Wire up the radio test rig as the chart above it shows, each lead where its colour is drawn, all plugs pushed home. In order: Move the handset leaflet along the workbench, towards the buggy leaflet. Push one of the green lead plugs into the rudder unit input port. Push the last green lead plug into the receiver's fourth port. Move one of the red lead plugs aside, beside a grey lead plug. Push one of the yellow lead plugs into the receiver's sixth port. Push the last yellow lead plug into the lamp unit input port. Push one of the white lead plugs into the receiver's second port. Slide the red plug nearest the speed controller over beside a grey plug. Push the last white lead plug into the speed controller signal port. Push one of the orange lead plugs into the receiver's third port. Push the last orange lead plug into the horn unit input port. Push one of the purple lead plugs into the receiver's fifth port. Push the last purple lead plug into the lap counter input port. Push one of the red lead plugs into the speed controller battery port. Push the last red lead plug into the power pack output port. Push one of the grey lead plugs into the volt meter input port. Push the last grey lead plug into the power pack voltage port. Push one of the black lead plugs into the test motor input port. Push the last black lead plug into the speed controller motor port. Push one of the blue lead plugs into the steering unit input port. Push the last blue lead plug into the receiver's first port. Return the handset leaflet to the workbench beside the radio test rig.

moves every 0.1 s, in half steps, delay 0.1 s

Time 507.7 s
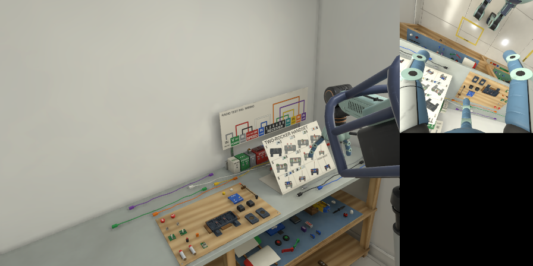C523 R614634465500600500408500460142t500418647i571541647m429541647e626583380

hold
R500496500
R500486500e502486499
R500474500e501472497
R500462500e501462497
R500454500e502462499
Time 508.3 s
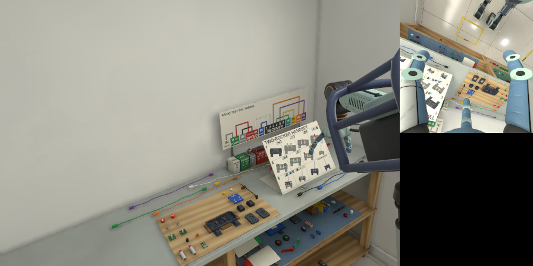C523 R614630465500600500409500460142t500418647i571541647m429541647e626580380

R500446500e501460502
R500452500e501460502
R501460502e501460502
R501460502e500460500
R500458500e500458500
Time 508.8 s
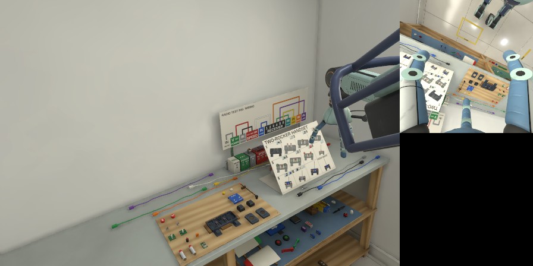C523 R614617465500600500409500460142t500418647i571541647m429541647e627570380

R500460500e500458500
R500456500e500458500
R498456501e500456500
R498456501e501454497
R501454502e501452497
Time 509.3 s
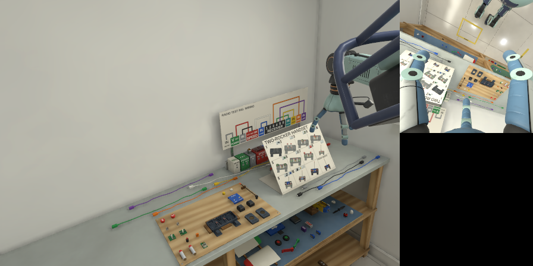C523 R613605465500600500409500460142t500418647i571541647m429541647e627558380

R501458502e501450497
R500464500e501450496
R500470500e501450496
R500482500e501460496
Re501480497
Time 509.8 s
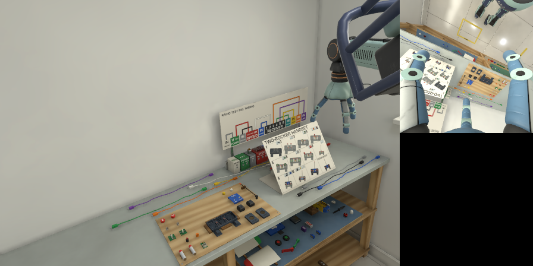C523 R614595465500600500409500460142t500418647i571541647m429541647e627544380

R499502498
hold
hold
hold
hold
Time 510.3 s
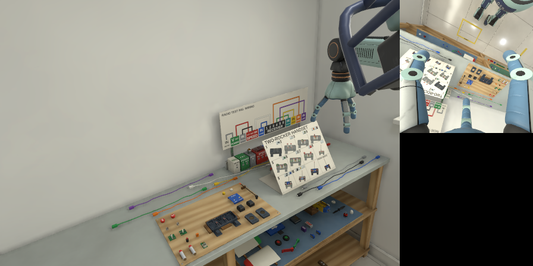C523 R614595465500600500409500460142t500418647i571541647m429541647e627542380

B507499501
B518497503
B531496506
B542494508
B551493510
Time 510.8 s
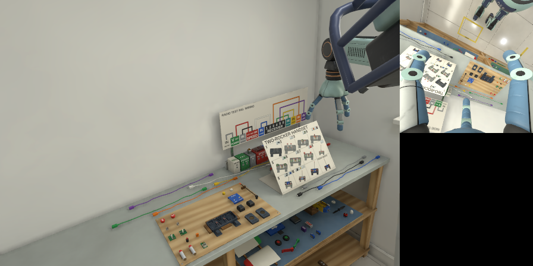C523 R610595473500600500409500458142t500418647i571541647m429541647e625542386

B558492511
R501500502 B562492512
B562492512
B562492512
B558492511
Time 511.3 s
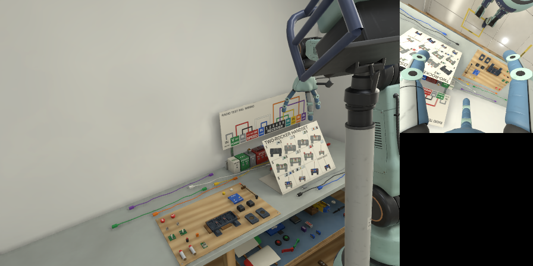C523 R596595504500600500411500455142t500418647i571541647m429541647e615542416

B550493510
B542495508
B530496506
B519497504
B507499501
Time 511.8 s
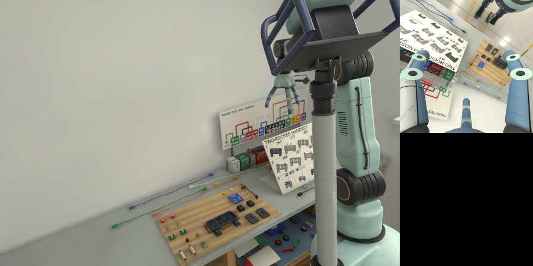C523 R585595526500600500412500452142t500418647i571541647m429541647e606542441

hold
hold
hold
hold
hold
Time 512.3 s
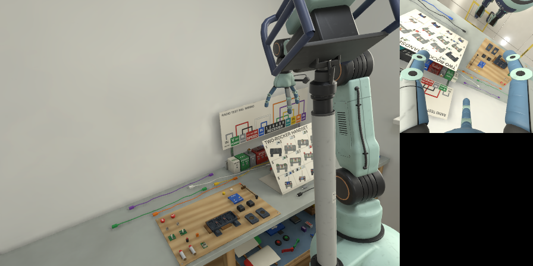C523 R585595526500600500412500452142t500418647i571541647m429541647e606542442

hold
hold
hold
R501502502t500501500i499500500m501500500
R504506507500506500500t500512500i490494500m510494500
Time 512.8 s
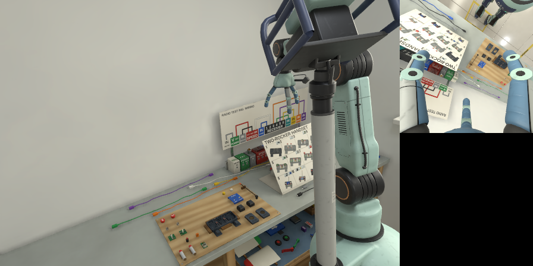C523 R585595527500600500412500452142t500418647i571541647m429541647e606542442

R507514517500514500500
R513524529497524499500t500511500i491495500m509495500
R518534538497532497500t500507499i491495499m509495499
R522538543497536499500t500506500i491495500m509495500
R522538543497536499500t500505500i491495500m509495500
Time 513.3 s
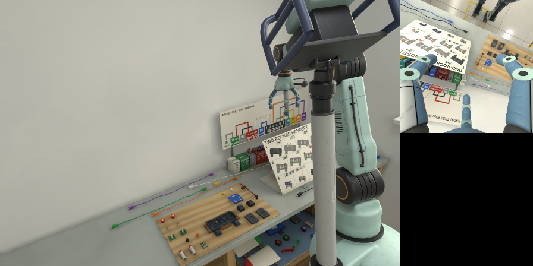C523 R588601533501600498404501470117t500433647i557533647m443533647e605543448

R522538543499536496500t500506500i490494500m510494500
R522538543499536496500t500507500i490494500m510494500
R522538543499536498500t500508500i490494500m510494500
R520538544499534498500t500508500i490494500m510494500
R522538543499534496500t500508500i490494500m510494500
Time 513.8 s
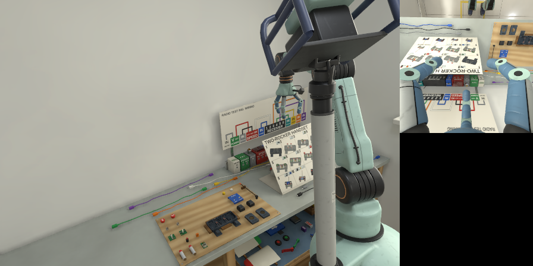C523 R594611545502600496400502504088t500443647i543525647m457525647e604547461

R522538543499536496500t500508500i490494500m510494500
R522538543499536496500t500508500i489494500m511494500
R522538543499536496500t500511500i490494500m510494500
R520538544499536496500t500512500i495497500m505497500
R520538544501536496500t500512500i496498500m504498500
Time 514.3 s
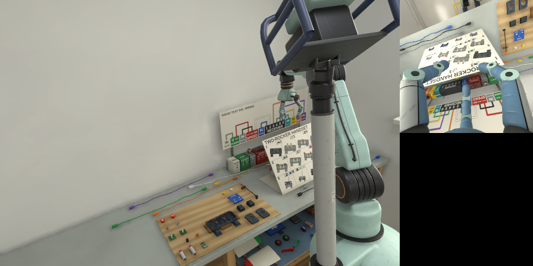C523 R600622557504600493407506537057t500457647i529516647m471516647e605554474

R522538543501536496500t500512500
R522536543501536496500t500506498i490494497m510494497
R522538543498534494500t500504500i499499500m501499500
R522538543498534494500t500507498i491495497m509495497
R520538544501536496500t500502501i503502501m497502501
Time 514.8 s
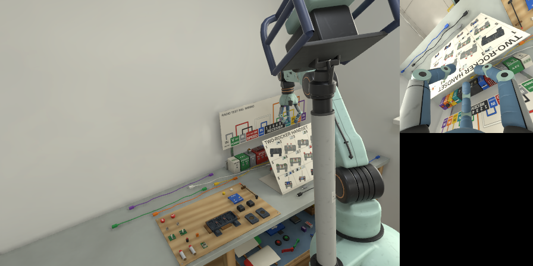C523 R605632569505599490425511566039t500469646i523513646m477513646e606564487

R521538541501536496500i503502501m497502501
R520536538501532496500
R517532534501528496500
R512522526501520496500
R507512517501512497500
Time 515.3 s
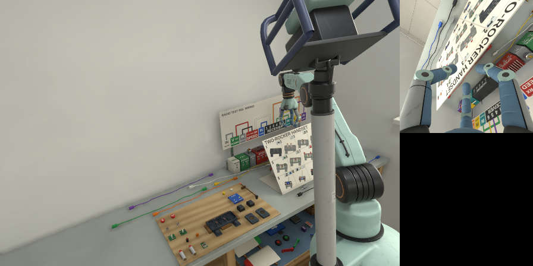C523 R610642580506599488449514585042t500471647i525514647m475514647e609577499

R504506507
R501502502500502500500
R500500500
hold
hold
R500510500
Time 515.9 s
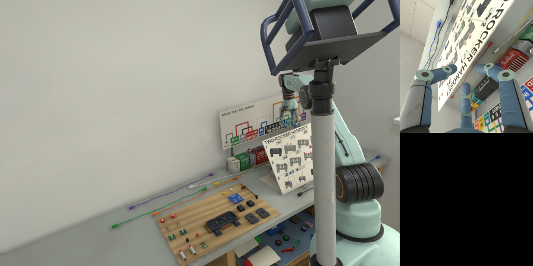C523 R611643581506599488453514587042t500471647i525515647m475515647e609580502

R500522500
R500536500
R500546500
R503544495
R506532492
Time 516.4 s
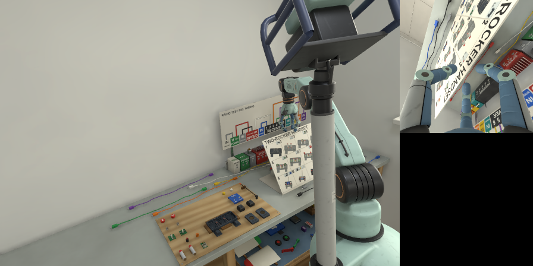C523 R611650581506599488453514587042t500471647i525515647m475515647e609581502

R505520490
R502514493
R501506497499500498500
hold
hold
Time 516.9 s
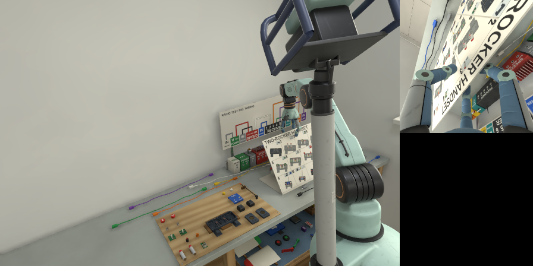C523 R612656579507599487453514587042t500471647i525515647m475515647e609579501

hold
Rt500505500i495497500m505497500
R500500500503500501500
Rt500505500
Rt500505500i495497500m505497500
Rt500505500i495497500m505497500
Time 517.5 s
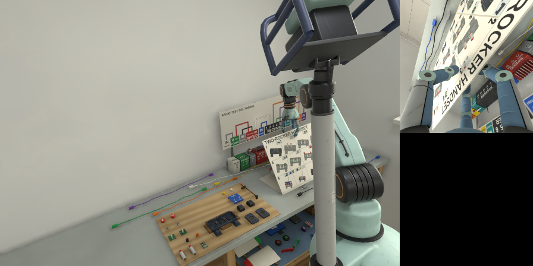C523 R612656579507599489453513587033t500476647i521512647m479512647e609579501

Rt500505500i495497500m505497500
Rt500505500i495497500m505497500
Rt500505500i495497500m505497500
Rt500505500i495497500m505497500
Rt500505500i495497500m505497500
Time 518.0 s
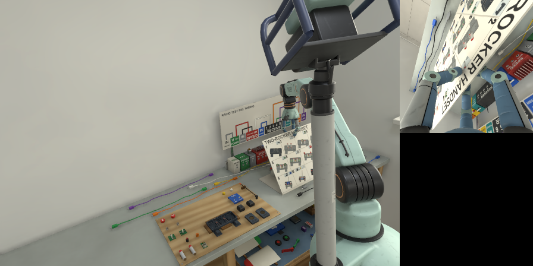C523 R612656579507599488453513587018t500483647i514508647m485508647e609579501

Rt500505500i495497500m505497500
Rt500500499i495497500m505497500
Rt500499499i495497499m505497499
R498500501i494497499m506497499
Rt500511496i489493493m512493493
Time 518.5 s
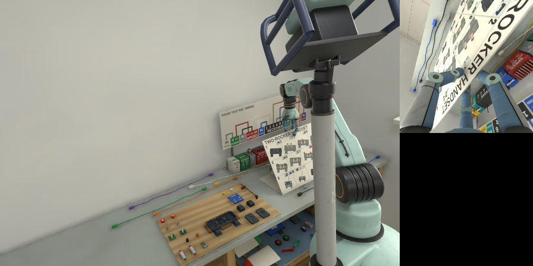C523 R612656579507599488453513587006t500486647i508505647m492505647e609579501

R501498497t500521490i479488483m521488483
R507494489t500527484i471484473m529483473
R512486477m528484474
R516480465i472484475
R522476457
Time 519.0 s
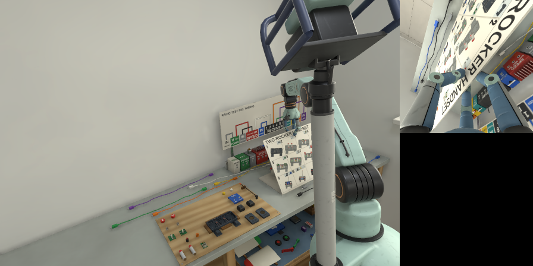C523 R613655577507599488453514587000t500490646i505503646m495503646e609576499

R525474452
R525476452
R525478452
R522478457
R516466470
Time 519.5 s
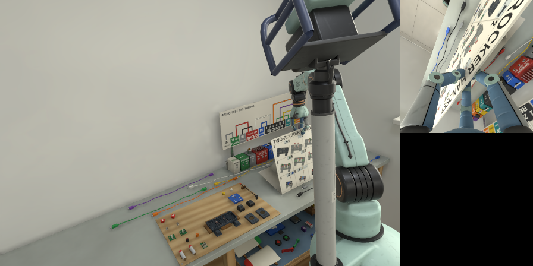C523 R620649565506599489452513587000t500490645i505503645m495503645e612564487

R509454482
R502446493m527485476
R499444498
R495444497
R489450493
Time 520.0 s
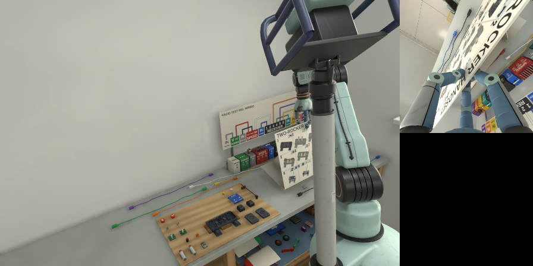C523 R622637560507599489453513587000t500490645i505503645m495503645e612559481

R471464480
R449480466
R436490455
R430494451
R427496449
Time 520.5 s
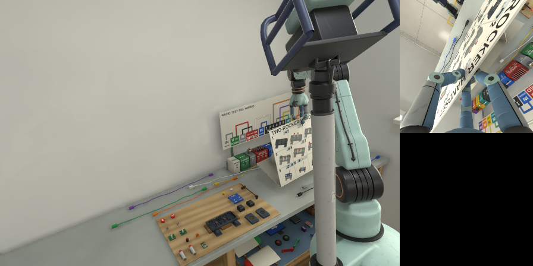C523 R613629553507599489453513587000t500490645i505503645m495503645e608554474

R427498449
R427498448
R427496448
R427496449
R427496449
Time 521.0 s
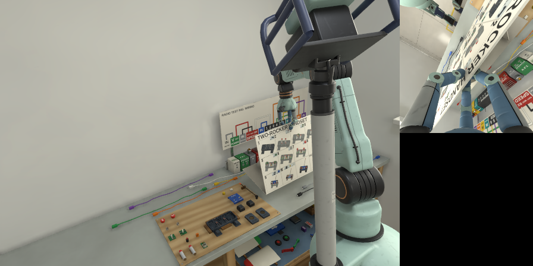C523 R593628539507599489453513587000t500490645i505503645m495503645e603548462

R427498449
R427498448
R429496449
R427496449
R426498450
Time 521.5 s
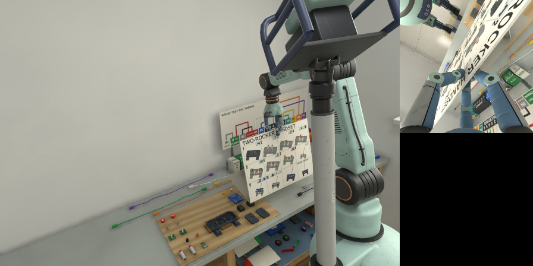C523 R573628524507599489453513587000t500490645i505503645m495503645e600545452

R427498449
R427498449
R427496448
R427496449
R427498449
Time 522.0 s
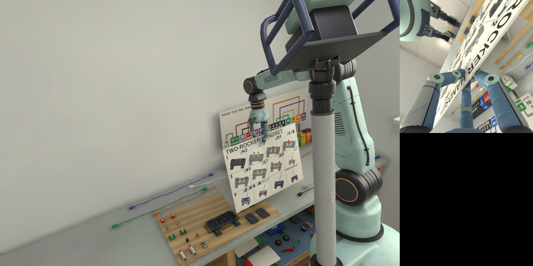C523 R554628510507599489453513587000t500490645i505503645m495503645e598544448

R427498449
R427496449
R427496449
R427498449
R427498449
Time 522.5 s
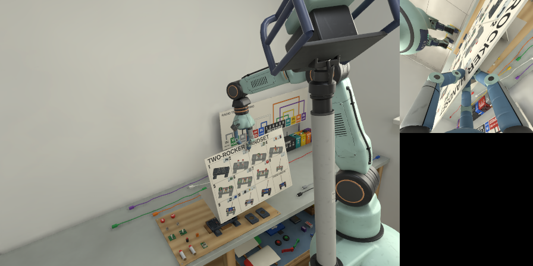C523 R534627496507599489453513587000t500490645i505503645m495503645e593545446

R427498449
R427498449
R427498449
R427498449498500501500
R427498449
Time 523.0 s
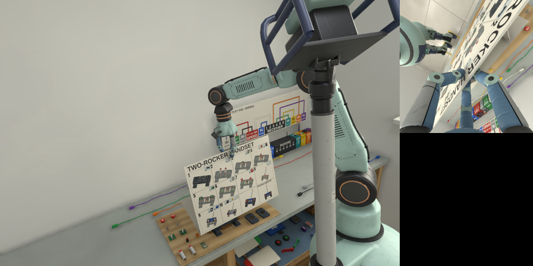C523 R514627481507599489453513587000t500490645i505503645m495503645e584547447

R427498449
R429498449
R429496449
R427496449
R427498449
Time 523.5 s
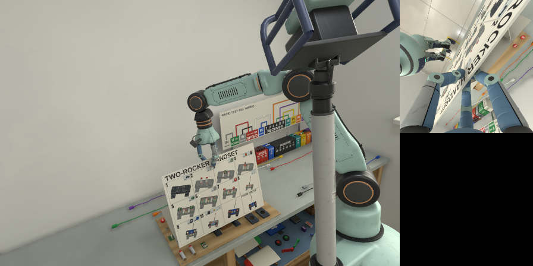C523 R495627467507599489453514587000t500490645i505503645m495503645e572552446

R427498449
R433498454
R443498459
R459498471
R476498483
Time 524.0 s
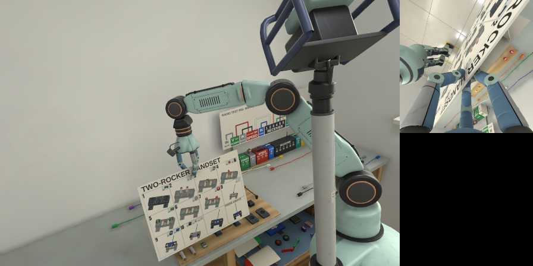C523 R476626454507599489453514587000t500490645i505503645m495503645e557560443

R489498493
hold
hold
hold
B500502500
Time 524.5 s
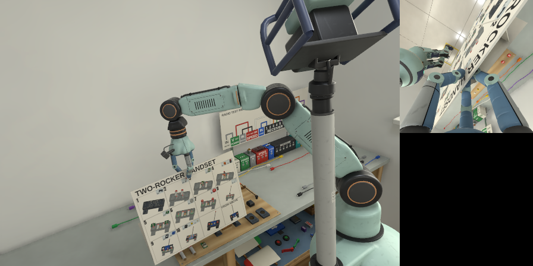C523 R473626451507599488453513587000t500490645i505503645m495503645e554562442

B500505500
B500508500
B499512500
B499516500
B500519500
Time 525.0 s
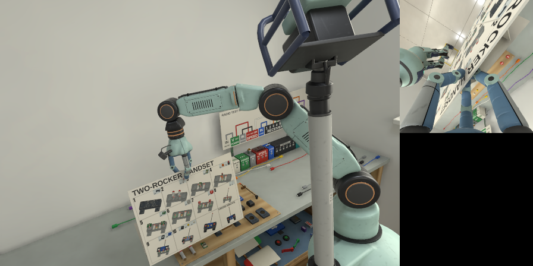C523 R470626450507599488453513587000t500490645i505503645m495503645e552562441

B500522499
B499525499
B499527500
B499529500
B500532500
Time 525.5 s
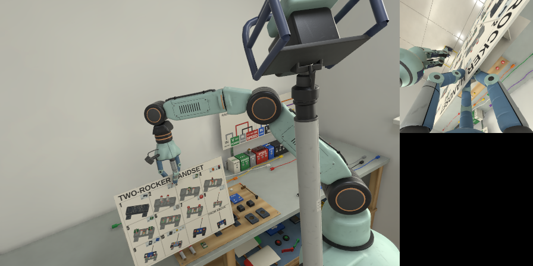C523 R459626444507599488453513587000t500490645i505503645m495503645e541562435

B500534499
R497500499 B499535499
B499536499
B499538500
B499538500
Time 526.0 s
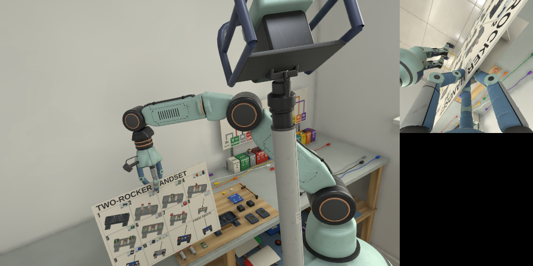C523 R443626435507599488453513587000t500490645i505503645m495503645e525562426

B499538500
B499539499
B499539499
B499539499
B499537500
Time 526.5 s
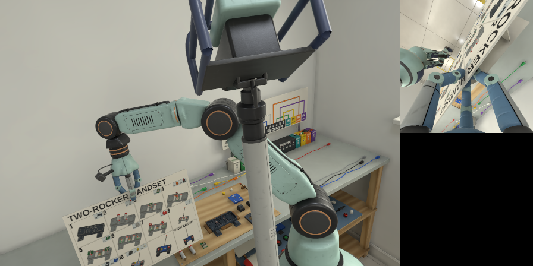C523 R425626425507599488453513587000t500490645i505503645m495503645e506562415

B499535500
B500534500
B500533499
B499531499
B499528499
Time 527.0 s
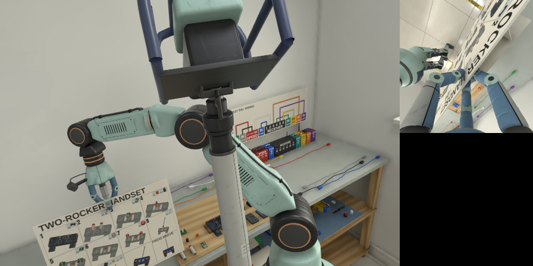C523 R408626415507599488453513587000t500490645i505503645m495503645e489562406

B499526500
B500523500
B500519500
B500516500
B499513500
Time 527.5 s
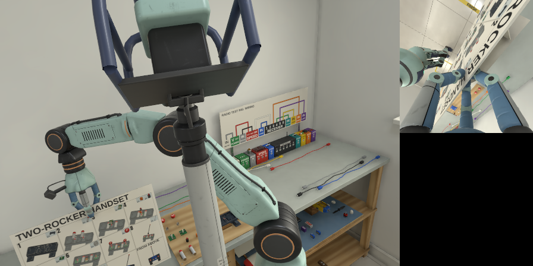C523 R396626409507599488453513587000t500490645i505503645m495503645e478562400

B499510500
B500507500
hold
hold
hold
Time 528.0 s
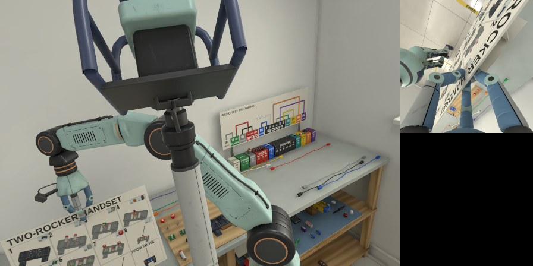C523 R392626406507599488453513587000t500490645i505503645m495503645e474562397

hold
hold
hold
hold
R495516497500498500500
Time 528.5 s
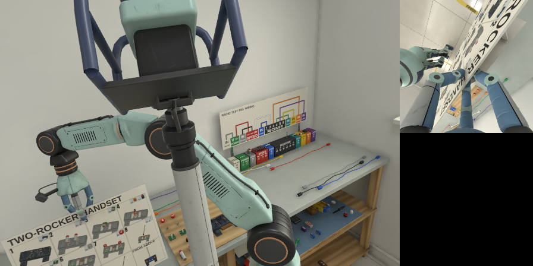C523 R392626407507599488453513587000t500490645i505503645m495503645e474562397

R489536493498494501500
R487548493498494501500
R491552497500496500500
R495552497
R497548499
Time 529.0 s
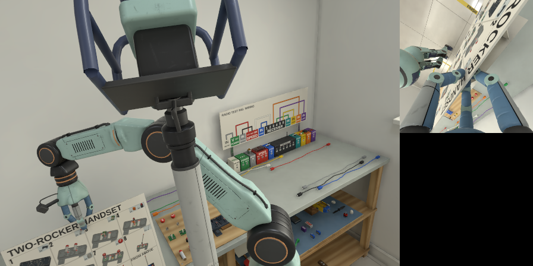C523 R390636406507599488450514586000t500490645i505503645m495503645e471564397

R500544500
R501538502
R501526502
R501514502
R497506505
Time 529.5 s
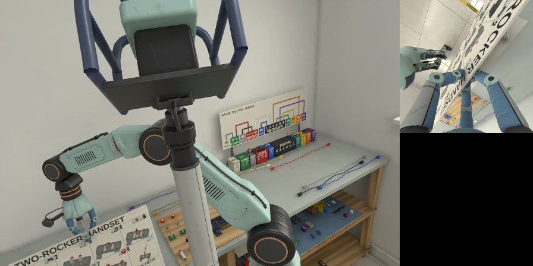C523 R390648406507599488450514585000t500490645i505503645m495503645e469566398

R492504513
R487506525
R482508535
R481512540
R480512538501500502500
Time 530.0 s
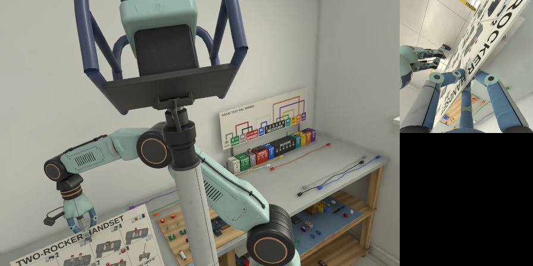C523 R387650411507599488450514585000t500490645i505503645m495503645e466570400

R480514538
R480514538
R480516536
R483516533
R487512525
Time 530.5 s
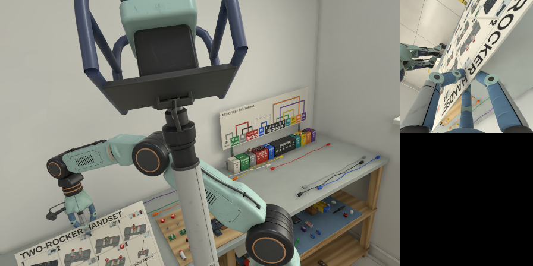C523 R381654421507599488450514585000t500490645i505503645m495503645e460579405

R492506515
R496502508
hold
R500500500
hold
Rt500507495i489493491m511493491
Rt500492498i507504500m493504500
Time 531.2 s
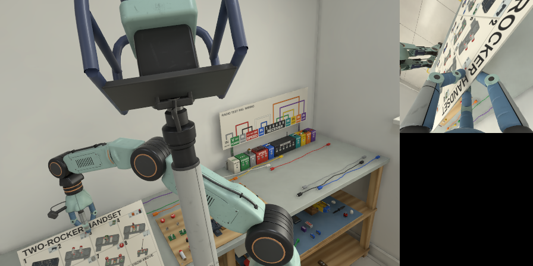C523 R379656424507599487450514585000t500490645i505504645m495504645e458583407

hold
Rt500491498i507504500m493504500
Rt500488499i507504499m493504499
Rt500486502i507503499m493503499
Rt500490503i507503499m493503499
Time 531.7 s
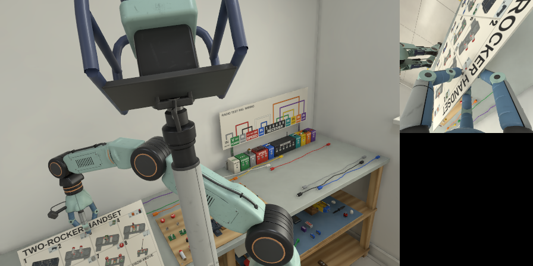C523 R379656425507599488450514585017t500479643i512508645m488508645e458582407

Ri508503500m492503500
R500502500i511505501m489505501
Rt500499501i512507503m488507503
Rt500498501
Rt500498501i505503502m495503502
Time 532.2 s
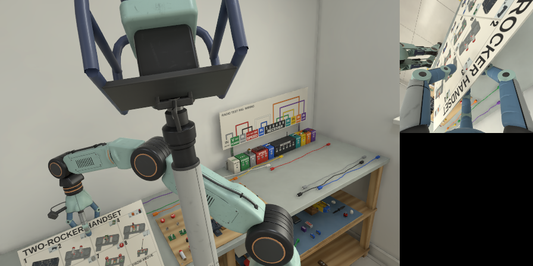C523 R379656424507599488450514585042t500469646i525514645m475514645e458582407

Rt500498500
R500498500
R501488502t500499500
R499474503
R497456505
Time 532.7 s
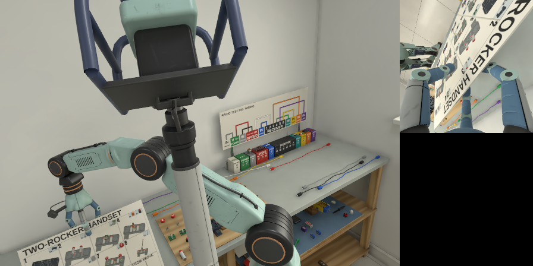C523 R379654425507599488450514585052t500467646i530517647m471517647e458582407

R499442511
R509446522501502497500
R523458535501506496500
R540474553502510493500
R555486567506512492500
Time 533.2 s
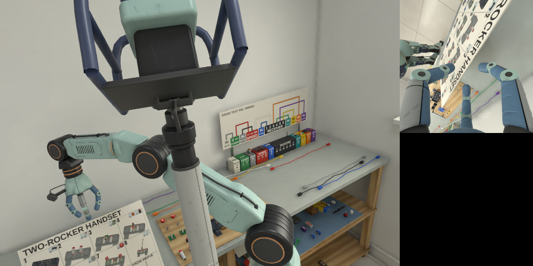C523 R382641431508599488453514587052t500466646i530517647m470517647e459582409

R564494576508514491500
R567496580508514491500
R568498581508514491500
R567500580507516489500
R568500581507516489500
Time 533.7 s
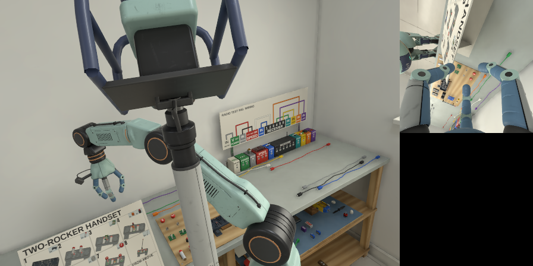C523 R400640453514599493466511593052t500466646i530517647m470517647e467576416

R568500581510514491500
R567498580510514491500
R569498581510516491500
R568498581510516491500
R568500581510514493500
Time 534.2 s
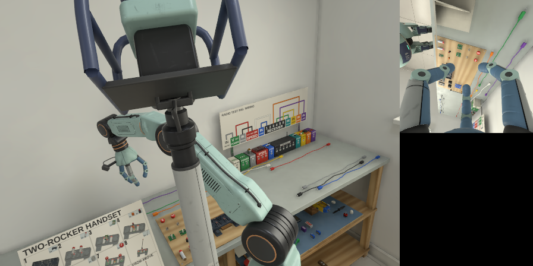C523 R418640475522598498481506598052t500466646i530517647m470517647e474574424

R567504580510514493500
R564510576510516493500
R561528573511518494500
R557546568511520496500
R554560565513524496500
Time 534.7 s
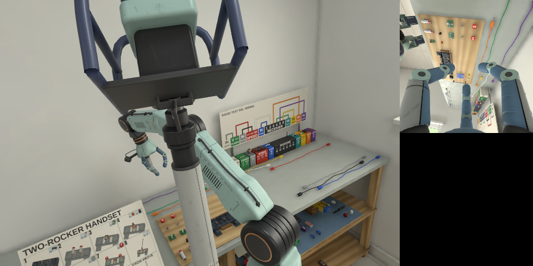C523 R436644497527596503496498600052t500466646i530517647m470517647e480577433

R550566560514524498500
R550572558514524498500
R550572560515524500500
R550574560515524500500
R550572560515524500500
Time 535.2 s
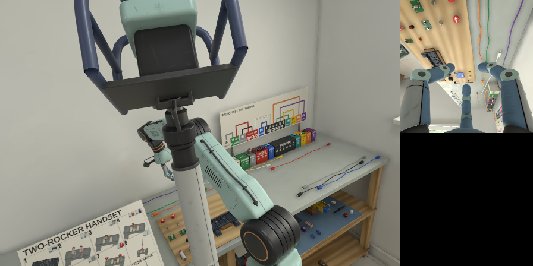C523 R450663514530595508520486597052t500466646i530517647m470517647e483583442

R550572560515524500500
R550572560515522500500
R550572558515522502500
R550574560515524502500
R550572560515524502500
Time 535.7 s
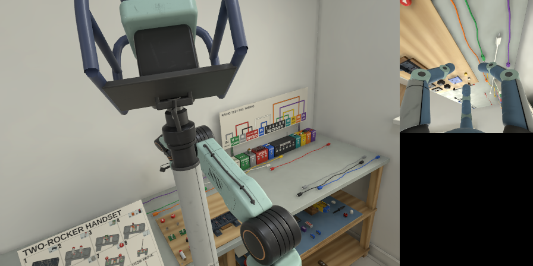C523 R463682530532594513541474588052t500466646i530517647m470517647e487594452

R547568555513522502500
R530542535509514501500
R510514512
hold
hold
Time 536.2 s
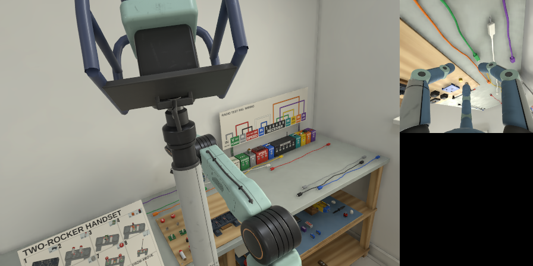C523 R471694540533593515552468579052t500466646i530517647m470517647e490606459

hold
hold
R520530529506510500500
R536560556513518500500
R532566549511514501500
R517548526506508500500
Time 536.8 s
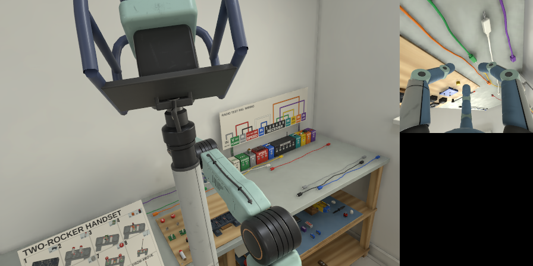C523 R475700546534592517557465574052t500466646i530517647m470517647e491614462

R507524508
R503510501502500499500
R501500502
hold
R500500500
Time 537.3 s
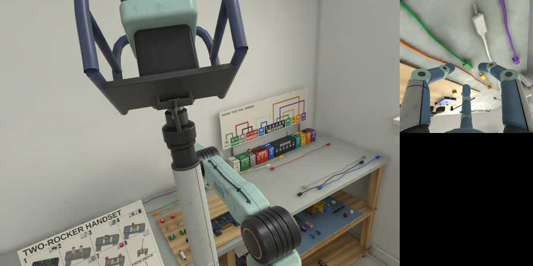C523 R477707549535592519560463571052t500466646i530517647m470517647e492621463

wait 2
Rt500510501i493496500m507496501
hold
Rt500511500m507496500
Rt500508499m509495498
Rm507496499
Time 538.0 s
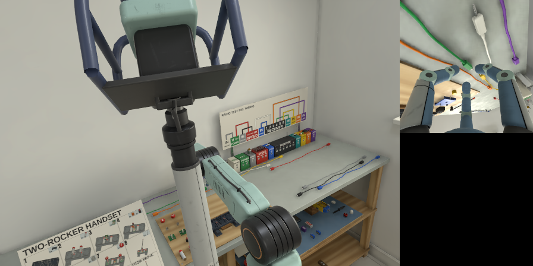C523 R477707549535592519560463571035t500477647i523513647m477513648e492621463

hold
hold
hold
hold
R503512501
R504524501
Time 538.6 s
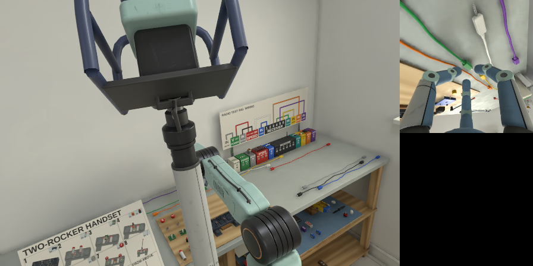C523 R477707549535592519560463571027t500481646i523513647m483510647e492621463

R503526501
R500522500501502502500
R500516500
R500510500500500500500
Rt500499501
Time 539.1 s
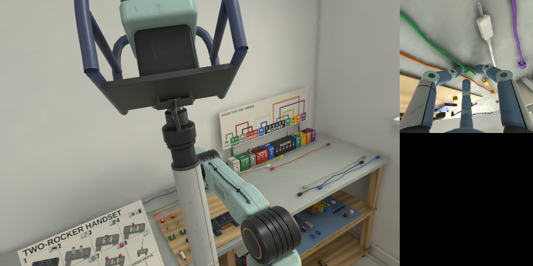C523 R478712549534592519561463571027t500482646i523513647m483510647e492625464

Rt500497502
Rt500495503
Rt500493503
Rt500504501i495497500m505497500
R501508502t500505500
R501512502t500505500i495497500m505497500
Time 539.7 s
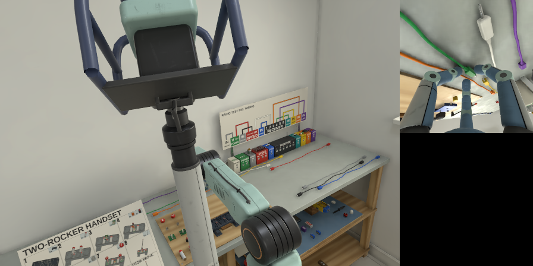C523 R477712549534592518560463571023t500484647i521512647m485509647e492625464

R502512499t500505500i494497499m505497499
R502510499t500503501i495497500m505497500
R503510501t500500502i499499500m505497500
R503510501t500496501i500499499m505497500
Rt500501500i493495497m505497497
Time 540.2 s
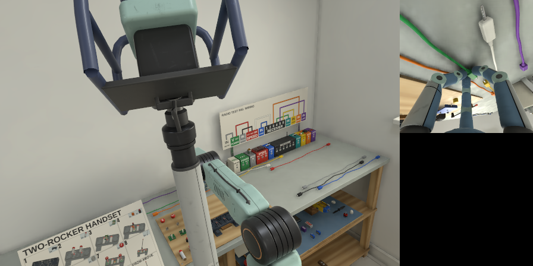C523 R477713549534592519560463571009t500493645i518511648m491505647e492626464

Rt500508495i481488490m514492490
Rt500516491i473484483m522488482
Rt500517489i471483480m525487480
R502502499i472483481m524487480
R502494499
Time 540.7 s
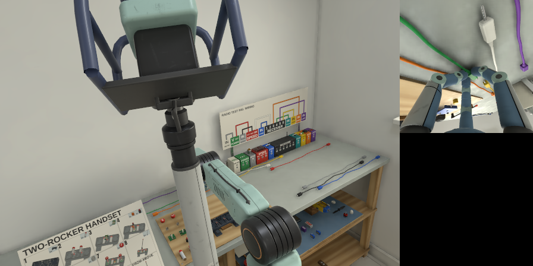C523 R477714549534592519560463571005t500495644i515510647m493503646e492627464

R500482500m524487481
R500470500t500511494i479487487m518491487
R497466499i480488488m517491488
R497468499
R499472498t500511494
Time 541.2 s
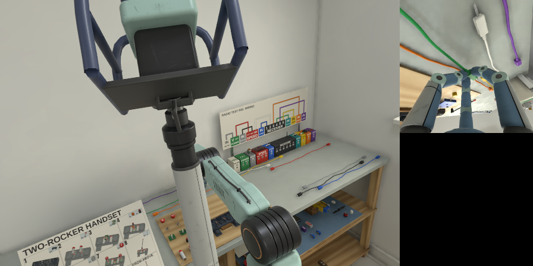C523 R477708549534592519560463571005t500494644i515510647m493503646e492622464

R500474500
R500480500
R500490500
R500496500
R500498500
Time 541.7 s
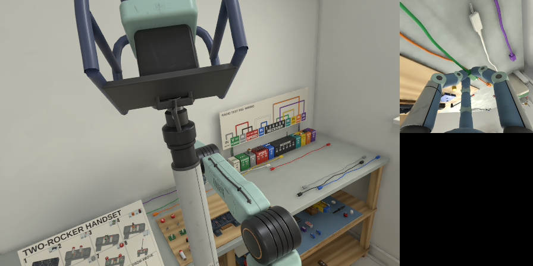C523 R477703549534592518560463571005t500494644i515510647m493503646e492618463

hold
hold
R513496502498494501500
R531490505496488499500
R557484507495480497500
R574480508493472498500
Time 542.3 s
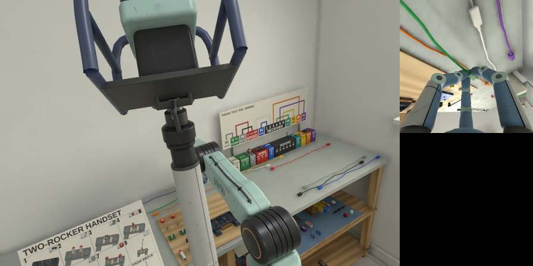C523 R480701550534592519557464574005t500494644i515510647m493503646e494615463

R585474511491468499500t500512493i479487487m519490487
R587474510491468497500
R579478511492472496500t500514492i476485485m521489485
R568480508495476497500t500513493i478486487m519490486
R548486506495482497500t500511494i480488488m517491488
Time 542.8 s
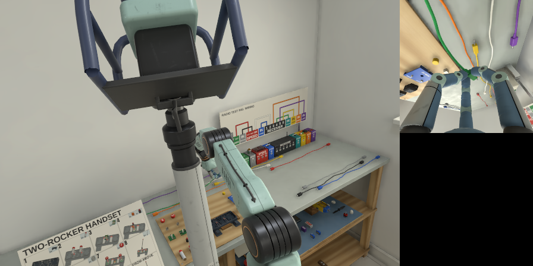C523 R502695553531593521534469589005t500494644i515510647m493503646e506602464

R528490504497488497500
R513496502
R504498501
hold
hold
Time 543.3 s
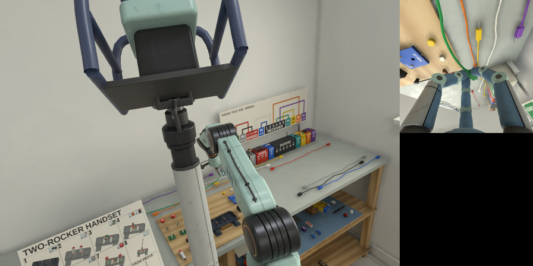C523 R509693554530593522524470592005t500494645i515510647m493503646e510598463

hold
B500498500
B500495500
B500493500
B500491500
B500489500
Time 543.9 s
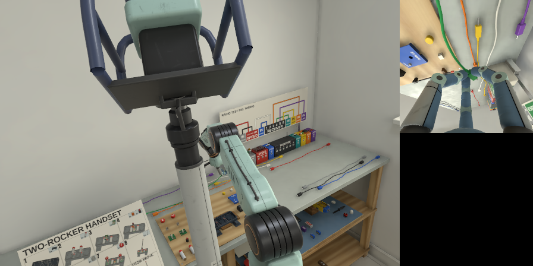C523 R511693555530593522524470592005t500494645i515510647m493503646e511598464

B500486500
B500484499
B501482499
B501480500
B500478500
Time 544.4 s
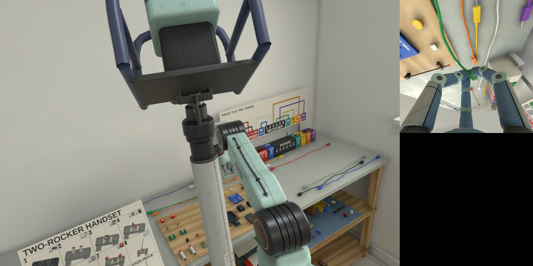C523 R519693559530593522524470592005t500494645i515510647m493503646e518598468

B500476500
B500474499
B501472499
B501471499
B501470500
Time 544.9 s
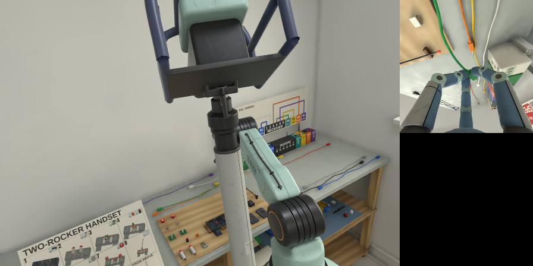C523 R531693566530593522524470592005t500494645i515510647m493503646e530598475

B500468500
B500467499
B500465499
B501464499
B501463500
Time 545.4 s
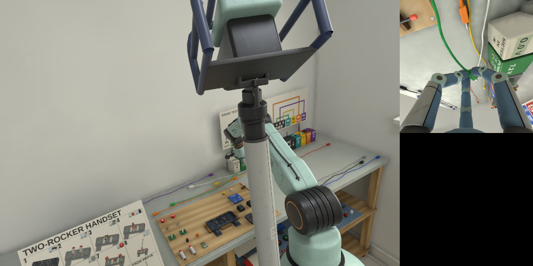C523 R547693574530593522525470592005t500494645i515510647m493503646e546598483

B501462500
B500461499
B500461499
B501460499
B501460499
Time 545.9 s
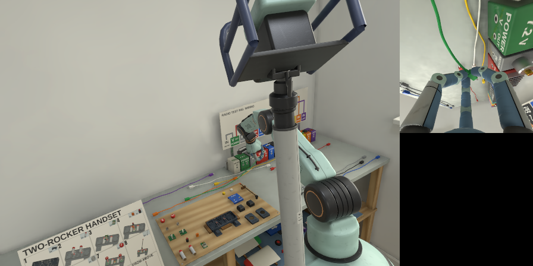C523 R566693584530593522525470592005t500494645i515510647m493503646e564598493

B501460499
B501460499
B500460499
B500460500
B501460500
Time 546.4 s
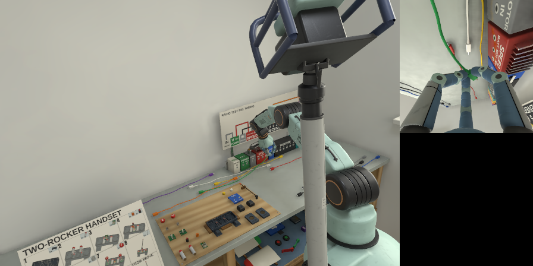C523 R586693595531593522525470592005t500494645i515510647m493503646e584598503

B501461499
B501462499
B500462499
B500462499
B501464499
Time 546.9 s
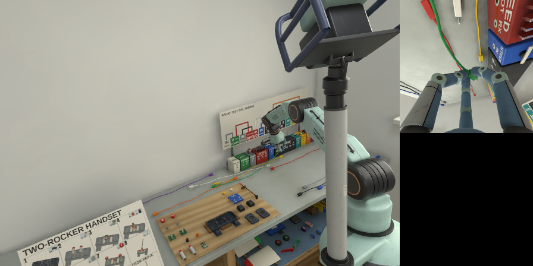C523 R605693605531593522525470592005t500494645i515510647m493503646e603598514

B501465500
B501466500
B500468499
B500469499
B500471500
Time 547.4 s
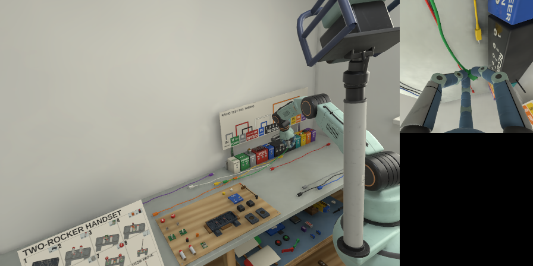C523 R623693614531593521526470592005t500494645i515510647m493503646e620598523

B501472500
B501474499
B500475499
B500477500
B500479500
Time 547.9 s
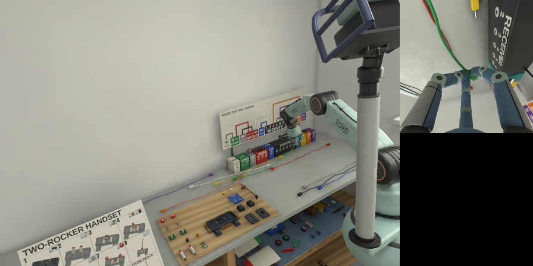C523 R635693621531593521526470592005t500494645i515510647m493503646e633598530

B500481500
B501484499
B501486499
B500488500
B500490500
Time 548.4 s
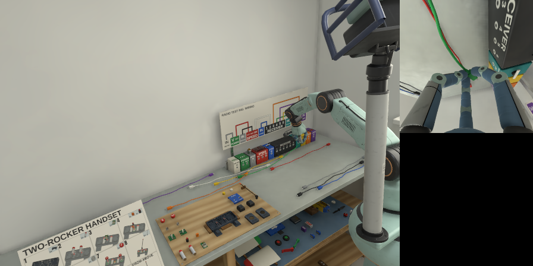C523 R644693625531593521526470592005t500494645i515510647m493503646e642598534

B500492500
B500494500
hold
hold
hold
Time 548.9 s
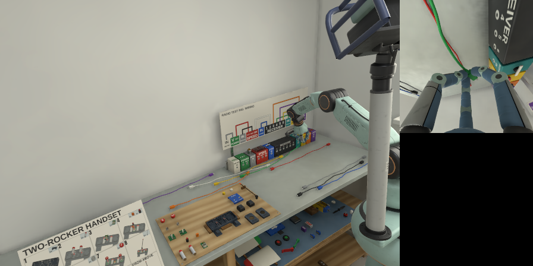C523 R647693627531593521526470592005t500494645i515510647m493503646e645598536

hold
hold
R499502503498494501500
R497502505498486501500
R500504508497478503500
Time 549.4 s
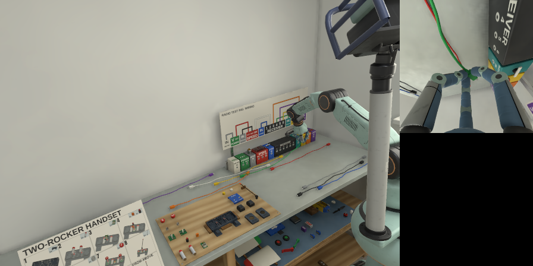C523 R646693627530593522523471593005t500494645i515510647m493503646e645599536

R503506510495470504500
R504508511495466504500
R504508511497464503500
R506508511497466503500
R506508511497466503500
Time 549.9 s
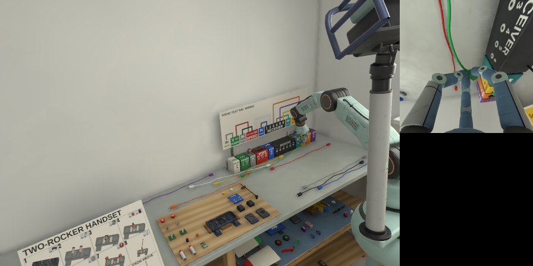C523 R647695630520595525495475597005t500494645i515510647m493503646e648598537

R504508513499466503500
R506508511501468502500
R504504507500480500500
hold
hold
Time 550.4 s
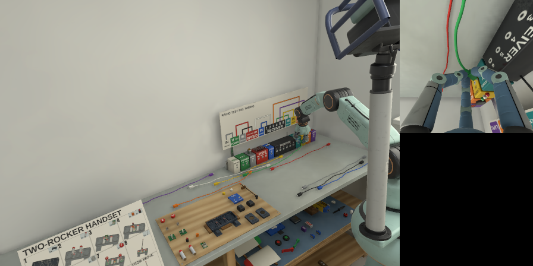C523 R648697632513595528472476593005t500494645i515510647m493503646e651599537

hold
hold
R505504503501484502500
R513508507501470502500
R515508508501466502500
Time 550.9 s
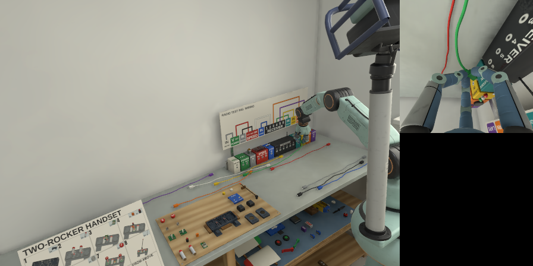C523 R648698633510595529465476590005t500494645i515510647m493503646e652599537

R515508508500466500500
R513506508502466499500
R514508510504466501500
R514508510504466501500
R513508508504466501500
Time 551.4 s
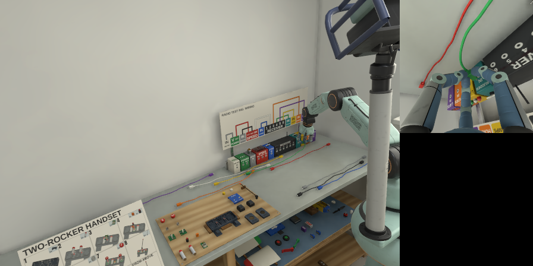C523 R652700635500594533438474574005t500494645i515510647m493503646e657599538

R512508511504466501500
R510510512506468498500
R505518509504480499500
R502524506502490499500
R499518504
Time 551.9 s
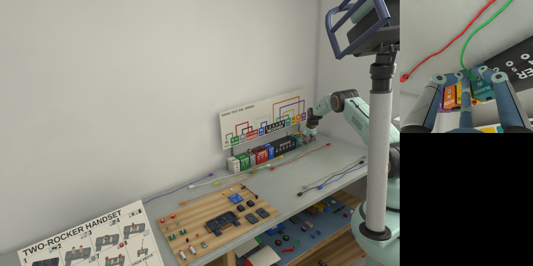C523 R654703638492593535422472556005t500494645i515510647m493503646e661602540

hold
R500502500
hold
hold
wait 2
R499500503500498500500
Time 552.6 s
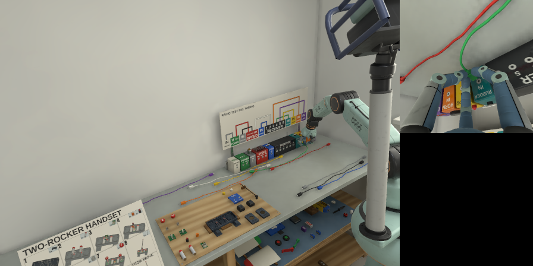C523 R654705639491593535421472555005t500494645i515510647m493503646e661604540

R498500507499498498500
R498500507
R497500505
R496498508
R494498508
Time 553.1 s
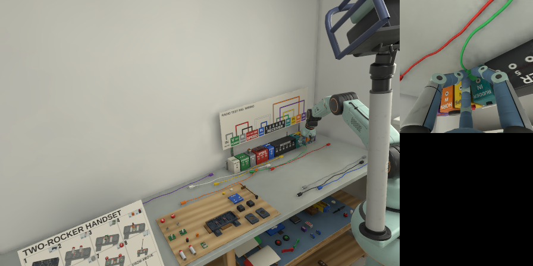C523 R653705640492593535420473554005t500494645i515510647m493503646e661606541

R496500508500502500500
R496500508500508500500
R494500508501516502500t500512493i479487487m519491487
R492502509503520501500t500514491i476486484m521489484
R491502511502520499500t500517490i473485482m523488482
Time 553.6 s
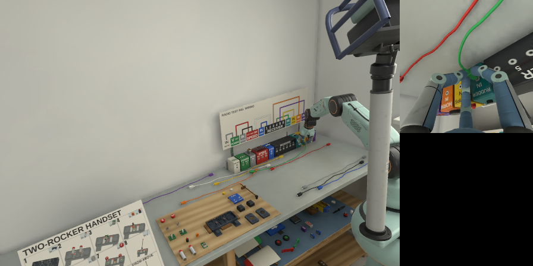C523 R652705642494593535425472560005t500494645i516509647m493503646e660608541

R493500511502516499500t500517489i472485481m524487481
R493498513503510501500t500518489
R492498515
R490500516
R489500518
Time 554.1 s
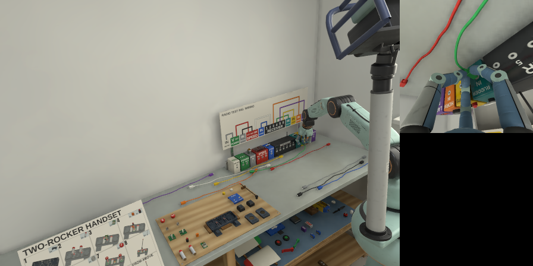C523 R651705643497593536432472567005t500493645i517506646m494501645e658609542

R491500518
R492500515
hold
R493500513
R496500508
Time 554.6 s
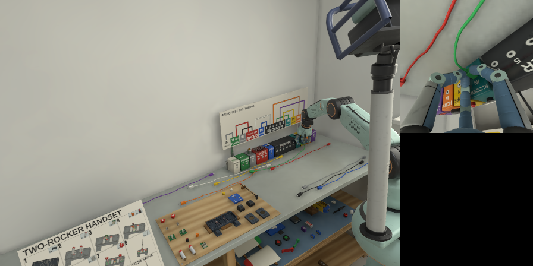C523 R651705644498593536431472567006t500492645i517505646m494501645e658611542

R497502505
R498502501
R500500500
hold
hold
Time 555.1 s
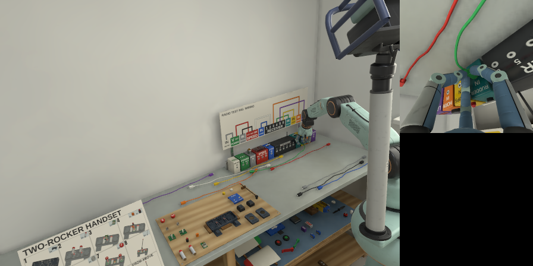C523 R651705643497593537431472567005t500493645i516507646m494502646e658609542

Rt500493499i505503499m495505500
hold
Rt500493499i506503499
Rt500492499i505504499m493505501
Rt500491499i506504501m492505502
Rt500493500i503502501m492505501
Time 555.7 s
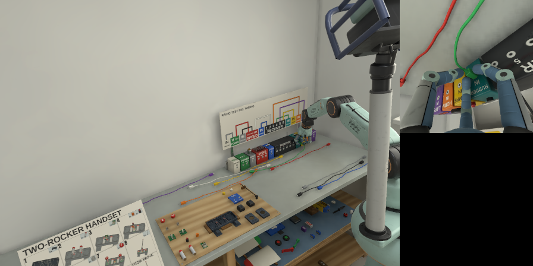C523 R651705644497593537432471567020t500484643i523510645m489506645e658609542

R500500500t500499502m492506502
Rt500503502i499499501m492508502
Rt500504501m491510503
Rm491511503
Rm491512504
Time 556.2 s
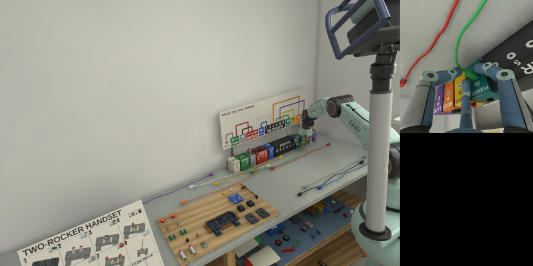C523 R651705643497593537432471567026t500483645i525511647m484508646e658609542

Rm493512504
R499496504
R503484501m494511503
R502468493500498500500m496509502
R488460474499490498500m497507501
R467460456499482496500m501502499
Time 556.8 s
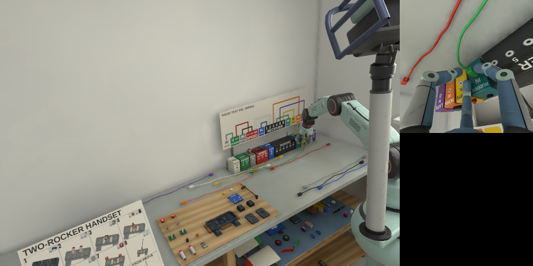C523 R651702642497593537432471567029t500483645i524511647m481514649e658605541

R449468436498474494500t500499501i500501500m503494498
R435474426498468494500t500499502i499502500m504492498
R430476424499466496500t500498502
R430476424499466496500
R430476425499468496500
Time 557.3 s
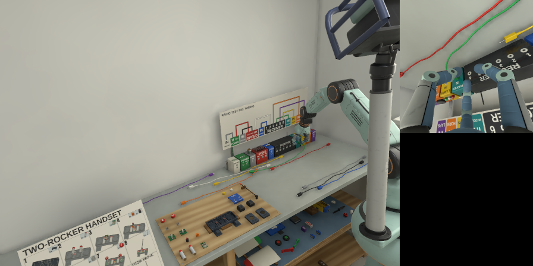C523 R637693625492593536416474548027t500482646i523512647m483511647e652586531

R429476426499466496500
R428476424501466496500
R429480428501466496500
R427486435499466496500
R424494444496468499500
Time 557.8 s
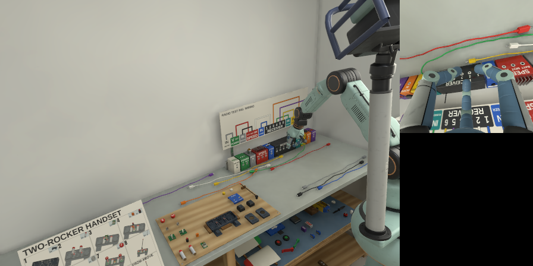C523 R618687604485593534404478519027t500481647i523513647m483510647e645572519

R418508459492468502500
R413520471490468503500
R411526478489470504500
R410530480489468504500
R409532483489468506500
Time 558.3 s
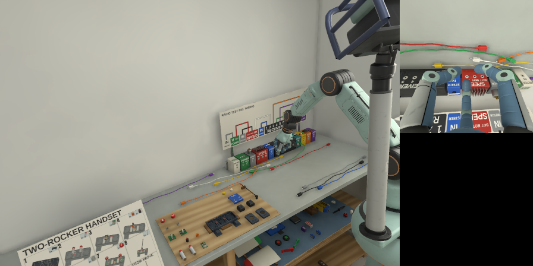C523 R596690592477595522403478492027t500481647i523513647m483510647e637574518

R410530482490470507500
R409530483490470509500
R410530482491470511500
R410532482492470513500
R415532483493470513500
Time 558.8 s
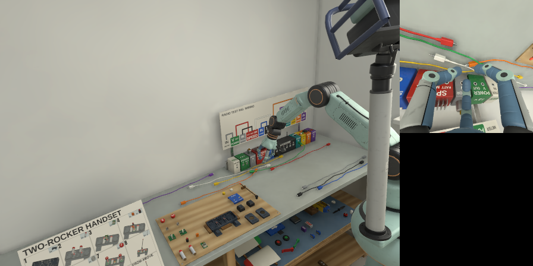C523 R571698586467594504411470466027t500481647i523513647m483510647e626587523

R442534489496480508500
R471532494497490505500
R491520499
hold
hold
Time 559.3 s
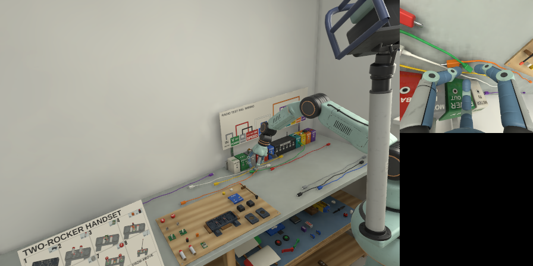C523 R557706583462592494419464454027t500481647i523513647m483510647e620599526

hold
hold
Rt500505500i501501500m505497500
hold
hold
Ri501501500
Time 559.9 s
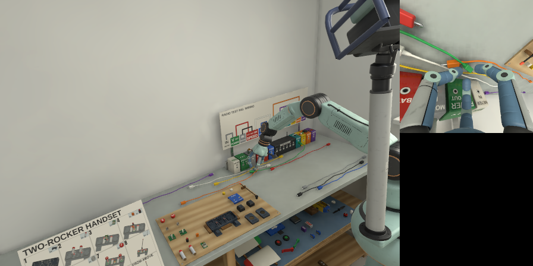C523 R557706583461592495419463454023t500485647i524513647m486508647e620599526

hold
hold
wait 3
R496502501501500496500
R490504503501502489500
R482508503502504480500
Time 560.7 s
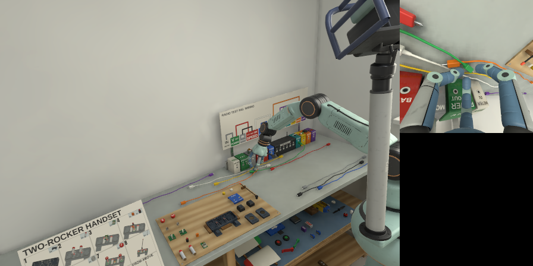C523 R557706583464593495418466454021t500486647i525514647m488507647e620599526

R478512503502504474500
R480514504502504474500
R484516503502504480500
R492518500503502489500
R498518501
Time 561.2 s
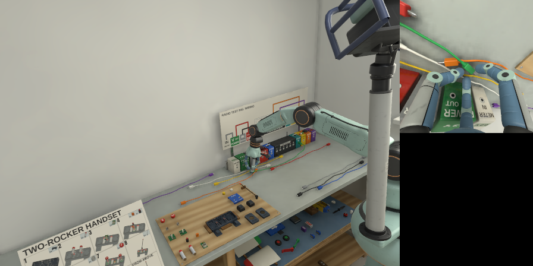C523 R553710584482598498411483457021t500486647i525514647m488507647e612608524

R501512502
R500508500
hold
hold
hold
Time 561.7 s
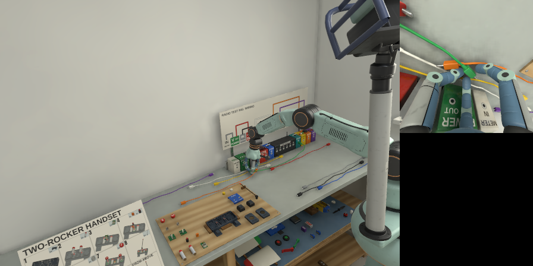C523 R553713584483599498411484457021t500486647i525514647m488507647e611611524

hold
Rt500505500i495497500m505497500
hold
Rt500505500i495497500m505497500
Rt500505500i495497500m505496500
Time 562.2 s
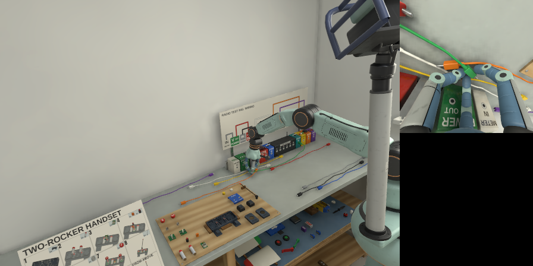C523 R553713584483599498411484457013t500490647i521512647m492505647e611610524

Rt500505500i499500500
Rt500503498i496498498m504497497
Rt500506495i491495495m509495493
Rt500510493i485491492m513492489
R500494500m513492491
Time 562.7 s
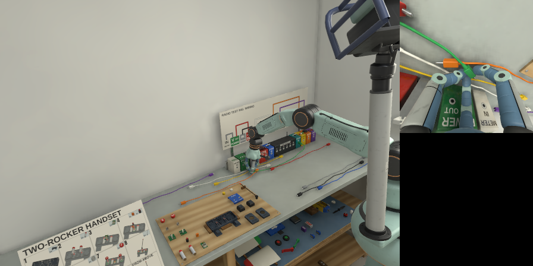C523 R553713584483599498411484457008t500492646i519511646m495503646e611610524

R500488500
R505482496
R510482491500498500500
R523488478500494500500
R533496466500492500500
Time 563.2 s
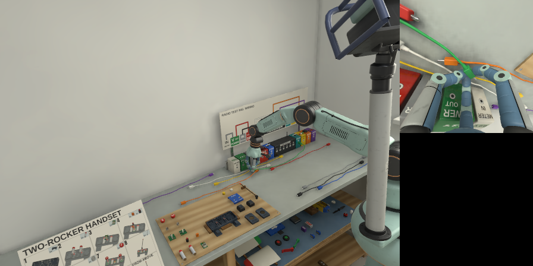C523 R554709583483599498412484455007t500493646i518511646m495503646e612607524

R540500460500492500500
R540502460500492500500
R541502462498492501500
R537504465497492499500
R525512473499494498500
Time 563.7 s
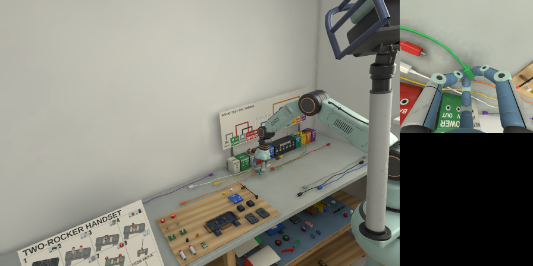C523 R565709572482598497416483449007t500493646i518511646m495503646e617593521

R514518485
R506520494
R502516499
hold
hold
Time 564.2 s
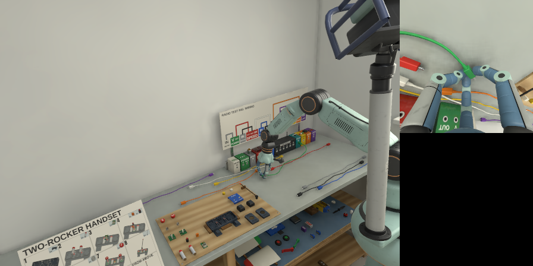C523 R568714569483599497417484447007t500493646i518511646m495503646e617592520

hold
Rt500496499i503502499m497502500
hold
hold
Rt500494501i504502500m497502500
Rt500493502m497502500
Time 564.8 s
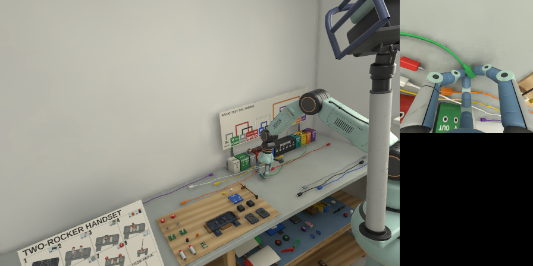C523 R568713569483599497417484447014t500489645i521513645m492504646e617593521

Rt500493502i502501501m497502500
R500502500t500492502i500500501m497502500
Rt500492502m497502500
Rt500491502m496502500
Rt500490503m496502501
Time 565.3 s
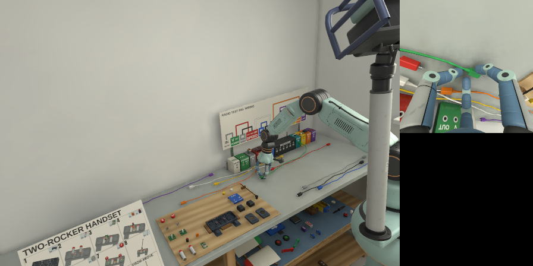C523 R568713569483599497417484447022t500483645i523514646m488507646e617592520

Rt500490503m496502501
Rt500491504m497502501
R500504500499498503500t500493503
R500504500497494503500t500495503
R503506501497490505500t500497503
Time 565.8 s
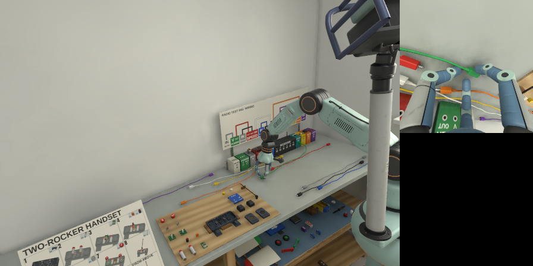C523 R568713569482598496417483446028t500480646i523514646m484509647e617592520

R500506500495484512500t500498502
R499506498493478517500t500499502
R497510499491474519500t500499501
R497510499493472519500t500499500
R497508499493476519500
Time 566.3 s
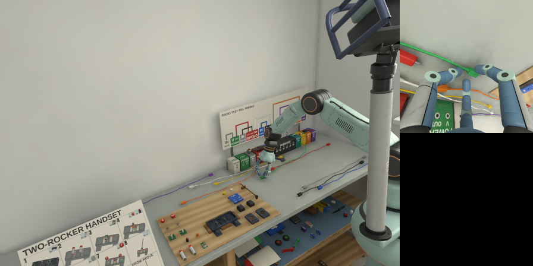C523 R568712569473595487431471434026t500483647i523514646m484510647e620594523

R497506497495480516500t500494501
R497504499497488511500t500493501
R497504499497496505500t500491502
Rt500491503
hold
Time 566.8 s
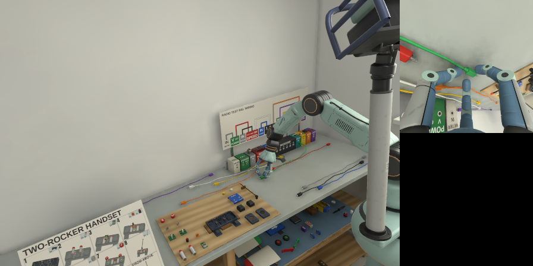C523 R568712568466592480442463427027t500481645i523514646m484510647e622596526

R500506500t500502501i497498500m504497500
R500510500
R500512500t500503501i497498500m505497500
R499512498t500502502i497498501m505497500
R499512496t500501502i497498501m505497500
R499512496t500501502i496498500m505497500
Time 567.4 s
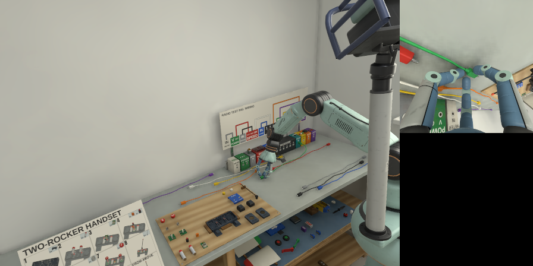C523 R568713569466592481443463427016t500488645i520512646m488507647e623597526

R499512496t500501502i495497500m505497500
Rt500500502i499499499m505497499
R497510497t500500502m501500499
Rt500501502
Rt500501502
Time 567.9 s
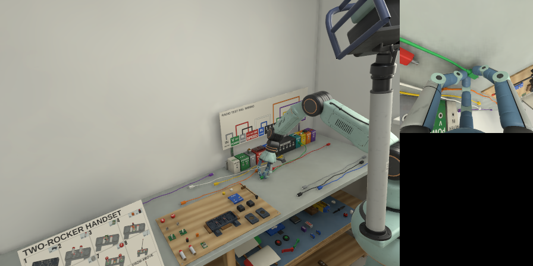C523 R568714569466592481443463427008t500494645i518511647m492504648e623597526

R499504496t500501502
R499496496t500502502i499499500
R499486496t500498501m502497499
R499474498t500506496i488493495m512492493
R502468499t500514490i479488488m521486485
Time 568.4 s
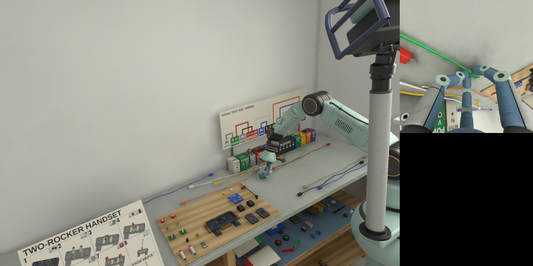C523 R568712568466592480443463427009t500496647i519511647m491506648e623596526

R503468501t500520486i473485482m527484478
R501470502t500517489i477487485m524486481
R501474502t500515491i480489488m523488483
R502482499t500514491i481489488m522489483
R502490499t500515490m524488482
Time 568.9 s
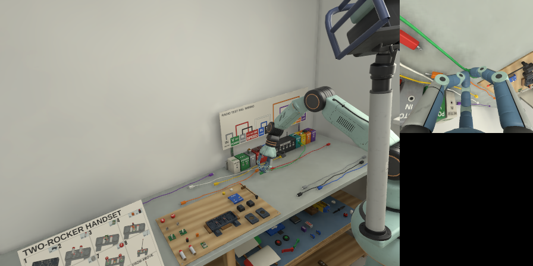C523 R568704569466592480443463427001t500498645i514508645m493503646e624591524

R500494500t500516490i480488487m525487481
Rt500517489i479488486m526486480
Rt500518488i478487485m527485478
hold
R500504500
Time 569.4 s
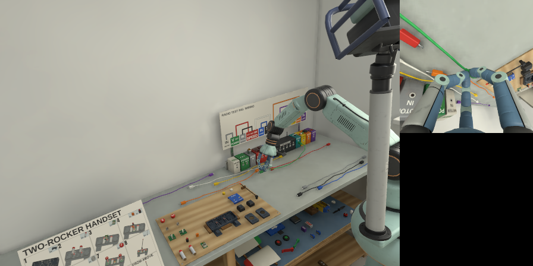C523 R568703569466592480443463427001t500498645i513508645m492503647e624590523

R498516501
R497528499
R497534499
R497532499
R497524499502500499500
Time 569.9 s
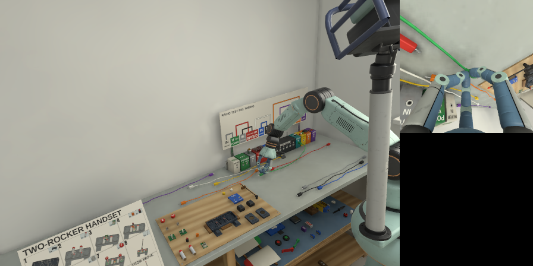C523 R568708568466592480443463427001t500498645i513508645m492503647e623593525

R499516498
hold
R500502500
hold
hold
Rt500503496i495497495m511495492
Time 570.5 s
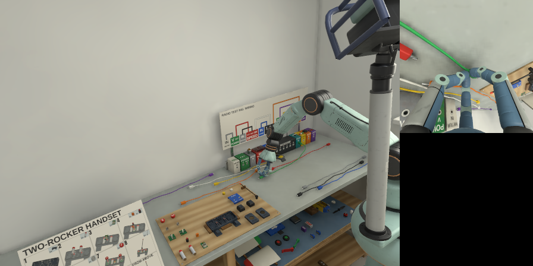C523 R567712568466592481443464427001t500498645i513508645m492503647e623595525

Rt500493499i506503499m495504500
Rt500492499
Rt500489502i505504499m495504500
Rt500488503i508505501m494504500
Ri506504502
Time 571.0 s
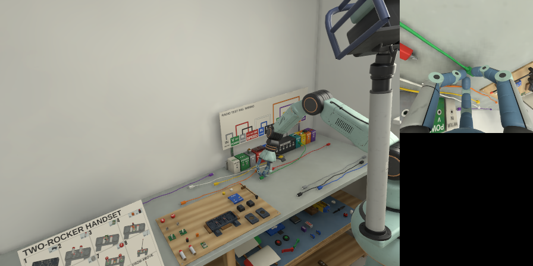C523 R567712568466592481442464427013t500490644i518510643m488507647e623595525

Ri505502503
hold
Ri500500502
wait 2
R495504497498496501500
R492508494498494501500
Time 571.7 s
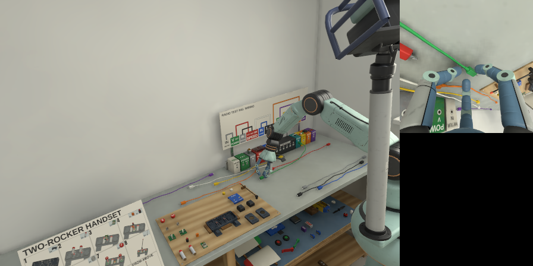C523 R567712568466592481442464427027t500481647i523514647m484509646e623595525

R494508495
hold
Rt500498501
R499504498t500496502
Rt500504501i496497500m504498500
R499508498
R499510498t500505500i495497500m504498500
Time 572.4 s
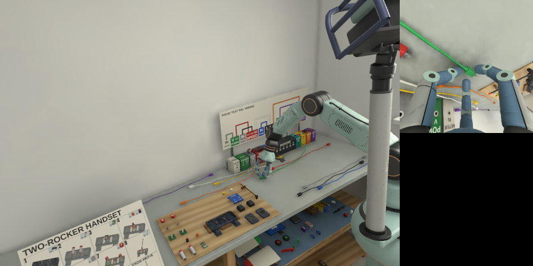C523 R566712568467592479445463425025t500482647i523513647m484509646e622596526

R500510500t500504500i495497500m504498500
R500510500t500503501i495497500m504498500
R499510498t500503501i495497500m504498500
R499510498t500496501i500500499m504497500
Rt500495501m504497500
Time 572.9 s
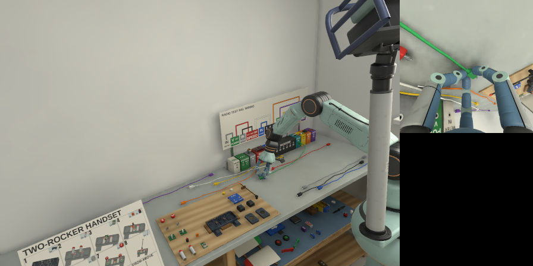C523 R566713568466592479445463425010t500493645i517511648m490506647e622597526

Rm505497500
Rt500497502i497498499m502500499
R499506498t500504499i487492495m511494493
R499502498t500512494i478487488m520489485
R499494498t500516490i473484482m525486479
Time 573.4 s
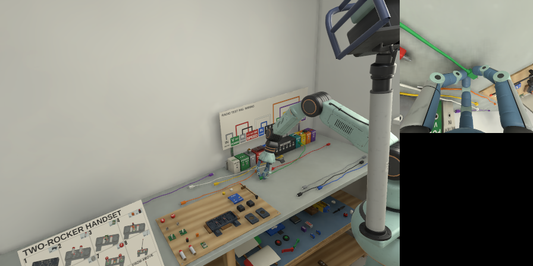C523 R566714568466592479445463425008t500493644i518510647m493504647e622597526

R500482500t500516490i474485483
R503472501t500511494i480489488m519490486
R503468501t500510495i481489489m518491488
R503466501
R502470499m518491487
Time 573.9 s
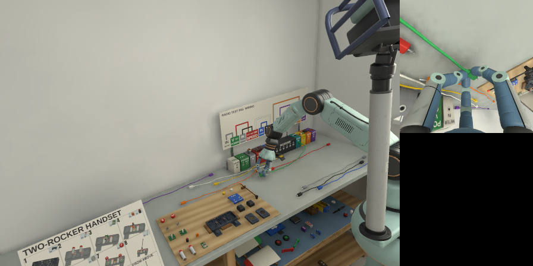C523 R567708568466592479444463426005t500494644i516509646m493503646e623594525

R500476500
R500482500
R500488500
hold
hold
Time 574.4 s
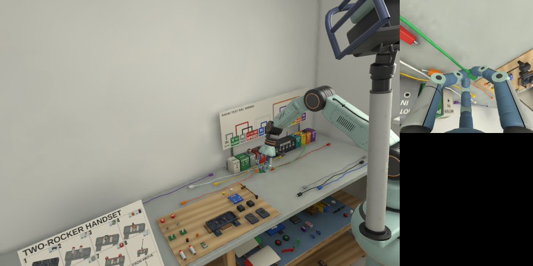C523 R567703568466592479445463426006t500493644i516509646m493503646e624590523

hold
R509500508499504496500
R517500515500512494500
R531500526501522491500
R541498535501528491500
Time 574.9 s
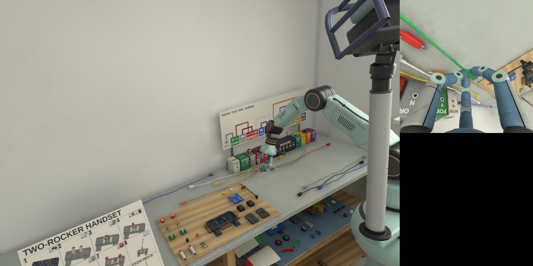C523 R569702570468593481439465429006t500493644i516509646m493503646e624590523

R546498540501532489500
R546500540501532489500
R547500542503534491500
R547500542503534491500
R546500538501532491500
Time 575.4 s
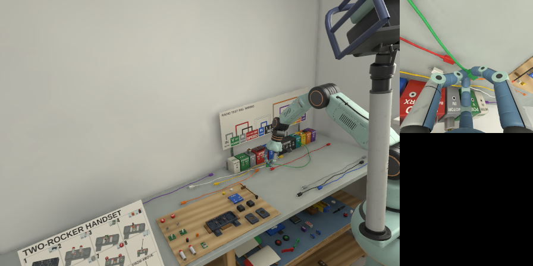C523 R582702582472596492418472451006t500493644i516509646m493503646e629588525

R546500540504534492500
R546498540504534492500
R548498539504534492500
R546500540505534494500
R546500540505532496500
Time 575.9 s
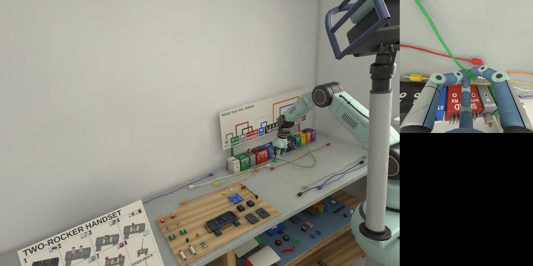C523 R595702593478597502405479479006t500493644i516509646m493503646e634588527

R546498540505532496500
R547498542505534496500
R547500542506536498500
R546500538506534498500
R546500540506534498500
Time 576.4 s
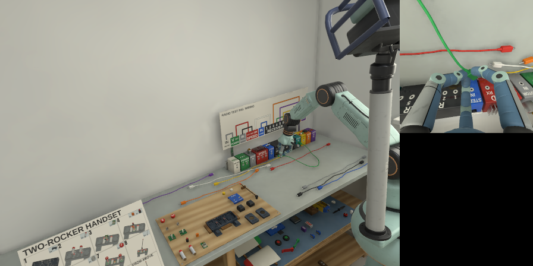C523 R607702605482598513402481509006t500493644i516509646m493503646e639589529

R546500540506534500500
R548500539508532500500
R546498540509532501500
R546498540509534501500
R546500540509534501500
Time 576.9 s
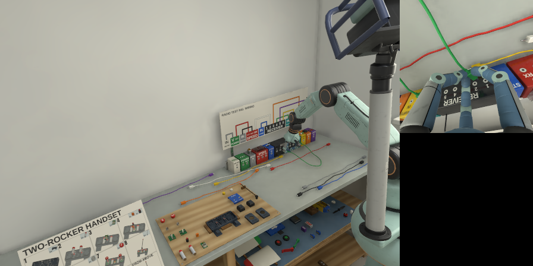C523 R620702616488596524410479538006t500493644i516509646m493503646e644590532

R546500540509534503500
R543504537508530504500
R528512529505520503500
R512522517504510501500
R504518507
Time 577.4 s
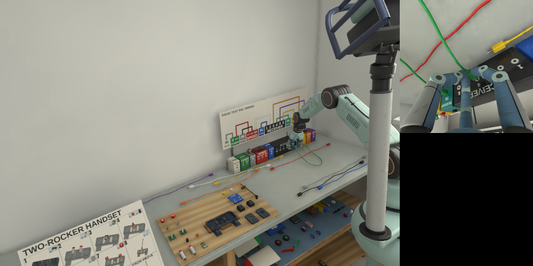C523 R630703626492594532423474558006t500493644i516509646m493503646e648594535

R501506502
hold
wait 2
R500500500500502500500
R499498503
R497498505501502502500
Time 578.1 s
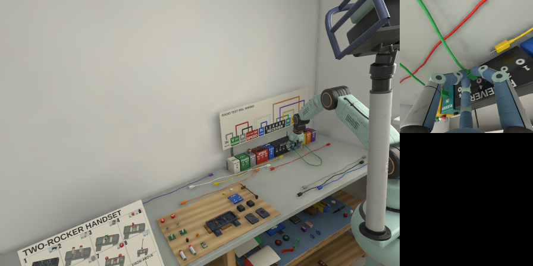C523 R630705626493594534423473558006t500493644i516509646m493503646e648596535

R496500508
R496500508
R494500508500502500500
R494500508500506500500
R494500508500512500500t500512493i479489488m520490486
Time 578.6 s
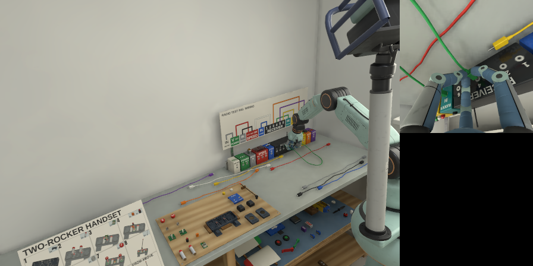C523 R629705628493594534424473560006t500493644i516509646m493502646e648597536

R495500510503514501500t500514492i477487486m522489484
R493500511504514501500t500516490i474486484m524488481
R493500511502512499500t500517490i473486483m525487480
R492498513
R492498513t500517489
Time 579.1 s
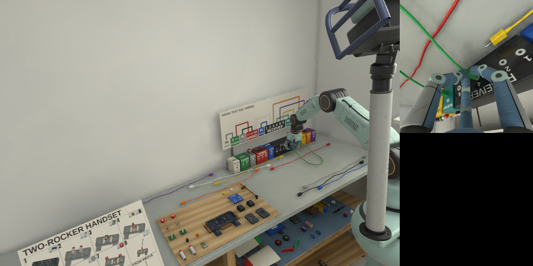C523 R628705630496594535432472567005t500493645i517507646m494502646e646599536

R490498516503502501500
R489500518
R489500518
R492498515
hold
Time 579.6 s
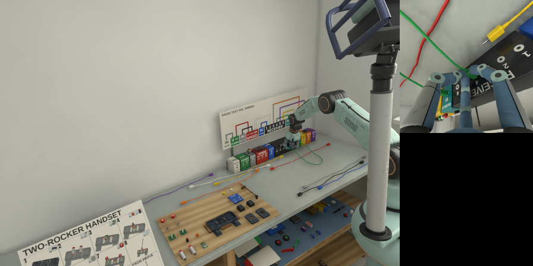C523 R627704631497594535433472569006t500491645i517505646m494500645e645601537

R493500513
R496500508
R499500503
R500500500
R500500500
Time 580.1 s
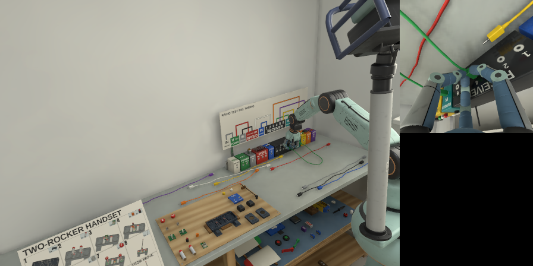C523 R627705631497593535433472568005t500492645i517505646m494501646e645600537

hold
hold
Rt500492499i505503499m494503500
Rt500493498
Rt500493498i506503499
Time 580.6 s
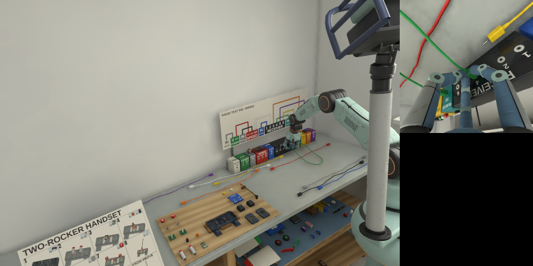C523 R627705631496593536433471568008t500490643i518507646m493502645e646599537

Rt500491499i505504499m493504501
Rt500494501i506503500m492505501
Rt500498502i503502501m494504501
R500498500t500502503i501501502m494505502
Ri499501501m494507503
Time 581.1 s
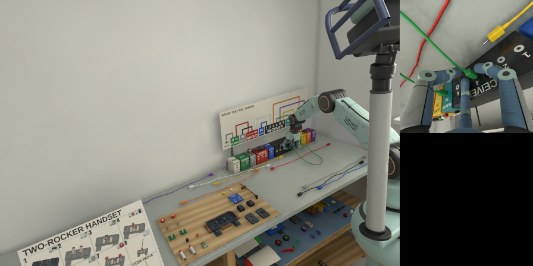C523 R627705631496593536433471568026t500481644i526511645m485506646e646599536

Rm493510503
Ri499500500m493512504
Rm493512503
Rm494512503
R499496504m495512502
R502486499m496511502
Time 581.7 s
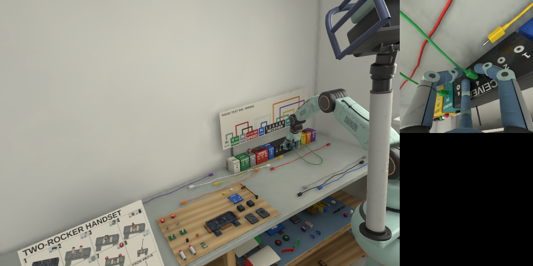C523 R627705630496593536433471569026t500484645i524511646m482509648e646599536

R505472494m497510501
R512466492498506501500m498507500
R523470493496516501500m500501499
R532480494495524504500t500499500i499501500m502494498
R537488497495530504500t500498501m503493498
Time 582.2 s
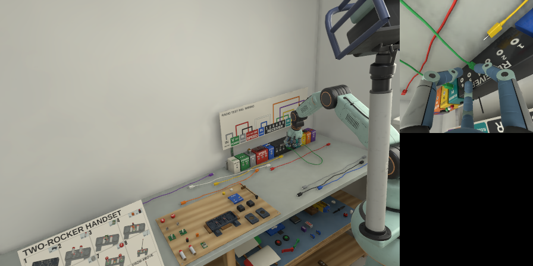C523 R630698629498594535437471572030t500484645i524511646m480517648e647594534

R540494500495532504500
R540494500495534504500t500498501i499501500
R538494501495534504500
R538492501497534503500
R540494500497534503500
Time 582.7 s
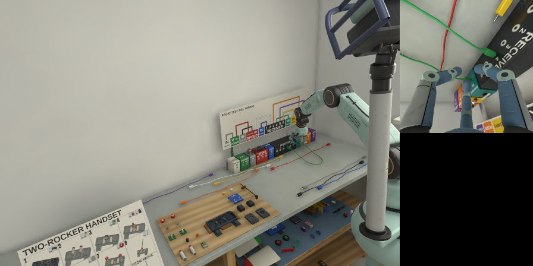C523 R641696629504595531463473589027t500481646i523513646m483510646e651593535

R538494501499532503500
R534496500498530501500
R532494501498528501500
R523496499498520501500
R513498500500510500500
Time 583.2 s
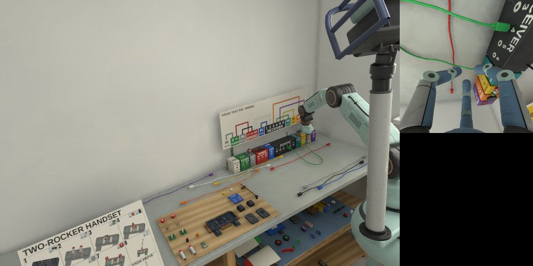C523 R651694629511596526492474596027t500481646i523513646m483510646e654594535

R506500500500504500500
hold
hold
hold
B500498500
B500493500
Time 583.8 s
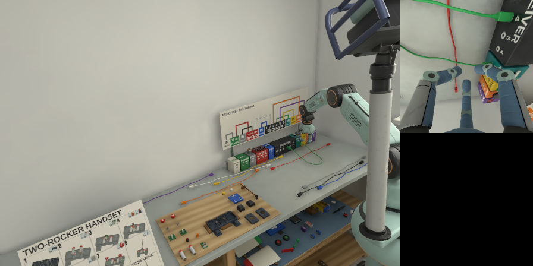C523 R653694629512596526496475597027t500481646i523513646m483510646e654594536

B501485500
B502477500
B502472500
B502469500
B502469500
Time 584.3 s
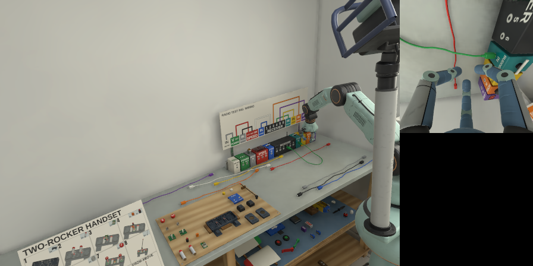C523 R661694633512596526496475597027t500481646i523513646m483510646e662594540

B502472500
B501477500
B501483500
B500491500
hold
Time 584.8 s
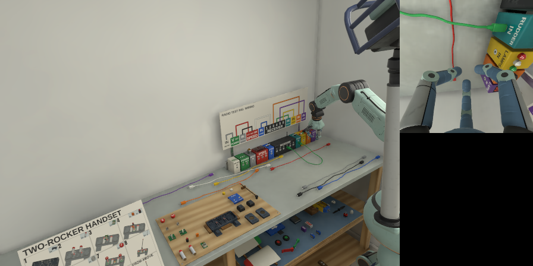C523 R673694641511596526496475597027t500481646i523513646m483510646e674594547

hold
hold
hold
hold
R500500500
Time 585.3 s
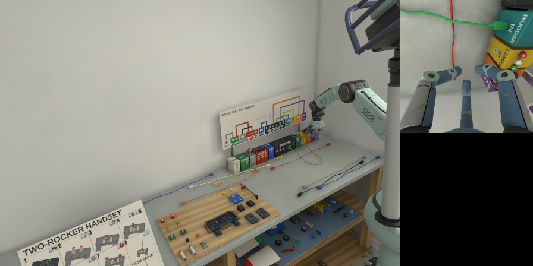C523 R673694641512596526496475597027t500481646i523513646m483510646e675594548

hold
hold
hold
R506502500500506500500
R515506500500514500500
R524510503500522500500
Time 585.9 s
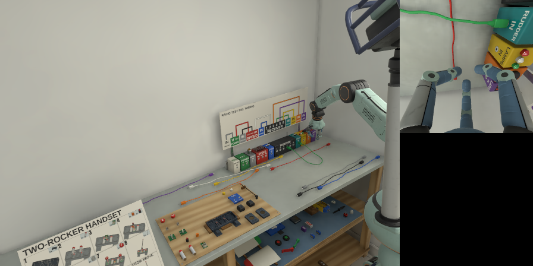C523 R674695641512596525499475597027t500481646i523513646m483510646e675594548

R533512504501530502500
R537514505501534502500
R537516505500534500500
R535516506502534499500
R535514506502536499500
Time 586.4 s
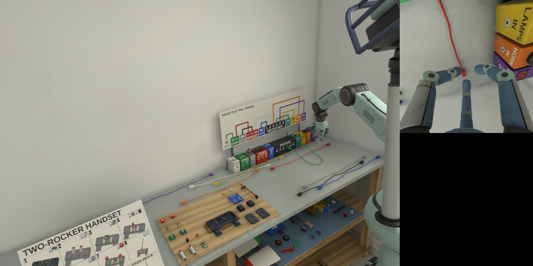C523 R684698642518596521527475593027t500481646i523513646m483510646e678599550

R536514508502536499500
R536516508504534499500
R536514508504534499500
R533516506503532497500
R522524504501522497500
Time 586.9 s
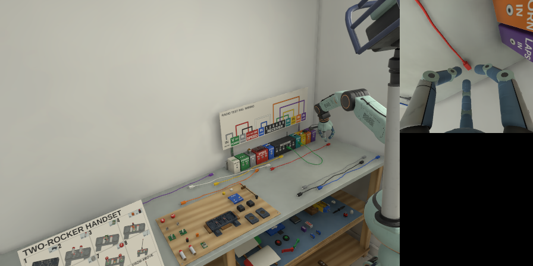C523 R693702644525595516556472578027t500481646i523513646m483510646e681607553

R511528501502510499500
R504518501502504499500
hold
hold
hold
R500502500
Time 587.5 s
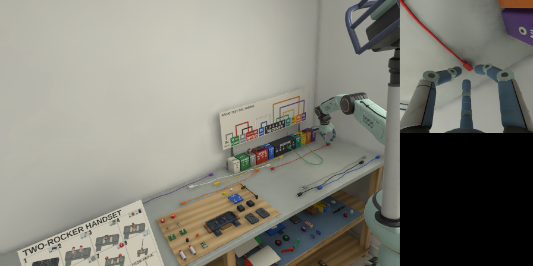C523 R696706644527595515561471573027t500481646i523513646m483510646e682612555

hold
R500500500
hold
R500502500
R504514499
R506526500500502500500
R506528500
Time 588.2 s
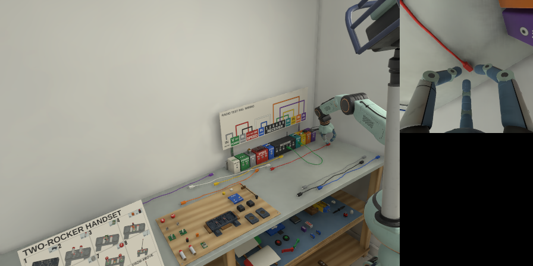C523 R696708644527595515561471573027t500481646i523513646m483510646e682613555

R503524501
R500516500
R498512501
Rt500498501
Rt500496502
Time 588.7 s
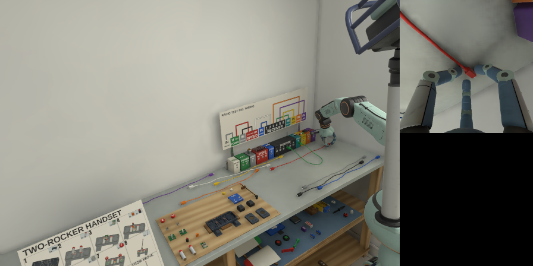C523 R697713644527595515562471573026t500483645i523513646m483510646e682617556

Rt500494504
Rt500492505
Rt500503501i496498500m504497500
R500510500t500505500
R501514502t500506499
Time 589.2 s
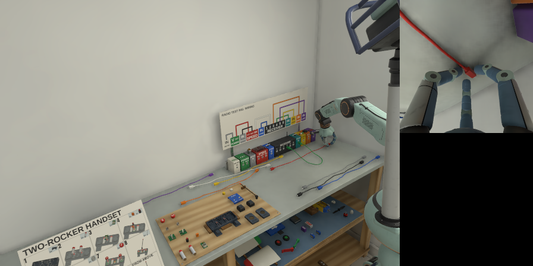C523 R696713644527595515562471573023t500484647i522512646m485509646e682617556

R503512501t500504500i496498500m504498500
R503510501t500502501m504498500
R503510501t500501502i496498500m504498500
Rt500495502i501500500m504497500
Rm504497500
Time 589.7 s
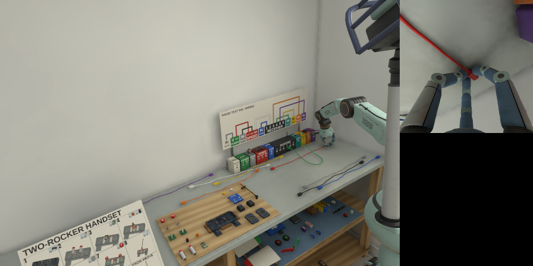C523 R696714644527595515562471573010t500494645i518511647m490506647e682618556

Rm504497500
Rm505497500
Rt500499501i494497498m506497497
R500504500t500507497i484491492m515492489
R499498498t500514492i475486485m524487480
R500484500t500516491i475486484m525486479
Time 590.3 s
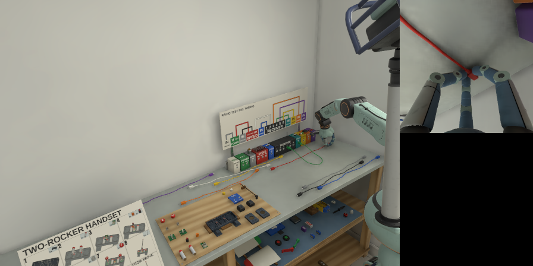C523 R697714644527595515562471573007t500493644i518510646m493503647e682618556

R500472500t500513492i479488487m522488482
R499468498t500510495i483490491m518491487
R499468498
R498470501
R498476501
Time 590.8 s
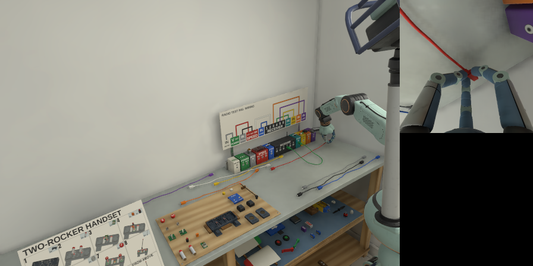C523 R697707644527595515562471573005t500494644i517509646m494503646e682613555

R500482500
R500488500
hold
hold
hold
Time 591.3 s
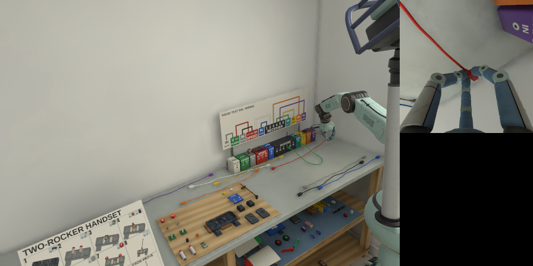C523 R696703644527595515562471573005t500494644i517509646m494503646e682610554

R503502491498504501500
R506506479498506501500
R512508465500510500500
R517510453500512500500
R517512447500514500500
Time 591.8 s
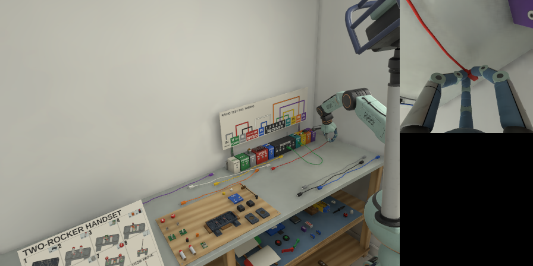C523 R698705638528595513566471569005t500494644i517509646m494503646e682606553

R516514445500516500500t500511494i481489489m520490486
R517512447498516501500
R516512445498514501500t500510494i482490490m518490487
R514510443500514500500
R509506443500514500500
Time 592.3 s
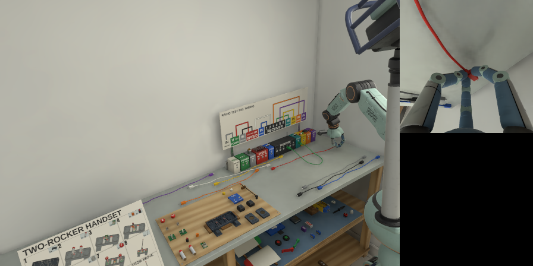C523 R703708623529595509575471560005t500494644i517509646m494503646e684596549

R503502442498514501500
R502500441498514501500
R500498441500514500500t500511494i481489489m520490486
R500498441499514498500t500510495i482490491m519490487
R500500441497514499500
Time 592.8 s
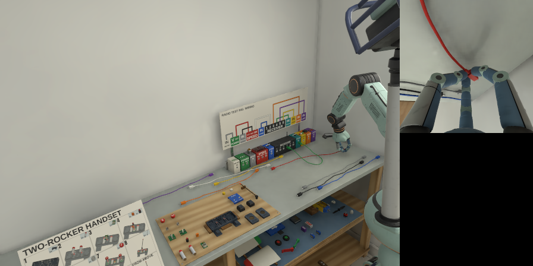C523 R704708607530595506582471549005t500494644i516509646m494503646e684586544

R500502448498512501500i482490490
R501510462500510500500
R500518479
R500518492
R499514498
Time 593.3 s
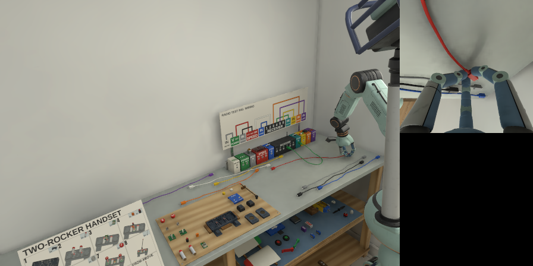C523 R705711596531595503586471542005t500494644i516509646m493503646e683582541

hold
hold
hold
Rt500488502i506503499m494503500
hold
Rt500488502
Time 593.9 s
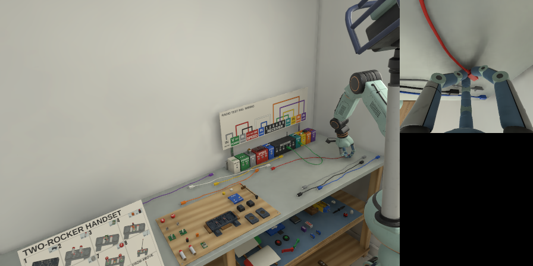C523 R704712596531595503586471542007t500493644i517510646m493503646e683583542

Ri507505500m495504500
Ri503502501m494505500
Ri501501501
hold
Ri499499501
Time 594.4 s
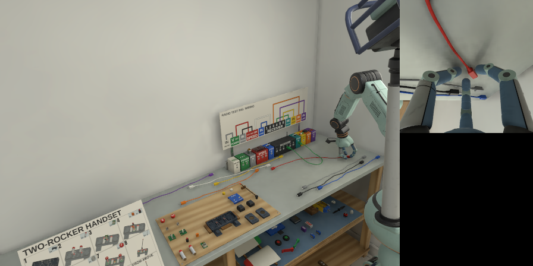C523 R704712596531595503586471542027t500481646i524514646m485508646e683583542

hold
hold
R496482499
R484466501498498501500
R450464501493492504500
R418470500489486506500
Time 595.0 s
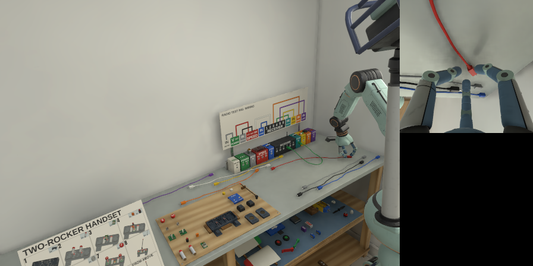C523 R703708596530595503586472543028t500481646i523513647m483510646e683580540

R400474502490482507500
R396474503488482508500
R400474502488482508500
R398476503488482510500
R398480503488482510500
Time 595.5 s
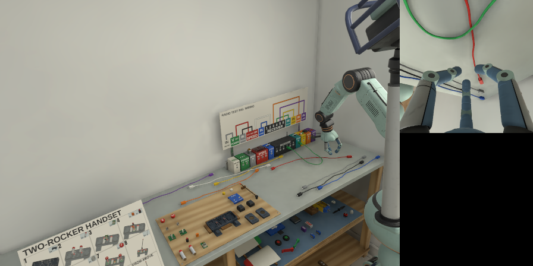C523 R678701596525597497579481558028t500481646i523513647m483510646e672578537

R397484505490482509500
R397490507490482509500
R398496509491482511500
R399500511491482511500
R399502511491482511500
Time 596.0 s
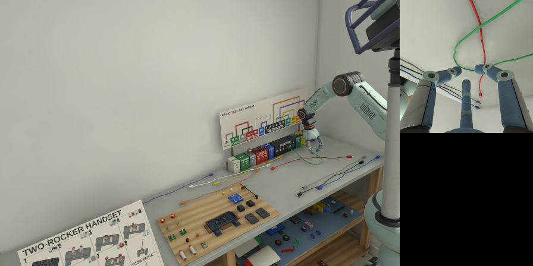C523 R649697597518598492569494572028t500481646i523513647m483510646e660582537

R397504512491484511500
R397504513493484511500
R401506512493482511500
R411510511494484508500
R441520512495490506500
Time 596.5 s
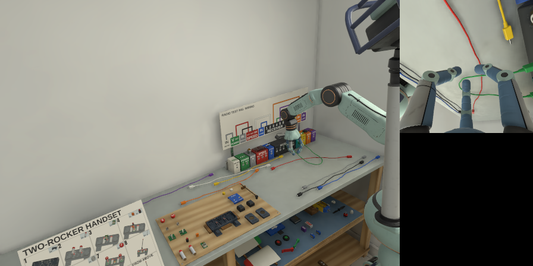C523 R621698600511598486556506583028t500481646i523513647m483510646e649595540

R472526511
R494518508
R501506502501500502500
R500500500
R500500500
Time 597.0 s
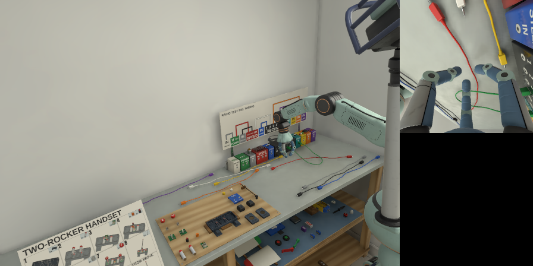C523 R613702602509598484552509585028t500481646i523513647m483510646e645604542

hold
hold
Ri510506501
Ri513508502
Ri513508502
Ri513508501
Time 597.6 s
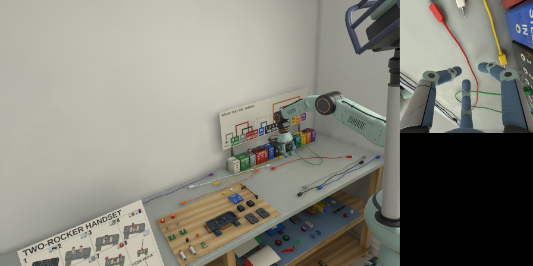C523 R613702602509598484552509585034t500481646i532518648m483510646e645604542

Ri514508500
Ri514508500
Ri514508499
Ri511506499
Ri508505499
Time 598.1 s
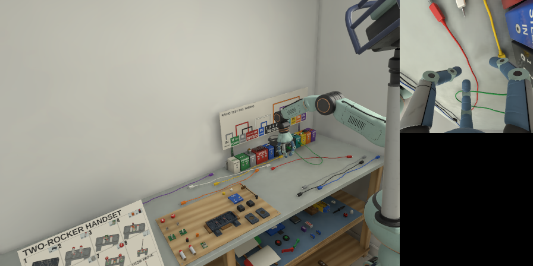C523 R613702602509598484552509585049t500481646i551530648m483510646e645604542

Ri506503500
Ri504502500
Ri504502500
Ri506504499
Ri504502500
Ri503502500
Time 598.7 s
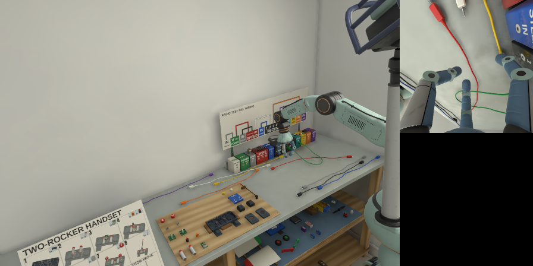C523 R613702602509598484552509585056t500481646i560535648m483510646e645604542

Ri503502500
Ri503502500
Ri503502500
Ri504502499
Ri504502499
Ri504502499
hold
Ri502501500
hold
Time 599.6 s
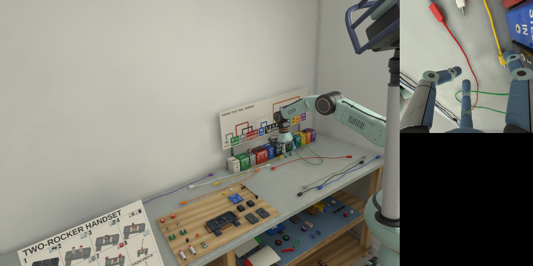C523 R613702602509598484552509585065t500481646i571541647m483510646e645604542

hold
R501506504
R504512507
R506520513
R506524513
R505524509
R501520504
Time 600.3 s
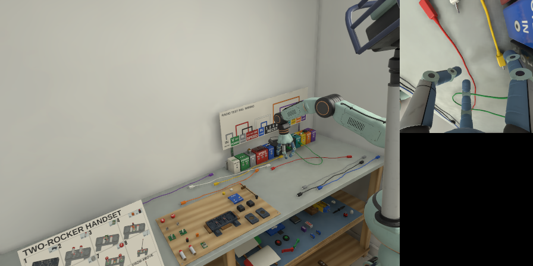C523 R614706604509598484552509585065t500481646i571541647m483510646e645608544

R500516500
R500512500
R500510500
R500506500
R503502495
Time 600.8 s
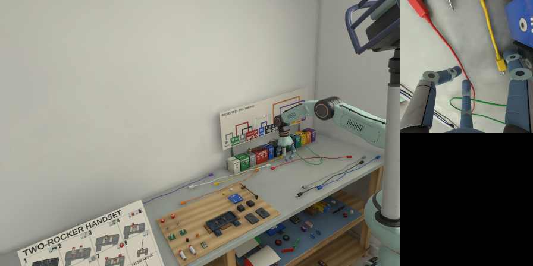C523 R614710605509598484552509585065t500481646i571541647m483510646e645611545

R507500487
R510500478
R514498472
R516498472
R514498477
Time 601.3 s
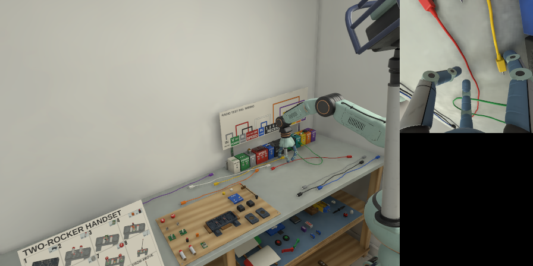C523 R616710600509598485552509585065t500481646i571541647m483510646e646605543

R509500482
R505500488
R503492495
R500484500
R499476504
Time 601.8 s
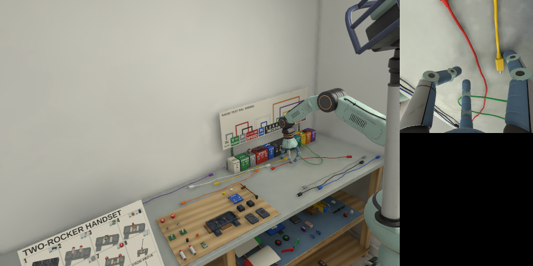C523 R619709596509598485552509585065t500481646i571541647m483510646e647600541

R497468505
R497472505
R497480503
hold
hold
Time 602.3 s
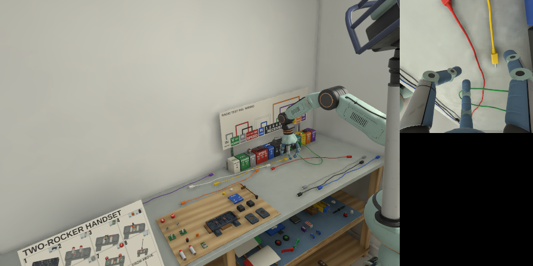C523 R618703597509598485552509585065t500481646i571541647m483510646e647597540

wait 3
Ri499499499
Ri486492505
hold
Ri486492504
Ri486492503
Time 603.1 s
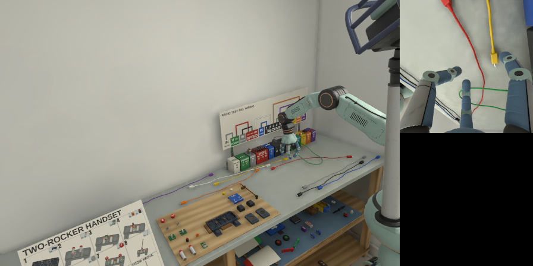C523 R618703597509598484552509585058t500481646i563536650m483510646e647597540

Ri486492502
Ri486492501
Ri486492500
Ri486492499
Ri488493499
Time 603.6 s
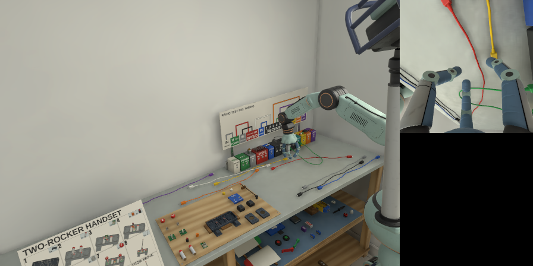C523 R618703597509598484552509585043t500481646i543525653m483510646e647597540

Ri491495498
Ri493496498
R500500500502500499500i495497498
R497500503506504498500i495497497
R494500508510508497500i496498497
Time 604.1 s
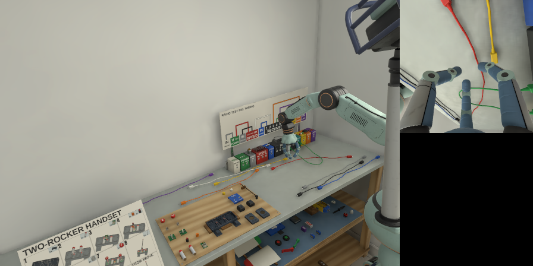C523 R618703597509598485552508585032t500481646i529517650m483510646e647597540

R492500513517514493500i496498497
R487500519524518488500i497498498
R485500519526522488500i498499499
R485500519528522489500
R486500521529522491500
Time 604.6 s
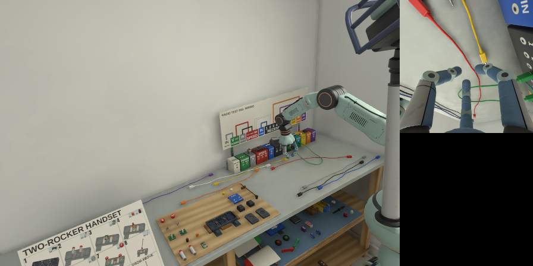C523 R615703601515599500563491577028t500481646i523513647m483510646e644595538

R485500519529522491500
R485502519529522493500
R485504519528520495500
R492514513520514496500
R495522506510506497500
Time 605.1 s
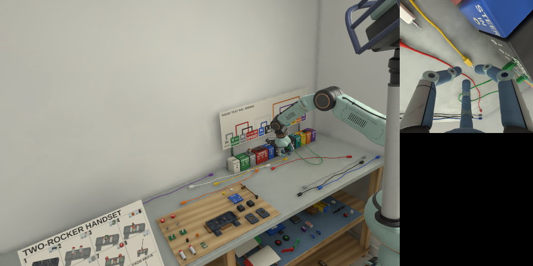C523 R612703608523595521576469557028t500481646i523513646m483510646e639595535

R499518503504502499500
hold
R500500500
hold
hold
R502512499
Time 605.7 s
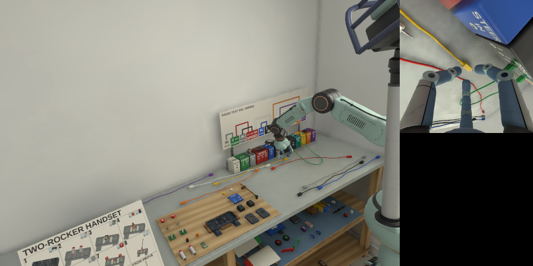C523 R611706608525593525577465553028t500481646i523513646m483510646e637598535

R503524501498498501500
R503528501
R503524501
R500518500
R500510500
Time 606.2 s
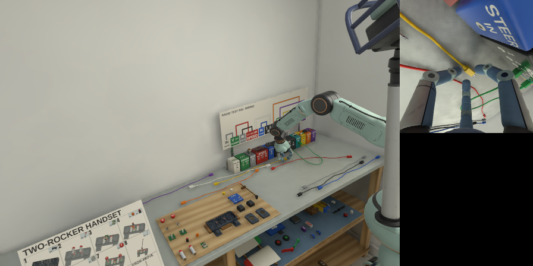C523 R611712609525594524577466554028t500481646i523513646m483510646e637601536

Rt500499501
R500504500t500498502
Rt500496502
Rt500494503
Rt500504500i496498500m504498500
R500508500
R500512500t500505500i496498500
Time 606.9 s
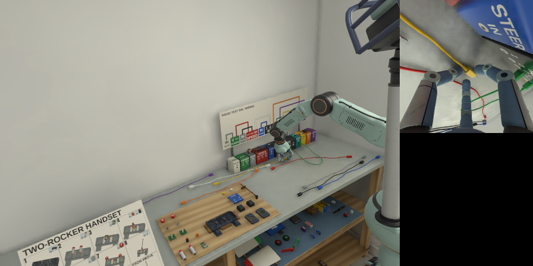C523 R611712608524594524577466554024t500484646i522513647m484509646e637602536

R503510501t500503501i496497500m504498500
R503510501t500502501i496497500m504498500
R503510501t500502501i496497500m504498500
R503512501t500496502i500500499m504498500
Ri500500499m504498500
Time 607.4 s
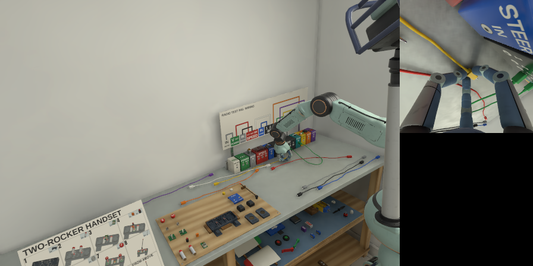C523 R611714608524594525577466554011t500493645i518511647m490506646e637603537

Rm504497500
Rm504497500
R503508501m505497500
R502504499t500501500i494496497m506496496
R502498499t500508496i484491492m515491489
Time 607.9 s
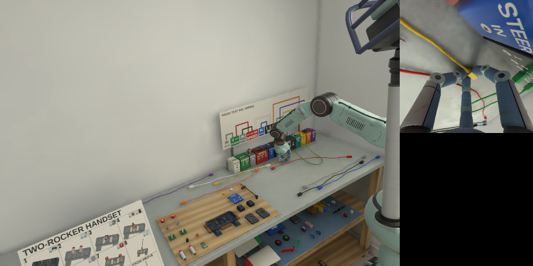C523 R611714609525594525577466554010t500492645i519511647m493504648e637603537

R500486500t500516490i475486485m523487480
R500472500t500517489i475486484m525487479
R499466498i476487485
R497466499
R497470499
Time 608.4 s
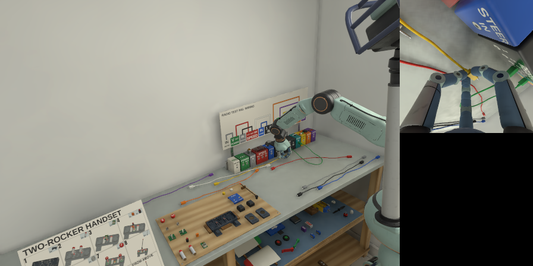C523 R611708608525594525577466554005t500493644i517509645m494502646e637599536

R499474498
R500482500
R500490500
R500494500
R500498500
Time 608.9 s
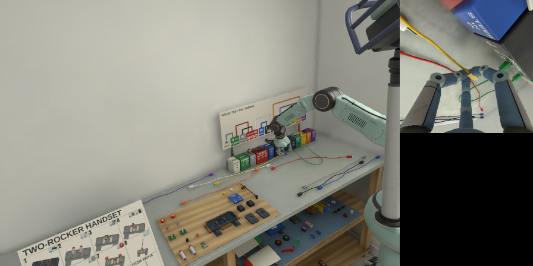C523 R611703608525594525577466554005t500493644i517509645m494502646e638595534

Ri476488485m524488481
hold
R502498499
R510492497500494500500
R521484493497488499500
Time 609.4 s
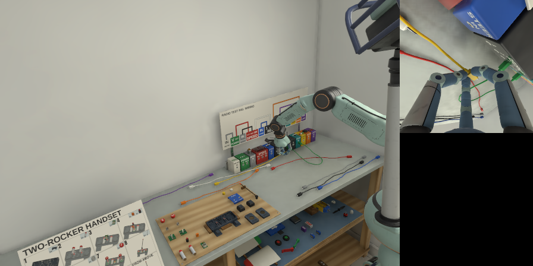C523 R611702608525594525577466554005t500493644i516509645m494503646e638595534

R538472486494478495500
R550460480494470494500
R554454479493468492500
R556454478493468492500
R554456479493468492500
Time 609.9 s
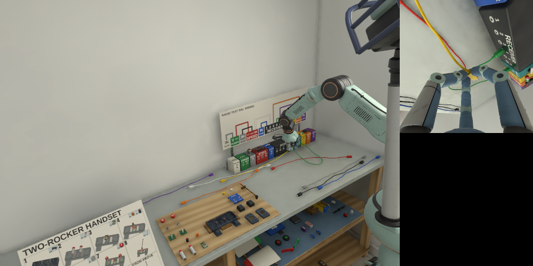C523 R623693604523594526559465573005t500493644i516509645m494503646e645582530

R557456480493466492500
R557456480491466492500
R557454480491468492500
R556454478493468490500
R556456478493466490500
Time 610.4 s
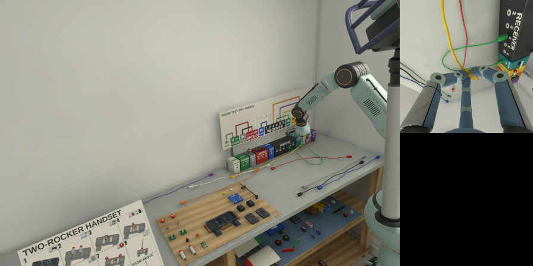C523 R639680599521594528531467589005t500493644i516509645m494503646e656568522

R554454479493466492500
R555456481493468492500
R552462486493468492500
R546470492493466492500
R532488507494466494500
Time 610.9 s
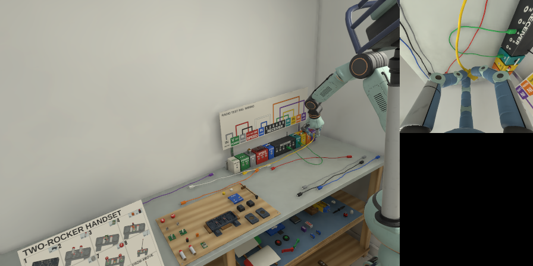C523 R653669594519594529498471596005t500493644i516509645m494503646e665557513

R515508522494468495500t499514492i478490488m521490485
R501530542493468498500t499511494i483493491m516493489
R488546556494466500500t500510494
R482554562496466501500t500511494i482491490m518492488
R480556563496466501500t500513492i480490488m521490485
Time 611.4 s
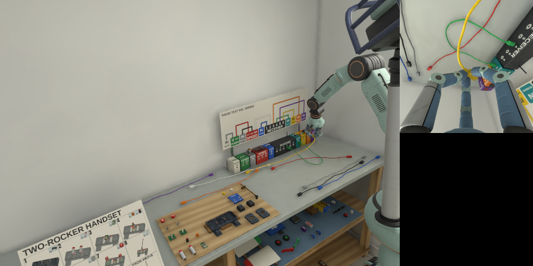C523 R654675604512595529468476592006t500493644i516510645m494503646e667560519

R478558564498466501500t500515491i477488486m523489483
R479560565499466503500t500516490i476487485m524488482
R479558565499466503500
R480558563501466502500t500515490
R478560564501464502500
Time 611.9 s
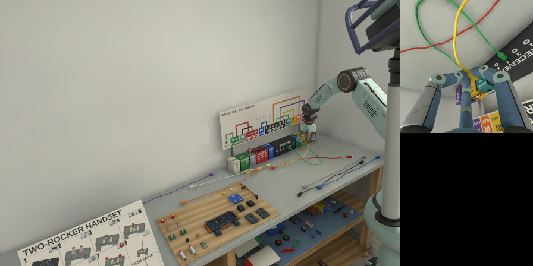C523 R648691621502596528441479578005t500494644i516510645m494503646e665577535

R479556561501468502500
R487550544501478502500
R491542524503488501500
R494524508
Rt500510494i483491491m517492489
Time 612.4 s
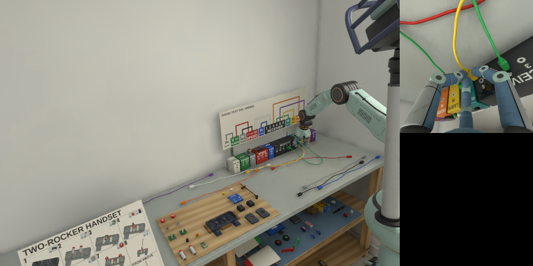C523 R644705632496596528426478564005t500494644i516510645m494503646e664594545

Ri484492491
hold
hold
R501500502
R499500504502496499500
R498500507
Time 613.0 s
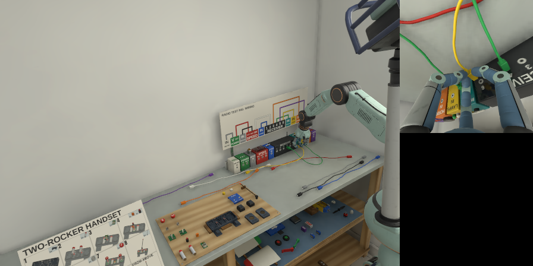C523 R644705633496596529426478563006t500494644i516510645m494503646e664594546

R496498508500496500500
R496498508
R496500508
R496500508503502501500
R496500508t499510494m517493490
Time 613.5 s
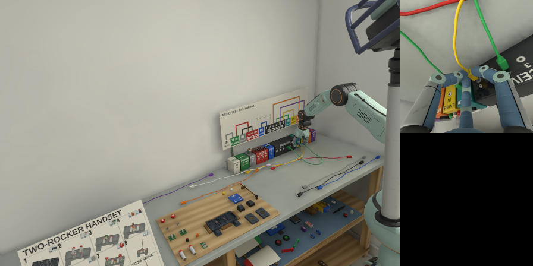C523 R643705635495596529424477561006t500494644i516510645m494503646e664596546

R496500508503506501500t500509495
R494500508505510503500m516493490
R492500509508512504500t500512493i481491490m518492488
R493500511508514504500t500515491i478490488m521491485
R495502510507512502500t500517490i476487485m525487480
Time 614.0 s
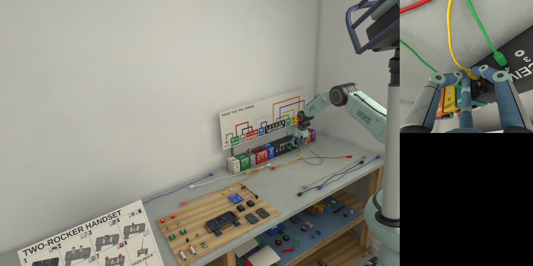C523 R641705636495594533430473566006t500493644i517509645m494503646e663596546

R493500513
R492498515i475488485
R490498516
R491498518
R490500516
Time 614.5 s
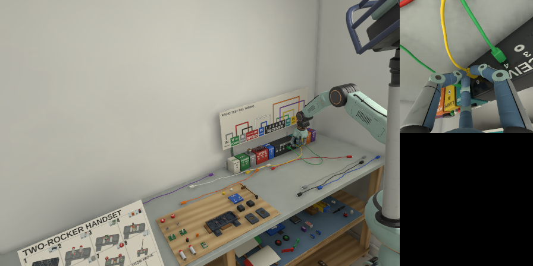C523 R641704638496594535432472568005t500492645i517506645m494501646e663597546

R492498515
hold
R493500513
R496500508
R497500503
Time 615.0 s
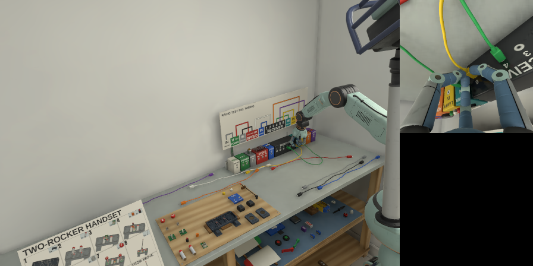C523 R641704638496594535432472568006t500491645i517505645m495501646e662598547

R500500500
R500498500
R500498500
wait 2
Rt500502497i492497495m507496494
Rt500493498i505503499m494503500
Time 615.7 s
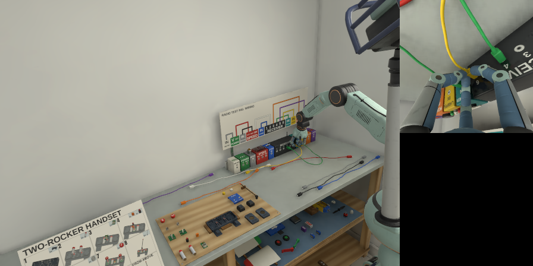C523 R641704638496593535432471568005t500493645i517507645m494502646e663597546

Ri505503499
R500500500t500491500i505504499m495504500
Rt500493502i507505500m494505501
Rt500496503i504504502m494505501
Ri501502502
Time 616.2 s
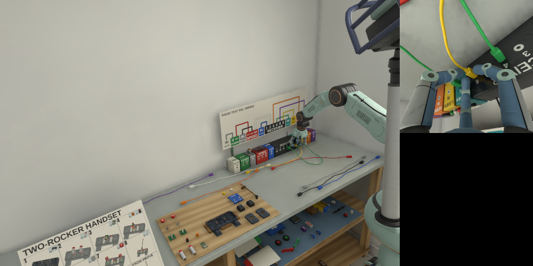C523 R641704638496593536432471568021t500483644i523511644m489505646e663597546

Rm493506502
Rm492507502
Rm492508502
Ri499500500m492510502
Rm492511503
R499496504m493512503
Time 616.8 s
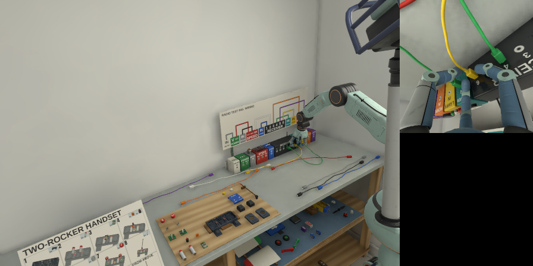C523 R641704637496593536433471568026t500482646i524513646m484508646e663596546

R502484499m494512503
R502472493m496512503
R494464481499492496500m498510502
R482464468496484493500m502505501
R468472458495476491500m503495499
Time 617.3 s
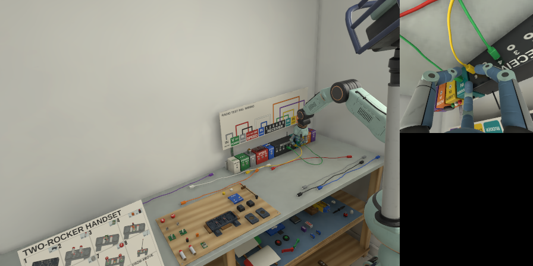C523 R640698634496593535430472565032t500482646i523513646m480519649e663591544

R458478452494470489500m503492498
R453482452494468489500t500499501i500500501m502492498
R453484450493466490500
R453482450493466490500
R453482452494466489500i499500500
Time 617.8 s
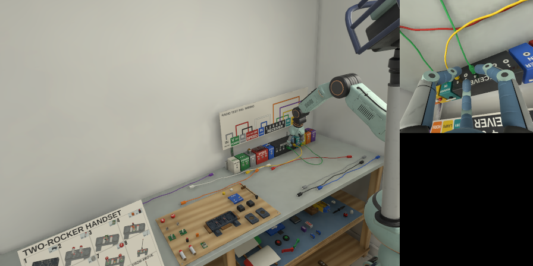C523 R629693621496595530412483543028t500481647i524513647m483510647e658583537

R453482452494468489500
R453484452493468492500
R453484452493466492500
R453484452493466492500
R453482452493466492500
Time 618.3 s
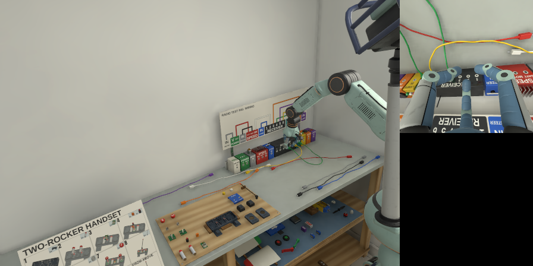C523 R616688607496597524401493514027t500481647i523513647m483510647e653577530

R453484452494468494500
R450486453494466494500
R449490457496466495500
R443500465497466499500
R437508472498466501500
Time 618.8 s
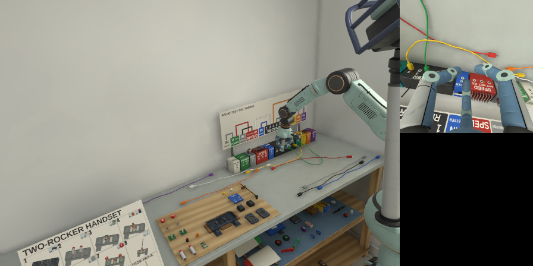C523 R603685595495598519402499482027t500481647i523513647m483510647e647574524

R428518479499468504500
R422526485500468508500
R419530488502466508500
R419530490505466509500
R419530490505468509500
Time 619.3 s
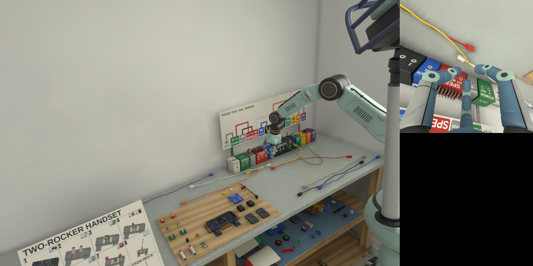C523 R582691589486598516412495452027t500481647i523513647m483510647e639580524

R419530490507468508500
R419530490507468510500
R419530490507468510500
R421530489509468510500
R426532490509470508500
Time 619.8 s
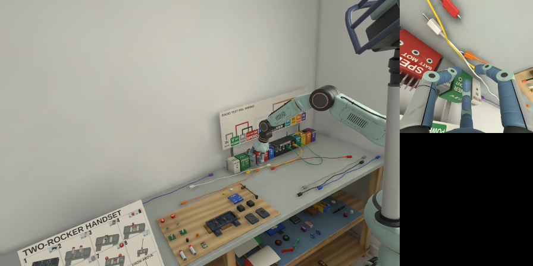C523 R560699586473595516431493428027t500481647i523513647m483510647e630591525

R448534493506480506500
R474532498504490505500
R494518500
R500506500
hold
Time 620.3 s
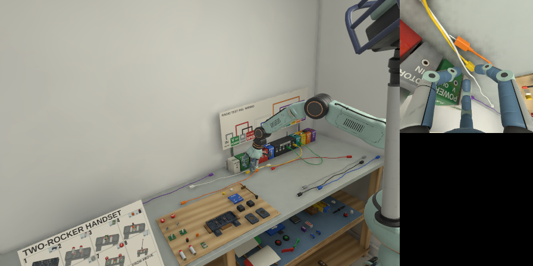C523 R550706584468593516442493419027t500481647i523513647m483510647e624600525

hold
hold
R495512504500502500500
R491524505500504500500
R492528502
R498524501
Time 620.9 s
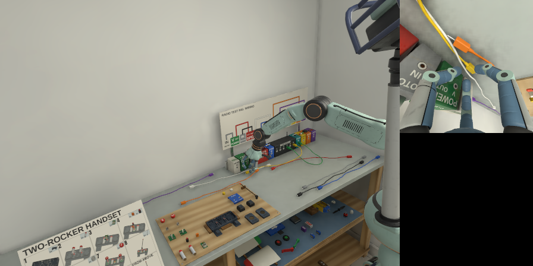C523 R549709585468593516440493420027t500481647i523513647m483510647e624602526

R500516500
R500510500
R500506500
Ri501501501
Ri502501501
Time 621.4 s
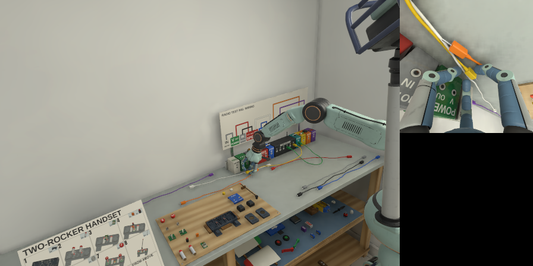C523 R549712585468593516440493420027t500481647i522513646m483510647e623605526

Ri503501502
Ri505501502
Rt500506500i497498501m505497500
R500506500
R500510500t500506500i496497500
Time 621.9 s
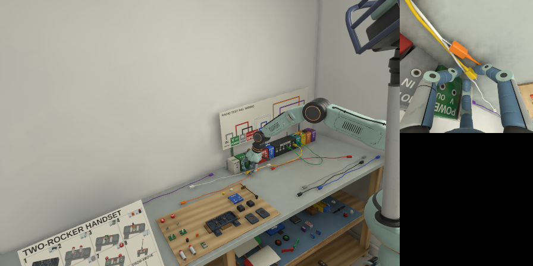C523 R549712585468593516440493420023t500483647i521513646m485509647e623605526

R500510500t500506499i496497500m505497499
R500510500t500506500i500499501m505497500
R498512501t500506500i502500501m501500500
R498512501t500507499i503500501
Rt500508498m500501499
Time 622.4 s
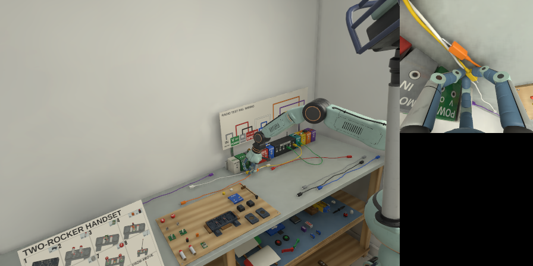C523 R549713585468593516440493420013t500489648i516511645m489506647e623606527

R498512501t500508498
Rt500505497i499497500m506497497
R500510500t500508495i494494498m511494495
R503502495491500499500t500511493i490492496m514492492
R507496487483498499500
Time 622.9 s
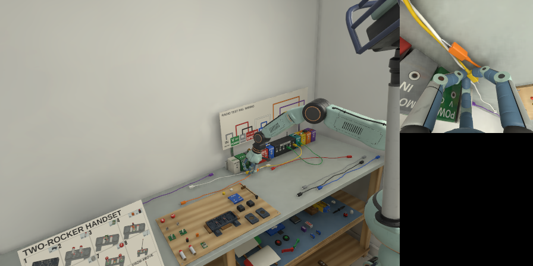C523 R549713585468593515440493420008t500493647i515511644m491504646e623606527

R509494482475496500500
R511494482473496500500t500508496i492493496m509495495
R510498484477498501500t500507496i493494496m508496496
R507500489485498500500t500507497i494494497m507496497
R503500495492498500500
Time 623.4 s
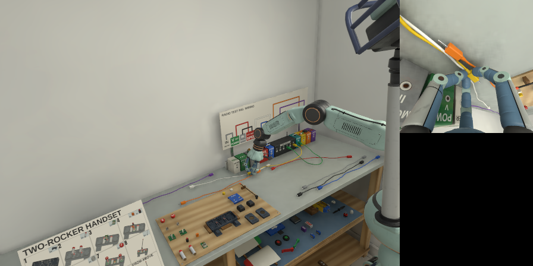C523 R552712580469595495442477422007t500494646i516512646m492504645e625608530

Rm507496496
hold
hold
Rt500496500i503502500m497502500
hold
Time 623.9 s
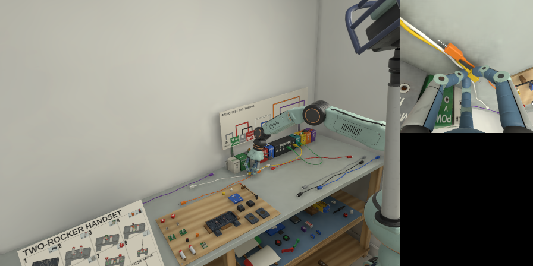C523 R552712580469595493442475422007t500494647i517511646m492504646e625610530

hold
Rt500496499i503502499m497502500
Rt500496499i504501500m497502500
Rm497502501
Rt500495500i502500501m496503501
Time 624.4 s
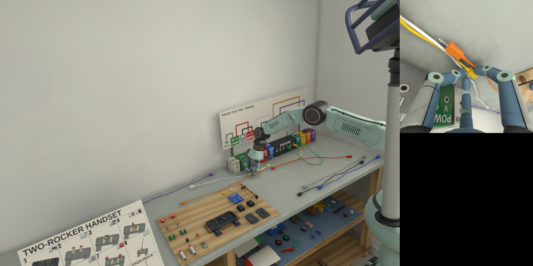C523 R552712580469595493442475422018t500488646i522514645m488507645e625610530

Rt500494501m496503501
Rt500494501
hold
hold
hold
R500500500496500501500
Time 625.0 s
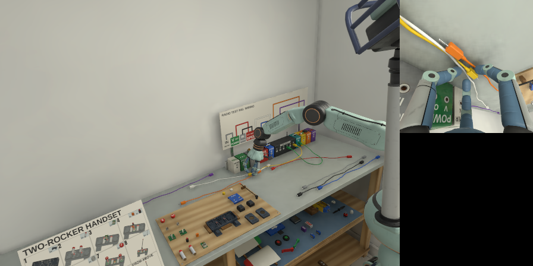C523 R552712580469595493442475422027t500481646i523514646m484510647e625610530

R500502500490500501500
R498504501482498503500
R496502499478498505500
R497502499486498502500
Rt500499501
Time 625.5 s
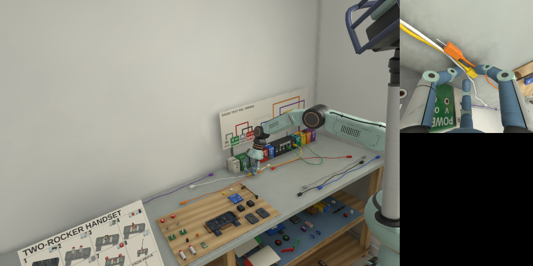C523 R551712579467593482443465425027t500481646i523514646m484510647e626616533

Rt500498502
hold
Rt500505500i497498500m504497500
R499506498
R499510498t500506500m504497500
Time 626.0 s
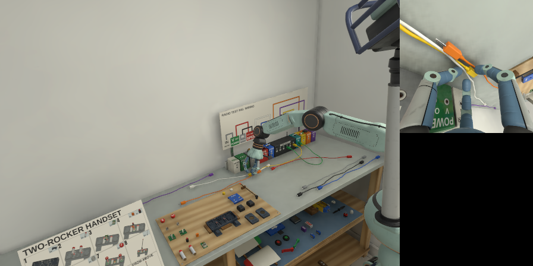C523 R552712579467592480444464426023t500484647i522513646m485509647e626618533

R500508500t500504500i497498500m505497500
R500508500t500503501i501500501m505497500
R497510499t500504501i501500500m505497500
Rt500503501m505497500
Rt500503501m505497500
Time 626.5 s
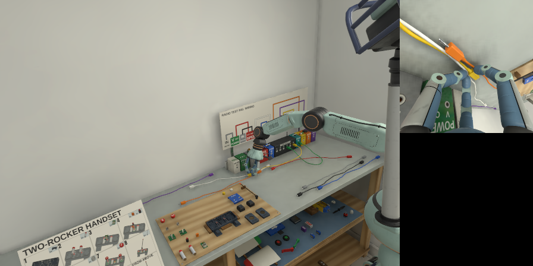C523 R552714579467592480444464426011t500494646i521513647m491505647e626619534

Rt500503501m506496499
Rt500504501m507496499
Rt500504500m507495498
R499502498t500505497i493496497m511492493
R499496498t500512492i483490492m521486485
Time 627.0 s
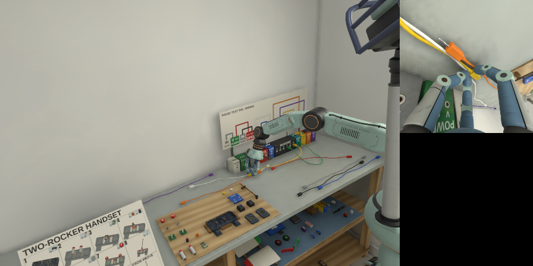C523 R552713579467592480444464426009t500497647i522513647m493506650e626619534

R499484498t500520487i474485486m529481476
R500472500t500520487i477487487m528482477
R503466501t500515491i483490491m523484482
R503468501
R501468502
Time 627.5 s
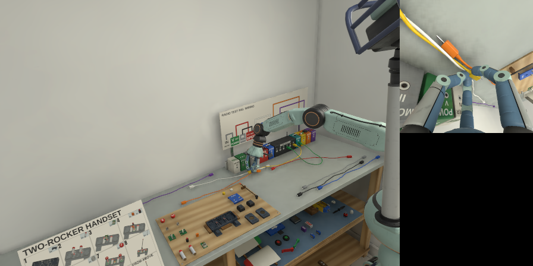C523 R552708579467592480444464426004t500498646i518509645m494506649e626615533

R500474500
R500482500
R500488500
hold
hold
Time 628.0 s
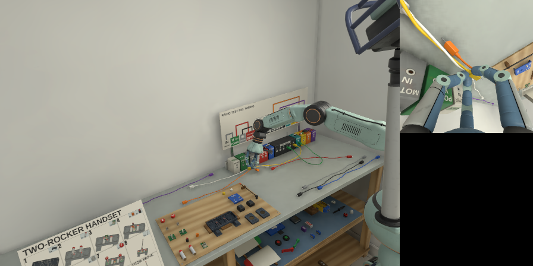C523 R552702579467592480444464426004t500498646i518509645m494506649e627611532

hold
hold
hold
R504494499
R510484497
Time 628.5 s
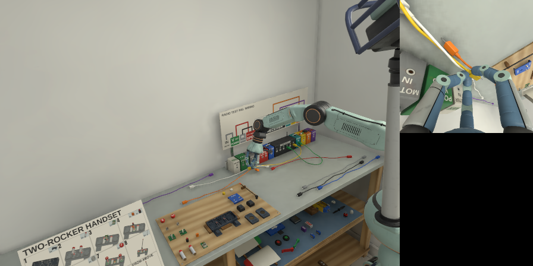C523 R552702579467592480444464426004t500498646i518509645m494506649e627611532

R515474495
R518466492
R522462491
R522462491
R524464490
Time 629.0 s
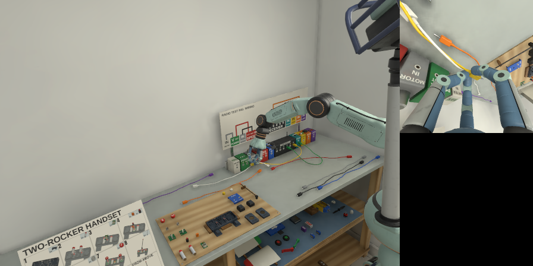C523 R557694578467592480444464426004t500498646i518508645m494506649e630601531

R529468491500500500500
R532470490503500501500
R536472487505500503500
R539474484505500503500
R541478483505502503500
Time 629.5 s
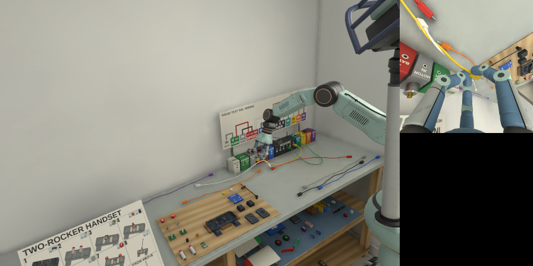C523 R565686575465592483444465425004t500498646i518508645m494506649e636587528

R541480485505502503500
R541478485505500503500
R538480486505500503500
R534482487505502503500
R522488491504502501500
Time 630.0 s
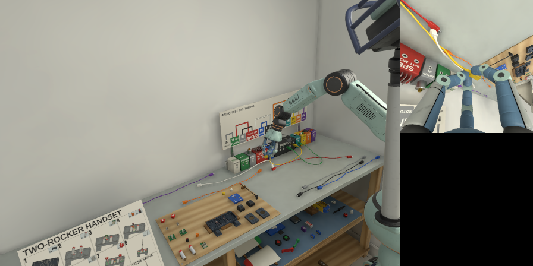C523 R576680571462592488444467424004t500498646i518508645m494506649e644574522

R513492494
R506496498
R503498501
hold
hold
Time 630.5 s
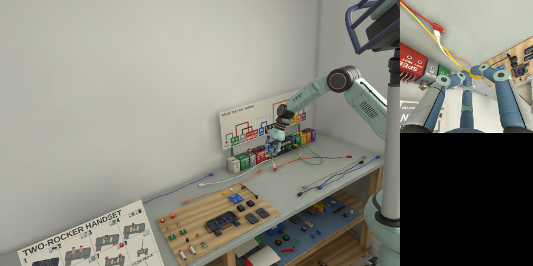C523 R579679570461592490444468424004t500498646i518508645m494506649e646571520

hold
hold
R509494495500498500500
R520488490501494497500
R534480483501492496500
R546476479501488496500
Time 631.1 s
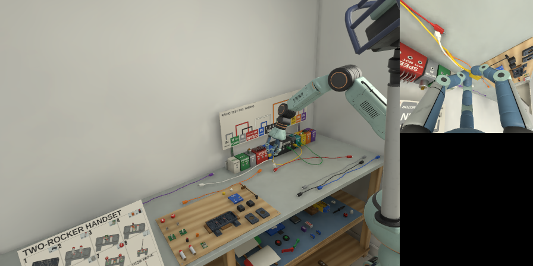C523 R581677569462592490445469422004t500498646i518508645m494506649e647569519

R552472477501486496500
R551472476500486494500t500516490i481491491m524483481
R545482471498486492500t500518488i479490488m527482478
R537496465498484492500t500520487i476489487m529481476
R525516461500480492500t500518488i478490488m527481477
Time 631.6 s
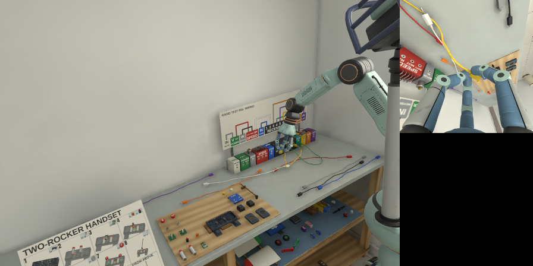C523 R594671563468594486454471416004t500498646i518508645m494506649e654561513

R517532455500478492500t500515491i483492491m523484482
R506544454498478492500
R501548458498480492500
R492552469498484494500
R484554476499488496500
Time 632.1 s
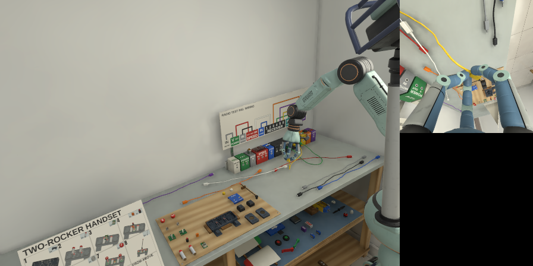C523 R599680551478595480468473409004t500498646i518508645m494506649e652561512

R478558482499492498500
R474558485499494498500
R475558487499496498500
R475558487499496498500
R475556487500494500500
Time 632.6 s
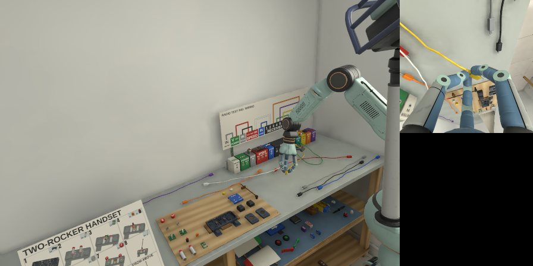C523 R593695545482596477475473407004t500498646i518508645m494506649e643570517

R477550486500496500500
R481544487500498500500
R485536486500498500500
R488526487
R490520488
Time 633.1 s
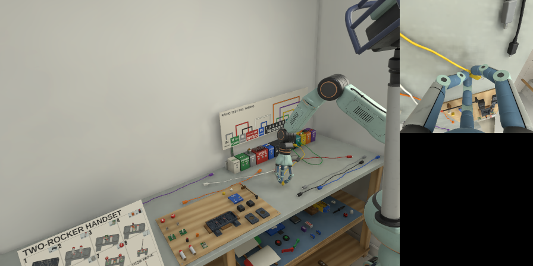C523 R587708542484596476478473406004t500498646i518508645m494506649e636579520

R494514494
R497508497
R499504498
hold
R500500500
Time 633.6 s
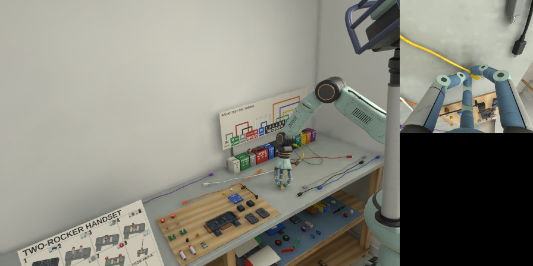C523 R586712540484596476478473406004t500498646i518508645m494506649e634581520

hold
Rt500501497i501501499m506494495
Rt500493499i505503498m493501500
Ri505503498
Rt500492500i505503498m493502500
Rt500489502i505504502m494503500
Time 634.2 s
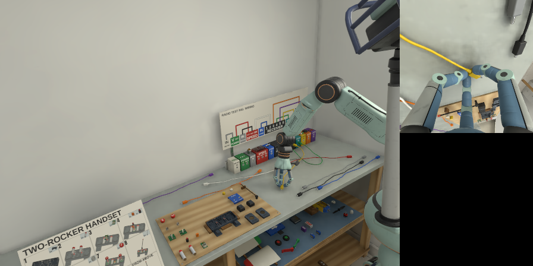C523 R586712540484596476478473406012t500493645i521510643m491506648e634581520

Rt500490502i501502503m494503500
Rt500493501i498501502m495503499
Ri498500502m497501499
Rm499500499
Rm500500499
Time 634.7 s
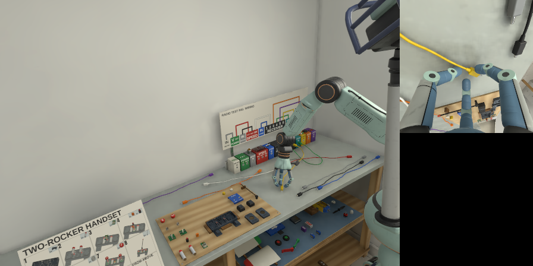C523 R586712540484596476478473406027t500481647i524513646m483509647e634581520

Ri499500500
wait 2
R499500498498496501500
R499500498496492501500
R497500497494488502500
R496500495493482504500
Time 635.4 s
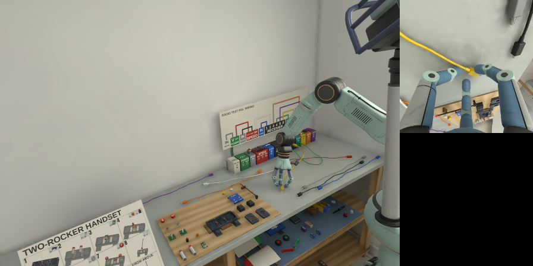C523 R586712539484595474483471406027t500481647i523513646m483509647e634581521

R498500494491478505500
R498502494491478505500
R499506496493484504500
R497506497495488504500
R499504498
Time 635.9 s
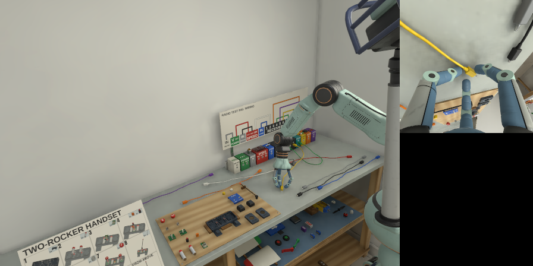C523 R585712538486592464500464407026t500482646i523513646m483509647e633585523

R499504498t500498501
Rt500496502
Rt500495503
Rt500503501i496498500m505498500
R499506498t500504500
R499510498t500505500i496498500m505497500
R499510498t500504500i496498500m505497500
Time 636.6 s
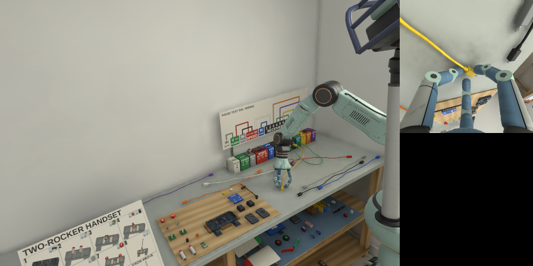C523 R585712538486592463502463407021t500485646i521512646m486508647e632586523

R499510498t500503501i496498500m505497500
R499510498t500502501i496498500m505497500
Rt500496502i500499500m505497500
Rt500495502i500499500m505497500
Rt500503499i489493495m510494494
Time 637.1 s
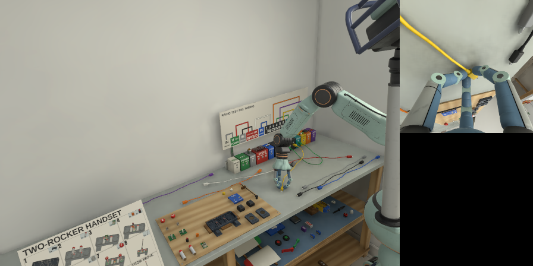C523 R585713538486592463502463407009t500493645i518511647m492505648e632587524

Rt500511494i479488488m518490486
Rt500518489i472484481m525486478
R499500498i473485482
R499492498
R500480500t500515491i474485483
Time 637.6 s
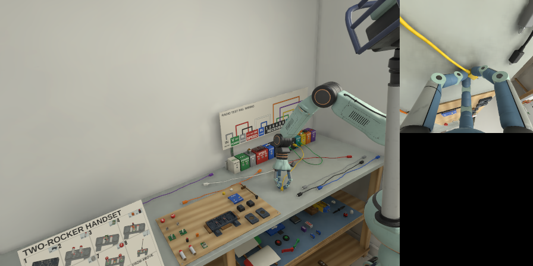C523 R585714538486592463502463407005t500495644i516509646m494503646e632587524

R501472502t500513493i477487486m522488483
R501468502t500510495i481489489m518490487
R501468502
R501470502
R501474502
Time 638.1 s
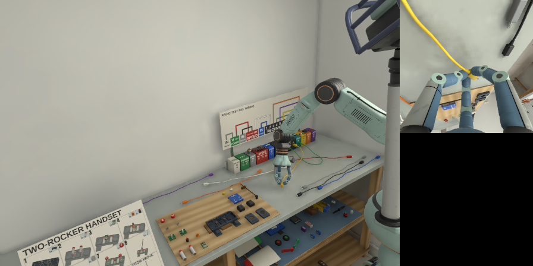C523 R585707538486592463502463407005t500494644i516509646m494503646e634582522

R502482499
R502490499
R500496500
hold
hold
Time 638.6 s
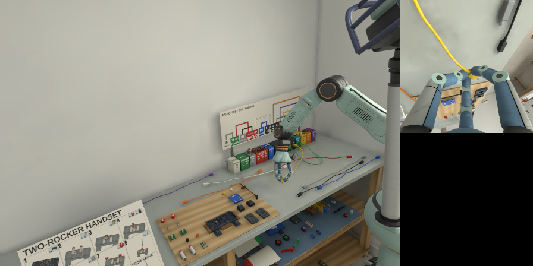C523 R585702538486592463502463407005t500494644i516509646m494503646e636579520

R511492507501506497500
R524482516502512493500
R543470529503520491500
R558460538507528487500
R566456542507532487500
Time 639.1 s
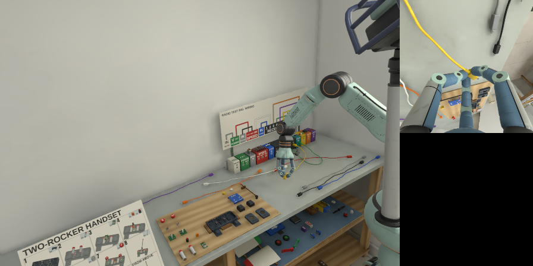C523 R592697543487594467489466407005t500494644i516509646m494503646e639576520

R566456542507532487500t500513492i478488487m521489484
R566456542507532487500t500515491i476486485m523487482
R566454542507532487500t500516490i474485483m525486480
R566454542507532487500
R563456541509532489500
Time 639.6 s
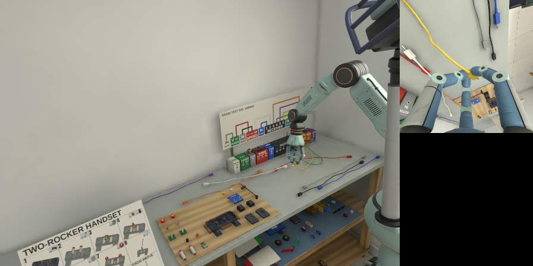C523 R610685555488597477458474413005t500494644i516509646m494503646e652565517

R564456543509532489500
R564454543508534491500
R566454542508534491500
R566456542508534491500
R564458543508534493500
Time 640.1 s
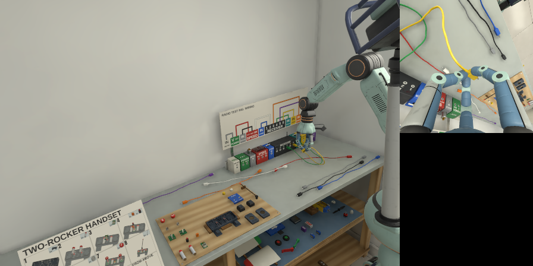C523 R628673567491599488431485429005t500494644i516509646m494503646e662558513

R560462544508534493500
R552476546509532495500t500514492i477487486m522488483
R546492553510534497500t500512493i479488488m520489485
R538510555508534498500t500510494i481489489m518490487
R531524559508534500500
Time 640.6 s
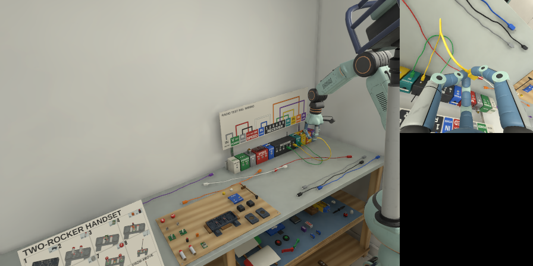C523 R642667581492600499411492455005t500494644i516509646m494503646e669555512

R526532561508534500500
R524534564509534501500t500511493i480488488m519489485
R524536562511534501500t500514492i477487486m522488483
R526536561509534503500t500515491i475486484m524487481
R523536560509534503500t500516490i474485483m525486480
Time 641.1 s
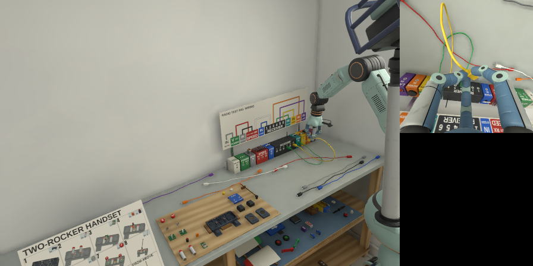C523 R649675598492599509401494485005t500494644i516509646m494503646e670563522

R524536562509534503500
R524536562510534505500
R526536561510534505500
R526536561511534507500
R524536562509534508500
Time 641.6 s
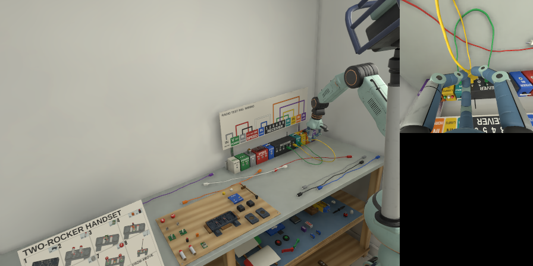C523 R655685616492598519402489516005t500494644i516509646m494503646e672572533

R524536562509534508500
R524536562509532510500
R523536560509532510500
R525536559509532510500
R523536560509532510500
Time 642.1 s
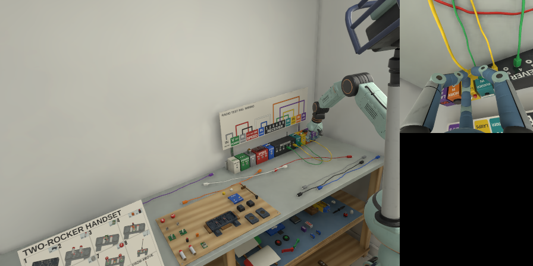C523 R661695633491596528413479545005t500494644i516509646m494503646e675585543

R522534558509530510500
R515534541507520508500
R505534522506510505500
R499522509t500514492i477487486m522488483
Rt500510494i481489489m518490487
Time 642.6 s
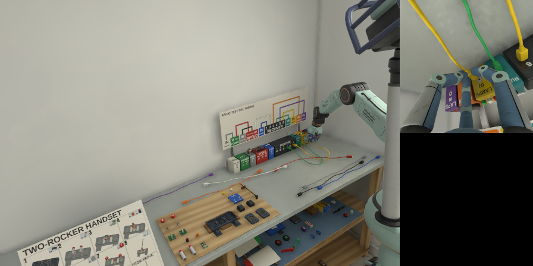C523 R665705644491593535425471559005t500494644i516509646m494503646e677597549

hold
hold
hold
hold
hold
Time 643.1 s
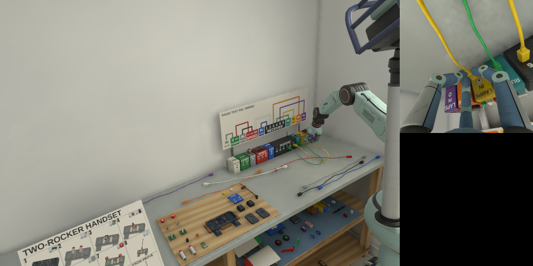C523 R665705644491593536425470559005t500494644i516509646m494503646e677598550

hold
hold
hold
hold
hold
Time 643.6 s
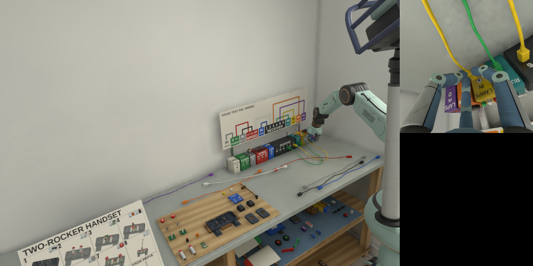C523 R665705644491593536425470559005t500494644i516509646m494503646e677598550

hold
hold
hold
hold
hold
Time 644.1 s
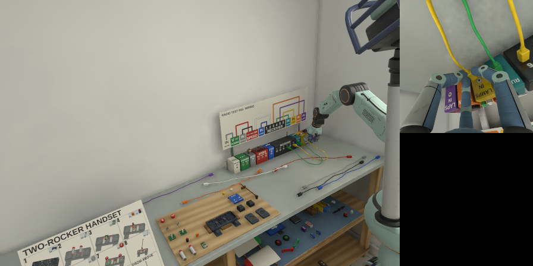C523 R665705644491593536425470559005t500494644i516509646m494503646e677598550

hold
hold
hold
hold
hold
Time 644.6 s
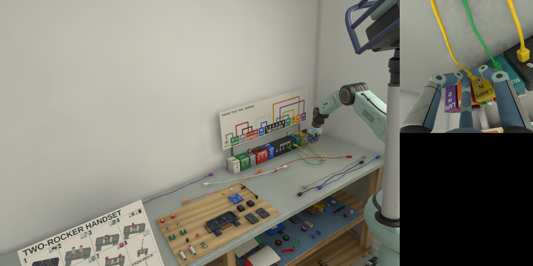C523 R665705644491593536425470559005t500494644i516509646m494503646e677598550

hold
hold
hold
hold
hold
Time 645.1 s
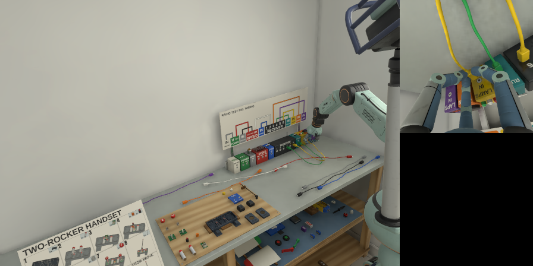C523 R665705644491593536425470559005t500494644i516509646m494503646e677598550

hold
hold
R501500502
R499500504500502500500
R500500506
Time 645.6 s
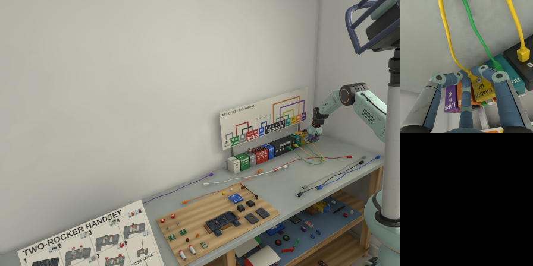C523 R665705645491593536425470559005t500494644i516509646m494503646e677598550

R498502507
R498502507
R496500508
R496500508502502499500
R496500508502504499500
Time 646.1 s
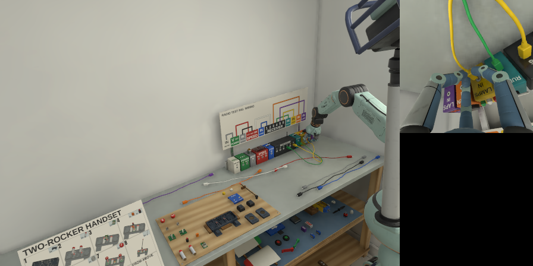C523 R664705646491593536425470560005t500494644i516509646m494503646e676600550

R494498508501506502500
R494498508503510501500t500513492i478488487m520489484
R495500510503512501500t500515491i476487485m523488482
R493500513503512501500t500517490i473486483m525487480
R493502511502508499500
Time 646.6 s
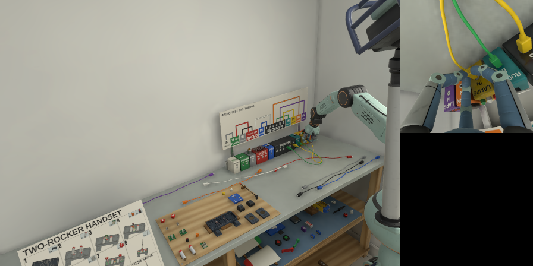C523 R663705648494593537431469565005t500494644i517507646m494503646e675601551

R492500513502504499500
R492500515i473488483
R490500516
R489498518
R489500518
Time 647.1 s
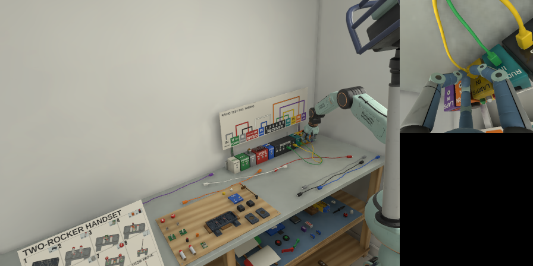C523 R662705650495592538432469567005t500493645i517506646m494502646e674603551

R492498515
hold
R493500511
R495500506
R499500503
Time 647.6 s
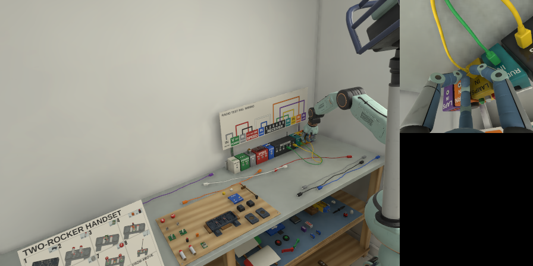C523 R662705650495593537432469567005t500492645i518505646m494501646e674604551

R500500500
hold
hold
Rt500508494i484493491m514493489
Rt500493498i505503499m495504500
hold
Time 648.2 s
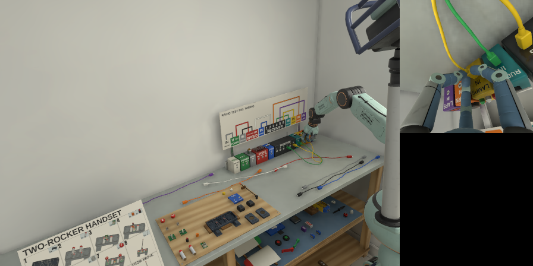C523 R662705649495592538432469567006t500493644i518507646m494502646e674602551

R500498500t500492499i505503499m495504500
Rt500489501i506505499m494505500
Rt500494503i504503501m493505501
Rt500497503i501503502
Rm494503502
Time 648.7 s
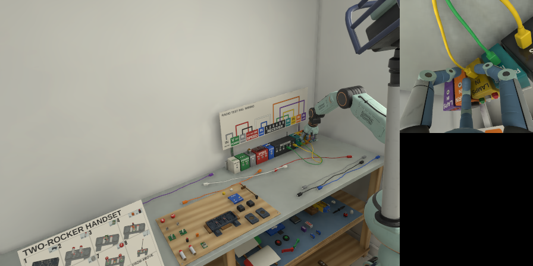C523 R662704649495592538432469567026t500480644i525511645m487507645e674602551

Rt500501501i498501501m492505502
Rm490507503
Ri499500500m490508503
R499500503m491510503
R499498503m493510503
R502486499m495511502
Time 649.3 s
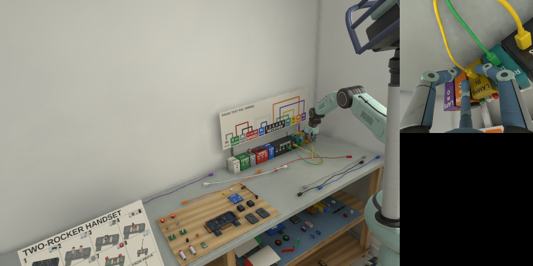C523 R663705649495592538432468567028t500481646i523513646m481509647e674602551

R502472493500502500500m498511502
R493466479498508501500m502510501
R481470466496514501500m506505499
R468482458495522504500m505495498
R460488452495530504500m502491498
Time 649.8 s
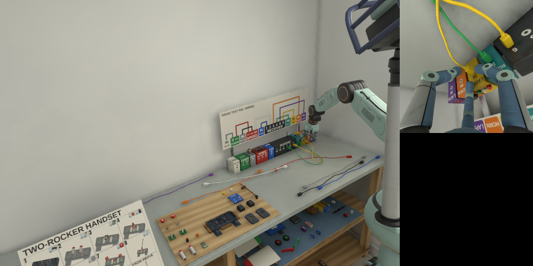C523 R660698643497593538439469572031t500481646i523513646m483519648e673594548

R455492449494534502500m500492499
R453494450494534502500i500501500
R453496450495534504500m500498500
R455494449497534503500
R455494449496534501500
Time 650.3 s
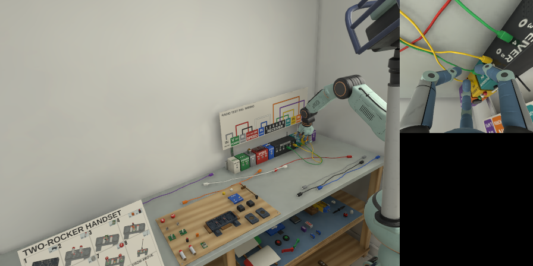C523 R648696629505594534465470589027t500481646i523513646m483510647e665586541

R453494450496534501500
R451496450498534501500
R453498452498532501500
R453502452499532503500
R451506452501534502500
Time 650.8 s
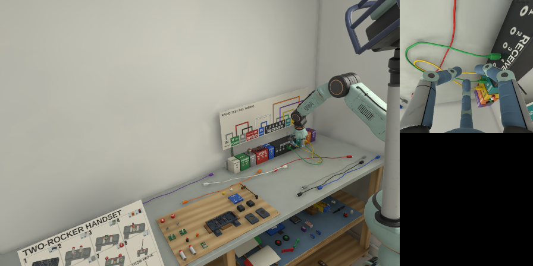C523 R636695615514595529494472596027t500481646i523513646m483510647e656582535

R450508455500534500500
R448512455500534500500
R451514457502534499500
R451514457504534499500
R449512457504534499500
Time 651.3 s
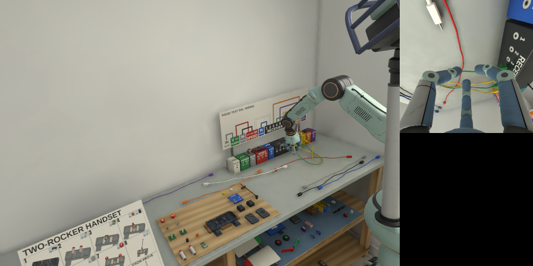C523 R623698603522594525525470592027t500481646i523513646m483510647e646583531

R448514455504534499500
R449514457504532499500
R451514457504532499500
R451514457504532499500
R453516458506530498500
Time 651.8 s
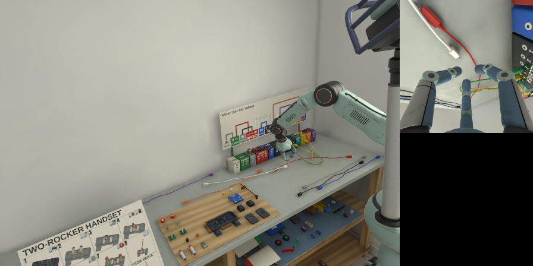C523 R610701590531593520552466579027t500481646i523513646m483510647e636587527

R468522472504522499500
R485528486501510497500
R495520497500504500500
hold
R500500500
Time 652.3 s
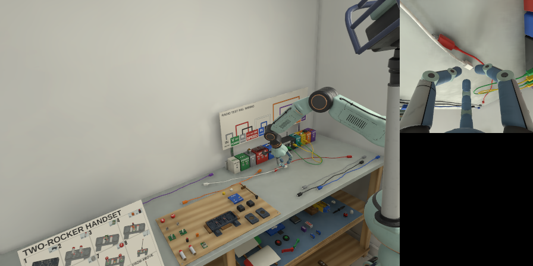C523 R604706585534592518561463570027t500481646i523513646m483510647e630593526

hold
hold
R500510500500496500500
R501522502499494498500
R501524502
R500520500500498500500
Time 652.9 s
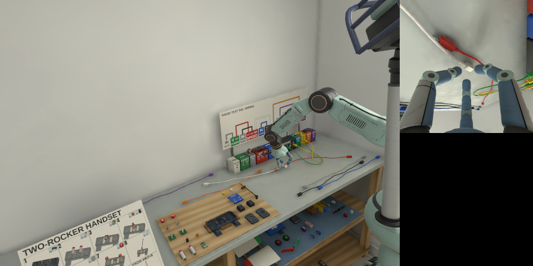C523 R604709585534592519560463571027t500481646i523513646m483510647e629594527

R500514500
R502510499
R500504500
Rt500500501
Rt500499501
hold
Rt500505500i496498500m505497500
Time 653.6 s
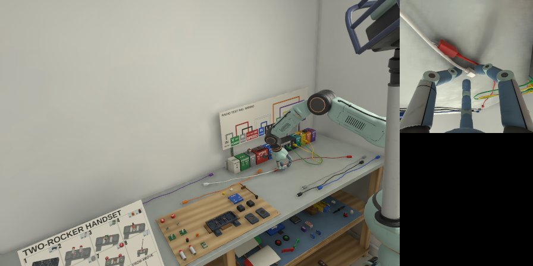C523 R604712585534592519559463572027t500482646i523513646m483510647e629596527

R500504500
R500506500i496498500
R500506500t500505500i496497500m505497499
R500508500i496497500m505497499
Rt500503501i496497500m505497500
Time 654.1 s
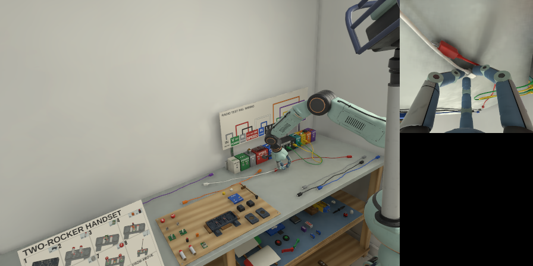C523 R604713585534592519559463572014t500489646i519511647m489507647e629597528

R501506502t500498501i499500500m504497500
Rt500498501i498499499m500499500
R503506501t500505497i488493494m510495494
Rt500513493i479487487m519490486
Rt500518489i473484482m525487480
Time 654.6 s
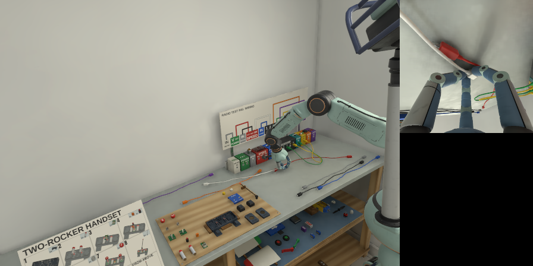C523 R604713585534592519559464572008t500493645i517510646m492504646e628597528

R501498502m524487481
R501490502
R500478500t500514492i477486486m520489485
R499472498t500510494i482489490m516491489
R497468499
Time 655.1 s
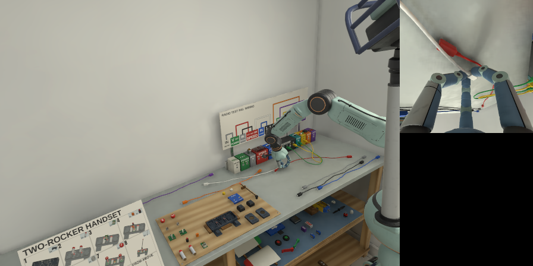C523 R604711585534592519559463572005t500494644i516509646m493503645e629596527

R497468499t500511494
R499470498
R500474500
R500482500
R500488500
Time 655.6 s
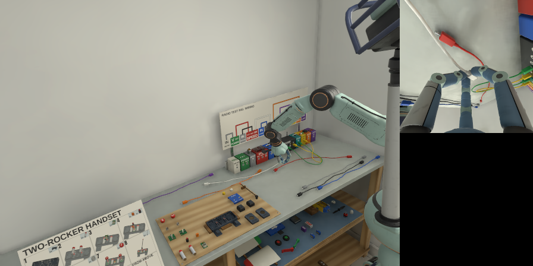C523 R604703585534592519559463572006t500493645i516509646m493503645e630591525

hold
hold
hold
R501500504500494500500
R503500510498488501500
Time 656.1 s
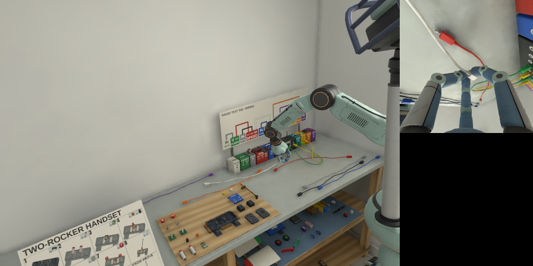C523 R604702585534592519559463572006t500493645i516509646m493503645e631590525

R507500515496480501500
R510500520495472504500
R514500523495470504500
R514500523495468504500
R511500522496468501500
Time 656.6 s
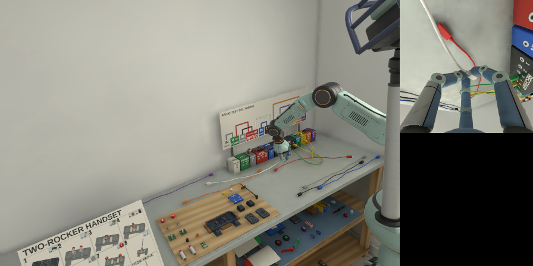C523 R606702590527594522541468585006t500493645i516509646m493503645e634588526

R512498524496468501500
R512500524497468503500
R512500524499468503500
R514500523498468501500
R511500522498468501500
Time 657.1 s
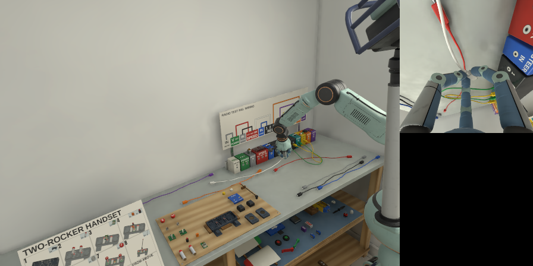C523 R609702597518595527514471595006t500493645i516509646m493503645e638586528

R511500522500468500500
R512500524501468502500
R512498524501468502500
R514498523502468499500
R513500521502468499500
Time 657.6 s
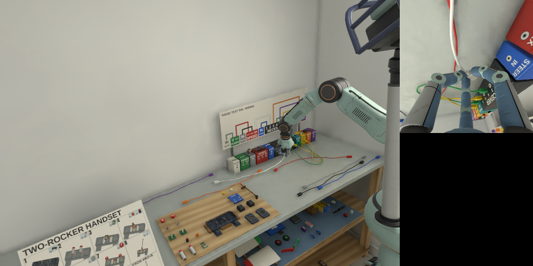C523 R611702603509595531485471594006t500493645i516509646m493503645e642584530

R511502522502468499500
R512500524504466499500
R512500524504468499500
R514500523504468499500
R512500524504468499500
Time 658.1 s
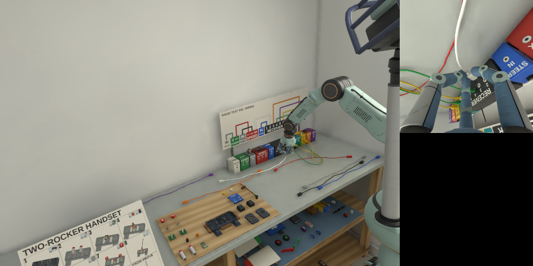C523 R614702609500594535457469585006t500493645i516509646m493503645e647584532

R512500524506468498500
R511500522508468498500
R513502521508470498500
R511504522506472498500
R505514517504480499500
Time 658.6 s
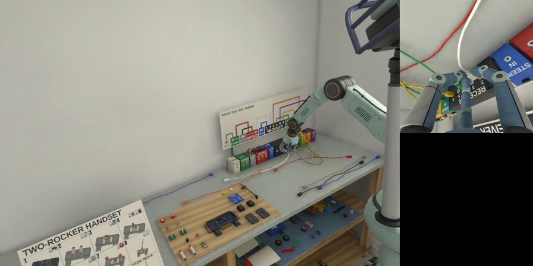C523 R617702616491592538433466566006t500493645i516510646m493503645e651584535

R502522512502490499500
R499518504
hold
hold
hold
hold
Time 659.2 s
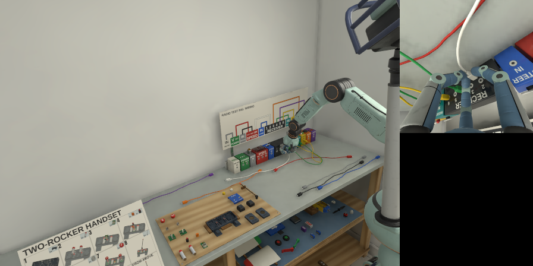C523 R617705618489591539429465561006t500493645i516510646m493503645e652587537

R498498501502498499500
R499498503506492498500
R499498504510488499500
R499500504512488498500
R497500505510490497500
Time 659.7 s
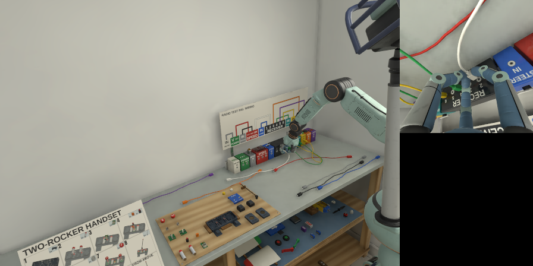C523 R617705619487589543425463555006t500493645i516510646m493503645e652587537

R496500508
R496500508
R496500508501502502500
R494500508501506502500
R494500508502510499500
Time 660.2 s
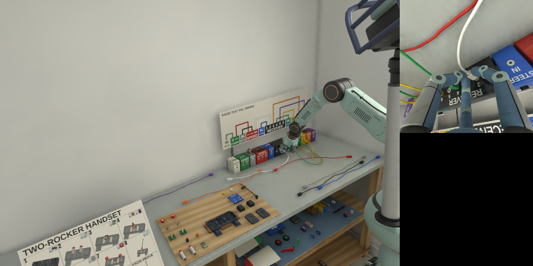C523 R616705620486588545424461552006t500493645i516509646m493503645e651587537

R494500508502516499500t500512493i480488488m518491487
R493500511503518501500t500514491i477487486m520490485
R493498511503516501500t500517490i475486484m522488483
R493500511503512501500t500517489i473486483m523488482
R493498513
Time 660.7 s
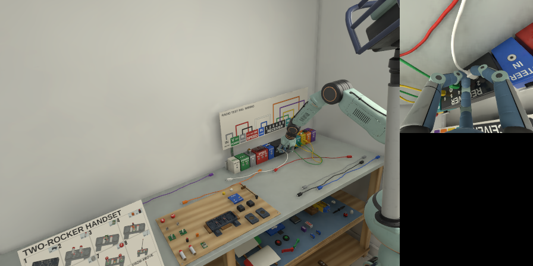C523 R615705622492588548431461561005t500493645i517507646m494502645e649589537

R492498515
R491498518
R489498518
R491498518
hold
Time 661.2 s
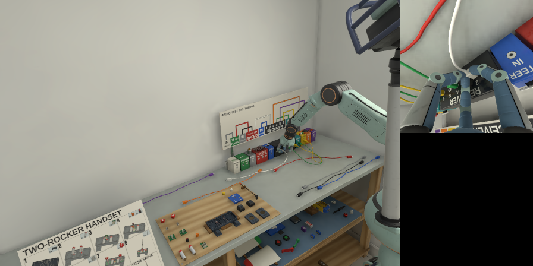C523 R614705623493588548432461562006t500491645i517505646m494501645e648591537

hold
R494498508
R497498503
R498498501
R501498497
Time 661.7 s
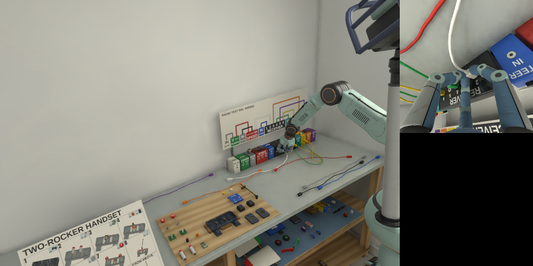C523 R614705623493587548432460562006t500491645i517505646m494501645e648590537

hold
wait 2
Rt500492499i505503499m494503500
Rt500493498
Rt500493498i505503499
Rt500491499i505504499m494504500
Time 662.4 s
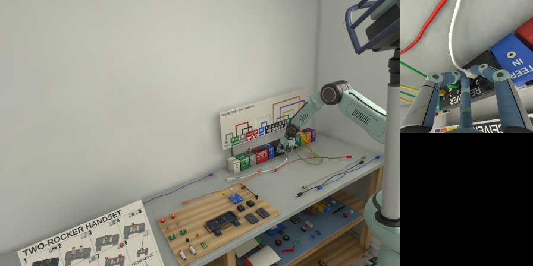C523 R614705623492587549432460562012t500488644i520507645m492503644e648590537

Rt500496501i505503500m492505501
Rt500498503i503503501m494504502
Rt500500503i500502502m496503502
Rm499502501
Rt500500501i498501501
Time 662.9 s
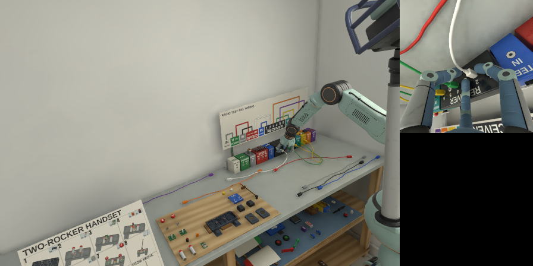C523 R614705623492587549432460562027t500482645i525512646m483508646e648590537

Rt500500501
hold
hold
R503486495
R505472488499500498500t500499500
R503470482499494496500
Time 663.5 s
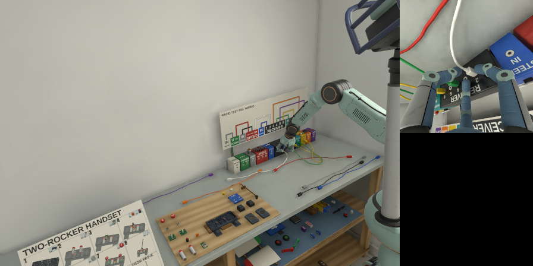C523 R614703622493587549432460562027t500481647i523513647m483509646e649589537

R498476480496486495500
R493486479495478491500
R489496478494472489500
R485504478494468489500
R485504478494468489500
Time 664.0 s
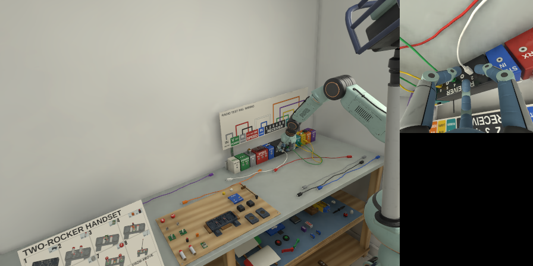C523 R613699617491589544419467549028t500481647i523513647m483509646e650583533

R485502478495468491500
R485502478495468491500
R485502478497468490500
R485502478498468492500
R485502478498468492500
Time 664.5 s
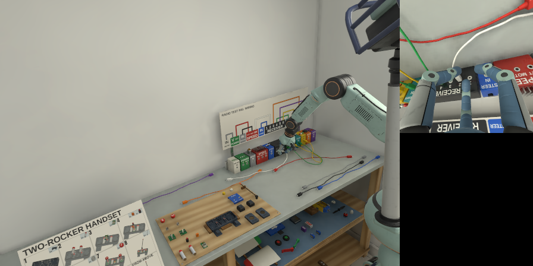C523 R609699610486592538406476523028t500481647i523513647m483509646e649582532

R485504478496468493500
R486504477496468493500
R487502479498466492500
R485502480498466494500
R485504478498466494500
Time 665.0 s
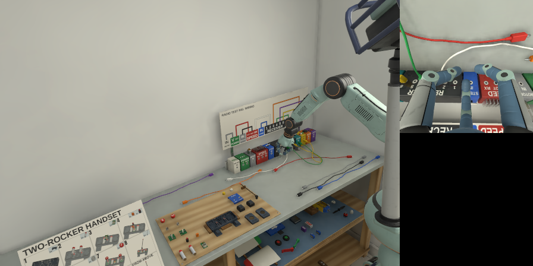C523 R605700604482593531402484493028t500481647i523513647m483509646e648581531

R485504478498468494500
R485502478498468494500
R485502478499466496500
R485502478499466498500
R485502480499468498500
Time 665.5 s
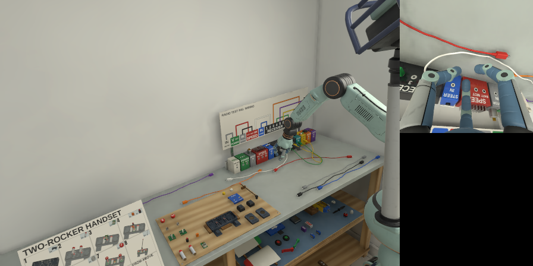C523 R601701597478595524408488463028t500481647i523513647m483509646e647580530

R485502480501468497500
R487502479501466497500
R486502477499466498500
R485502478499466498500
R485504480502466499500
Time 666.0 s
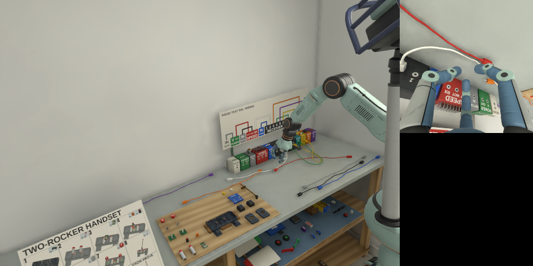C523 R597702591474595517423490437028t500480647i523513647m483509646e647580529

R485504480502466499500
R486502477502468499500
R485502478503468501500
R485506480501470502500
R491516486500478500500
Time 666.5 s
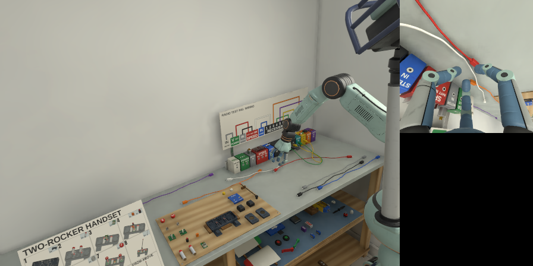C523 R593702585470595510446492416028t500480647i523513647m483509646e646580529

R496524495500488500500
R499518498
hold
R500500500
hold
hold
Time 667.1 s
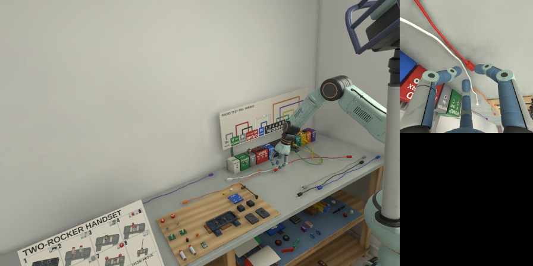C523 R592706584469595507453492412028t500480647i523513647m483509646e644583530

R496512501501502502500
R494524502
R496528501
R498524501
R500516500
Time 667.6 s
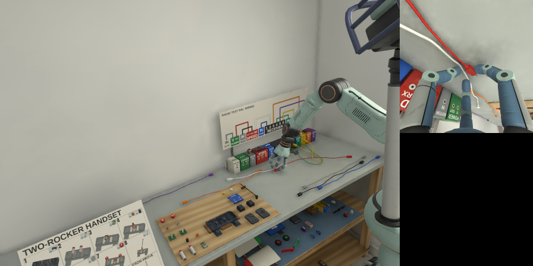C523 R591711584469595508453491412028t500480647i523513647m483509646e643585531

R500510500
R500506500
Ri501501501
hold
Ri503502502
Rt500505500i497498501m504498500
R498506501
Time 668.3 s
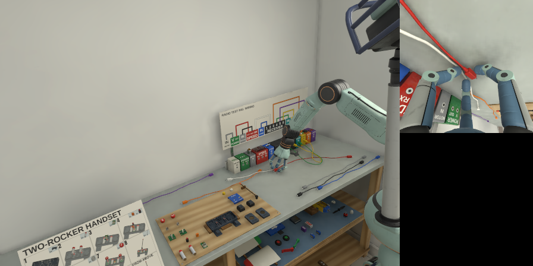C523 R591712584469595508453491412027t500481647i522513646m483509646e643587532

R498508501t500505500m504498500
R498510501t500505500i497498501m504498500
R498512501t500505500i497497501m504498500
Rt500500499m504498500
R497514499t500499500i501499501m502499500
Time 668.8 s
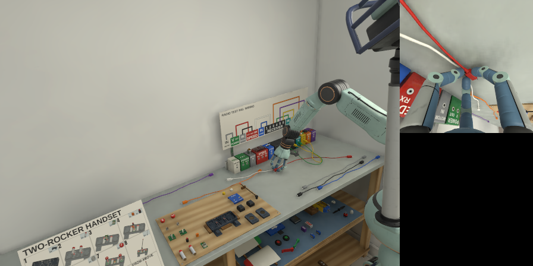C523 R591713584469595508452492412014t500487647i515511646m488506647e643587532

Rt500505498i497496498m505497497
Rt500509497i493494496m510495494
Rt500512495i489492494m513494492
R499512496
R499510490497500499500
R500508479496500499500
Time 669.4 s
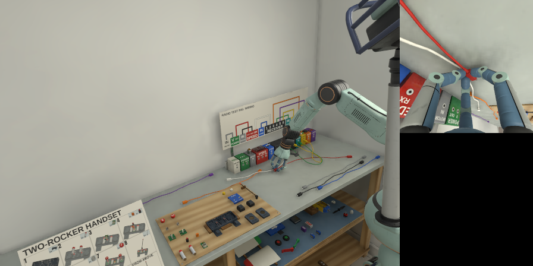C523 R591713584469595509453492412009t500490645i514509645m490503645e643587532

R501504464494500500500
R502500453491500499500
R503498449491498499500
R502498447492498500500t500508497i491494496m507499497
R503498449494500500500t500504499i495496498m503501500
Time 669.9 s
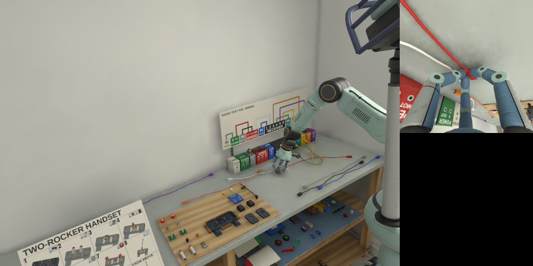C523 R592713575469595504453489413007t500490646i514509645m493501643e642584530

R503498451493500498500t500504498m504500499
R504500453491498499500m504500499
R504502453492498500500
R504500453494500500500
R504500453493500498500
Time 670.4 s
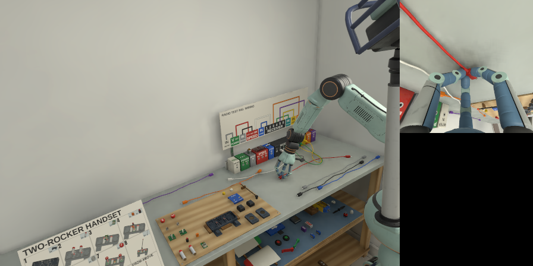C523 R593712562470595498453483413007t500490646i514509646m493502644e642580526

R504500453491498499500
R503500451492498500500
R504500453494500500500
R503502455493500498500
R503502455493498498500i493496496m505499497
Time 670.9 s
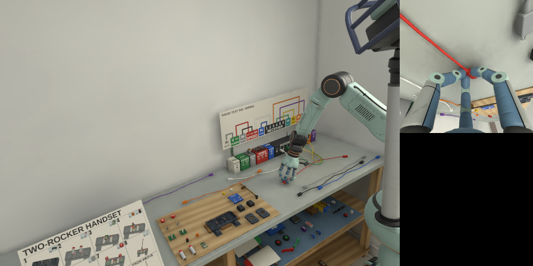C523 R595712549470595492453478414007t500490646i514509646m493502644e641576522

R503502461494498500500
R502502472t500506498i492494496m506498497
R503500482496500501500t500505498i493495497m506499498
R501500491t500506497i492494496m507498497
Rt500505497i493495496m506499497
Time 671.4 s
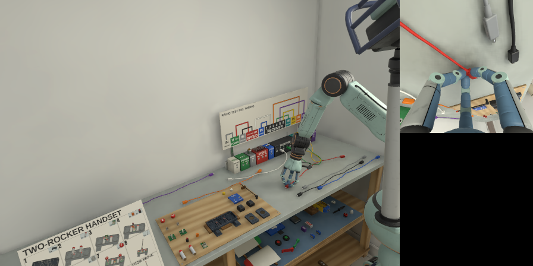C523 R596712540471595488454475415007t500491646i514509646m493502644e640574520

hold
Rt500505498
Rt500496500i503502500m497502500
hold
hold
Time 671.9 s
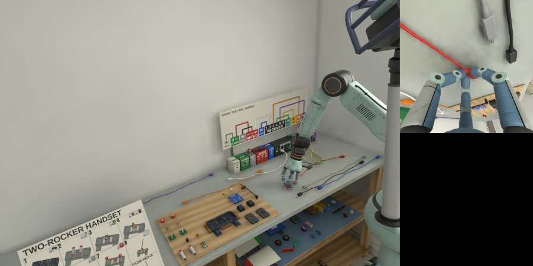C523 R596712539471595487454474415007t500490646i514510646m492502644e641574520

Rt500496500i503501500m497502500
Rt500495500i503501500m497502500
Rt500495500i504502500m497503500
Rt500496501i505502501m496504502
Rm495504502
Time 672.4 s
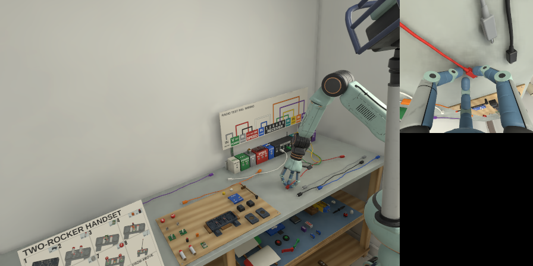C523 R596712539471595487454474415019t500483645i519512646m488505644e641574520

Rm496503502
hold
Rt500499501
hold
hold
R498484501t500498501
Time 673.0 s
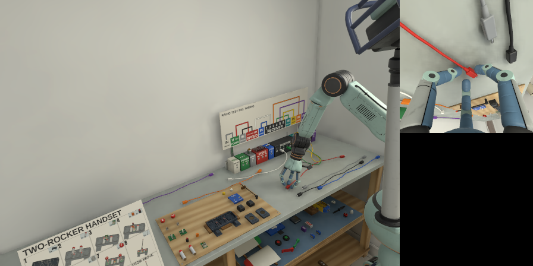C523 R596712539471595487454474415026t500482646i523513647m484509646e641574520

R490470503499502498500
R463472516497510499500
R431482528498518501500t500501500
R413490536496522501500
R408492540496524501500t500501499
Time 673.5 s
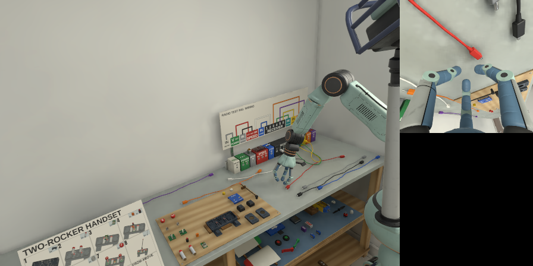C523 R585707543470595489446474420027t500480647i523513647m484509646e639573518

R406494540497526503500
R407494538497526503500
R407494538497524503500
R406494540497524503500
R408494540497524503500
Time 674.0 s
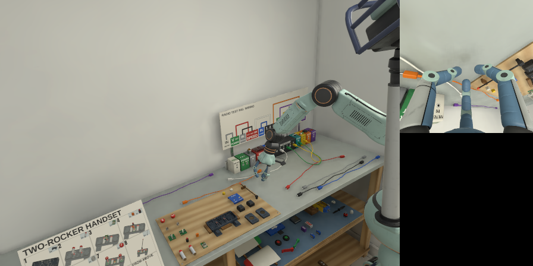C523 R559705554467594492430470435027t500481646i523513647m484509646e629584519

R406492540495526504500
R407494538495526506500
R408494540497524505500
R410494539497524503500
R413498536495522506500
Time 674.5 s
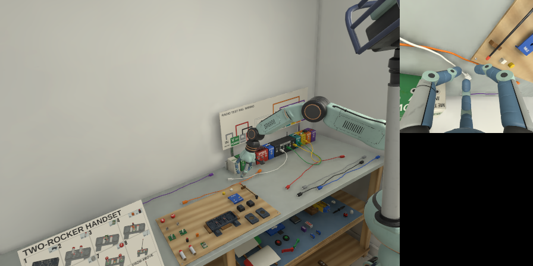C523 R534703564463593497418466454027t500481646i523513647m484509646e619601520

R441512525497516505500
R471522513
R490516503501502502500
R498506501
hold
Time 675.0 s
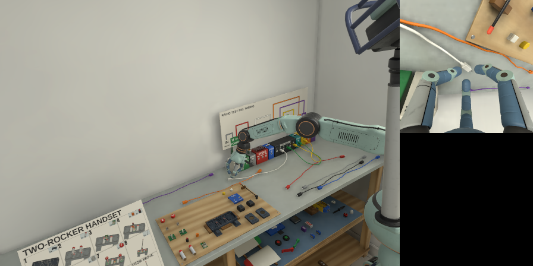C523 R523706569462592498414464463027t500481646i523513647m483509646e613620521

hold
hold
R494512506501502502500
R488522510501504502500
R492528507
R497524503
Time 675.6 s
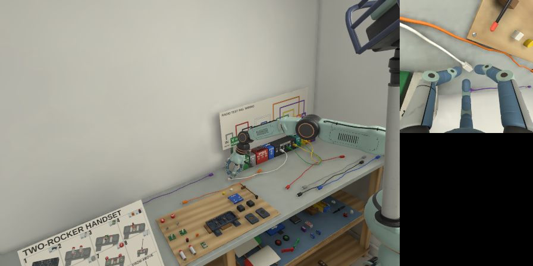C523 R522708570461592499414463465027t500481646i523513647m483509646e613624521

R500518500
R500510500
R500506500
Rt500499501
hold
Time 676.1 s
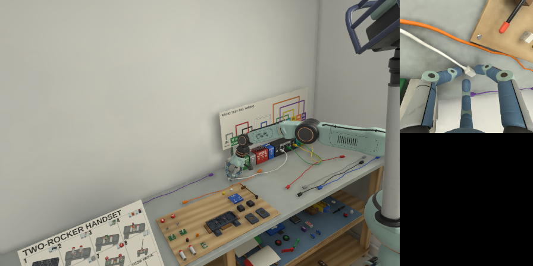C523 R521712570461592499414463465026t500482646i523513647m483509646e613628521

Rt500497502
Rt500504500i496497500m504498500
R498506501t500504500
R498508501t500505500i495497500m504498500
R500508500t500504501i495498500m504498500
R499508498t500503501i495498500m504498500
R497508499t500503501i498499500m504498500
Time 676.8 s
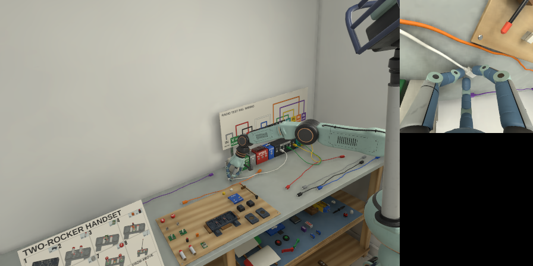C523 R521713570461592500414463465015t500489646i518510647m487507646e612629522

R497510499t500497501i500499499m504498500
Rm504498500
Rm504497500
Rt500497502m501499500
Rt500505498i489493495m510495494
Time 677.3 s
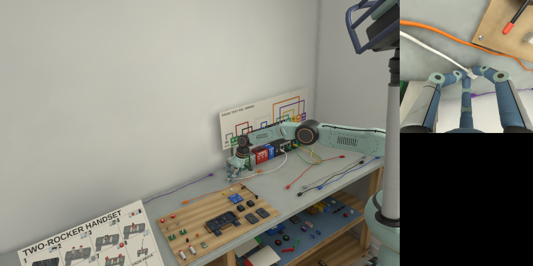C523 R521714570460592500414463465010t500492645i518511647m492504647e612629522

R499502498t500512493i479488488m519490486
R499494498t500517489i473484482m525486479
R500482500i474485483m524487480
R502470499t500511494i482489490m517491488
R502466499t500510495
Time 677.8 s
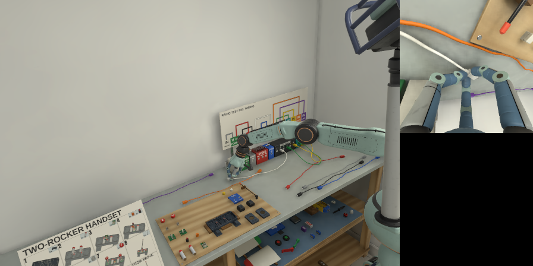C523 R521712570461592499414463465005t500494644i516509646m494503646e613627521

R502466499
R502470499
R502474499
R500482500
R501488502
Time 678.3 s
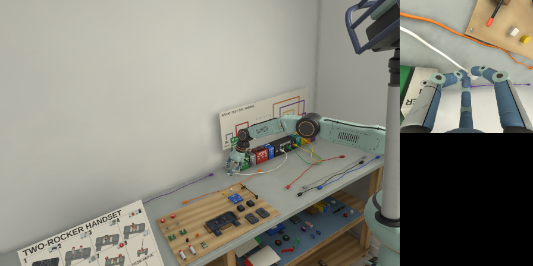C523 R522704570461592499414463465006t500493644i516509646m494503646e613620521

hold
hold
hold
R518498498503500501500
R539494498506502500500
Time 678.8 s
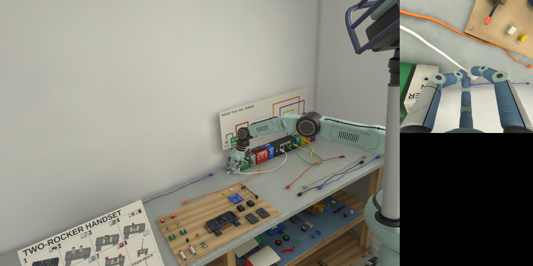C523 R522702570461592499414463465006t500493644i516509646m494503646e613619521

R556486499509502495500t500511494i480489489m518490487
R563484501509502489500t500513492i478488487m521489485
R564482505510506486500t500515491i476486485m523488482
R564484509508510487500t500516490i475485484m524487481
R561486514505518490500
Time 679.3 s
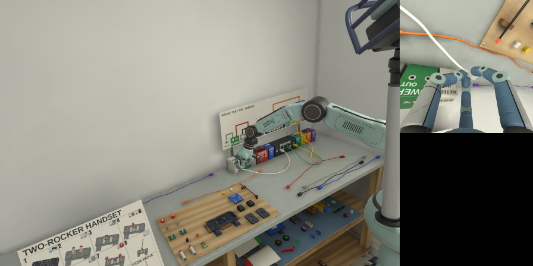C523 R536699571466594508411470464005t500493644i516509646m494503646e619599520

R559488521501524491500t500516490
R558488524500530494500t500514492i478487486m521489484
R558490526499534496500t500512493i480489488m519490486
R559490528499534498500t500510494i482490490m517491488
R557492528499534498500
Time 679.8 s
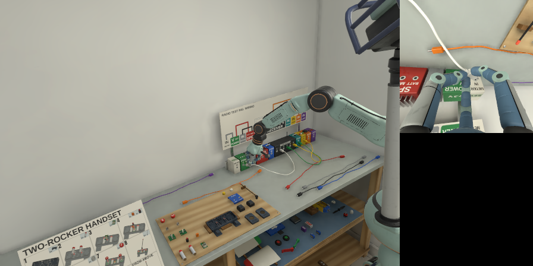C523 R553696577474595517404476486005t500493644i516509646m494503646e626589520

R556494531499536498500
R556496533500536500500
R556504533503534501500
R554508533503534501500
R553510534503534501500
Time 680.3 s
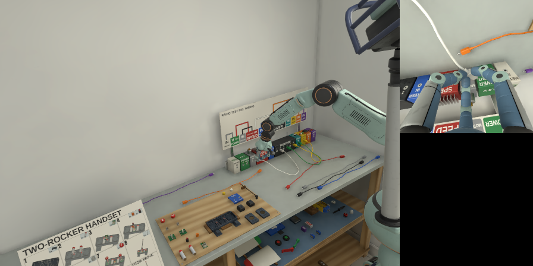C523 R568695586480595524405476518006t500493644i516509646m493503646e632584522

R554514538503534501500
R554518538503536501500
R554518538503534503500
R552518538506534505500
R549518535505532503500
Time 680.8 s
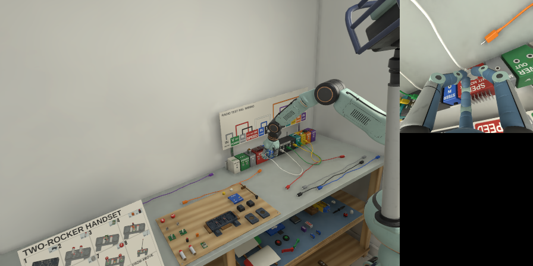C523 R583699596487594532416473547006t500493644i516509646m493503646e636585526

R531526526503522501500
R514530517503512501500
R502520508
hold
hold
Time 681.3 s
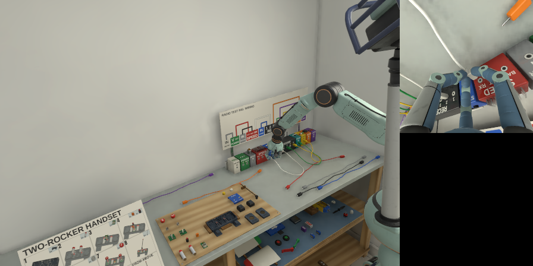C523 R590705603491593536426470560006t500493644i516509646m493502646e637589529

hold
R500500500
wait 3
R499500504497500499500
R496500508
R496500508497498499500
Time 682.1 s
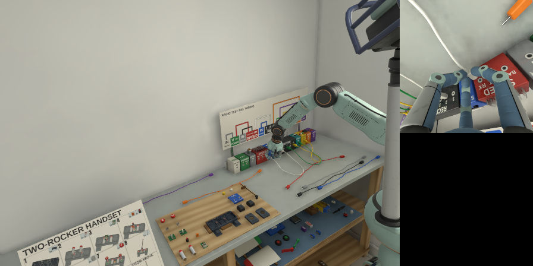C523 R590704603492593535426471560006t500493644i516509646m493502646e637589530

R496500508497498499500
R497500505497500499500
R496500508
R496500508
R496500508
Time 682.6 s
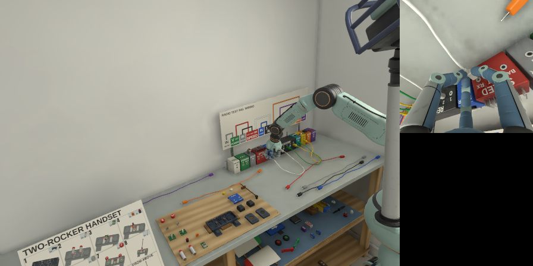C523 R589705605493594533425473560006t500493644i516509646m493502646e636591531

R496500508500502500500
R496500508500506500500
R494498508503510501500
R493498511503512501500t500513493i479489488m520490486
R493500511503512501500t500515491i477488485m522489483
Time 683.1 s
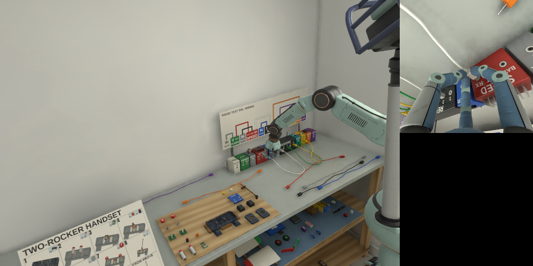C523 R588704607494594534428472564006t500492645i517508646m494502646e636593531

R493502511503510501500t500517489i474487483m524488480
R493500511m524488481
R492498513
R490498516i474488484
R491500518
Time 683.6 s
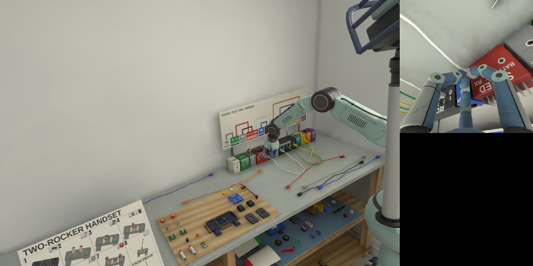C523 R587704608496594535432472568006t500491645i517506645m494501645e635595531

R490500520
hold
R492498513
R493498511
R495500506
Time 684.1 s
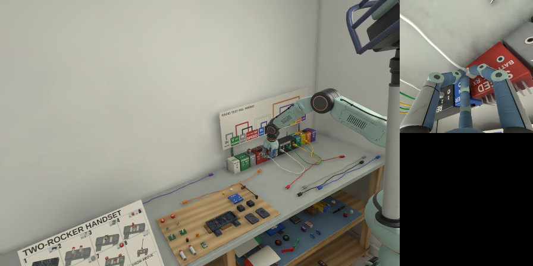C523 R587704609496594535432472568006t500490645i517505645m494500645e634597532

R499500503
R500498500
R499498498
hold
hold
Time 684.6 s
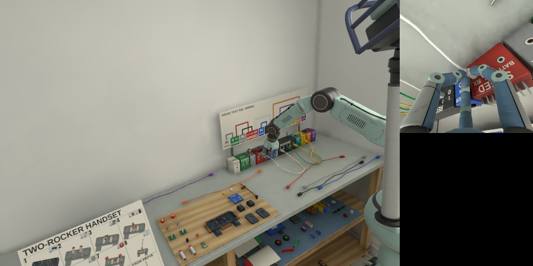C523 R587704609496593535432471567005t500492644i517507646m494501645e635595532

Rt500502497i492497495m506498495
Rt500493498i505503499m494503500
Ri505503499
Rt500492499i505504499m495504500
Rt500492501i507504500m494505501
Rt500496502i504503501m493505501
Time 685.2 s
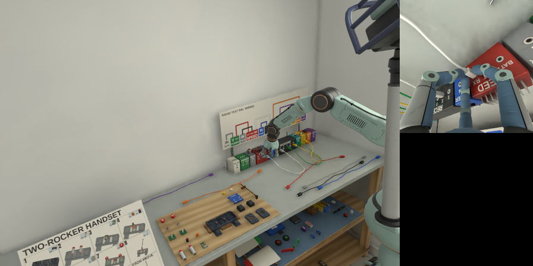C523 R586704609495593536432471567017t500485642i521509644m489504645e635595532

Rt500499503i501502502m494505502
Rm491508503
R501500502m490510504
Rm490512504
Rt500501500m490513504
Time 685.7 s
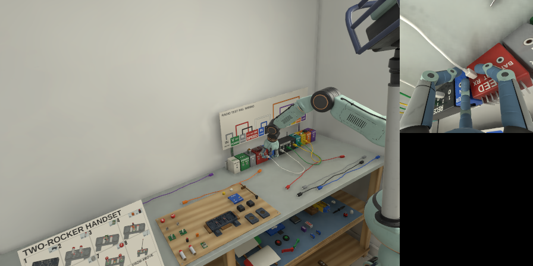C523 R587704608495593536432471567026t500482645i524512646m484507646e635595531

Rm492514504
R499498504m493514503
R503486501m494514503
R503474497500500500500m496513501
R498470488498506501500m498511500
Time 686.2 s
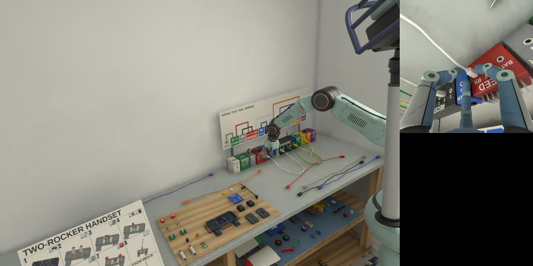C523 R587702608495593536433471568028t500483645i524512646m481511648e635594531

R492474482498514501500m500506499
R486488477496524501500m503495497
R480498475496530501500t500499501m503491498
R475504474496532501500i500501500m503492499
R476506476499532503500t500499501m502495500
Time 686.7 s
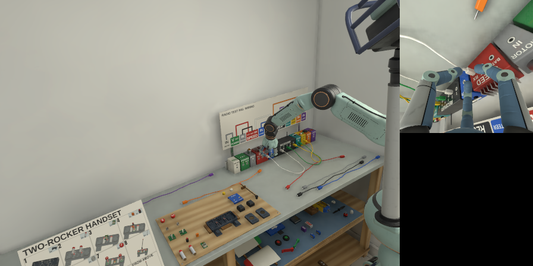C523 R584698602501594534447472580028t500482646i524512646m482513646e633591528

R476506476499532503500i499501500
R476504476499532503500
R476504476501532502500
R476506476501532502500
R476506476500532500500
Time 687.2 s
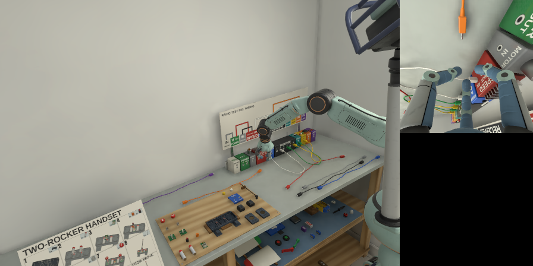C523 R578700595509594532475471592027t500481647i523513646m484510647e627595525

R476504476502532499500
R476504476503532501500
R476504476503532501500
R478506476504532501500
R475506474504534501500
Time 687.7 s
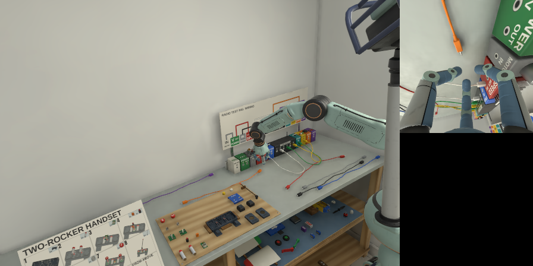C523 R572701589518594529504469595027t500481647i523513646m484510647e621601522

R476506476504532501500
R476506476504532501500
R476506476506532500500
R478508477506528500500
R485516486504520501500
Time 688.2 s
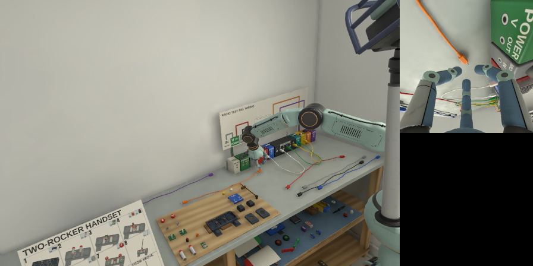C523 R566703582526593527532465588027t500481647i523513646m484510647e615609519

R494524494502510499500
R497518499
hold
hold
hold
R500500500
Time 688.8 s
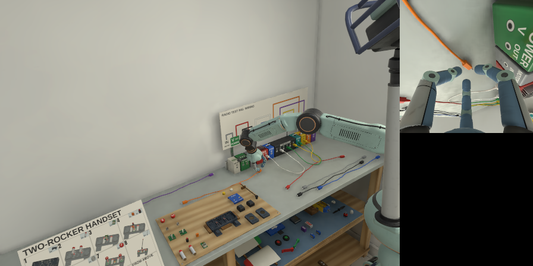C523 R564706580528592527538464585027t500481647i523513646m484510647e613614519

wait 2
R502512499500502500500
R504526501500504500500
R503528501
R500524500
R500516500
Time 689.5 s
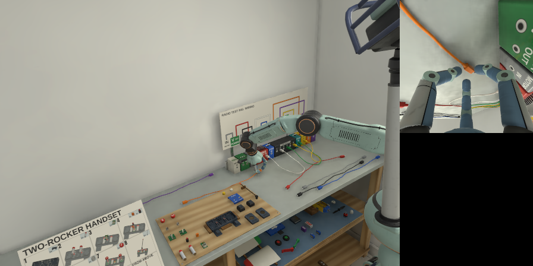C523 R565710581529592526540464584027t500481647i523513646m484510647e612617519

R500510500
Rt500498500
Rt500497501
R501504502t500495502
Rt500493503
Rt500503501i496498500m504497500
R500508500
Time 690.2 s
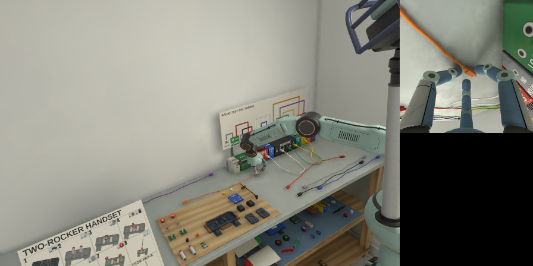C523 R565712581528592526540464584026t500482646i523513646m484510647e612618519

R500510500t500504500m504497500
R501510502t500504501i496498500m505497500
R501510502i496498500m505498500
R503510501t500502501i496498500m505498500
R503510501i501500500m505497500
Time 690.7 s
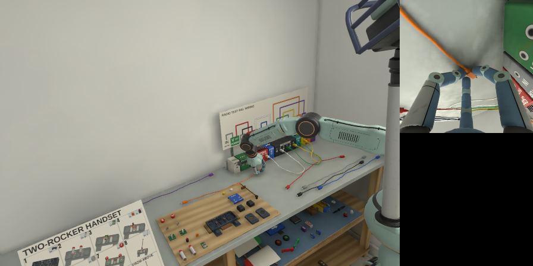C523 R564713580528592526540464584012t500491645i518511647m490506647e612619519

Rt500498501i499498499m502499499
Rt500504498i488492494m511494493
Rt500511493i478486487m519489485
Rt500516490i473484482m525486480
R503500501m524487481
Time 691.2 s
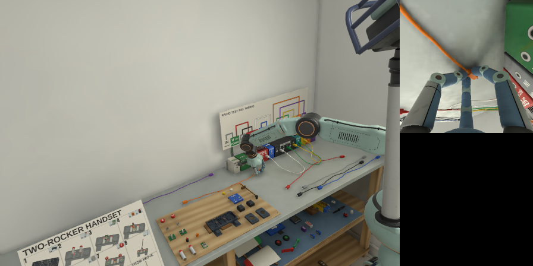C523 R565714580528592526540464584006t500494644i517510646m493504646e612620519

R502494499i475485484
R500482500t500513492i478487486m521489484
R497470499t500509495i482490490m517491488
R499468498
R499466498
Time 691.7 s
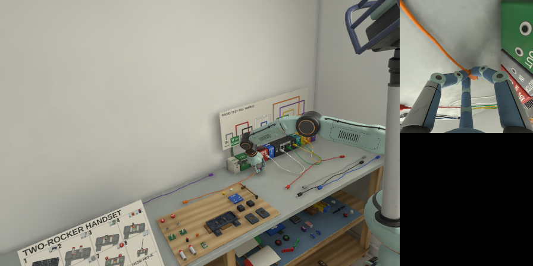C523 R565710580529592526540464584005t500494644i516509646m493503645e612617519

R499470498m517491488
R499474498
R500482500
R498490501
hold
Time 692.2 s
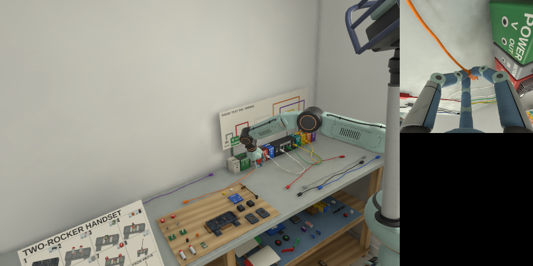C523 R564703580529592526540464584006t500494644i516509646m493503646e613612518

R500498500
hold
hold
hold
R513496507498494501500
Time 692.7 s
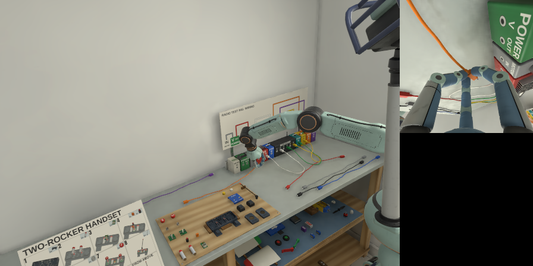C523 R564702580529592526540464584006t500494644i516509646m493503646e613612518

R530492516496488501500
R551484528492480502500
R567478540490472503500
R575474544490468503500t500511494i481489489m518490487
R576474543490466501500t500513493i478487487m520489485
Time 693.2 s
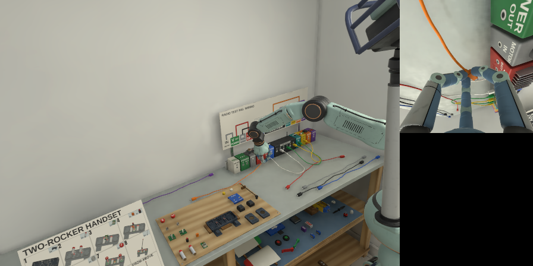C523 R576699587522594526525469592006t500494644i516510646m493503646e620601522

R578476542492466500500t500511494i481489489m518490487
R576476543492466502500t500513493i479487487m520489485
R576474543492466502500t500511493i480488488m519490486
R577474545492468502500t500513493i478487487m521489485
R576476543494468502500t500515491i476486485m523488483
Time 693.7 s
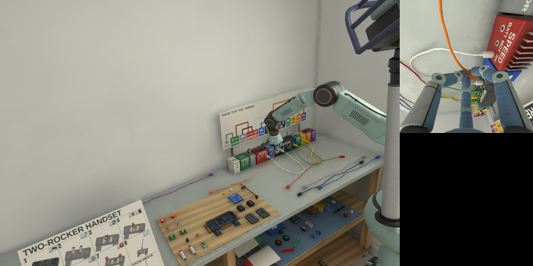C523 R597692599512596524494476597005t500494644i516509646m493503645e635587527

R576476543494466502500t500516490i475485483m524487481
R576474543496466501500t500514491i477487485m522488483
R577476545497464503500t500512493i480488488m519489486
R574480542497464503500t500510494i481489489m518490487
R567486540499466504500i482489490m517491488
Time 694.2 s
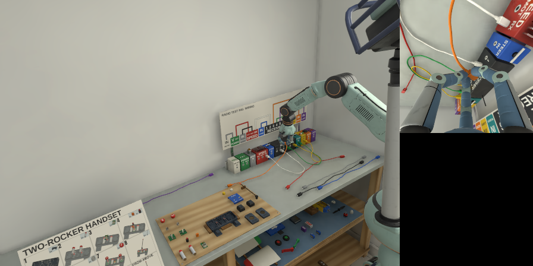C523 R617685612502597522464480591005t500494644i516510646m493503646e650580531

R553500534502468506500
R536518528502468508500
R517538520504470511500
R500554515507470515500
R491564511509470516500t500511494i480488489m518490487
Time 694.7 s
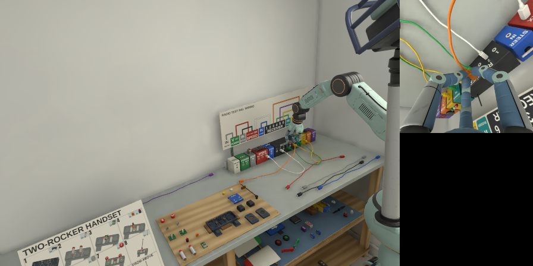C523 R627690620488597523441474576005t500494644i516510646m493503646e659581536

R488564510509474516500t500513492i478487486m521489484
R492558509507482510500t500515491i476486484m523488482
R494546506504490505500t500516490i475485483m524487481
R495524504t500514492i477487486m521489484
R498508501t500510495i482489490m517491488
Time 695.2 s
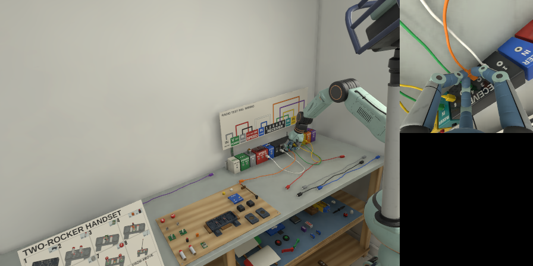C523 R624705622475594525431465564005t500494644i516509646m493503646e660590542

hold
Rt500510494
hold
hold
hold
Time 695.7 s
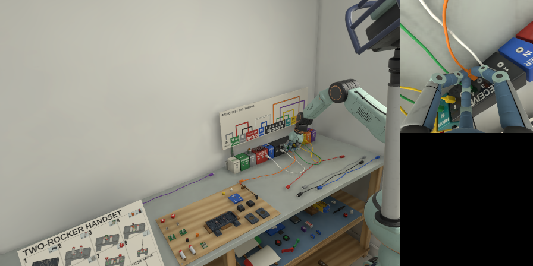C523 R624705622475593525431464564005t500494644i516509646m493503646e660591543

R499500504499496498500
R498500507
R498500507499496498500
R497500505
R496500508
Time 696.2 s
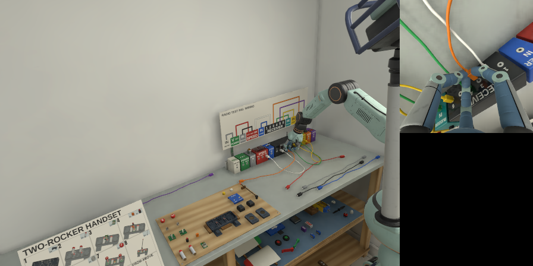C523 R624705623475594524429466562005t500494644i516509646m493503646e660592543

R496500508
R496500508500502500500
R496500508500506500500
R495500510502512499500t500512493i480489488m519490487
R493500511503514501500t500514492i477487486m521489484
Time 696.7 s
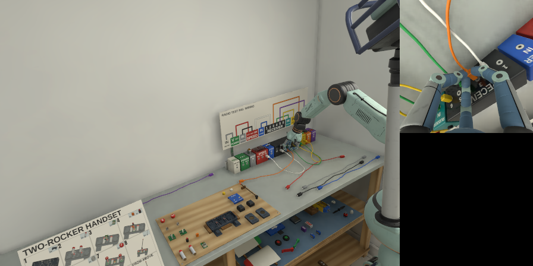C523 R623705625476594524431466564005t500494644i516509646m493503646e660593544

R493500511503514501500t500516490i475487484m523488482
R495502510503512501500t500517490i474486483m524487481
R493500513503508501500
R494500514
R493500517
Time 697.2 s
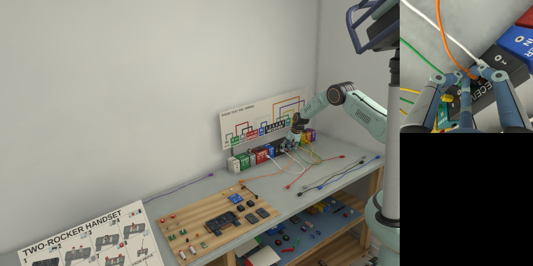C523 R622705626478593528438465570005t500493645i517507646m494502645e658594543

R491500519
R491500518
R492498515
R492500515
R493500513
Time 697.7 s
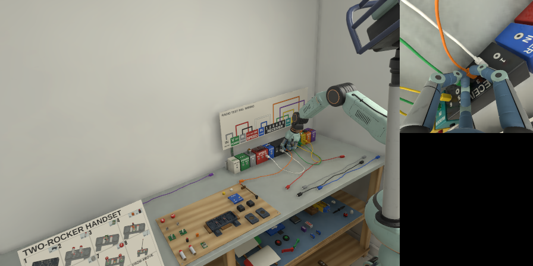C523 R621705627478594527438465570005t500492645i517505646m494501645e658595544

R496500508
R497500505
R500500500
R500500500
hold
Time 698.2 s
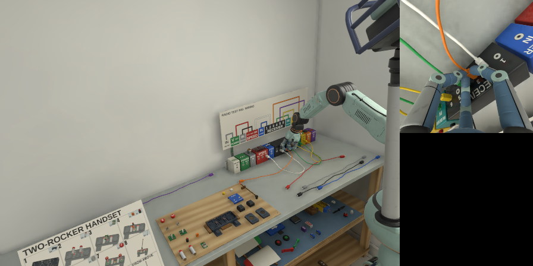C523 R621705627478593528438464570005t500493645i517506646m494502646e658594544

hold
Rt500493499i506503500m494503500
Ri506503499
Rt500493499
Rt500492499i506504499m494504500
Rt500492499i507505501m492504502
Rt500496501i507504503m491504503
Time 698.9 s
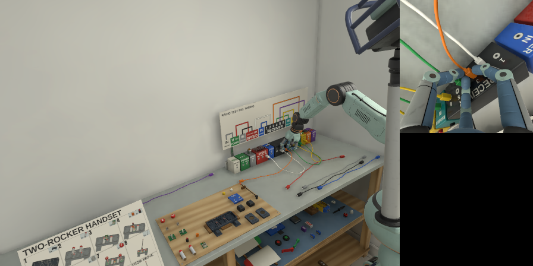C523 R621705627478593529438464570016t500485643i521509644m491504644e658594544

Rt500500502i504502503m491503504
R500502500t500503502i500499502m494499503
Ri497496502m497496502
Ri496495501m500493501
Ri496494501m501491500
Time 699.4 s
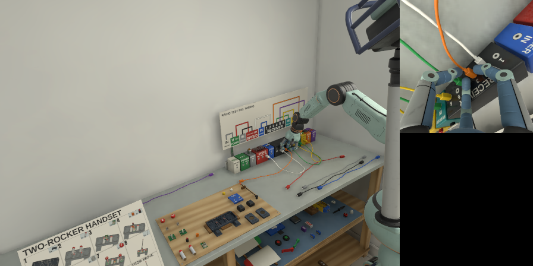C523 R621704627478593529438464570020t500483645i521510646m488506645e658594543

Ri498496500m501492500
R502500499t500494502i500504500m490508501
R505488494i501505499m486513501
R505474488499500498500t500495501i501506499m485514501
R496464474499492496500m487511501
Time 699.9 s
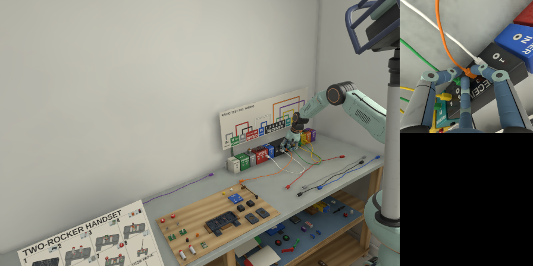C523 R621704627478593528438464570021t500479646i519509647m487506645e658593543

R483464459498484494500i500501501m497502501
R467470449498476492500m502498500
R457478442494470489500m504496500
R451480438494468489500
R451480438495468491500
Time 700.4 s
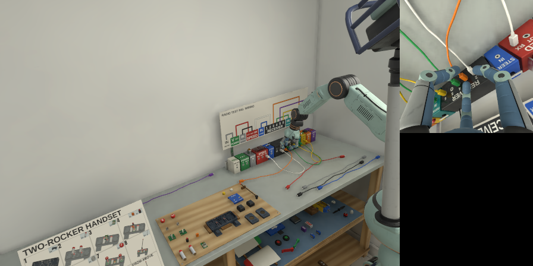C523 R616695615479595523425469559030t500478646i519511647m479512646e656583536

R452480440495466491500i500500499m501499500
R453482437495466491500
R454480439495466491500
R454482439494466494500
R451480438494466494500
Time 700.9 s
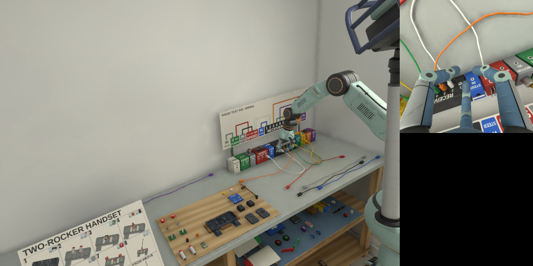C523 R603690598482597514408478533028t500478646i519511646m481511646e650577529

R452482440494468494500
R450482440494466495500
R448486441493466498500
R441496447494466502500
R430508457497466505500
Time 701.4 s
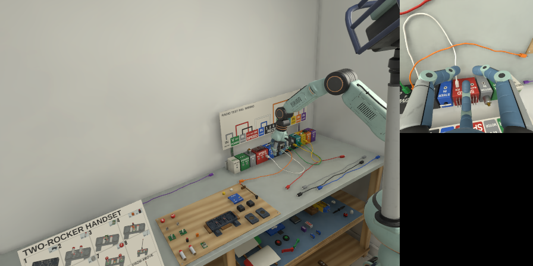C523 R590685581484599503401484503028t500478646i519511646m481511646e644574522

R420522466499468509500
R412532473500468513500
R409538476500468515500
R409538476502470514500
R407538477503470516500
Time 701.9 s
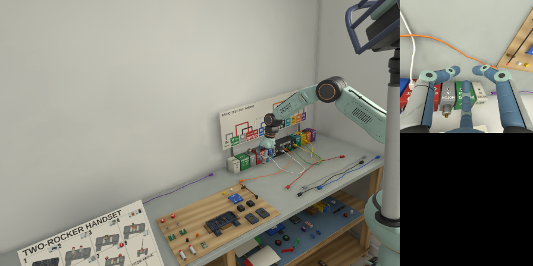C523 R568691571476597496407476473028t500478646i519511646m481511646e634582522

R407540477503468518500
R407540477505468517500
R414538479505472515500
R441538485504482511500
R471534494502492508500
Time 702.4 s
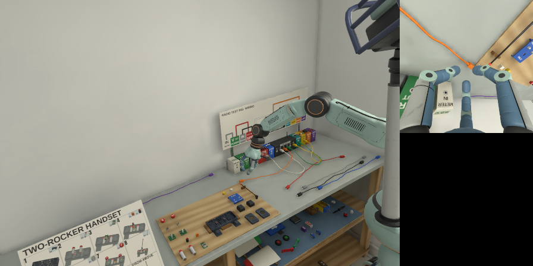C523 R543702564466593491422466447028t500478646i519511646m481511646e622598522

R489522499
hold
R501500502501500502500
hold
hold
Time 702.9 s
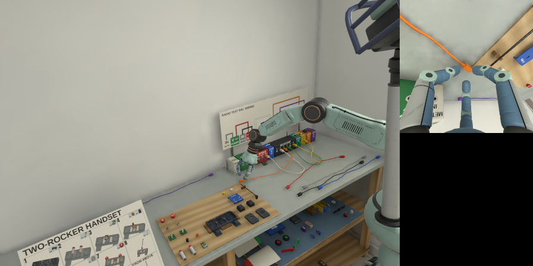C523 R539707563463592490425464444028t500478646i519511646m481511646e620603523

hold
Rt500503500i504502500m503499500
hold
hold
hold
hold
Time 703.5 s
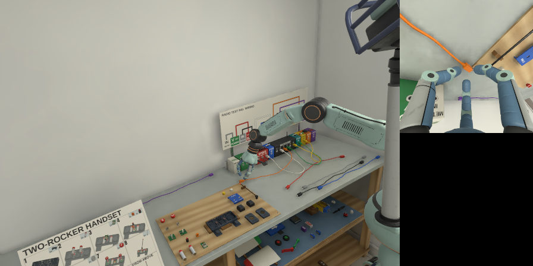C523 R539707563462592490426464444027t500481646i523513646m483510646e620603523

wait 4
R490508503
R484518503
R488524502498500501500
R494524502
R501518502
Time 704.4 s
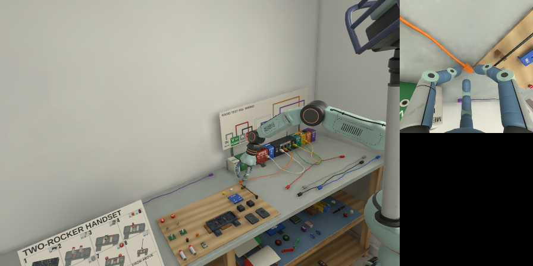C523 R537710563462592490426463444027t500481646i523513646m483510646e619607523

R500510500
hold
Rt500499501
R500504500t500498502
Rt500497503
Rt500503500i496498500m504498500
R499508498t500504500
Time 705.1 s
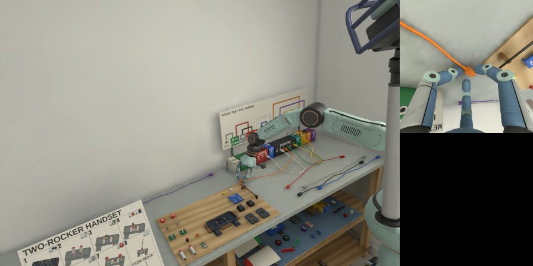C523 R537712564462592490426463444026t500483647i523513646m484510646e618609524

R497510499t500505500m504498500
R497510499t500503501i496498500m504497500
R499510498t500502501i496498500m504497500
Rt500502501i496498500m504497500
R499510498t500497501i501500500m504497500
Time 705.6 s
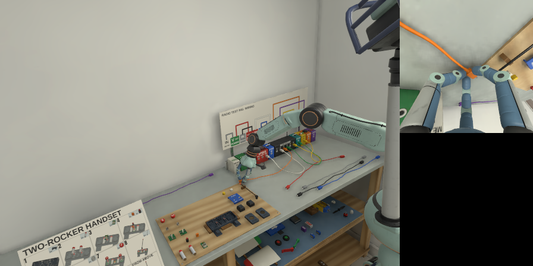C523 R537713563462592490426463444012t500491645i518511647m489506647e618610524

Ri501500500m504498500
Rm505498500
Rt500496502i499499500m501500500
Rt500504499i489493495m510495494
R499502498t500511494i479488488m519489485
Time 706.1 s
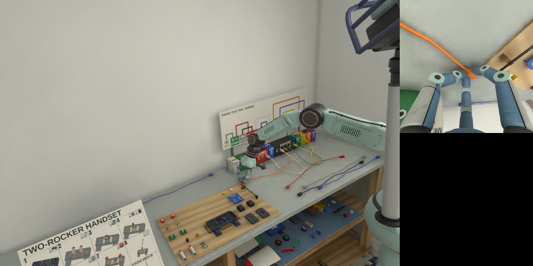C523 R537714563462592490426463444010t500492644i519511647m492504647e618610524

R499496498t500517490i474485483m526486479
R500482500m525487480
R503470501t500511494i483490490m518491487
R503466501t500509495i483491491m517491488
R502468499
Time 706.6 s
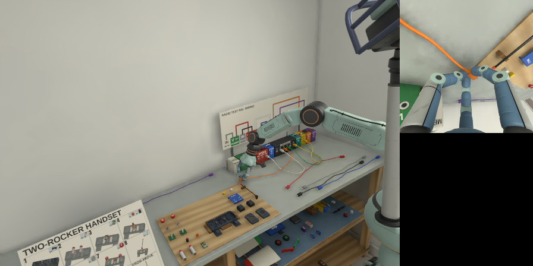C523 R537709564462592490426463444005t500494644i516509646m493503646e619608523

R502472499
R502474499
R500482500
R500488500
R500494500
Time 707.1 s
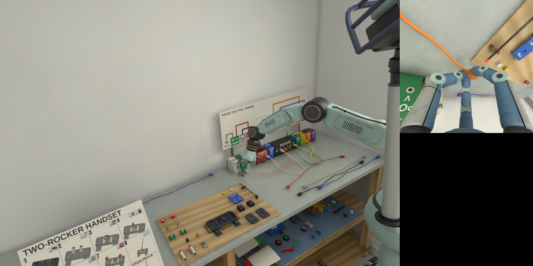C523 R537703563462592489426463444006t500494644i516509646m493503646e620603522

hold
hold
R514494506501502497500
R533488513501506497500
R557478520501510496500
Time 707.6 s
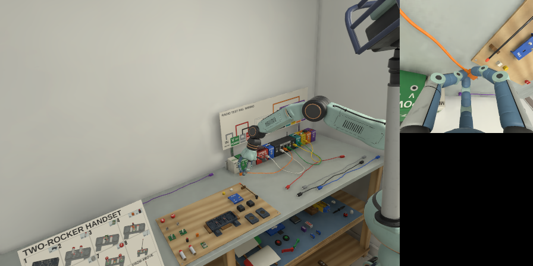C523 R539701564463592490425464445006t500494644i516509646m493503646e621601522

R574470527501512496500
R581468531503512495500t500511494i482490490m518490487
R583468531502512493500t500513492i480488488m520488485
R583468531502512493500t500515490i477487485m522487482
R584468532502512493500t500516490i476486485m524487481
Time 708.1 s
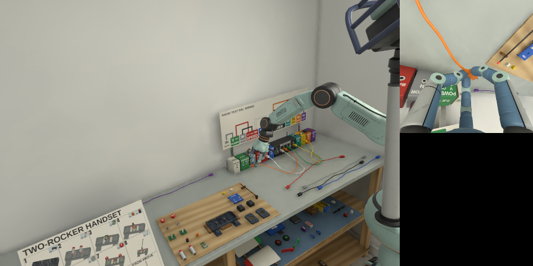C523 R560694572466594496417468453005t500494644i516509646m493503646e631587523

R585466532502514493500i475486483m525487480
R583466531502514493500
R583468531502512493500
R583470531503512495500
R584468532503514495500t500513492i478487486m523488483
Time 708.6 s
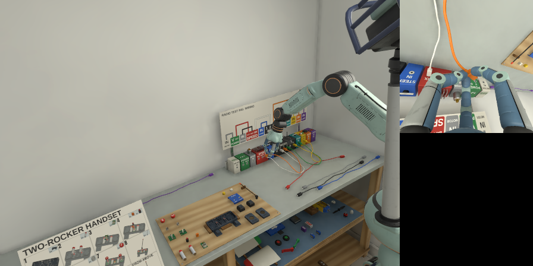C523 R583685582470595502411473463005t500494644i516509646m494503646e643576523

R583466531503514495500t500511493i480489488m520489485
R583468531503512495500t500510494i481489489m519490486
R583468531503512495500t500510495i482490490m518491488
R584468532503514495500
R583468531503514495500
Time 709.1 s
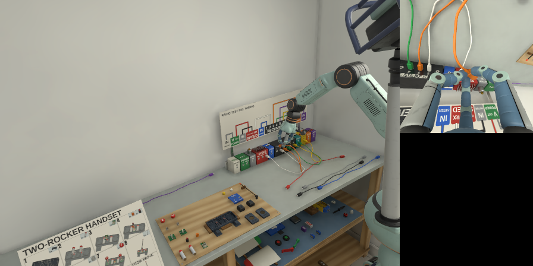C523 R605676591474596508406477474005t500493644i516509646m493503646e655567522

R583466531503514495500
R584470532503514495500
R580480536503516497500m519490487
R575492539503518497500
R569506547503522497500
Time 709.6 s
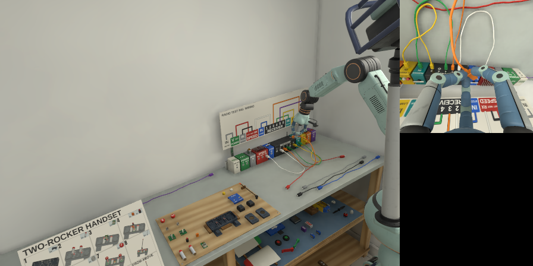C523 R628669600479597514403480487006t500494644i516509646m493503646e665563521

R565522553504524499500
R560536557502526499500t500512493i481489489m520490486
R558542559502530499500
R557546562503530501500
R557544560504528501500t500513492i478488487m522488484
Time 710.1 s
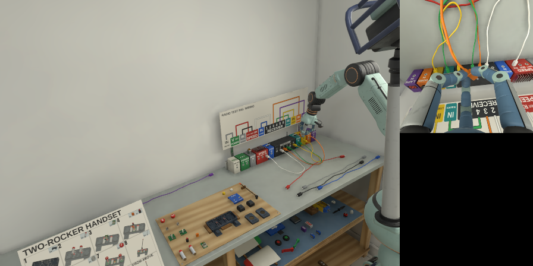C523 R645676616483596521403481511005t500494644i516509646m493503646e670569529

R558544559504530501500t500515491i476486485m524487481
R557544562505530503500t500516490i475486484m525487480
R557546562505530503500
R557546560505528503500
R557544560506528505500
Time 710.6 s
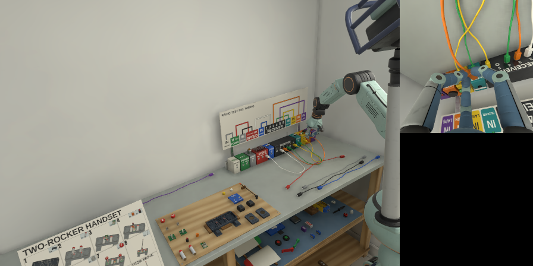C523 R660689633488595527410478537005t500494644i516509646m494503646e675582541

R558544559506530505500
R558544559506530505500
R553544557506526505500
R534542542505518503500
R516538524
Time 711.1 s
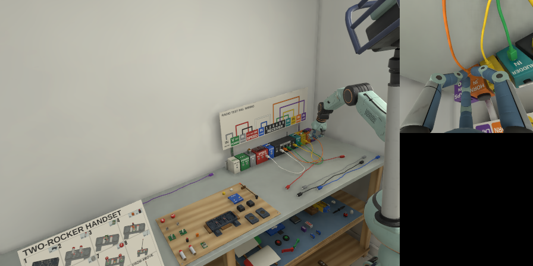C523 R675701649491594533423473558005t500494644i516509646m494503646e682599551

R503522510502504499500t500514492i478487486m523488483
Rt500510494i482490490m518491487
hold
hold
hold
R498500501
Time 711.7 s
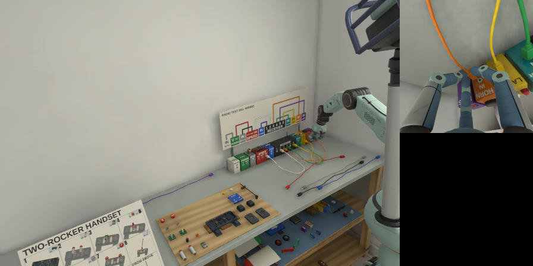C523 R676705651493594534425472559005t500494644i516509646m493503646e682605553

R496498501
R495496504
R496498508
R497500509501500502500
R494500508501502502500
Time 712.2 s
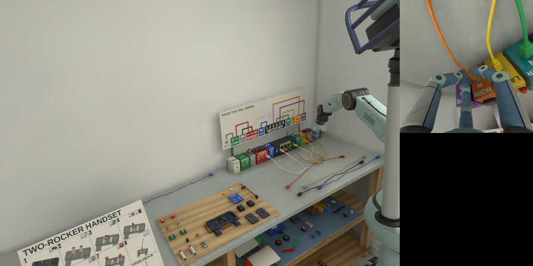C523 R675705652492594535425472559005t500494644i516509646m493503646e682606553

R494500508500506500500
R494500508500508500500t500512493i480490489m520490486
R494500508503512501500t500514492i478488487m522489484
R493500511503512501500t500516490i475487484m524488481
R493500511503510501500t500517490m525487480
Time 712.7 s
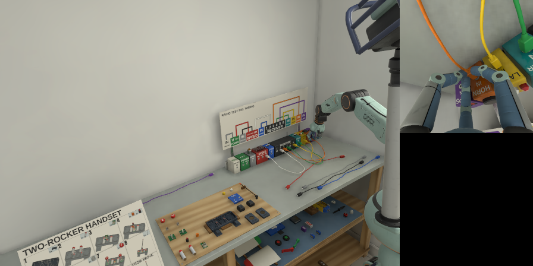C523 R674704654494593536429471565005t500493644i517508646m494502646e681608553

R493500513
R492498513
R490498516
R489500518
R489500518
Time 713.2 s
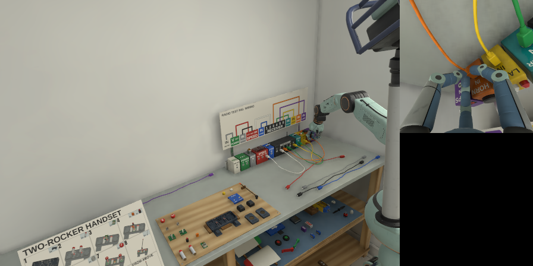C523 R673704656495593536432471567005t500492645i517506646m494501646e681610554

hold
hold
R493498511
R494498508
R497498503
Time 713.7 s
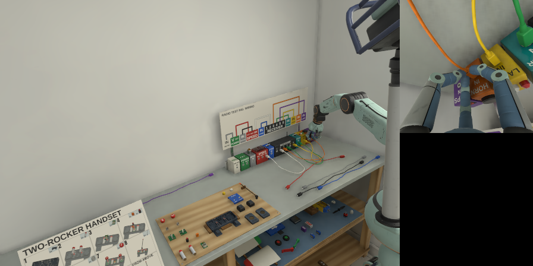C523 R673704656495593536432471567006t500491645i517505645m494500645e680611554

R498498501
R499498498
hold
hold
Rt500502497i492497495m508496494
Rt500493498i505503499m494503500
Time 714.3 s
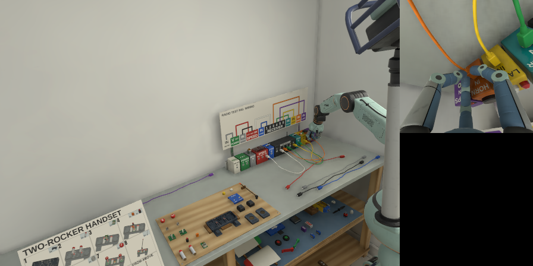C523 R673705655495593536432470567005t500493645i517507646m494502646e680609554

Ri506503499
Rt500492499i505504499m495504500
Rt500490501i507505500m494504500
Rt500494503i503504501m494505501
Rt500498503i501502502
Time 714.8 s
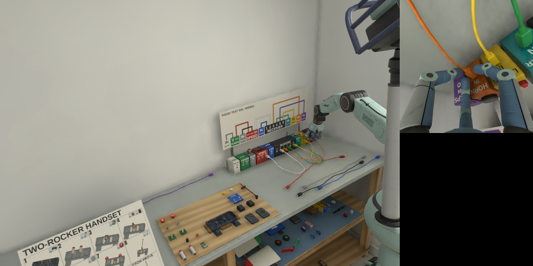C523 R673704655495593537432470566023t500481643i524511644m487505645e680609554

Ri499501502m495505502
Rm494507502
Rm493509503
Ri499500500m491511503
Rm491512503
Rm491512503
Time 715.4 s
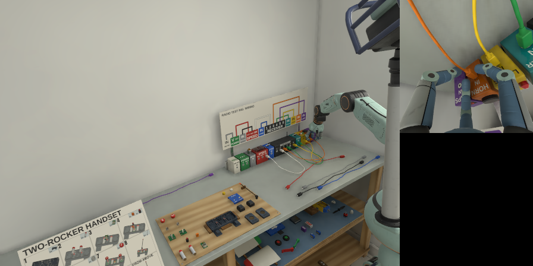C523 R673704655495593537432470567027t500481646i524513647m484508646e680609554

R502484499
R503470495500502500500m492511503
R490452482499508503500m494509503
R474444470498514507500m500504501
R458440459497522509500m505494498
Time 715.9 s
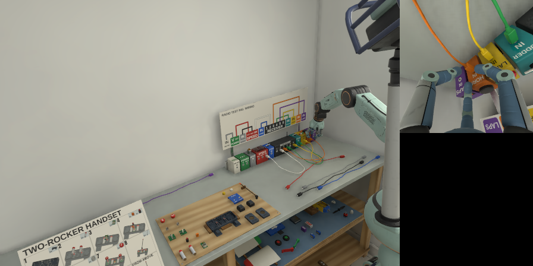C523 R672697652495593537435469570034t500481646i523513647m477519650e680602552

R445440452497528511500m506492497
R439438452498532513500m505493497
R437438453497532516500m503496499
R437438453496532514500
R441440453496532514500
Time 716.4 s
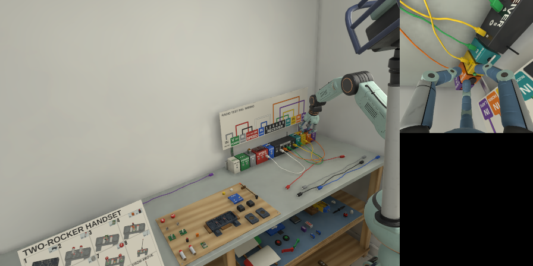C523 R657680639493593537461464585028t500481646i523513647m483510647e673583541

R444444457496528514500
R450452461495524512500
R464466472497518509500
R478480484497510505500
R490492495499506503500
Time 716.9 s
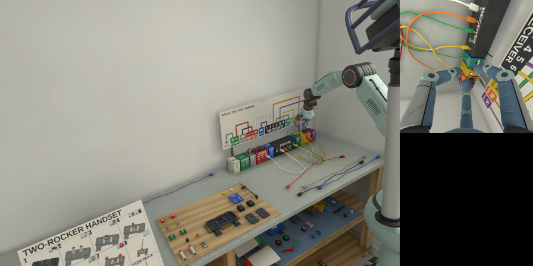C523 R644668629492593536485463592027t500481646i523513647m484510647e668571531

R496496499
hold
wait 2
B500502500
B500504500
R500500500 B500507500
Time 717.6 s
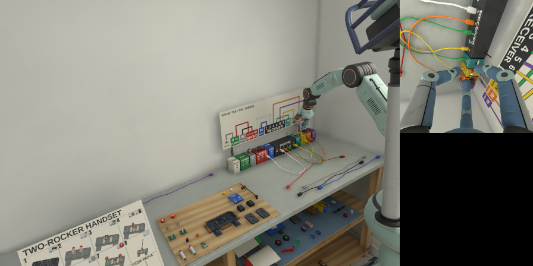C523 R643667628492593536487464592027t500481646i523513647m484510647e668570530

B499511500
B499514500
B499517500
B499519500
B499522500
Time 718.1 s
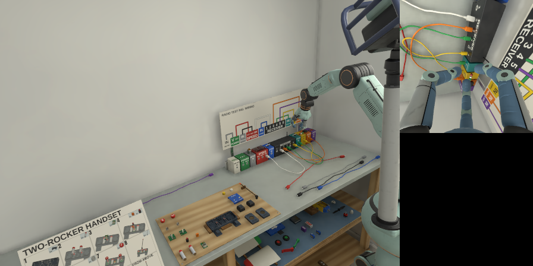C523 R638667625492593536487464592027t500481646i523513647m484510647e662570527

B499524500
B498527500
B498529500
B498531500
B499532500
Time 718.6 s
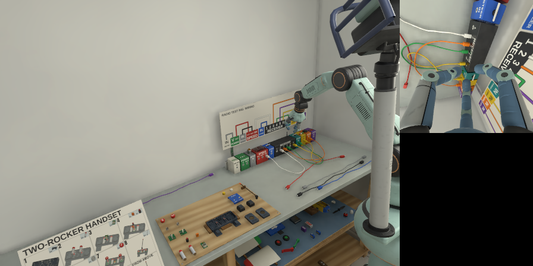C523 R626667618492593536487464592027t500481646i523513647m484510647e650570520

B498534500
B498536499
B498538499
B498538500
B498538500
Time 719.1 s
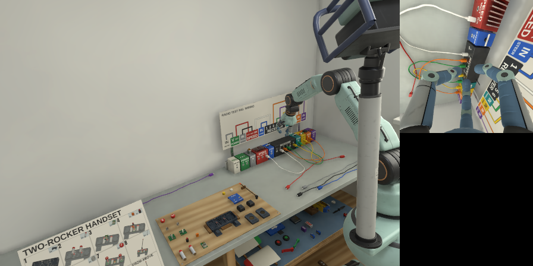C523 R610667609492593536487463592027t500481646i523513647m484510647e634570510

B498539500
B498540500
B498540500
B498539500
B498539500
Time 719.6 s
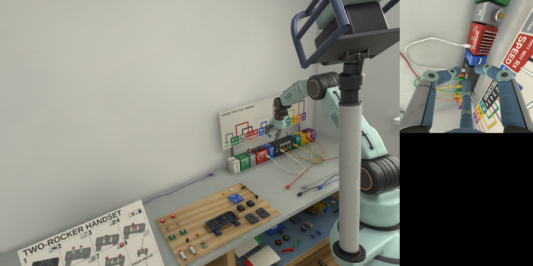C523 R591667598492593536487463592027t500481646i523513647m484510647e615570500

B498538500
B498537500
B498536500
B498535500
B498533500
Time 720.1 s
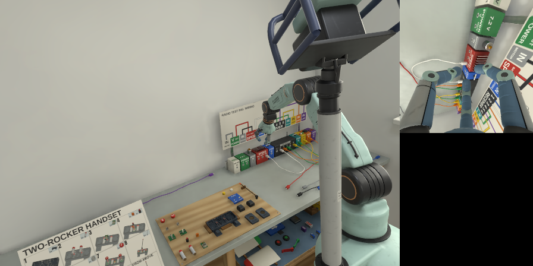C523 R573667588492593536487463592027t500481646i523513647m484510647e598570490

B498530500
B498529500
B499528499
B499525499
B499522500
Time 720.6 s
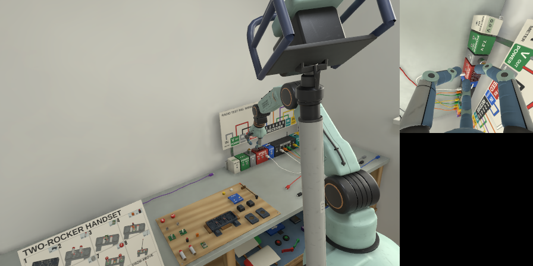C523 R559667580492593536487463592027t500481646i523513647m484510647e583570481

B499519500
B499517500
B499514500
B499511500
B499508500
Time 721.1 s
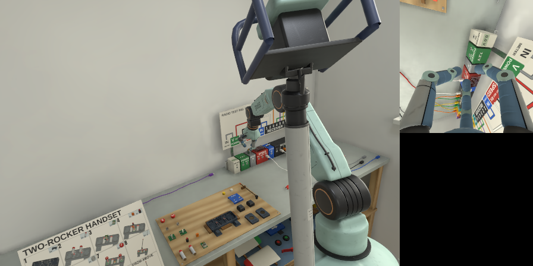C523 R550667575492593536487463592027t500481646i523513647m484510647e574570476

B500505500
hold
hold
hold
hold
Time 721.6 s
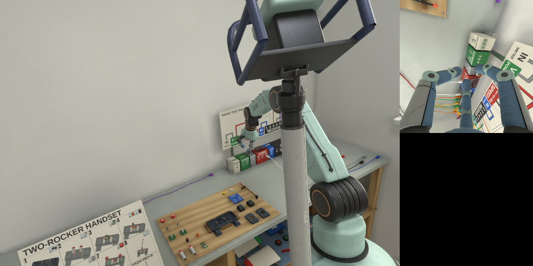C523 R548667574492593536487464592027t500481646i523513647m484510647e572570475

hold
hold
hold
R487508504501506502500
R467520508500512506500
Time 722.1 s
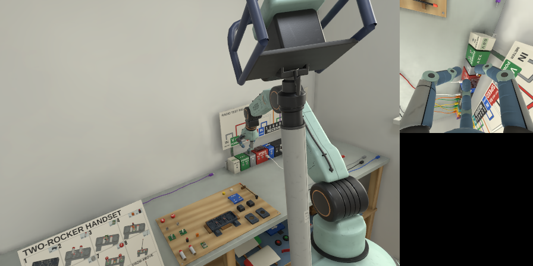C523 R548667574492593536487464592027t500481646i523513647m484510647e572570475

R445534511499520511500
R429546514498528513500
R419550515498530515500
R417552516498532515500
R419552515498532515500
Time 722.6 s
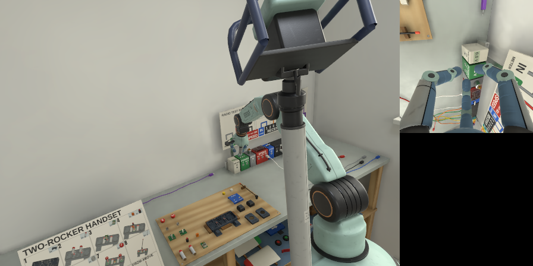C523 R533676577491593536510465593027t500481646i523513647m484510647e565579480

R419552515498532515500
R418552513499532517500
R418552513499530517500
R419550515499530517500
R419550515499532517500
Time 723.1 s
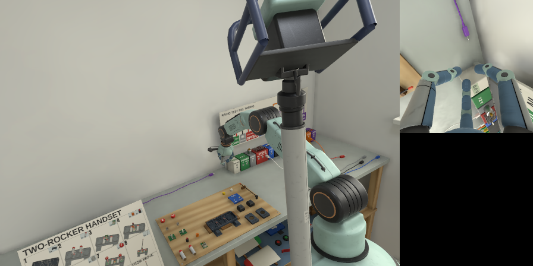C523 R510691580488592537542471586027t500481646i523513647m484510647e553597486

R418552513499532517500
R424552511498528515500
R450546507499518511500
R474540504502510506500
R493522504
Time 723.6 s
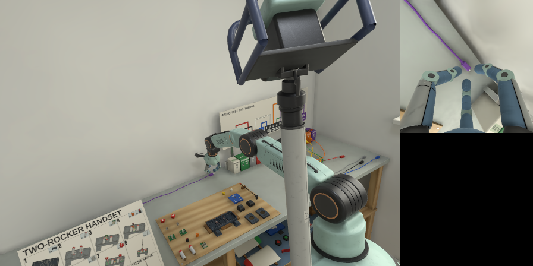C523 R490704583486592538566480572027t500481646i523513646m484510647e543621489

hold
hold
hold
hold
R499510503
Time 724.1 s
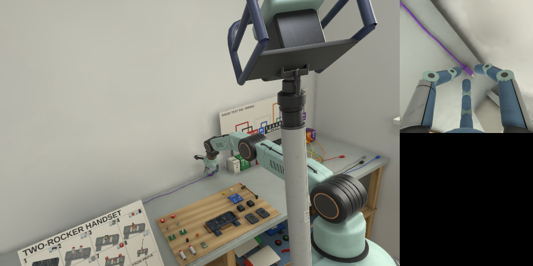C523 R489707583486591539567480571027t500481646i523513646m484510647e542624489

R499522504498498501500
R499526504
R499520503500500500500
R500516500
R500510500
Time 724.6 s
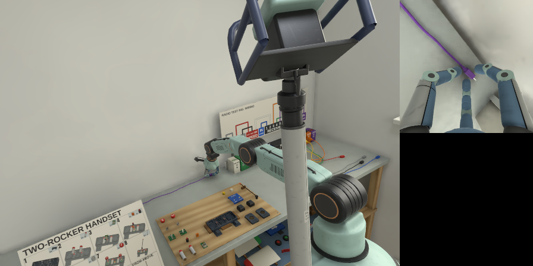C523 R489712584486591538567481572027t500481646i523513646m484510647e542630489

hold
Rm499500500
Rt500500501
Rm498500500
Rt500504500i496498500m504497500
R501504502t500505500
R501508502t500505500i496498500
R500508500t500504500i495498500m504497500
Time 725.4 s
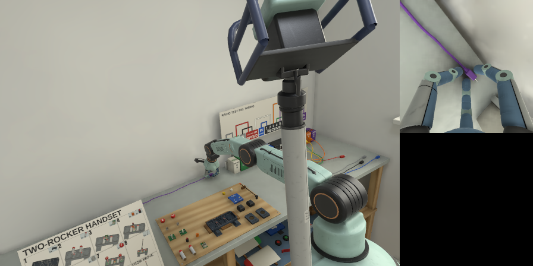C523 R489713584486591538567480572021t500484646i521512647m486508647e542631489

R500510500t500504500m504498500
R500510500t500504500i496498500m504497500
R502512499t500503501i496498500m503498500
Rt500503501i499500500m498500501
Rt500499500i497499498m501499499
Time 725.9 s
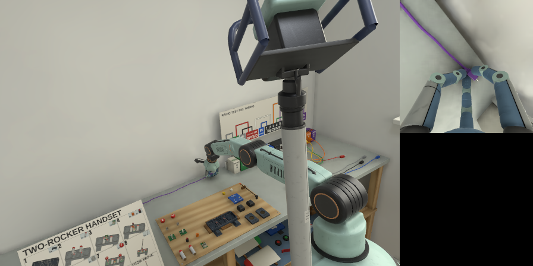C523 R489713584486591539567480572009t500492646i517510647m492505646e542632489

Rt500502498i492495496m505496496
Ri491494496m506495496
R505506494499500496500
R508502487498502494500i492496497m505497498
R513498475494502489500
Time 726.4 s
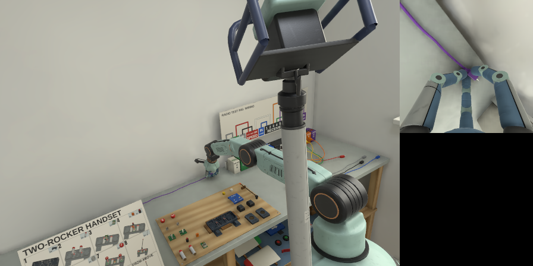C523 R490714584486591539567480572007t500493645i517509646m493504645e542631489

R516494464493502485500
R518492459493504483500t500503499
R518494459493504483500
R519496460493504483500t500504498i494497497m506497497
R521496460492504482500i493496497m507497496
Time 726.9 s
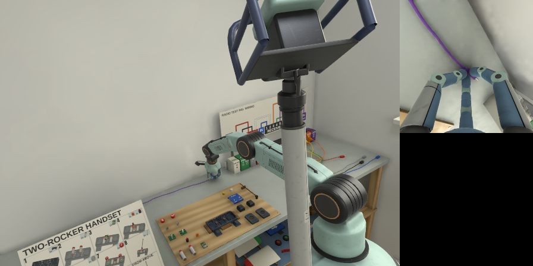C523 R494713575499594534566475571005t500492645i514508646m493503645e540620487

R519498460494504481500t500505497i492495496m508496495
R517498461495504483500t500506497i491495495m509495494
R518498463493504485500t500505498i492496496m508496496
R515498468494504487500t500504498i493496496m507497496
R511500476496502489500
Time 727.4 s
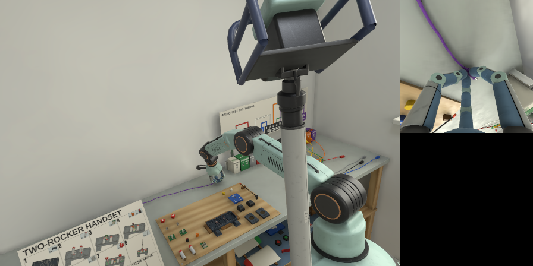C523 R500712564514595529564469570004t500493645i514508646m493503645e538613483

R506500486498500492500
hold
hold
hold
Rt500496500i503502500m498502500
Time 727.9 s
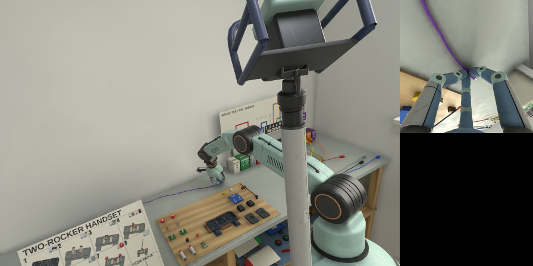C523 R502712561520594527563466570005t500493645i514508646m493503645e537612482

hold
hold
Rt500495501i503502500m497502500
Rt500494501i503502500m497502500
Rt500494501i504502500m497502500
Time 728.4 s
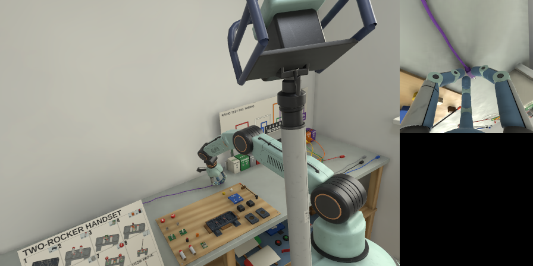C523 R502712561520594527563466570013t500487646i517510646m491505645e537612482

Rt500495501i505503501m496502501
Rm496503501
Ri503502501m496503501
Rm496502501
hold
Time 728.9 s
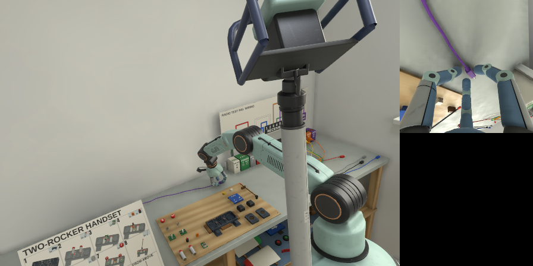C523 R502712561520594527563466570025t500481647i522513646m486509646e537612482

hold
R500500500499506498500
R501500502498510494500
R501502504497516490500
R501502504498522488500
R501506502498520488500
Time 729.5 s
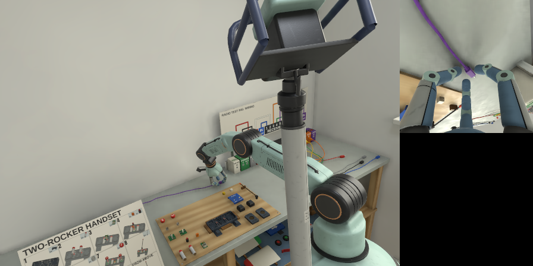C523 R502712561525594524566465566027t500481647i523513647m484509647e535617483

R501508502500512492500
R500506500501506496500
Rt500498500
Rt500497501
Rt500495501
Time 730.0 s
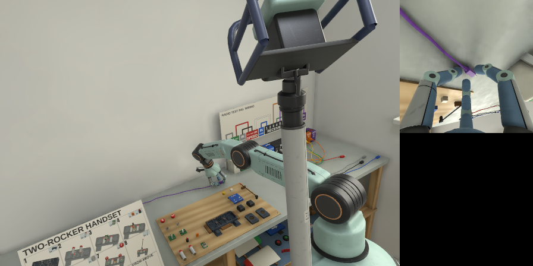C523 R503712561534592521571461559026t500483646i523513647m484509647e533629483

Rt500503501i496497500m504498500
R500506500
R500510500i495497500m505498500
R503510501t500504501i495497500m505498500
R503510501t500503501i495498500m504498500
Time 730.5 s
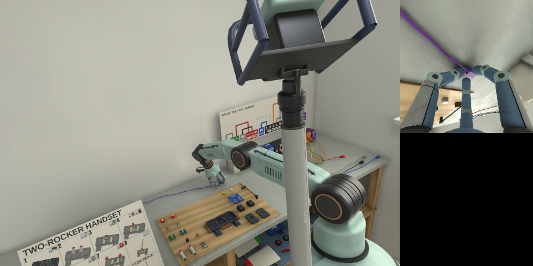C523 R502713561534592521571461559016t500488645i519511647m488507647e533630483

R503512501t500502501i495497500m504497500
Rt500496501i500500499m505497500
R503510501i500499499m505497500
Rt500501500i492495496m505497497
Rt500509497i481488491m514493490
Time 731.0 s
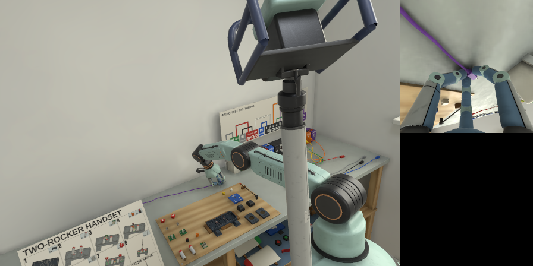C523 R503714561534592521571461559010t500492644i518511647m492504648e533630483

Rt500516492i473484483m523487481
R503502501t500516490i472483481m525486479
R503494501t500516490i472483481
R500482500m524487480
R497470499t500510494i479487487m518491487
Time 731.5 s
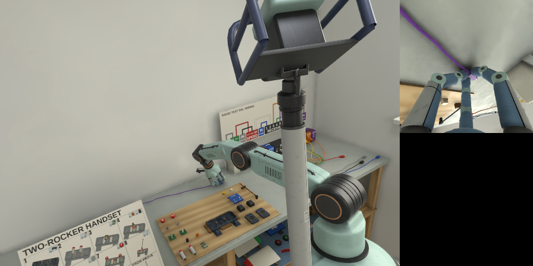C523 R503713561534592521571461559005t500495644i515510647m493503646e533630483

R497466499i480487488m517491488
R499468498
R500470500
R500474500
R499482498
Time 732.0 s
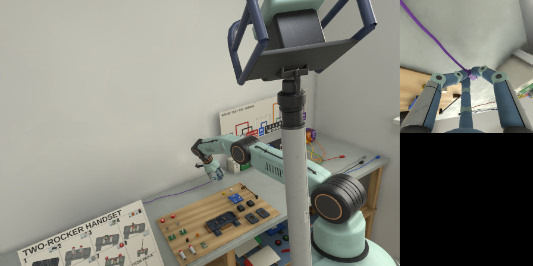C523 R502705561534592521571461559005t500494644i516510647m493503646e534623483

R499488498
hold
hold
hold
R509494501496496499500
R520488502492488500500
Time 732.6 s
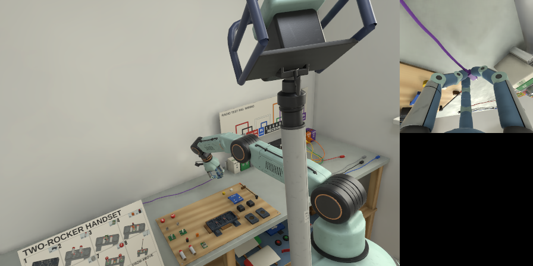C523 R502702561534592521571461559005t500494644i516510647m493503646e534621482

R534480502490480503500
R546474500487474504500
R552470500485470505500t500511494i478487487m519491487
R552472500485468505500t500513492i476485485m521489484
R553470502485468505500t500515491i474484483m523488482
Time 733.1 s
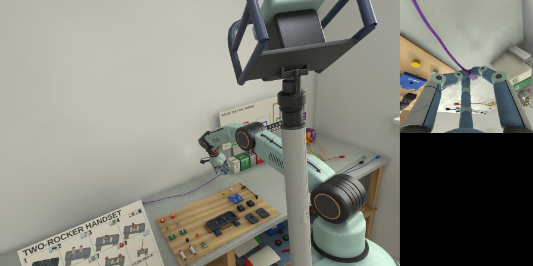C523 R512697561528594518558469575005t500494644i515510647m493503646e541607484

R553470502485468505500t500516490i473483481m524487480
R553470502485468507500
R553472502487468506500
R551474501487470506500
R542476501489474506500
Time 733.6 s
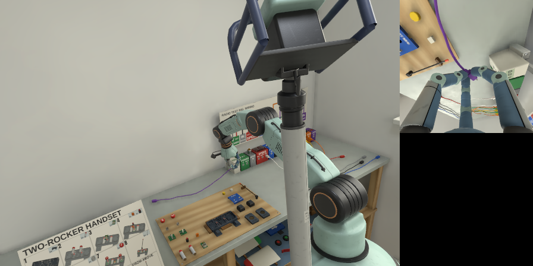C523 R526689562518598512533482593005t500494644i515510647m493502646e552593484

R530482501493480504500
R517490501497488503500t500514492i476485484m521489484
R508496500t500510494i480488488m517492488
hold
hold
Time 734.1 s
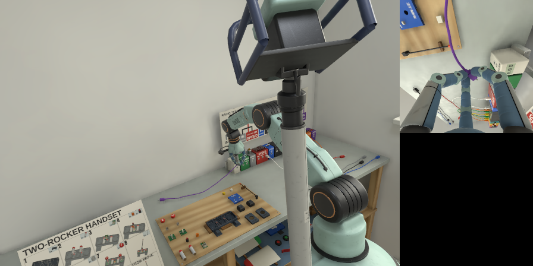C523 R533685562513599509518488598005t500494644i515510647m493503646e557588484

hold
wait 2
B500498500
B500496500
B500493500
B501490500
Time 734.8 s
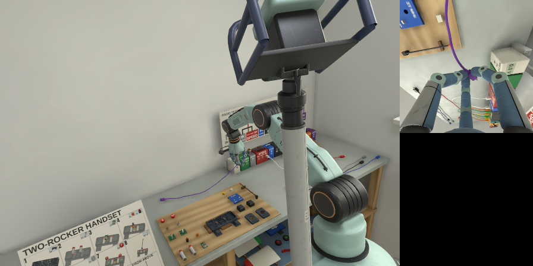C523 R534685562513599509519488598005t500494644i515510647m493503646e558588484

B501487500
B501484500
B501481500
B501479500
B502477500
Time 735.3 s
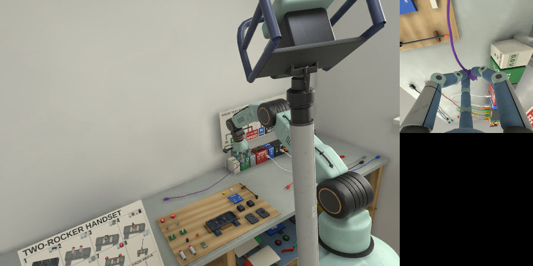C523 R540685566513599509519488598005t500494644i515510647m493503646e565588488

B502474500
B502471500
B502469500
B502468500
B502467500
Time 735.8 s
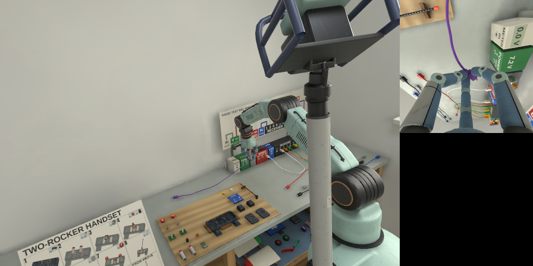C523 R553685574513599509519488598005t500494644i515510647m493503646e577588495

B502465500
B502464500
B502462500
B502461500
B503461500
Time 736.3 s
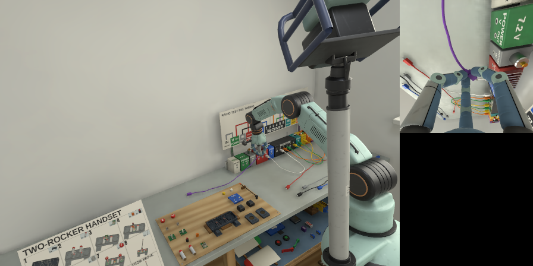C523 R570685583513599509519488598005t500494644i515510647m493503646e594588505

B503461501
R501500502 B502461501
B502461500
B502461500
B503461500
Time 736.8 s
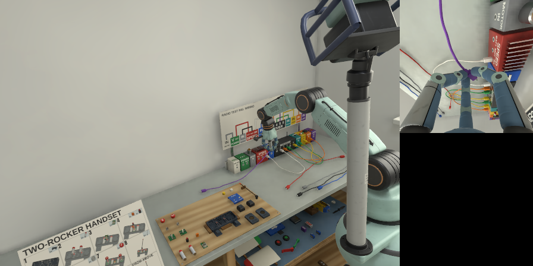C523 R588685594513599509519488598005t500494644i515510647m493503646e613588516

B503462500
B502463500
B502465500
B502466500
B502466500
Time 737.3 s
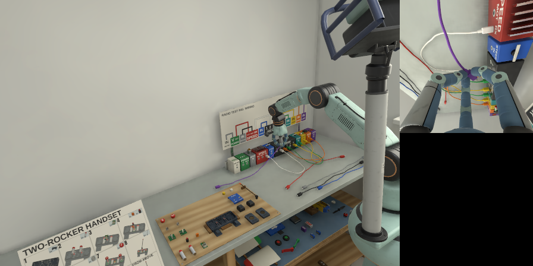C523 R606685605513599509519488598005t500494644i515510647m493503646e630588526

B502469500
B502471500
B502473500
B501475500
B501477500
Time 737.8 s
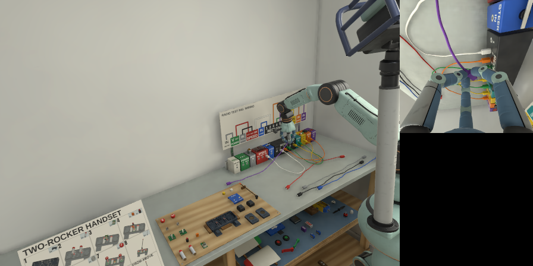C523 R620685613513599509519488598005t500494644i515510647m493503646e645588534

B501480500
B501483500
B501486500
B501488500
B501491500
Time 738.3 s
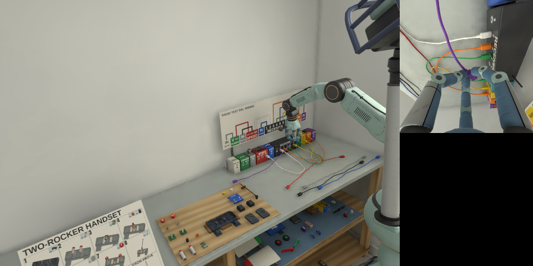C523 R629685618513599509519488598005t500494644i515510647m493503646e654588540

B500494500
hold
hold
hold
hold
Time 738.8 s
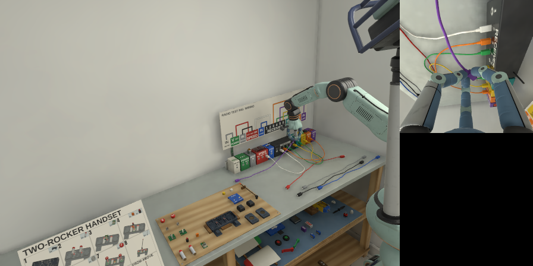C523 R632685619513599509519488598005t500494644i515510647m493503646e656588541

hold
hold
R501502502501494502500
R501506504501486504500
R504512507502478506500
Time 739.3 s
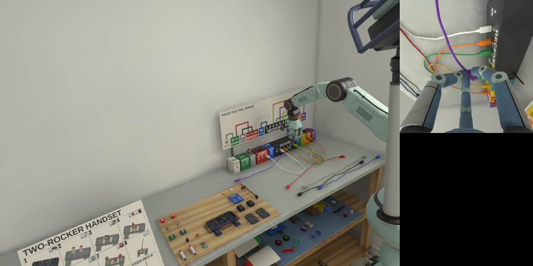C523 R632685620513599510517488598005t500494644i515510647m493503646e656588541

R505516509502470508500
R506516511502466508500
R506516511504466507500
R506518511505466509500
R505518509505466509500
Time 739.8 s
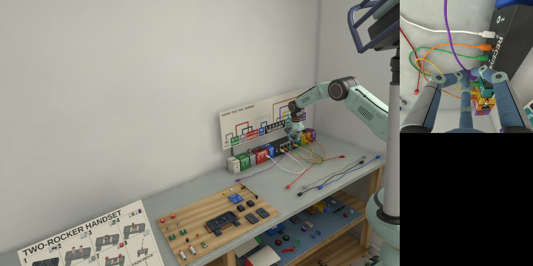C523 R633689622503599514491486599005t500494644i515510647m493503646e659587542

R505518509506466506500
R505518509508466506500
R506516511508466506500
R505516509508468506500
R504510505506482505500
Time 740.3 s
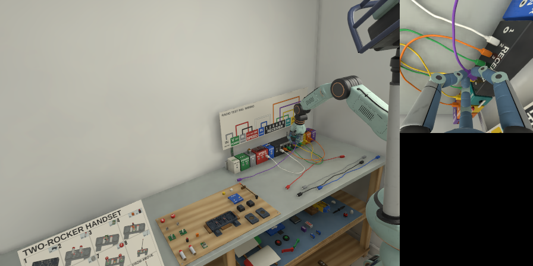C523 R634694625492598519461479590005t500494644i515510647m493503646e663587543

R503504501503494501500
hold
hold
hold
R501506504503486503500
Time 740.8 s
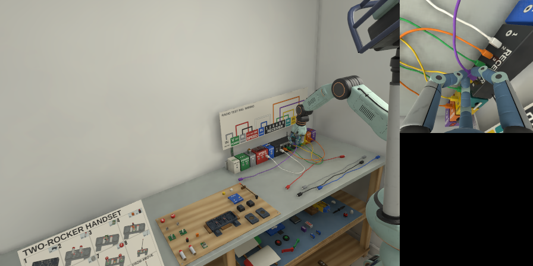C523 R634696626488597521454476586005t500494644i515510647m493503646e664587543

R502514508508472504500
R503518510510468505500
R504518511512466505500
R506518511512468505500
R505520509512470505500
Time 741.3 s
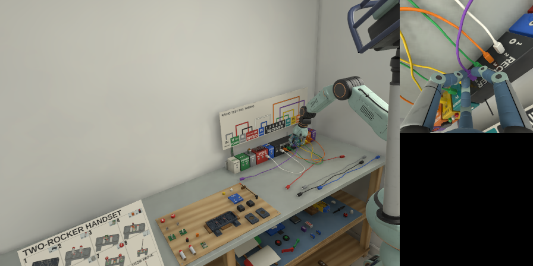C523 R634699628479595524435468569005t500494644i515510647m493502646e666589545

R502524508509480503500
R498528507504490501500
R497518505502496499500
R499506503
hold
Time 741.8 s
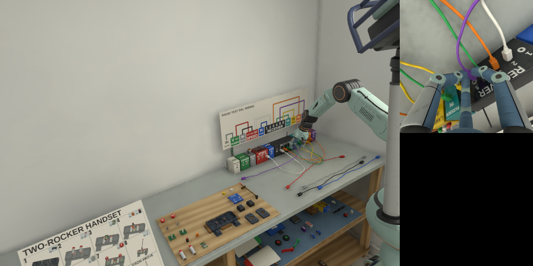C523 R635705630474593526427464558005t500494644i515510647m493502646e668593547

R500500500
hold
hold
hold
R503500501500498500500
R506500505
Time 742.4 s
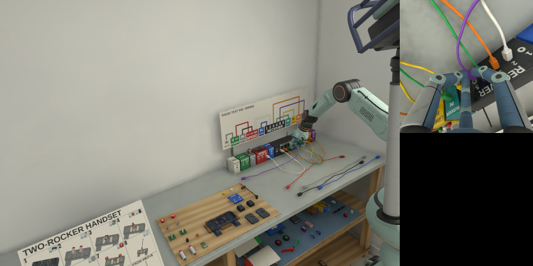C523 R635705630474593526427464558005t500494644i515510647m493502646e668592547

R508500504500498500500
R508500504
R505500503499498498500
R503500503
R499500504
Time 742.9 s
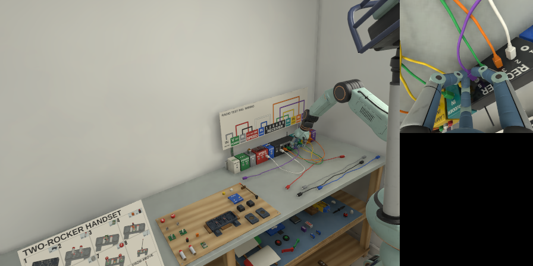C523 R636705631474593525426464556005t500494644i515510647m493502646e669593548

R496500508500502500500
R494500508501510502500
R494500508503518501500t500512494i479487487m519491487
R492500509503522501500t500514492i476486485m521490485
R493500511503522501500t500516490i473485482m523489482
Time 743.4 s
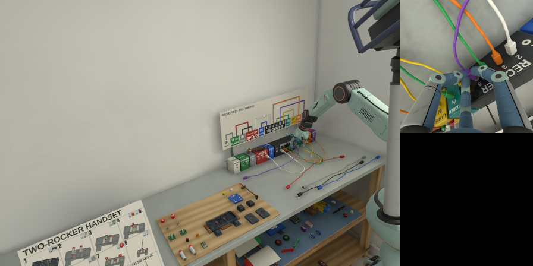C523 R635705632476593528431463562005t500493644i516509647m493502646e668594548

R495500510502516499500t500517489i472485481m524488481
R493500513502510499500
R492500515
R491500518
R490500520
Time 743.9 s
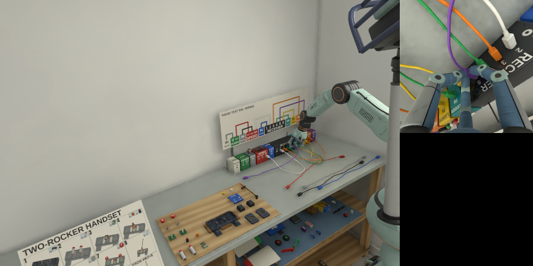C523 R635705634479593530437463569005t500492645i517506646m494501645e666594548

R491500518
hold
hold
R495500510
R495500506
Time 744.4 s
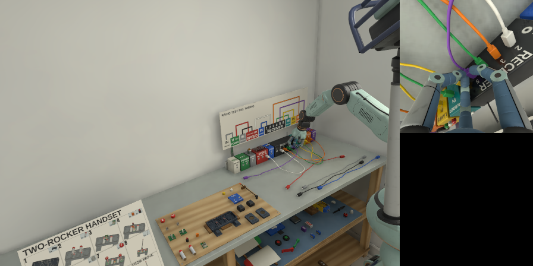C523 R634705635479593530437464569006t500491645i517505646m494500645e666595548

R498500501
R499500498
hold
hold
Rt500502497i490495494m506499496
Rt500493498i505503499m495505501
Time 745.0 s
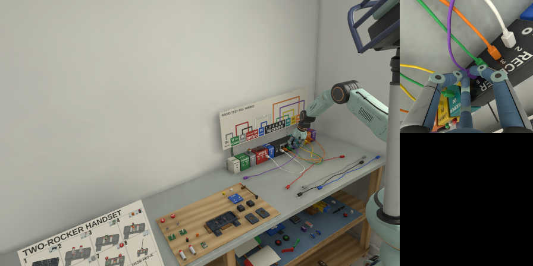C523 R634705634479593531438463569005t500493644i516507646m494501645e666594548

Ri506503499
Rt500492499i505504499m494507502
Rt500490501i507505501m494508502
Rt500494502i508505502m493508502
Rt500500502i508504504m493506502
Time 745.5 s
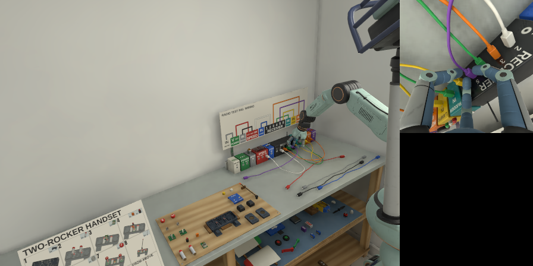C523 R634705634479593531438463569021t500482643i520510644m489508646e666594548

Rt500504501i505501503m493504502
Ri503498503m493501503
Rt500503500i502496502m494499503
Ri502495502m496497503
Ri503495501m497496502
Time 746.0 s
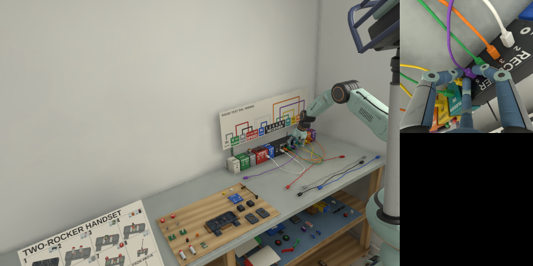C523 R634704634479593531438462569019t500484644i520509647m487508647e666594547

R502502499t500502500i504497501m498496501
R505490494t500503500i505500500m498496500
R504476486t500504499i506503499m499497498
R494464473499492496500t500501500i504506499m498499498
R479464459498482492500t500497501i499505499m501502499
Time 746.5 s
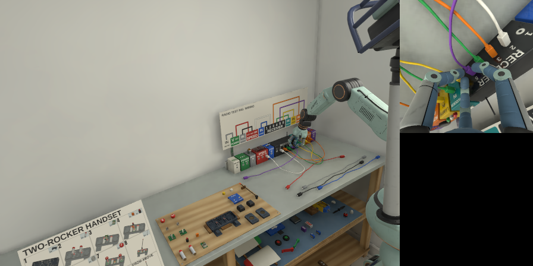C523 R635701632479593531437463568018t500488644i524507647m487503647e666591546

R463470449497474490500t500495502i496503500m501503500
R452478442494470489500t500495502
R447480439494468489500t500496501i497500500
R449482438493468490500
R449480436493466490500
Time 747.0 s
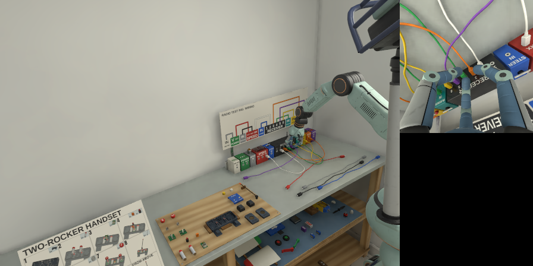C523 R624694617481595523419471550021t500482646i521511646m488506646e662581539

R447480439493464492500
R447480439493466492500
R449482438493466492500
R449482438494466494500
R450482440492466496500
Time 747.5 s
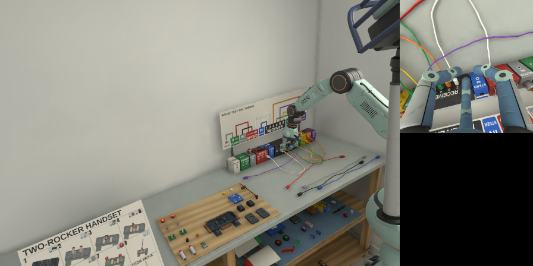C523 R610689599483598512404481522021t500481646i521511646m488506646e655576531

R446482442492466496500
R442488443493466498500
R434498451494466502500
R426510458495466506500
R416524468497468509500
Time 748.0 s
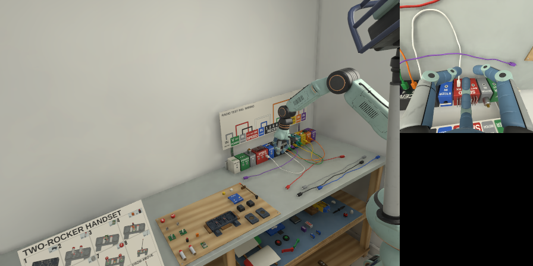C523 R594686583483598501402483491021t500481646i520511646m488506646e649574526

R409532476499468511500
R403536478500468515500
R403538478501468516500
R405538477503468516500
R410536480503472516500
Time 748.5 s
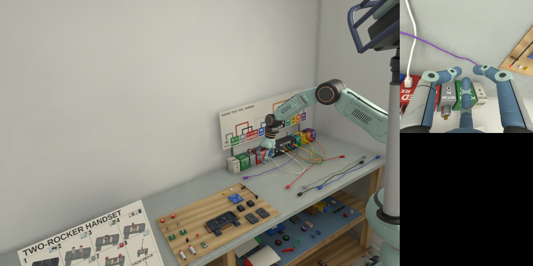C523 R568695576473596494411473463021t500481646i520511646m488506646e637585527

R444522488501484510500
R480508496502494506500
hold
hold
hold
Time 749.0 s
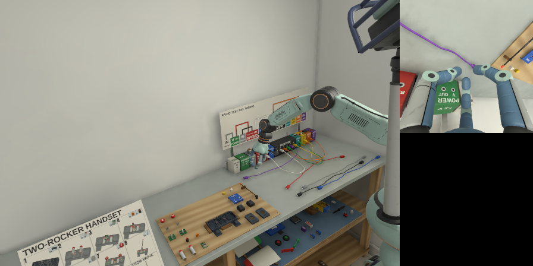C523 R558699573468594492418468453021t500481646i520511646m488506646e631593527

hold
R458514494502488506500
R421528489502476512500
R434538491501482510500
R465534496502490506500
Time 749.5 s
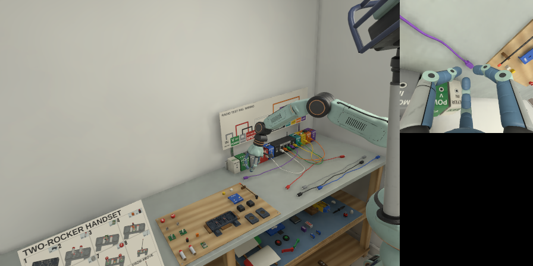C523 R548703571464593489425464444021t500481646i520511646m488506646e628599528

R487520498
R496506499501500502500
R500500500
hold
hold
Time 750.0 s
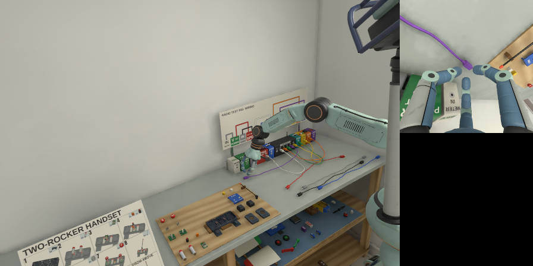C523 R545706571463592489427463442021t500481646i520511646m488506646e625605528

hold
Ri502502500m496503500
hold
hold
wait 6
R496514499
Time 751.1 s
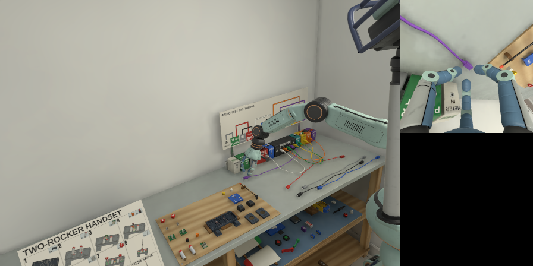C523 R545706571463592489427463442026t500481646i522513646m484509646e625605528

R491526499500502500500
R491528499
R496522499
R500518500
R501510502
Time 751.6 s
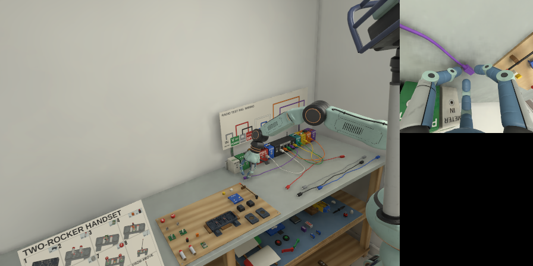C523 R544712571463592489426463443026t500481646i522513646m484509646e624609529

Rt500499501
R500504500t500497502
Rt500496503
Rt500494503
Rt500503500i497498500m504498500
R500508500t500504500
R500510500i497498500m504498500
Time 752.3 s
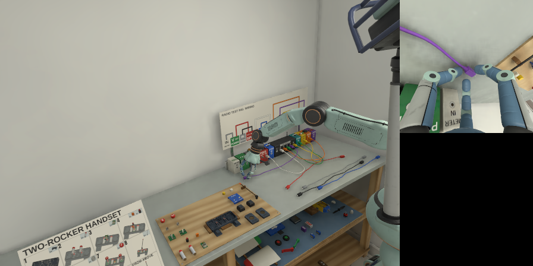C523 R544712571463592489426464443025t500483646i522513646m484509646e624610529

R499510498t500503501i496498500m504498500
R499510498t500502501m504498500
R499510498t500502501i496498500m504498500
R497510499t500496502i501500500m504497500
Rt500495502i501500500m504497500
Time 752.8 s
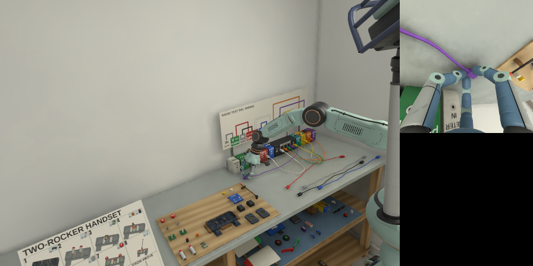C523 R544714571463592489426464443011t500492645i518511647m490506647e624611529

Rm505497500
Rt500496502i499499499m502499499
Rt500504499i489493495m510494493
R499504498t500511494i479488488m519489485
R499496498t500516490i473485483m525486479
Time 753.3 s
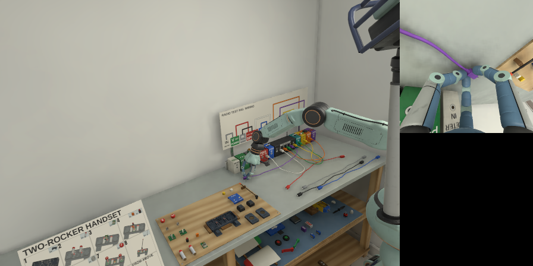C523 R544714571463592489426464443008t500493644i518511646m493504647e624611529

R500484500i475486484
R501472502t500510495i482490491m518490487
R503466501t500509495i483490491m517491488
R502466499
R502470499
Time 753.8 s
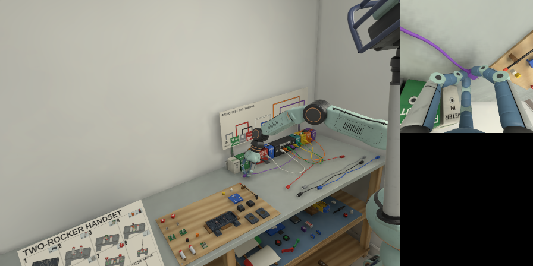C523 R544709571463592489426463443006t500493644i517509646m494503646e624607528

R500474500
R500482500
R500490500
R500494500
hold
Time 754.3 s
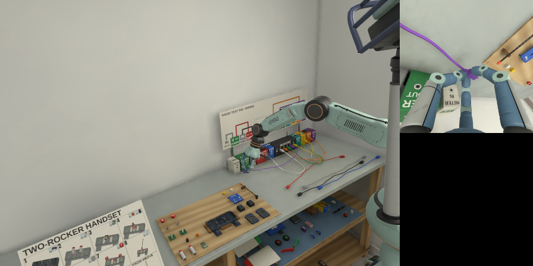C523 R545703571463592489426463443006t500493644i517509646m494503646e625603528

hold
hold
R515498508500504500500
R533494517499508498500
R555488529499512496500
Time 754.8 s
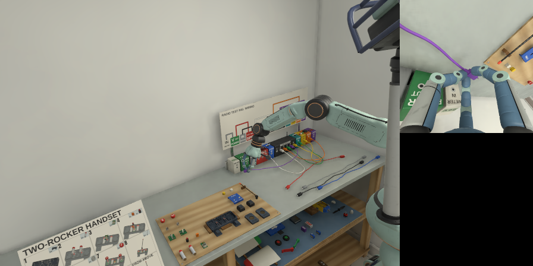C523 R547702572463592490425464445006t500493644i517509646m494503646e626602528

R575488537498514494500
R584484541500516494500
R585484543500518494500
R582484541500518494500t500511494i481490489m519490486
R585486543500516492500t500510494i482490490m518491487
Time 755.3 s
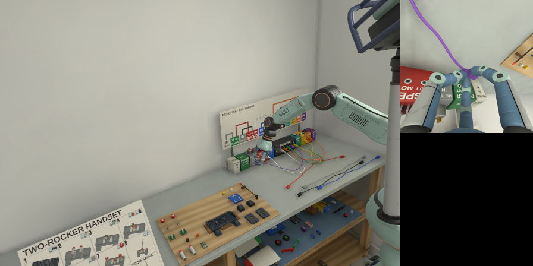C523 R567698583466594495416467457006t500493644i517509646m494503646e636593531

R583486543500516492500t500511494i481490489m519490486
R583484543500518494500t500510494i483490490m517491487
R584484541500518494500t500510495
R585484543500518494500
R582486541500518494500m518491488
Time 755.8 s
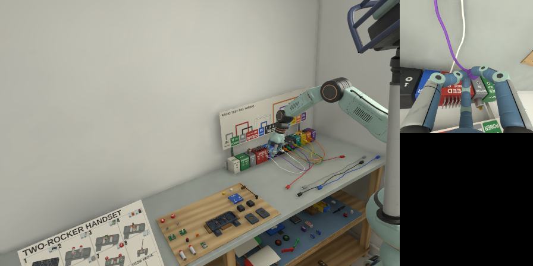C523 R590694595471596500408472471006t500493644i517509646m494503646e647586534

R583484543501518496500i482490490
R584484541501518496500
R584486541501516496500t500510494
R582486541501516496500
R583484543501518496500
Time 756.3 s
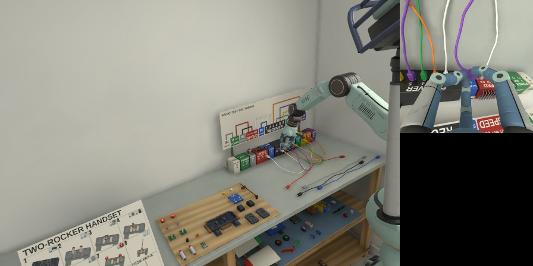C523 R613690607474597505404475486006t500493644i516509646m494503646e657582537

R583484543503518495500
R585484543503518495500
R585486543501518496500
R585486543501518496500
R582486541503518497500
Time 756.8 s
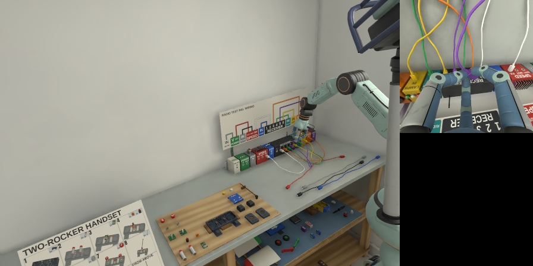C523 R636686620479597510402479503006t500494644i516509646m494503646e667581540

R582486541503520497500
R581492544503522497500
R580502546505522496500
R574514550506526498500
R571526551506528500500
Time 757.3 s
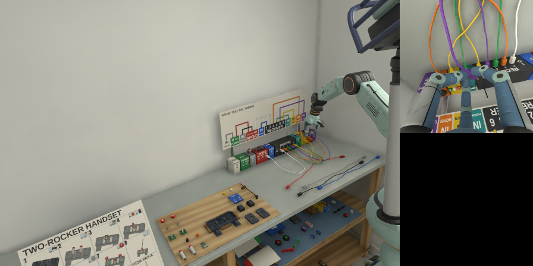C523 R658684632484597517404481521006t500494644i516509646m494503646e677583544

R569536554509530501500t500511494i481489489m519490486
R567540554511532501500
R567540552511534503500t500513492i478488487m522488484
R565540553509532503500t500515491i476487485m524487481
R567542552510532505500t500516490i475486484m525486480
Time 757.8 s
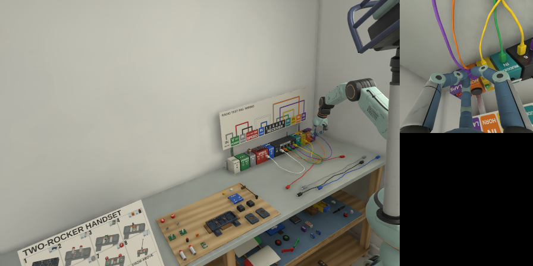C523 R676694647488595528415476547005t500494644i516509646m494503646e684594551

R560542550510530505500
R541538537509520503500
R517536522504510501500
R505522509502504499500
Rt500510494i482490490m519490487
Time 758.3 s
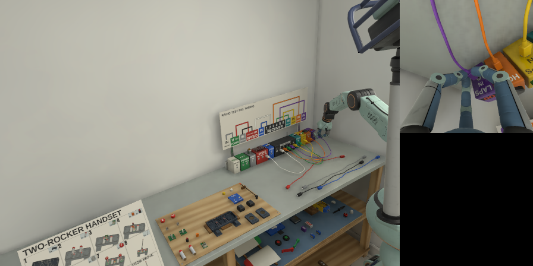C523 R687705657491593535426471560005t500494644i516509646m494503646e690609556

Rm518491487
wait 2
R498500501
hold
R498500501497500499500
R497500503
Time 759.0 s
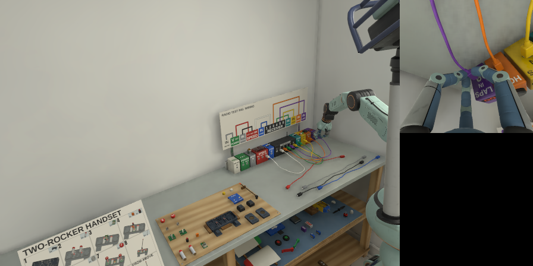C523 R687705658492593535426471560005t500494644i516509646m494503646e690609557

R495500506
R494500508500502500500
R494500508500504500500
R494500508501506502500
R494500508503510501500t500512493i480489488m521489485
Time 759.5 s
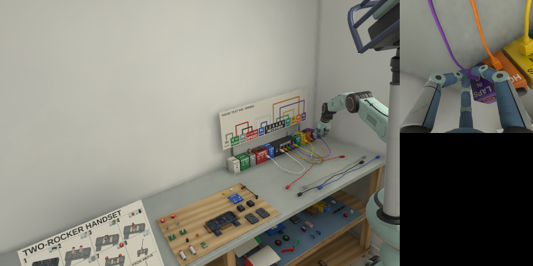C523 R686705659493594534427472562006t500493644i516509646m494502646e689612557

R493500511503512501500t500515491i477488486m523488482
R491500511503510501500t500517490i475487484m525487480
R493500511502506499500
R493498511
R492500513
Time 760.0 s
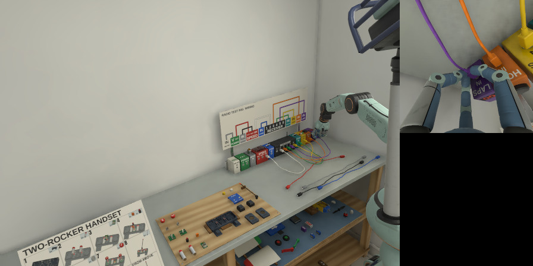C523 R685705661495593536432470567005t500493645i517507645m494502646e688613558

R490500516
R489500518
R488500516
hold
hold
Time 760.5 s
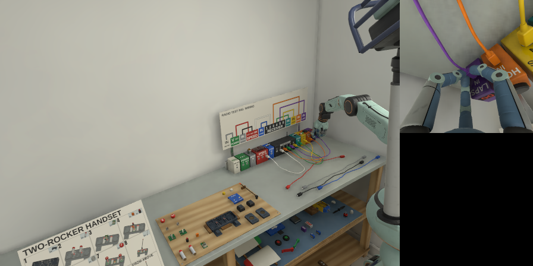C523 R685705662495593536432471568006t500491645i517505645m494500645e688617558

R494498508
R495498504
R498500501
R499500498
hold
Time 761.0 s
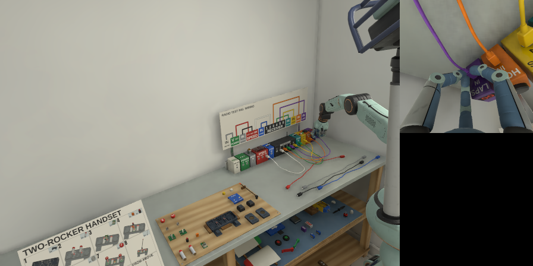C523 R685705662495593536432471567005t500492645i517506645m494501646e688615558

R498498501
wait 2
Rt500493498i505503499m494503500
hold
Rt500493499i506503499
Rt500490500i506504499m495504500
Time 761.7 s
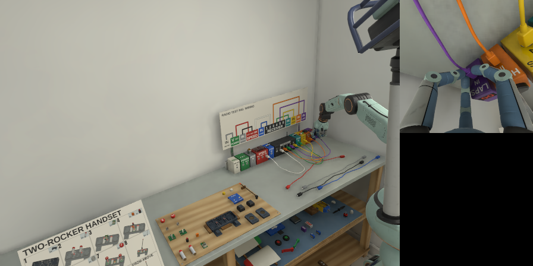C523 R684704662495593537432470567013t500488643i520508644m491503645e688614558

Rt500493502i505503501m493504501
Rt500497502i503502501m495503501
Rt500501502i500501502m497503501
hold
Rt500501501
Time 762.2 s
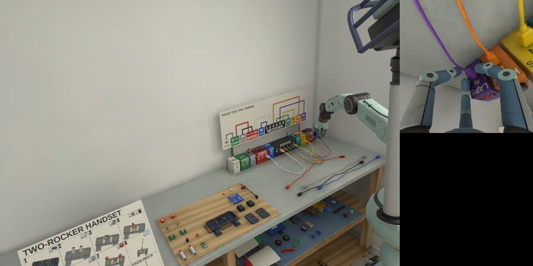C523 R684704662495593537432470567026t500482645i525512646m484507646e688614558

hold
Rm499502500
Rm499503500
R499498498
R503486495m499503501
R503474489
R494472473497494499500m500500501
R480474458495486497500i499501500m500499500
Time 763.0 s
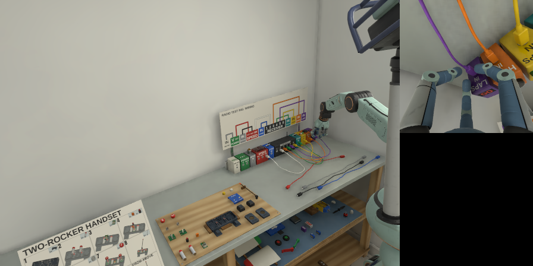C523 R685702660495593537432470567027t500482646i524512646m483511647e688610557

R464484444492476494500t500499500
R452496435489470493500t500499501
R447504433490470495500
R447504433490468495500i500500501
R447502433490468495500
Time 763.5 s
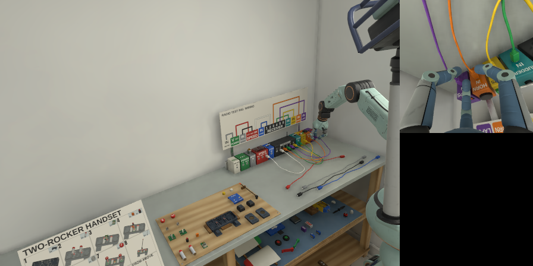C523 R675699645492595529418477552027t500481647i523513646m483510647e683595551

R447502431491468497500
R447502431491466497500
R447502433491466497500
R448504435491468499500
R448504435492468500500
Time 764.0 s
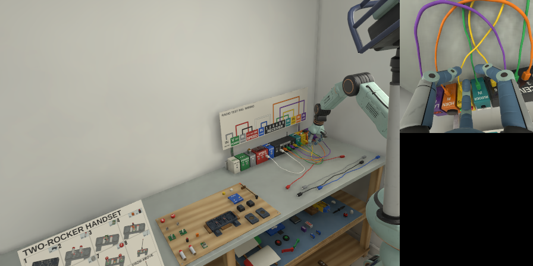C523 R661699625489598519405484526027t500481647i524513647m483510647e677585545

R447502433492468500500
R447502433492466500500
R447504431492466500500
R447502433494468502500
R448502435494468502500
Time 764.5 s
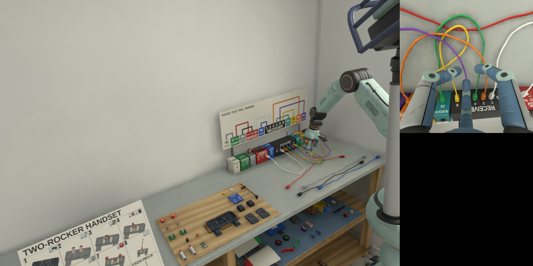C523 R647700606485598509401485496027t500481647i523513647m483510647e671578539

R448502435492468502500
R447504433493466504500
R447504433495466506500
R449502432495468506500
R447502431494468506500
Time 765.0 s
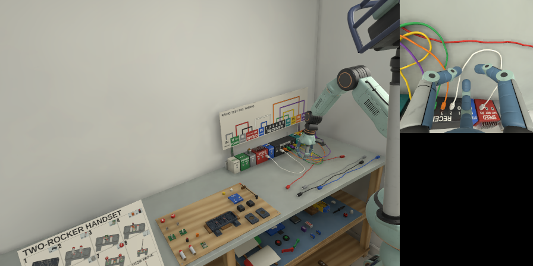C523 R633701588481598499407482467027t500481647i523513647m483510647e664574534

R447504431494466506500
R447504433495466506500
R447502433496468508500
R447502431495468510500
R447504433495468510500
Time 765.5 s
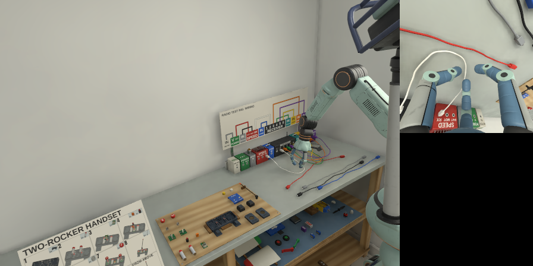C523 R619701568478597488423476441027t500481647i523513647m483510647e657572528

R447504433497468509500
R447502433497468511500
R447502431497468511500
R448504435497468511500
R451506438497470511500
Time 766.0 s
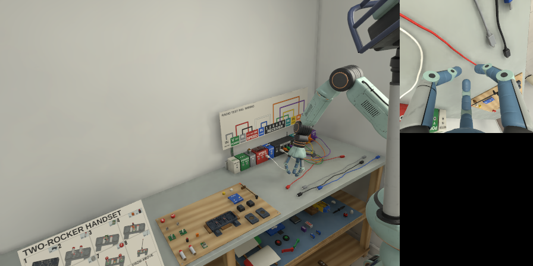C523 R604702549475594478447468422027t500481647i523513647m483510647e650571524

R468516458497480509500
R485524480
R496518495499498503500
hold
R500500500
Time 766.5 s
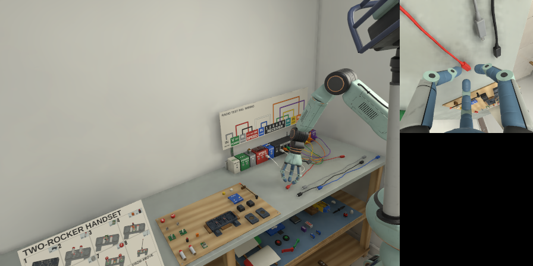C523 R597706539473592472462463415027t500481647i523513647m483510647e645574523

hold
hold
hold
R494512500500502500500
R487522500500504500500
R490526501501504502500
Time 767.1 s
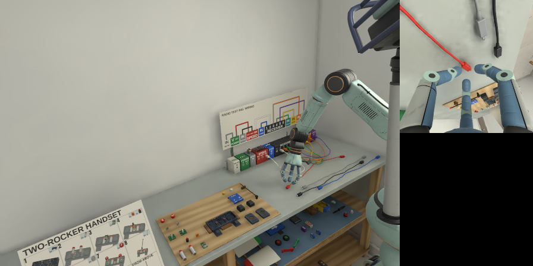C523 R597707539472592473461463415027t500481647i523513647m483510647e644575523

R496524501
R501518502
R500510500
hold
R499504498t500496501
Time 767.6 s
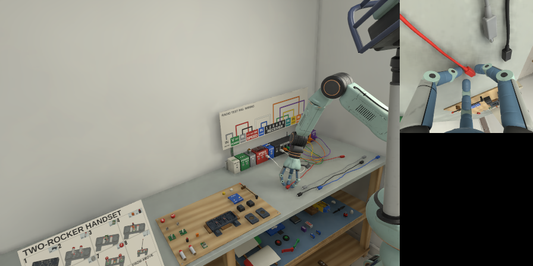C523 R595712539471592474460463416026t500483646i523513647m483510647e642578525

Rt500494502
Rt500492503
Rt500503501i495498500m505497500
R500506500t500503501
R499510498t500504501i495498500m505497500
R497510499t500503501i495497500m505497500
R499508498t500502502i495497500m505497500
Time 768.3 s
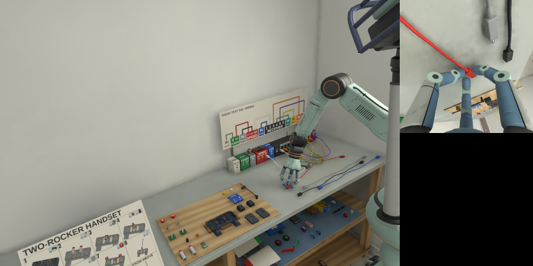C523 R595713539471592474460463416015t500489645i519511647m488507647e642579525

R499508498t500502502i495497500m505497500
R499510496t500496501i499499499m506497499
R499510496499500498500t500498501i496497498m503499499
Rt500505497i486491492m512493492
Rt500512494i476485486m520489485
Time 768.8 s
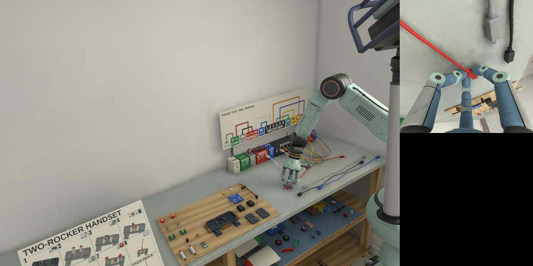C523 R595714539472592474460464416008t500493644i518511647m492504647e642579526

R499506496t500517490i471482480m526486479
R499500498
R499494498i472483481
R500482500m525486480
R500472500t500514492i475485484m522488483
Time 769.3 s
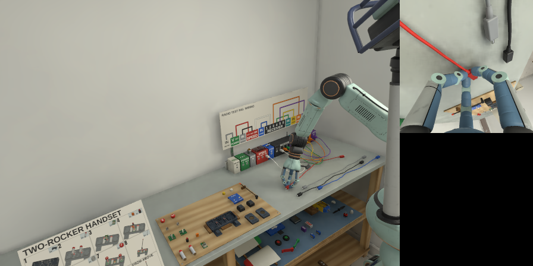C523 R595713539472592473460464416005t500494644i516510647m493503646e642579525

R503468501t500510494i480488488m518490487
R503466501
R501470502
R500474500
R500482500
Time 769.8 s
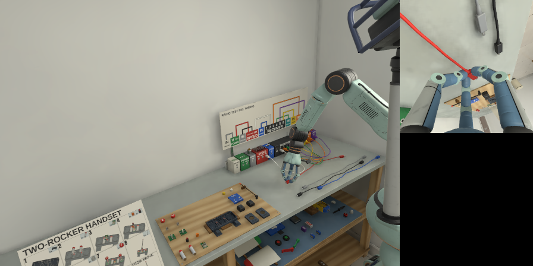C523 R596704539472592474460464416006t500494644i516510647m493503646e645573522

R500490500
R500496500
hold
hold
R499500504499506498500
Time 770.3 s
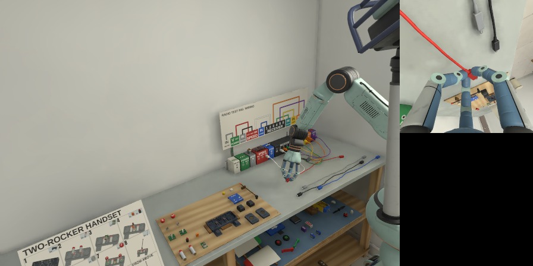C523 R596702539472592474460463416006t500494644i516510647m493503646e646571521

R495500512501512496500
R493500523502520493500
R491500530503526491500
R489498533503530491500
R489498533503532491500
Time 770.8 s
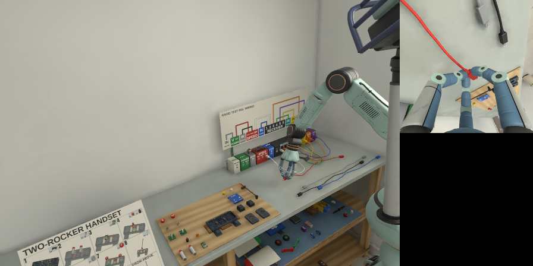C523 R594702545473594480444468424006t500494644i516510647m493503646e645572521

R489500533503532491500
R489500533503532491500
R489498533504532492500
R489498533504532492500
R489500533504532492500
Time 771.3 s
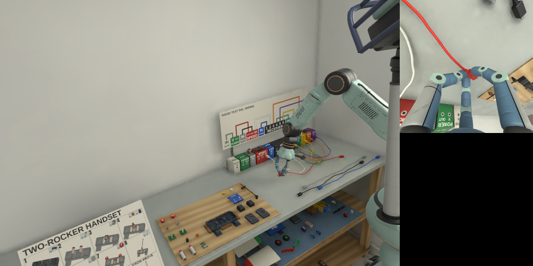C523 R591702554476597490421475444006t500494644i516510647m493503646e644573521

R489500533505532494500
R490500535505532496500
R490500535505534496500
R489498533505534496500
R489498533507532496500
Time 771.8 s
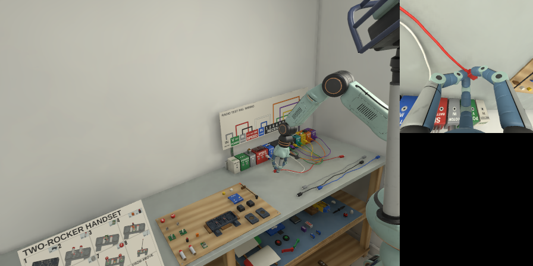C523 R588702564479598501407481470005t500494644i516510647m493503646e642575522

R489498533508532498500
R489500533506534498500
R490500535506534500500
R489500533506534500500
R489498533506532500500
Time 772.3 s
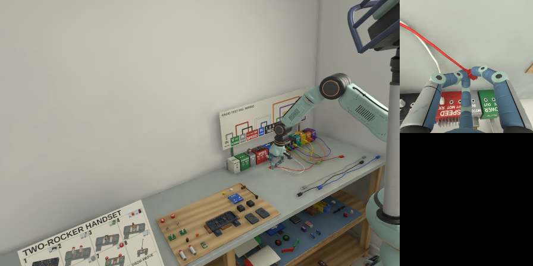C523 R585702573483598512401483499005t500494644i516510647m493503646e639578522

R489500533507532502500
R489500533507534502500
R490498535509532501500
R490500535509532503500
R489500533508532506500
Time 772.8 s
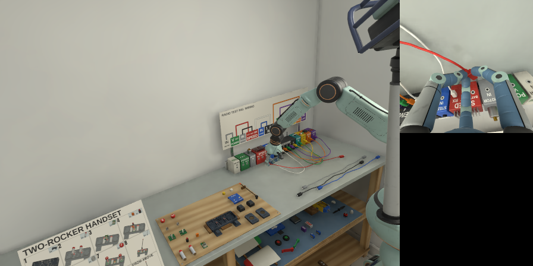C523 R582701583487596523406481528005t500494644i516510647m493503646e637582524

R489498533508532506500
R491500532508532506500
R489500533510532505500
R489502533510528505500
R493514523506520505500
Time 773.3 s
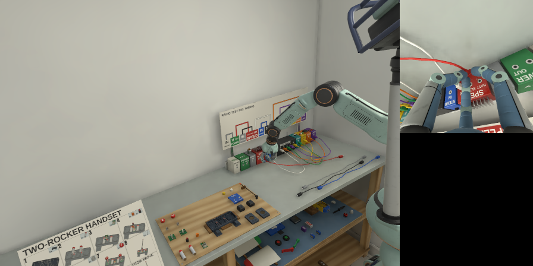C523 R579701592490594534419473552005t500494644i516510647m493503646e634586525

R494522514503510503500
R497518505
hold
R500500500
hold
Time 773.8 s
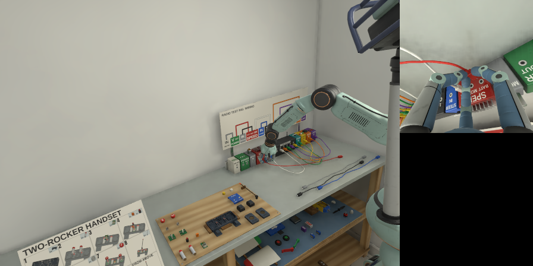C523 R578705595491593536423470557005t500494644i516510647m493503646e632590526

hold
hold
R498500501
R497500503
R494500508498502501500
R495500510
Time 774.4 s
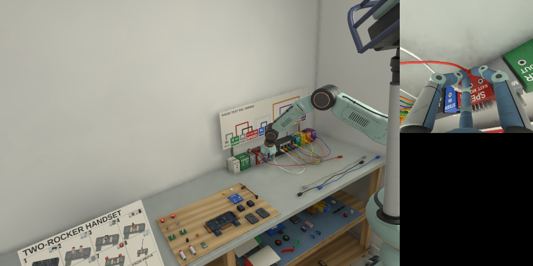C523 R577705595491593536424470557005t500494644i516510647m493503646e632591526

R495500510497502499500
R494498508
R494498508
R494500508
R497500509
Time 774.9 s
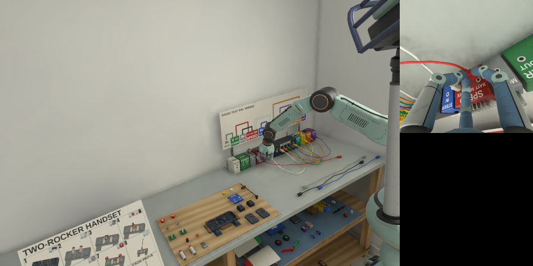C523 R576704598492593535424471559005t500494644i516510647m493503646e631593528

R497500509
R494500508500502500500
R494500508500504500500
R494500508503506501500
R493500511503510501500t500513493i477487486m521490485
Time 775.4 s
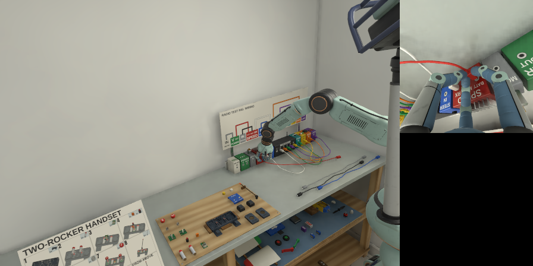C523 R575705600493593535425472560006t500493645i516509647m493502646e631596529

R493500511503512501500t500516491i475486484m523489482
R491500511503514501500t500518489i472485481m525488480
R490500514503512501500
R490498516
R489498518i472487482
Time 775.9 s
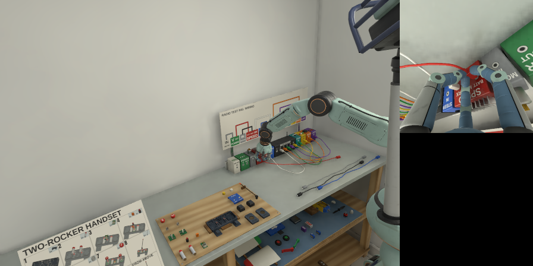C523 R574705601496593537432471567005t500492645i517506646m494501646e629598528

R490500516
R490498514
hold
R493500511
R494500508
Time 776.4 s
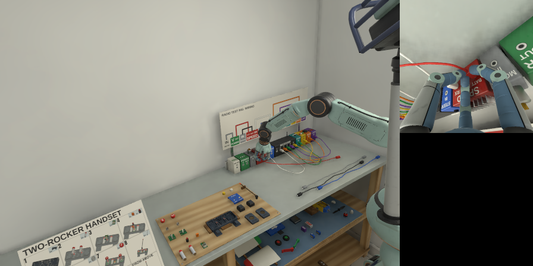C523 R573704602497593537432471567006t500491645i517505646m494500646e629600529

R497500503
R498500501
R499500498
hold
hold
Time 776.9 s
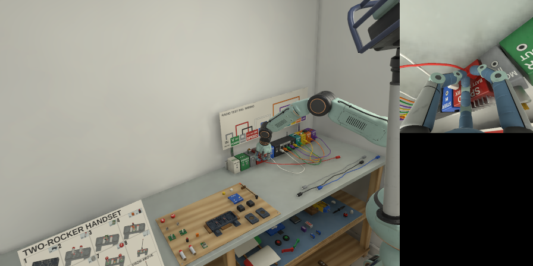C523 R574704602496593537432470567005t500493645i517507647m494502646e629598529

Rt500502497i490496494m507497494
Rt500493498i505503499m494503500
Ri506503499
Rt500492499i506503499m495504500
Rt500491499i507504500m495504499
Rt500490501i503502501m494504501
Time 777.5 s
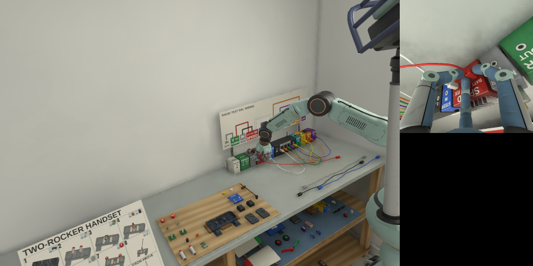C523 R573704602496593537432470567018t500485642i522510645m489505645e629598528

Rt500495502i500501501m496502501
Rt500501503m496503502
Rt500504502m495505503
Rt500504501m494506503
Rm493508503
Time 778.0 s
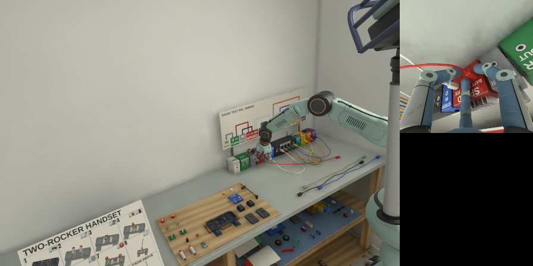C523 R573704601496593537432470567025t500481645i523511646m485507646e629598528

Rm493509503
R501498502m494509502
R502486499m495509502
R506472494500502500500m497508501
R522468491498508501500m500506500
R541474491496516501500m503501498
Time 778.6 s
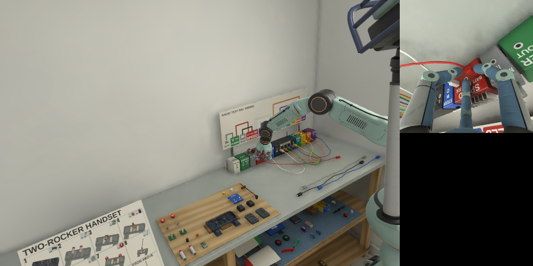C523 R574701600496593538433470568028t500482645i523511646m481512648e630595527

R559488494495524504500t500500501i500501501m503496499
R570498497493530504500t500499501i500502500m502495499
R575502499493532504500
R573504500494532502500
R574504502496532501500
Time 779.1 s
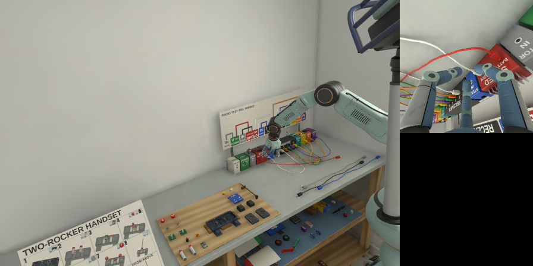C523 R590698599501594534451471582027t500482646i523512647m483511647e637586528

R573502500496534501500
R575502499496534501500
R575504499496534501500
R573502500496534501500
R573502500498534501500
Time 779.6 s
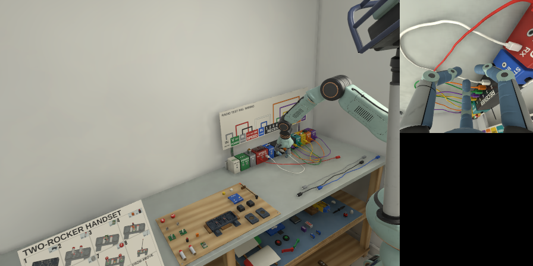C523 R611699599509595529480473594027t500482646i523513646m483510647e645581530

R575504499498532501500
R573504500499532498500
R576504501499534498500
R573504500499534498500
R575502499502534499500
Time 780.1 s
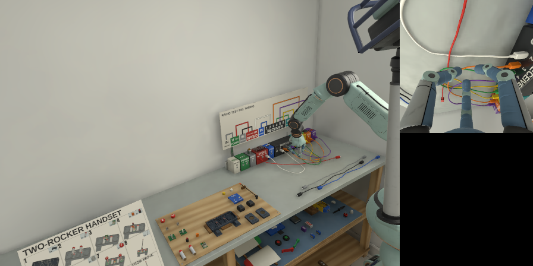C523 R632700600517596523510475596027t500482646i523513646m483510647e652578532

R575502499501534497500
R574502502501534497500
R575504499501534497500
R575504499503532497500
R573502500503532497500
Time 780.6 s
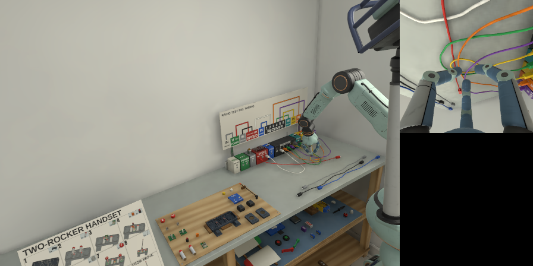C523 R652701600524595518540473588027t500482646i523513646m483510647e660577535

R573502500503534497500
R573504500505534494500
R573504500505532494500
R573504500505532496500
R573504500507532496500
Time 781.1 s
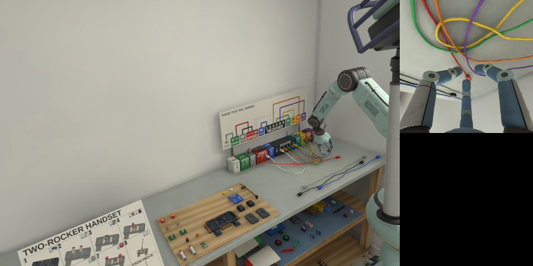C523 R673702600532594513564469570027t500482646i523513646m483510647e668577537

R570506501506530494500
R548514500505520494500
R523524499501510497500
R506518500
hold
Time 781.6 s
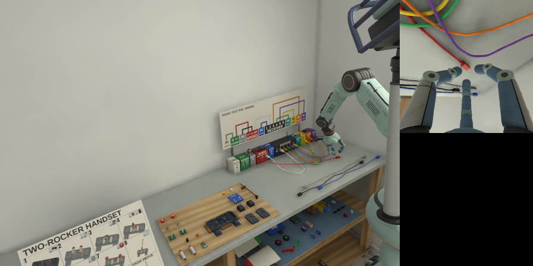C523 R688705600537592509577464553027t500482646i523513646m483510647e674579541

R500500500502500499500
hold
hold
hold
R505510494500502500500
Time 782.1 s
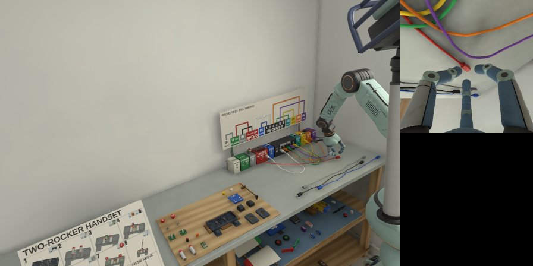C523 R688706600538592509577463552027t500482646i523513646m483510647e673580541

R511522488497504499500
R510526491
R503524497
R500518500
R498512501
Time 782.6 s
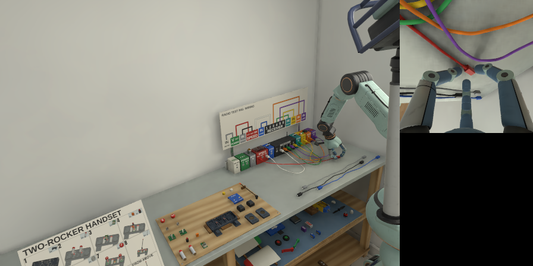C523 R690712598538592507578463552027t500482646i523513646m483510647e674583543

hold
Rt500497502
Rt500495503
Rt500493504
Rt500504501i496498500m504497500
R501506502
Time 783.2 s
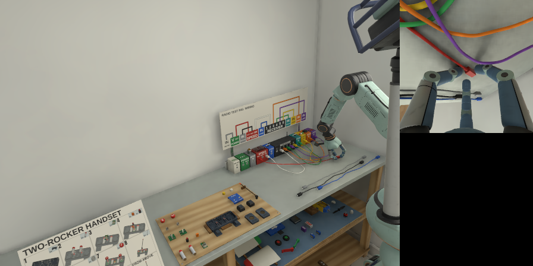C523 R689712598538592507578464552026t500483646i523513646m483510647e674584544

R503510501t500506500m504497500
R503510501t500505500i496498500m505497500
R502508499t500503501i496498500m505498500
R500508500t500498501i496498500m505498500
R502508499t500496501i501500500m505497500
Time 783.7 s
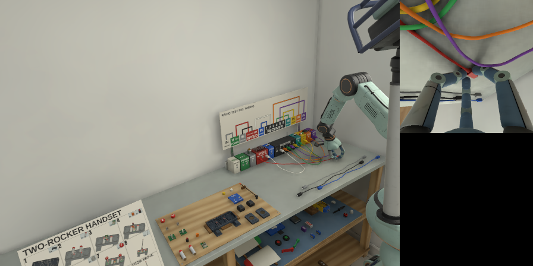C523 R689713599538592508578464552012t500493645i519511647m489506647e674584544

R503508501m505497500
Rm505497499
Rt500503499i488493495m510494493
Rt500510494i478488488m518489485
R503500501t500516490i471484482m525485478
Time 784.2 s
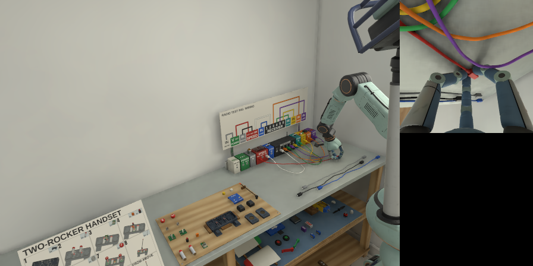C523 R689714598538592508578463552008t500493644i519511647m494504647e673585544

R501492502i474485483
R500480500m524487480
R497472499t500513492i477487486m521488483
R497468499t500510495i482490490m517491487
R498468501
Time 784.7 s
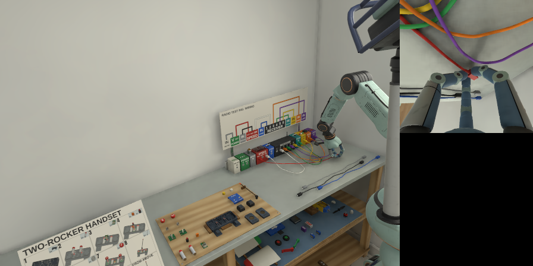C523 R689710599538592508577463552005t500494643i516509646m494503646e674582543

R500470500
R499474498
R499482498
R500490500
hold
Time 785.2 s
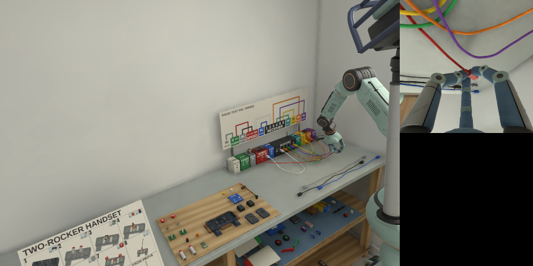C523 R689703598538592508577463552005t500494644i517509646m494503646e674578539

R500498500
hold
hold
R489500487501494502500
R476498472499488504500
R460496452495480506500
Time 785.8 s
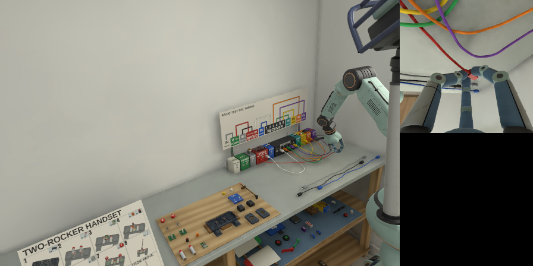C523 R688702597538592508577464553005t500494644i517509646m494503646e674576538

R448498435494472506500
R441498426494468508500t500511494i480489489m519490486
R439498425494466508500t500513493i478487487m521488484
R439498427494466508500t500515491i476486484m523487481
R441498426494468508500t500516490i475485483m524486480
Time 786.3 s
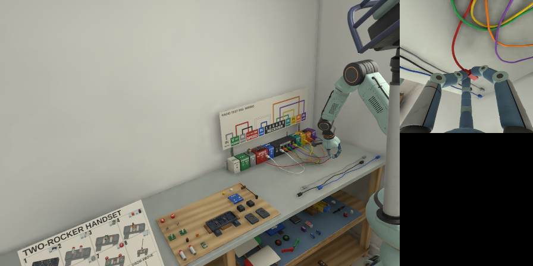C523 R674702580530595513562470573005t500494644i516510646m494503646e669567529

R441498426496466508500
R441498426495466506500
R439498427495466506500
R439500433498468507500
R436500449499468504500
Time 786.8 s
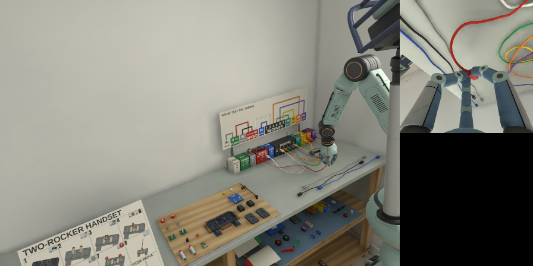C523 R658701560519597518537476590005t500495644i516510646m494503646e663560518

R428500466499468504500
R424500492499468503500
R418500513499468503500t500513492i477487486m522487483
R414502527500470500500t500512493i478488487m520488484
R412502534502470499500t500509495i482489490m517490488
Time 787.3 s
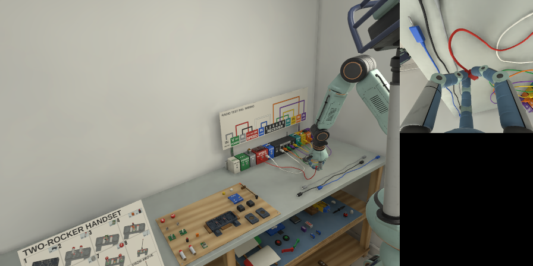C523 R638701553510597522509477597005t500495644i516510646m494503646e655560513

R412502534502470499500
R413500536502470499500
R411500536502470499500t500511494i480489489m519489486
R411500536502470499500t500510494i481489489m518490487
R411500536504470499500
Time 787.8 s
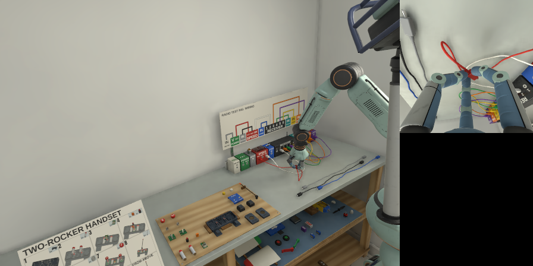C523 R613701562505597526481476595005t500494644i517510646m494503646e645567515

R411500536504470501500
R413500536504470499500t500511494i480489488m519489486
R413500536504470499500t500513493i478487487m521488484
R413502536506470498500t500515491i475486484m523487481
R415502535506470498500t500516490i474485483m524486480
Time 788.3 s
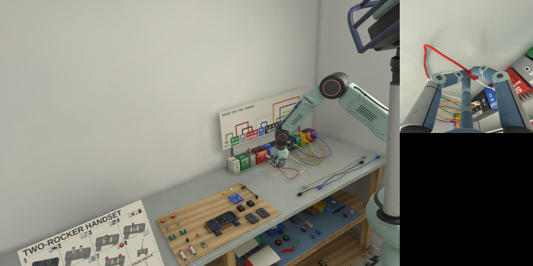C523 R589701572500596529455474585005t500495644i517510646m494503646e635577517

R413500536506470498500
R413500536506470498500
R411500536508470498500
R419504536508474498500
R443514526506482498500
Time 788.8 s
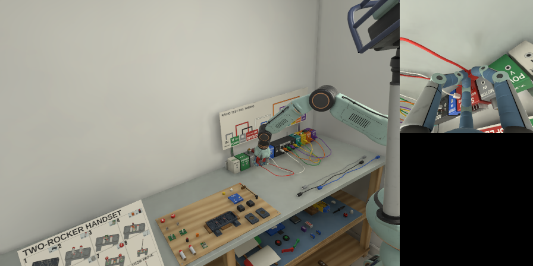C523 R564701581494594533432472568005t500495644i516510646m494504646e625591519

R471524515502490499500
R490516507
R499506503t500510494i481489489m518489486
R500500500503500501500t500509495m518490488
Rm518490487
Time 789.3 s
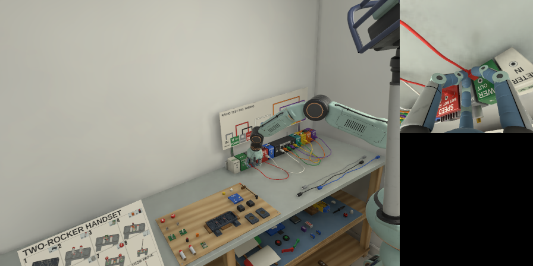C523 R556705585492594534426472561005t500495644i516510646m494504646e621600521

hold
hold
R501500502
R499500504
R498500507
R498500507503498501500
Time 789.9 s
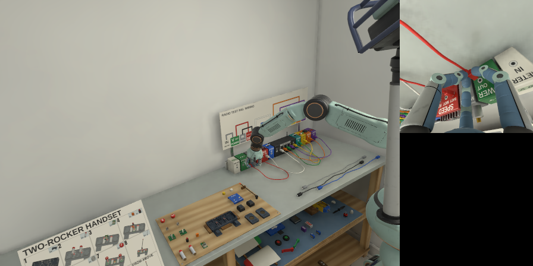C523 R556705586492593535426471561005t500495644i517510646m494504646e621600521

R498500507
R496500508
R496502508
R496500508
R496500508500502500500
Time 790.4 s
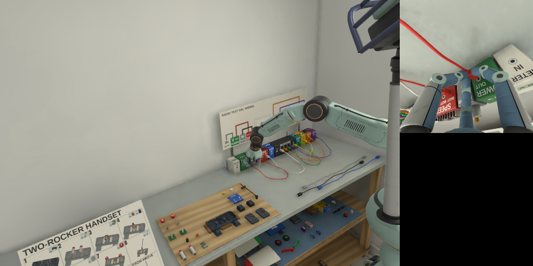C523 R555705588491593536426470560005t500495644i517510646m494504646e621601522

R494500508
R494500508503506501500t500510494
R495500510503510501500t500513493i479488488m520489485
R493500511503510501500t500515491i476487485m522488482
R491500511503510501500t500517490i474487483m524487480
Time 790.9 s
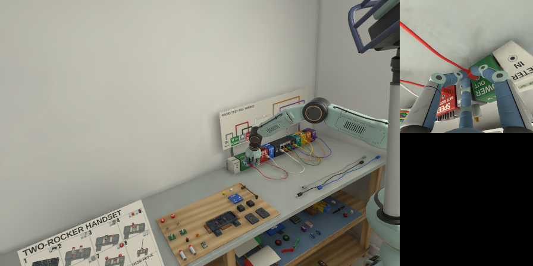C523 R554705589492593537429469563005t500493644i517508646m494503646e620604522

R492500513503510501500t500517489
R490498516
R489498518
R491500518
hold
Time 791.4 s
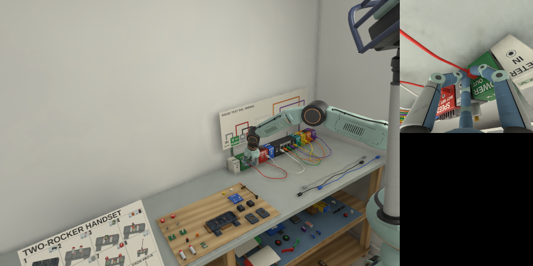C523 R553705591494593538432469567005t500492645i517506645m494501646e619607522

R492500515
R493500513
R496500508
R497500505
R501500502
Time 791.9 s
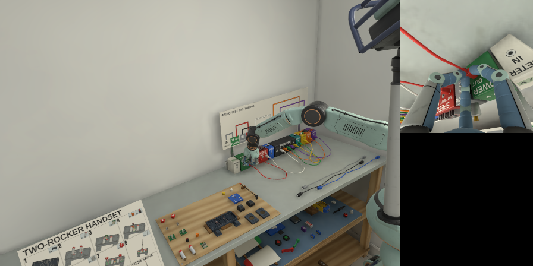C523 R553705591495593538432469567006t500492645i517505645m494501645e619607522

R500500500
hold
hold
Rt500502497i491496495m507497494
Rt500493498i505503499m495504500
Ri506503499
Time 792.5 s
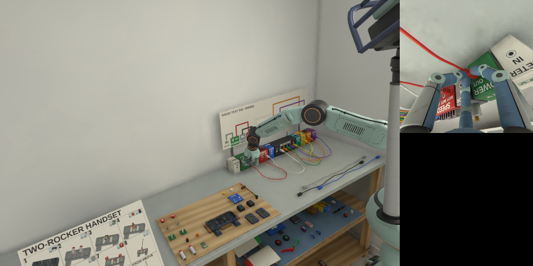C523 R553705590494592538433468567005t500493644i517507646m494502646e619606522

Rt500491500i505504499m494505501
Rt500489502i506505500m494505501
Rt500495502i504503500m492505501
Rt500501502i502501501m493505501
Rm492506502
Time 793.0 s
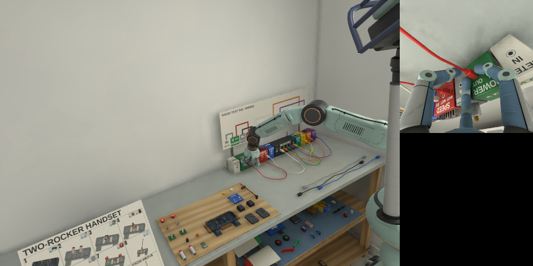C523 R553705591494592538433468567025t500480644i525512644m488506645e619606522

R501500502t500504501m491508503
Rt500502500m490510504
Ri499500500m490512504
Rm491513504
R501496504m492514503
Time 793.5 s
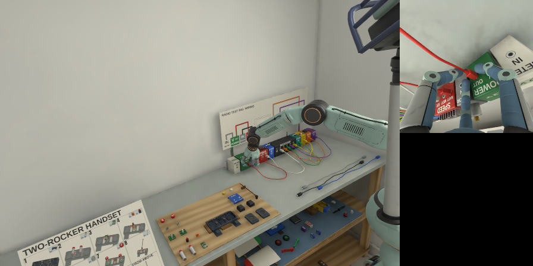C523 R553705590494592538433468567026t500485645i525512645m483508647e619606522

R503486501m494514503
R505474496m495513502
R514468485497492499500m498511501
R524472478494484495500m501505499
R535486470494478494500i500500501m504494498
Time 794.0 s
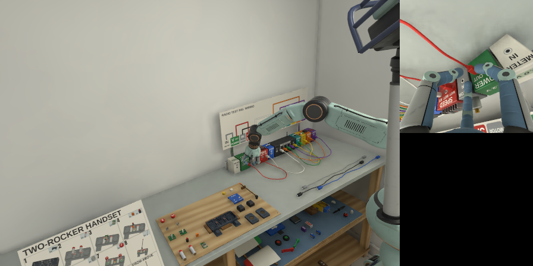C523 R555700588493592538431468565031t500485645i525512645m479519649e621600521

R540498467491472492500t500498501i499501501m504490498
R542502466491468492500t500497501m503491499
R542502466492468494500
R542502466492470494500t500498501
R544504467492468494500
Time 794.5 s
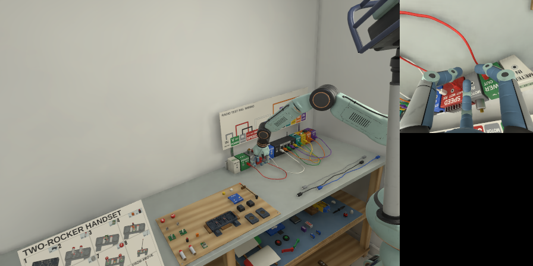C523 R565699579490595530415476547027t500482646i524513646m483511647e628587519

R542504468492468494500
R542502466492468496500
R542502466492468496500
R544504465492468496500
R542504466493468498500
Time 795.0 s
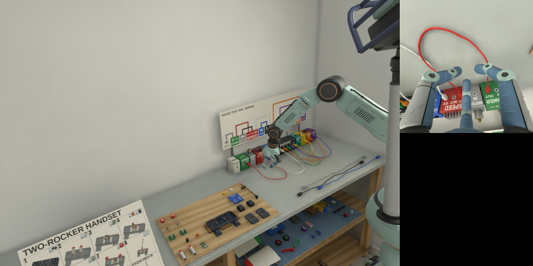C523 R577700570486597520404482521027t500481646i524513646m484510647e634578518

R542504466494468500500
R542504468494466500500
R542502468494466500500
R542504466494468500500
R542502466494468502500
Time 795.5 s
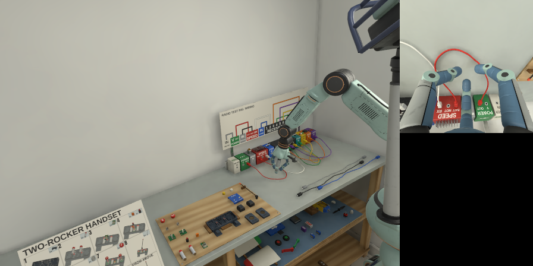C523 R589701561482598510402483491027t500481646i524513646m484510647e641572517

R542504466494466502500
R542504468496466501500
R540504467497466503500
R540502467495466506500
R542502468495468506500
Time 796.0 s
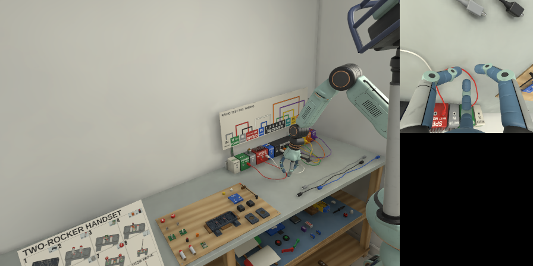C523 R600702552479598501409480462027t500481646i524513646m484510647e647567517

R542504468497468505500
R542504466497466505500
R542504466497466505500
R540504468498468507500
R538506469498470507500
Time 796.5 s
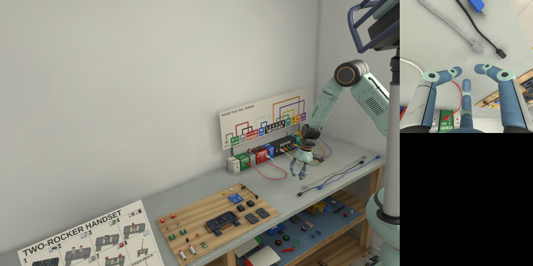C523 R612702542475596491426475437027t500481646i524513646m484510647e653564517

R527516479497480505500
R513524489499490503500
R503518497
hold
hold
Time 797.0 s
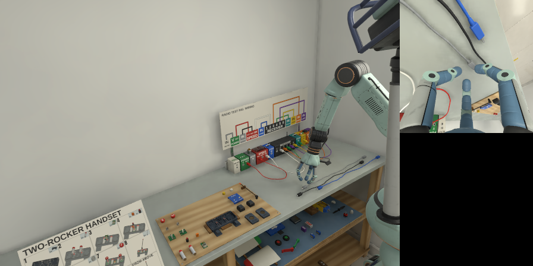C523 R618706537473595485438471427027t500481646i524513646m484510647e654566520

hold
hold
R498508492
R497516484
R498520486
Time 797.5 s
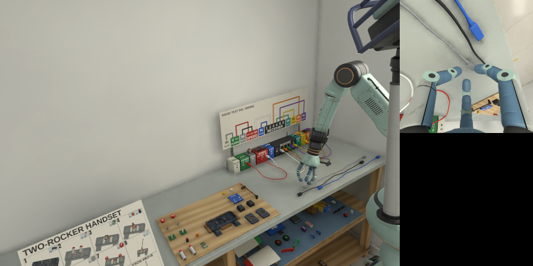C523 R618708536473595485438471427027t500481646i524513646m484510647e654566520

R498520492
R499518498
R500516500
R500512500
R500508500
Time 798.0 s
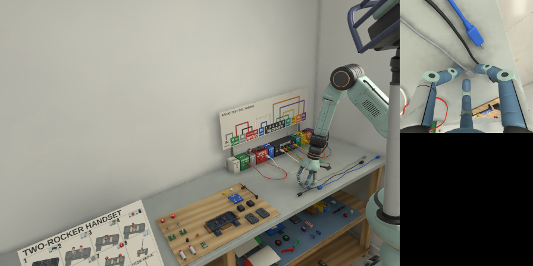C523 R617712535473595485438471427027t500482646i524513646m484510647e651570523

Rt500497501
Rt500494503
Rt500492504
Rt500490505
Rt500503501i496499501m505497500
R497508499t500504501
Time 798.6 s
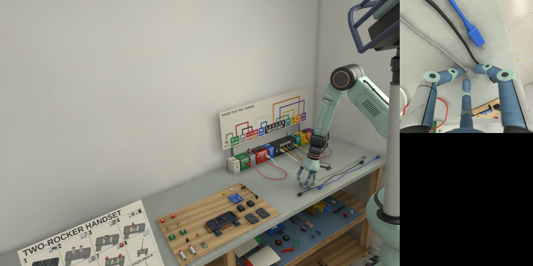C523 R617712535473595486438472427026t500483646i524513646m484510647e651570523

R497512499t500505500i496498500m505497499
R497510499t500504501i495497500m505496500
R499508498t500502502i495497500m505497500
R499508498t500501502i495497500m504497500
R497510499t500496501i500500499m505497499
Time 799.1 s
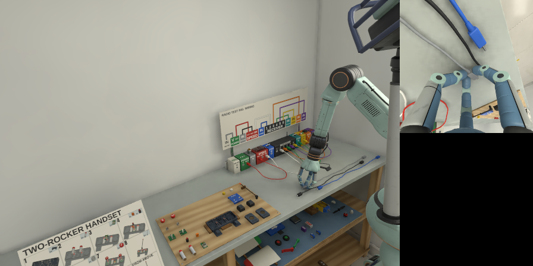C523 R618713535473595486438472427010t500494645i518511647m491505647e651571523

Rt500501500i494496497m505497497
Rt500508496i484490491m515491490
Rt500515492i475485485m523487482
R497506499t500516490i473483482m525485479
R497502499t500516490
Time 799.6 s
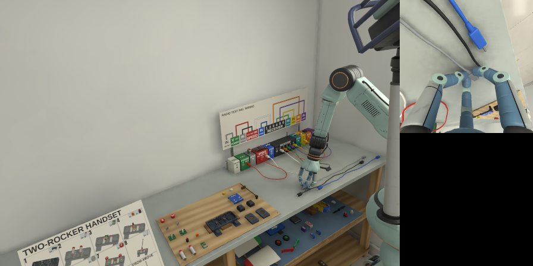C523 R618714535473595485438471427005t500496644i516511646m494504646e651571524

R497494499
R500482500i474484483
R502472499t500513492i477485486m522487483
R502468499t500510494i481488489m518489487
R501468502
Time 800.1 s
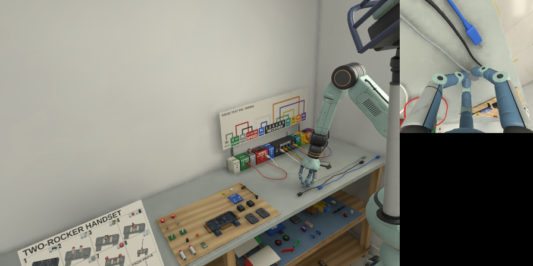C523 R618710535473595485438471427005t500496644i516510646m493504646e652568522

R501472502i481488489
R502476499
R502482499
R500490500
R500496500
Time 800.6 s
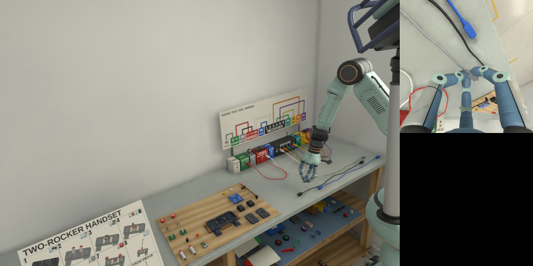C523 R618703535473595485438471427005t500495644i516510646m493504646e655563517

hold
hold
R489500506499504498500
R478500511499512498500
R462500518501520496500
R451498524500528492500
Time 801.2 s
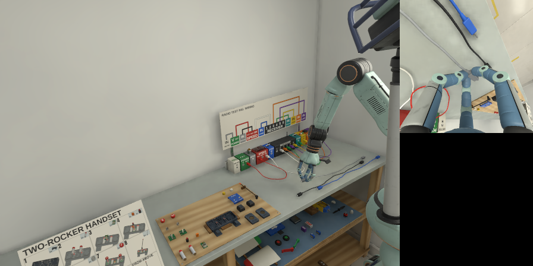C523 R615703536473595486435472430005t500495644i516510646m493504646e654563517

R446498528501532491500
R444498528502532493500
R442498529502532493500
R442498529502534493500
R443498531503534495500
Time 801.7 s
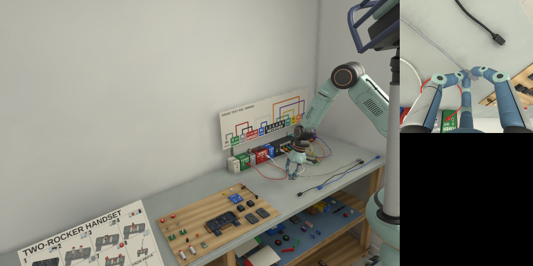C523 R601702544478597494416478451005t500495644i516510646m493504646e647567516

R444500530503534495500
R444498528503534497500
R444498528503534497500
R444498528503534497500
R444500530505534496500
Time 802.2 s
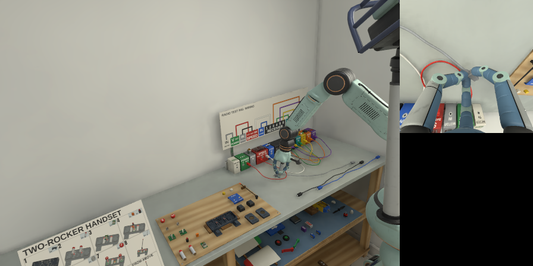C523 R585702552482598503404483479005t500495644i516510646m493504646e639572515

R444500528506534498500
R442498529506534500500
R442498529506534500500
R444498530504534501500
R444500530504534501500
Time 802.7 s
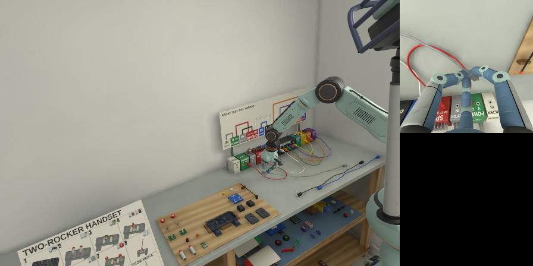C523 R569702560486598512402485510005t500495644i516510646m493504646e630580515

R443500531506534500500
R442498529507532502500t500512493i480487488m519489486
R444498528507532502500
R444498530507534502500
R442500529509532503500
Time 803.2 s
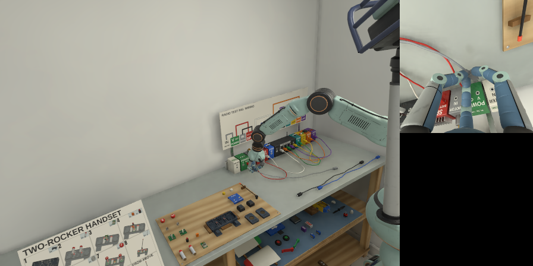C523 R554701568491597521409484539005t500495644i516510646m493504646e621593516

R442500529509532503500
R448504527508530504500t500513492i477486486m521488484
R462514520506520505500t500515490i475485484m524486481
R481522512503508503500t500516490i474484483m525486480
R494516506503502501500t500514492i477486486m522487483
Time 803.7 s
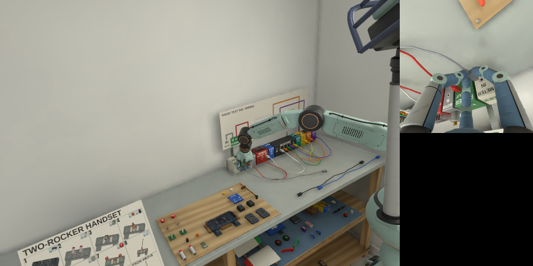C523 R540703575495596528424478561005t500495644i516510646m493504646e613611516

Rt500510494i481488489m518490487
hold
hold
Rt500511494
hold
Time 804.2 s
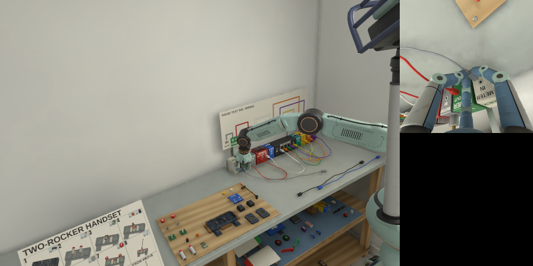C523 R539705576495595529424477561005t500495644i516510646m493504646e613613516

hold
R499500503
R497500505498502501500
R498502507497502499500
R499502509497502499500
R497502509
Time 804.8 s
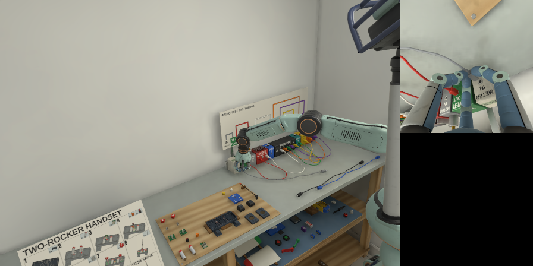C523 R539705577496596528425478562005t500495644i516510646m493504646e612616517

R494500508
R496500508
R496500508
R494500508
R496502508500502500500
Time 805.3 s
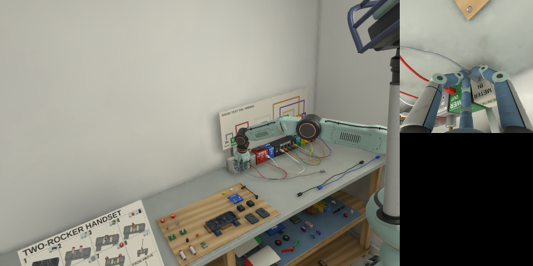C523 R538705579496596528425479563005t500495644i516510646m493503646e612621518

R494500508503506501500
R495500510505510503500t500513492i478487487m520489485
R495500510508512504500t500516490i476486485m523488482
R493500511508512504500t500518489i474486483m525487480
R491498511508508504500
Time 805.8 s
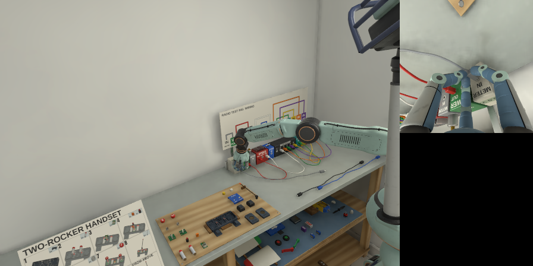C523 R537705580497595531430476567005t500493645i517507646m494502646e611625517

R492500515505504503500
R491498518
R493500517
R492498515
hold
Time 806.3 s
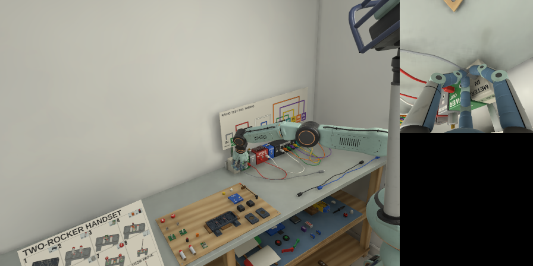C523 R536705582497594533432474569005t500492646i517505646m494501645e611629517

R495500510
R496500508
R499500503
R500500500
R500500500
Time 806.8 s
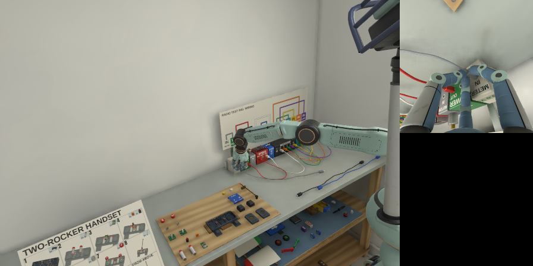C523 R536705581497594533433473569005t500493645i517506646m494501646e611627517

R500500500
hold
hold
Rt500501497i491496495m507497494
Rt500490501i505503499m495504500
Rt500489501i506503499m495504500
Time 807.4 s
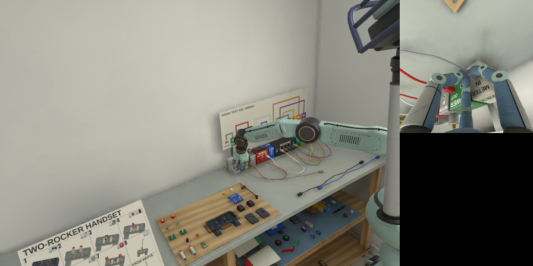C523 R536705581496594533433473569006t500493644i517508646m493503646e611624517

Rt500488502i505504499m494505500
Rt500487502i507505500m494505501
Rt500493501i503503501m493505501
Rt500499501i500501502m492505502
Rt500504500i498500501m491506502
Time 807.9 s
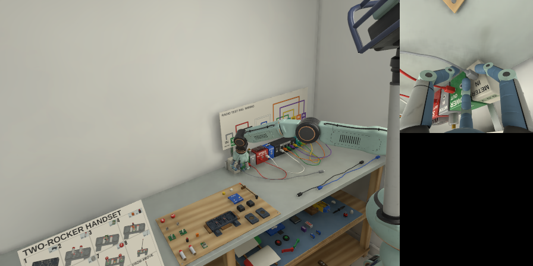C523 R536705581496594534433473569029t500476647i525513645m487507645e611624517

Rm490507503
Rm491509503
Rm492511503
Rm494512503
R501496504m496513503
R504484501m497514503
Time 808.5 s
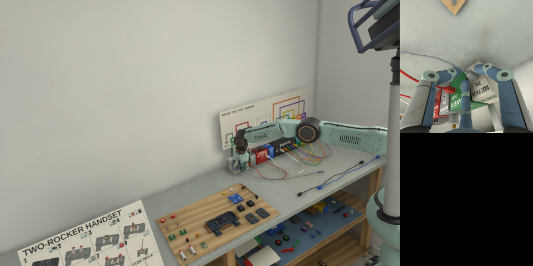C523 R536705581496594534433473569028t500481647i523512646m482509647e611624517

R507472496500502500500m499513502
R522468491498508501500m501510500
R540474487496514501500m503504499
R557486488496524501500m503494498
R568496489494530502500m501490498
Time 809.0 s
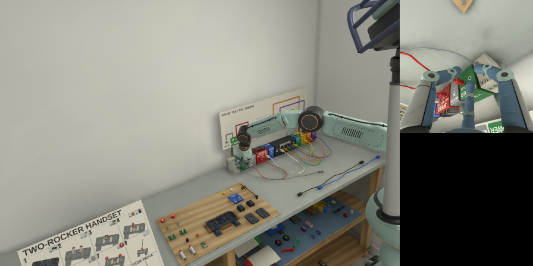C523 R543699578498594533439473575032t500481647i523512646m483520648e613611516

R572502490494534502500
R574502489494534502500i500501500m500495499
R572502490496534501500
R572502490496534499500
R572504490496534499500m500499500
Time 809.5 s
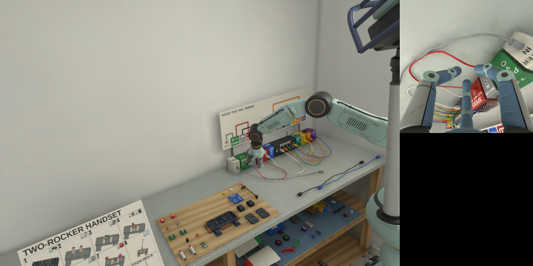C523 R563699576505596528466475591028t500481647i523513646m483510646e621595517

R573504492497534499500
R572502490498534501500
R572502490498534501500
R572502490497534499500
R572502490499534498500
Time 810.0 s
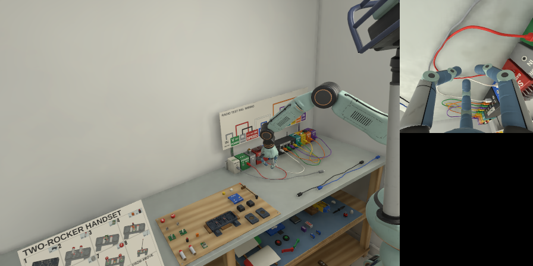C523 R583700573513596523496477597028t500481647i523513646m483510646e628585518

R573502492499534498500
R572504490501536497500
R570504490501534497500
R570504490501532497500
R573502492501534497500
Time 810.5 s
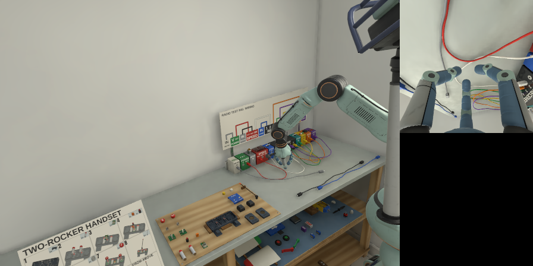C523 R603701571521596519527476593028t500481647i523513646m483510646e635579519

R572502490503534495500
R572502490503534495500
R572504490503534497500
R573504492505534496500
R570502490505532494500
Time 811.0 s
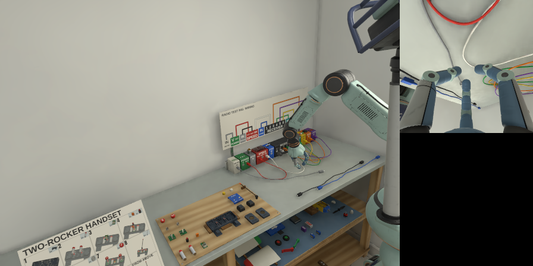C523 R623702568528595513555473579028t500481647i523513646m483510646e642574521

R570502490505532494500
R570504490506532494500
R572504490506532494500
R567506492506530494500
R546516494505522496500
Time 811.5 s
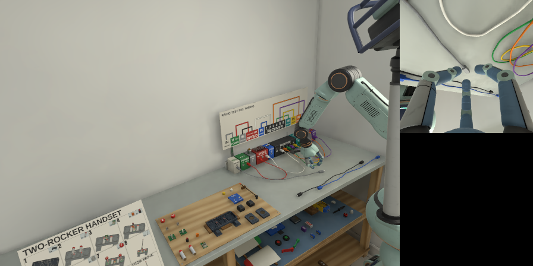C523 R643703566536593509575466557028t500481647i523513646m483510646e649571523

R520524498503510497500
R506518500501504497500
R502506499
hold
hold
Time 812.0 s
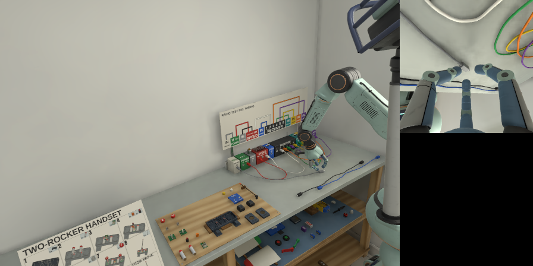C523 R648706565538592508578463550028t500481647i523513646m483510646e650573525

hold
R501510491500504500500
R503520484500506500500
R503526489
R501524497500502500500
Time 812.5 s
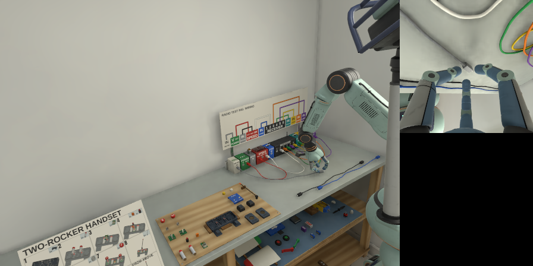C523 R648709563539592507579463548028t500481647i523513646m483510646e649574526

R500518500
R500510500
R500506500
hold
Rt500497502
Rt500495502
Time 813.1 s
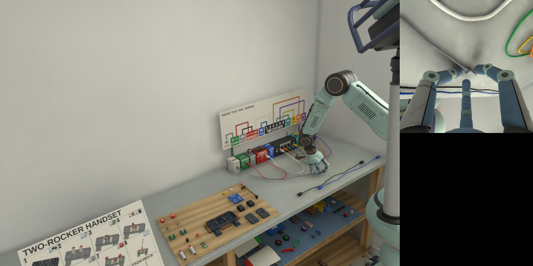C523 R648712563538592506580463548026t500483646i523513646m483510646e648577528

Rt500503501i497498500m504498500
R503506501
R503508501t500504500i497498500m504498500
R502508499t500503501i496498500m504498500
R502508499t500502501m504498500
R503508501t500502501i496498500m504497500
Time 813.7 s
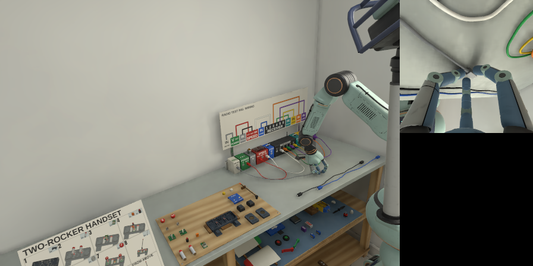C523 R648713563538592507580463548015t500490645i519511646m488507647e648577528

R501508502t500501502i499499500m504497500
Rt500496502i501500500m504497500
R503506501m505497500
Rm505497500
Rt500504498i489494495m510494493
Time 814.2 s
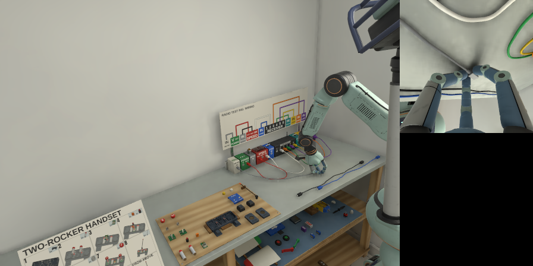C523 R648714563539592507580463548009t500494644i520511647m492504648e647578528

R500500500t500512494i479488489m519489485
R500494500t500518490i473484483m525486478
R500482500
R500470500t500511494i482490490m518490486
R500466500m518490487
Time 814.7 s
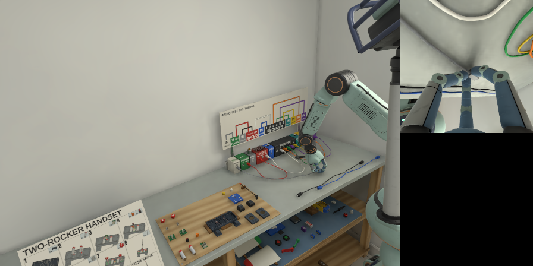C523 R648711563539592507580463548004t500495644i516509645m494504646e648576527

R498468501
R497472499
R499474498
R500482500498500501500
R500488500
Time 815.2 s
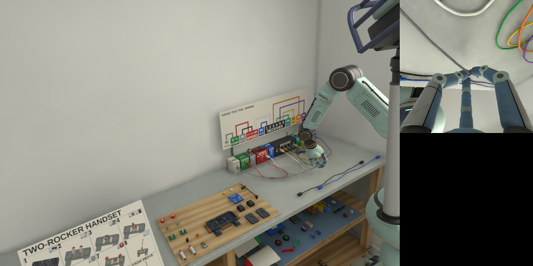C523 R648703563538592507580463548005t500495644i516510646m493504647e651571523

hold
hold
hold
R488500502498494501500
R477500505499486503500
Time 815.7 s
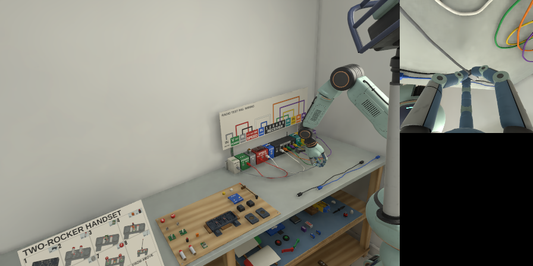C523 R648702563538592506580464549005t500495644i516510646m493504647e651570523

R461500508497478503500
R447500510493472504500
R440500510494468506500
R439498513494466506500
R441498512494466506500
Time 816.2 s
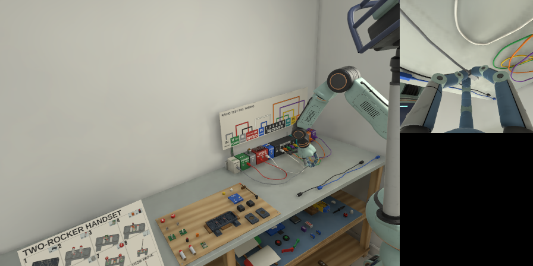C523 R635702565533594510567469568005t500495644i516510646m493504647e647571522

R438500511495466506500
R440500510495466506500
R441500512495466506500
R439500513497466505500
R439500513497464503500
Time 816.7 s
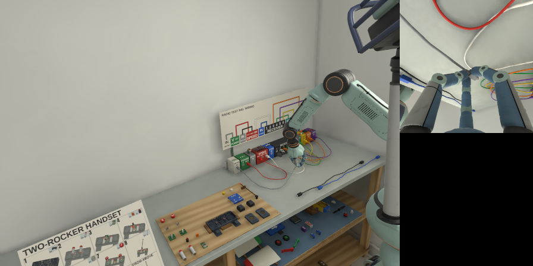C523 R618702569525596515542476587005t500495644i516510646m494504647e642574521

R439498513497464503500
R441498512499466503500
R440500510499466503500
R441500512499466504500
R439500513501466504500
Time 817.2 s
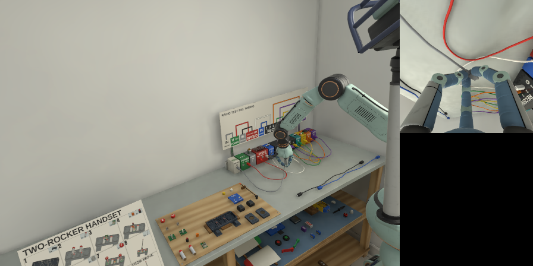C523 R601702572517597520512478597005t500495644i516510646m494504647e637578520

R438500511501464502500
R438500511503464501500
R441500512503464501500
R441498512503466501500
R441498512502466499500
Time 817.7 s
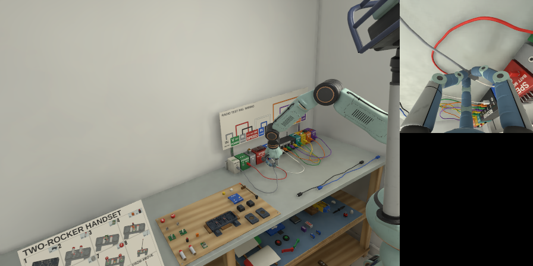C523 R584702575508596525480477595005t500495644i516510646m494504647e631583519

R441500512504466499500
R439500513504464501500
R439500513504464501500
R440500510506466498500
R440500510506466498500
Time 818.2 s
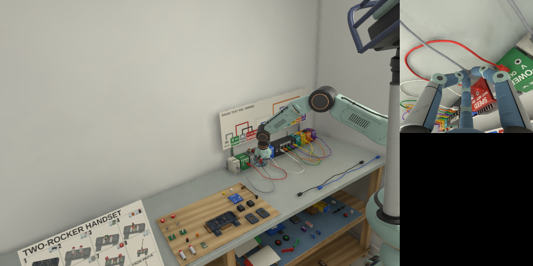C523 R567702578500596529450475583005t500495644i516510646m494504647e626590519

R439500513506466498500
R441500512508468498500
R443502512508468498500t500511493i481489489m519489485
R461514510504478501500t500510494i482490490m518490486
R480524509503488501500
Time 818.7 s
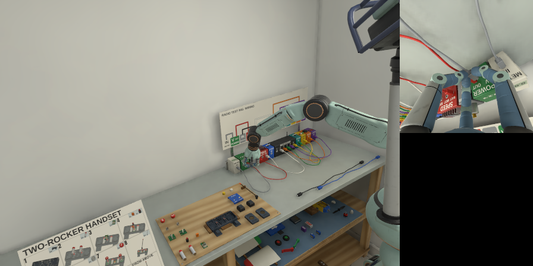C523 R551702581493594534427472562005t500495644i516510646m494504646e620599518

R493516504m518490487
R498506501
hold
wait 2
R499498503
R497498505497500499500
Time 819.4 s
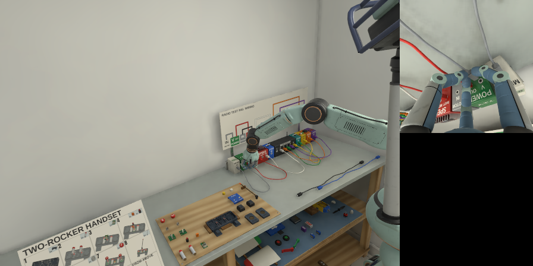C523 R550705582492594534425471560005t500495644i516510646m493504646e618603519

R496500508
R495500510
R494500508499502498500
R496500508
R494500508
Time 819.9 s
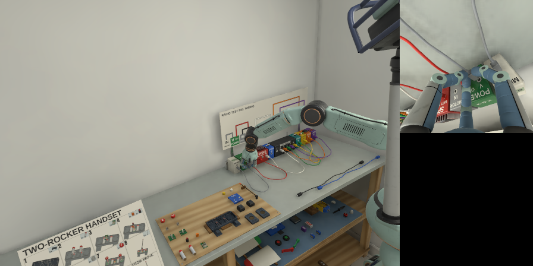C523 R549705584493594533425473561005t500495644i516510646m493504646e618606520

R495500510501502502500
R494500508501506502500t500512494i481489490m519489486
R494498508503508501500t500512493i481489489
R493500511503510501500t500514491i479488487m522488483
R493500511503512501500t500516490i476487485m524487481
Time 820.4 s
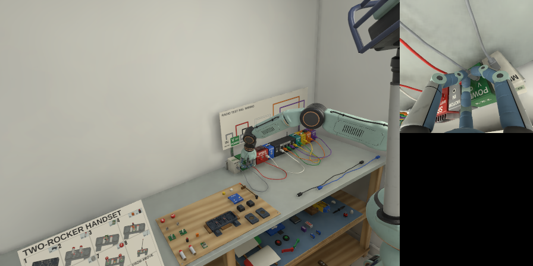C523 R548705585494594534428473564005t500494645i517508646m493503646e617609520

R492500513503510501500t500517489i475487484m525487480
R492498515503506501500t500518489
R491498518
R491500518
R492500513
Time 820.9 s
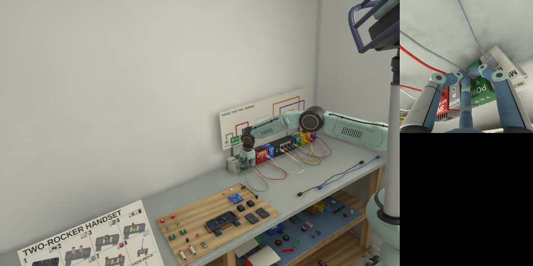C523 R547704587496594535432472568005t500493645i517506645m494502646e616613520

R492498513
R493498511
R496498508
R499498503
R500498500
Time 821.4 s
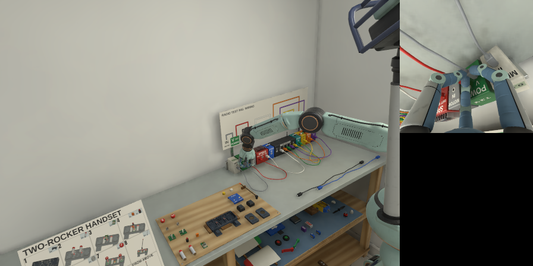C523 R546705587497594535432472568005t500493645i517505645m494501646e616613520

R499498498
R500498500
hold
hold
Rt500489502i505503499m494504501
hold
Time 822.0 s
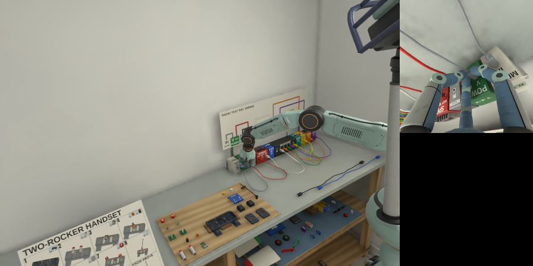C523 R547705587496593535433471568004t500494644i517507645m494503646e616612520

Rt500488502i505503499m495504500
Rt500487502i505504499m496503501
Rt500494501i505504501m498502500
Rt500498500i503502501
Rt500502500m498501501
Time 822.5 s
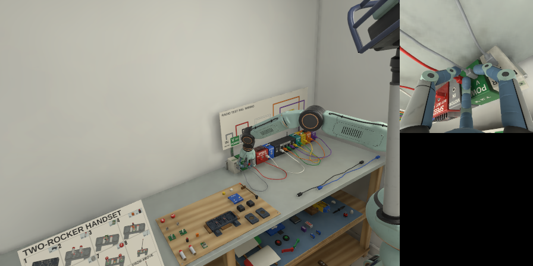C523 R547704587496593535433471568024t500478647i524511644m489506646e616611520

R500500500i500500501m497501501
Rt500502500
Ri499500500m496500501
hold
Rm496499501
R502498499
R505486494m497498501
R507472489
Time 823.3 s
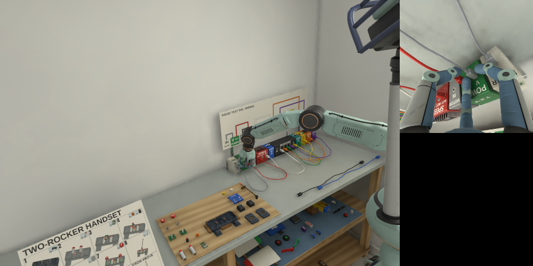C523 R547704586496593535433471568024t500481647i524512645m488507647e616611520

R516470478497492499500m500499500
R525476467494482495500i499500501m502501500
R534488460494474494500i499501501m503501499
R541498458492470494500
R543502457490468495500
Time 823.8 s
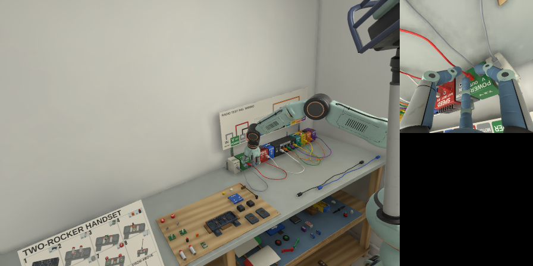C523 R553699578494595532422475558024t500481647i524513646m487506647e620597518

R541502456490466495500i499500500
R541504456492466494500
R541504458492466496500
R543504455491466497500
R543504455491466497500
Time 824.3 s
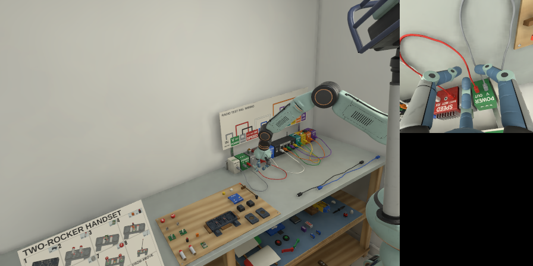C523 R565699566489597522407482532023t500481647i523513646m488507647e627584515

R541504456493466498500
R541504456494466500500
R541502458494466500500
R541502458494464500500
R541504456494464500500
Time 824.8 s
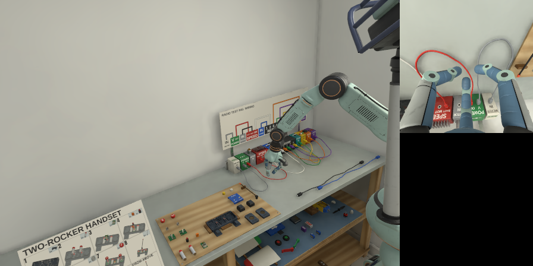C523 R576700554484598512401484501023t500481647i523513646m488507647e634575513

R543504455494466502500
R541504458494466502500
R541504458495464504500
R541504456497464503500
R543504455497464503500
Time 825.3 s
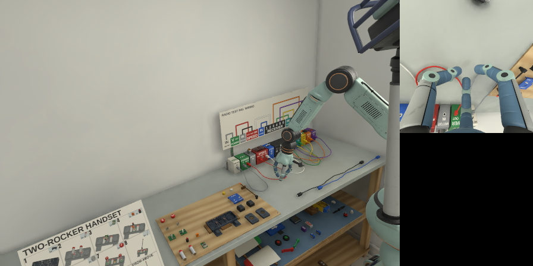C523 R588701542479598502407481470023t500481647i523513646m488507647e640569512

R541504456495466506500
R541504456496466508500
R541504456498464507500
R539504458498464507500
R539504458498466507500
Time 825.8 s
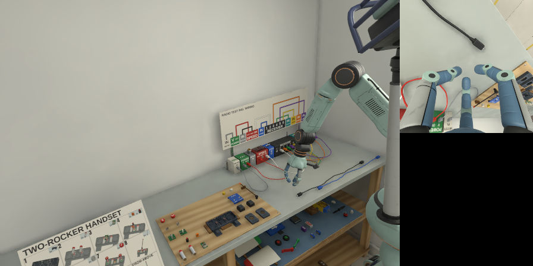C523 R599702530475597492422476442023t500481647i523513646m488507647e645564511

R539506458498468507500
R527518473498476507500
R513526488499488504500
R505518494
R501506497500498500500
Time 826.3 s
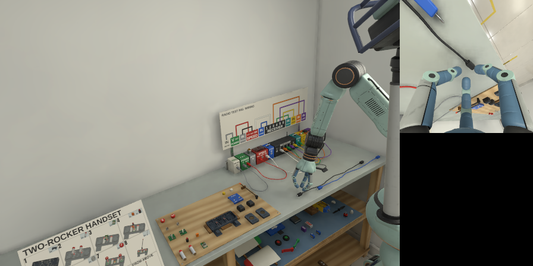C523 R607706523472595486437471428023t500481647i523513646m488507647e647564512

hold
hold
hold
Rm495503500
hold
Rm496503500
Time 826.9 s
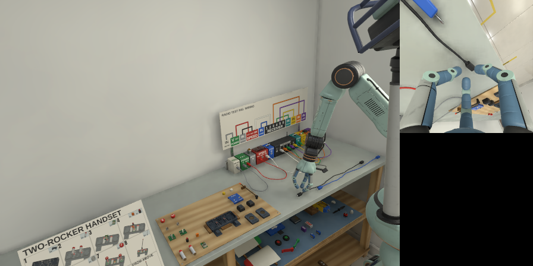C523 R607707522472595486438471427025t500481647i523513646m486507646e647565513

hold
hold
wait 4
R494512495
R491524490497498499500
R493526492
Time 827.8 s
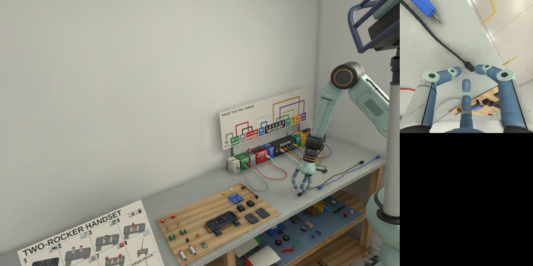C523 R606708522473595485438471427027t500481647i523513646m484510647e646565513

R497522499500500500500
R501516502
R501510502
Rt500498500
R497506499t500495502
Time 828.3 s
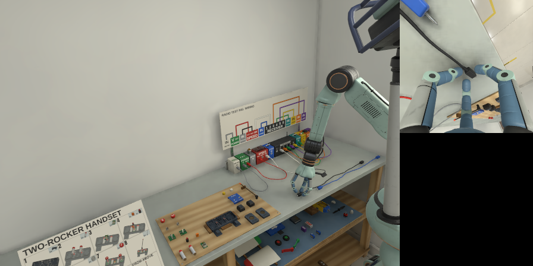C523 R606712521473595485438471427025t500483646i523513646m484510647e643569515

Rt500493503
Rt500491504
Rt500502501i496498500m504497500
R499508498
R499510498t500503501m504497500
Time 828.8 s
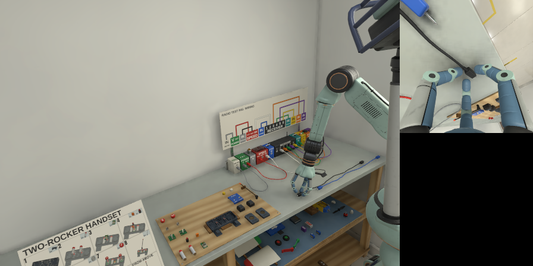C523 R606713521473595485438471427023t500484646i522512646m485509647e642569515

R497510499t500502501i496498500m505498500
R497508499t500501502i496498500m505498500
R497508499m505498500
R497508499t500494503i501500500m505497500
R497508499i501500500m505497500
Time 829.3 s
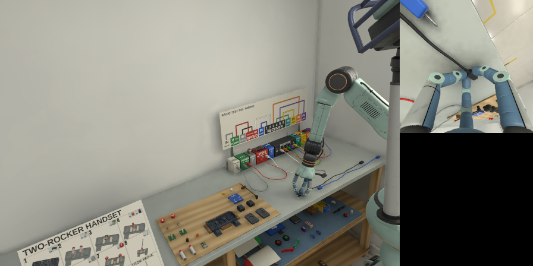C523 R606714521473595485438471427010t500492644i518511647m491505647e642570516

Rt500498501i495496498m505497497
Rt500506497i485490492m514492490
Rt500514493i476485485m522488482
R498502501t500516491i474484483m524487480
R498494501t500514492m523488481
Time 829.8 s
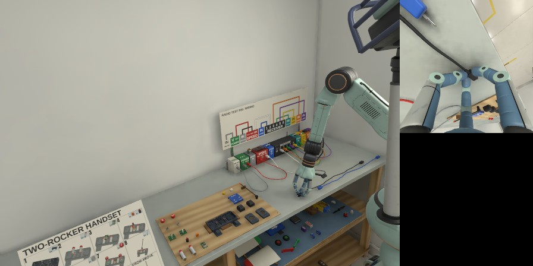C523 R606714521473595485438471427006t500494643i516510645m494503646e642570516

R498482501
R500472500t500509495i482488490m517491488
R503468501t500508496i483489491m516492489
R503468501
R502472499t500509495
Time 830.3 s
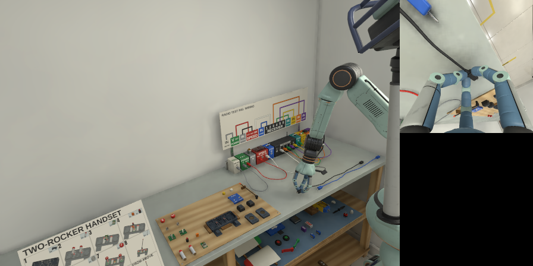C523 R606708521473595485438471427006t500493643i517510646m494503646e645566513

R502476499
R500482500
R500490500
R500496500
R500498500
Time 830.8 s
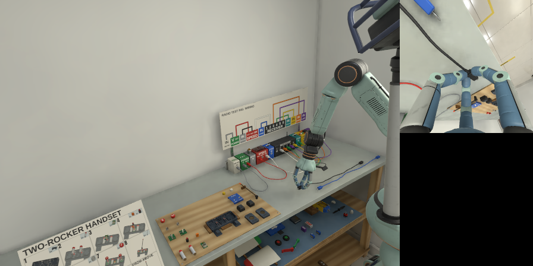C523 R606703521473595485438471427006t500493644i517509646m494503646e648562510

hold
hold
R496500508499506498500
R489500518501512496500
R481500533500520494500
R476498543502528493500
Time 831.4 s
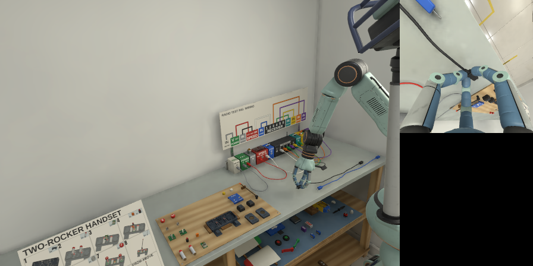C523 R605703523474595486434472430006t500493644i517509646m494503646e648562510

R473498548501532491500
R472498551501534491500
R472500551502534493500
R472500551502534493500
R471498549503534495500
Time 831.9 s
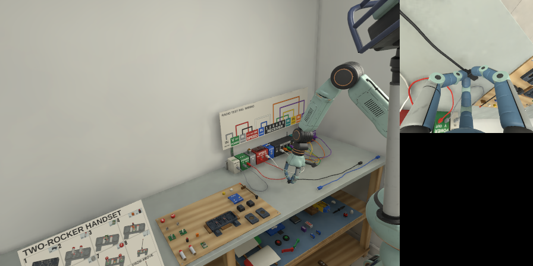C523 R597702536478597494415478452006t500493644i517509646m494503646e645566512

R471498549505534494500
R473500548505534494500
R472498551503534497500i483488490m516493489
R472498551503534497500
R472498551505534496500
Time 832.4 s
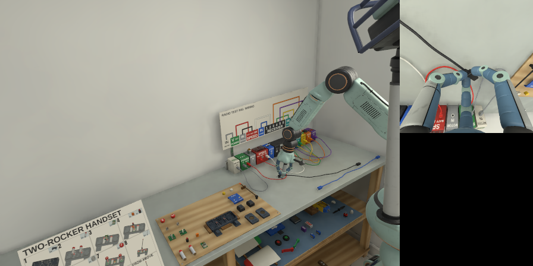C523 R589702550482598503403483480006t500493644i517509646m494503646e641570515

R473500548506534498500i481490490m517491488
R472498551506534498500
R472498551506534498500
R471498549506534500500
R471500549507534502500t500510495i480489489m518490487
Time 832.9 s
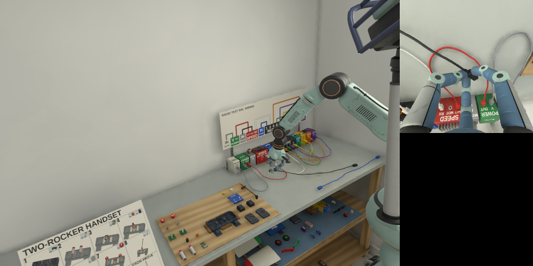C523 R582702564487598512402486511006t500493644i517509646m494503646e636577518

R472500551507534502500t500509495i481490489m517491487
R472498551507532502500i481490490m517491488
R473498548507532502500
R471498549507534502500
R472500551508534504500
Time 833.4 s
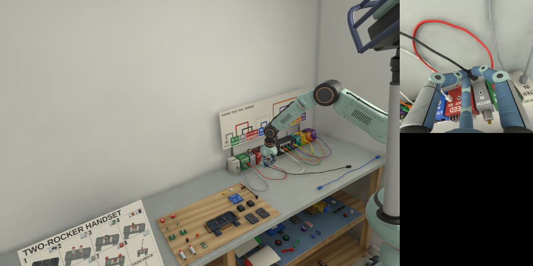C523 R574701578491597521410483540006t500493644i517509646m494503646e631585521

R471500549509532503500t500510494i480489488m518490486
R475502546509530503500t500512493i478487486m521489484
R481514533505520503500t500509495i481489489m517491487
R489524518503508501500m517491488
R496516508503502501500
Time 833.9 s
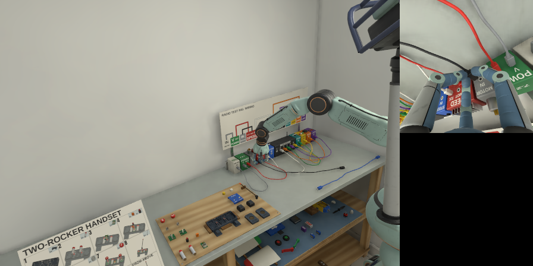C523 R567703590495596528425478562006t500494643i517509646m494503646e627596525

R499504503
hold
hold
hold
hold
R499500503500502500500
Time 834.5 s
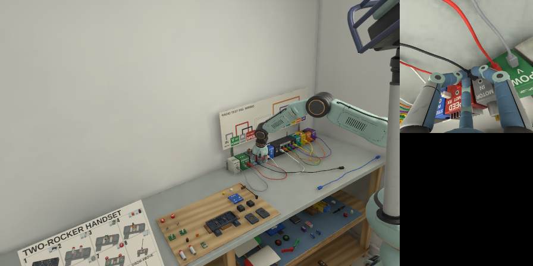C523 R566705591495595529425477562006t500493644i517509646m494503646e626598525

R496502508
R496502508498502501500
R498502507
R498500507501502502500
R496500508
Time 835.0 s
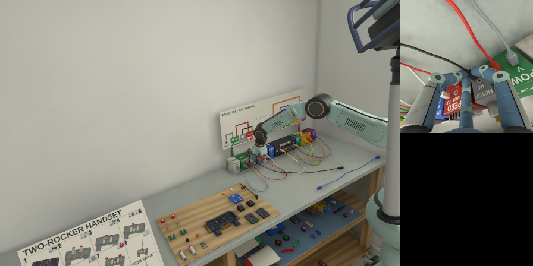C523 R565705593495596529426477564006t500493644i517509646m494503646e626600526

R496500508
R496500508
R494500508502502499500
R494500508504504501500
R494500508505506503500t500512494i479489488m520490486
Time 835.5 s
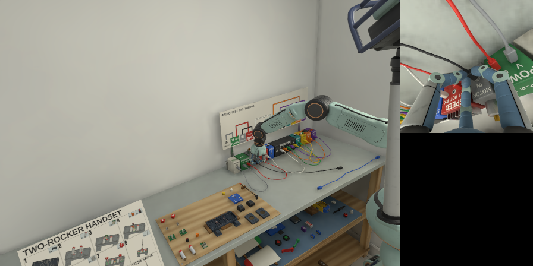C523 R564705594496595530427476565006t500493644i517509646m494502646e625602527

R493498511506508505500t500514492i476488486m522489483
R493500511508510504500t500516490i474487483m524488480
R492500513508508504500
R490498516505504503500m524488481
R490498516
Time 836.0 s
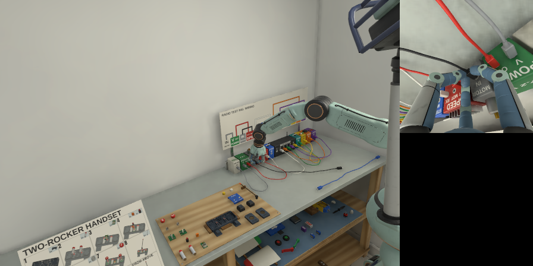C523 R564705596495594535433471568006t500492644i517506645m494501645e624603526

R490500516
R492498515
R492498513
R493498511
R495498506
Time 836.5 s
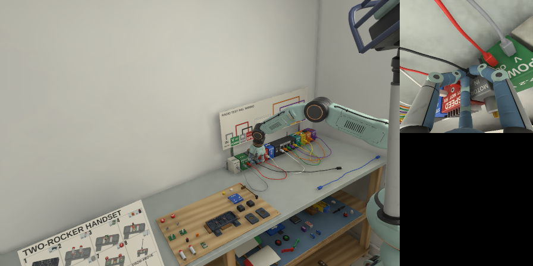C523 R563705597496594535433472568006t500490644i517505645m495500645e624604526

R497500503
R500498500
R499498498
hold
hold
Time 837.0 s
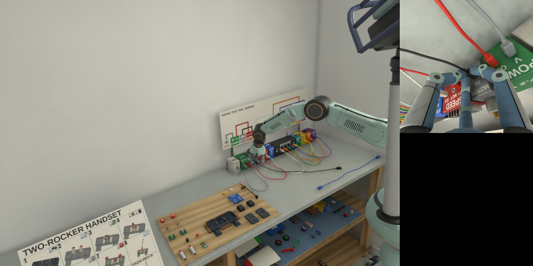C523 R563705596495593535433471568005t500492644i517507645m495501646e624602526

Rt500501498i492497495m505498496
Rt500493498i505503499m494503500
Rt500493498i506503499
Rt500492499i505504499m495504500
Rt500491500i507504500m494504501
Rt500497502i504503501m493505502
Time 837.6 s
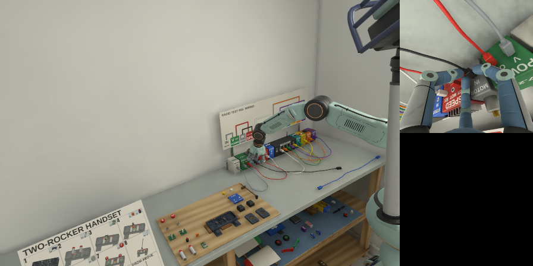C523 R563704596495593535433470568019t500484642i522510644m489504645e624602526

Rt500501502i502501501m492505502
Rt500504502m490507503
R501500502m490508503
Rm490509503
Ri499500500m491511504
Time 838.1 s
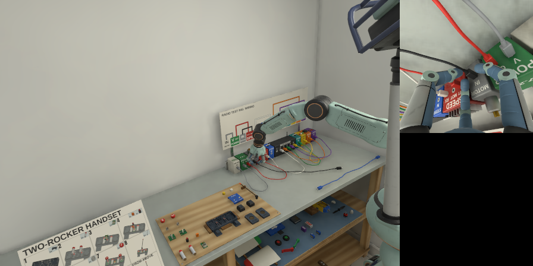C523 R563705596495593535433470568026t500484644i525511645m483506647e624602526

Rm493511504
R499498504m495511503
R502486499m498511502
R507472496500502500500m500510501
R522468489498508501500m502508500
R537474484496516501500m504503499
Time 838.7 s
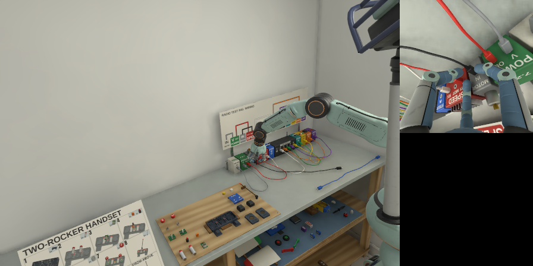C523 R565701595495593536434470569028t500484644i525511645m482514649e625599525

R553486483494524502500t500499501i499500501m503495498
R562496485492530502500t500498501i499501501m501493498
R569502485492534502500t500497502
R569504485492534502500
R566502483494534502500i499501500
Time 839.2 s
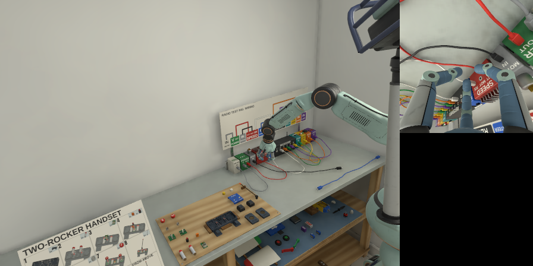C523 R581699591501595531455473585026t500482646i524512646m484510647e631588524

R567502485494534502500
R567502485496534501500
R569502485496534499500
R567502485496534499500
R566504483496534499500
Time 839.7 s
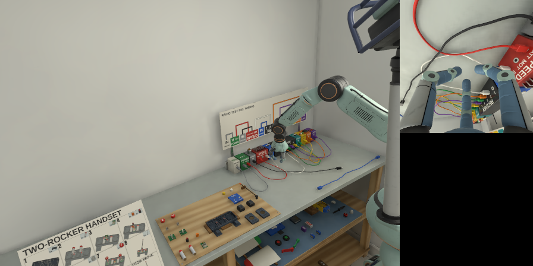C523 R599699586509596525485476596027t500481646i523513646m484510647e638581524

R567504485497534499500
R567502485499534498500
R567502485499534498500
R567502485499534498500
R567504485499534498500
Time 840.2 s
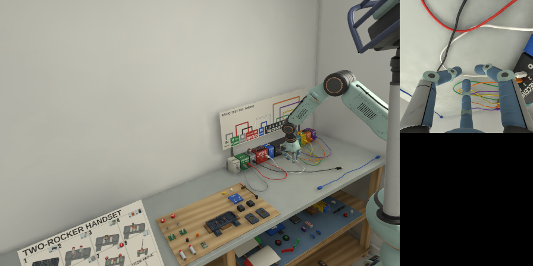C523 R618700582517597520516477596027t500481646i523513646m484510647e645576525

R565502486499534498500
R567502485501534497500
R566502483501532496500
R568502483501534496500
R567504485503534495500
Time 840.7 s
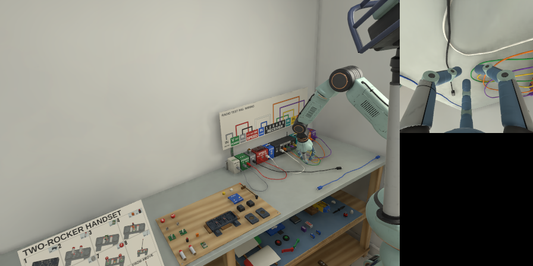C523 R636701578524596514545476586027t500481646i523513646m484510647e651572525

R567504485503534495500
R567502485503534495500
R567502485505534494500
R567504485505532494500
R567504485505532494500
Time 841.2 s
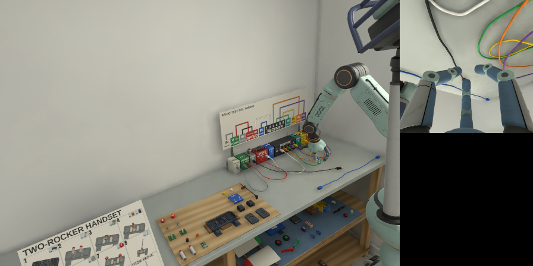C523 R655702574531595508569471567027t500481646i523513646m484510647e658570527

R567502485506534494500
R567502485506534492500
R562506485506530492500
R543516489505520494500
R522524495501510497500
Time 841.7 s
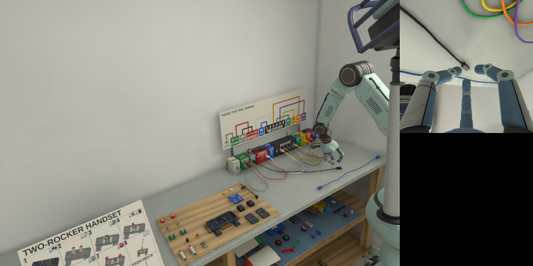C523 R673703570538592503583464542027t500481646i523513646m484510647e664569529

R506518498
hold
hold
hold
hold
R505508494
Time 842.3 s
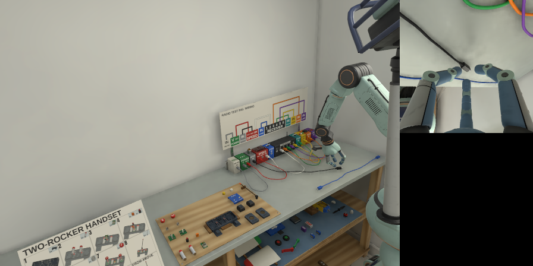C523 R674706570539592502584464540027t500481646i523513646m484510647e664571531

R508514487
R507520489502500499500
R504522492
R501520497
R500516500
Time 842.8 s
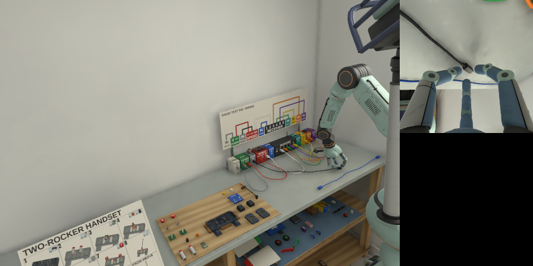C523 R676710568539592503584463540027t500481646i523513646m484510647e664573532

R500512500
hold
R502504499t500498501
Rt500495502
Rt500494503
Rt500492504
Rt500503501i497498500m504497500
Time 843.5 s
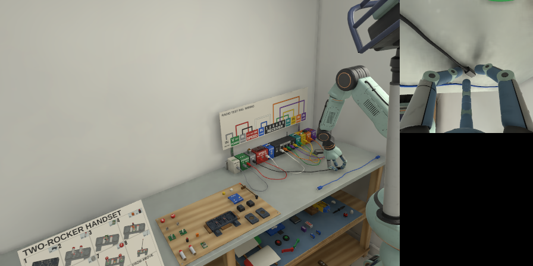C523 R676712568539592503584463540026t500483646i523513646m484510647e663574534

R500508500
R502510499t500505500i497498500m504497500
R503510501t500503501i496498501m505497500
R503510501t500502502m505497500
Rt500501502i496498500m505497500
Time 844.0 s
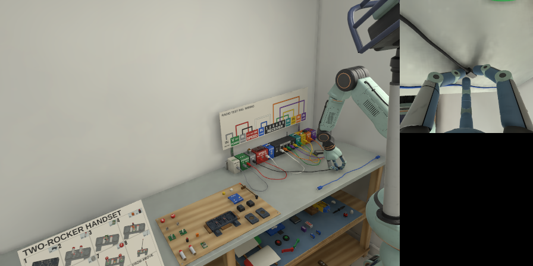C523 R676713568539592503584463540015t500490645i520511646m488507647e663575534

R503508501t500496502i499499500m505497500
R503508501m505497499
Rt500501500i492495497m507496496
Rt500508496i482489490m516491488
Rt500516491i474485483m524486480
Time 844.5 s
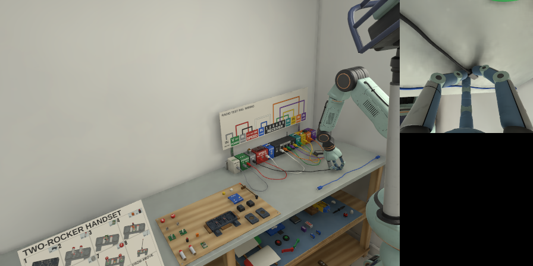C523 R676714568539592503584463540007t500494644i518511647m493504647e663575534

R502500499t500516490i473484482m525485479
R500494500
R500482500t500513492i477486486m522487483
R498470501t500510495i482489490m518490487
R498466501
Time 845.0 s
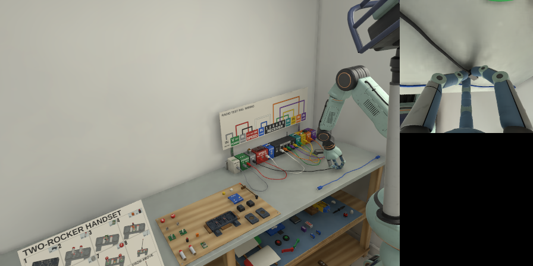C523 R676711568539592503584463540005t500495644i516510646m493503646e663574534

R499468498
R499472498i481489489
R498474501
R498482501
R500490500
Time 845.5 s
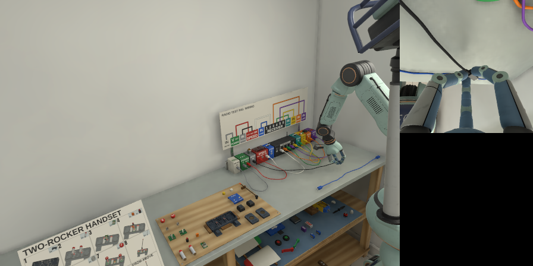C523 R675703568539592503584463540005t500495644i516510646m493503646e665568529

R500496500
hold
hold
hold
R492500502498494501500
R481500506495488504500
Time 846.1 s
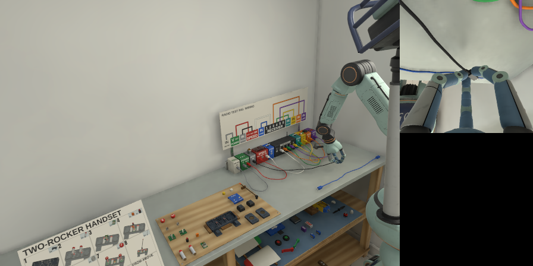C523 R675702568539592503584463540005t500495644i516510646m493503646e665568528

R464500511494480506500
R453498517494472508500
R450498520493468511500
R448500521493468511500
R449500518494468508500
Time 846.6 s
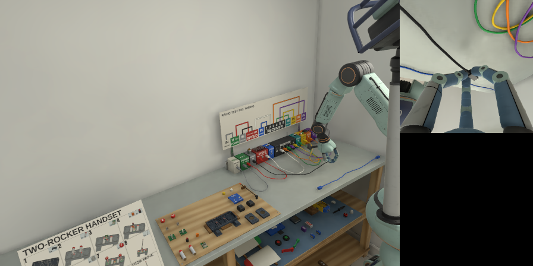C523 R665702571533594505576471559005t500495644i516510646m493503646e663568527

R447498519495466510500
R447498519495466510500
R450500520497468509500
R450500520497466509500
R447500519496466508500
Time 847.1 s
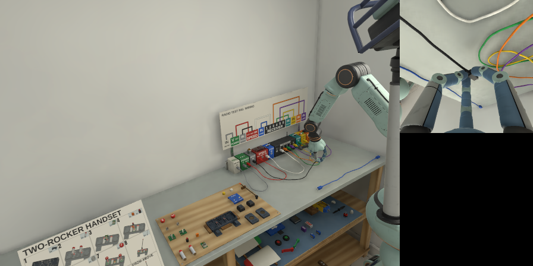C523 R651702576523597509556479581005t500495644i516510646m493503646e659569527

R448500516498466507500
R447500519499466509500
R450498520499468509500
R450498520500466508500
R447500519502466508500
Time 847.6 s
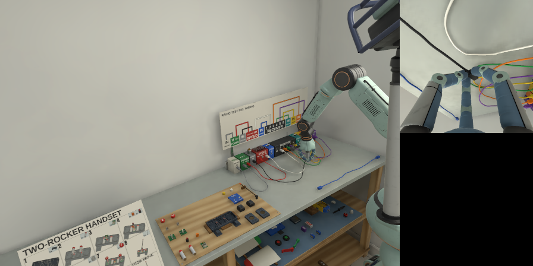C523 R636702581512598512528485595005t500495644i516510646m493503646e655572527

R447500519502466506500
R447500519502466506500
R447500519502466508500
R449500518504466507500
R448500521504466507500
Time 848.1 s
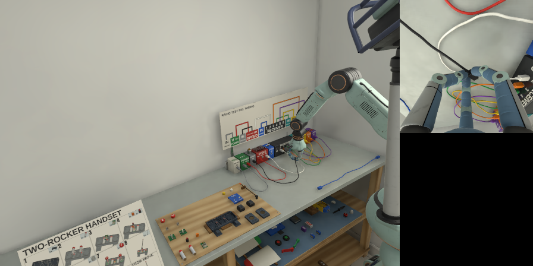C523 R621702586502599516498484599005t500495644i516510646m493503646e652575528

R448498521506466505500
R449500518506466505500
R447500519506466506500
R447498519508466506500
R449500518508466504500
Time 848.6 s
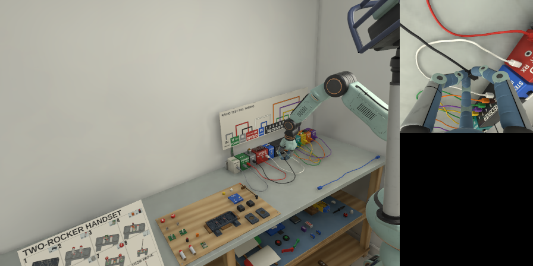C523 R606702592491598520467478592005t500495644i516510646m493503646e648579529

R449500518508466504500
R448500521510466505500
R447500519512466505500
R449500518512468505500t500512493i480488488m519489486
R451502518509470503500t500511494i481489489m518490487
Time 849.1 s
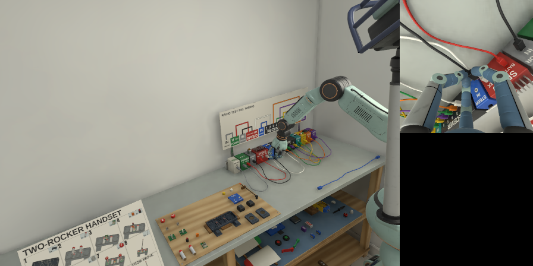C523 R592702597481595524441470575005t500495644i516510646m493503646e644584531

R465514515507480502500
R482522510504490501500
R494516506503496501500
hold
hold
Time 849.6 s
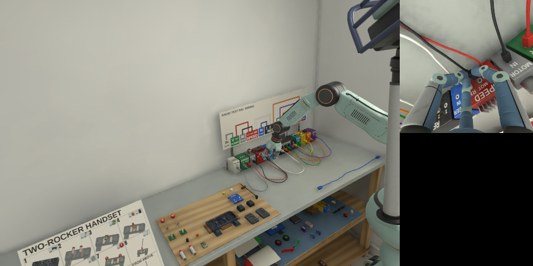C523 R584705600476594525430465563005t500495644i516510646m493504646e640589533

hold
hold
R501500502
R497500505498500501500
R496500508
R497500509498502501500
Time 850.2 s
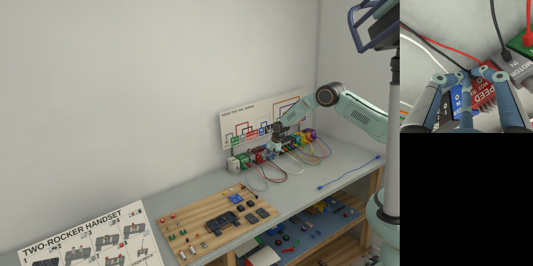C523 R583705601475594525430465563005t500495644i516510646m493504646e640590533

R497500509
R497500509
R496500508
R496500508501502502500
R495500510503506501500
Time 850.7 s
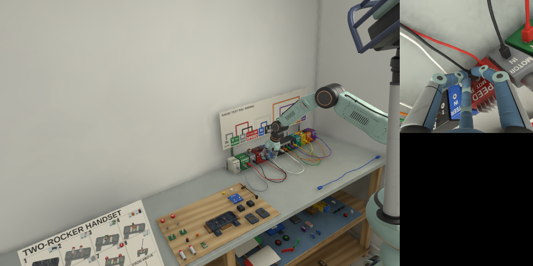C523 R582705603475594524431465564005t500495644i516510646m493503646e640592534

R495500510503510501500t500512493i480488488m519489486
R493500511503512501500t500514491i477487486m521488483
R491500511503512501500t500516490i475486484m524487481
R492500513503510501500t500517489i473486483m525486480
R492500515
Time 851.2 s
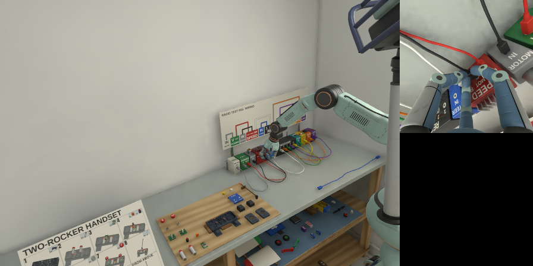C523 R582705604477593528437464569005t500494645i517507646m494503646e639593534

R491500518m524487480
R490500520
R490500516
hold
hold
R496500508
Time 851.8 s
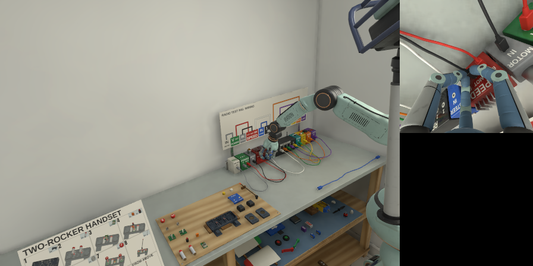C523 R581705606478593528438464570005t500492645i517505646m494501646e639594534

R499500503
R500498500
R499498498
hold
R500498500
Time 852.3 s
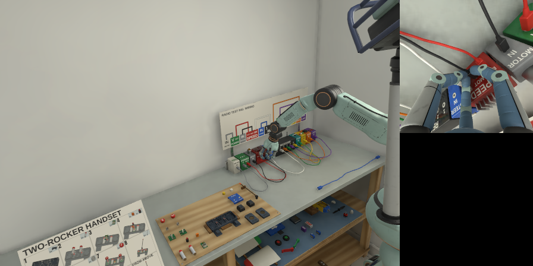C523 R581705605477593528438464570005t500494644i517507646m494502646e639593534

hold
hold
Rt500489502i506503500m494504501
hold
Rt500488502i506503499
Rt500487502i505504499m493505501
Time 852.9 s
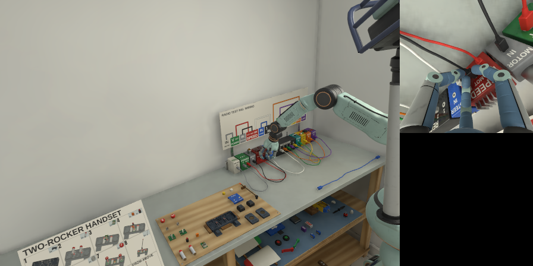C523 R581705605477593529439463570014t500486646i520509646m492504646e639593534

Rt500494501i504503500m493505501
Rt500499500i502502501m492504501
Ri499499502m491504502
Ri495496501m491501504
Ri495495501m494498503
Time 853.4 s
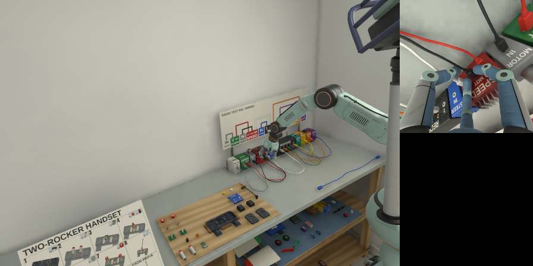C523 R581704605477593529439463570023t500480647i521511646m488509645e639593534

Rt500501500i496494501m497494502
Ri500499500m498492501
Ri502502500m499491501
Ri504505499m499491500
R502502499m497494500
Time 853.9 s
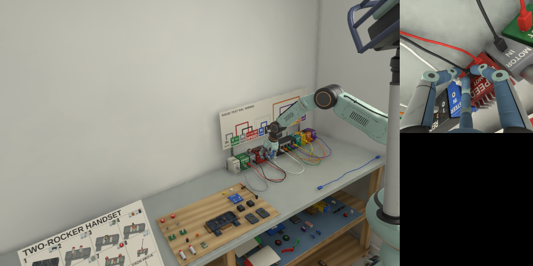C523 R581704605477593529439463570018t500481647i519507646m490504647e639593533

R505490494i501502500m495499501
R509478489i500499500m493504501
R514472479499494498500m496507500
R521474468498486494500i499499500m498508500
R528484462498478492500i499501500m502503499
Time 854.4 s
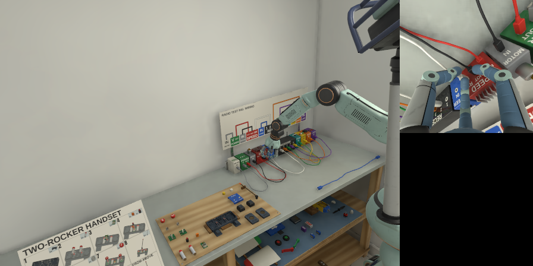C523 R583700602477593528436464568022t500481646i521509646m486506647e640588532

R532496456496472493500m502500500
R536504453496468493500i500502500
R536504453498466492500
R536504453498468492500
R536502453496468493500
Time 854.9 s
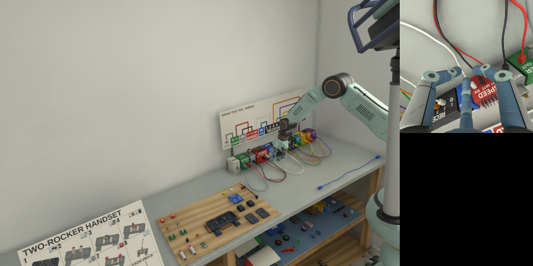C523 R593699589477595520417470548021t500481647i520511646m488507647e645579528

R534504456496468493500
R534504456496468495500
R536504453496466495500
R536504453497466497500
R534504454497468497500
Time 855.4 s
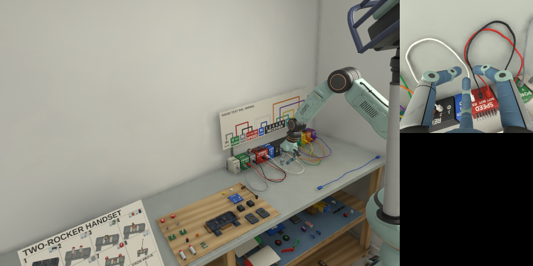C523 R603700576477597510405475521021t500481647i520511646m488507647e650573525

R536504453497468497500
R536504453497466497500
R536502453497466499500
R536504453497466499500
R534504456496468499500
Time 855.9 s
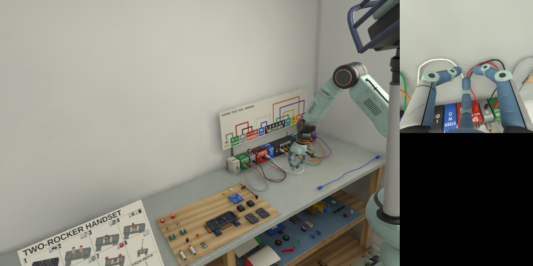C523 R612701564477597501403477491021t500481647i520511646m488507647e654568523

R536504453496468501500
R536502453496466501500
R534504454498466501500
R534504454499468503500
R534504456497468503500
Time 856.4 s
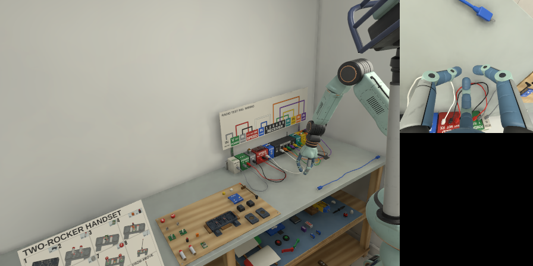C523 R622702551477597492411476462021t500481647i520511646m488507647e658565521

R536504453497466503500
R536504453497468503500
R536504453497468505500
R536504453497468505500
R533506458497470505500
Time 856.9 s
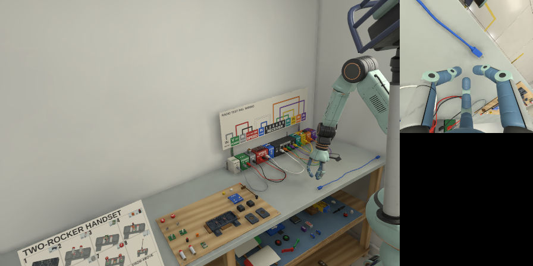C523 R632703538477596483427471438021t500481647i520511646m488507647e662562520

R521518473497480503500
R510526486498490501500
R503518495
hold
hold
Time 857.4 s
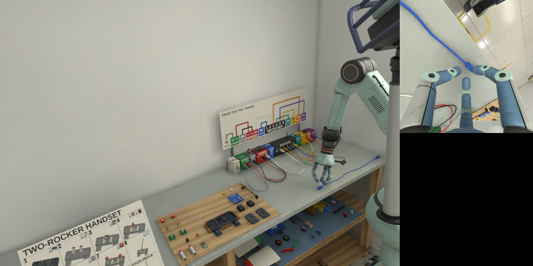C523 R636707532478595478436469429021t500481647i520511646m488507647e662564522

hold
R501500502
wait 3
Ri503502500m496503500
hold
hold
Rm498501500
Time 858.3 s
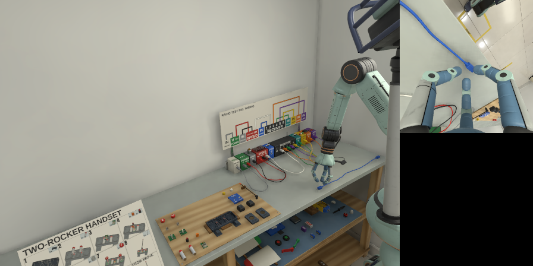C523 R636707532478595478436469429025t500481647i522512646m486509646e662564522

hold
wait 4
R494510494499500503500
R489520487499500504500
R493524490
R497522497
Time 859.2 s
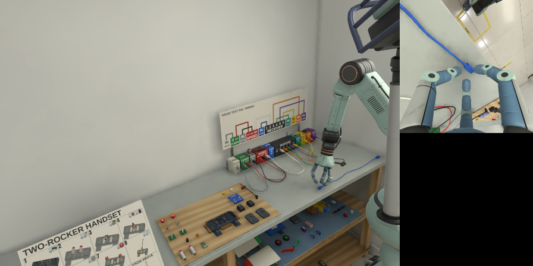C523 R635709531477595478437468430027t500481647i523513646m484510646e661566524

R498518501
R500510500
R500506500
Rt500496502
Rt500494503
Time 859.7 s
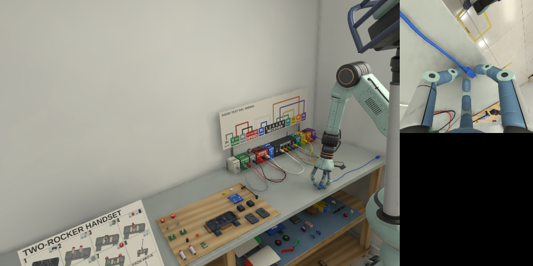C523 R635712531476595478437468429025t500484645i523513646m484510646e660568526

Rt500491504
Rt500502501i496498500m504497500
R499506498t500503501
R499510498
R497510499t500503501i496498500m505498500
R498508501t500501502m504498500
R497508499t500500502i496498500m504498500
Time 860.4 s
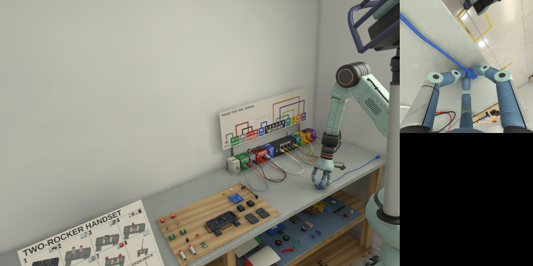C523 R635713531476595478437468429015t500490644i519511646m488507647e659569527

R497508499t500495502i501500500m505497500
hold
Rm505497500
R499508498t500498501i494497498m505497497
Rt500507497i484491492m515492490
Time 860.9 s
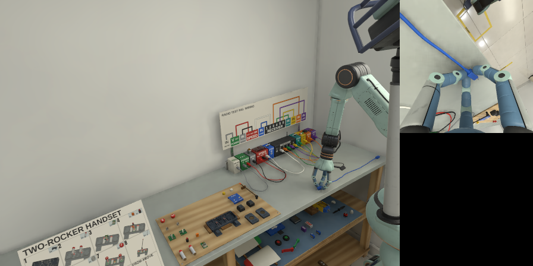C523 R635714531476595478437468429010t500492644i520511647m492504647e659569527

R499504498t500514492i475486485m523487481
R499496498t500515491i474485484m525486480
R502482499t500515491
R503472501
R501468502
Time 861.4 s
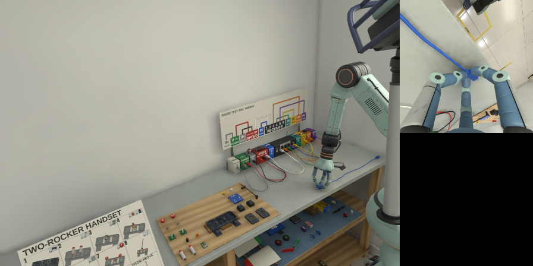C523 R635712531476595478437468429005t500494643i516509645m494503646e660568526

R500468500
R502470499
R502474499
R500482500
R500490500
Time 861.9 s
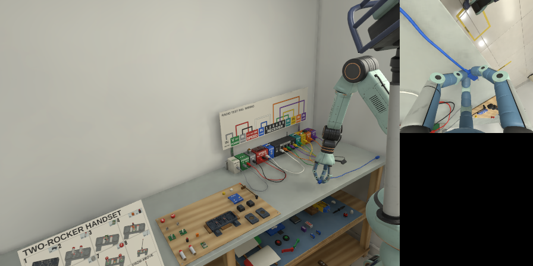C523 R635704531476595478437468429005t500494643i516509645m494503646e663562520

R500496500
R500498500
hold
hold
R495500510499504498500
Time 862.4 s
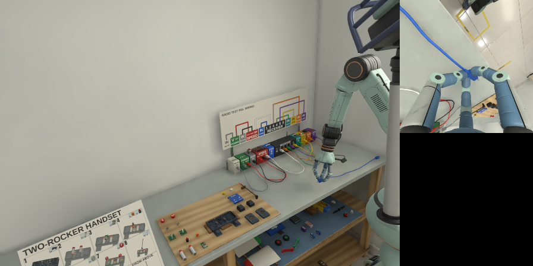C523 R635702531476595478437468430005t500494643i516509645m494503646e663561519

R490500522501512496500
R484500536502520493500
R480498548503526491500
R475498554503532491500
R476500556504534492500
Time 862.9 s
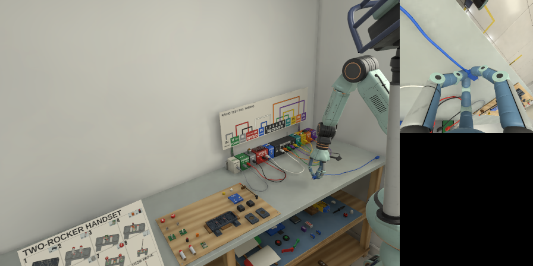C523 R631702540479596483424473441005t500494643i516509645m494503646e662562519

R476500556504534492500
R476498556506532492500
R476498556506532492500
R476498556505534494500
R476498558507534496500
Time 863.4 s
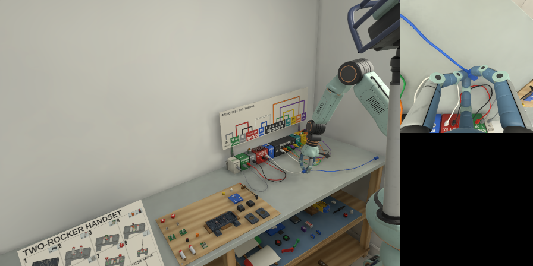C523 R624702556482598494408481466005t500494643i516509645m494503646e659565521

R476500556507534496500
R475500554507534496500
R476498556507532496500
R476498558508534498500
R476498556506534500500
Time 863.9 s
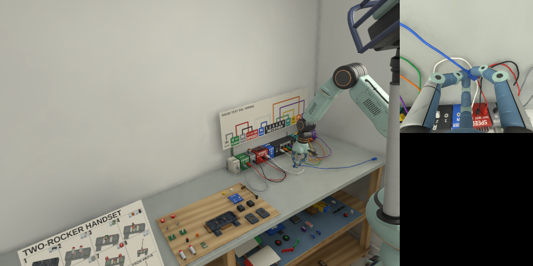C523 R617702571486599505401486496005t500494643i516509645m494503646e655569524

R476500556506534500500
R476500556508534500500
R476500556508532500500
R476498556508532500500
R476498556509534501500
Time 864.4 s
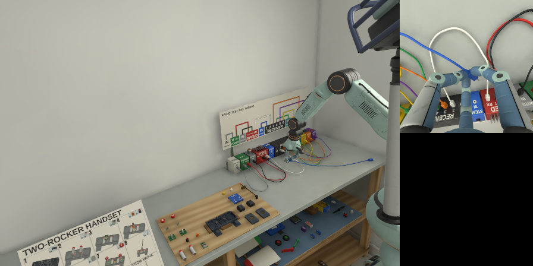C523 R611702587489598515404486526005t500494643i516509645m494503646e651575528

R476498556509534503500
R476498556509534503500
R476500556509532503500
R476500556510532505500
R476502551510530505500
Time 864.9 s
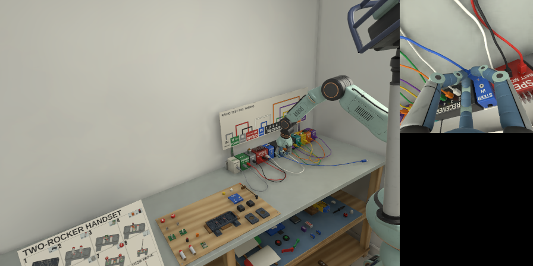C523 R604701602493597525417480553005t500494643i516509645m494503646e647583532

R482514537508520504500
R490524520504510501500
R497516509
hold
R502500499
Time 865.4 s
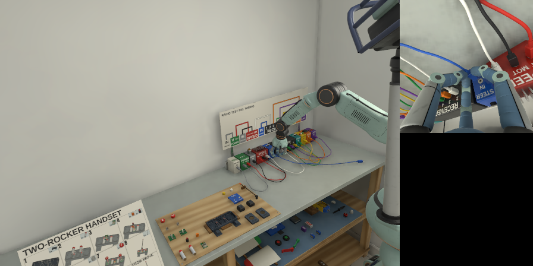C523 R600705610495595530425476562005t500494643i516509645m494503646e643591535

hold
hold
hold
R498500501
R496502501
R497502503500502500500
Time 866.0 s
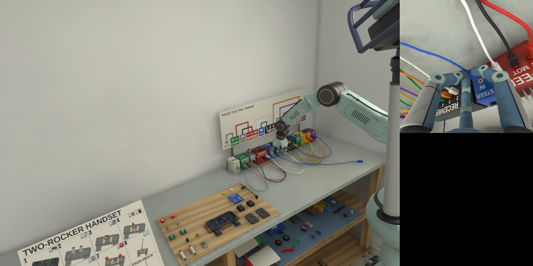C523 R600705610494595530425476562005t500494643i516509645m494503646e643590535

R497502505
R495500506
R495500506
R496500508501502502500
R496500508
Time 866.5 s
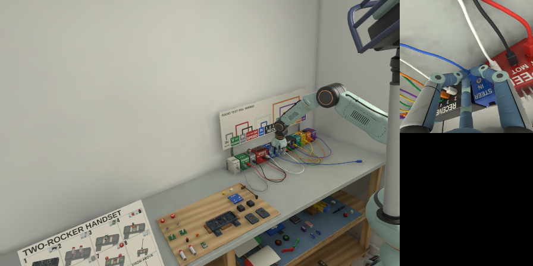C523 R599705611495595530426476563005t500494643i516509645m494503646e643592536

R494500508503504501500
R494500508505508503500
R494500508507510502500
R493500511507510502500
R493500511505508503500
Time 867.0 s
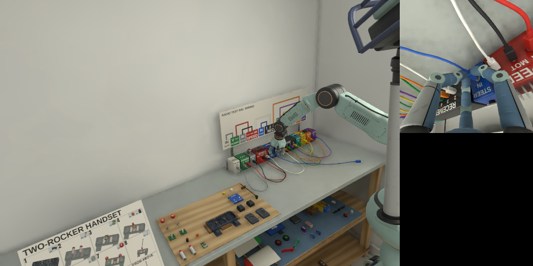C523 R598705613495594534430473566005t500493644i517508645m494502646e642593536

R493498513
R492498515
R492498515
R491500518
R489500518
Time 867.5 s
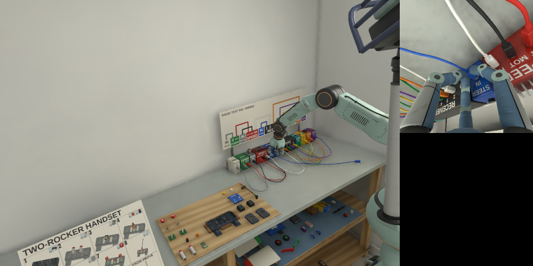C523 R597705614495594535432471568005t500492644i517506645m494501645e641594536

R492500515
R492500513
R493500511
R495500506
R497500503
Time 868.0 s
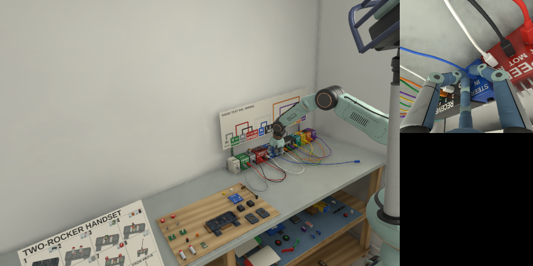C523 R597705615496594535432472568006t500491644i517505645m494500645e641595537

R500500500
R499500498
hold
hold
Rt500501498i493497496m506497495
Rt500493498i505503499m494503500
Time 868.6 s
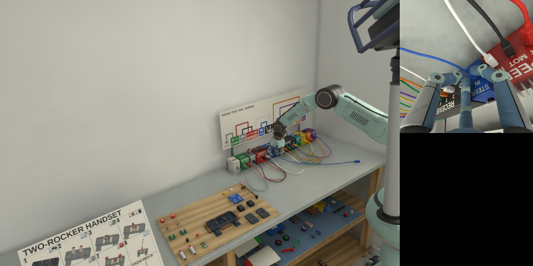C523 R597705614495593535432471568005t500493644i517506646m494502646e641594536

Ri505503499
Rt500492499i505504499m495504500
Rt500490500i507504499m494505500
Rt500492502i505503501m493505502
Rt500498502i502501501m493504502
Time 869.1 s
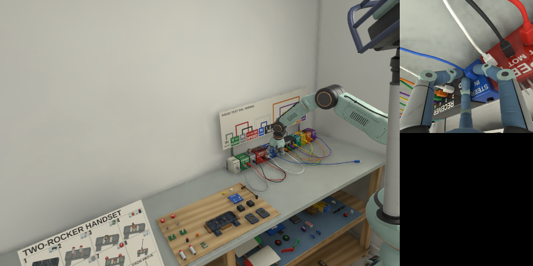C523 R597705614495593535432471568023t500481642i524510644m488505645e641594536

Rt500504502m490506504
R501500502t500506501i499499501m488508504
Rm488509504
Rm490510504
R499500504500500500500m493511503
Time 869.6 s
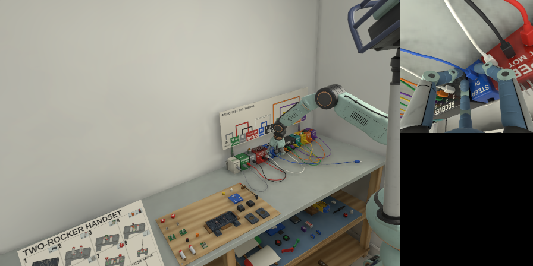C523 R597705614495593535433471568027t500484644i525511646m480507648e641594536

Rm497511502
R499498504m501510501
R502486499i500500499m504510499
R505472494500500500500m506508498
R517468488498506501500m507505497
R534474483496514501500m504499498
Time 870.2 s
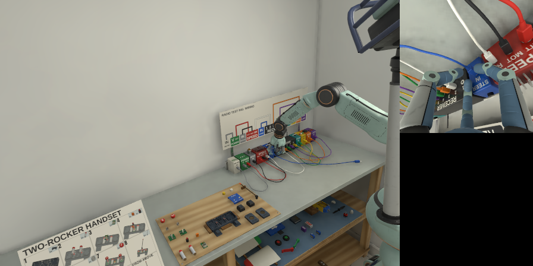C523 R598701613495593536434471569026t500485644i524511645m485515647e642591535

R549486482495524504500t500499501i500501501m499494499
R560496483493530504500t500498501i499502501m497494500
R562502483492532502500t500497502m496496501
R562502483492534502500i499502501
R562502483494534502500t500498501i499501501
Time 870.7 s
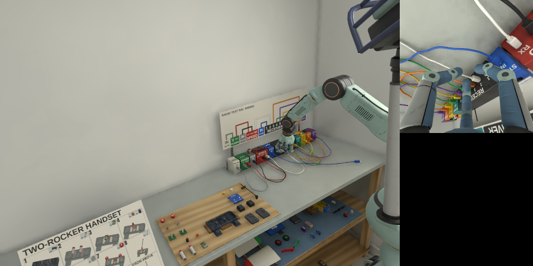C523 R613699608501595531454473584026t500483646i524512646m484509646e648583533

R562502485494534502500
R564504482494534502500
R562502483496532501500
R562502483496534499500
R562504483496534499500
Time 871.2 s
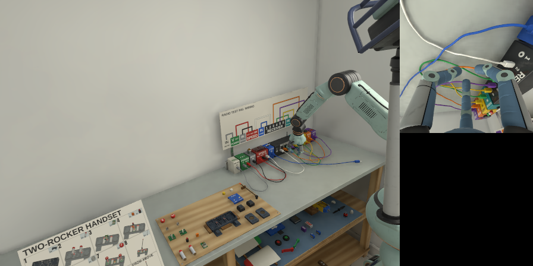C523 R631700603508596525483476596027t500481646i523513647m484509647e654578533

R562502485497532499500
R562502485497534499500
R562504483497534499500
R564502482497534499500
R562502483499532498500
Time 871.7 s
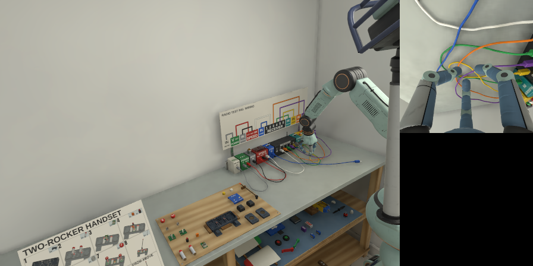C523 R648701599515597519514479597027t500481646i523513647m484509647e661575533

R562502483499534498500
R562504483499534498500
R562504483501534496500
R562502485501534496500
R564502482501532496500
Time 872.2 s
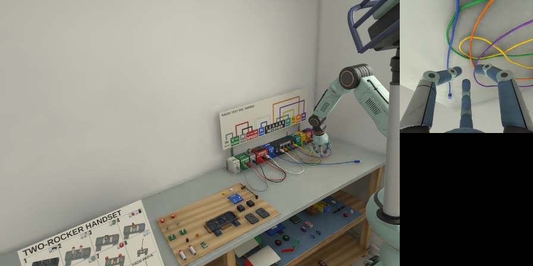C523 R665701594522597513544478587027t500481646i523513647m484509647e667573534

R562502483503532495500
R562502483503534495500
R562502485503534495500
R564504482503534495500
R562504483505532494500
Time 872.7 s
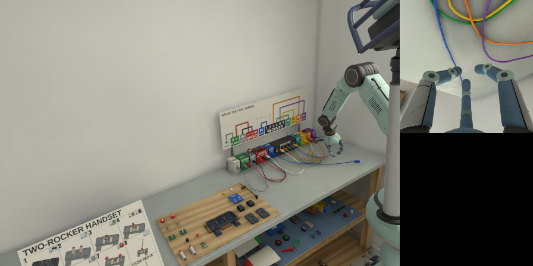C523 R683702590529595507568474569027t500481646i523513647m484509647e673572534

R562502483504532492500
R562502483504532492500
R564504482506532492500
R564504482506532492500
R558506484506530492500
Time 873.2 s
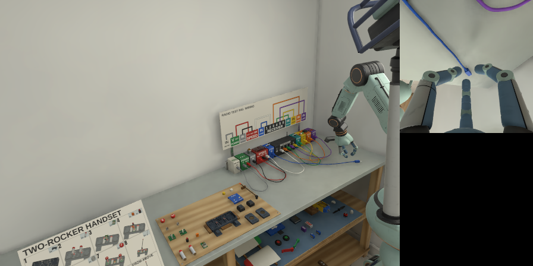C523 R700703585536593502584467544027t500481646i523513647m484509647e680572535

R539516490505520494500
R518524497501510497500
R504516499
hold
R500500500
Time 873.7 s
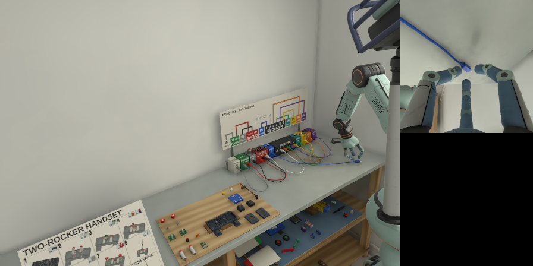C523 R707706583539592499588464532027t500481646i523513647m484509647e683574538

hold
hold
hold
R504510492500502500500
R508520487
R507524489500502500500
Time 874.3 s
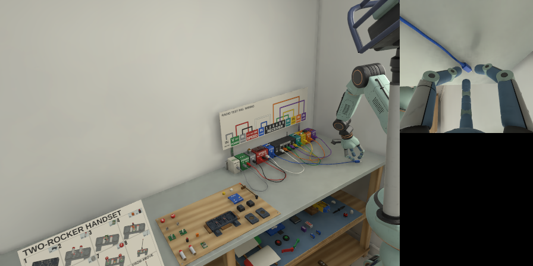C523 R708708582539592498588464531027t500481646i523513647m484509647e683575539

R503524497
R500518500
R500510500
R500506500
Rt500497501
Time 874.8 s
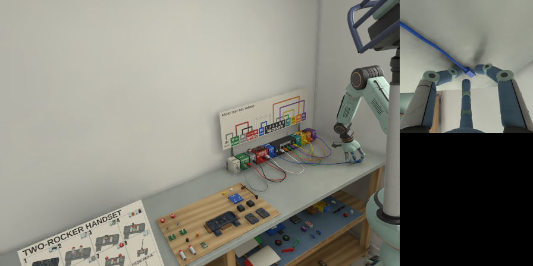C523 R709712581539592498588464531026t500483646i523513647m484509647e684578541

Rt500495503
Rt500493503
Rt500503501i495497500m504498500
R502508499t500504501
R502510499m505498500
R502510499t500503501i495497500m505498500
R500510500t500503501i495497500m505497500
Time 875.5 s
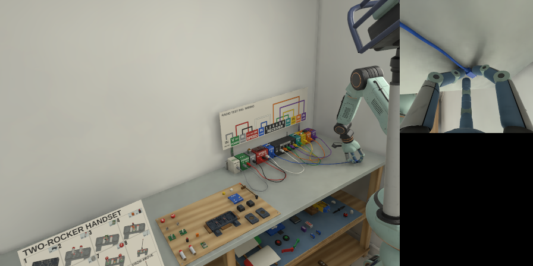C523 R709713581539592498588464531015t500489645i519511647m487507647e684578541

Ri498499500m505497500
R503510501499500498500t500496502i500500499m505497500
Rm505497500
Rt500499501i493495497m505497497
Rt500507497i482489492m514492490
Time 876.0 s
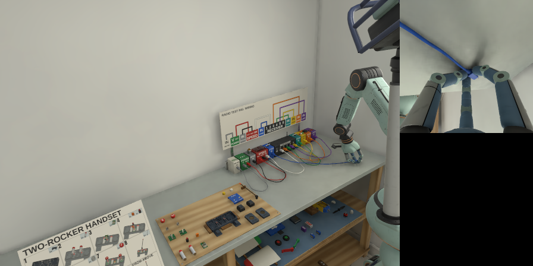C523 R708714581539592498588463531009t500493644i519511647m492504648e683579542

R503506501t500514492i474484484m523487481
R503500501t500517490i472483482m526485479
R502494499t500516490m525486479
R500482500t500514492i476486485m522488483
R497472499t500510494i480488488m518490487
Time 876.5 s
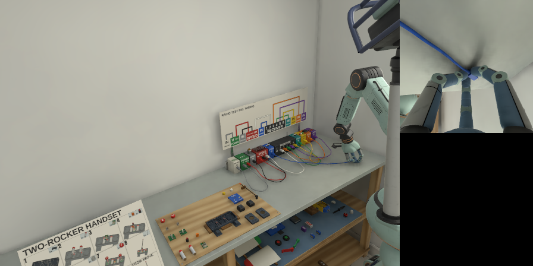C523 R709713581539592498588463531005t500495644i516510647m493503646e684579542

R497466499
R498466501
R500470500
R500476500
R500484500
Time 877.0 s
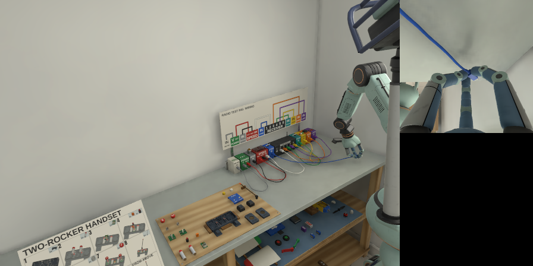C523 R708704581539592498588463531005t500494644i516510647m493503646e683573537

R498488501
hold
hold
hold
R492500502499494503500
R481500506497488503500
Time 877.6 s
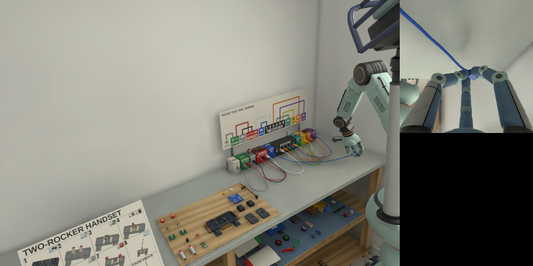C523 R708702581539592498588463531005t500494644i516510647m493503646e683571536

R464500513495478506500
R453500517494470508500
R449498518494468508500
R447498519496468508500
R447500519496466508500
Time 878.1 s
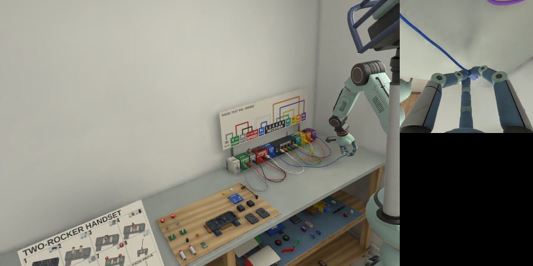C523 R698702585535594502581469550005t500494644i516510647m493503646e680571535

R447500519494466506500
R447500519495466506500
R447500519495466506500
R448500516496466508500
R448500516498466507500
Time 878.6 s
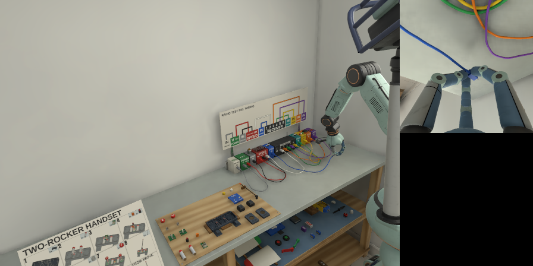C523 R683702590528596508562476575005t500494644i516509647m493503646e674572534

R449498518499468504500
R447500519497466505500
R447500519497466505500
R447500519499466503500
R449498518501466502500
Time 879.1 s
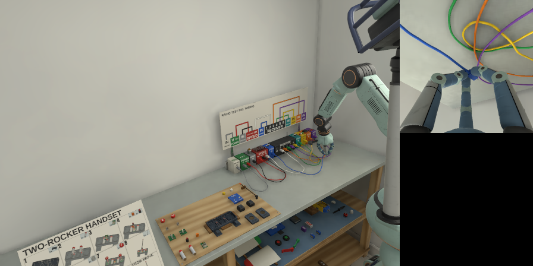C523 R669702595520597513536480591005t500494644i516509647m493503646e670573534

R447498519501464504500
R447500519501464504500
R447500519501466502500
R449500518503466501500
R447500517503466501500
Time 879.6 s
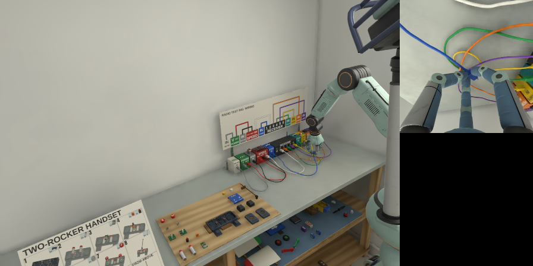C523 R654702600513597519505480598005t500494644i516509647m493503646e665574534

R447498517503466501500
R447500519503466501500
R449500518504466501500
R449500518504466499500
R449498518504466499500
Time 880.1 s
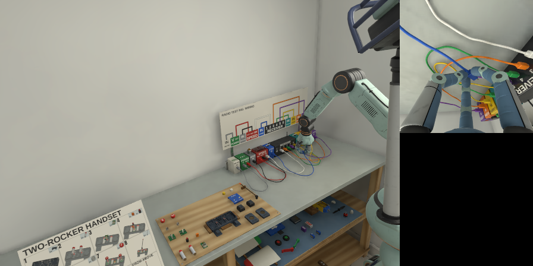C523 R640702604506597525474478594005t500494644i516509647m493503646e660577535

R447500519506466500500
R447500517506466500500
R447500519506466498500
R449500518508466498500
R449500518508466498500
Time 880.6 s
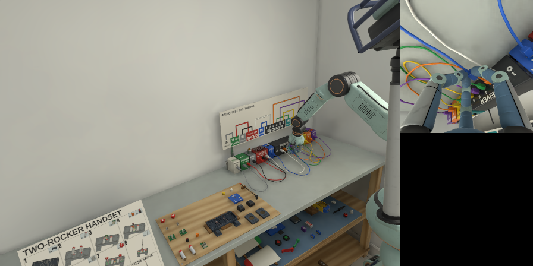C523 R625702609498595530445474579005t500494644i516509647m493503646e655581535

R449500518508468498500
R451502518508470498500
R464514513506478498500
R482522510504490499500
R494518506
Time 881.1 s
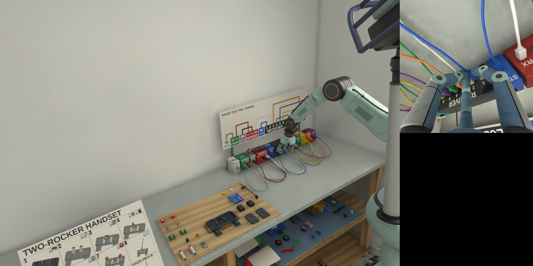C523 R612703614492594534425472559005t500494644i516509647m493503646e650586536

hold
hold
hold
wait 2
R498498501
R497496503
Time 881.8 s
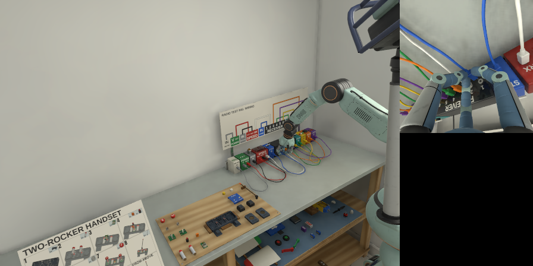C523 R611705615492593535424471558005t500494644i516509647m493503646e649588537

R495496506499498498500
R495500506
R495500506
R496500508
R496500508500502500500
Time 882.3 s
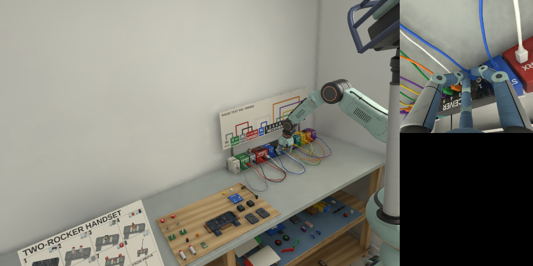C523 R610704616492593535423472557005t500494644i516509647m493503646e649589538

R496500508501506502500
R494500508503510501500
R494500508503512501500
R492498509503514501500t500513493i477488487m520489485
R493498511503514501500t500515491i475487484m523488482
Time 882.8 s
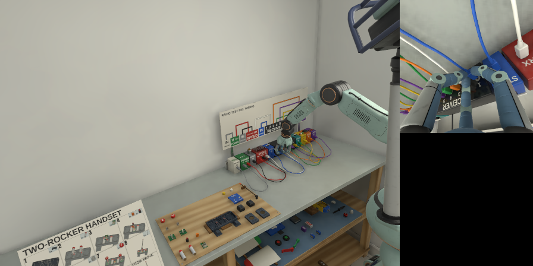C523 R609705617494593536427471562005t500494644i517508647m493503646e648590538

R493500513502510499500t500517490i472486482m525487480
R493500513t500517489
R492500513
R490498516i472487482
R491498518
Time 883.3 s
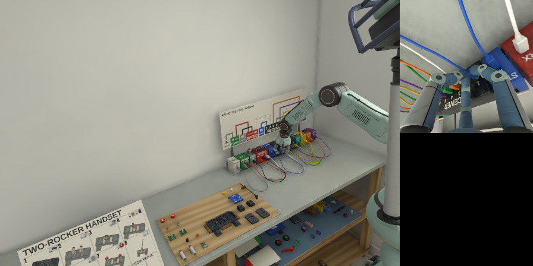C523 R608704619497593537432471567005t500493645i517506646m494502646e646592538

R491498518
hold
hold
R496498508
R497498505
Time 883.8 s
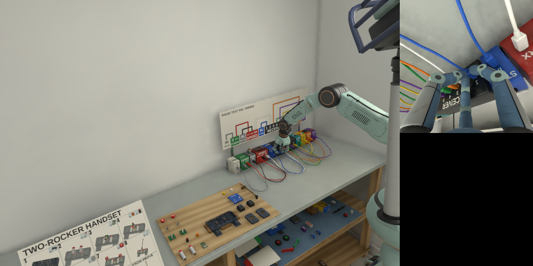C523 R607704620497593536432471567005t500492645i517505646m494501646e646593539

R500498500
R501498497
R501498497501502502500
hold
hold
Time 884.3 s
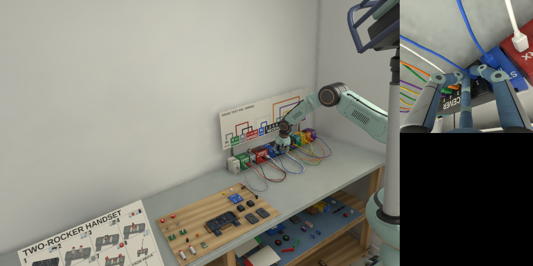C523 R608704620496593537432470567005t500494644i517507646m494502646e646592538

Rt500488502i506503499m494504500
hold
Rt500488503
Rt500485503i506504499m496504501
Rt500495501i503503501
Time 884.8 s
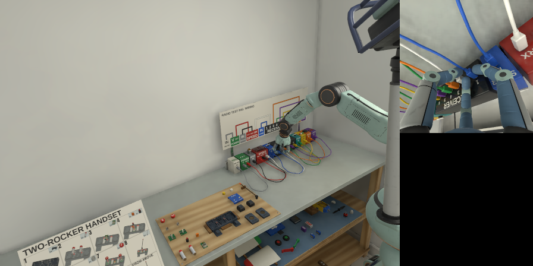C523 R608704619496593537432470567020t500482646i522509645m489506646e647592538

Rt500499500i501503501m500501501
Rt500504499
hold
Rt500502500
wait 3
R503486495t500494500i498500501m490506500
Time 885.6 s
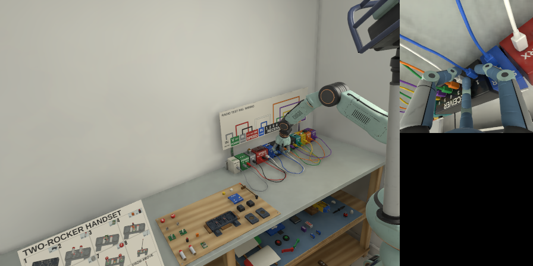C523 R608704619496593537432470567024t500481647i524513646m488507647e647592538

R502468487t500490500i502502501m486508500
R492452469496502499500i502502500
R479444452491506499500
R464440438489510497500
R455440430487514498500
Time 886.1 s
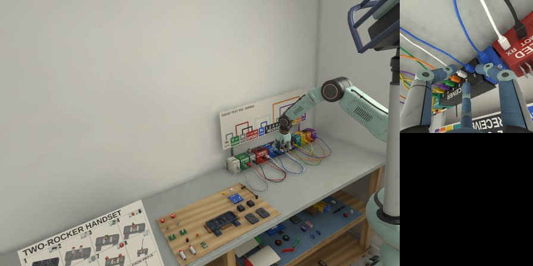C523 R606695613497594535434472569041t500471647i525514647m476514647e647584533

R450438428487514498500
R450438428486514496500
R449440426484516497500
R449440426484516497500
R450438428486514496500
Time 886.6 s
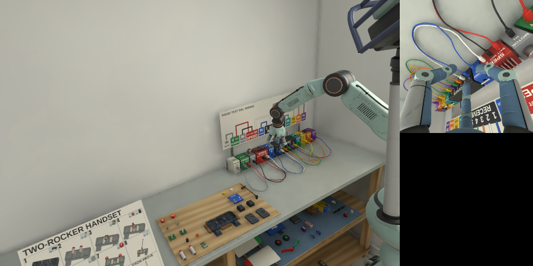C523 R594678593503597524443483580043t500471647i525515646m475515647e643575522

R450440428486514496500
R447440426486514496500
R449440426486514494500
R449440426486516494500
R449440426486516494500
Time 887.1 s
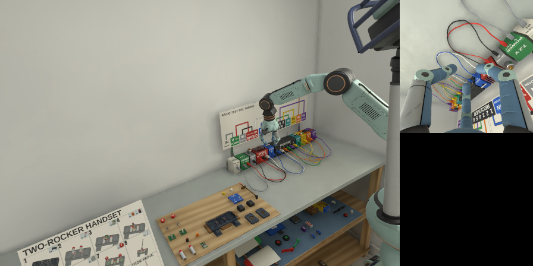C523 R581662573510599511454495589043t500471647i525515646m474515647e638571513

R450440428486514494500
R450440428487514493500
R454446433489514493500
R459452442489512493500
R470466457491508497500
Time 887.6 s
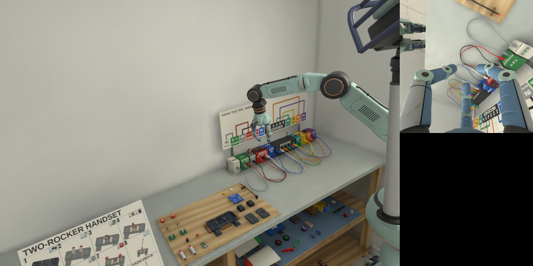C523 R568645553516599499467507594043t500471647i525515646m474515647e631573508

R481480474495506497500
R492490488
hold
hold
hold
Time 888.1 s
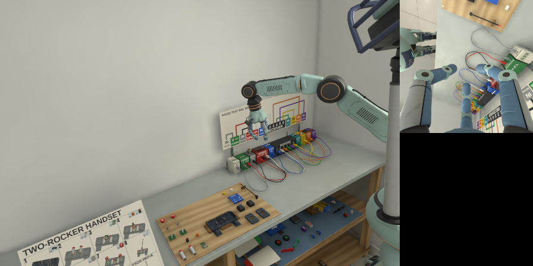C523 R563640546519598494471511595043t500471647i525515646m474515647e627576506

hold
B500502500
B500504500
B500506500
B499508500
B499510500
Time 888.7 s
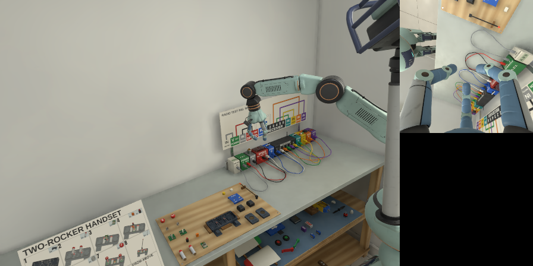C523 R562640545518598494471511595043t500471647i525515646m474515647e626576506

B499512500
B499513500
B499515500
B499517500
B499519500
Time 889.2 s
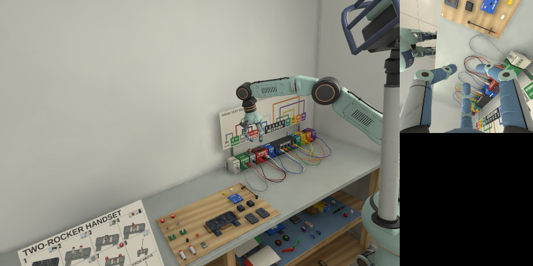C523 R556640541518598494471511595043t500471647i525515646m474515647e620576502

B499521500
B499522500
B499524500
B499525500
B498527500
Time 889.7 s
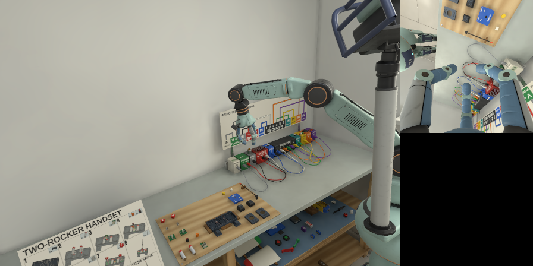C523 R545640535518598494471511595043t500471647i525515646m474515647e610576496

B498529500
B498530500
B499531500
B498532500
B498533500
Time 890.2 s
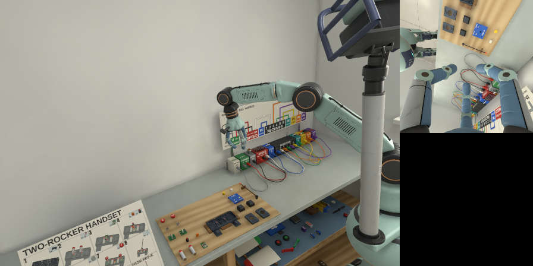C523 R531640527518598494471511595043t500471647i525515646m474515647e597576489

B498534500
B498536500
B498537500
B498537500
B498538500
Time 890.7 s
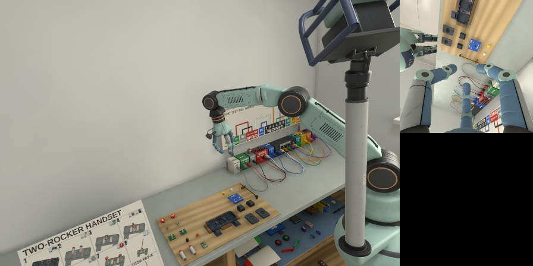C523 R514640518519598494471511595043t500471647i525515646m474515647e580576479

B498539500
B498539500
B497540500
B497541500
B498540500
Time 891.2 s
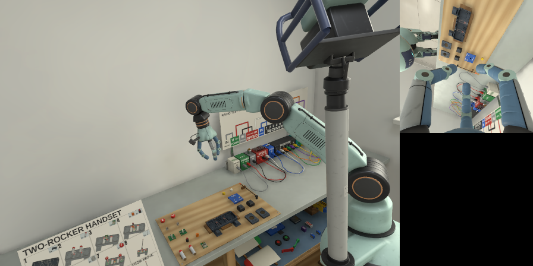C523 R496640507518598494471511595043t500471647i525515646m474515647e562576468

B498541501
B498541501
B498540500
B498540500
B497541500
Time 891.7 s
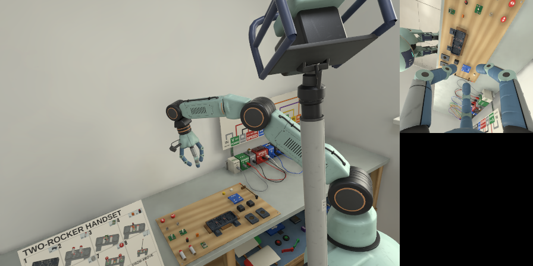C523 R476640496519598494471511595043t500471647i525515646m474515647e542576457

B497540500
B498539500
B498539500
B498538500
B498538500
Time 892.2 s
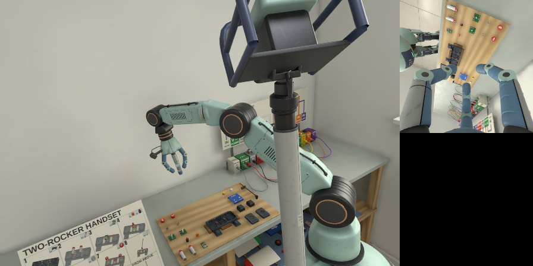C523 R458640485519598494471511595043t500471647i525515646m474515647e523576446

B498538500
B498537500
B498536500
B498534500
B498534500
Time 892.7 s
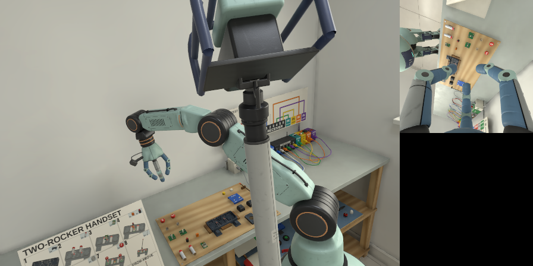C523 R440640475519598494471511595043t500471647i525515646m474515647e506576436

B498532500
B498531500
B498530500
B498529500
B499527500
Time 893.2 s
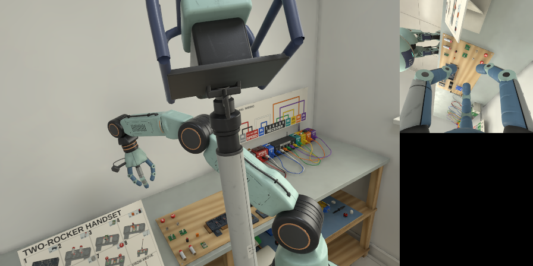C523 R425640466519598494471511595043t500471647i525515646m474515647e491576427

B499525500
B499524500
B499522500
B499521500
B498519500
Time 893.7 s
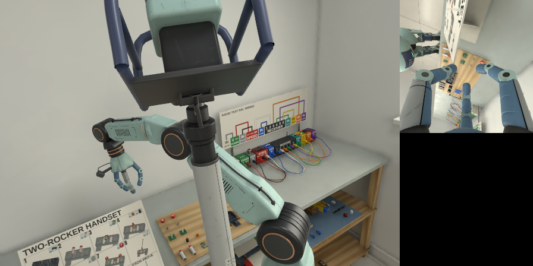C523 R414640459519598494471511595043t500471647i525515646m474515647e479576421

B499517500
R502500499 B499515500
B499513500
B499512500
B500510500
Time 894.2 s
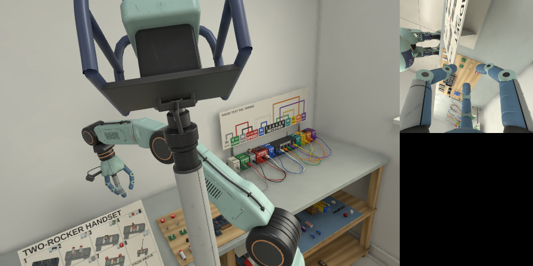C523 R407640455519598494471511595043t500471647i525515646m474515647e471576416

B500508500
B500506500
hold
B500501500
hold
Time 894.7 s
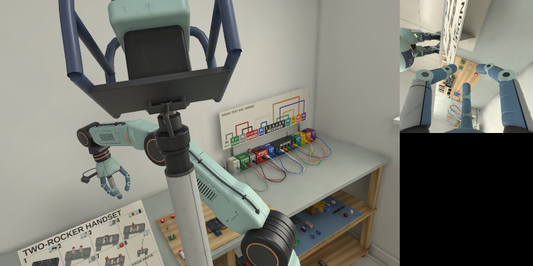C523 R404640453519598494471511595043t500471647i525515646m474515647e468576414

hold
hold
R489500487499496503500
R478502469497492503500
R460504447495488506500
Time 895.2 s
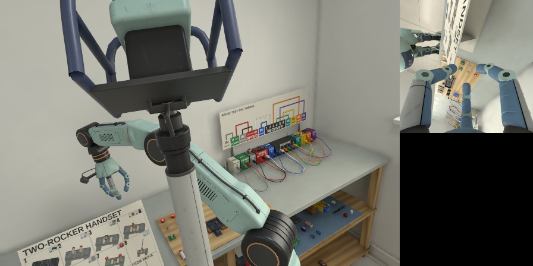C523 R402640452518598494469512594043t500471647i525515646m474515647e468576414

R444504429494486508500
R436504422493484511500
R436506422493482511500
R441506426493484511500
R448504435495486510500
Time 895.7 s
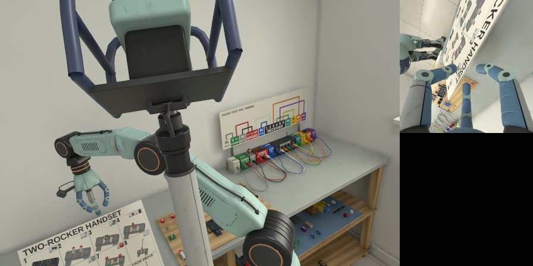C523 R387641432511599490455514588043t500471647i525515646m474515647e462578407

R460502452496490508500
R476502470497494505500
R489500487
hold
hold
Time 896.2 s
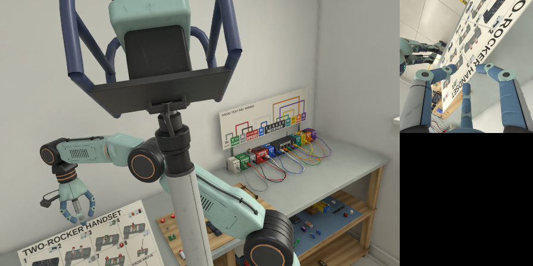C523 R380642422507599488448514585043t500471647i525515646m474515647e458581402

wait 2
R499506504
R499514511
R497526518
R496534522
R498538521
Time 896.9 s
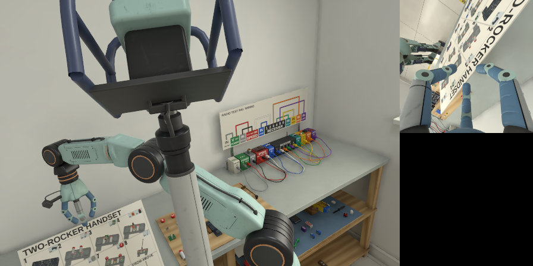C523 R379645424507599488449514585043t500471647i525515646m474515647e457582404

R498536515
R501530504
R505524494
R504516492
R503510495
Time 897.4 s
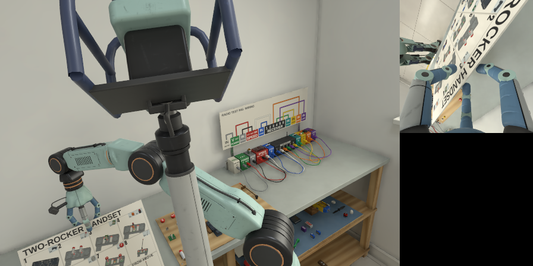C523 R379654427507599488449514585043t500471647i525515646m474515647e457584405

hold
hold
hold
R502498499498498501500t500506500i496498500m505497500
hold
Rt500506500i496498500m505497500
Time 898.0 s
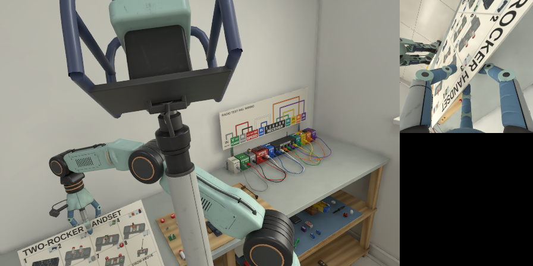C523 R380655426507599488448514584041t500472647i525515646m475515647e457583405

R499500498t500506500i496497500m505497500
Rt500506500i496497500m505497500
Rt500506500i496497500m505497500
Rt500506500i496498500m505497500
Rt500506500i496498500m505497500
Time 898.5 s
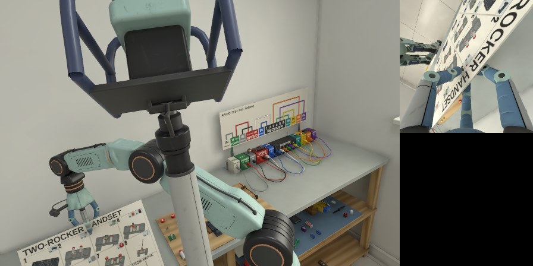C523 R380655426507599488448514584024t500482647i519511647m483510647e457583405

Rt500506500i496498500m505497500
Rt500506500i496498500m506497499
Rt500504500i496497500m506497499
Rt500500499i496497500m505497499
Ri495497500m505497500
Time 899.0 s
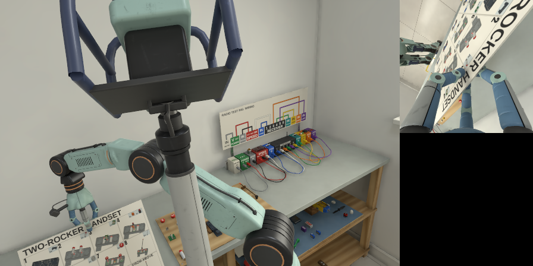C523 R380655426507599488448514584010t500489648i514508647m490507647e457583405

Ri495497500m505496500
Ri495497500m505496500
R502498499i495497500m504497499
R507494489i494496499m502498499
R514488477t500510495i488493492m513491491
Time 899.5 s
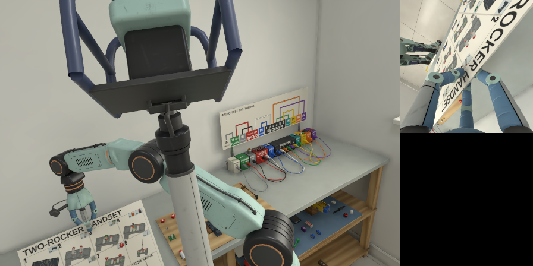C523 R380655426507599488448514584004t500487647i509505648m494504648e457583405

R520480464t500519489i477487481m524485480
R525476459t500525484i470483472m532481471
R527474454i471484474
R527476454
R527478454i472484475
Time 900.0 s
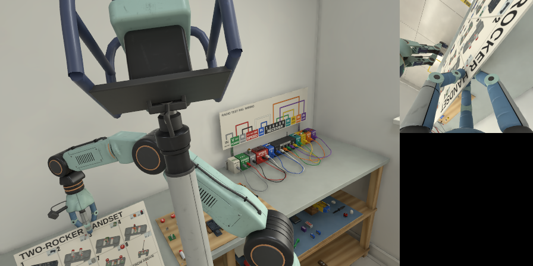C523 R386650417507599488448514584000t500490645i506503646m496502646e464573400

R526476456
R518464471m530483473
R508452487
R503444495
R502442499
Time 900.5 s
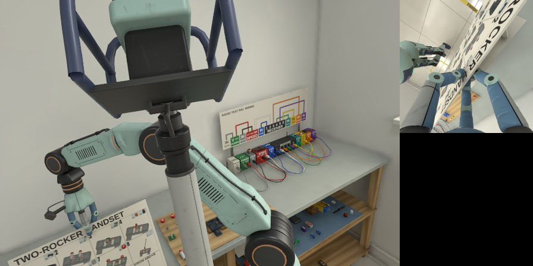C523 R391641408507599488448514584000t500489646i506502646m496502646e471564395

R505444503
R515450508
R538466520
R558482532
R573492540
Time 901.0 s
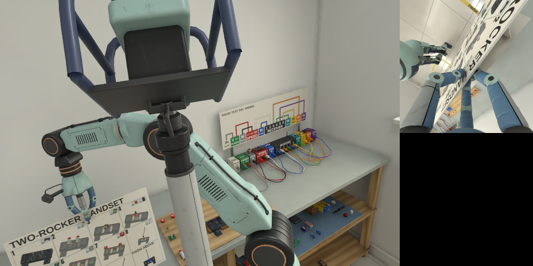C523 R395629410507599488448514584000t500489646i506502646m496502646e475560395

R579496544
R579496544
R578496542
R578496542499502498500
R581496544
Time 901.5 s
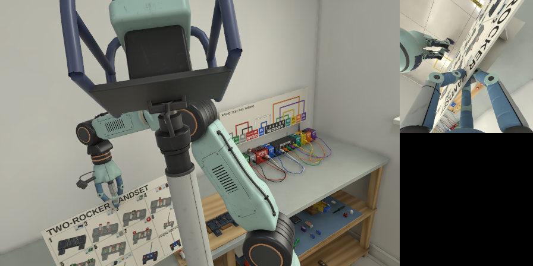C523 R416628422507599487448514584000t500489646i506502646m496502646e491551397

R581498544
R578498542502500499500
R578496542
R578496542
R579498544
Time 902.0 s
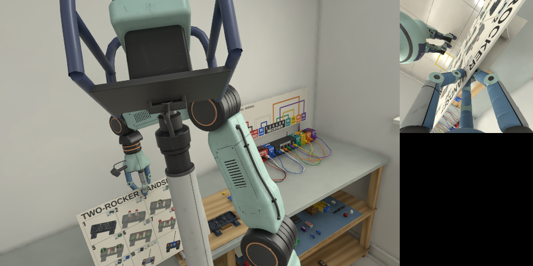C523 R437627434506599488448514585000t500489646i506502646m496502646e505546396

R579498544
R578496542
R578496542
R579496544
R579498544
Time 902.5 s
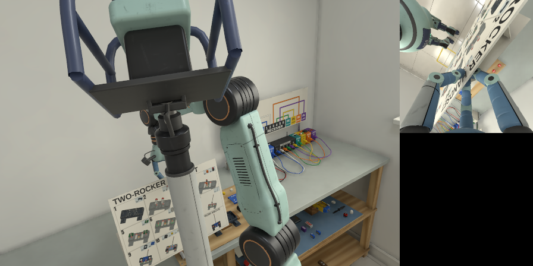C523 R459627446506599488448514585000t500489646i506502646m496502646e514543394

R578498542499502498500
R578498542
R579496544
R578496542
R579498544
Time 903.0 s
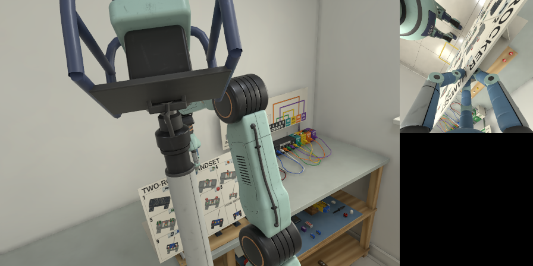C523 R480627458506599487449515585000t500489646i506502646m496502646e519543394

R579498544
R577496545
R576496543
R578498542
R579498544
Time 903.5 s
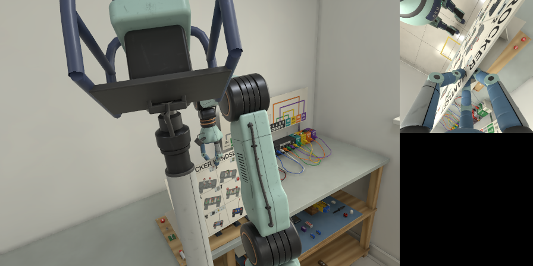C523 R502626471506599487449515585000t500489646i506502646m496502646e521543397

R578498542
R579498544
R579498544502502499500
R581498544
R578498542501500497500
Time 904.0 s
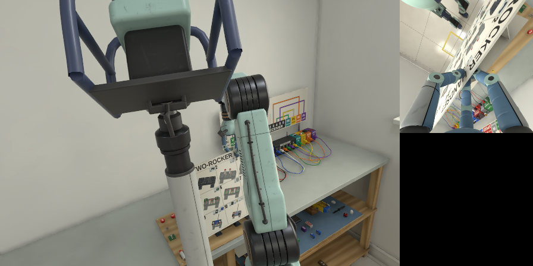C523 R523626483506599487450514585000t500489646i506502646m496502646e524546406

R576498543
R578496542
R578496542
R578498542
R581498544
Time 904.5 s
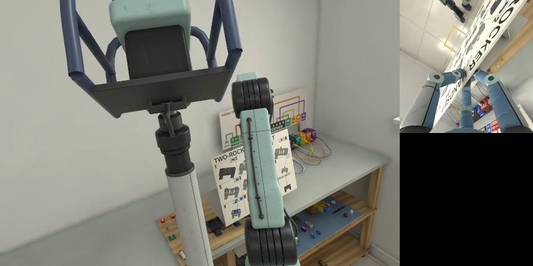C523 R545625495506599487450514585000t500489646i506502646m496502646e530551417

R579498544
R578498542
R578498542
R573498540
R546498525
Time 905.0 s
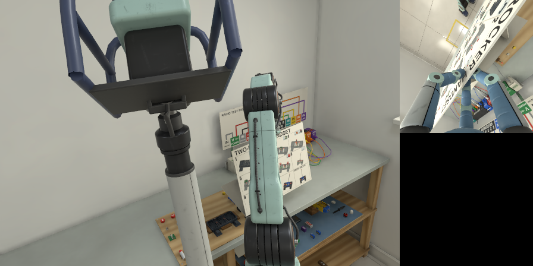C523 R566625507507599487450514585000t500489646i506502646m496502646e540560431

hold
hold
hold
R500500500500502500500
hold
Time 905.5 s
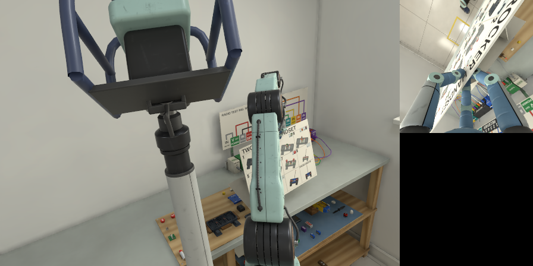C523 R572625511507599487450514585000t500489646i506502646m496502646e543564435

R515500508
R540500521502502499500
R550500526
R538502522
R520500510
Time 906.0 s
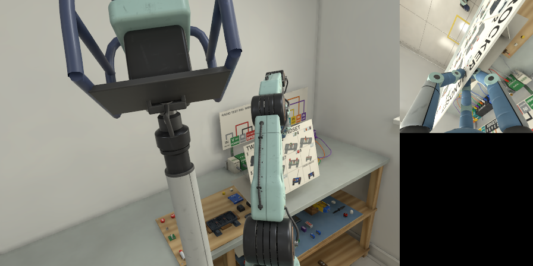C523 R579626514507599488452514586000t500489646i506502646m496502646e547569439

hold
hold
hold
hold
B500499500
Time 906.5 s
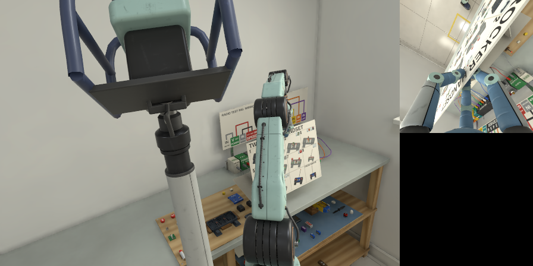C523 R581626516507599488451514586000t500489646i506502646m496502646e549571441

B501495500
B502490500
R503500503 B503485500
B503481500
B504477500
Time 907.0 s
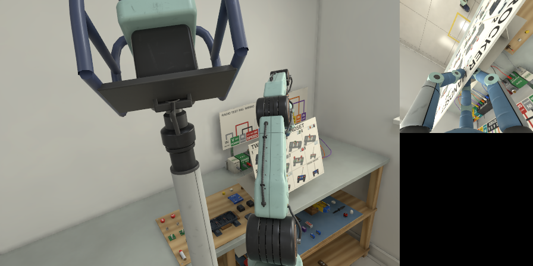C523 R584626518507599488451514586000t500489646i506502646m496502646e552571444

B505473500
B505469499
B506466499
B506465500
B506464500
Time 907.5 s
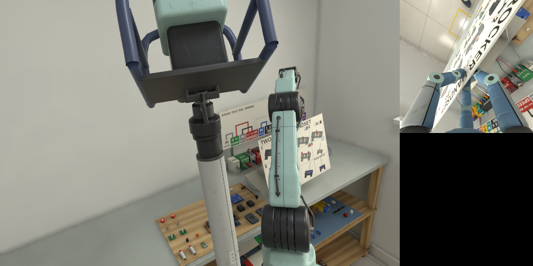C523 R597626527507599488452514586000t500489646i506502646m496502646e565572453

B506463500
B506464500
B507464500
B506466499
B505468499
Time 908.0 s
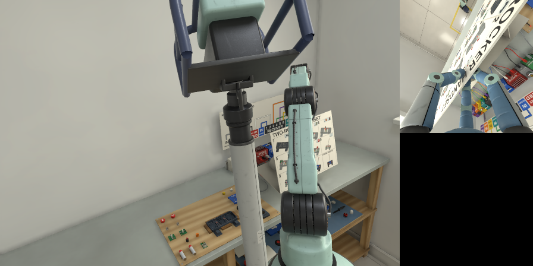C523 R613626539507599488452514586000t500489646i506502646m496502646e581572465

B505471500
B505475500
B504479500
B503483500
B502487500
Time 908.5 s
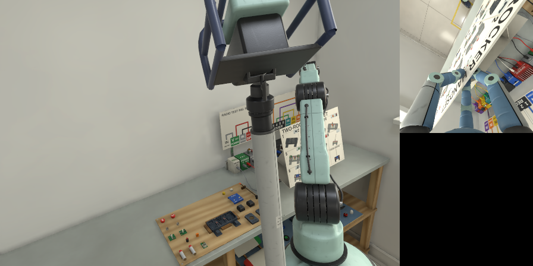C523 R626626549507599488452514586000t500489646i506502646m496502646e593572474

B501492500
hold
hold
R499498496
R503502491
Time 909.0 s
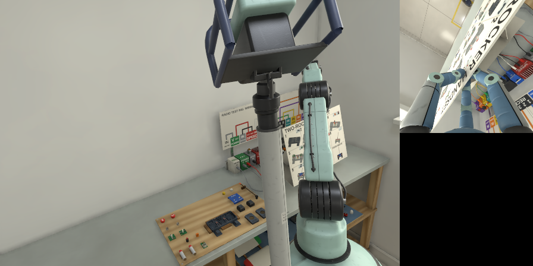C523 R629626551507599488452514586000t500489646i506502646m496502646e596572476

R510508480
R517514459500502500500
R522520443
R524524438
R522528443500502500500
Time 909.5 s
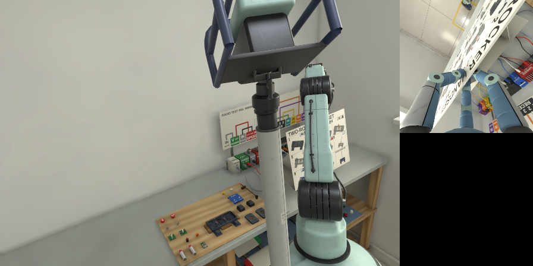C523 R632629543507599488452514587000t500489646i506502646m496502646e596565469

R514532464
R505538484
R501542497
R500542500
R500538500
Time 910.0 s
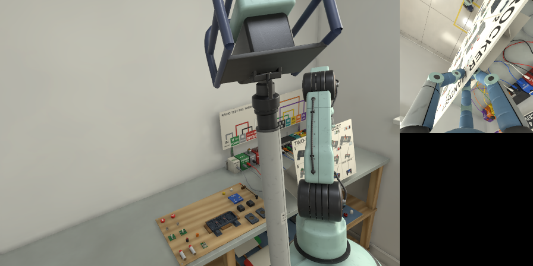C523 R636639534507599488453514587000t500489646i506502646m496502646e596560464

R500532500
R500524500
R501514502
R495506506
R492504513
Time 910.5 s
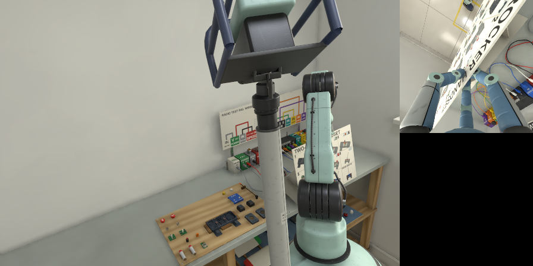C523 R636647534507599488453514587000t500489646i506502646m496502646e596562466

R485504526
R479506534
R478510536
R478512538
R480514538
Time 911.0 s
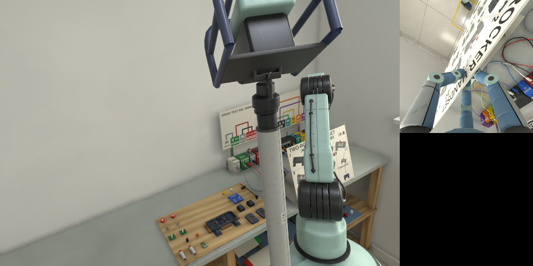C523 R632649541507599488453514587000t500489645i506503646m496502646e596566471

R480514536
R480516536
R483516533
R487512525
R490508516
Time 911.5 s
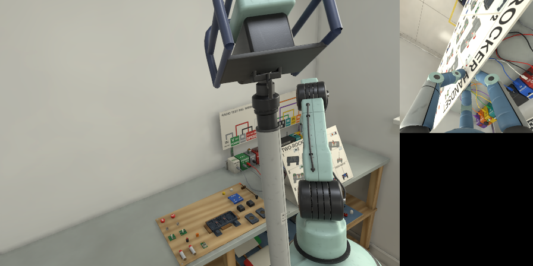C523 R626654551507599488453514587000t500490645i506503646m496503647e595573478

hold
hold
hold
Rt500492499i505503500m497502499
Rt500492498i507504500m493504500
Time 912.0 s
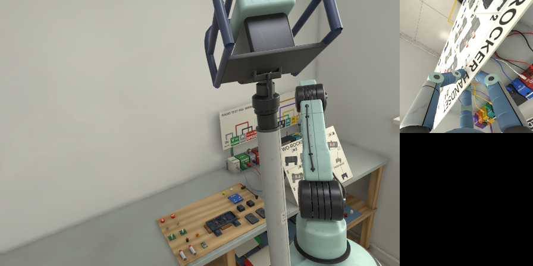C523 R625655553507599488453514587000t500490645i506503646m496503647e595575479

Rt500492498
R500500500t500491498i507504500m493504500
Rt500485501i507504499m493503499
Rt500488502i507504499m493503499
Rt500493503i508504499m492503499
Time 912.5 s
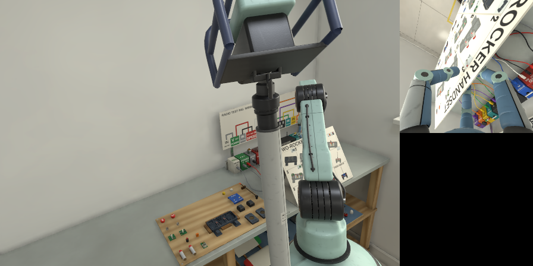C523 R625655553507599488453514587023t500474643i515509645m487509646e595575479

Ri510506501m490504501
Ri510506502m486505503
Rm483507504
Ri504502501m484508503
Rt500498500i502501500m495504500
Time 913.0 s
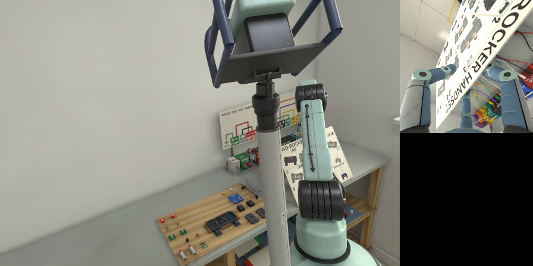C523 R625655553507599488453514587048t500470645i527516646m470516649e595575479

R500498500t500493501i505503500m500502498
R501488502t500481501i515509500m492506497
R499472503t500471501i524514500m480512498
R497452503t500464500i531518500m470517499
R498438501t500464499i530517500m471517500
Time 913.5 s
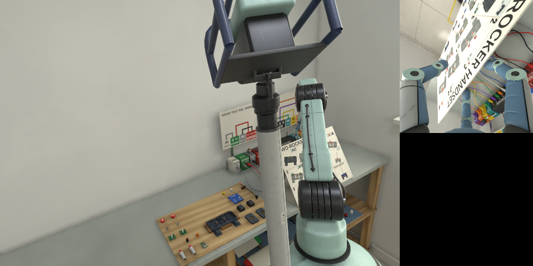C523 R625650553507599488453514587087t500447647i544526647m456526647e595574479

R505444488503500501500t500477499i522513499m478512499
R514458471508498504500
R524476450510498505500
R530488436513498507500t500499500i501500500
R533498431513496508500
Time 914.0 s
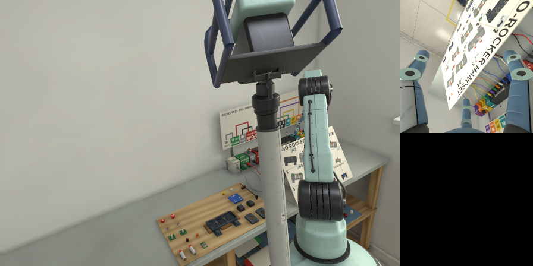C523 R628639546504600494452507587142t500418646i571541646m429541646e595566471

R533508431513496508500
R528526441510498505500
R526546450508500504500
R523570459505500503500
R520586464503500503500
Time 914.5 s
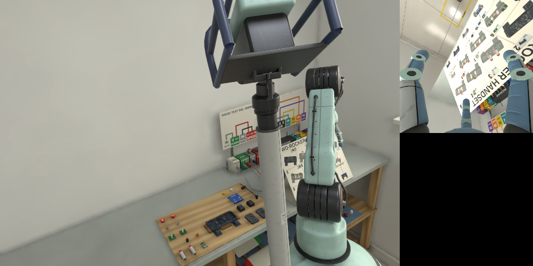C523 R636647530498600505450495587142t500417646i571541647m429541646e596556457

R517592467
R518594469502500499500
R516596470502500499500
R516594470503500501500
R518594469
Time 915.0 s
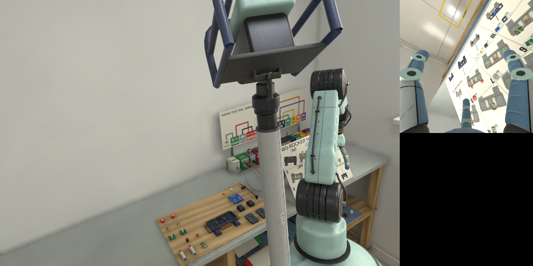C523 R641672522496600506450492586142t500417646i571541647m429541646e601559459

R518596469503500501500
R518598469
R516592472502500499500
R512584477502500499500
R507572487
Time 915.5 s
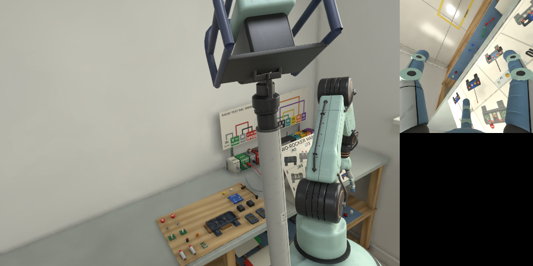C523 R646698514495600508450490586142t500417646i571541647m429541646e611568466

R499552498
R497532503
R497514503
hold
R500500500
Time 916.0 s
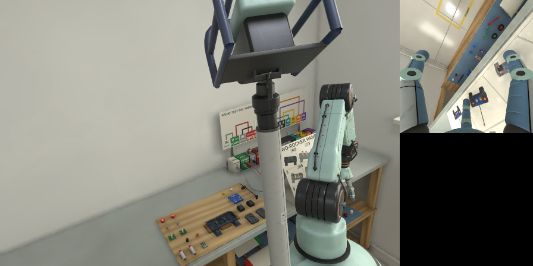C523 R646708513495600509450490586142t500417646i571541647m429541646e615575471

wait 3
R499500503
R496500508
R493500511
R492500515
R491500518
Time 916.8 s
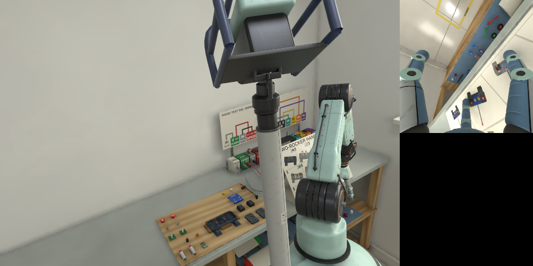C523 R645708515495600509450490586142t500417646i571541647m428540646e614575471

R490500520m501501500
R487500525
R486500529m501502500
R487500533
R487500533i499501500
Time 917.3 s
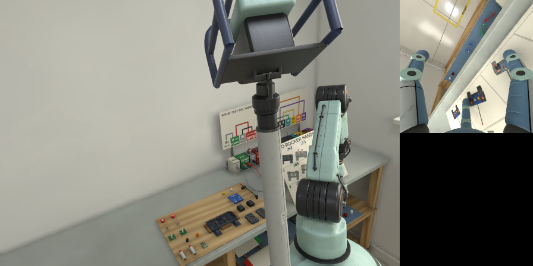C523 R642708521495600509450490586142t500417646i572540647m429540646e612576474

R487500531i499502500
R487502531m501503500
R486502534
R487502531501500502500i499502500m500503500
R485502532m500503500
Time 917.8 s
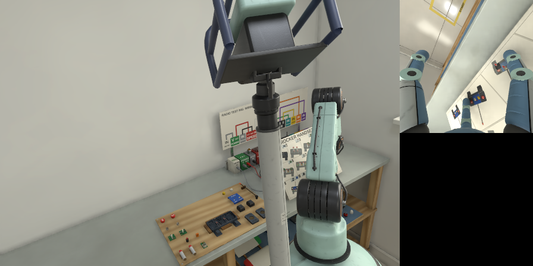C523 R638708530495600509450490586142t500417646i571541647m429540647e610579477

R485500532m500503500
R486500534
R487502531
R488502529m500504499
R489502526
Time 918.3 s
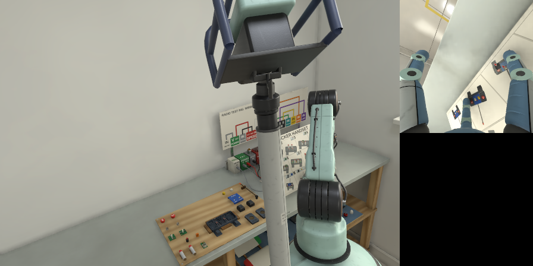C523 R634708538495599509450490586142t500417646i571541647m429541647e608582480

R491502519
R495500512m499503499
R501500502
R503502495m499502499
R505502490
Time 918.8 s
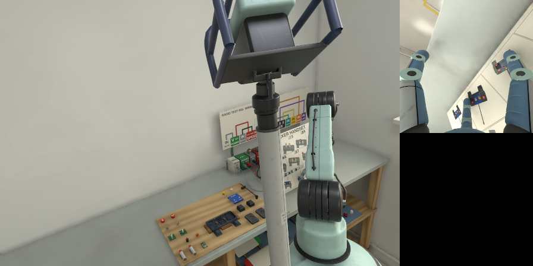C523 R633708541494599509450490586142t500417646i571542647m429543647e607584482

R508500487i501499500m500499500
R507500487m500498500
R504500492
hold
Rm500499500
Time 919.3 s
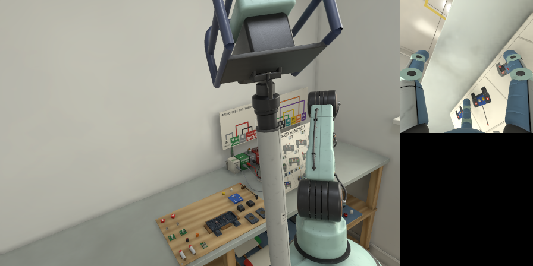C523 R634708539494599509450490586142t500417646i571541647m429541646e608583481

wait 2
R503490495t500513500i489494500m510494500
R505478490m511494500
R511462482t500512500i490494500m510494500
R514450472502500499500t500507500i491495500m509495500
R520440462t500506500i491494500m510494500
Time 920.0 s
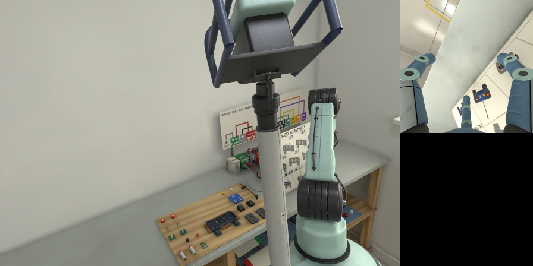C523 R635704536494599509450489586124t500430647i561535647m440535647e607579478

R525434454503500501500t500505500i491494500m510494500
R530432449t500506500i497498500m503498500
R529432445501500502500t500507500i497498500m503498500
R529432445501500502500t500501500i499500500
R529432447501500502500t500503501i489494500m512493500
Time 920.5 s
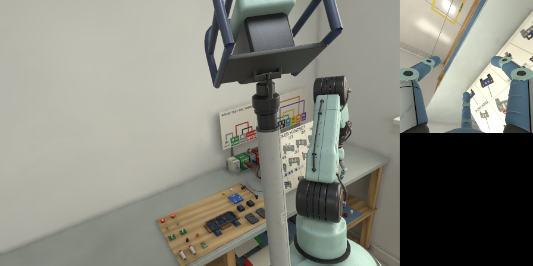C523 R643686524494599512450487586103t500439647i552529647m449529647e607565465

R527438454503500501500t500501500i498499500m501499500
R523448459t500503500i497498500m503498500
R514464472t500503499i503502499m496503499
R509478482
Rm497502500
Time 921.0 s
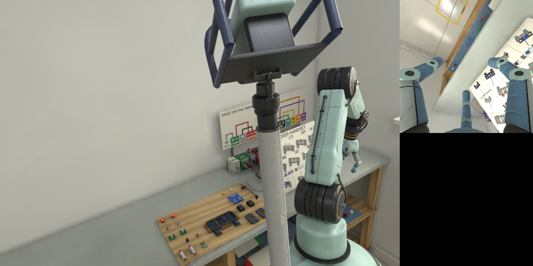C523 R649671512493599514451485586093t500443647i547527647m454526647e605557454

hold
hold
R500500500
hold
hold
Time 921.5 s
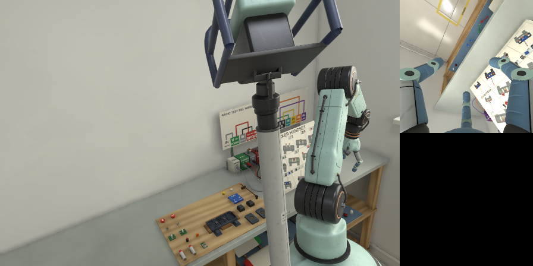C523 R650670512493599513451485586096t500444646i549528646m451528647e605556453

hold
hold
hold
hold
hold
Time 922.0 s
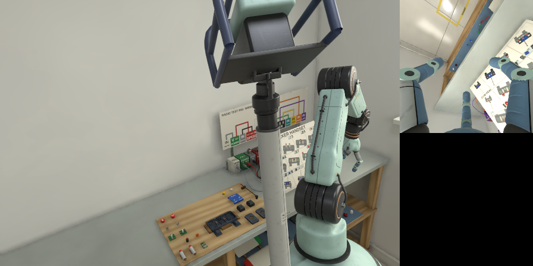C523 R650670512493599513451485586096t500444646i549528646m451528647e605556453

done
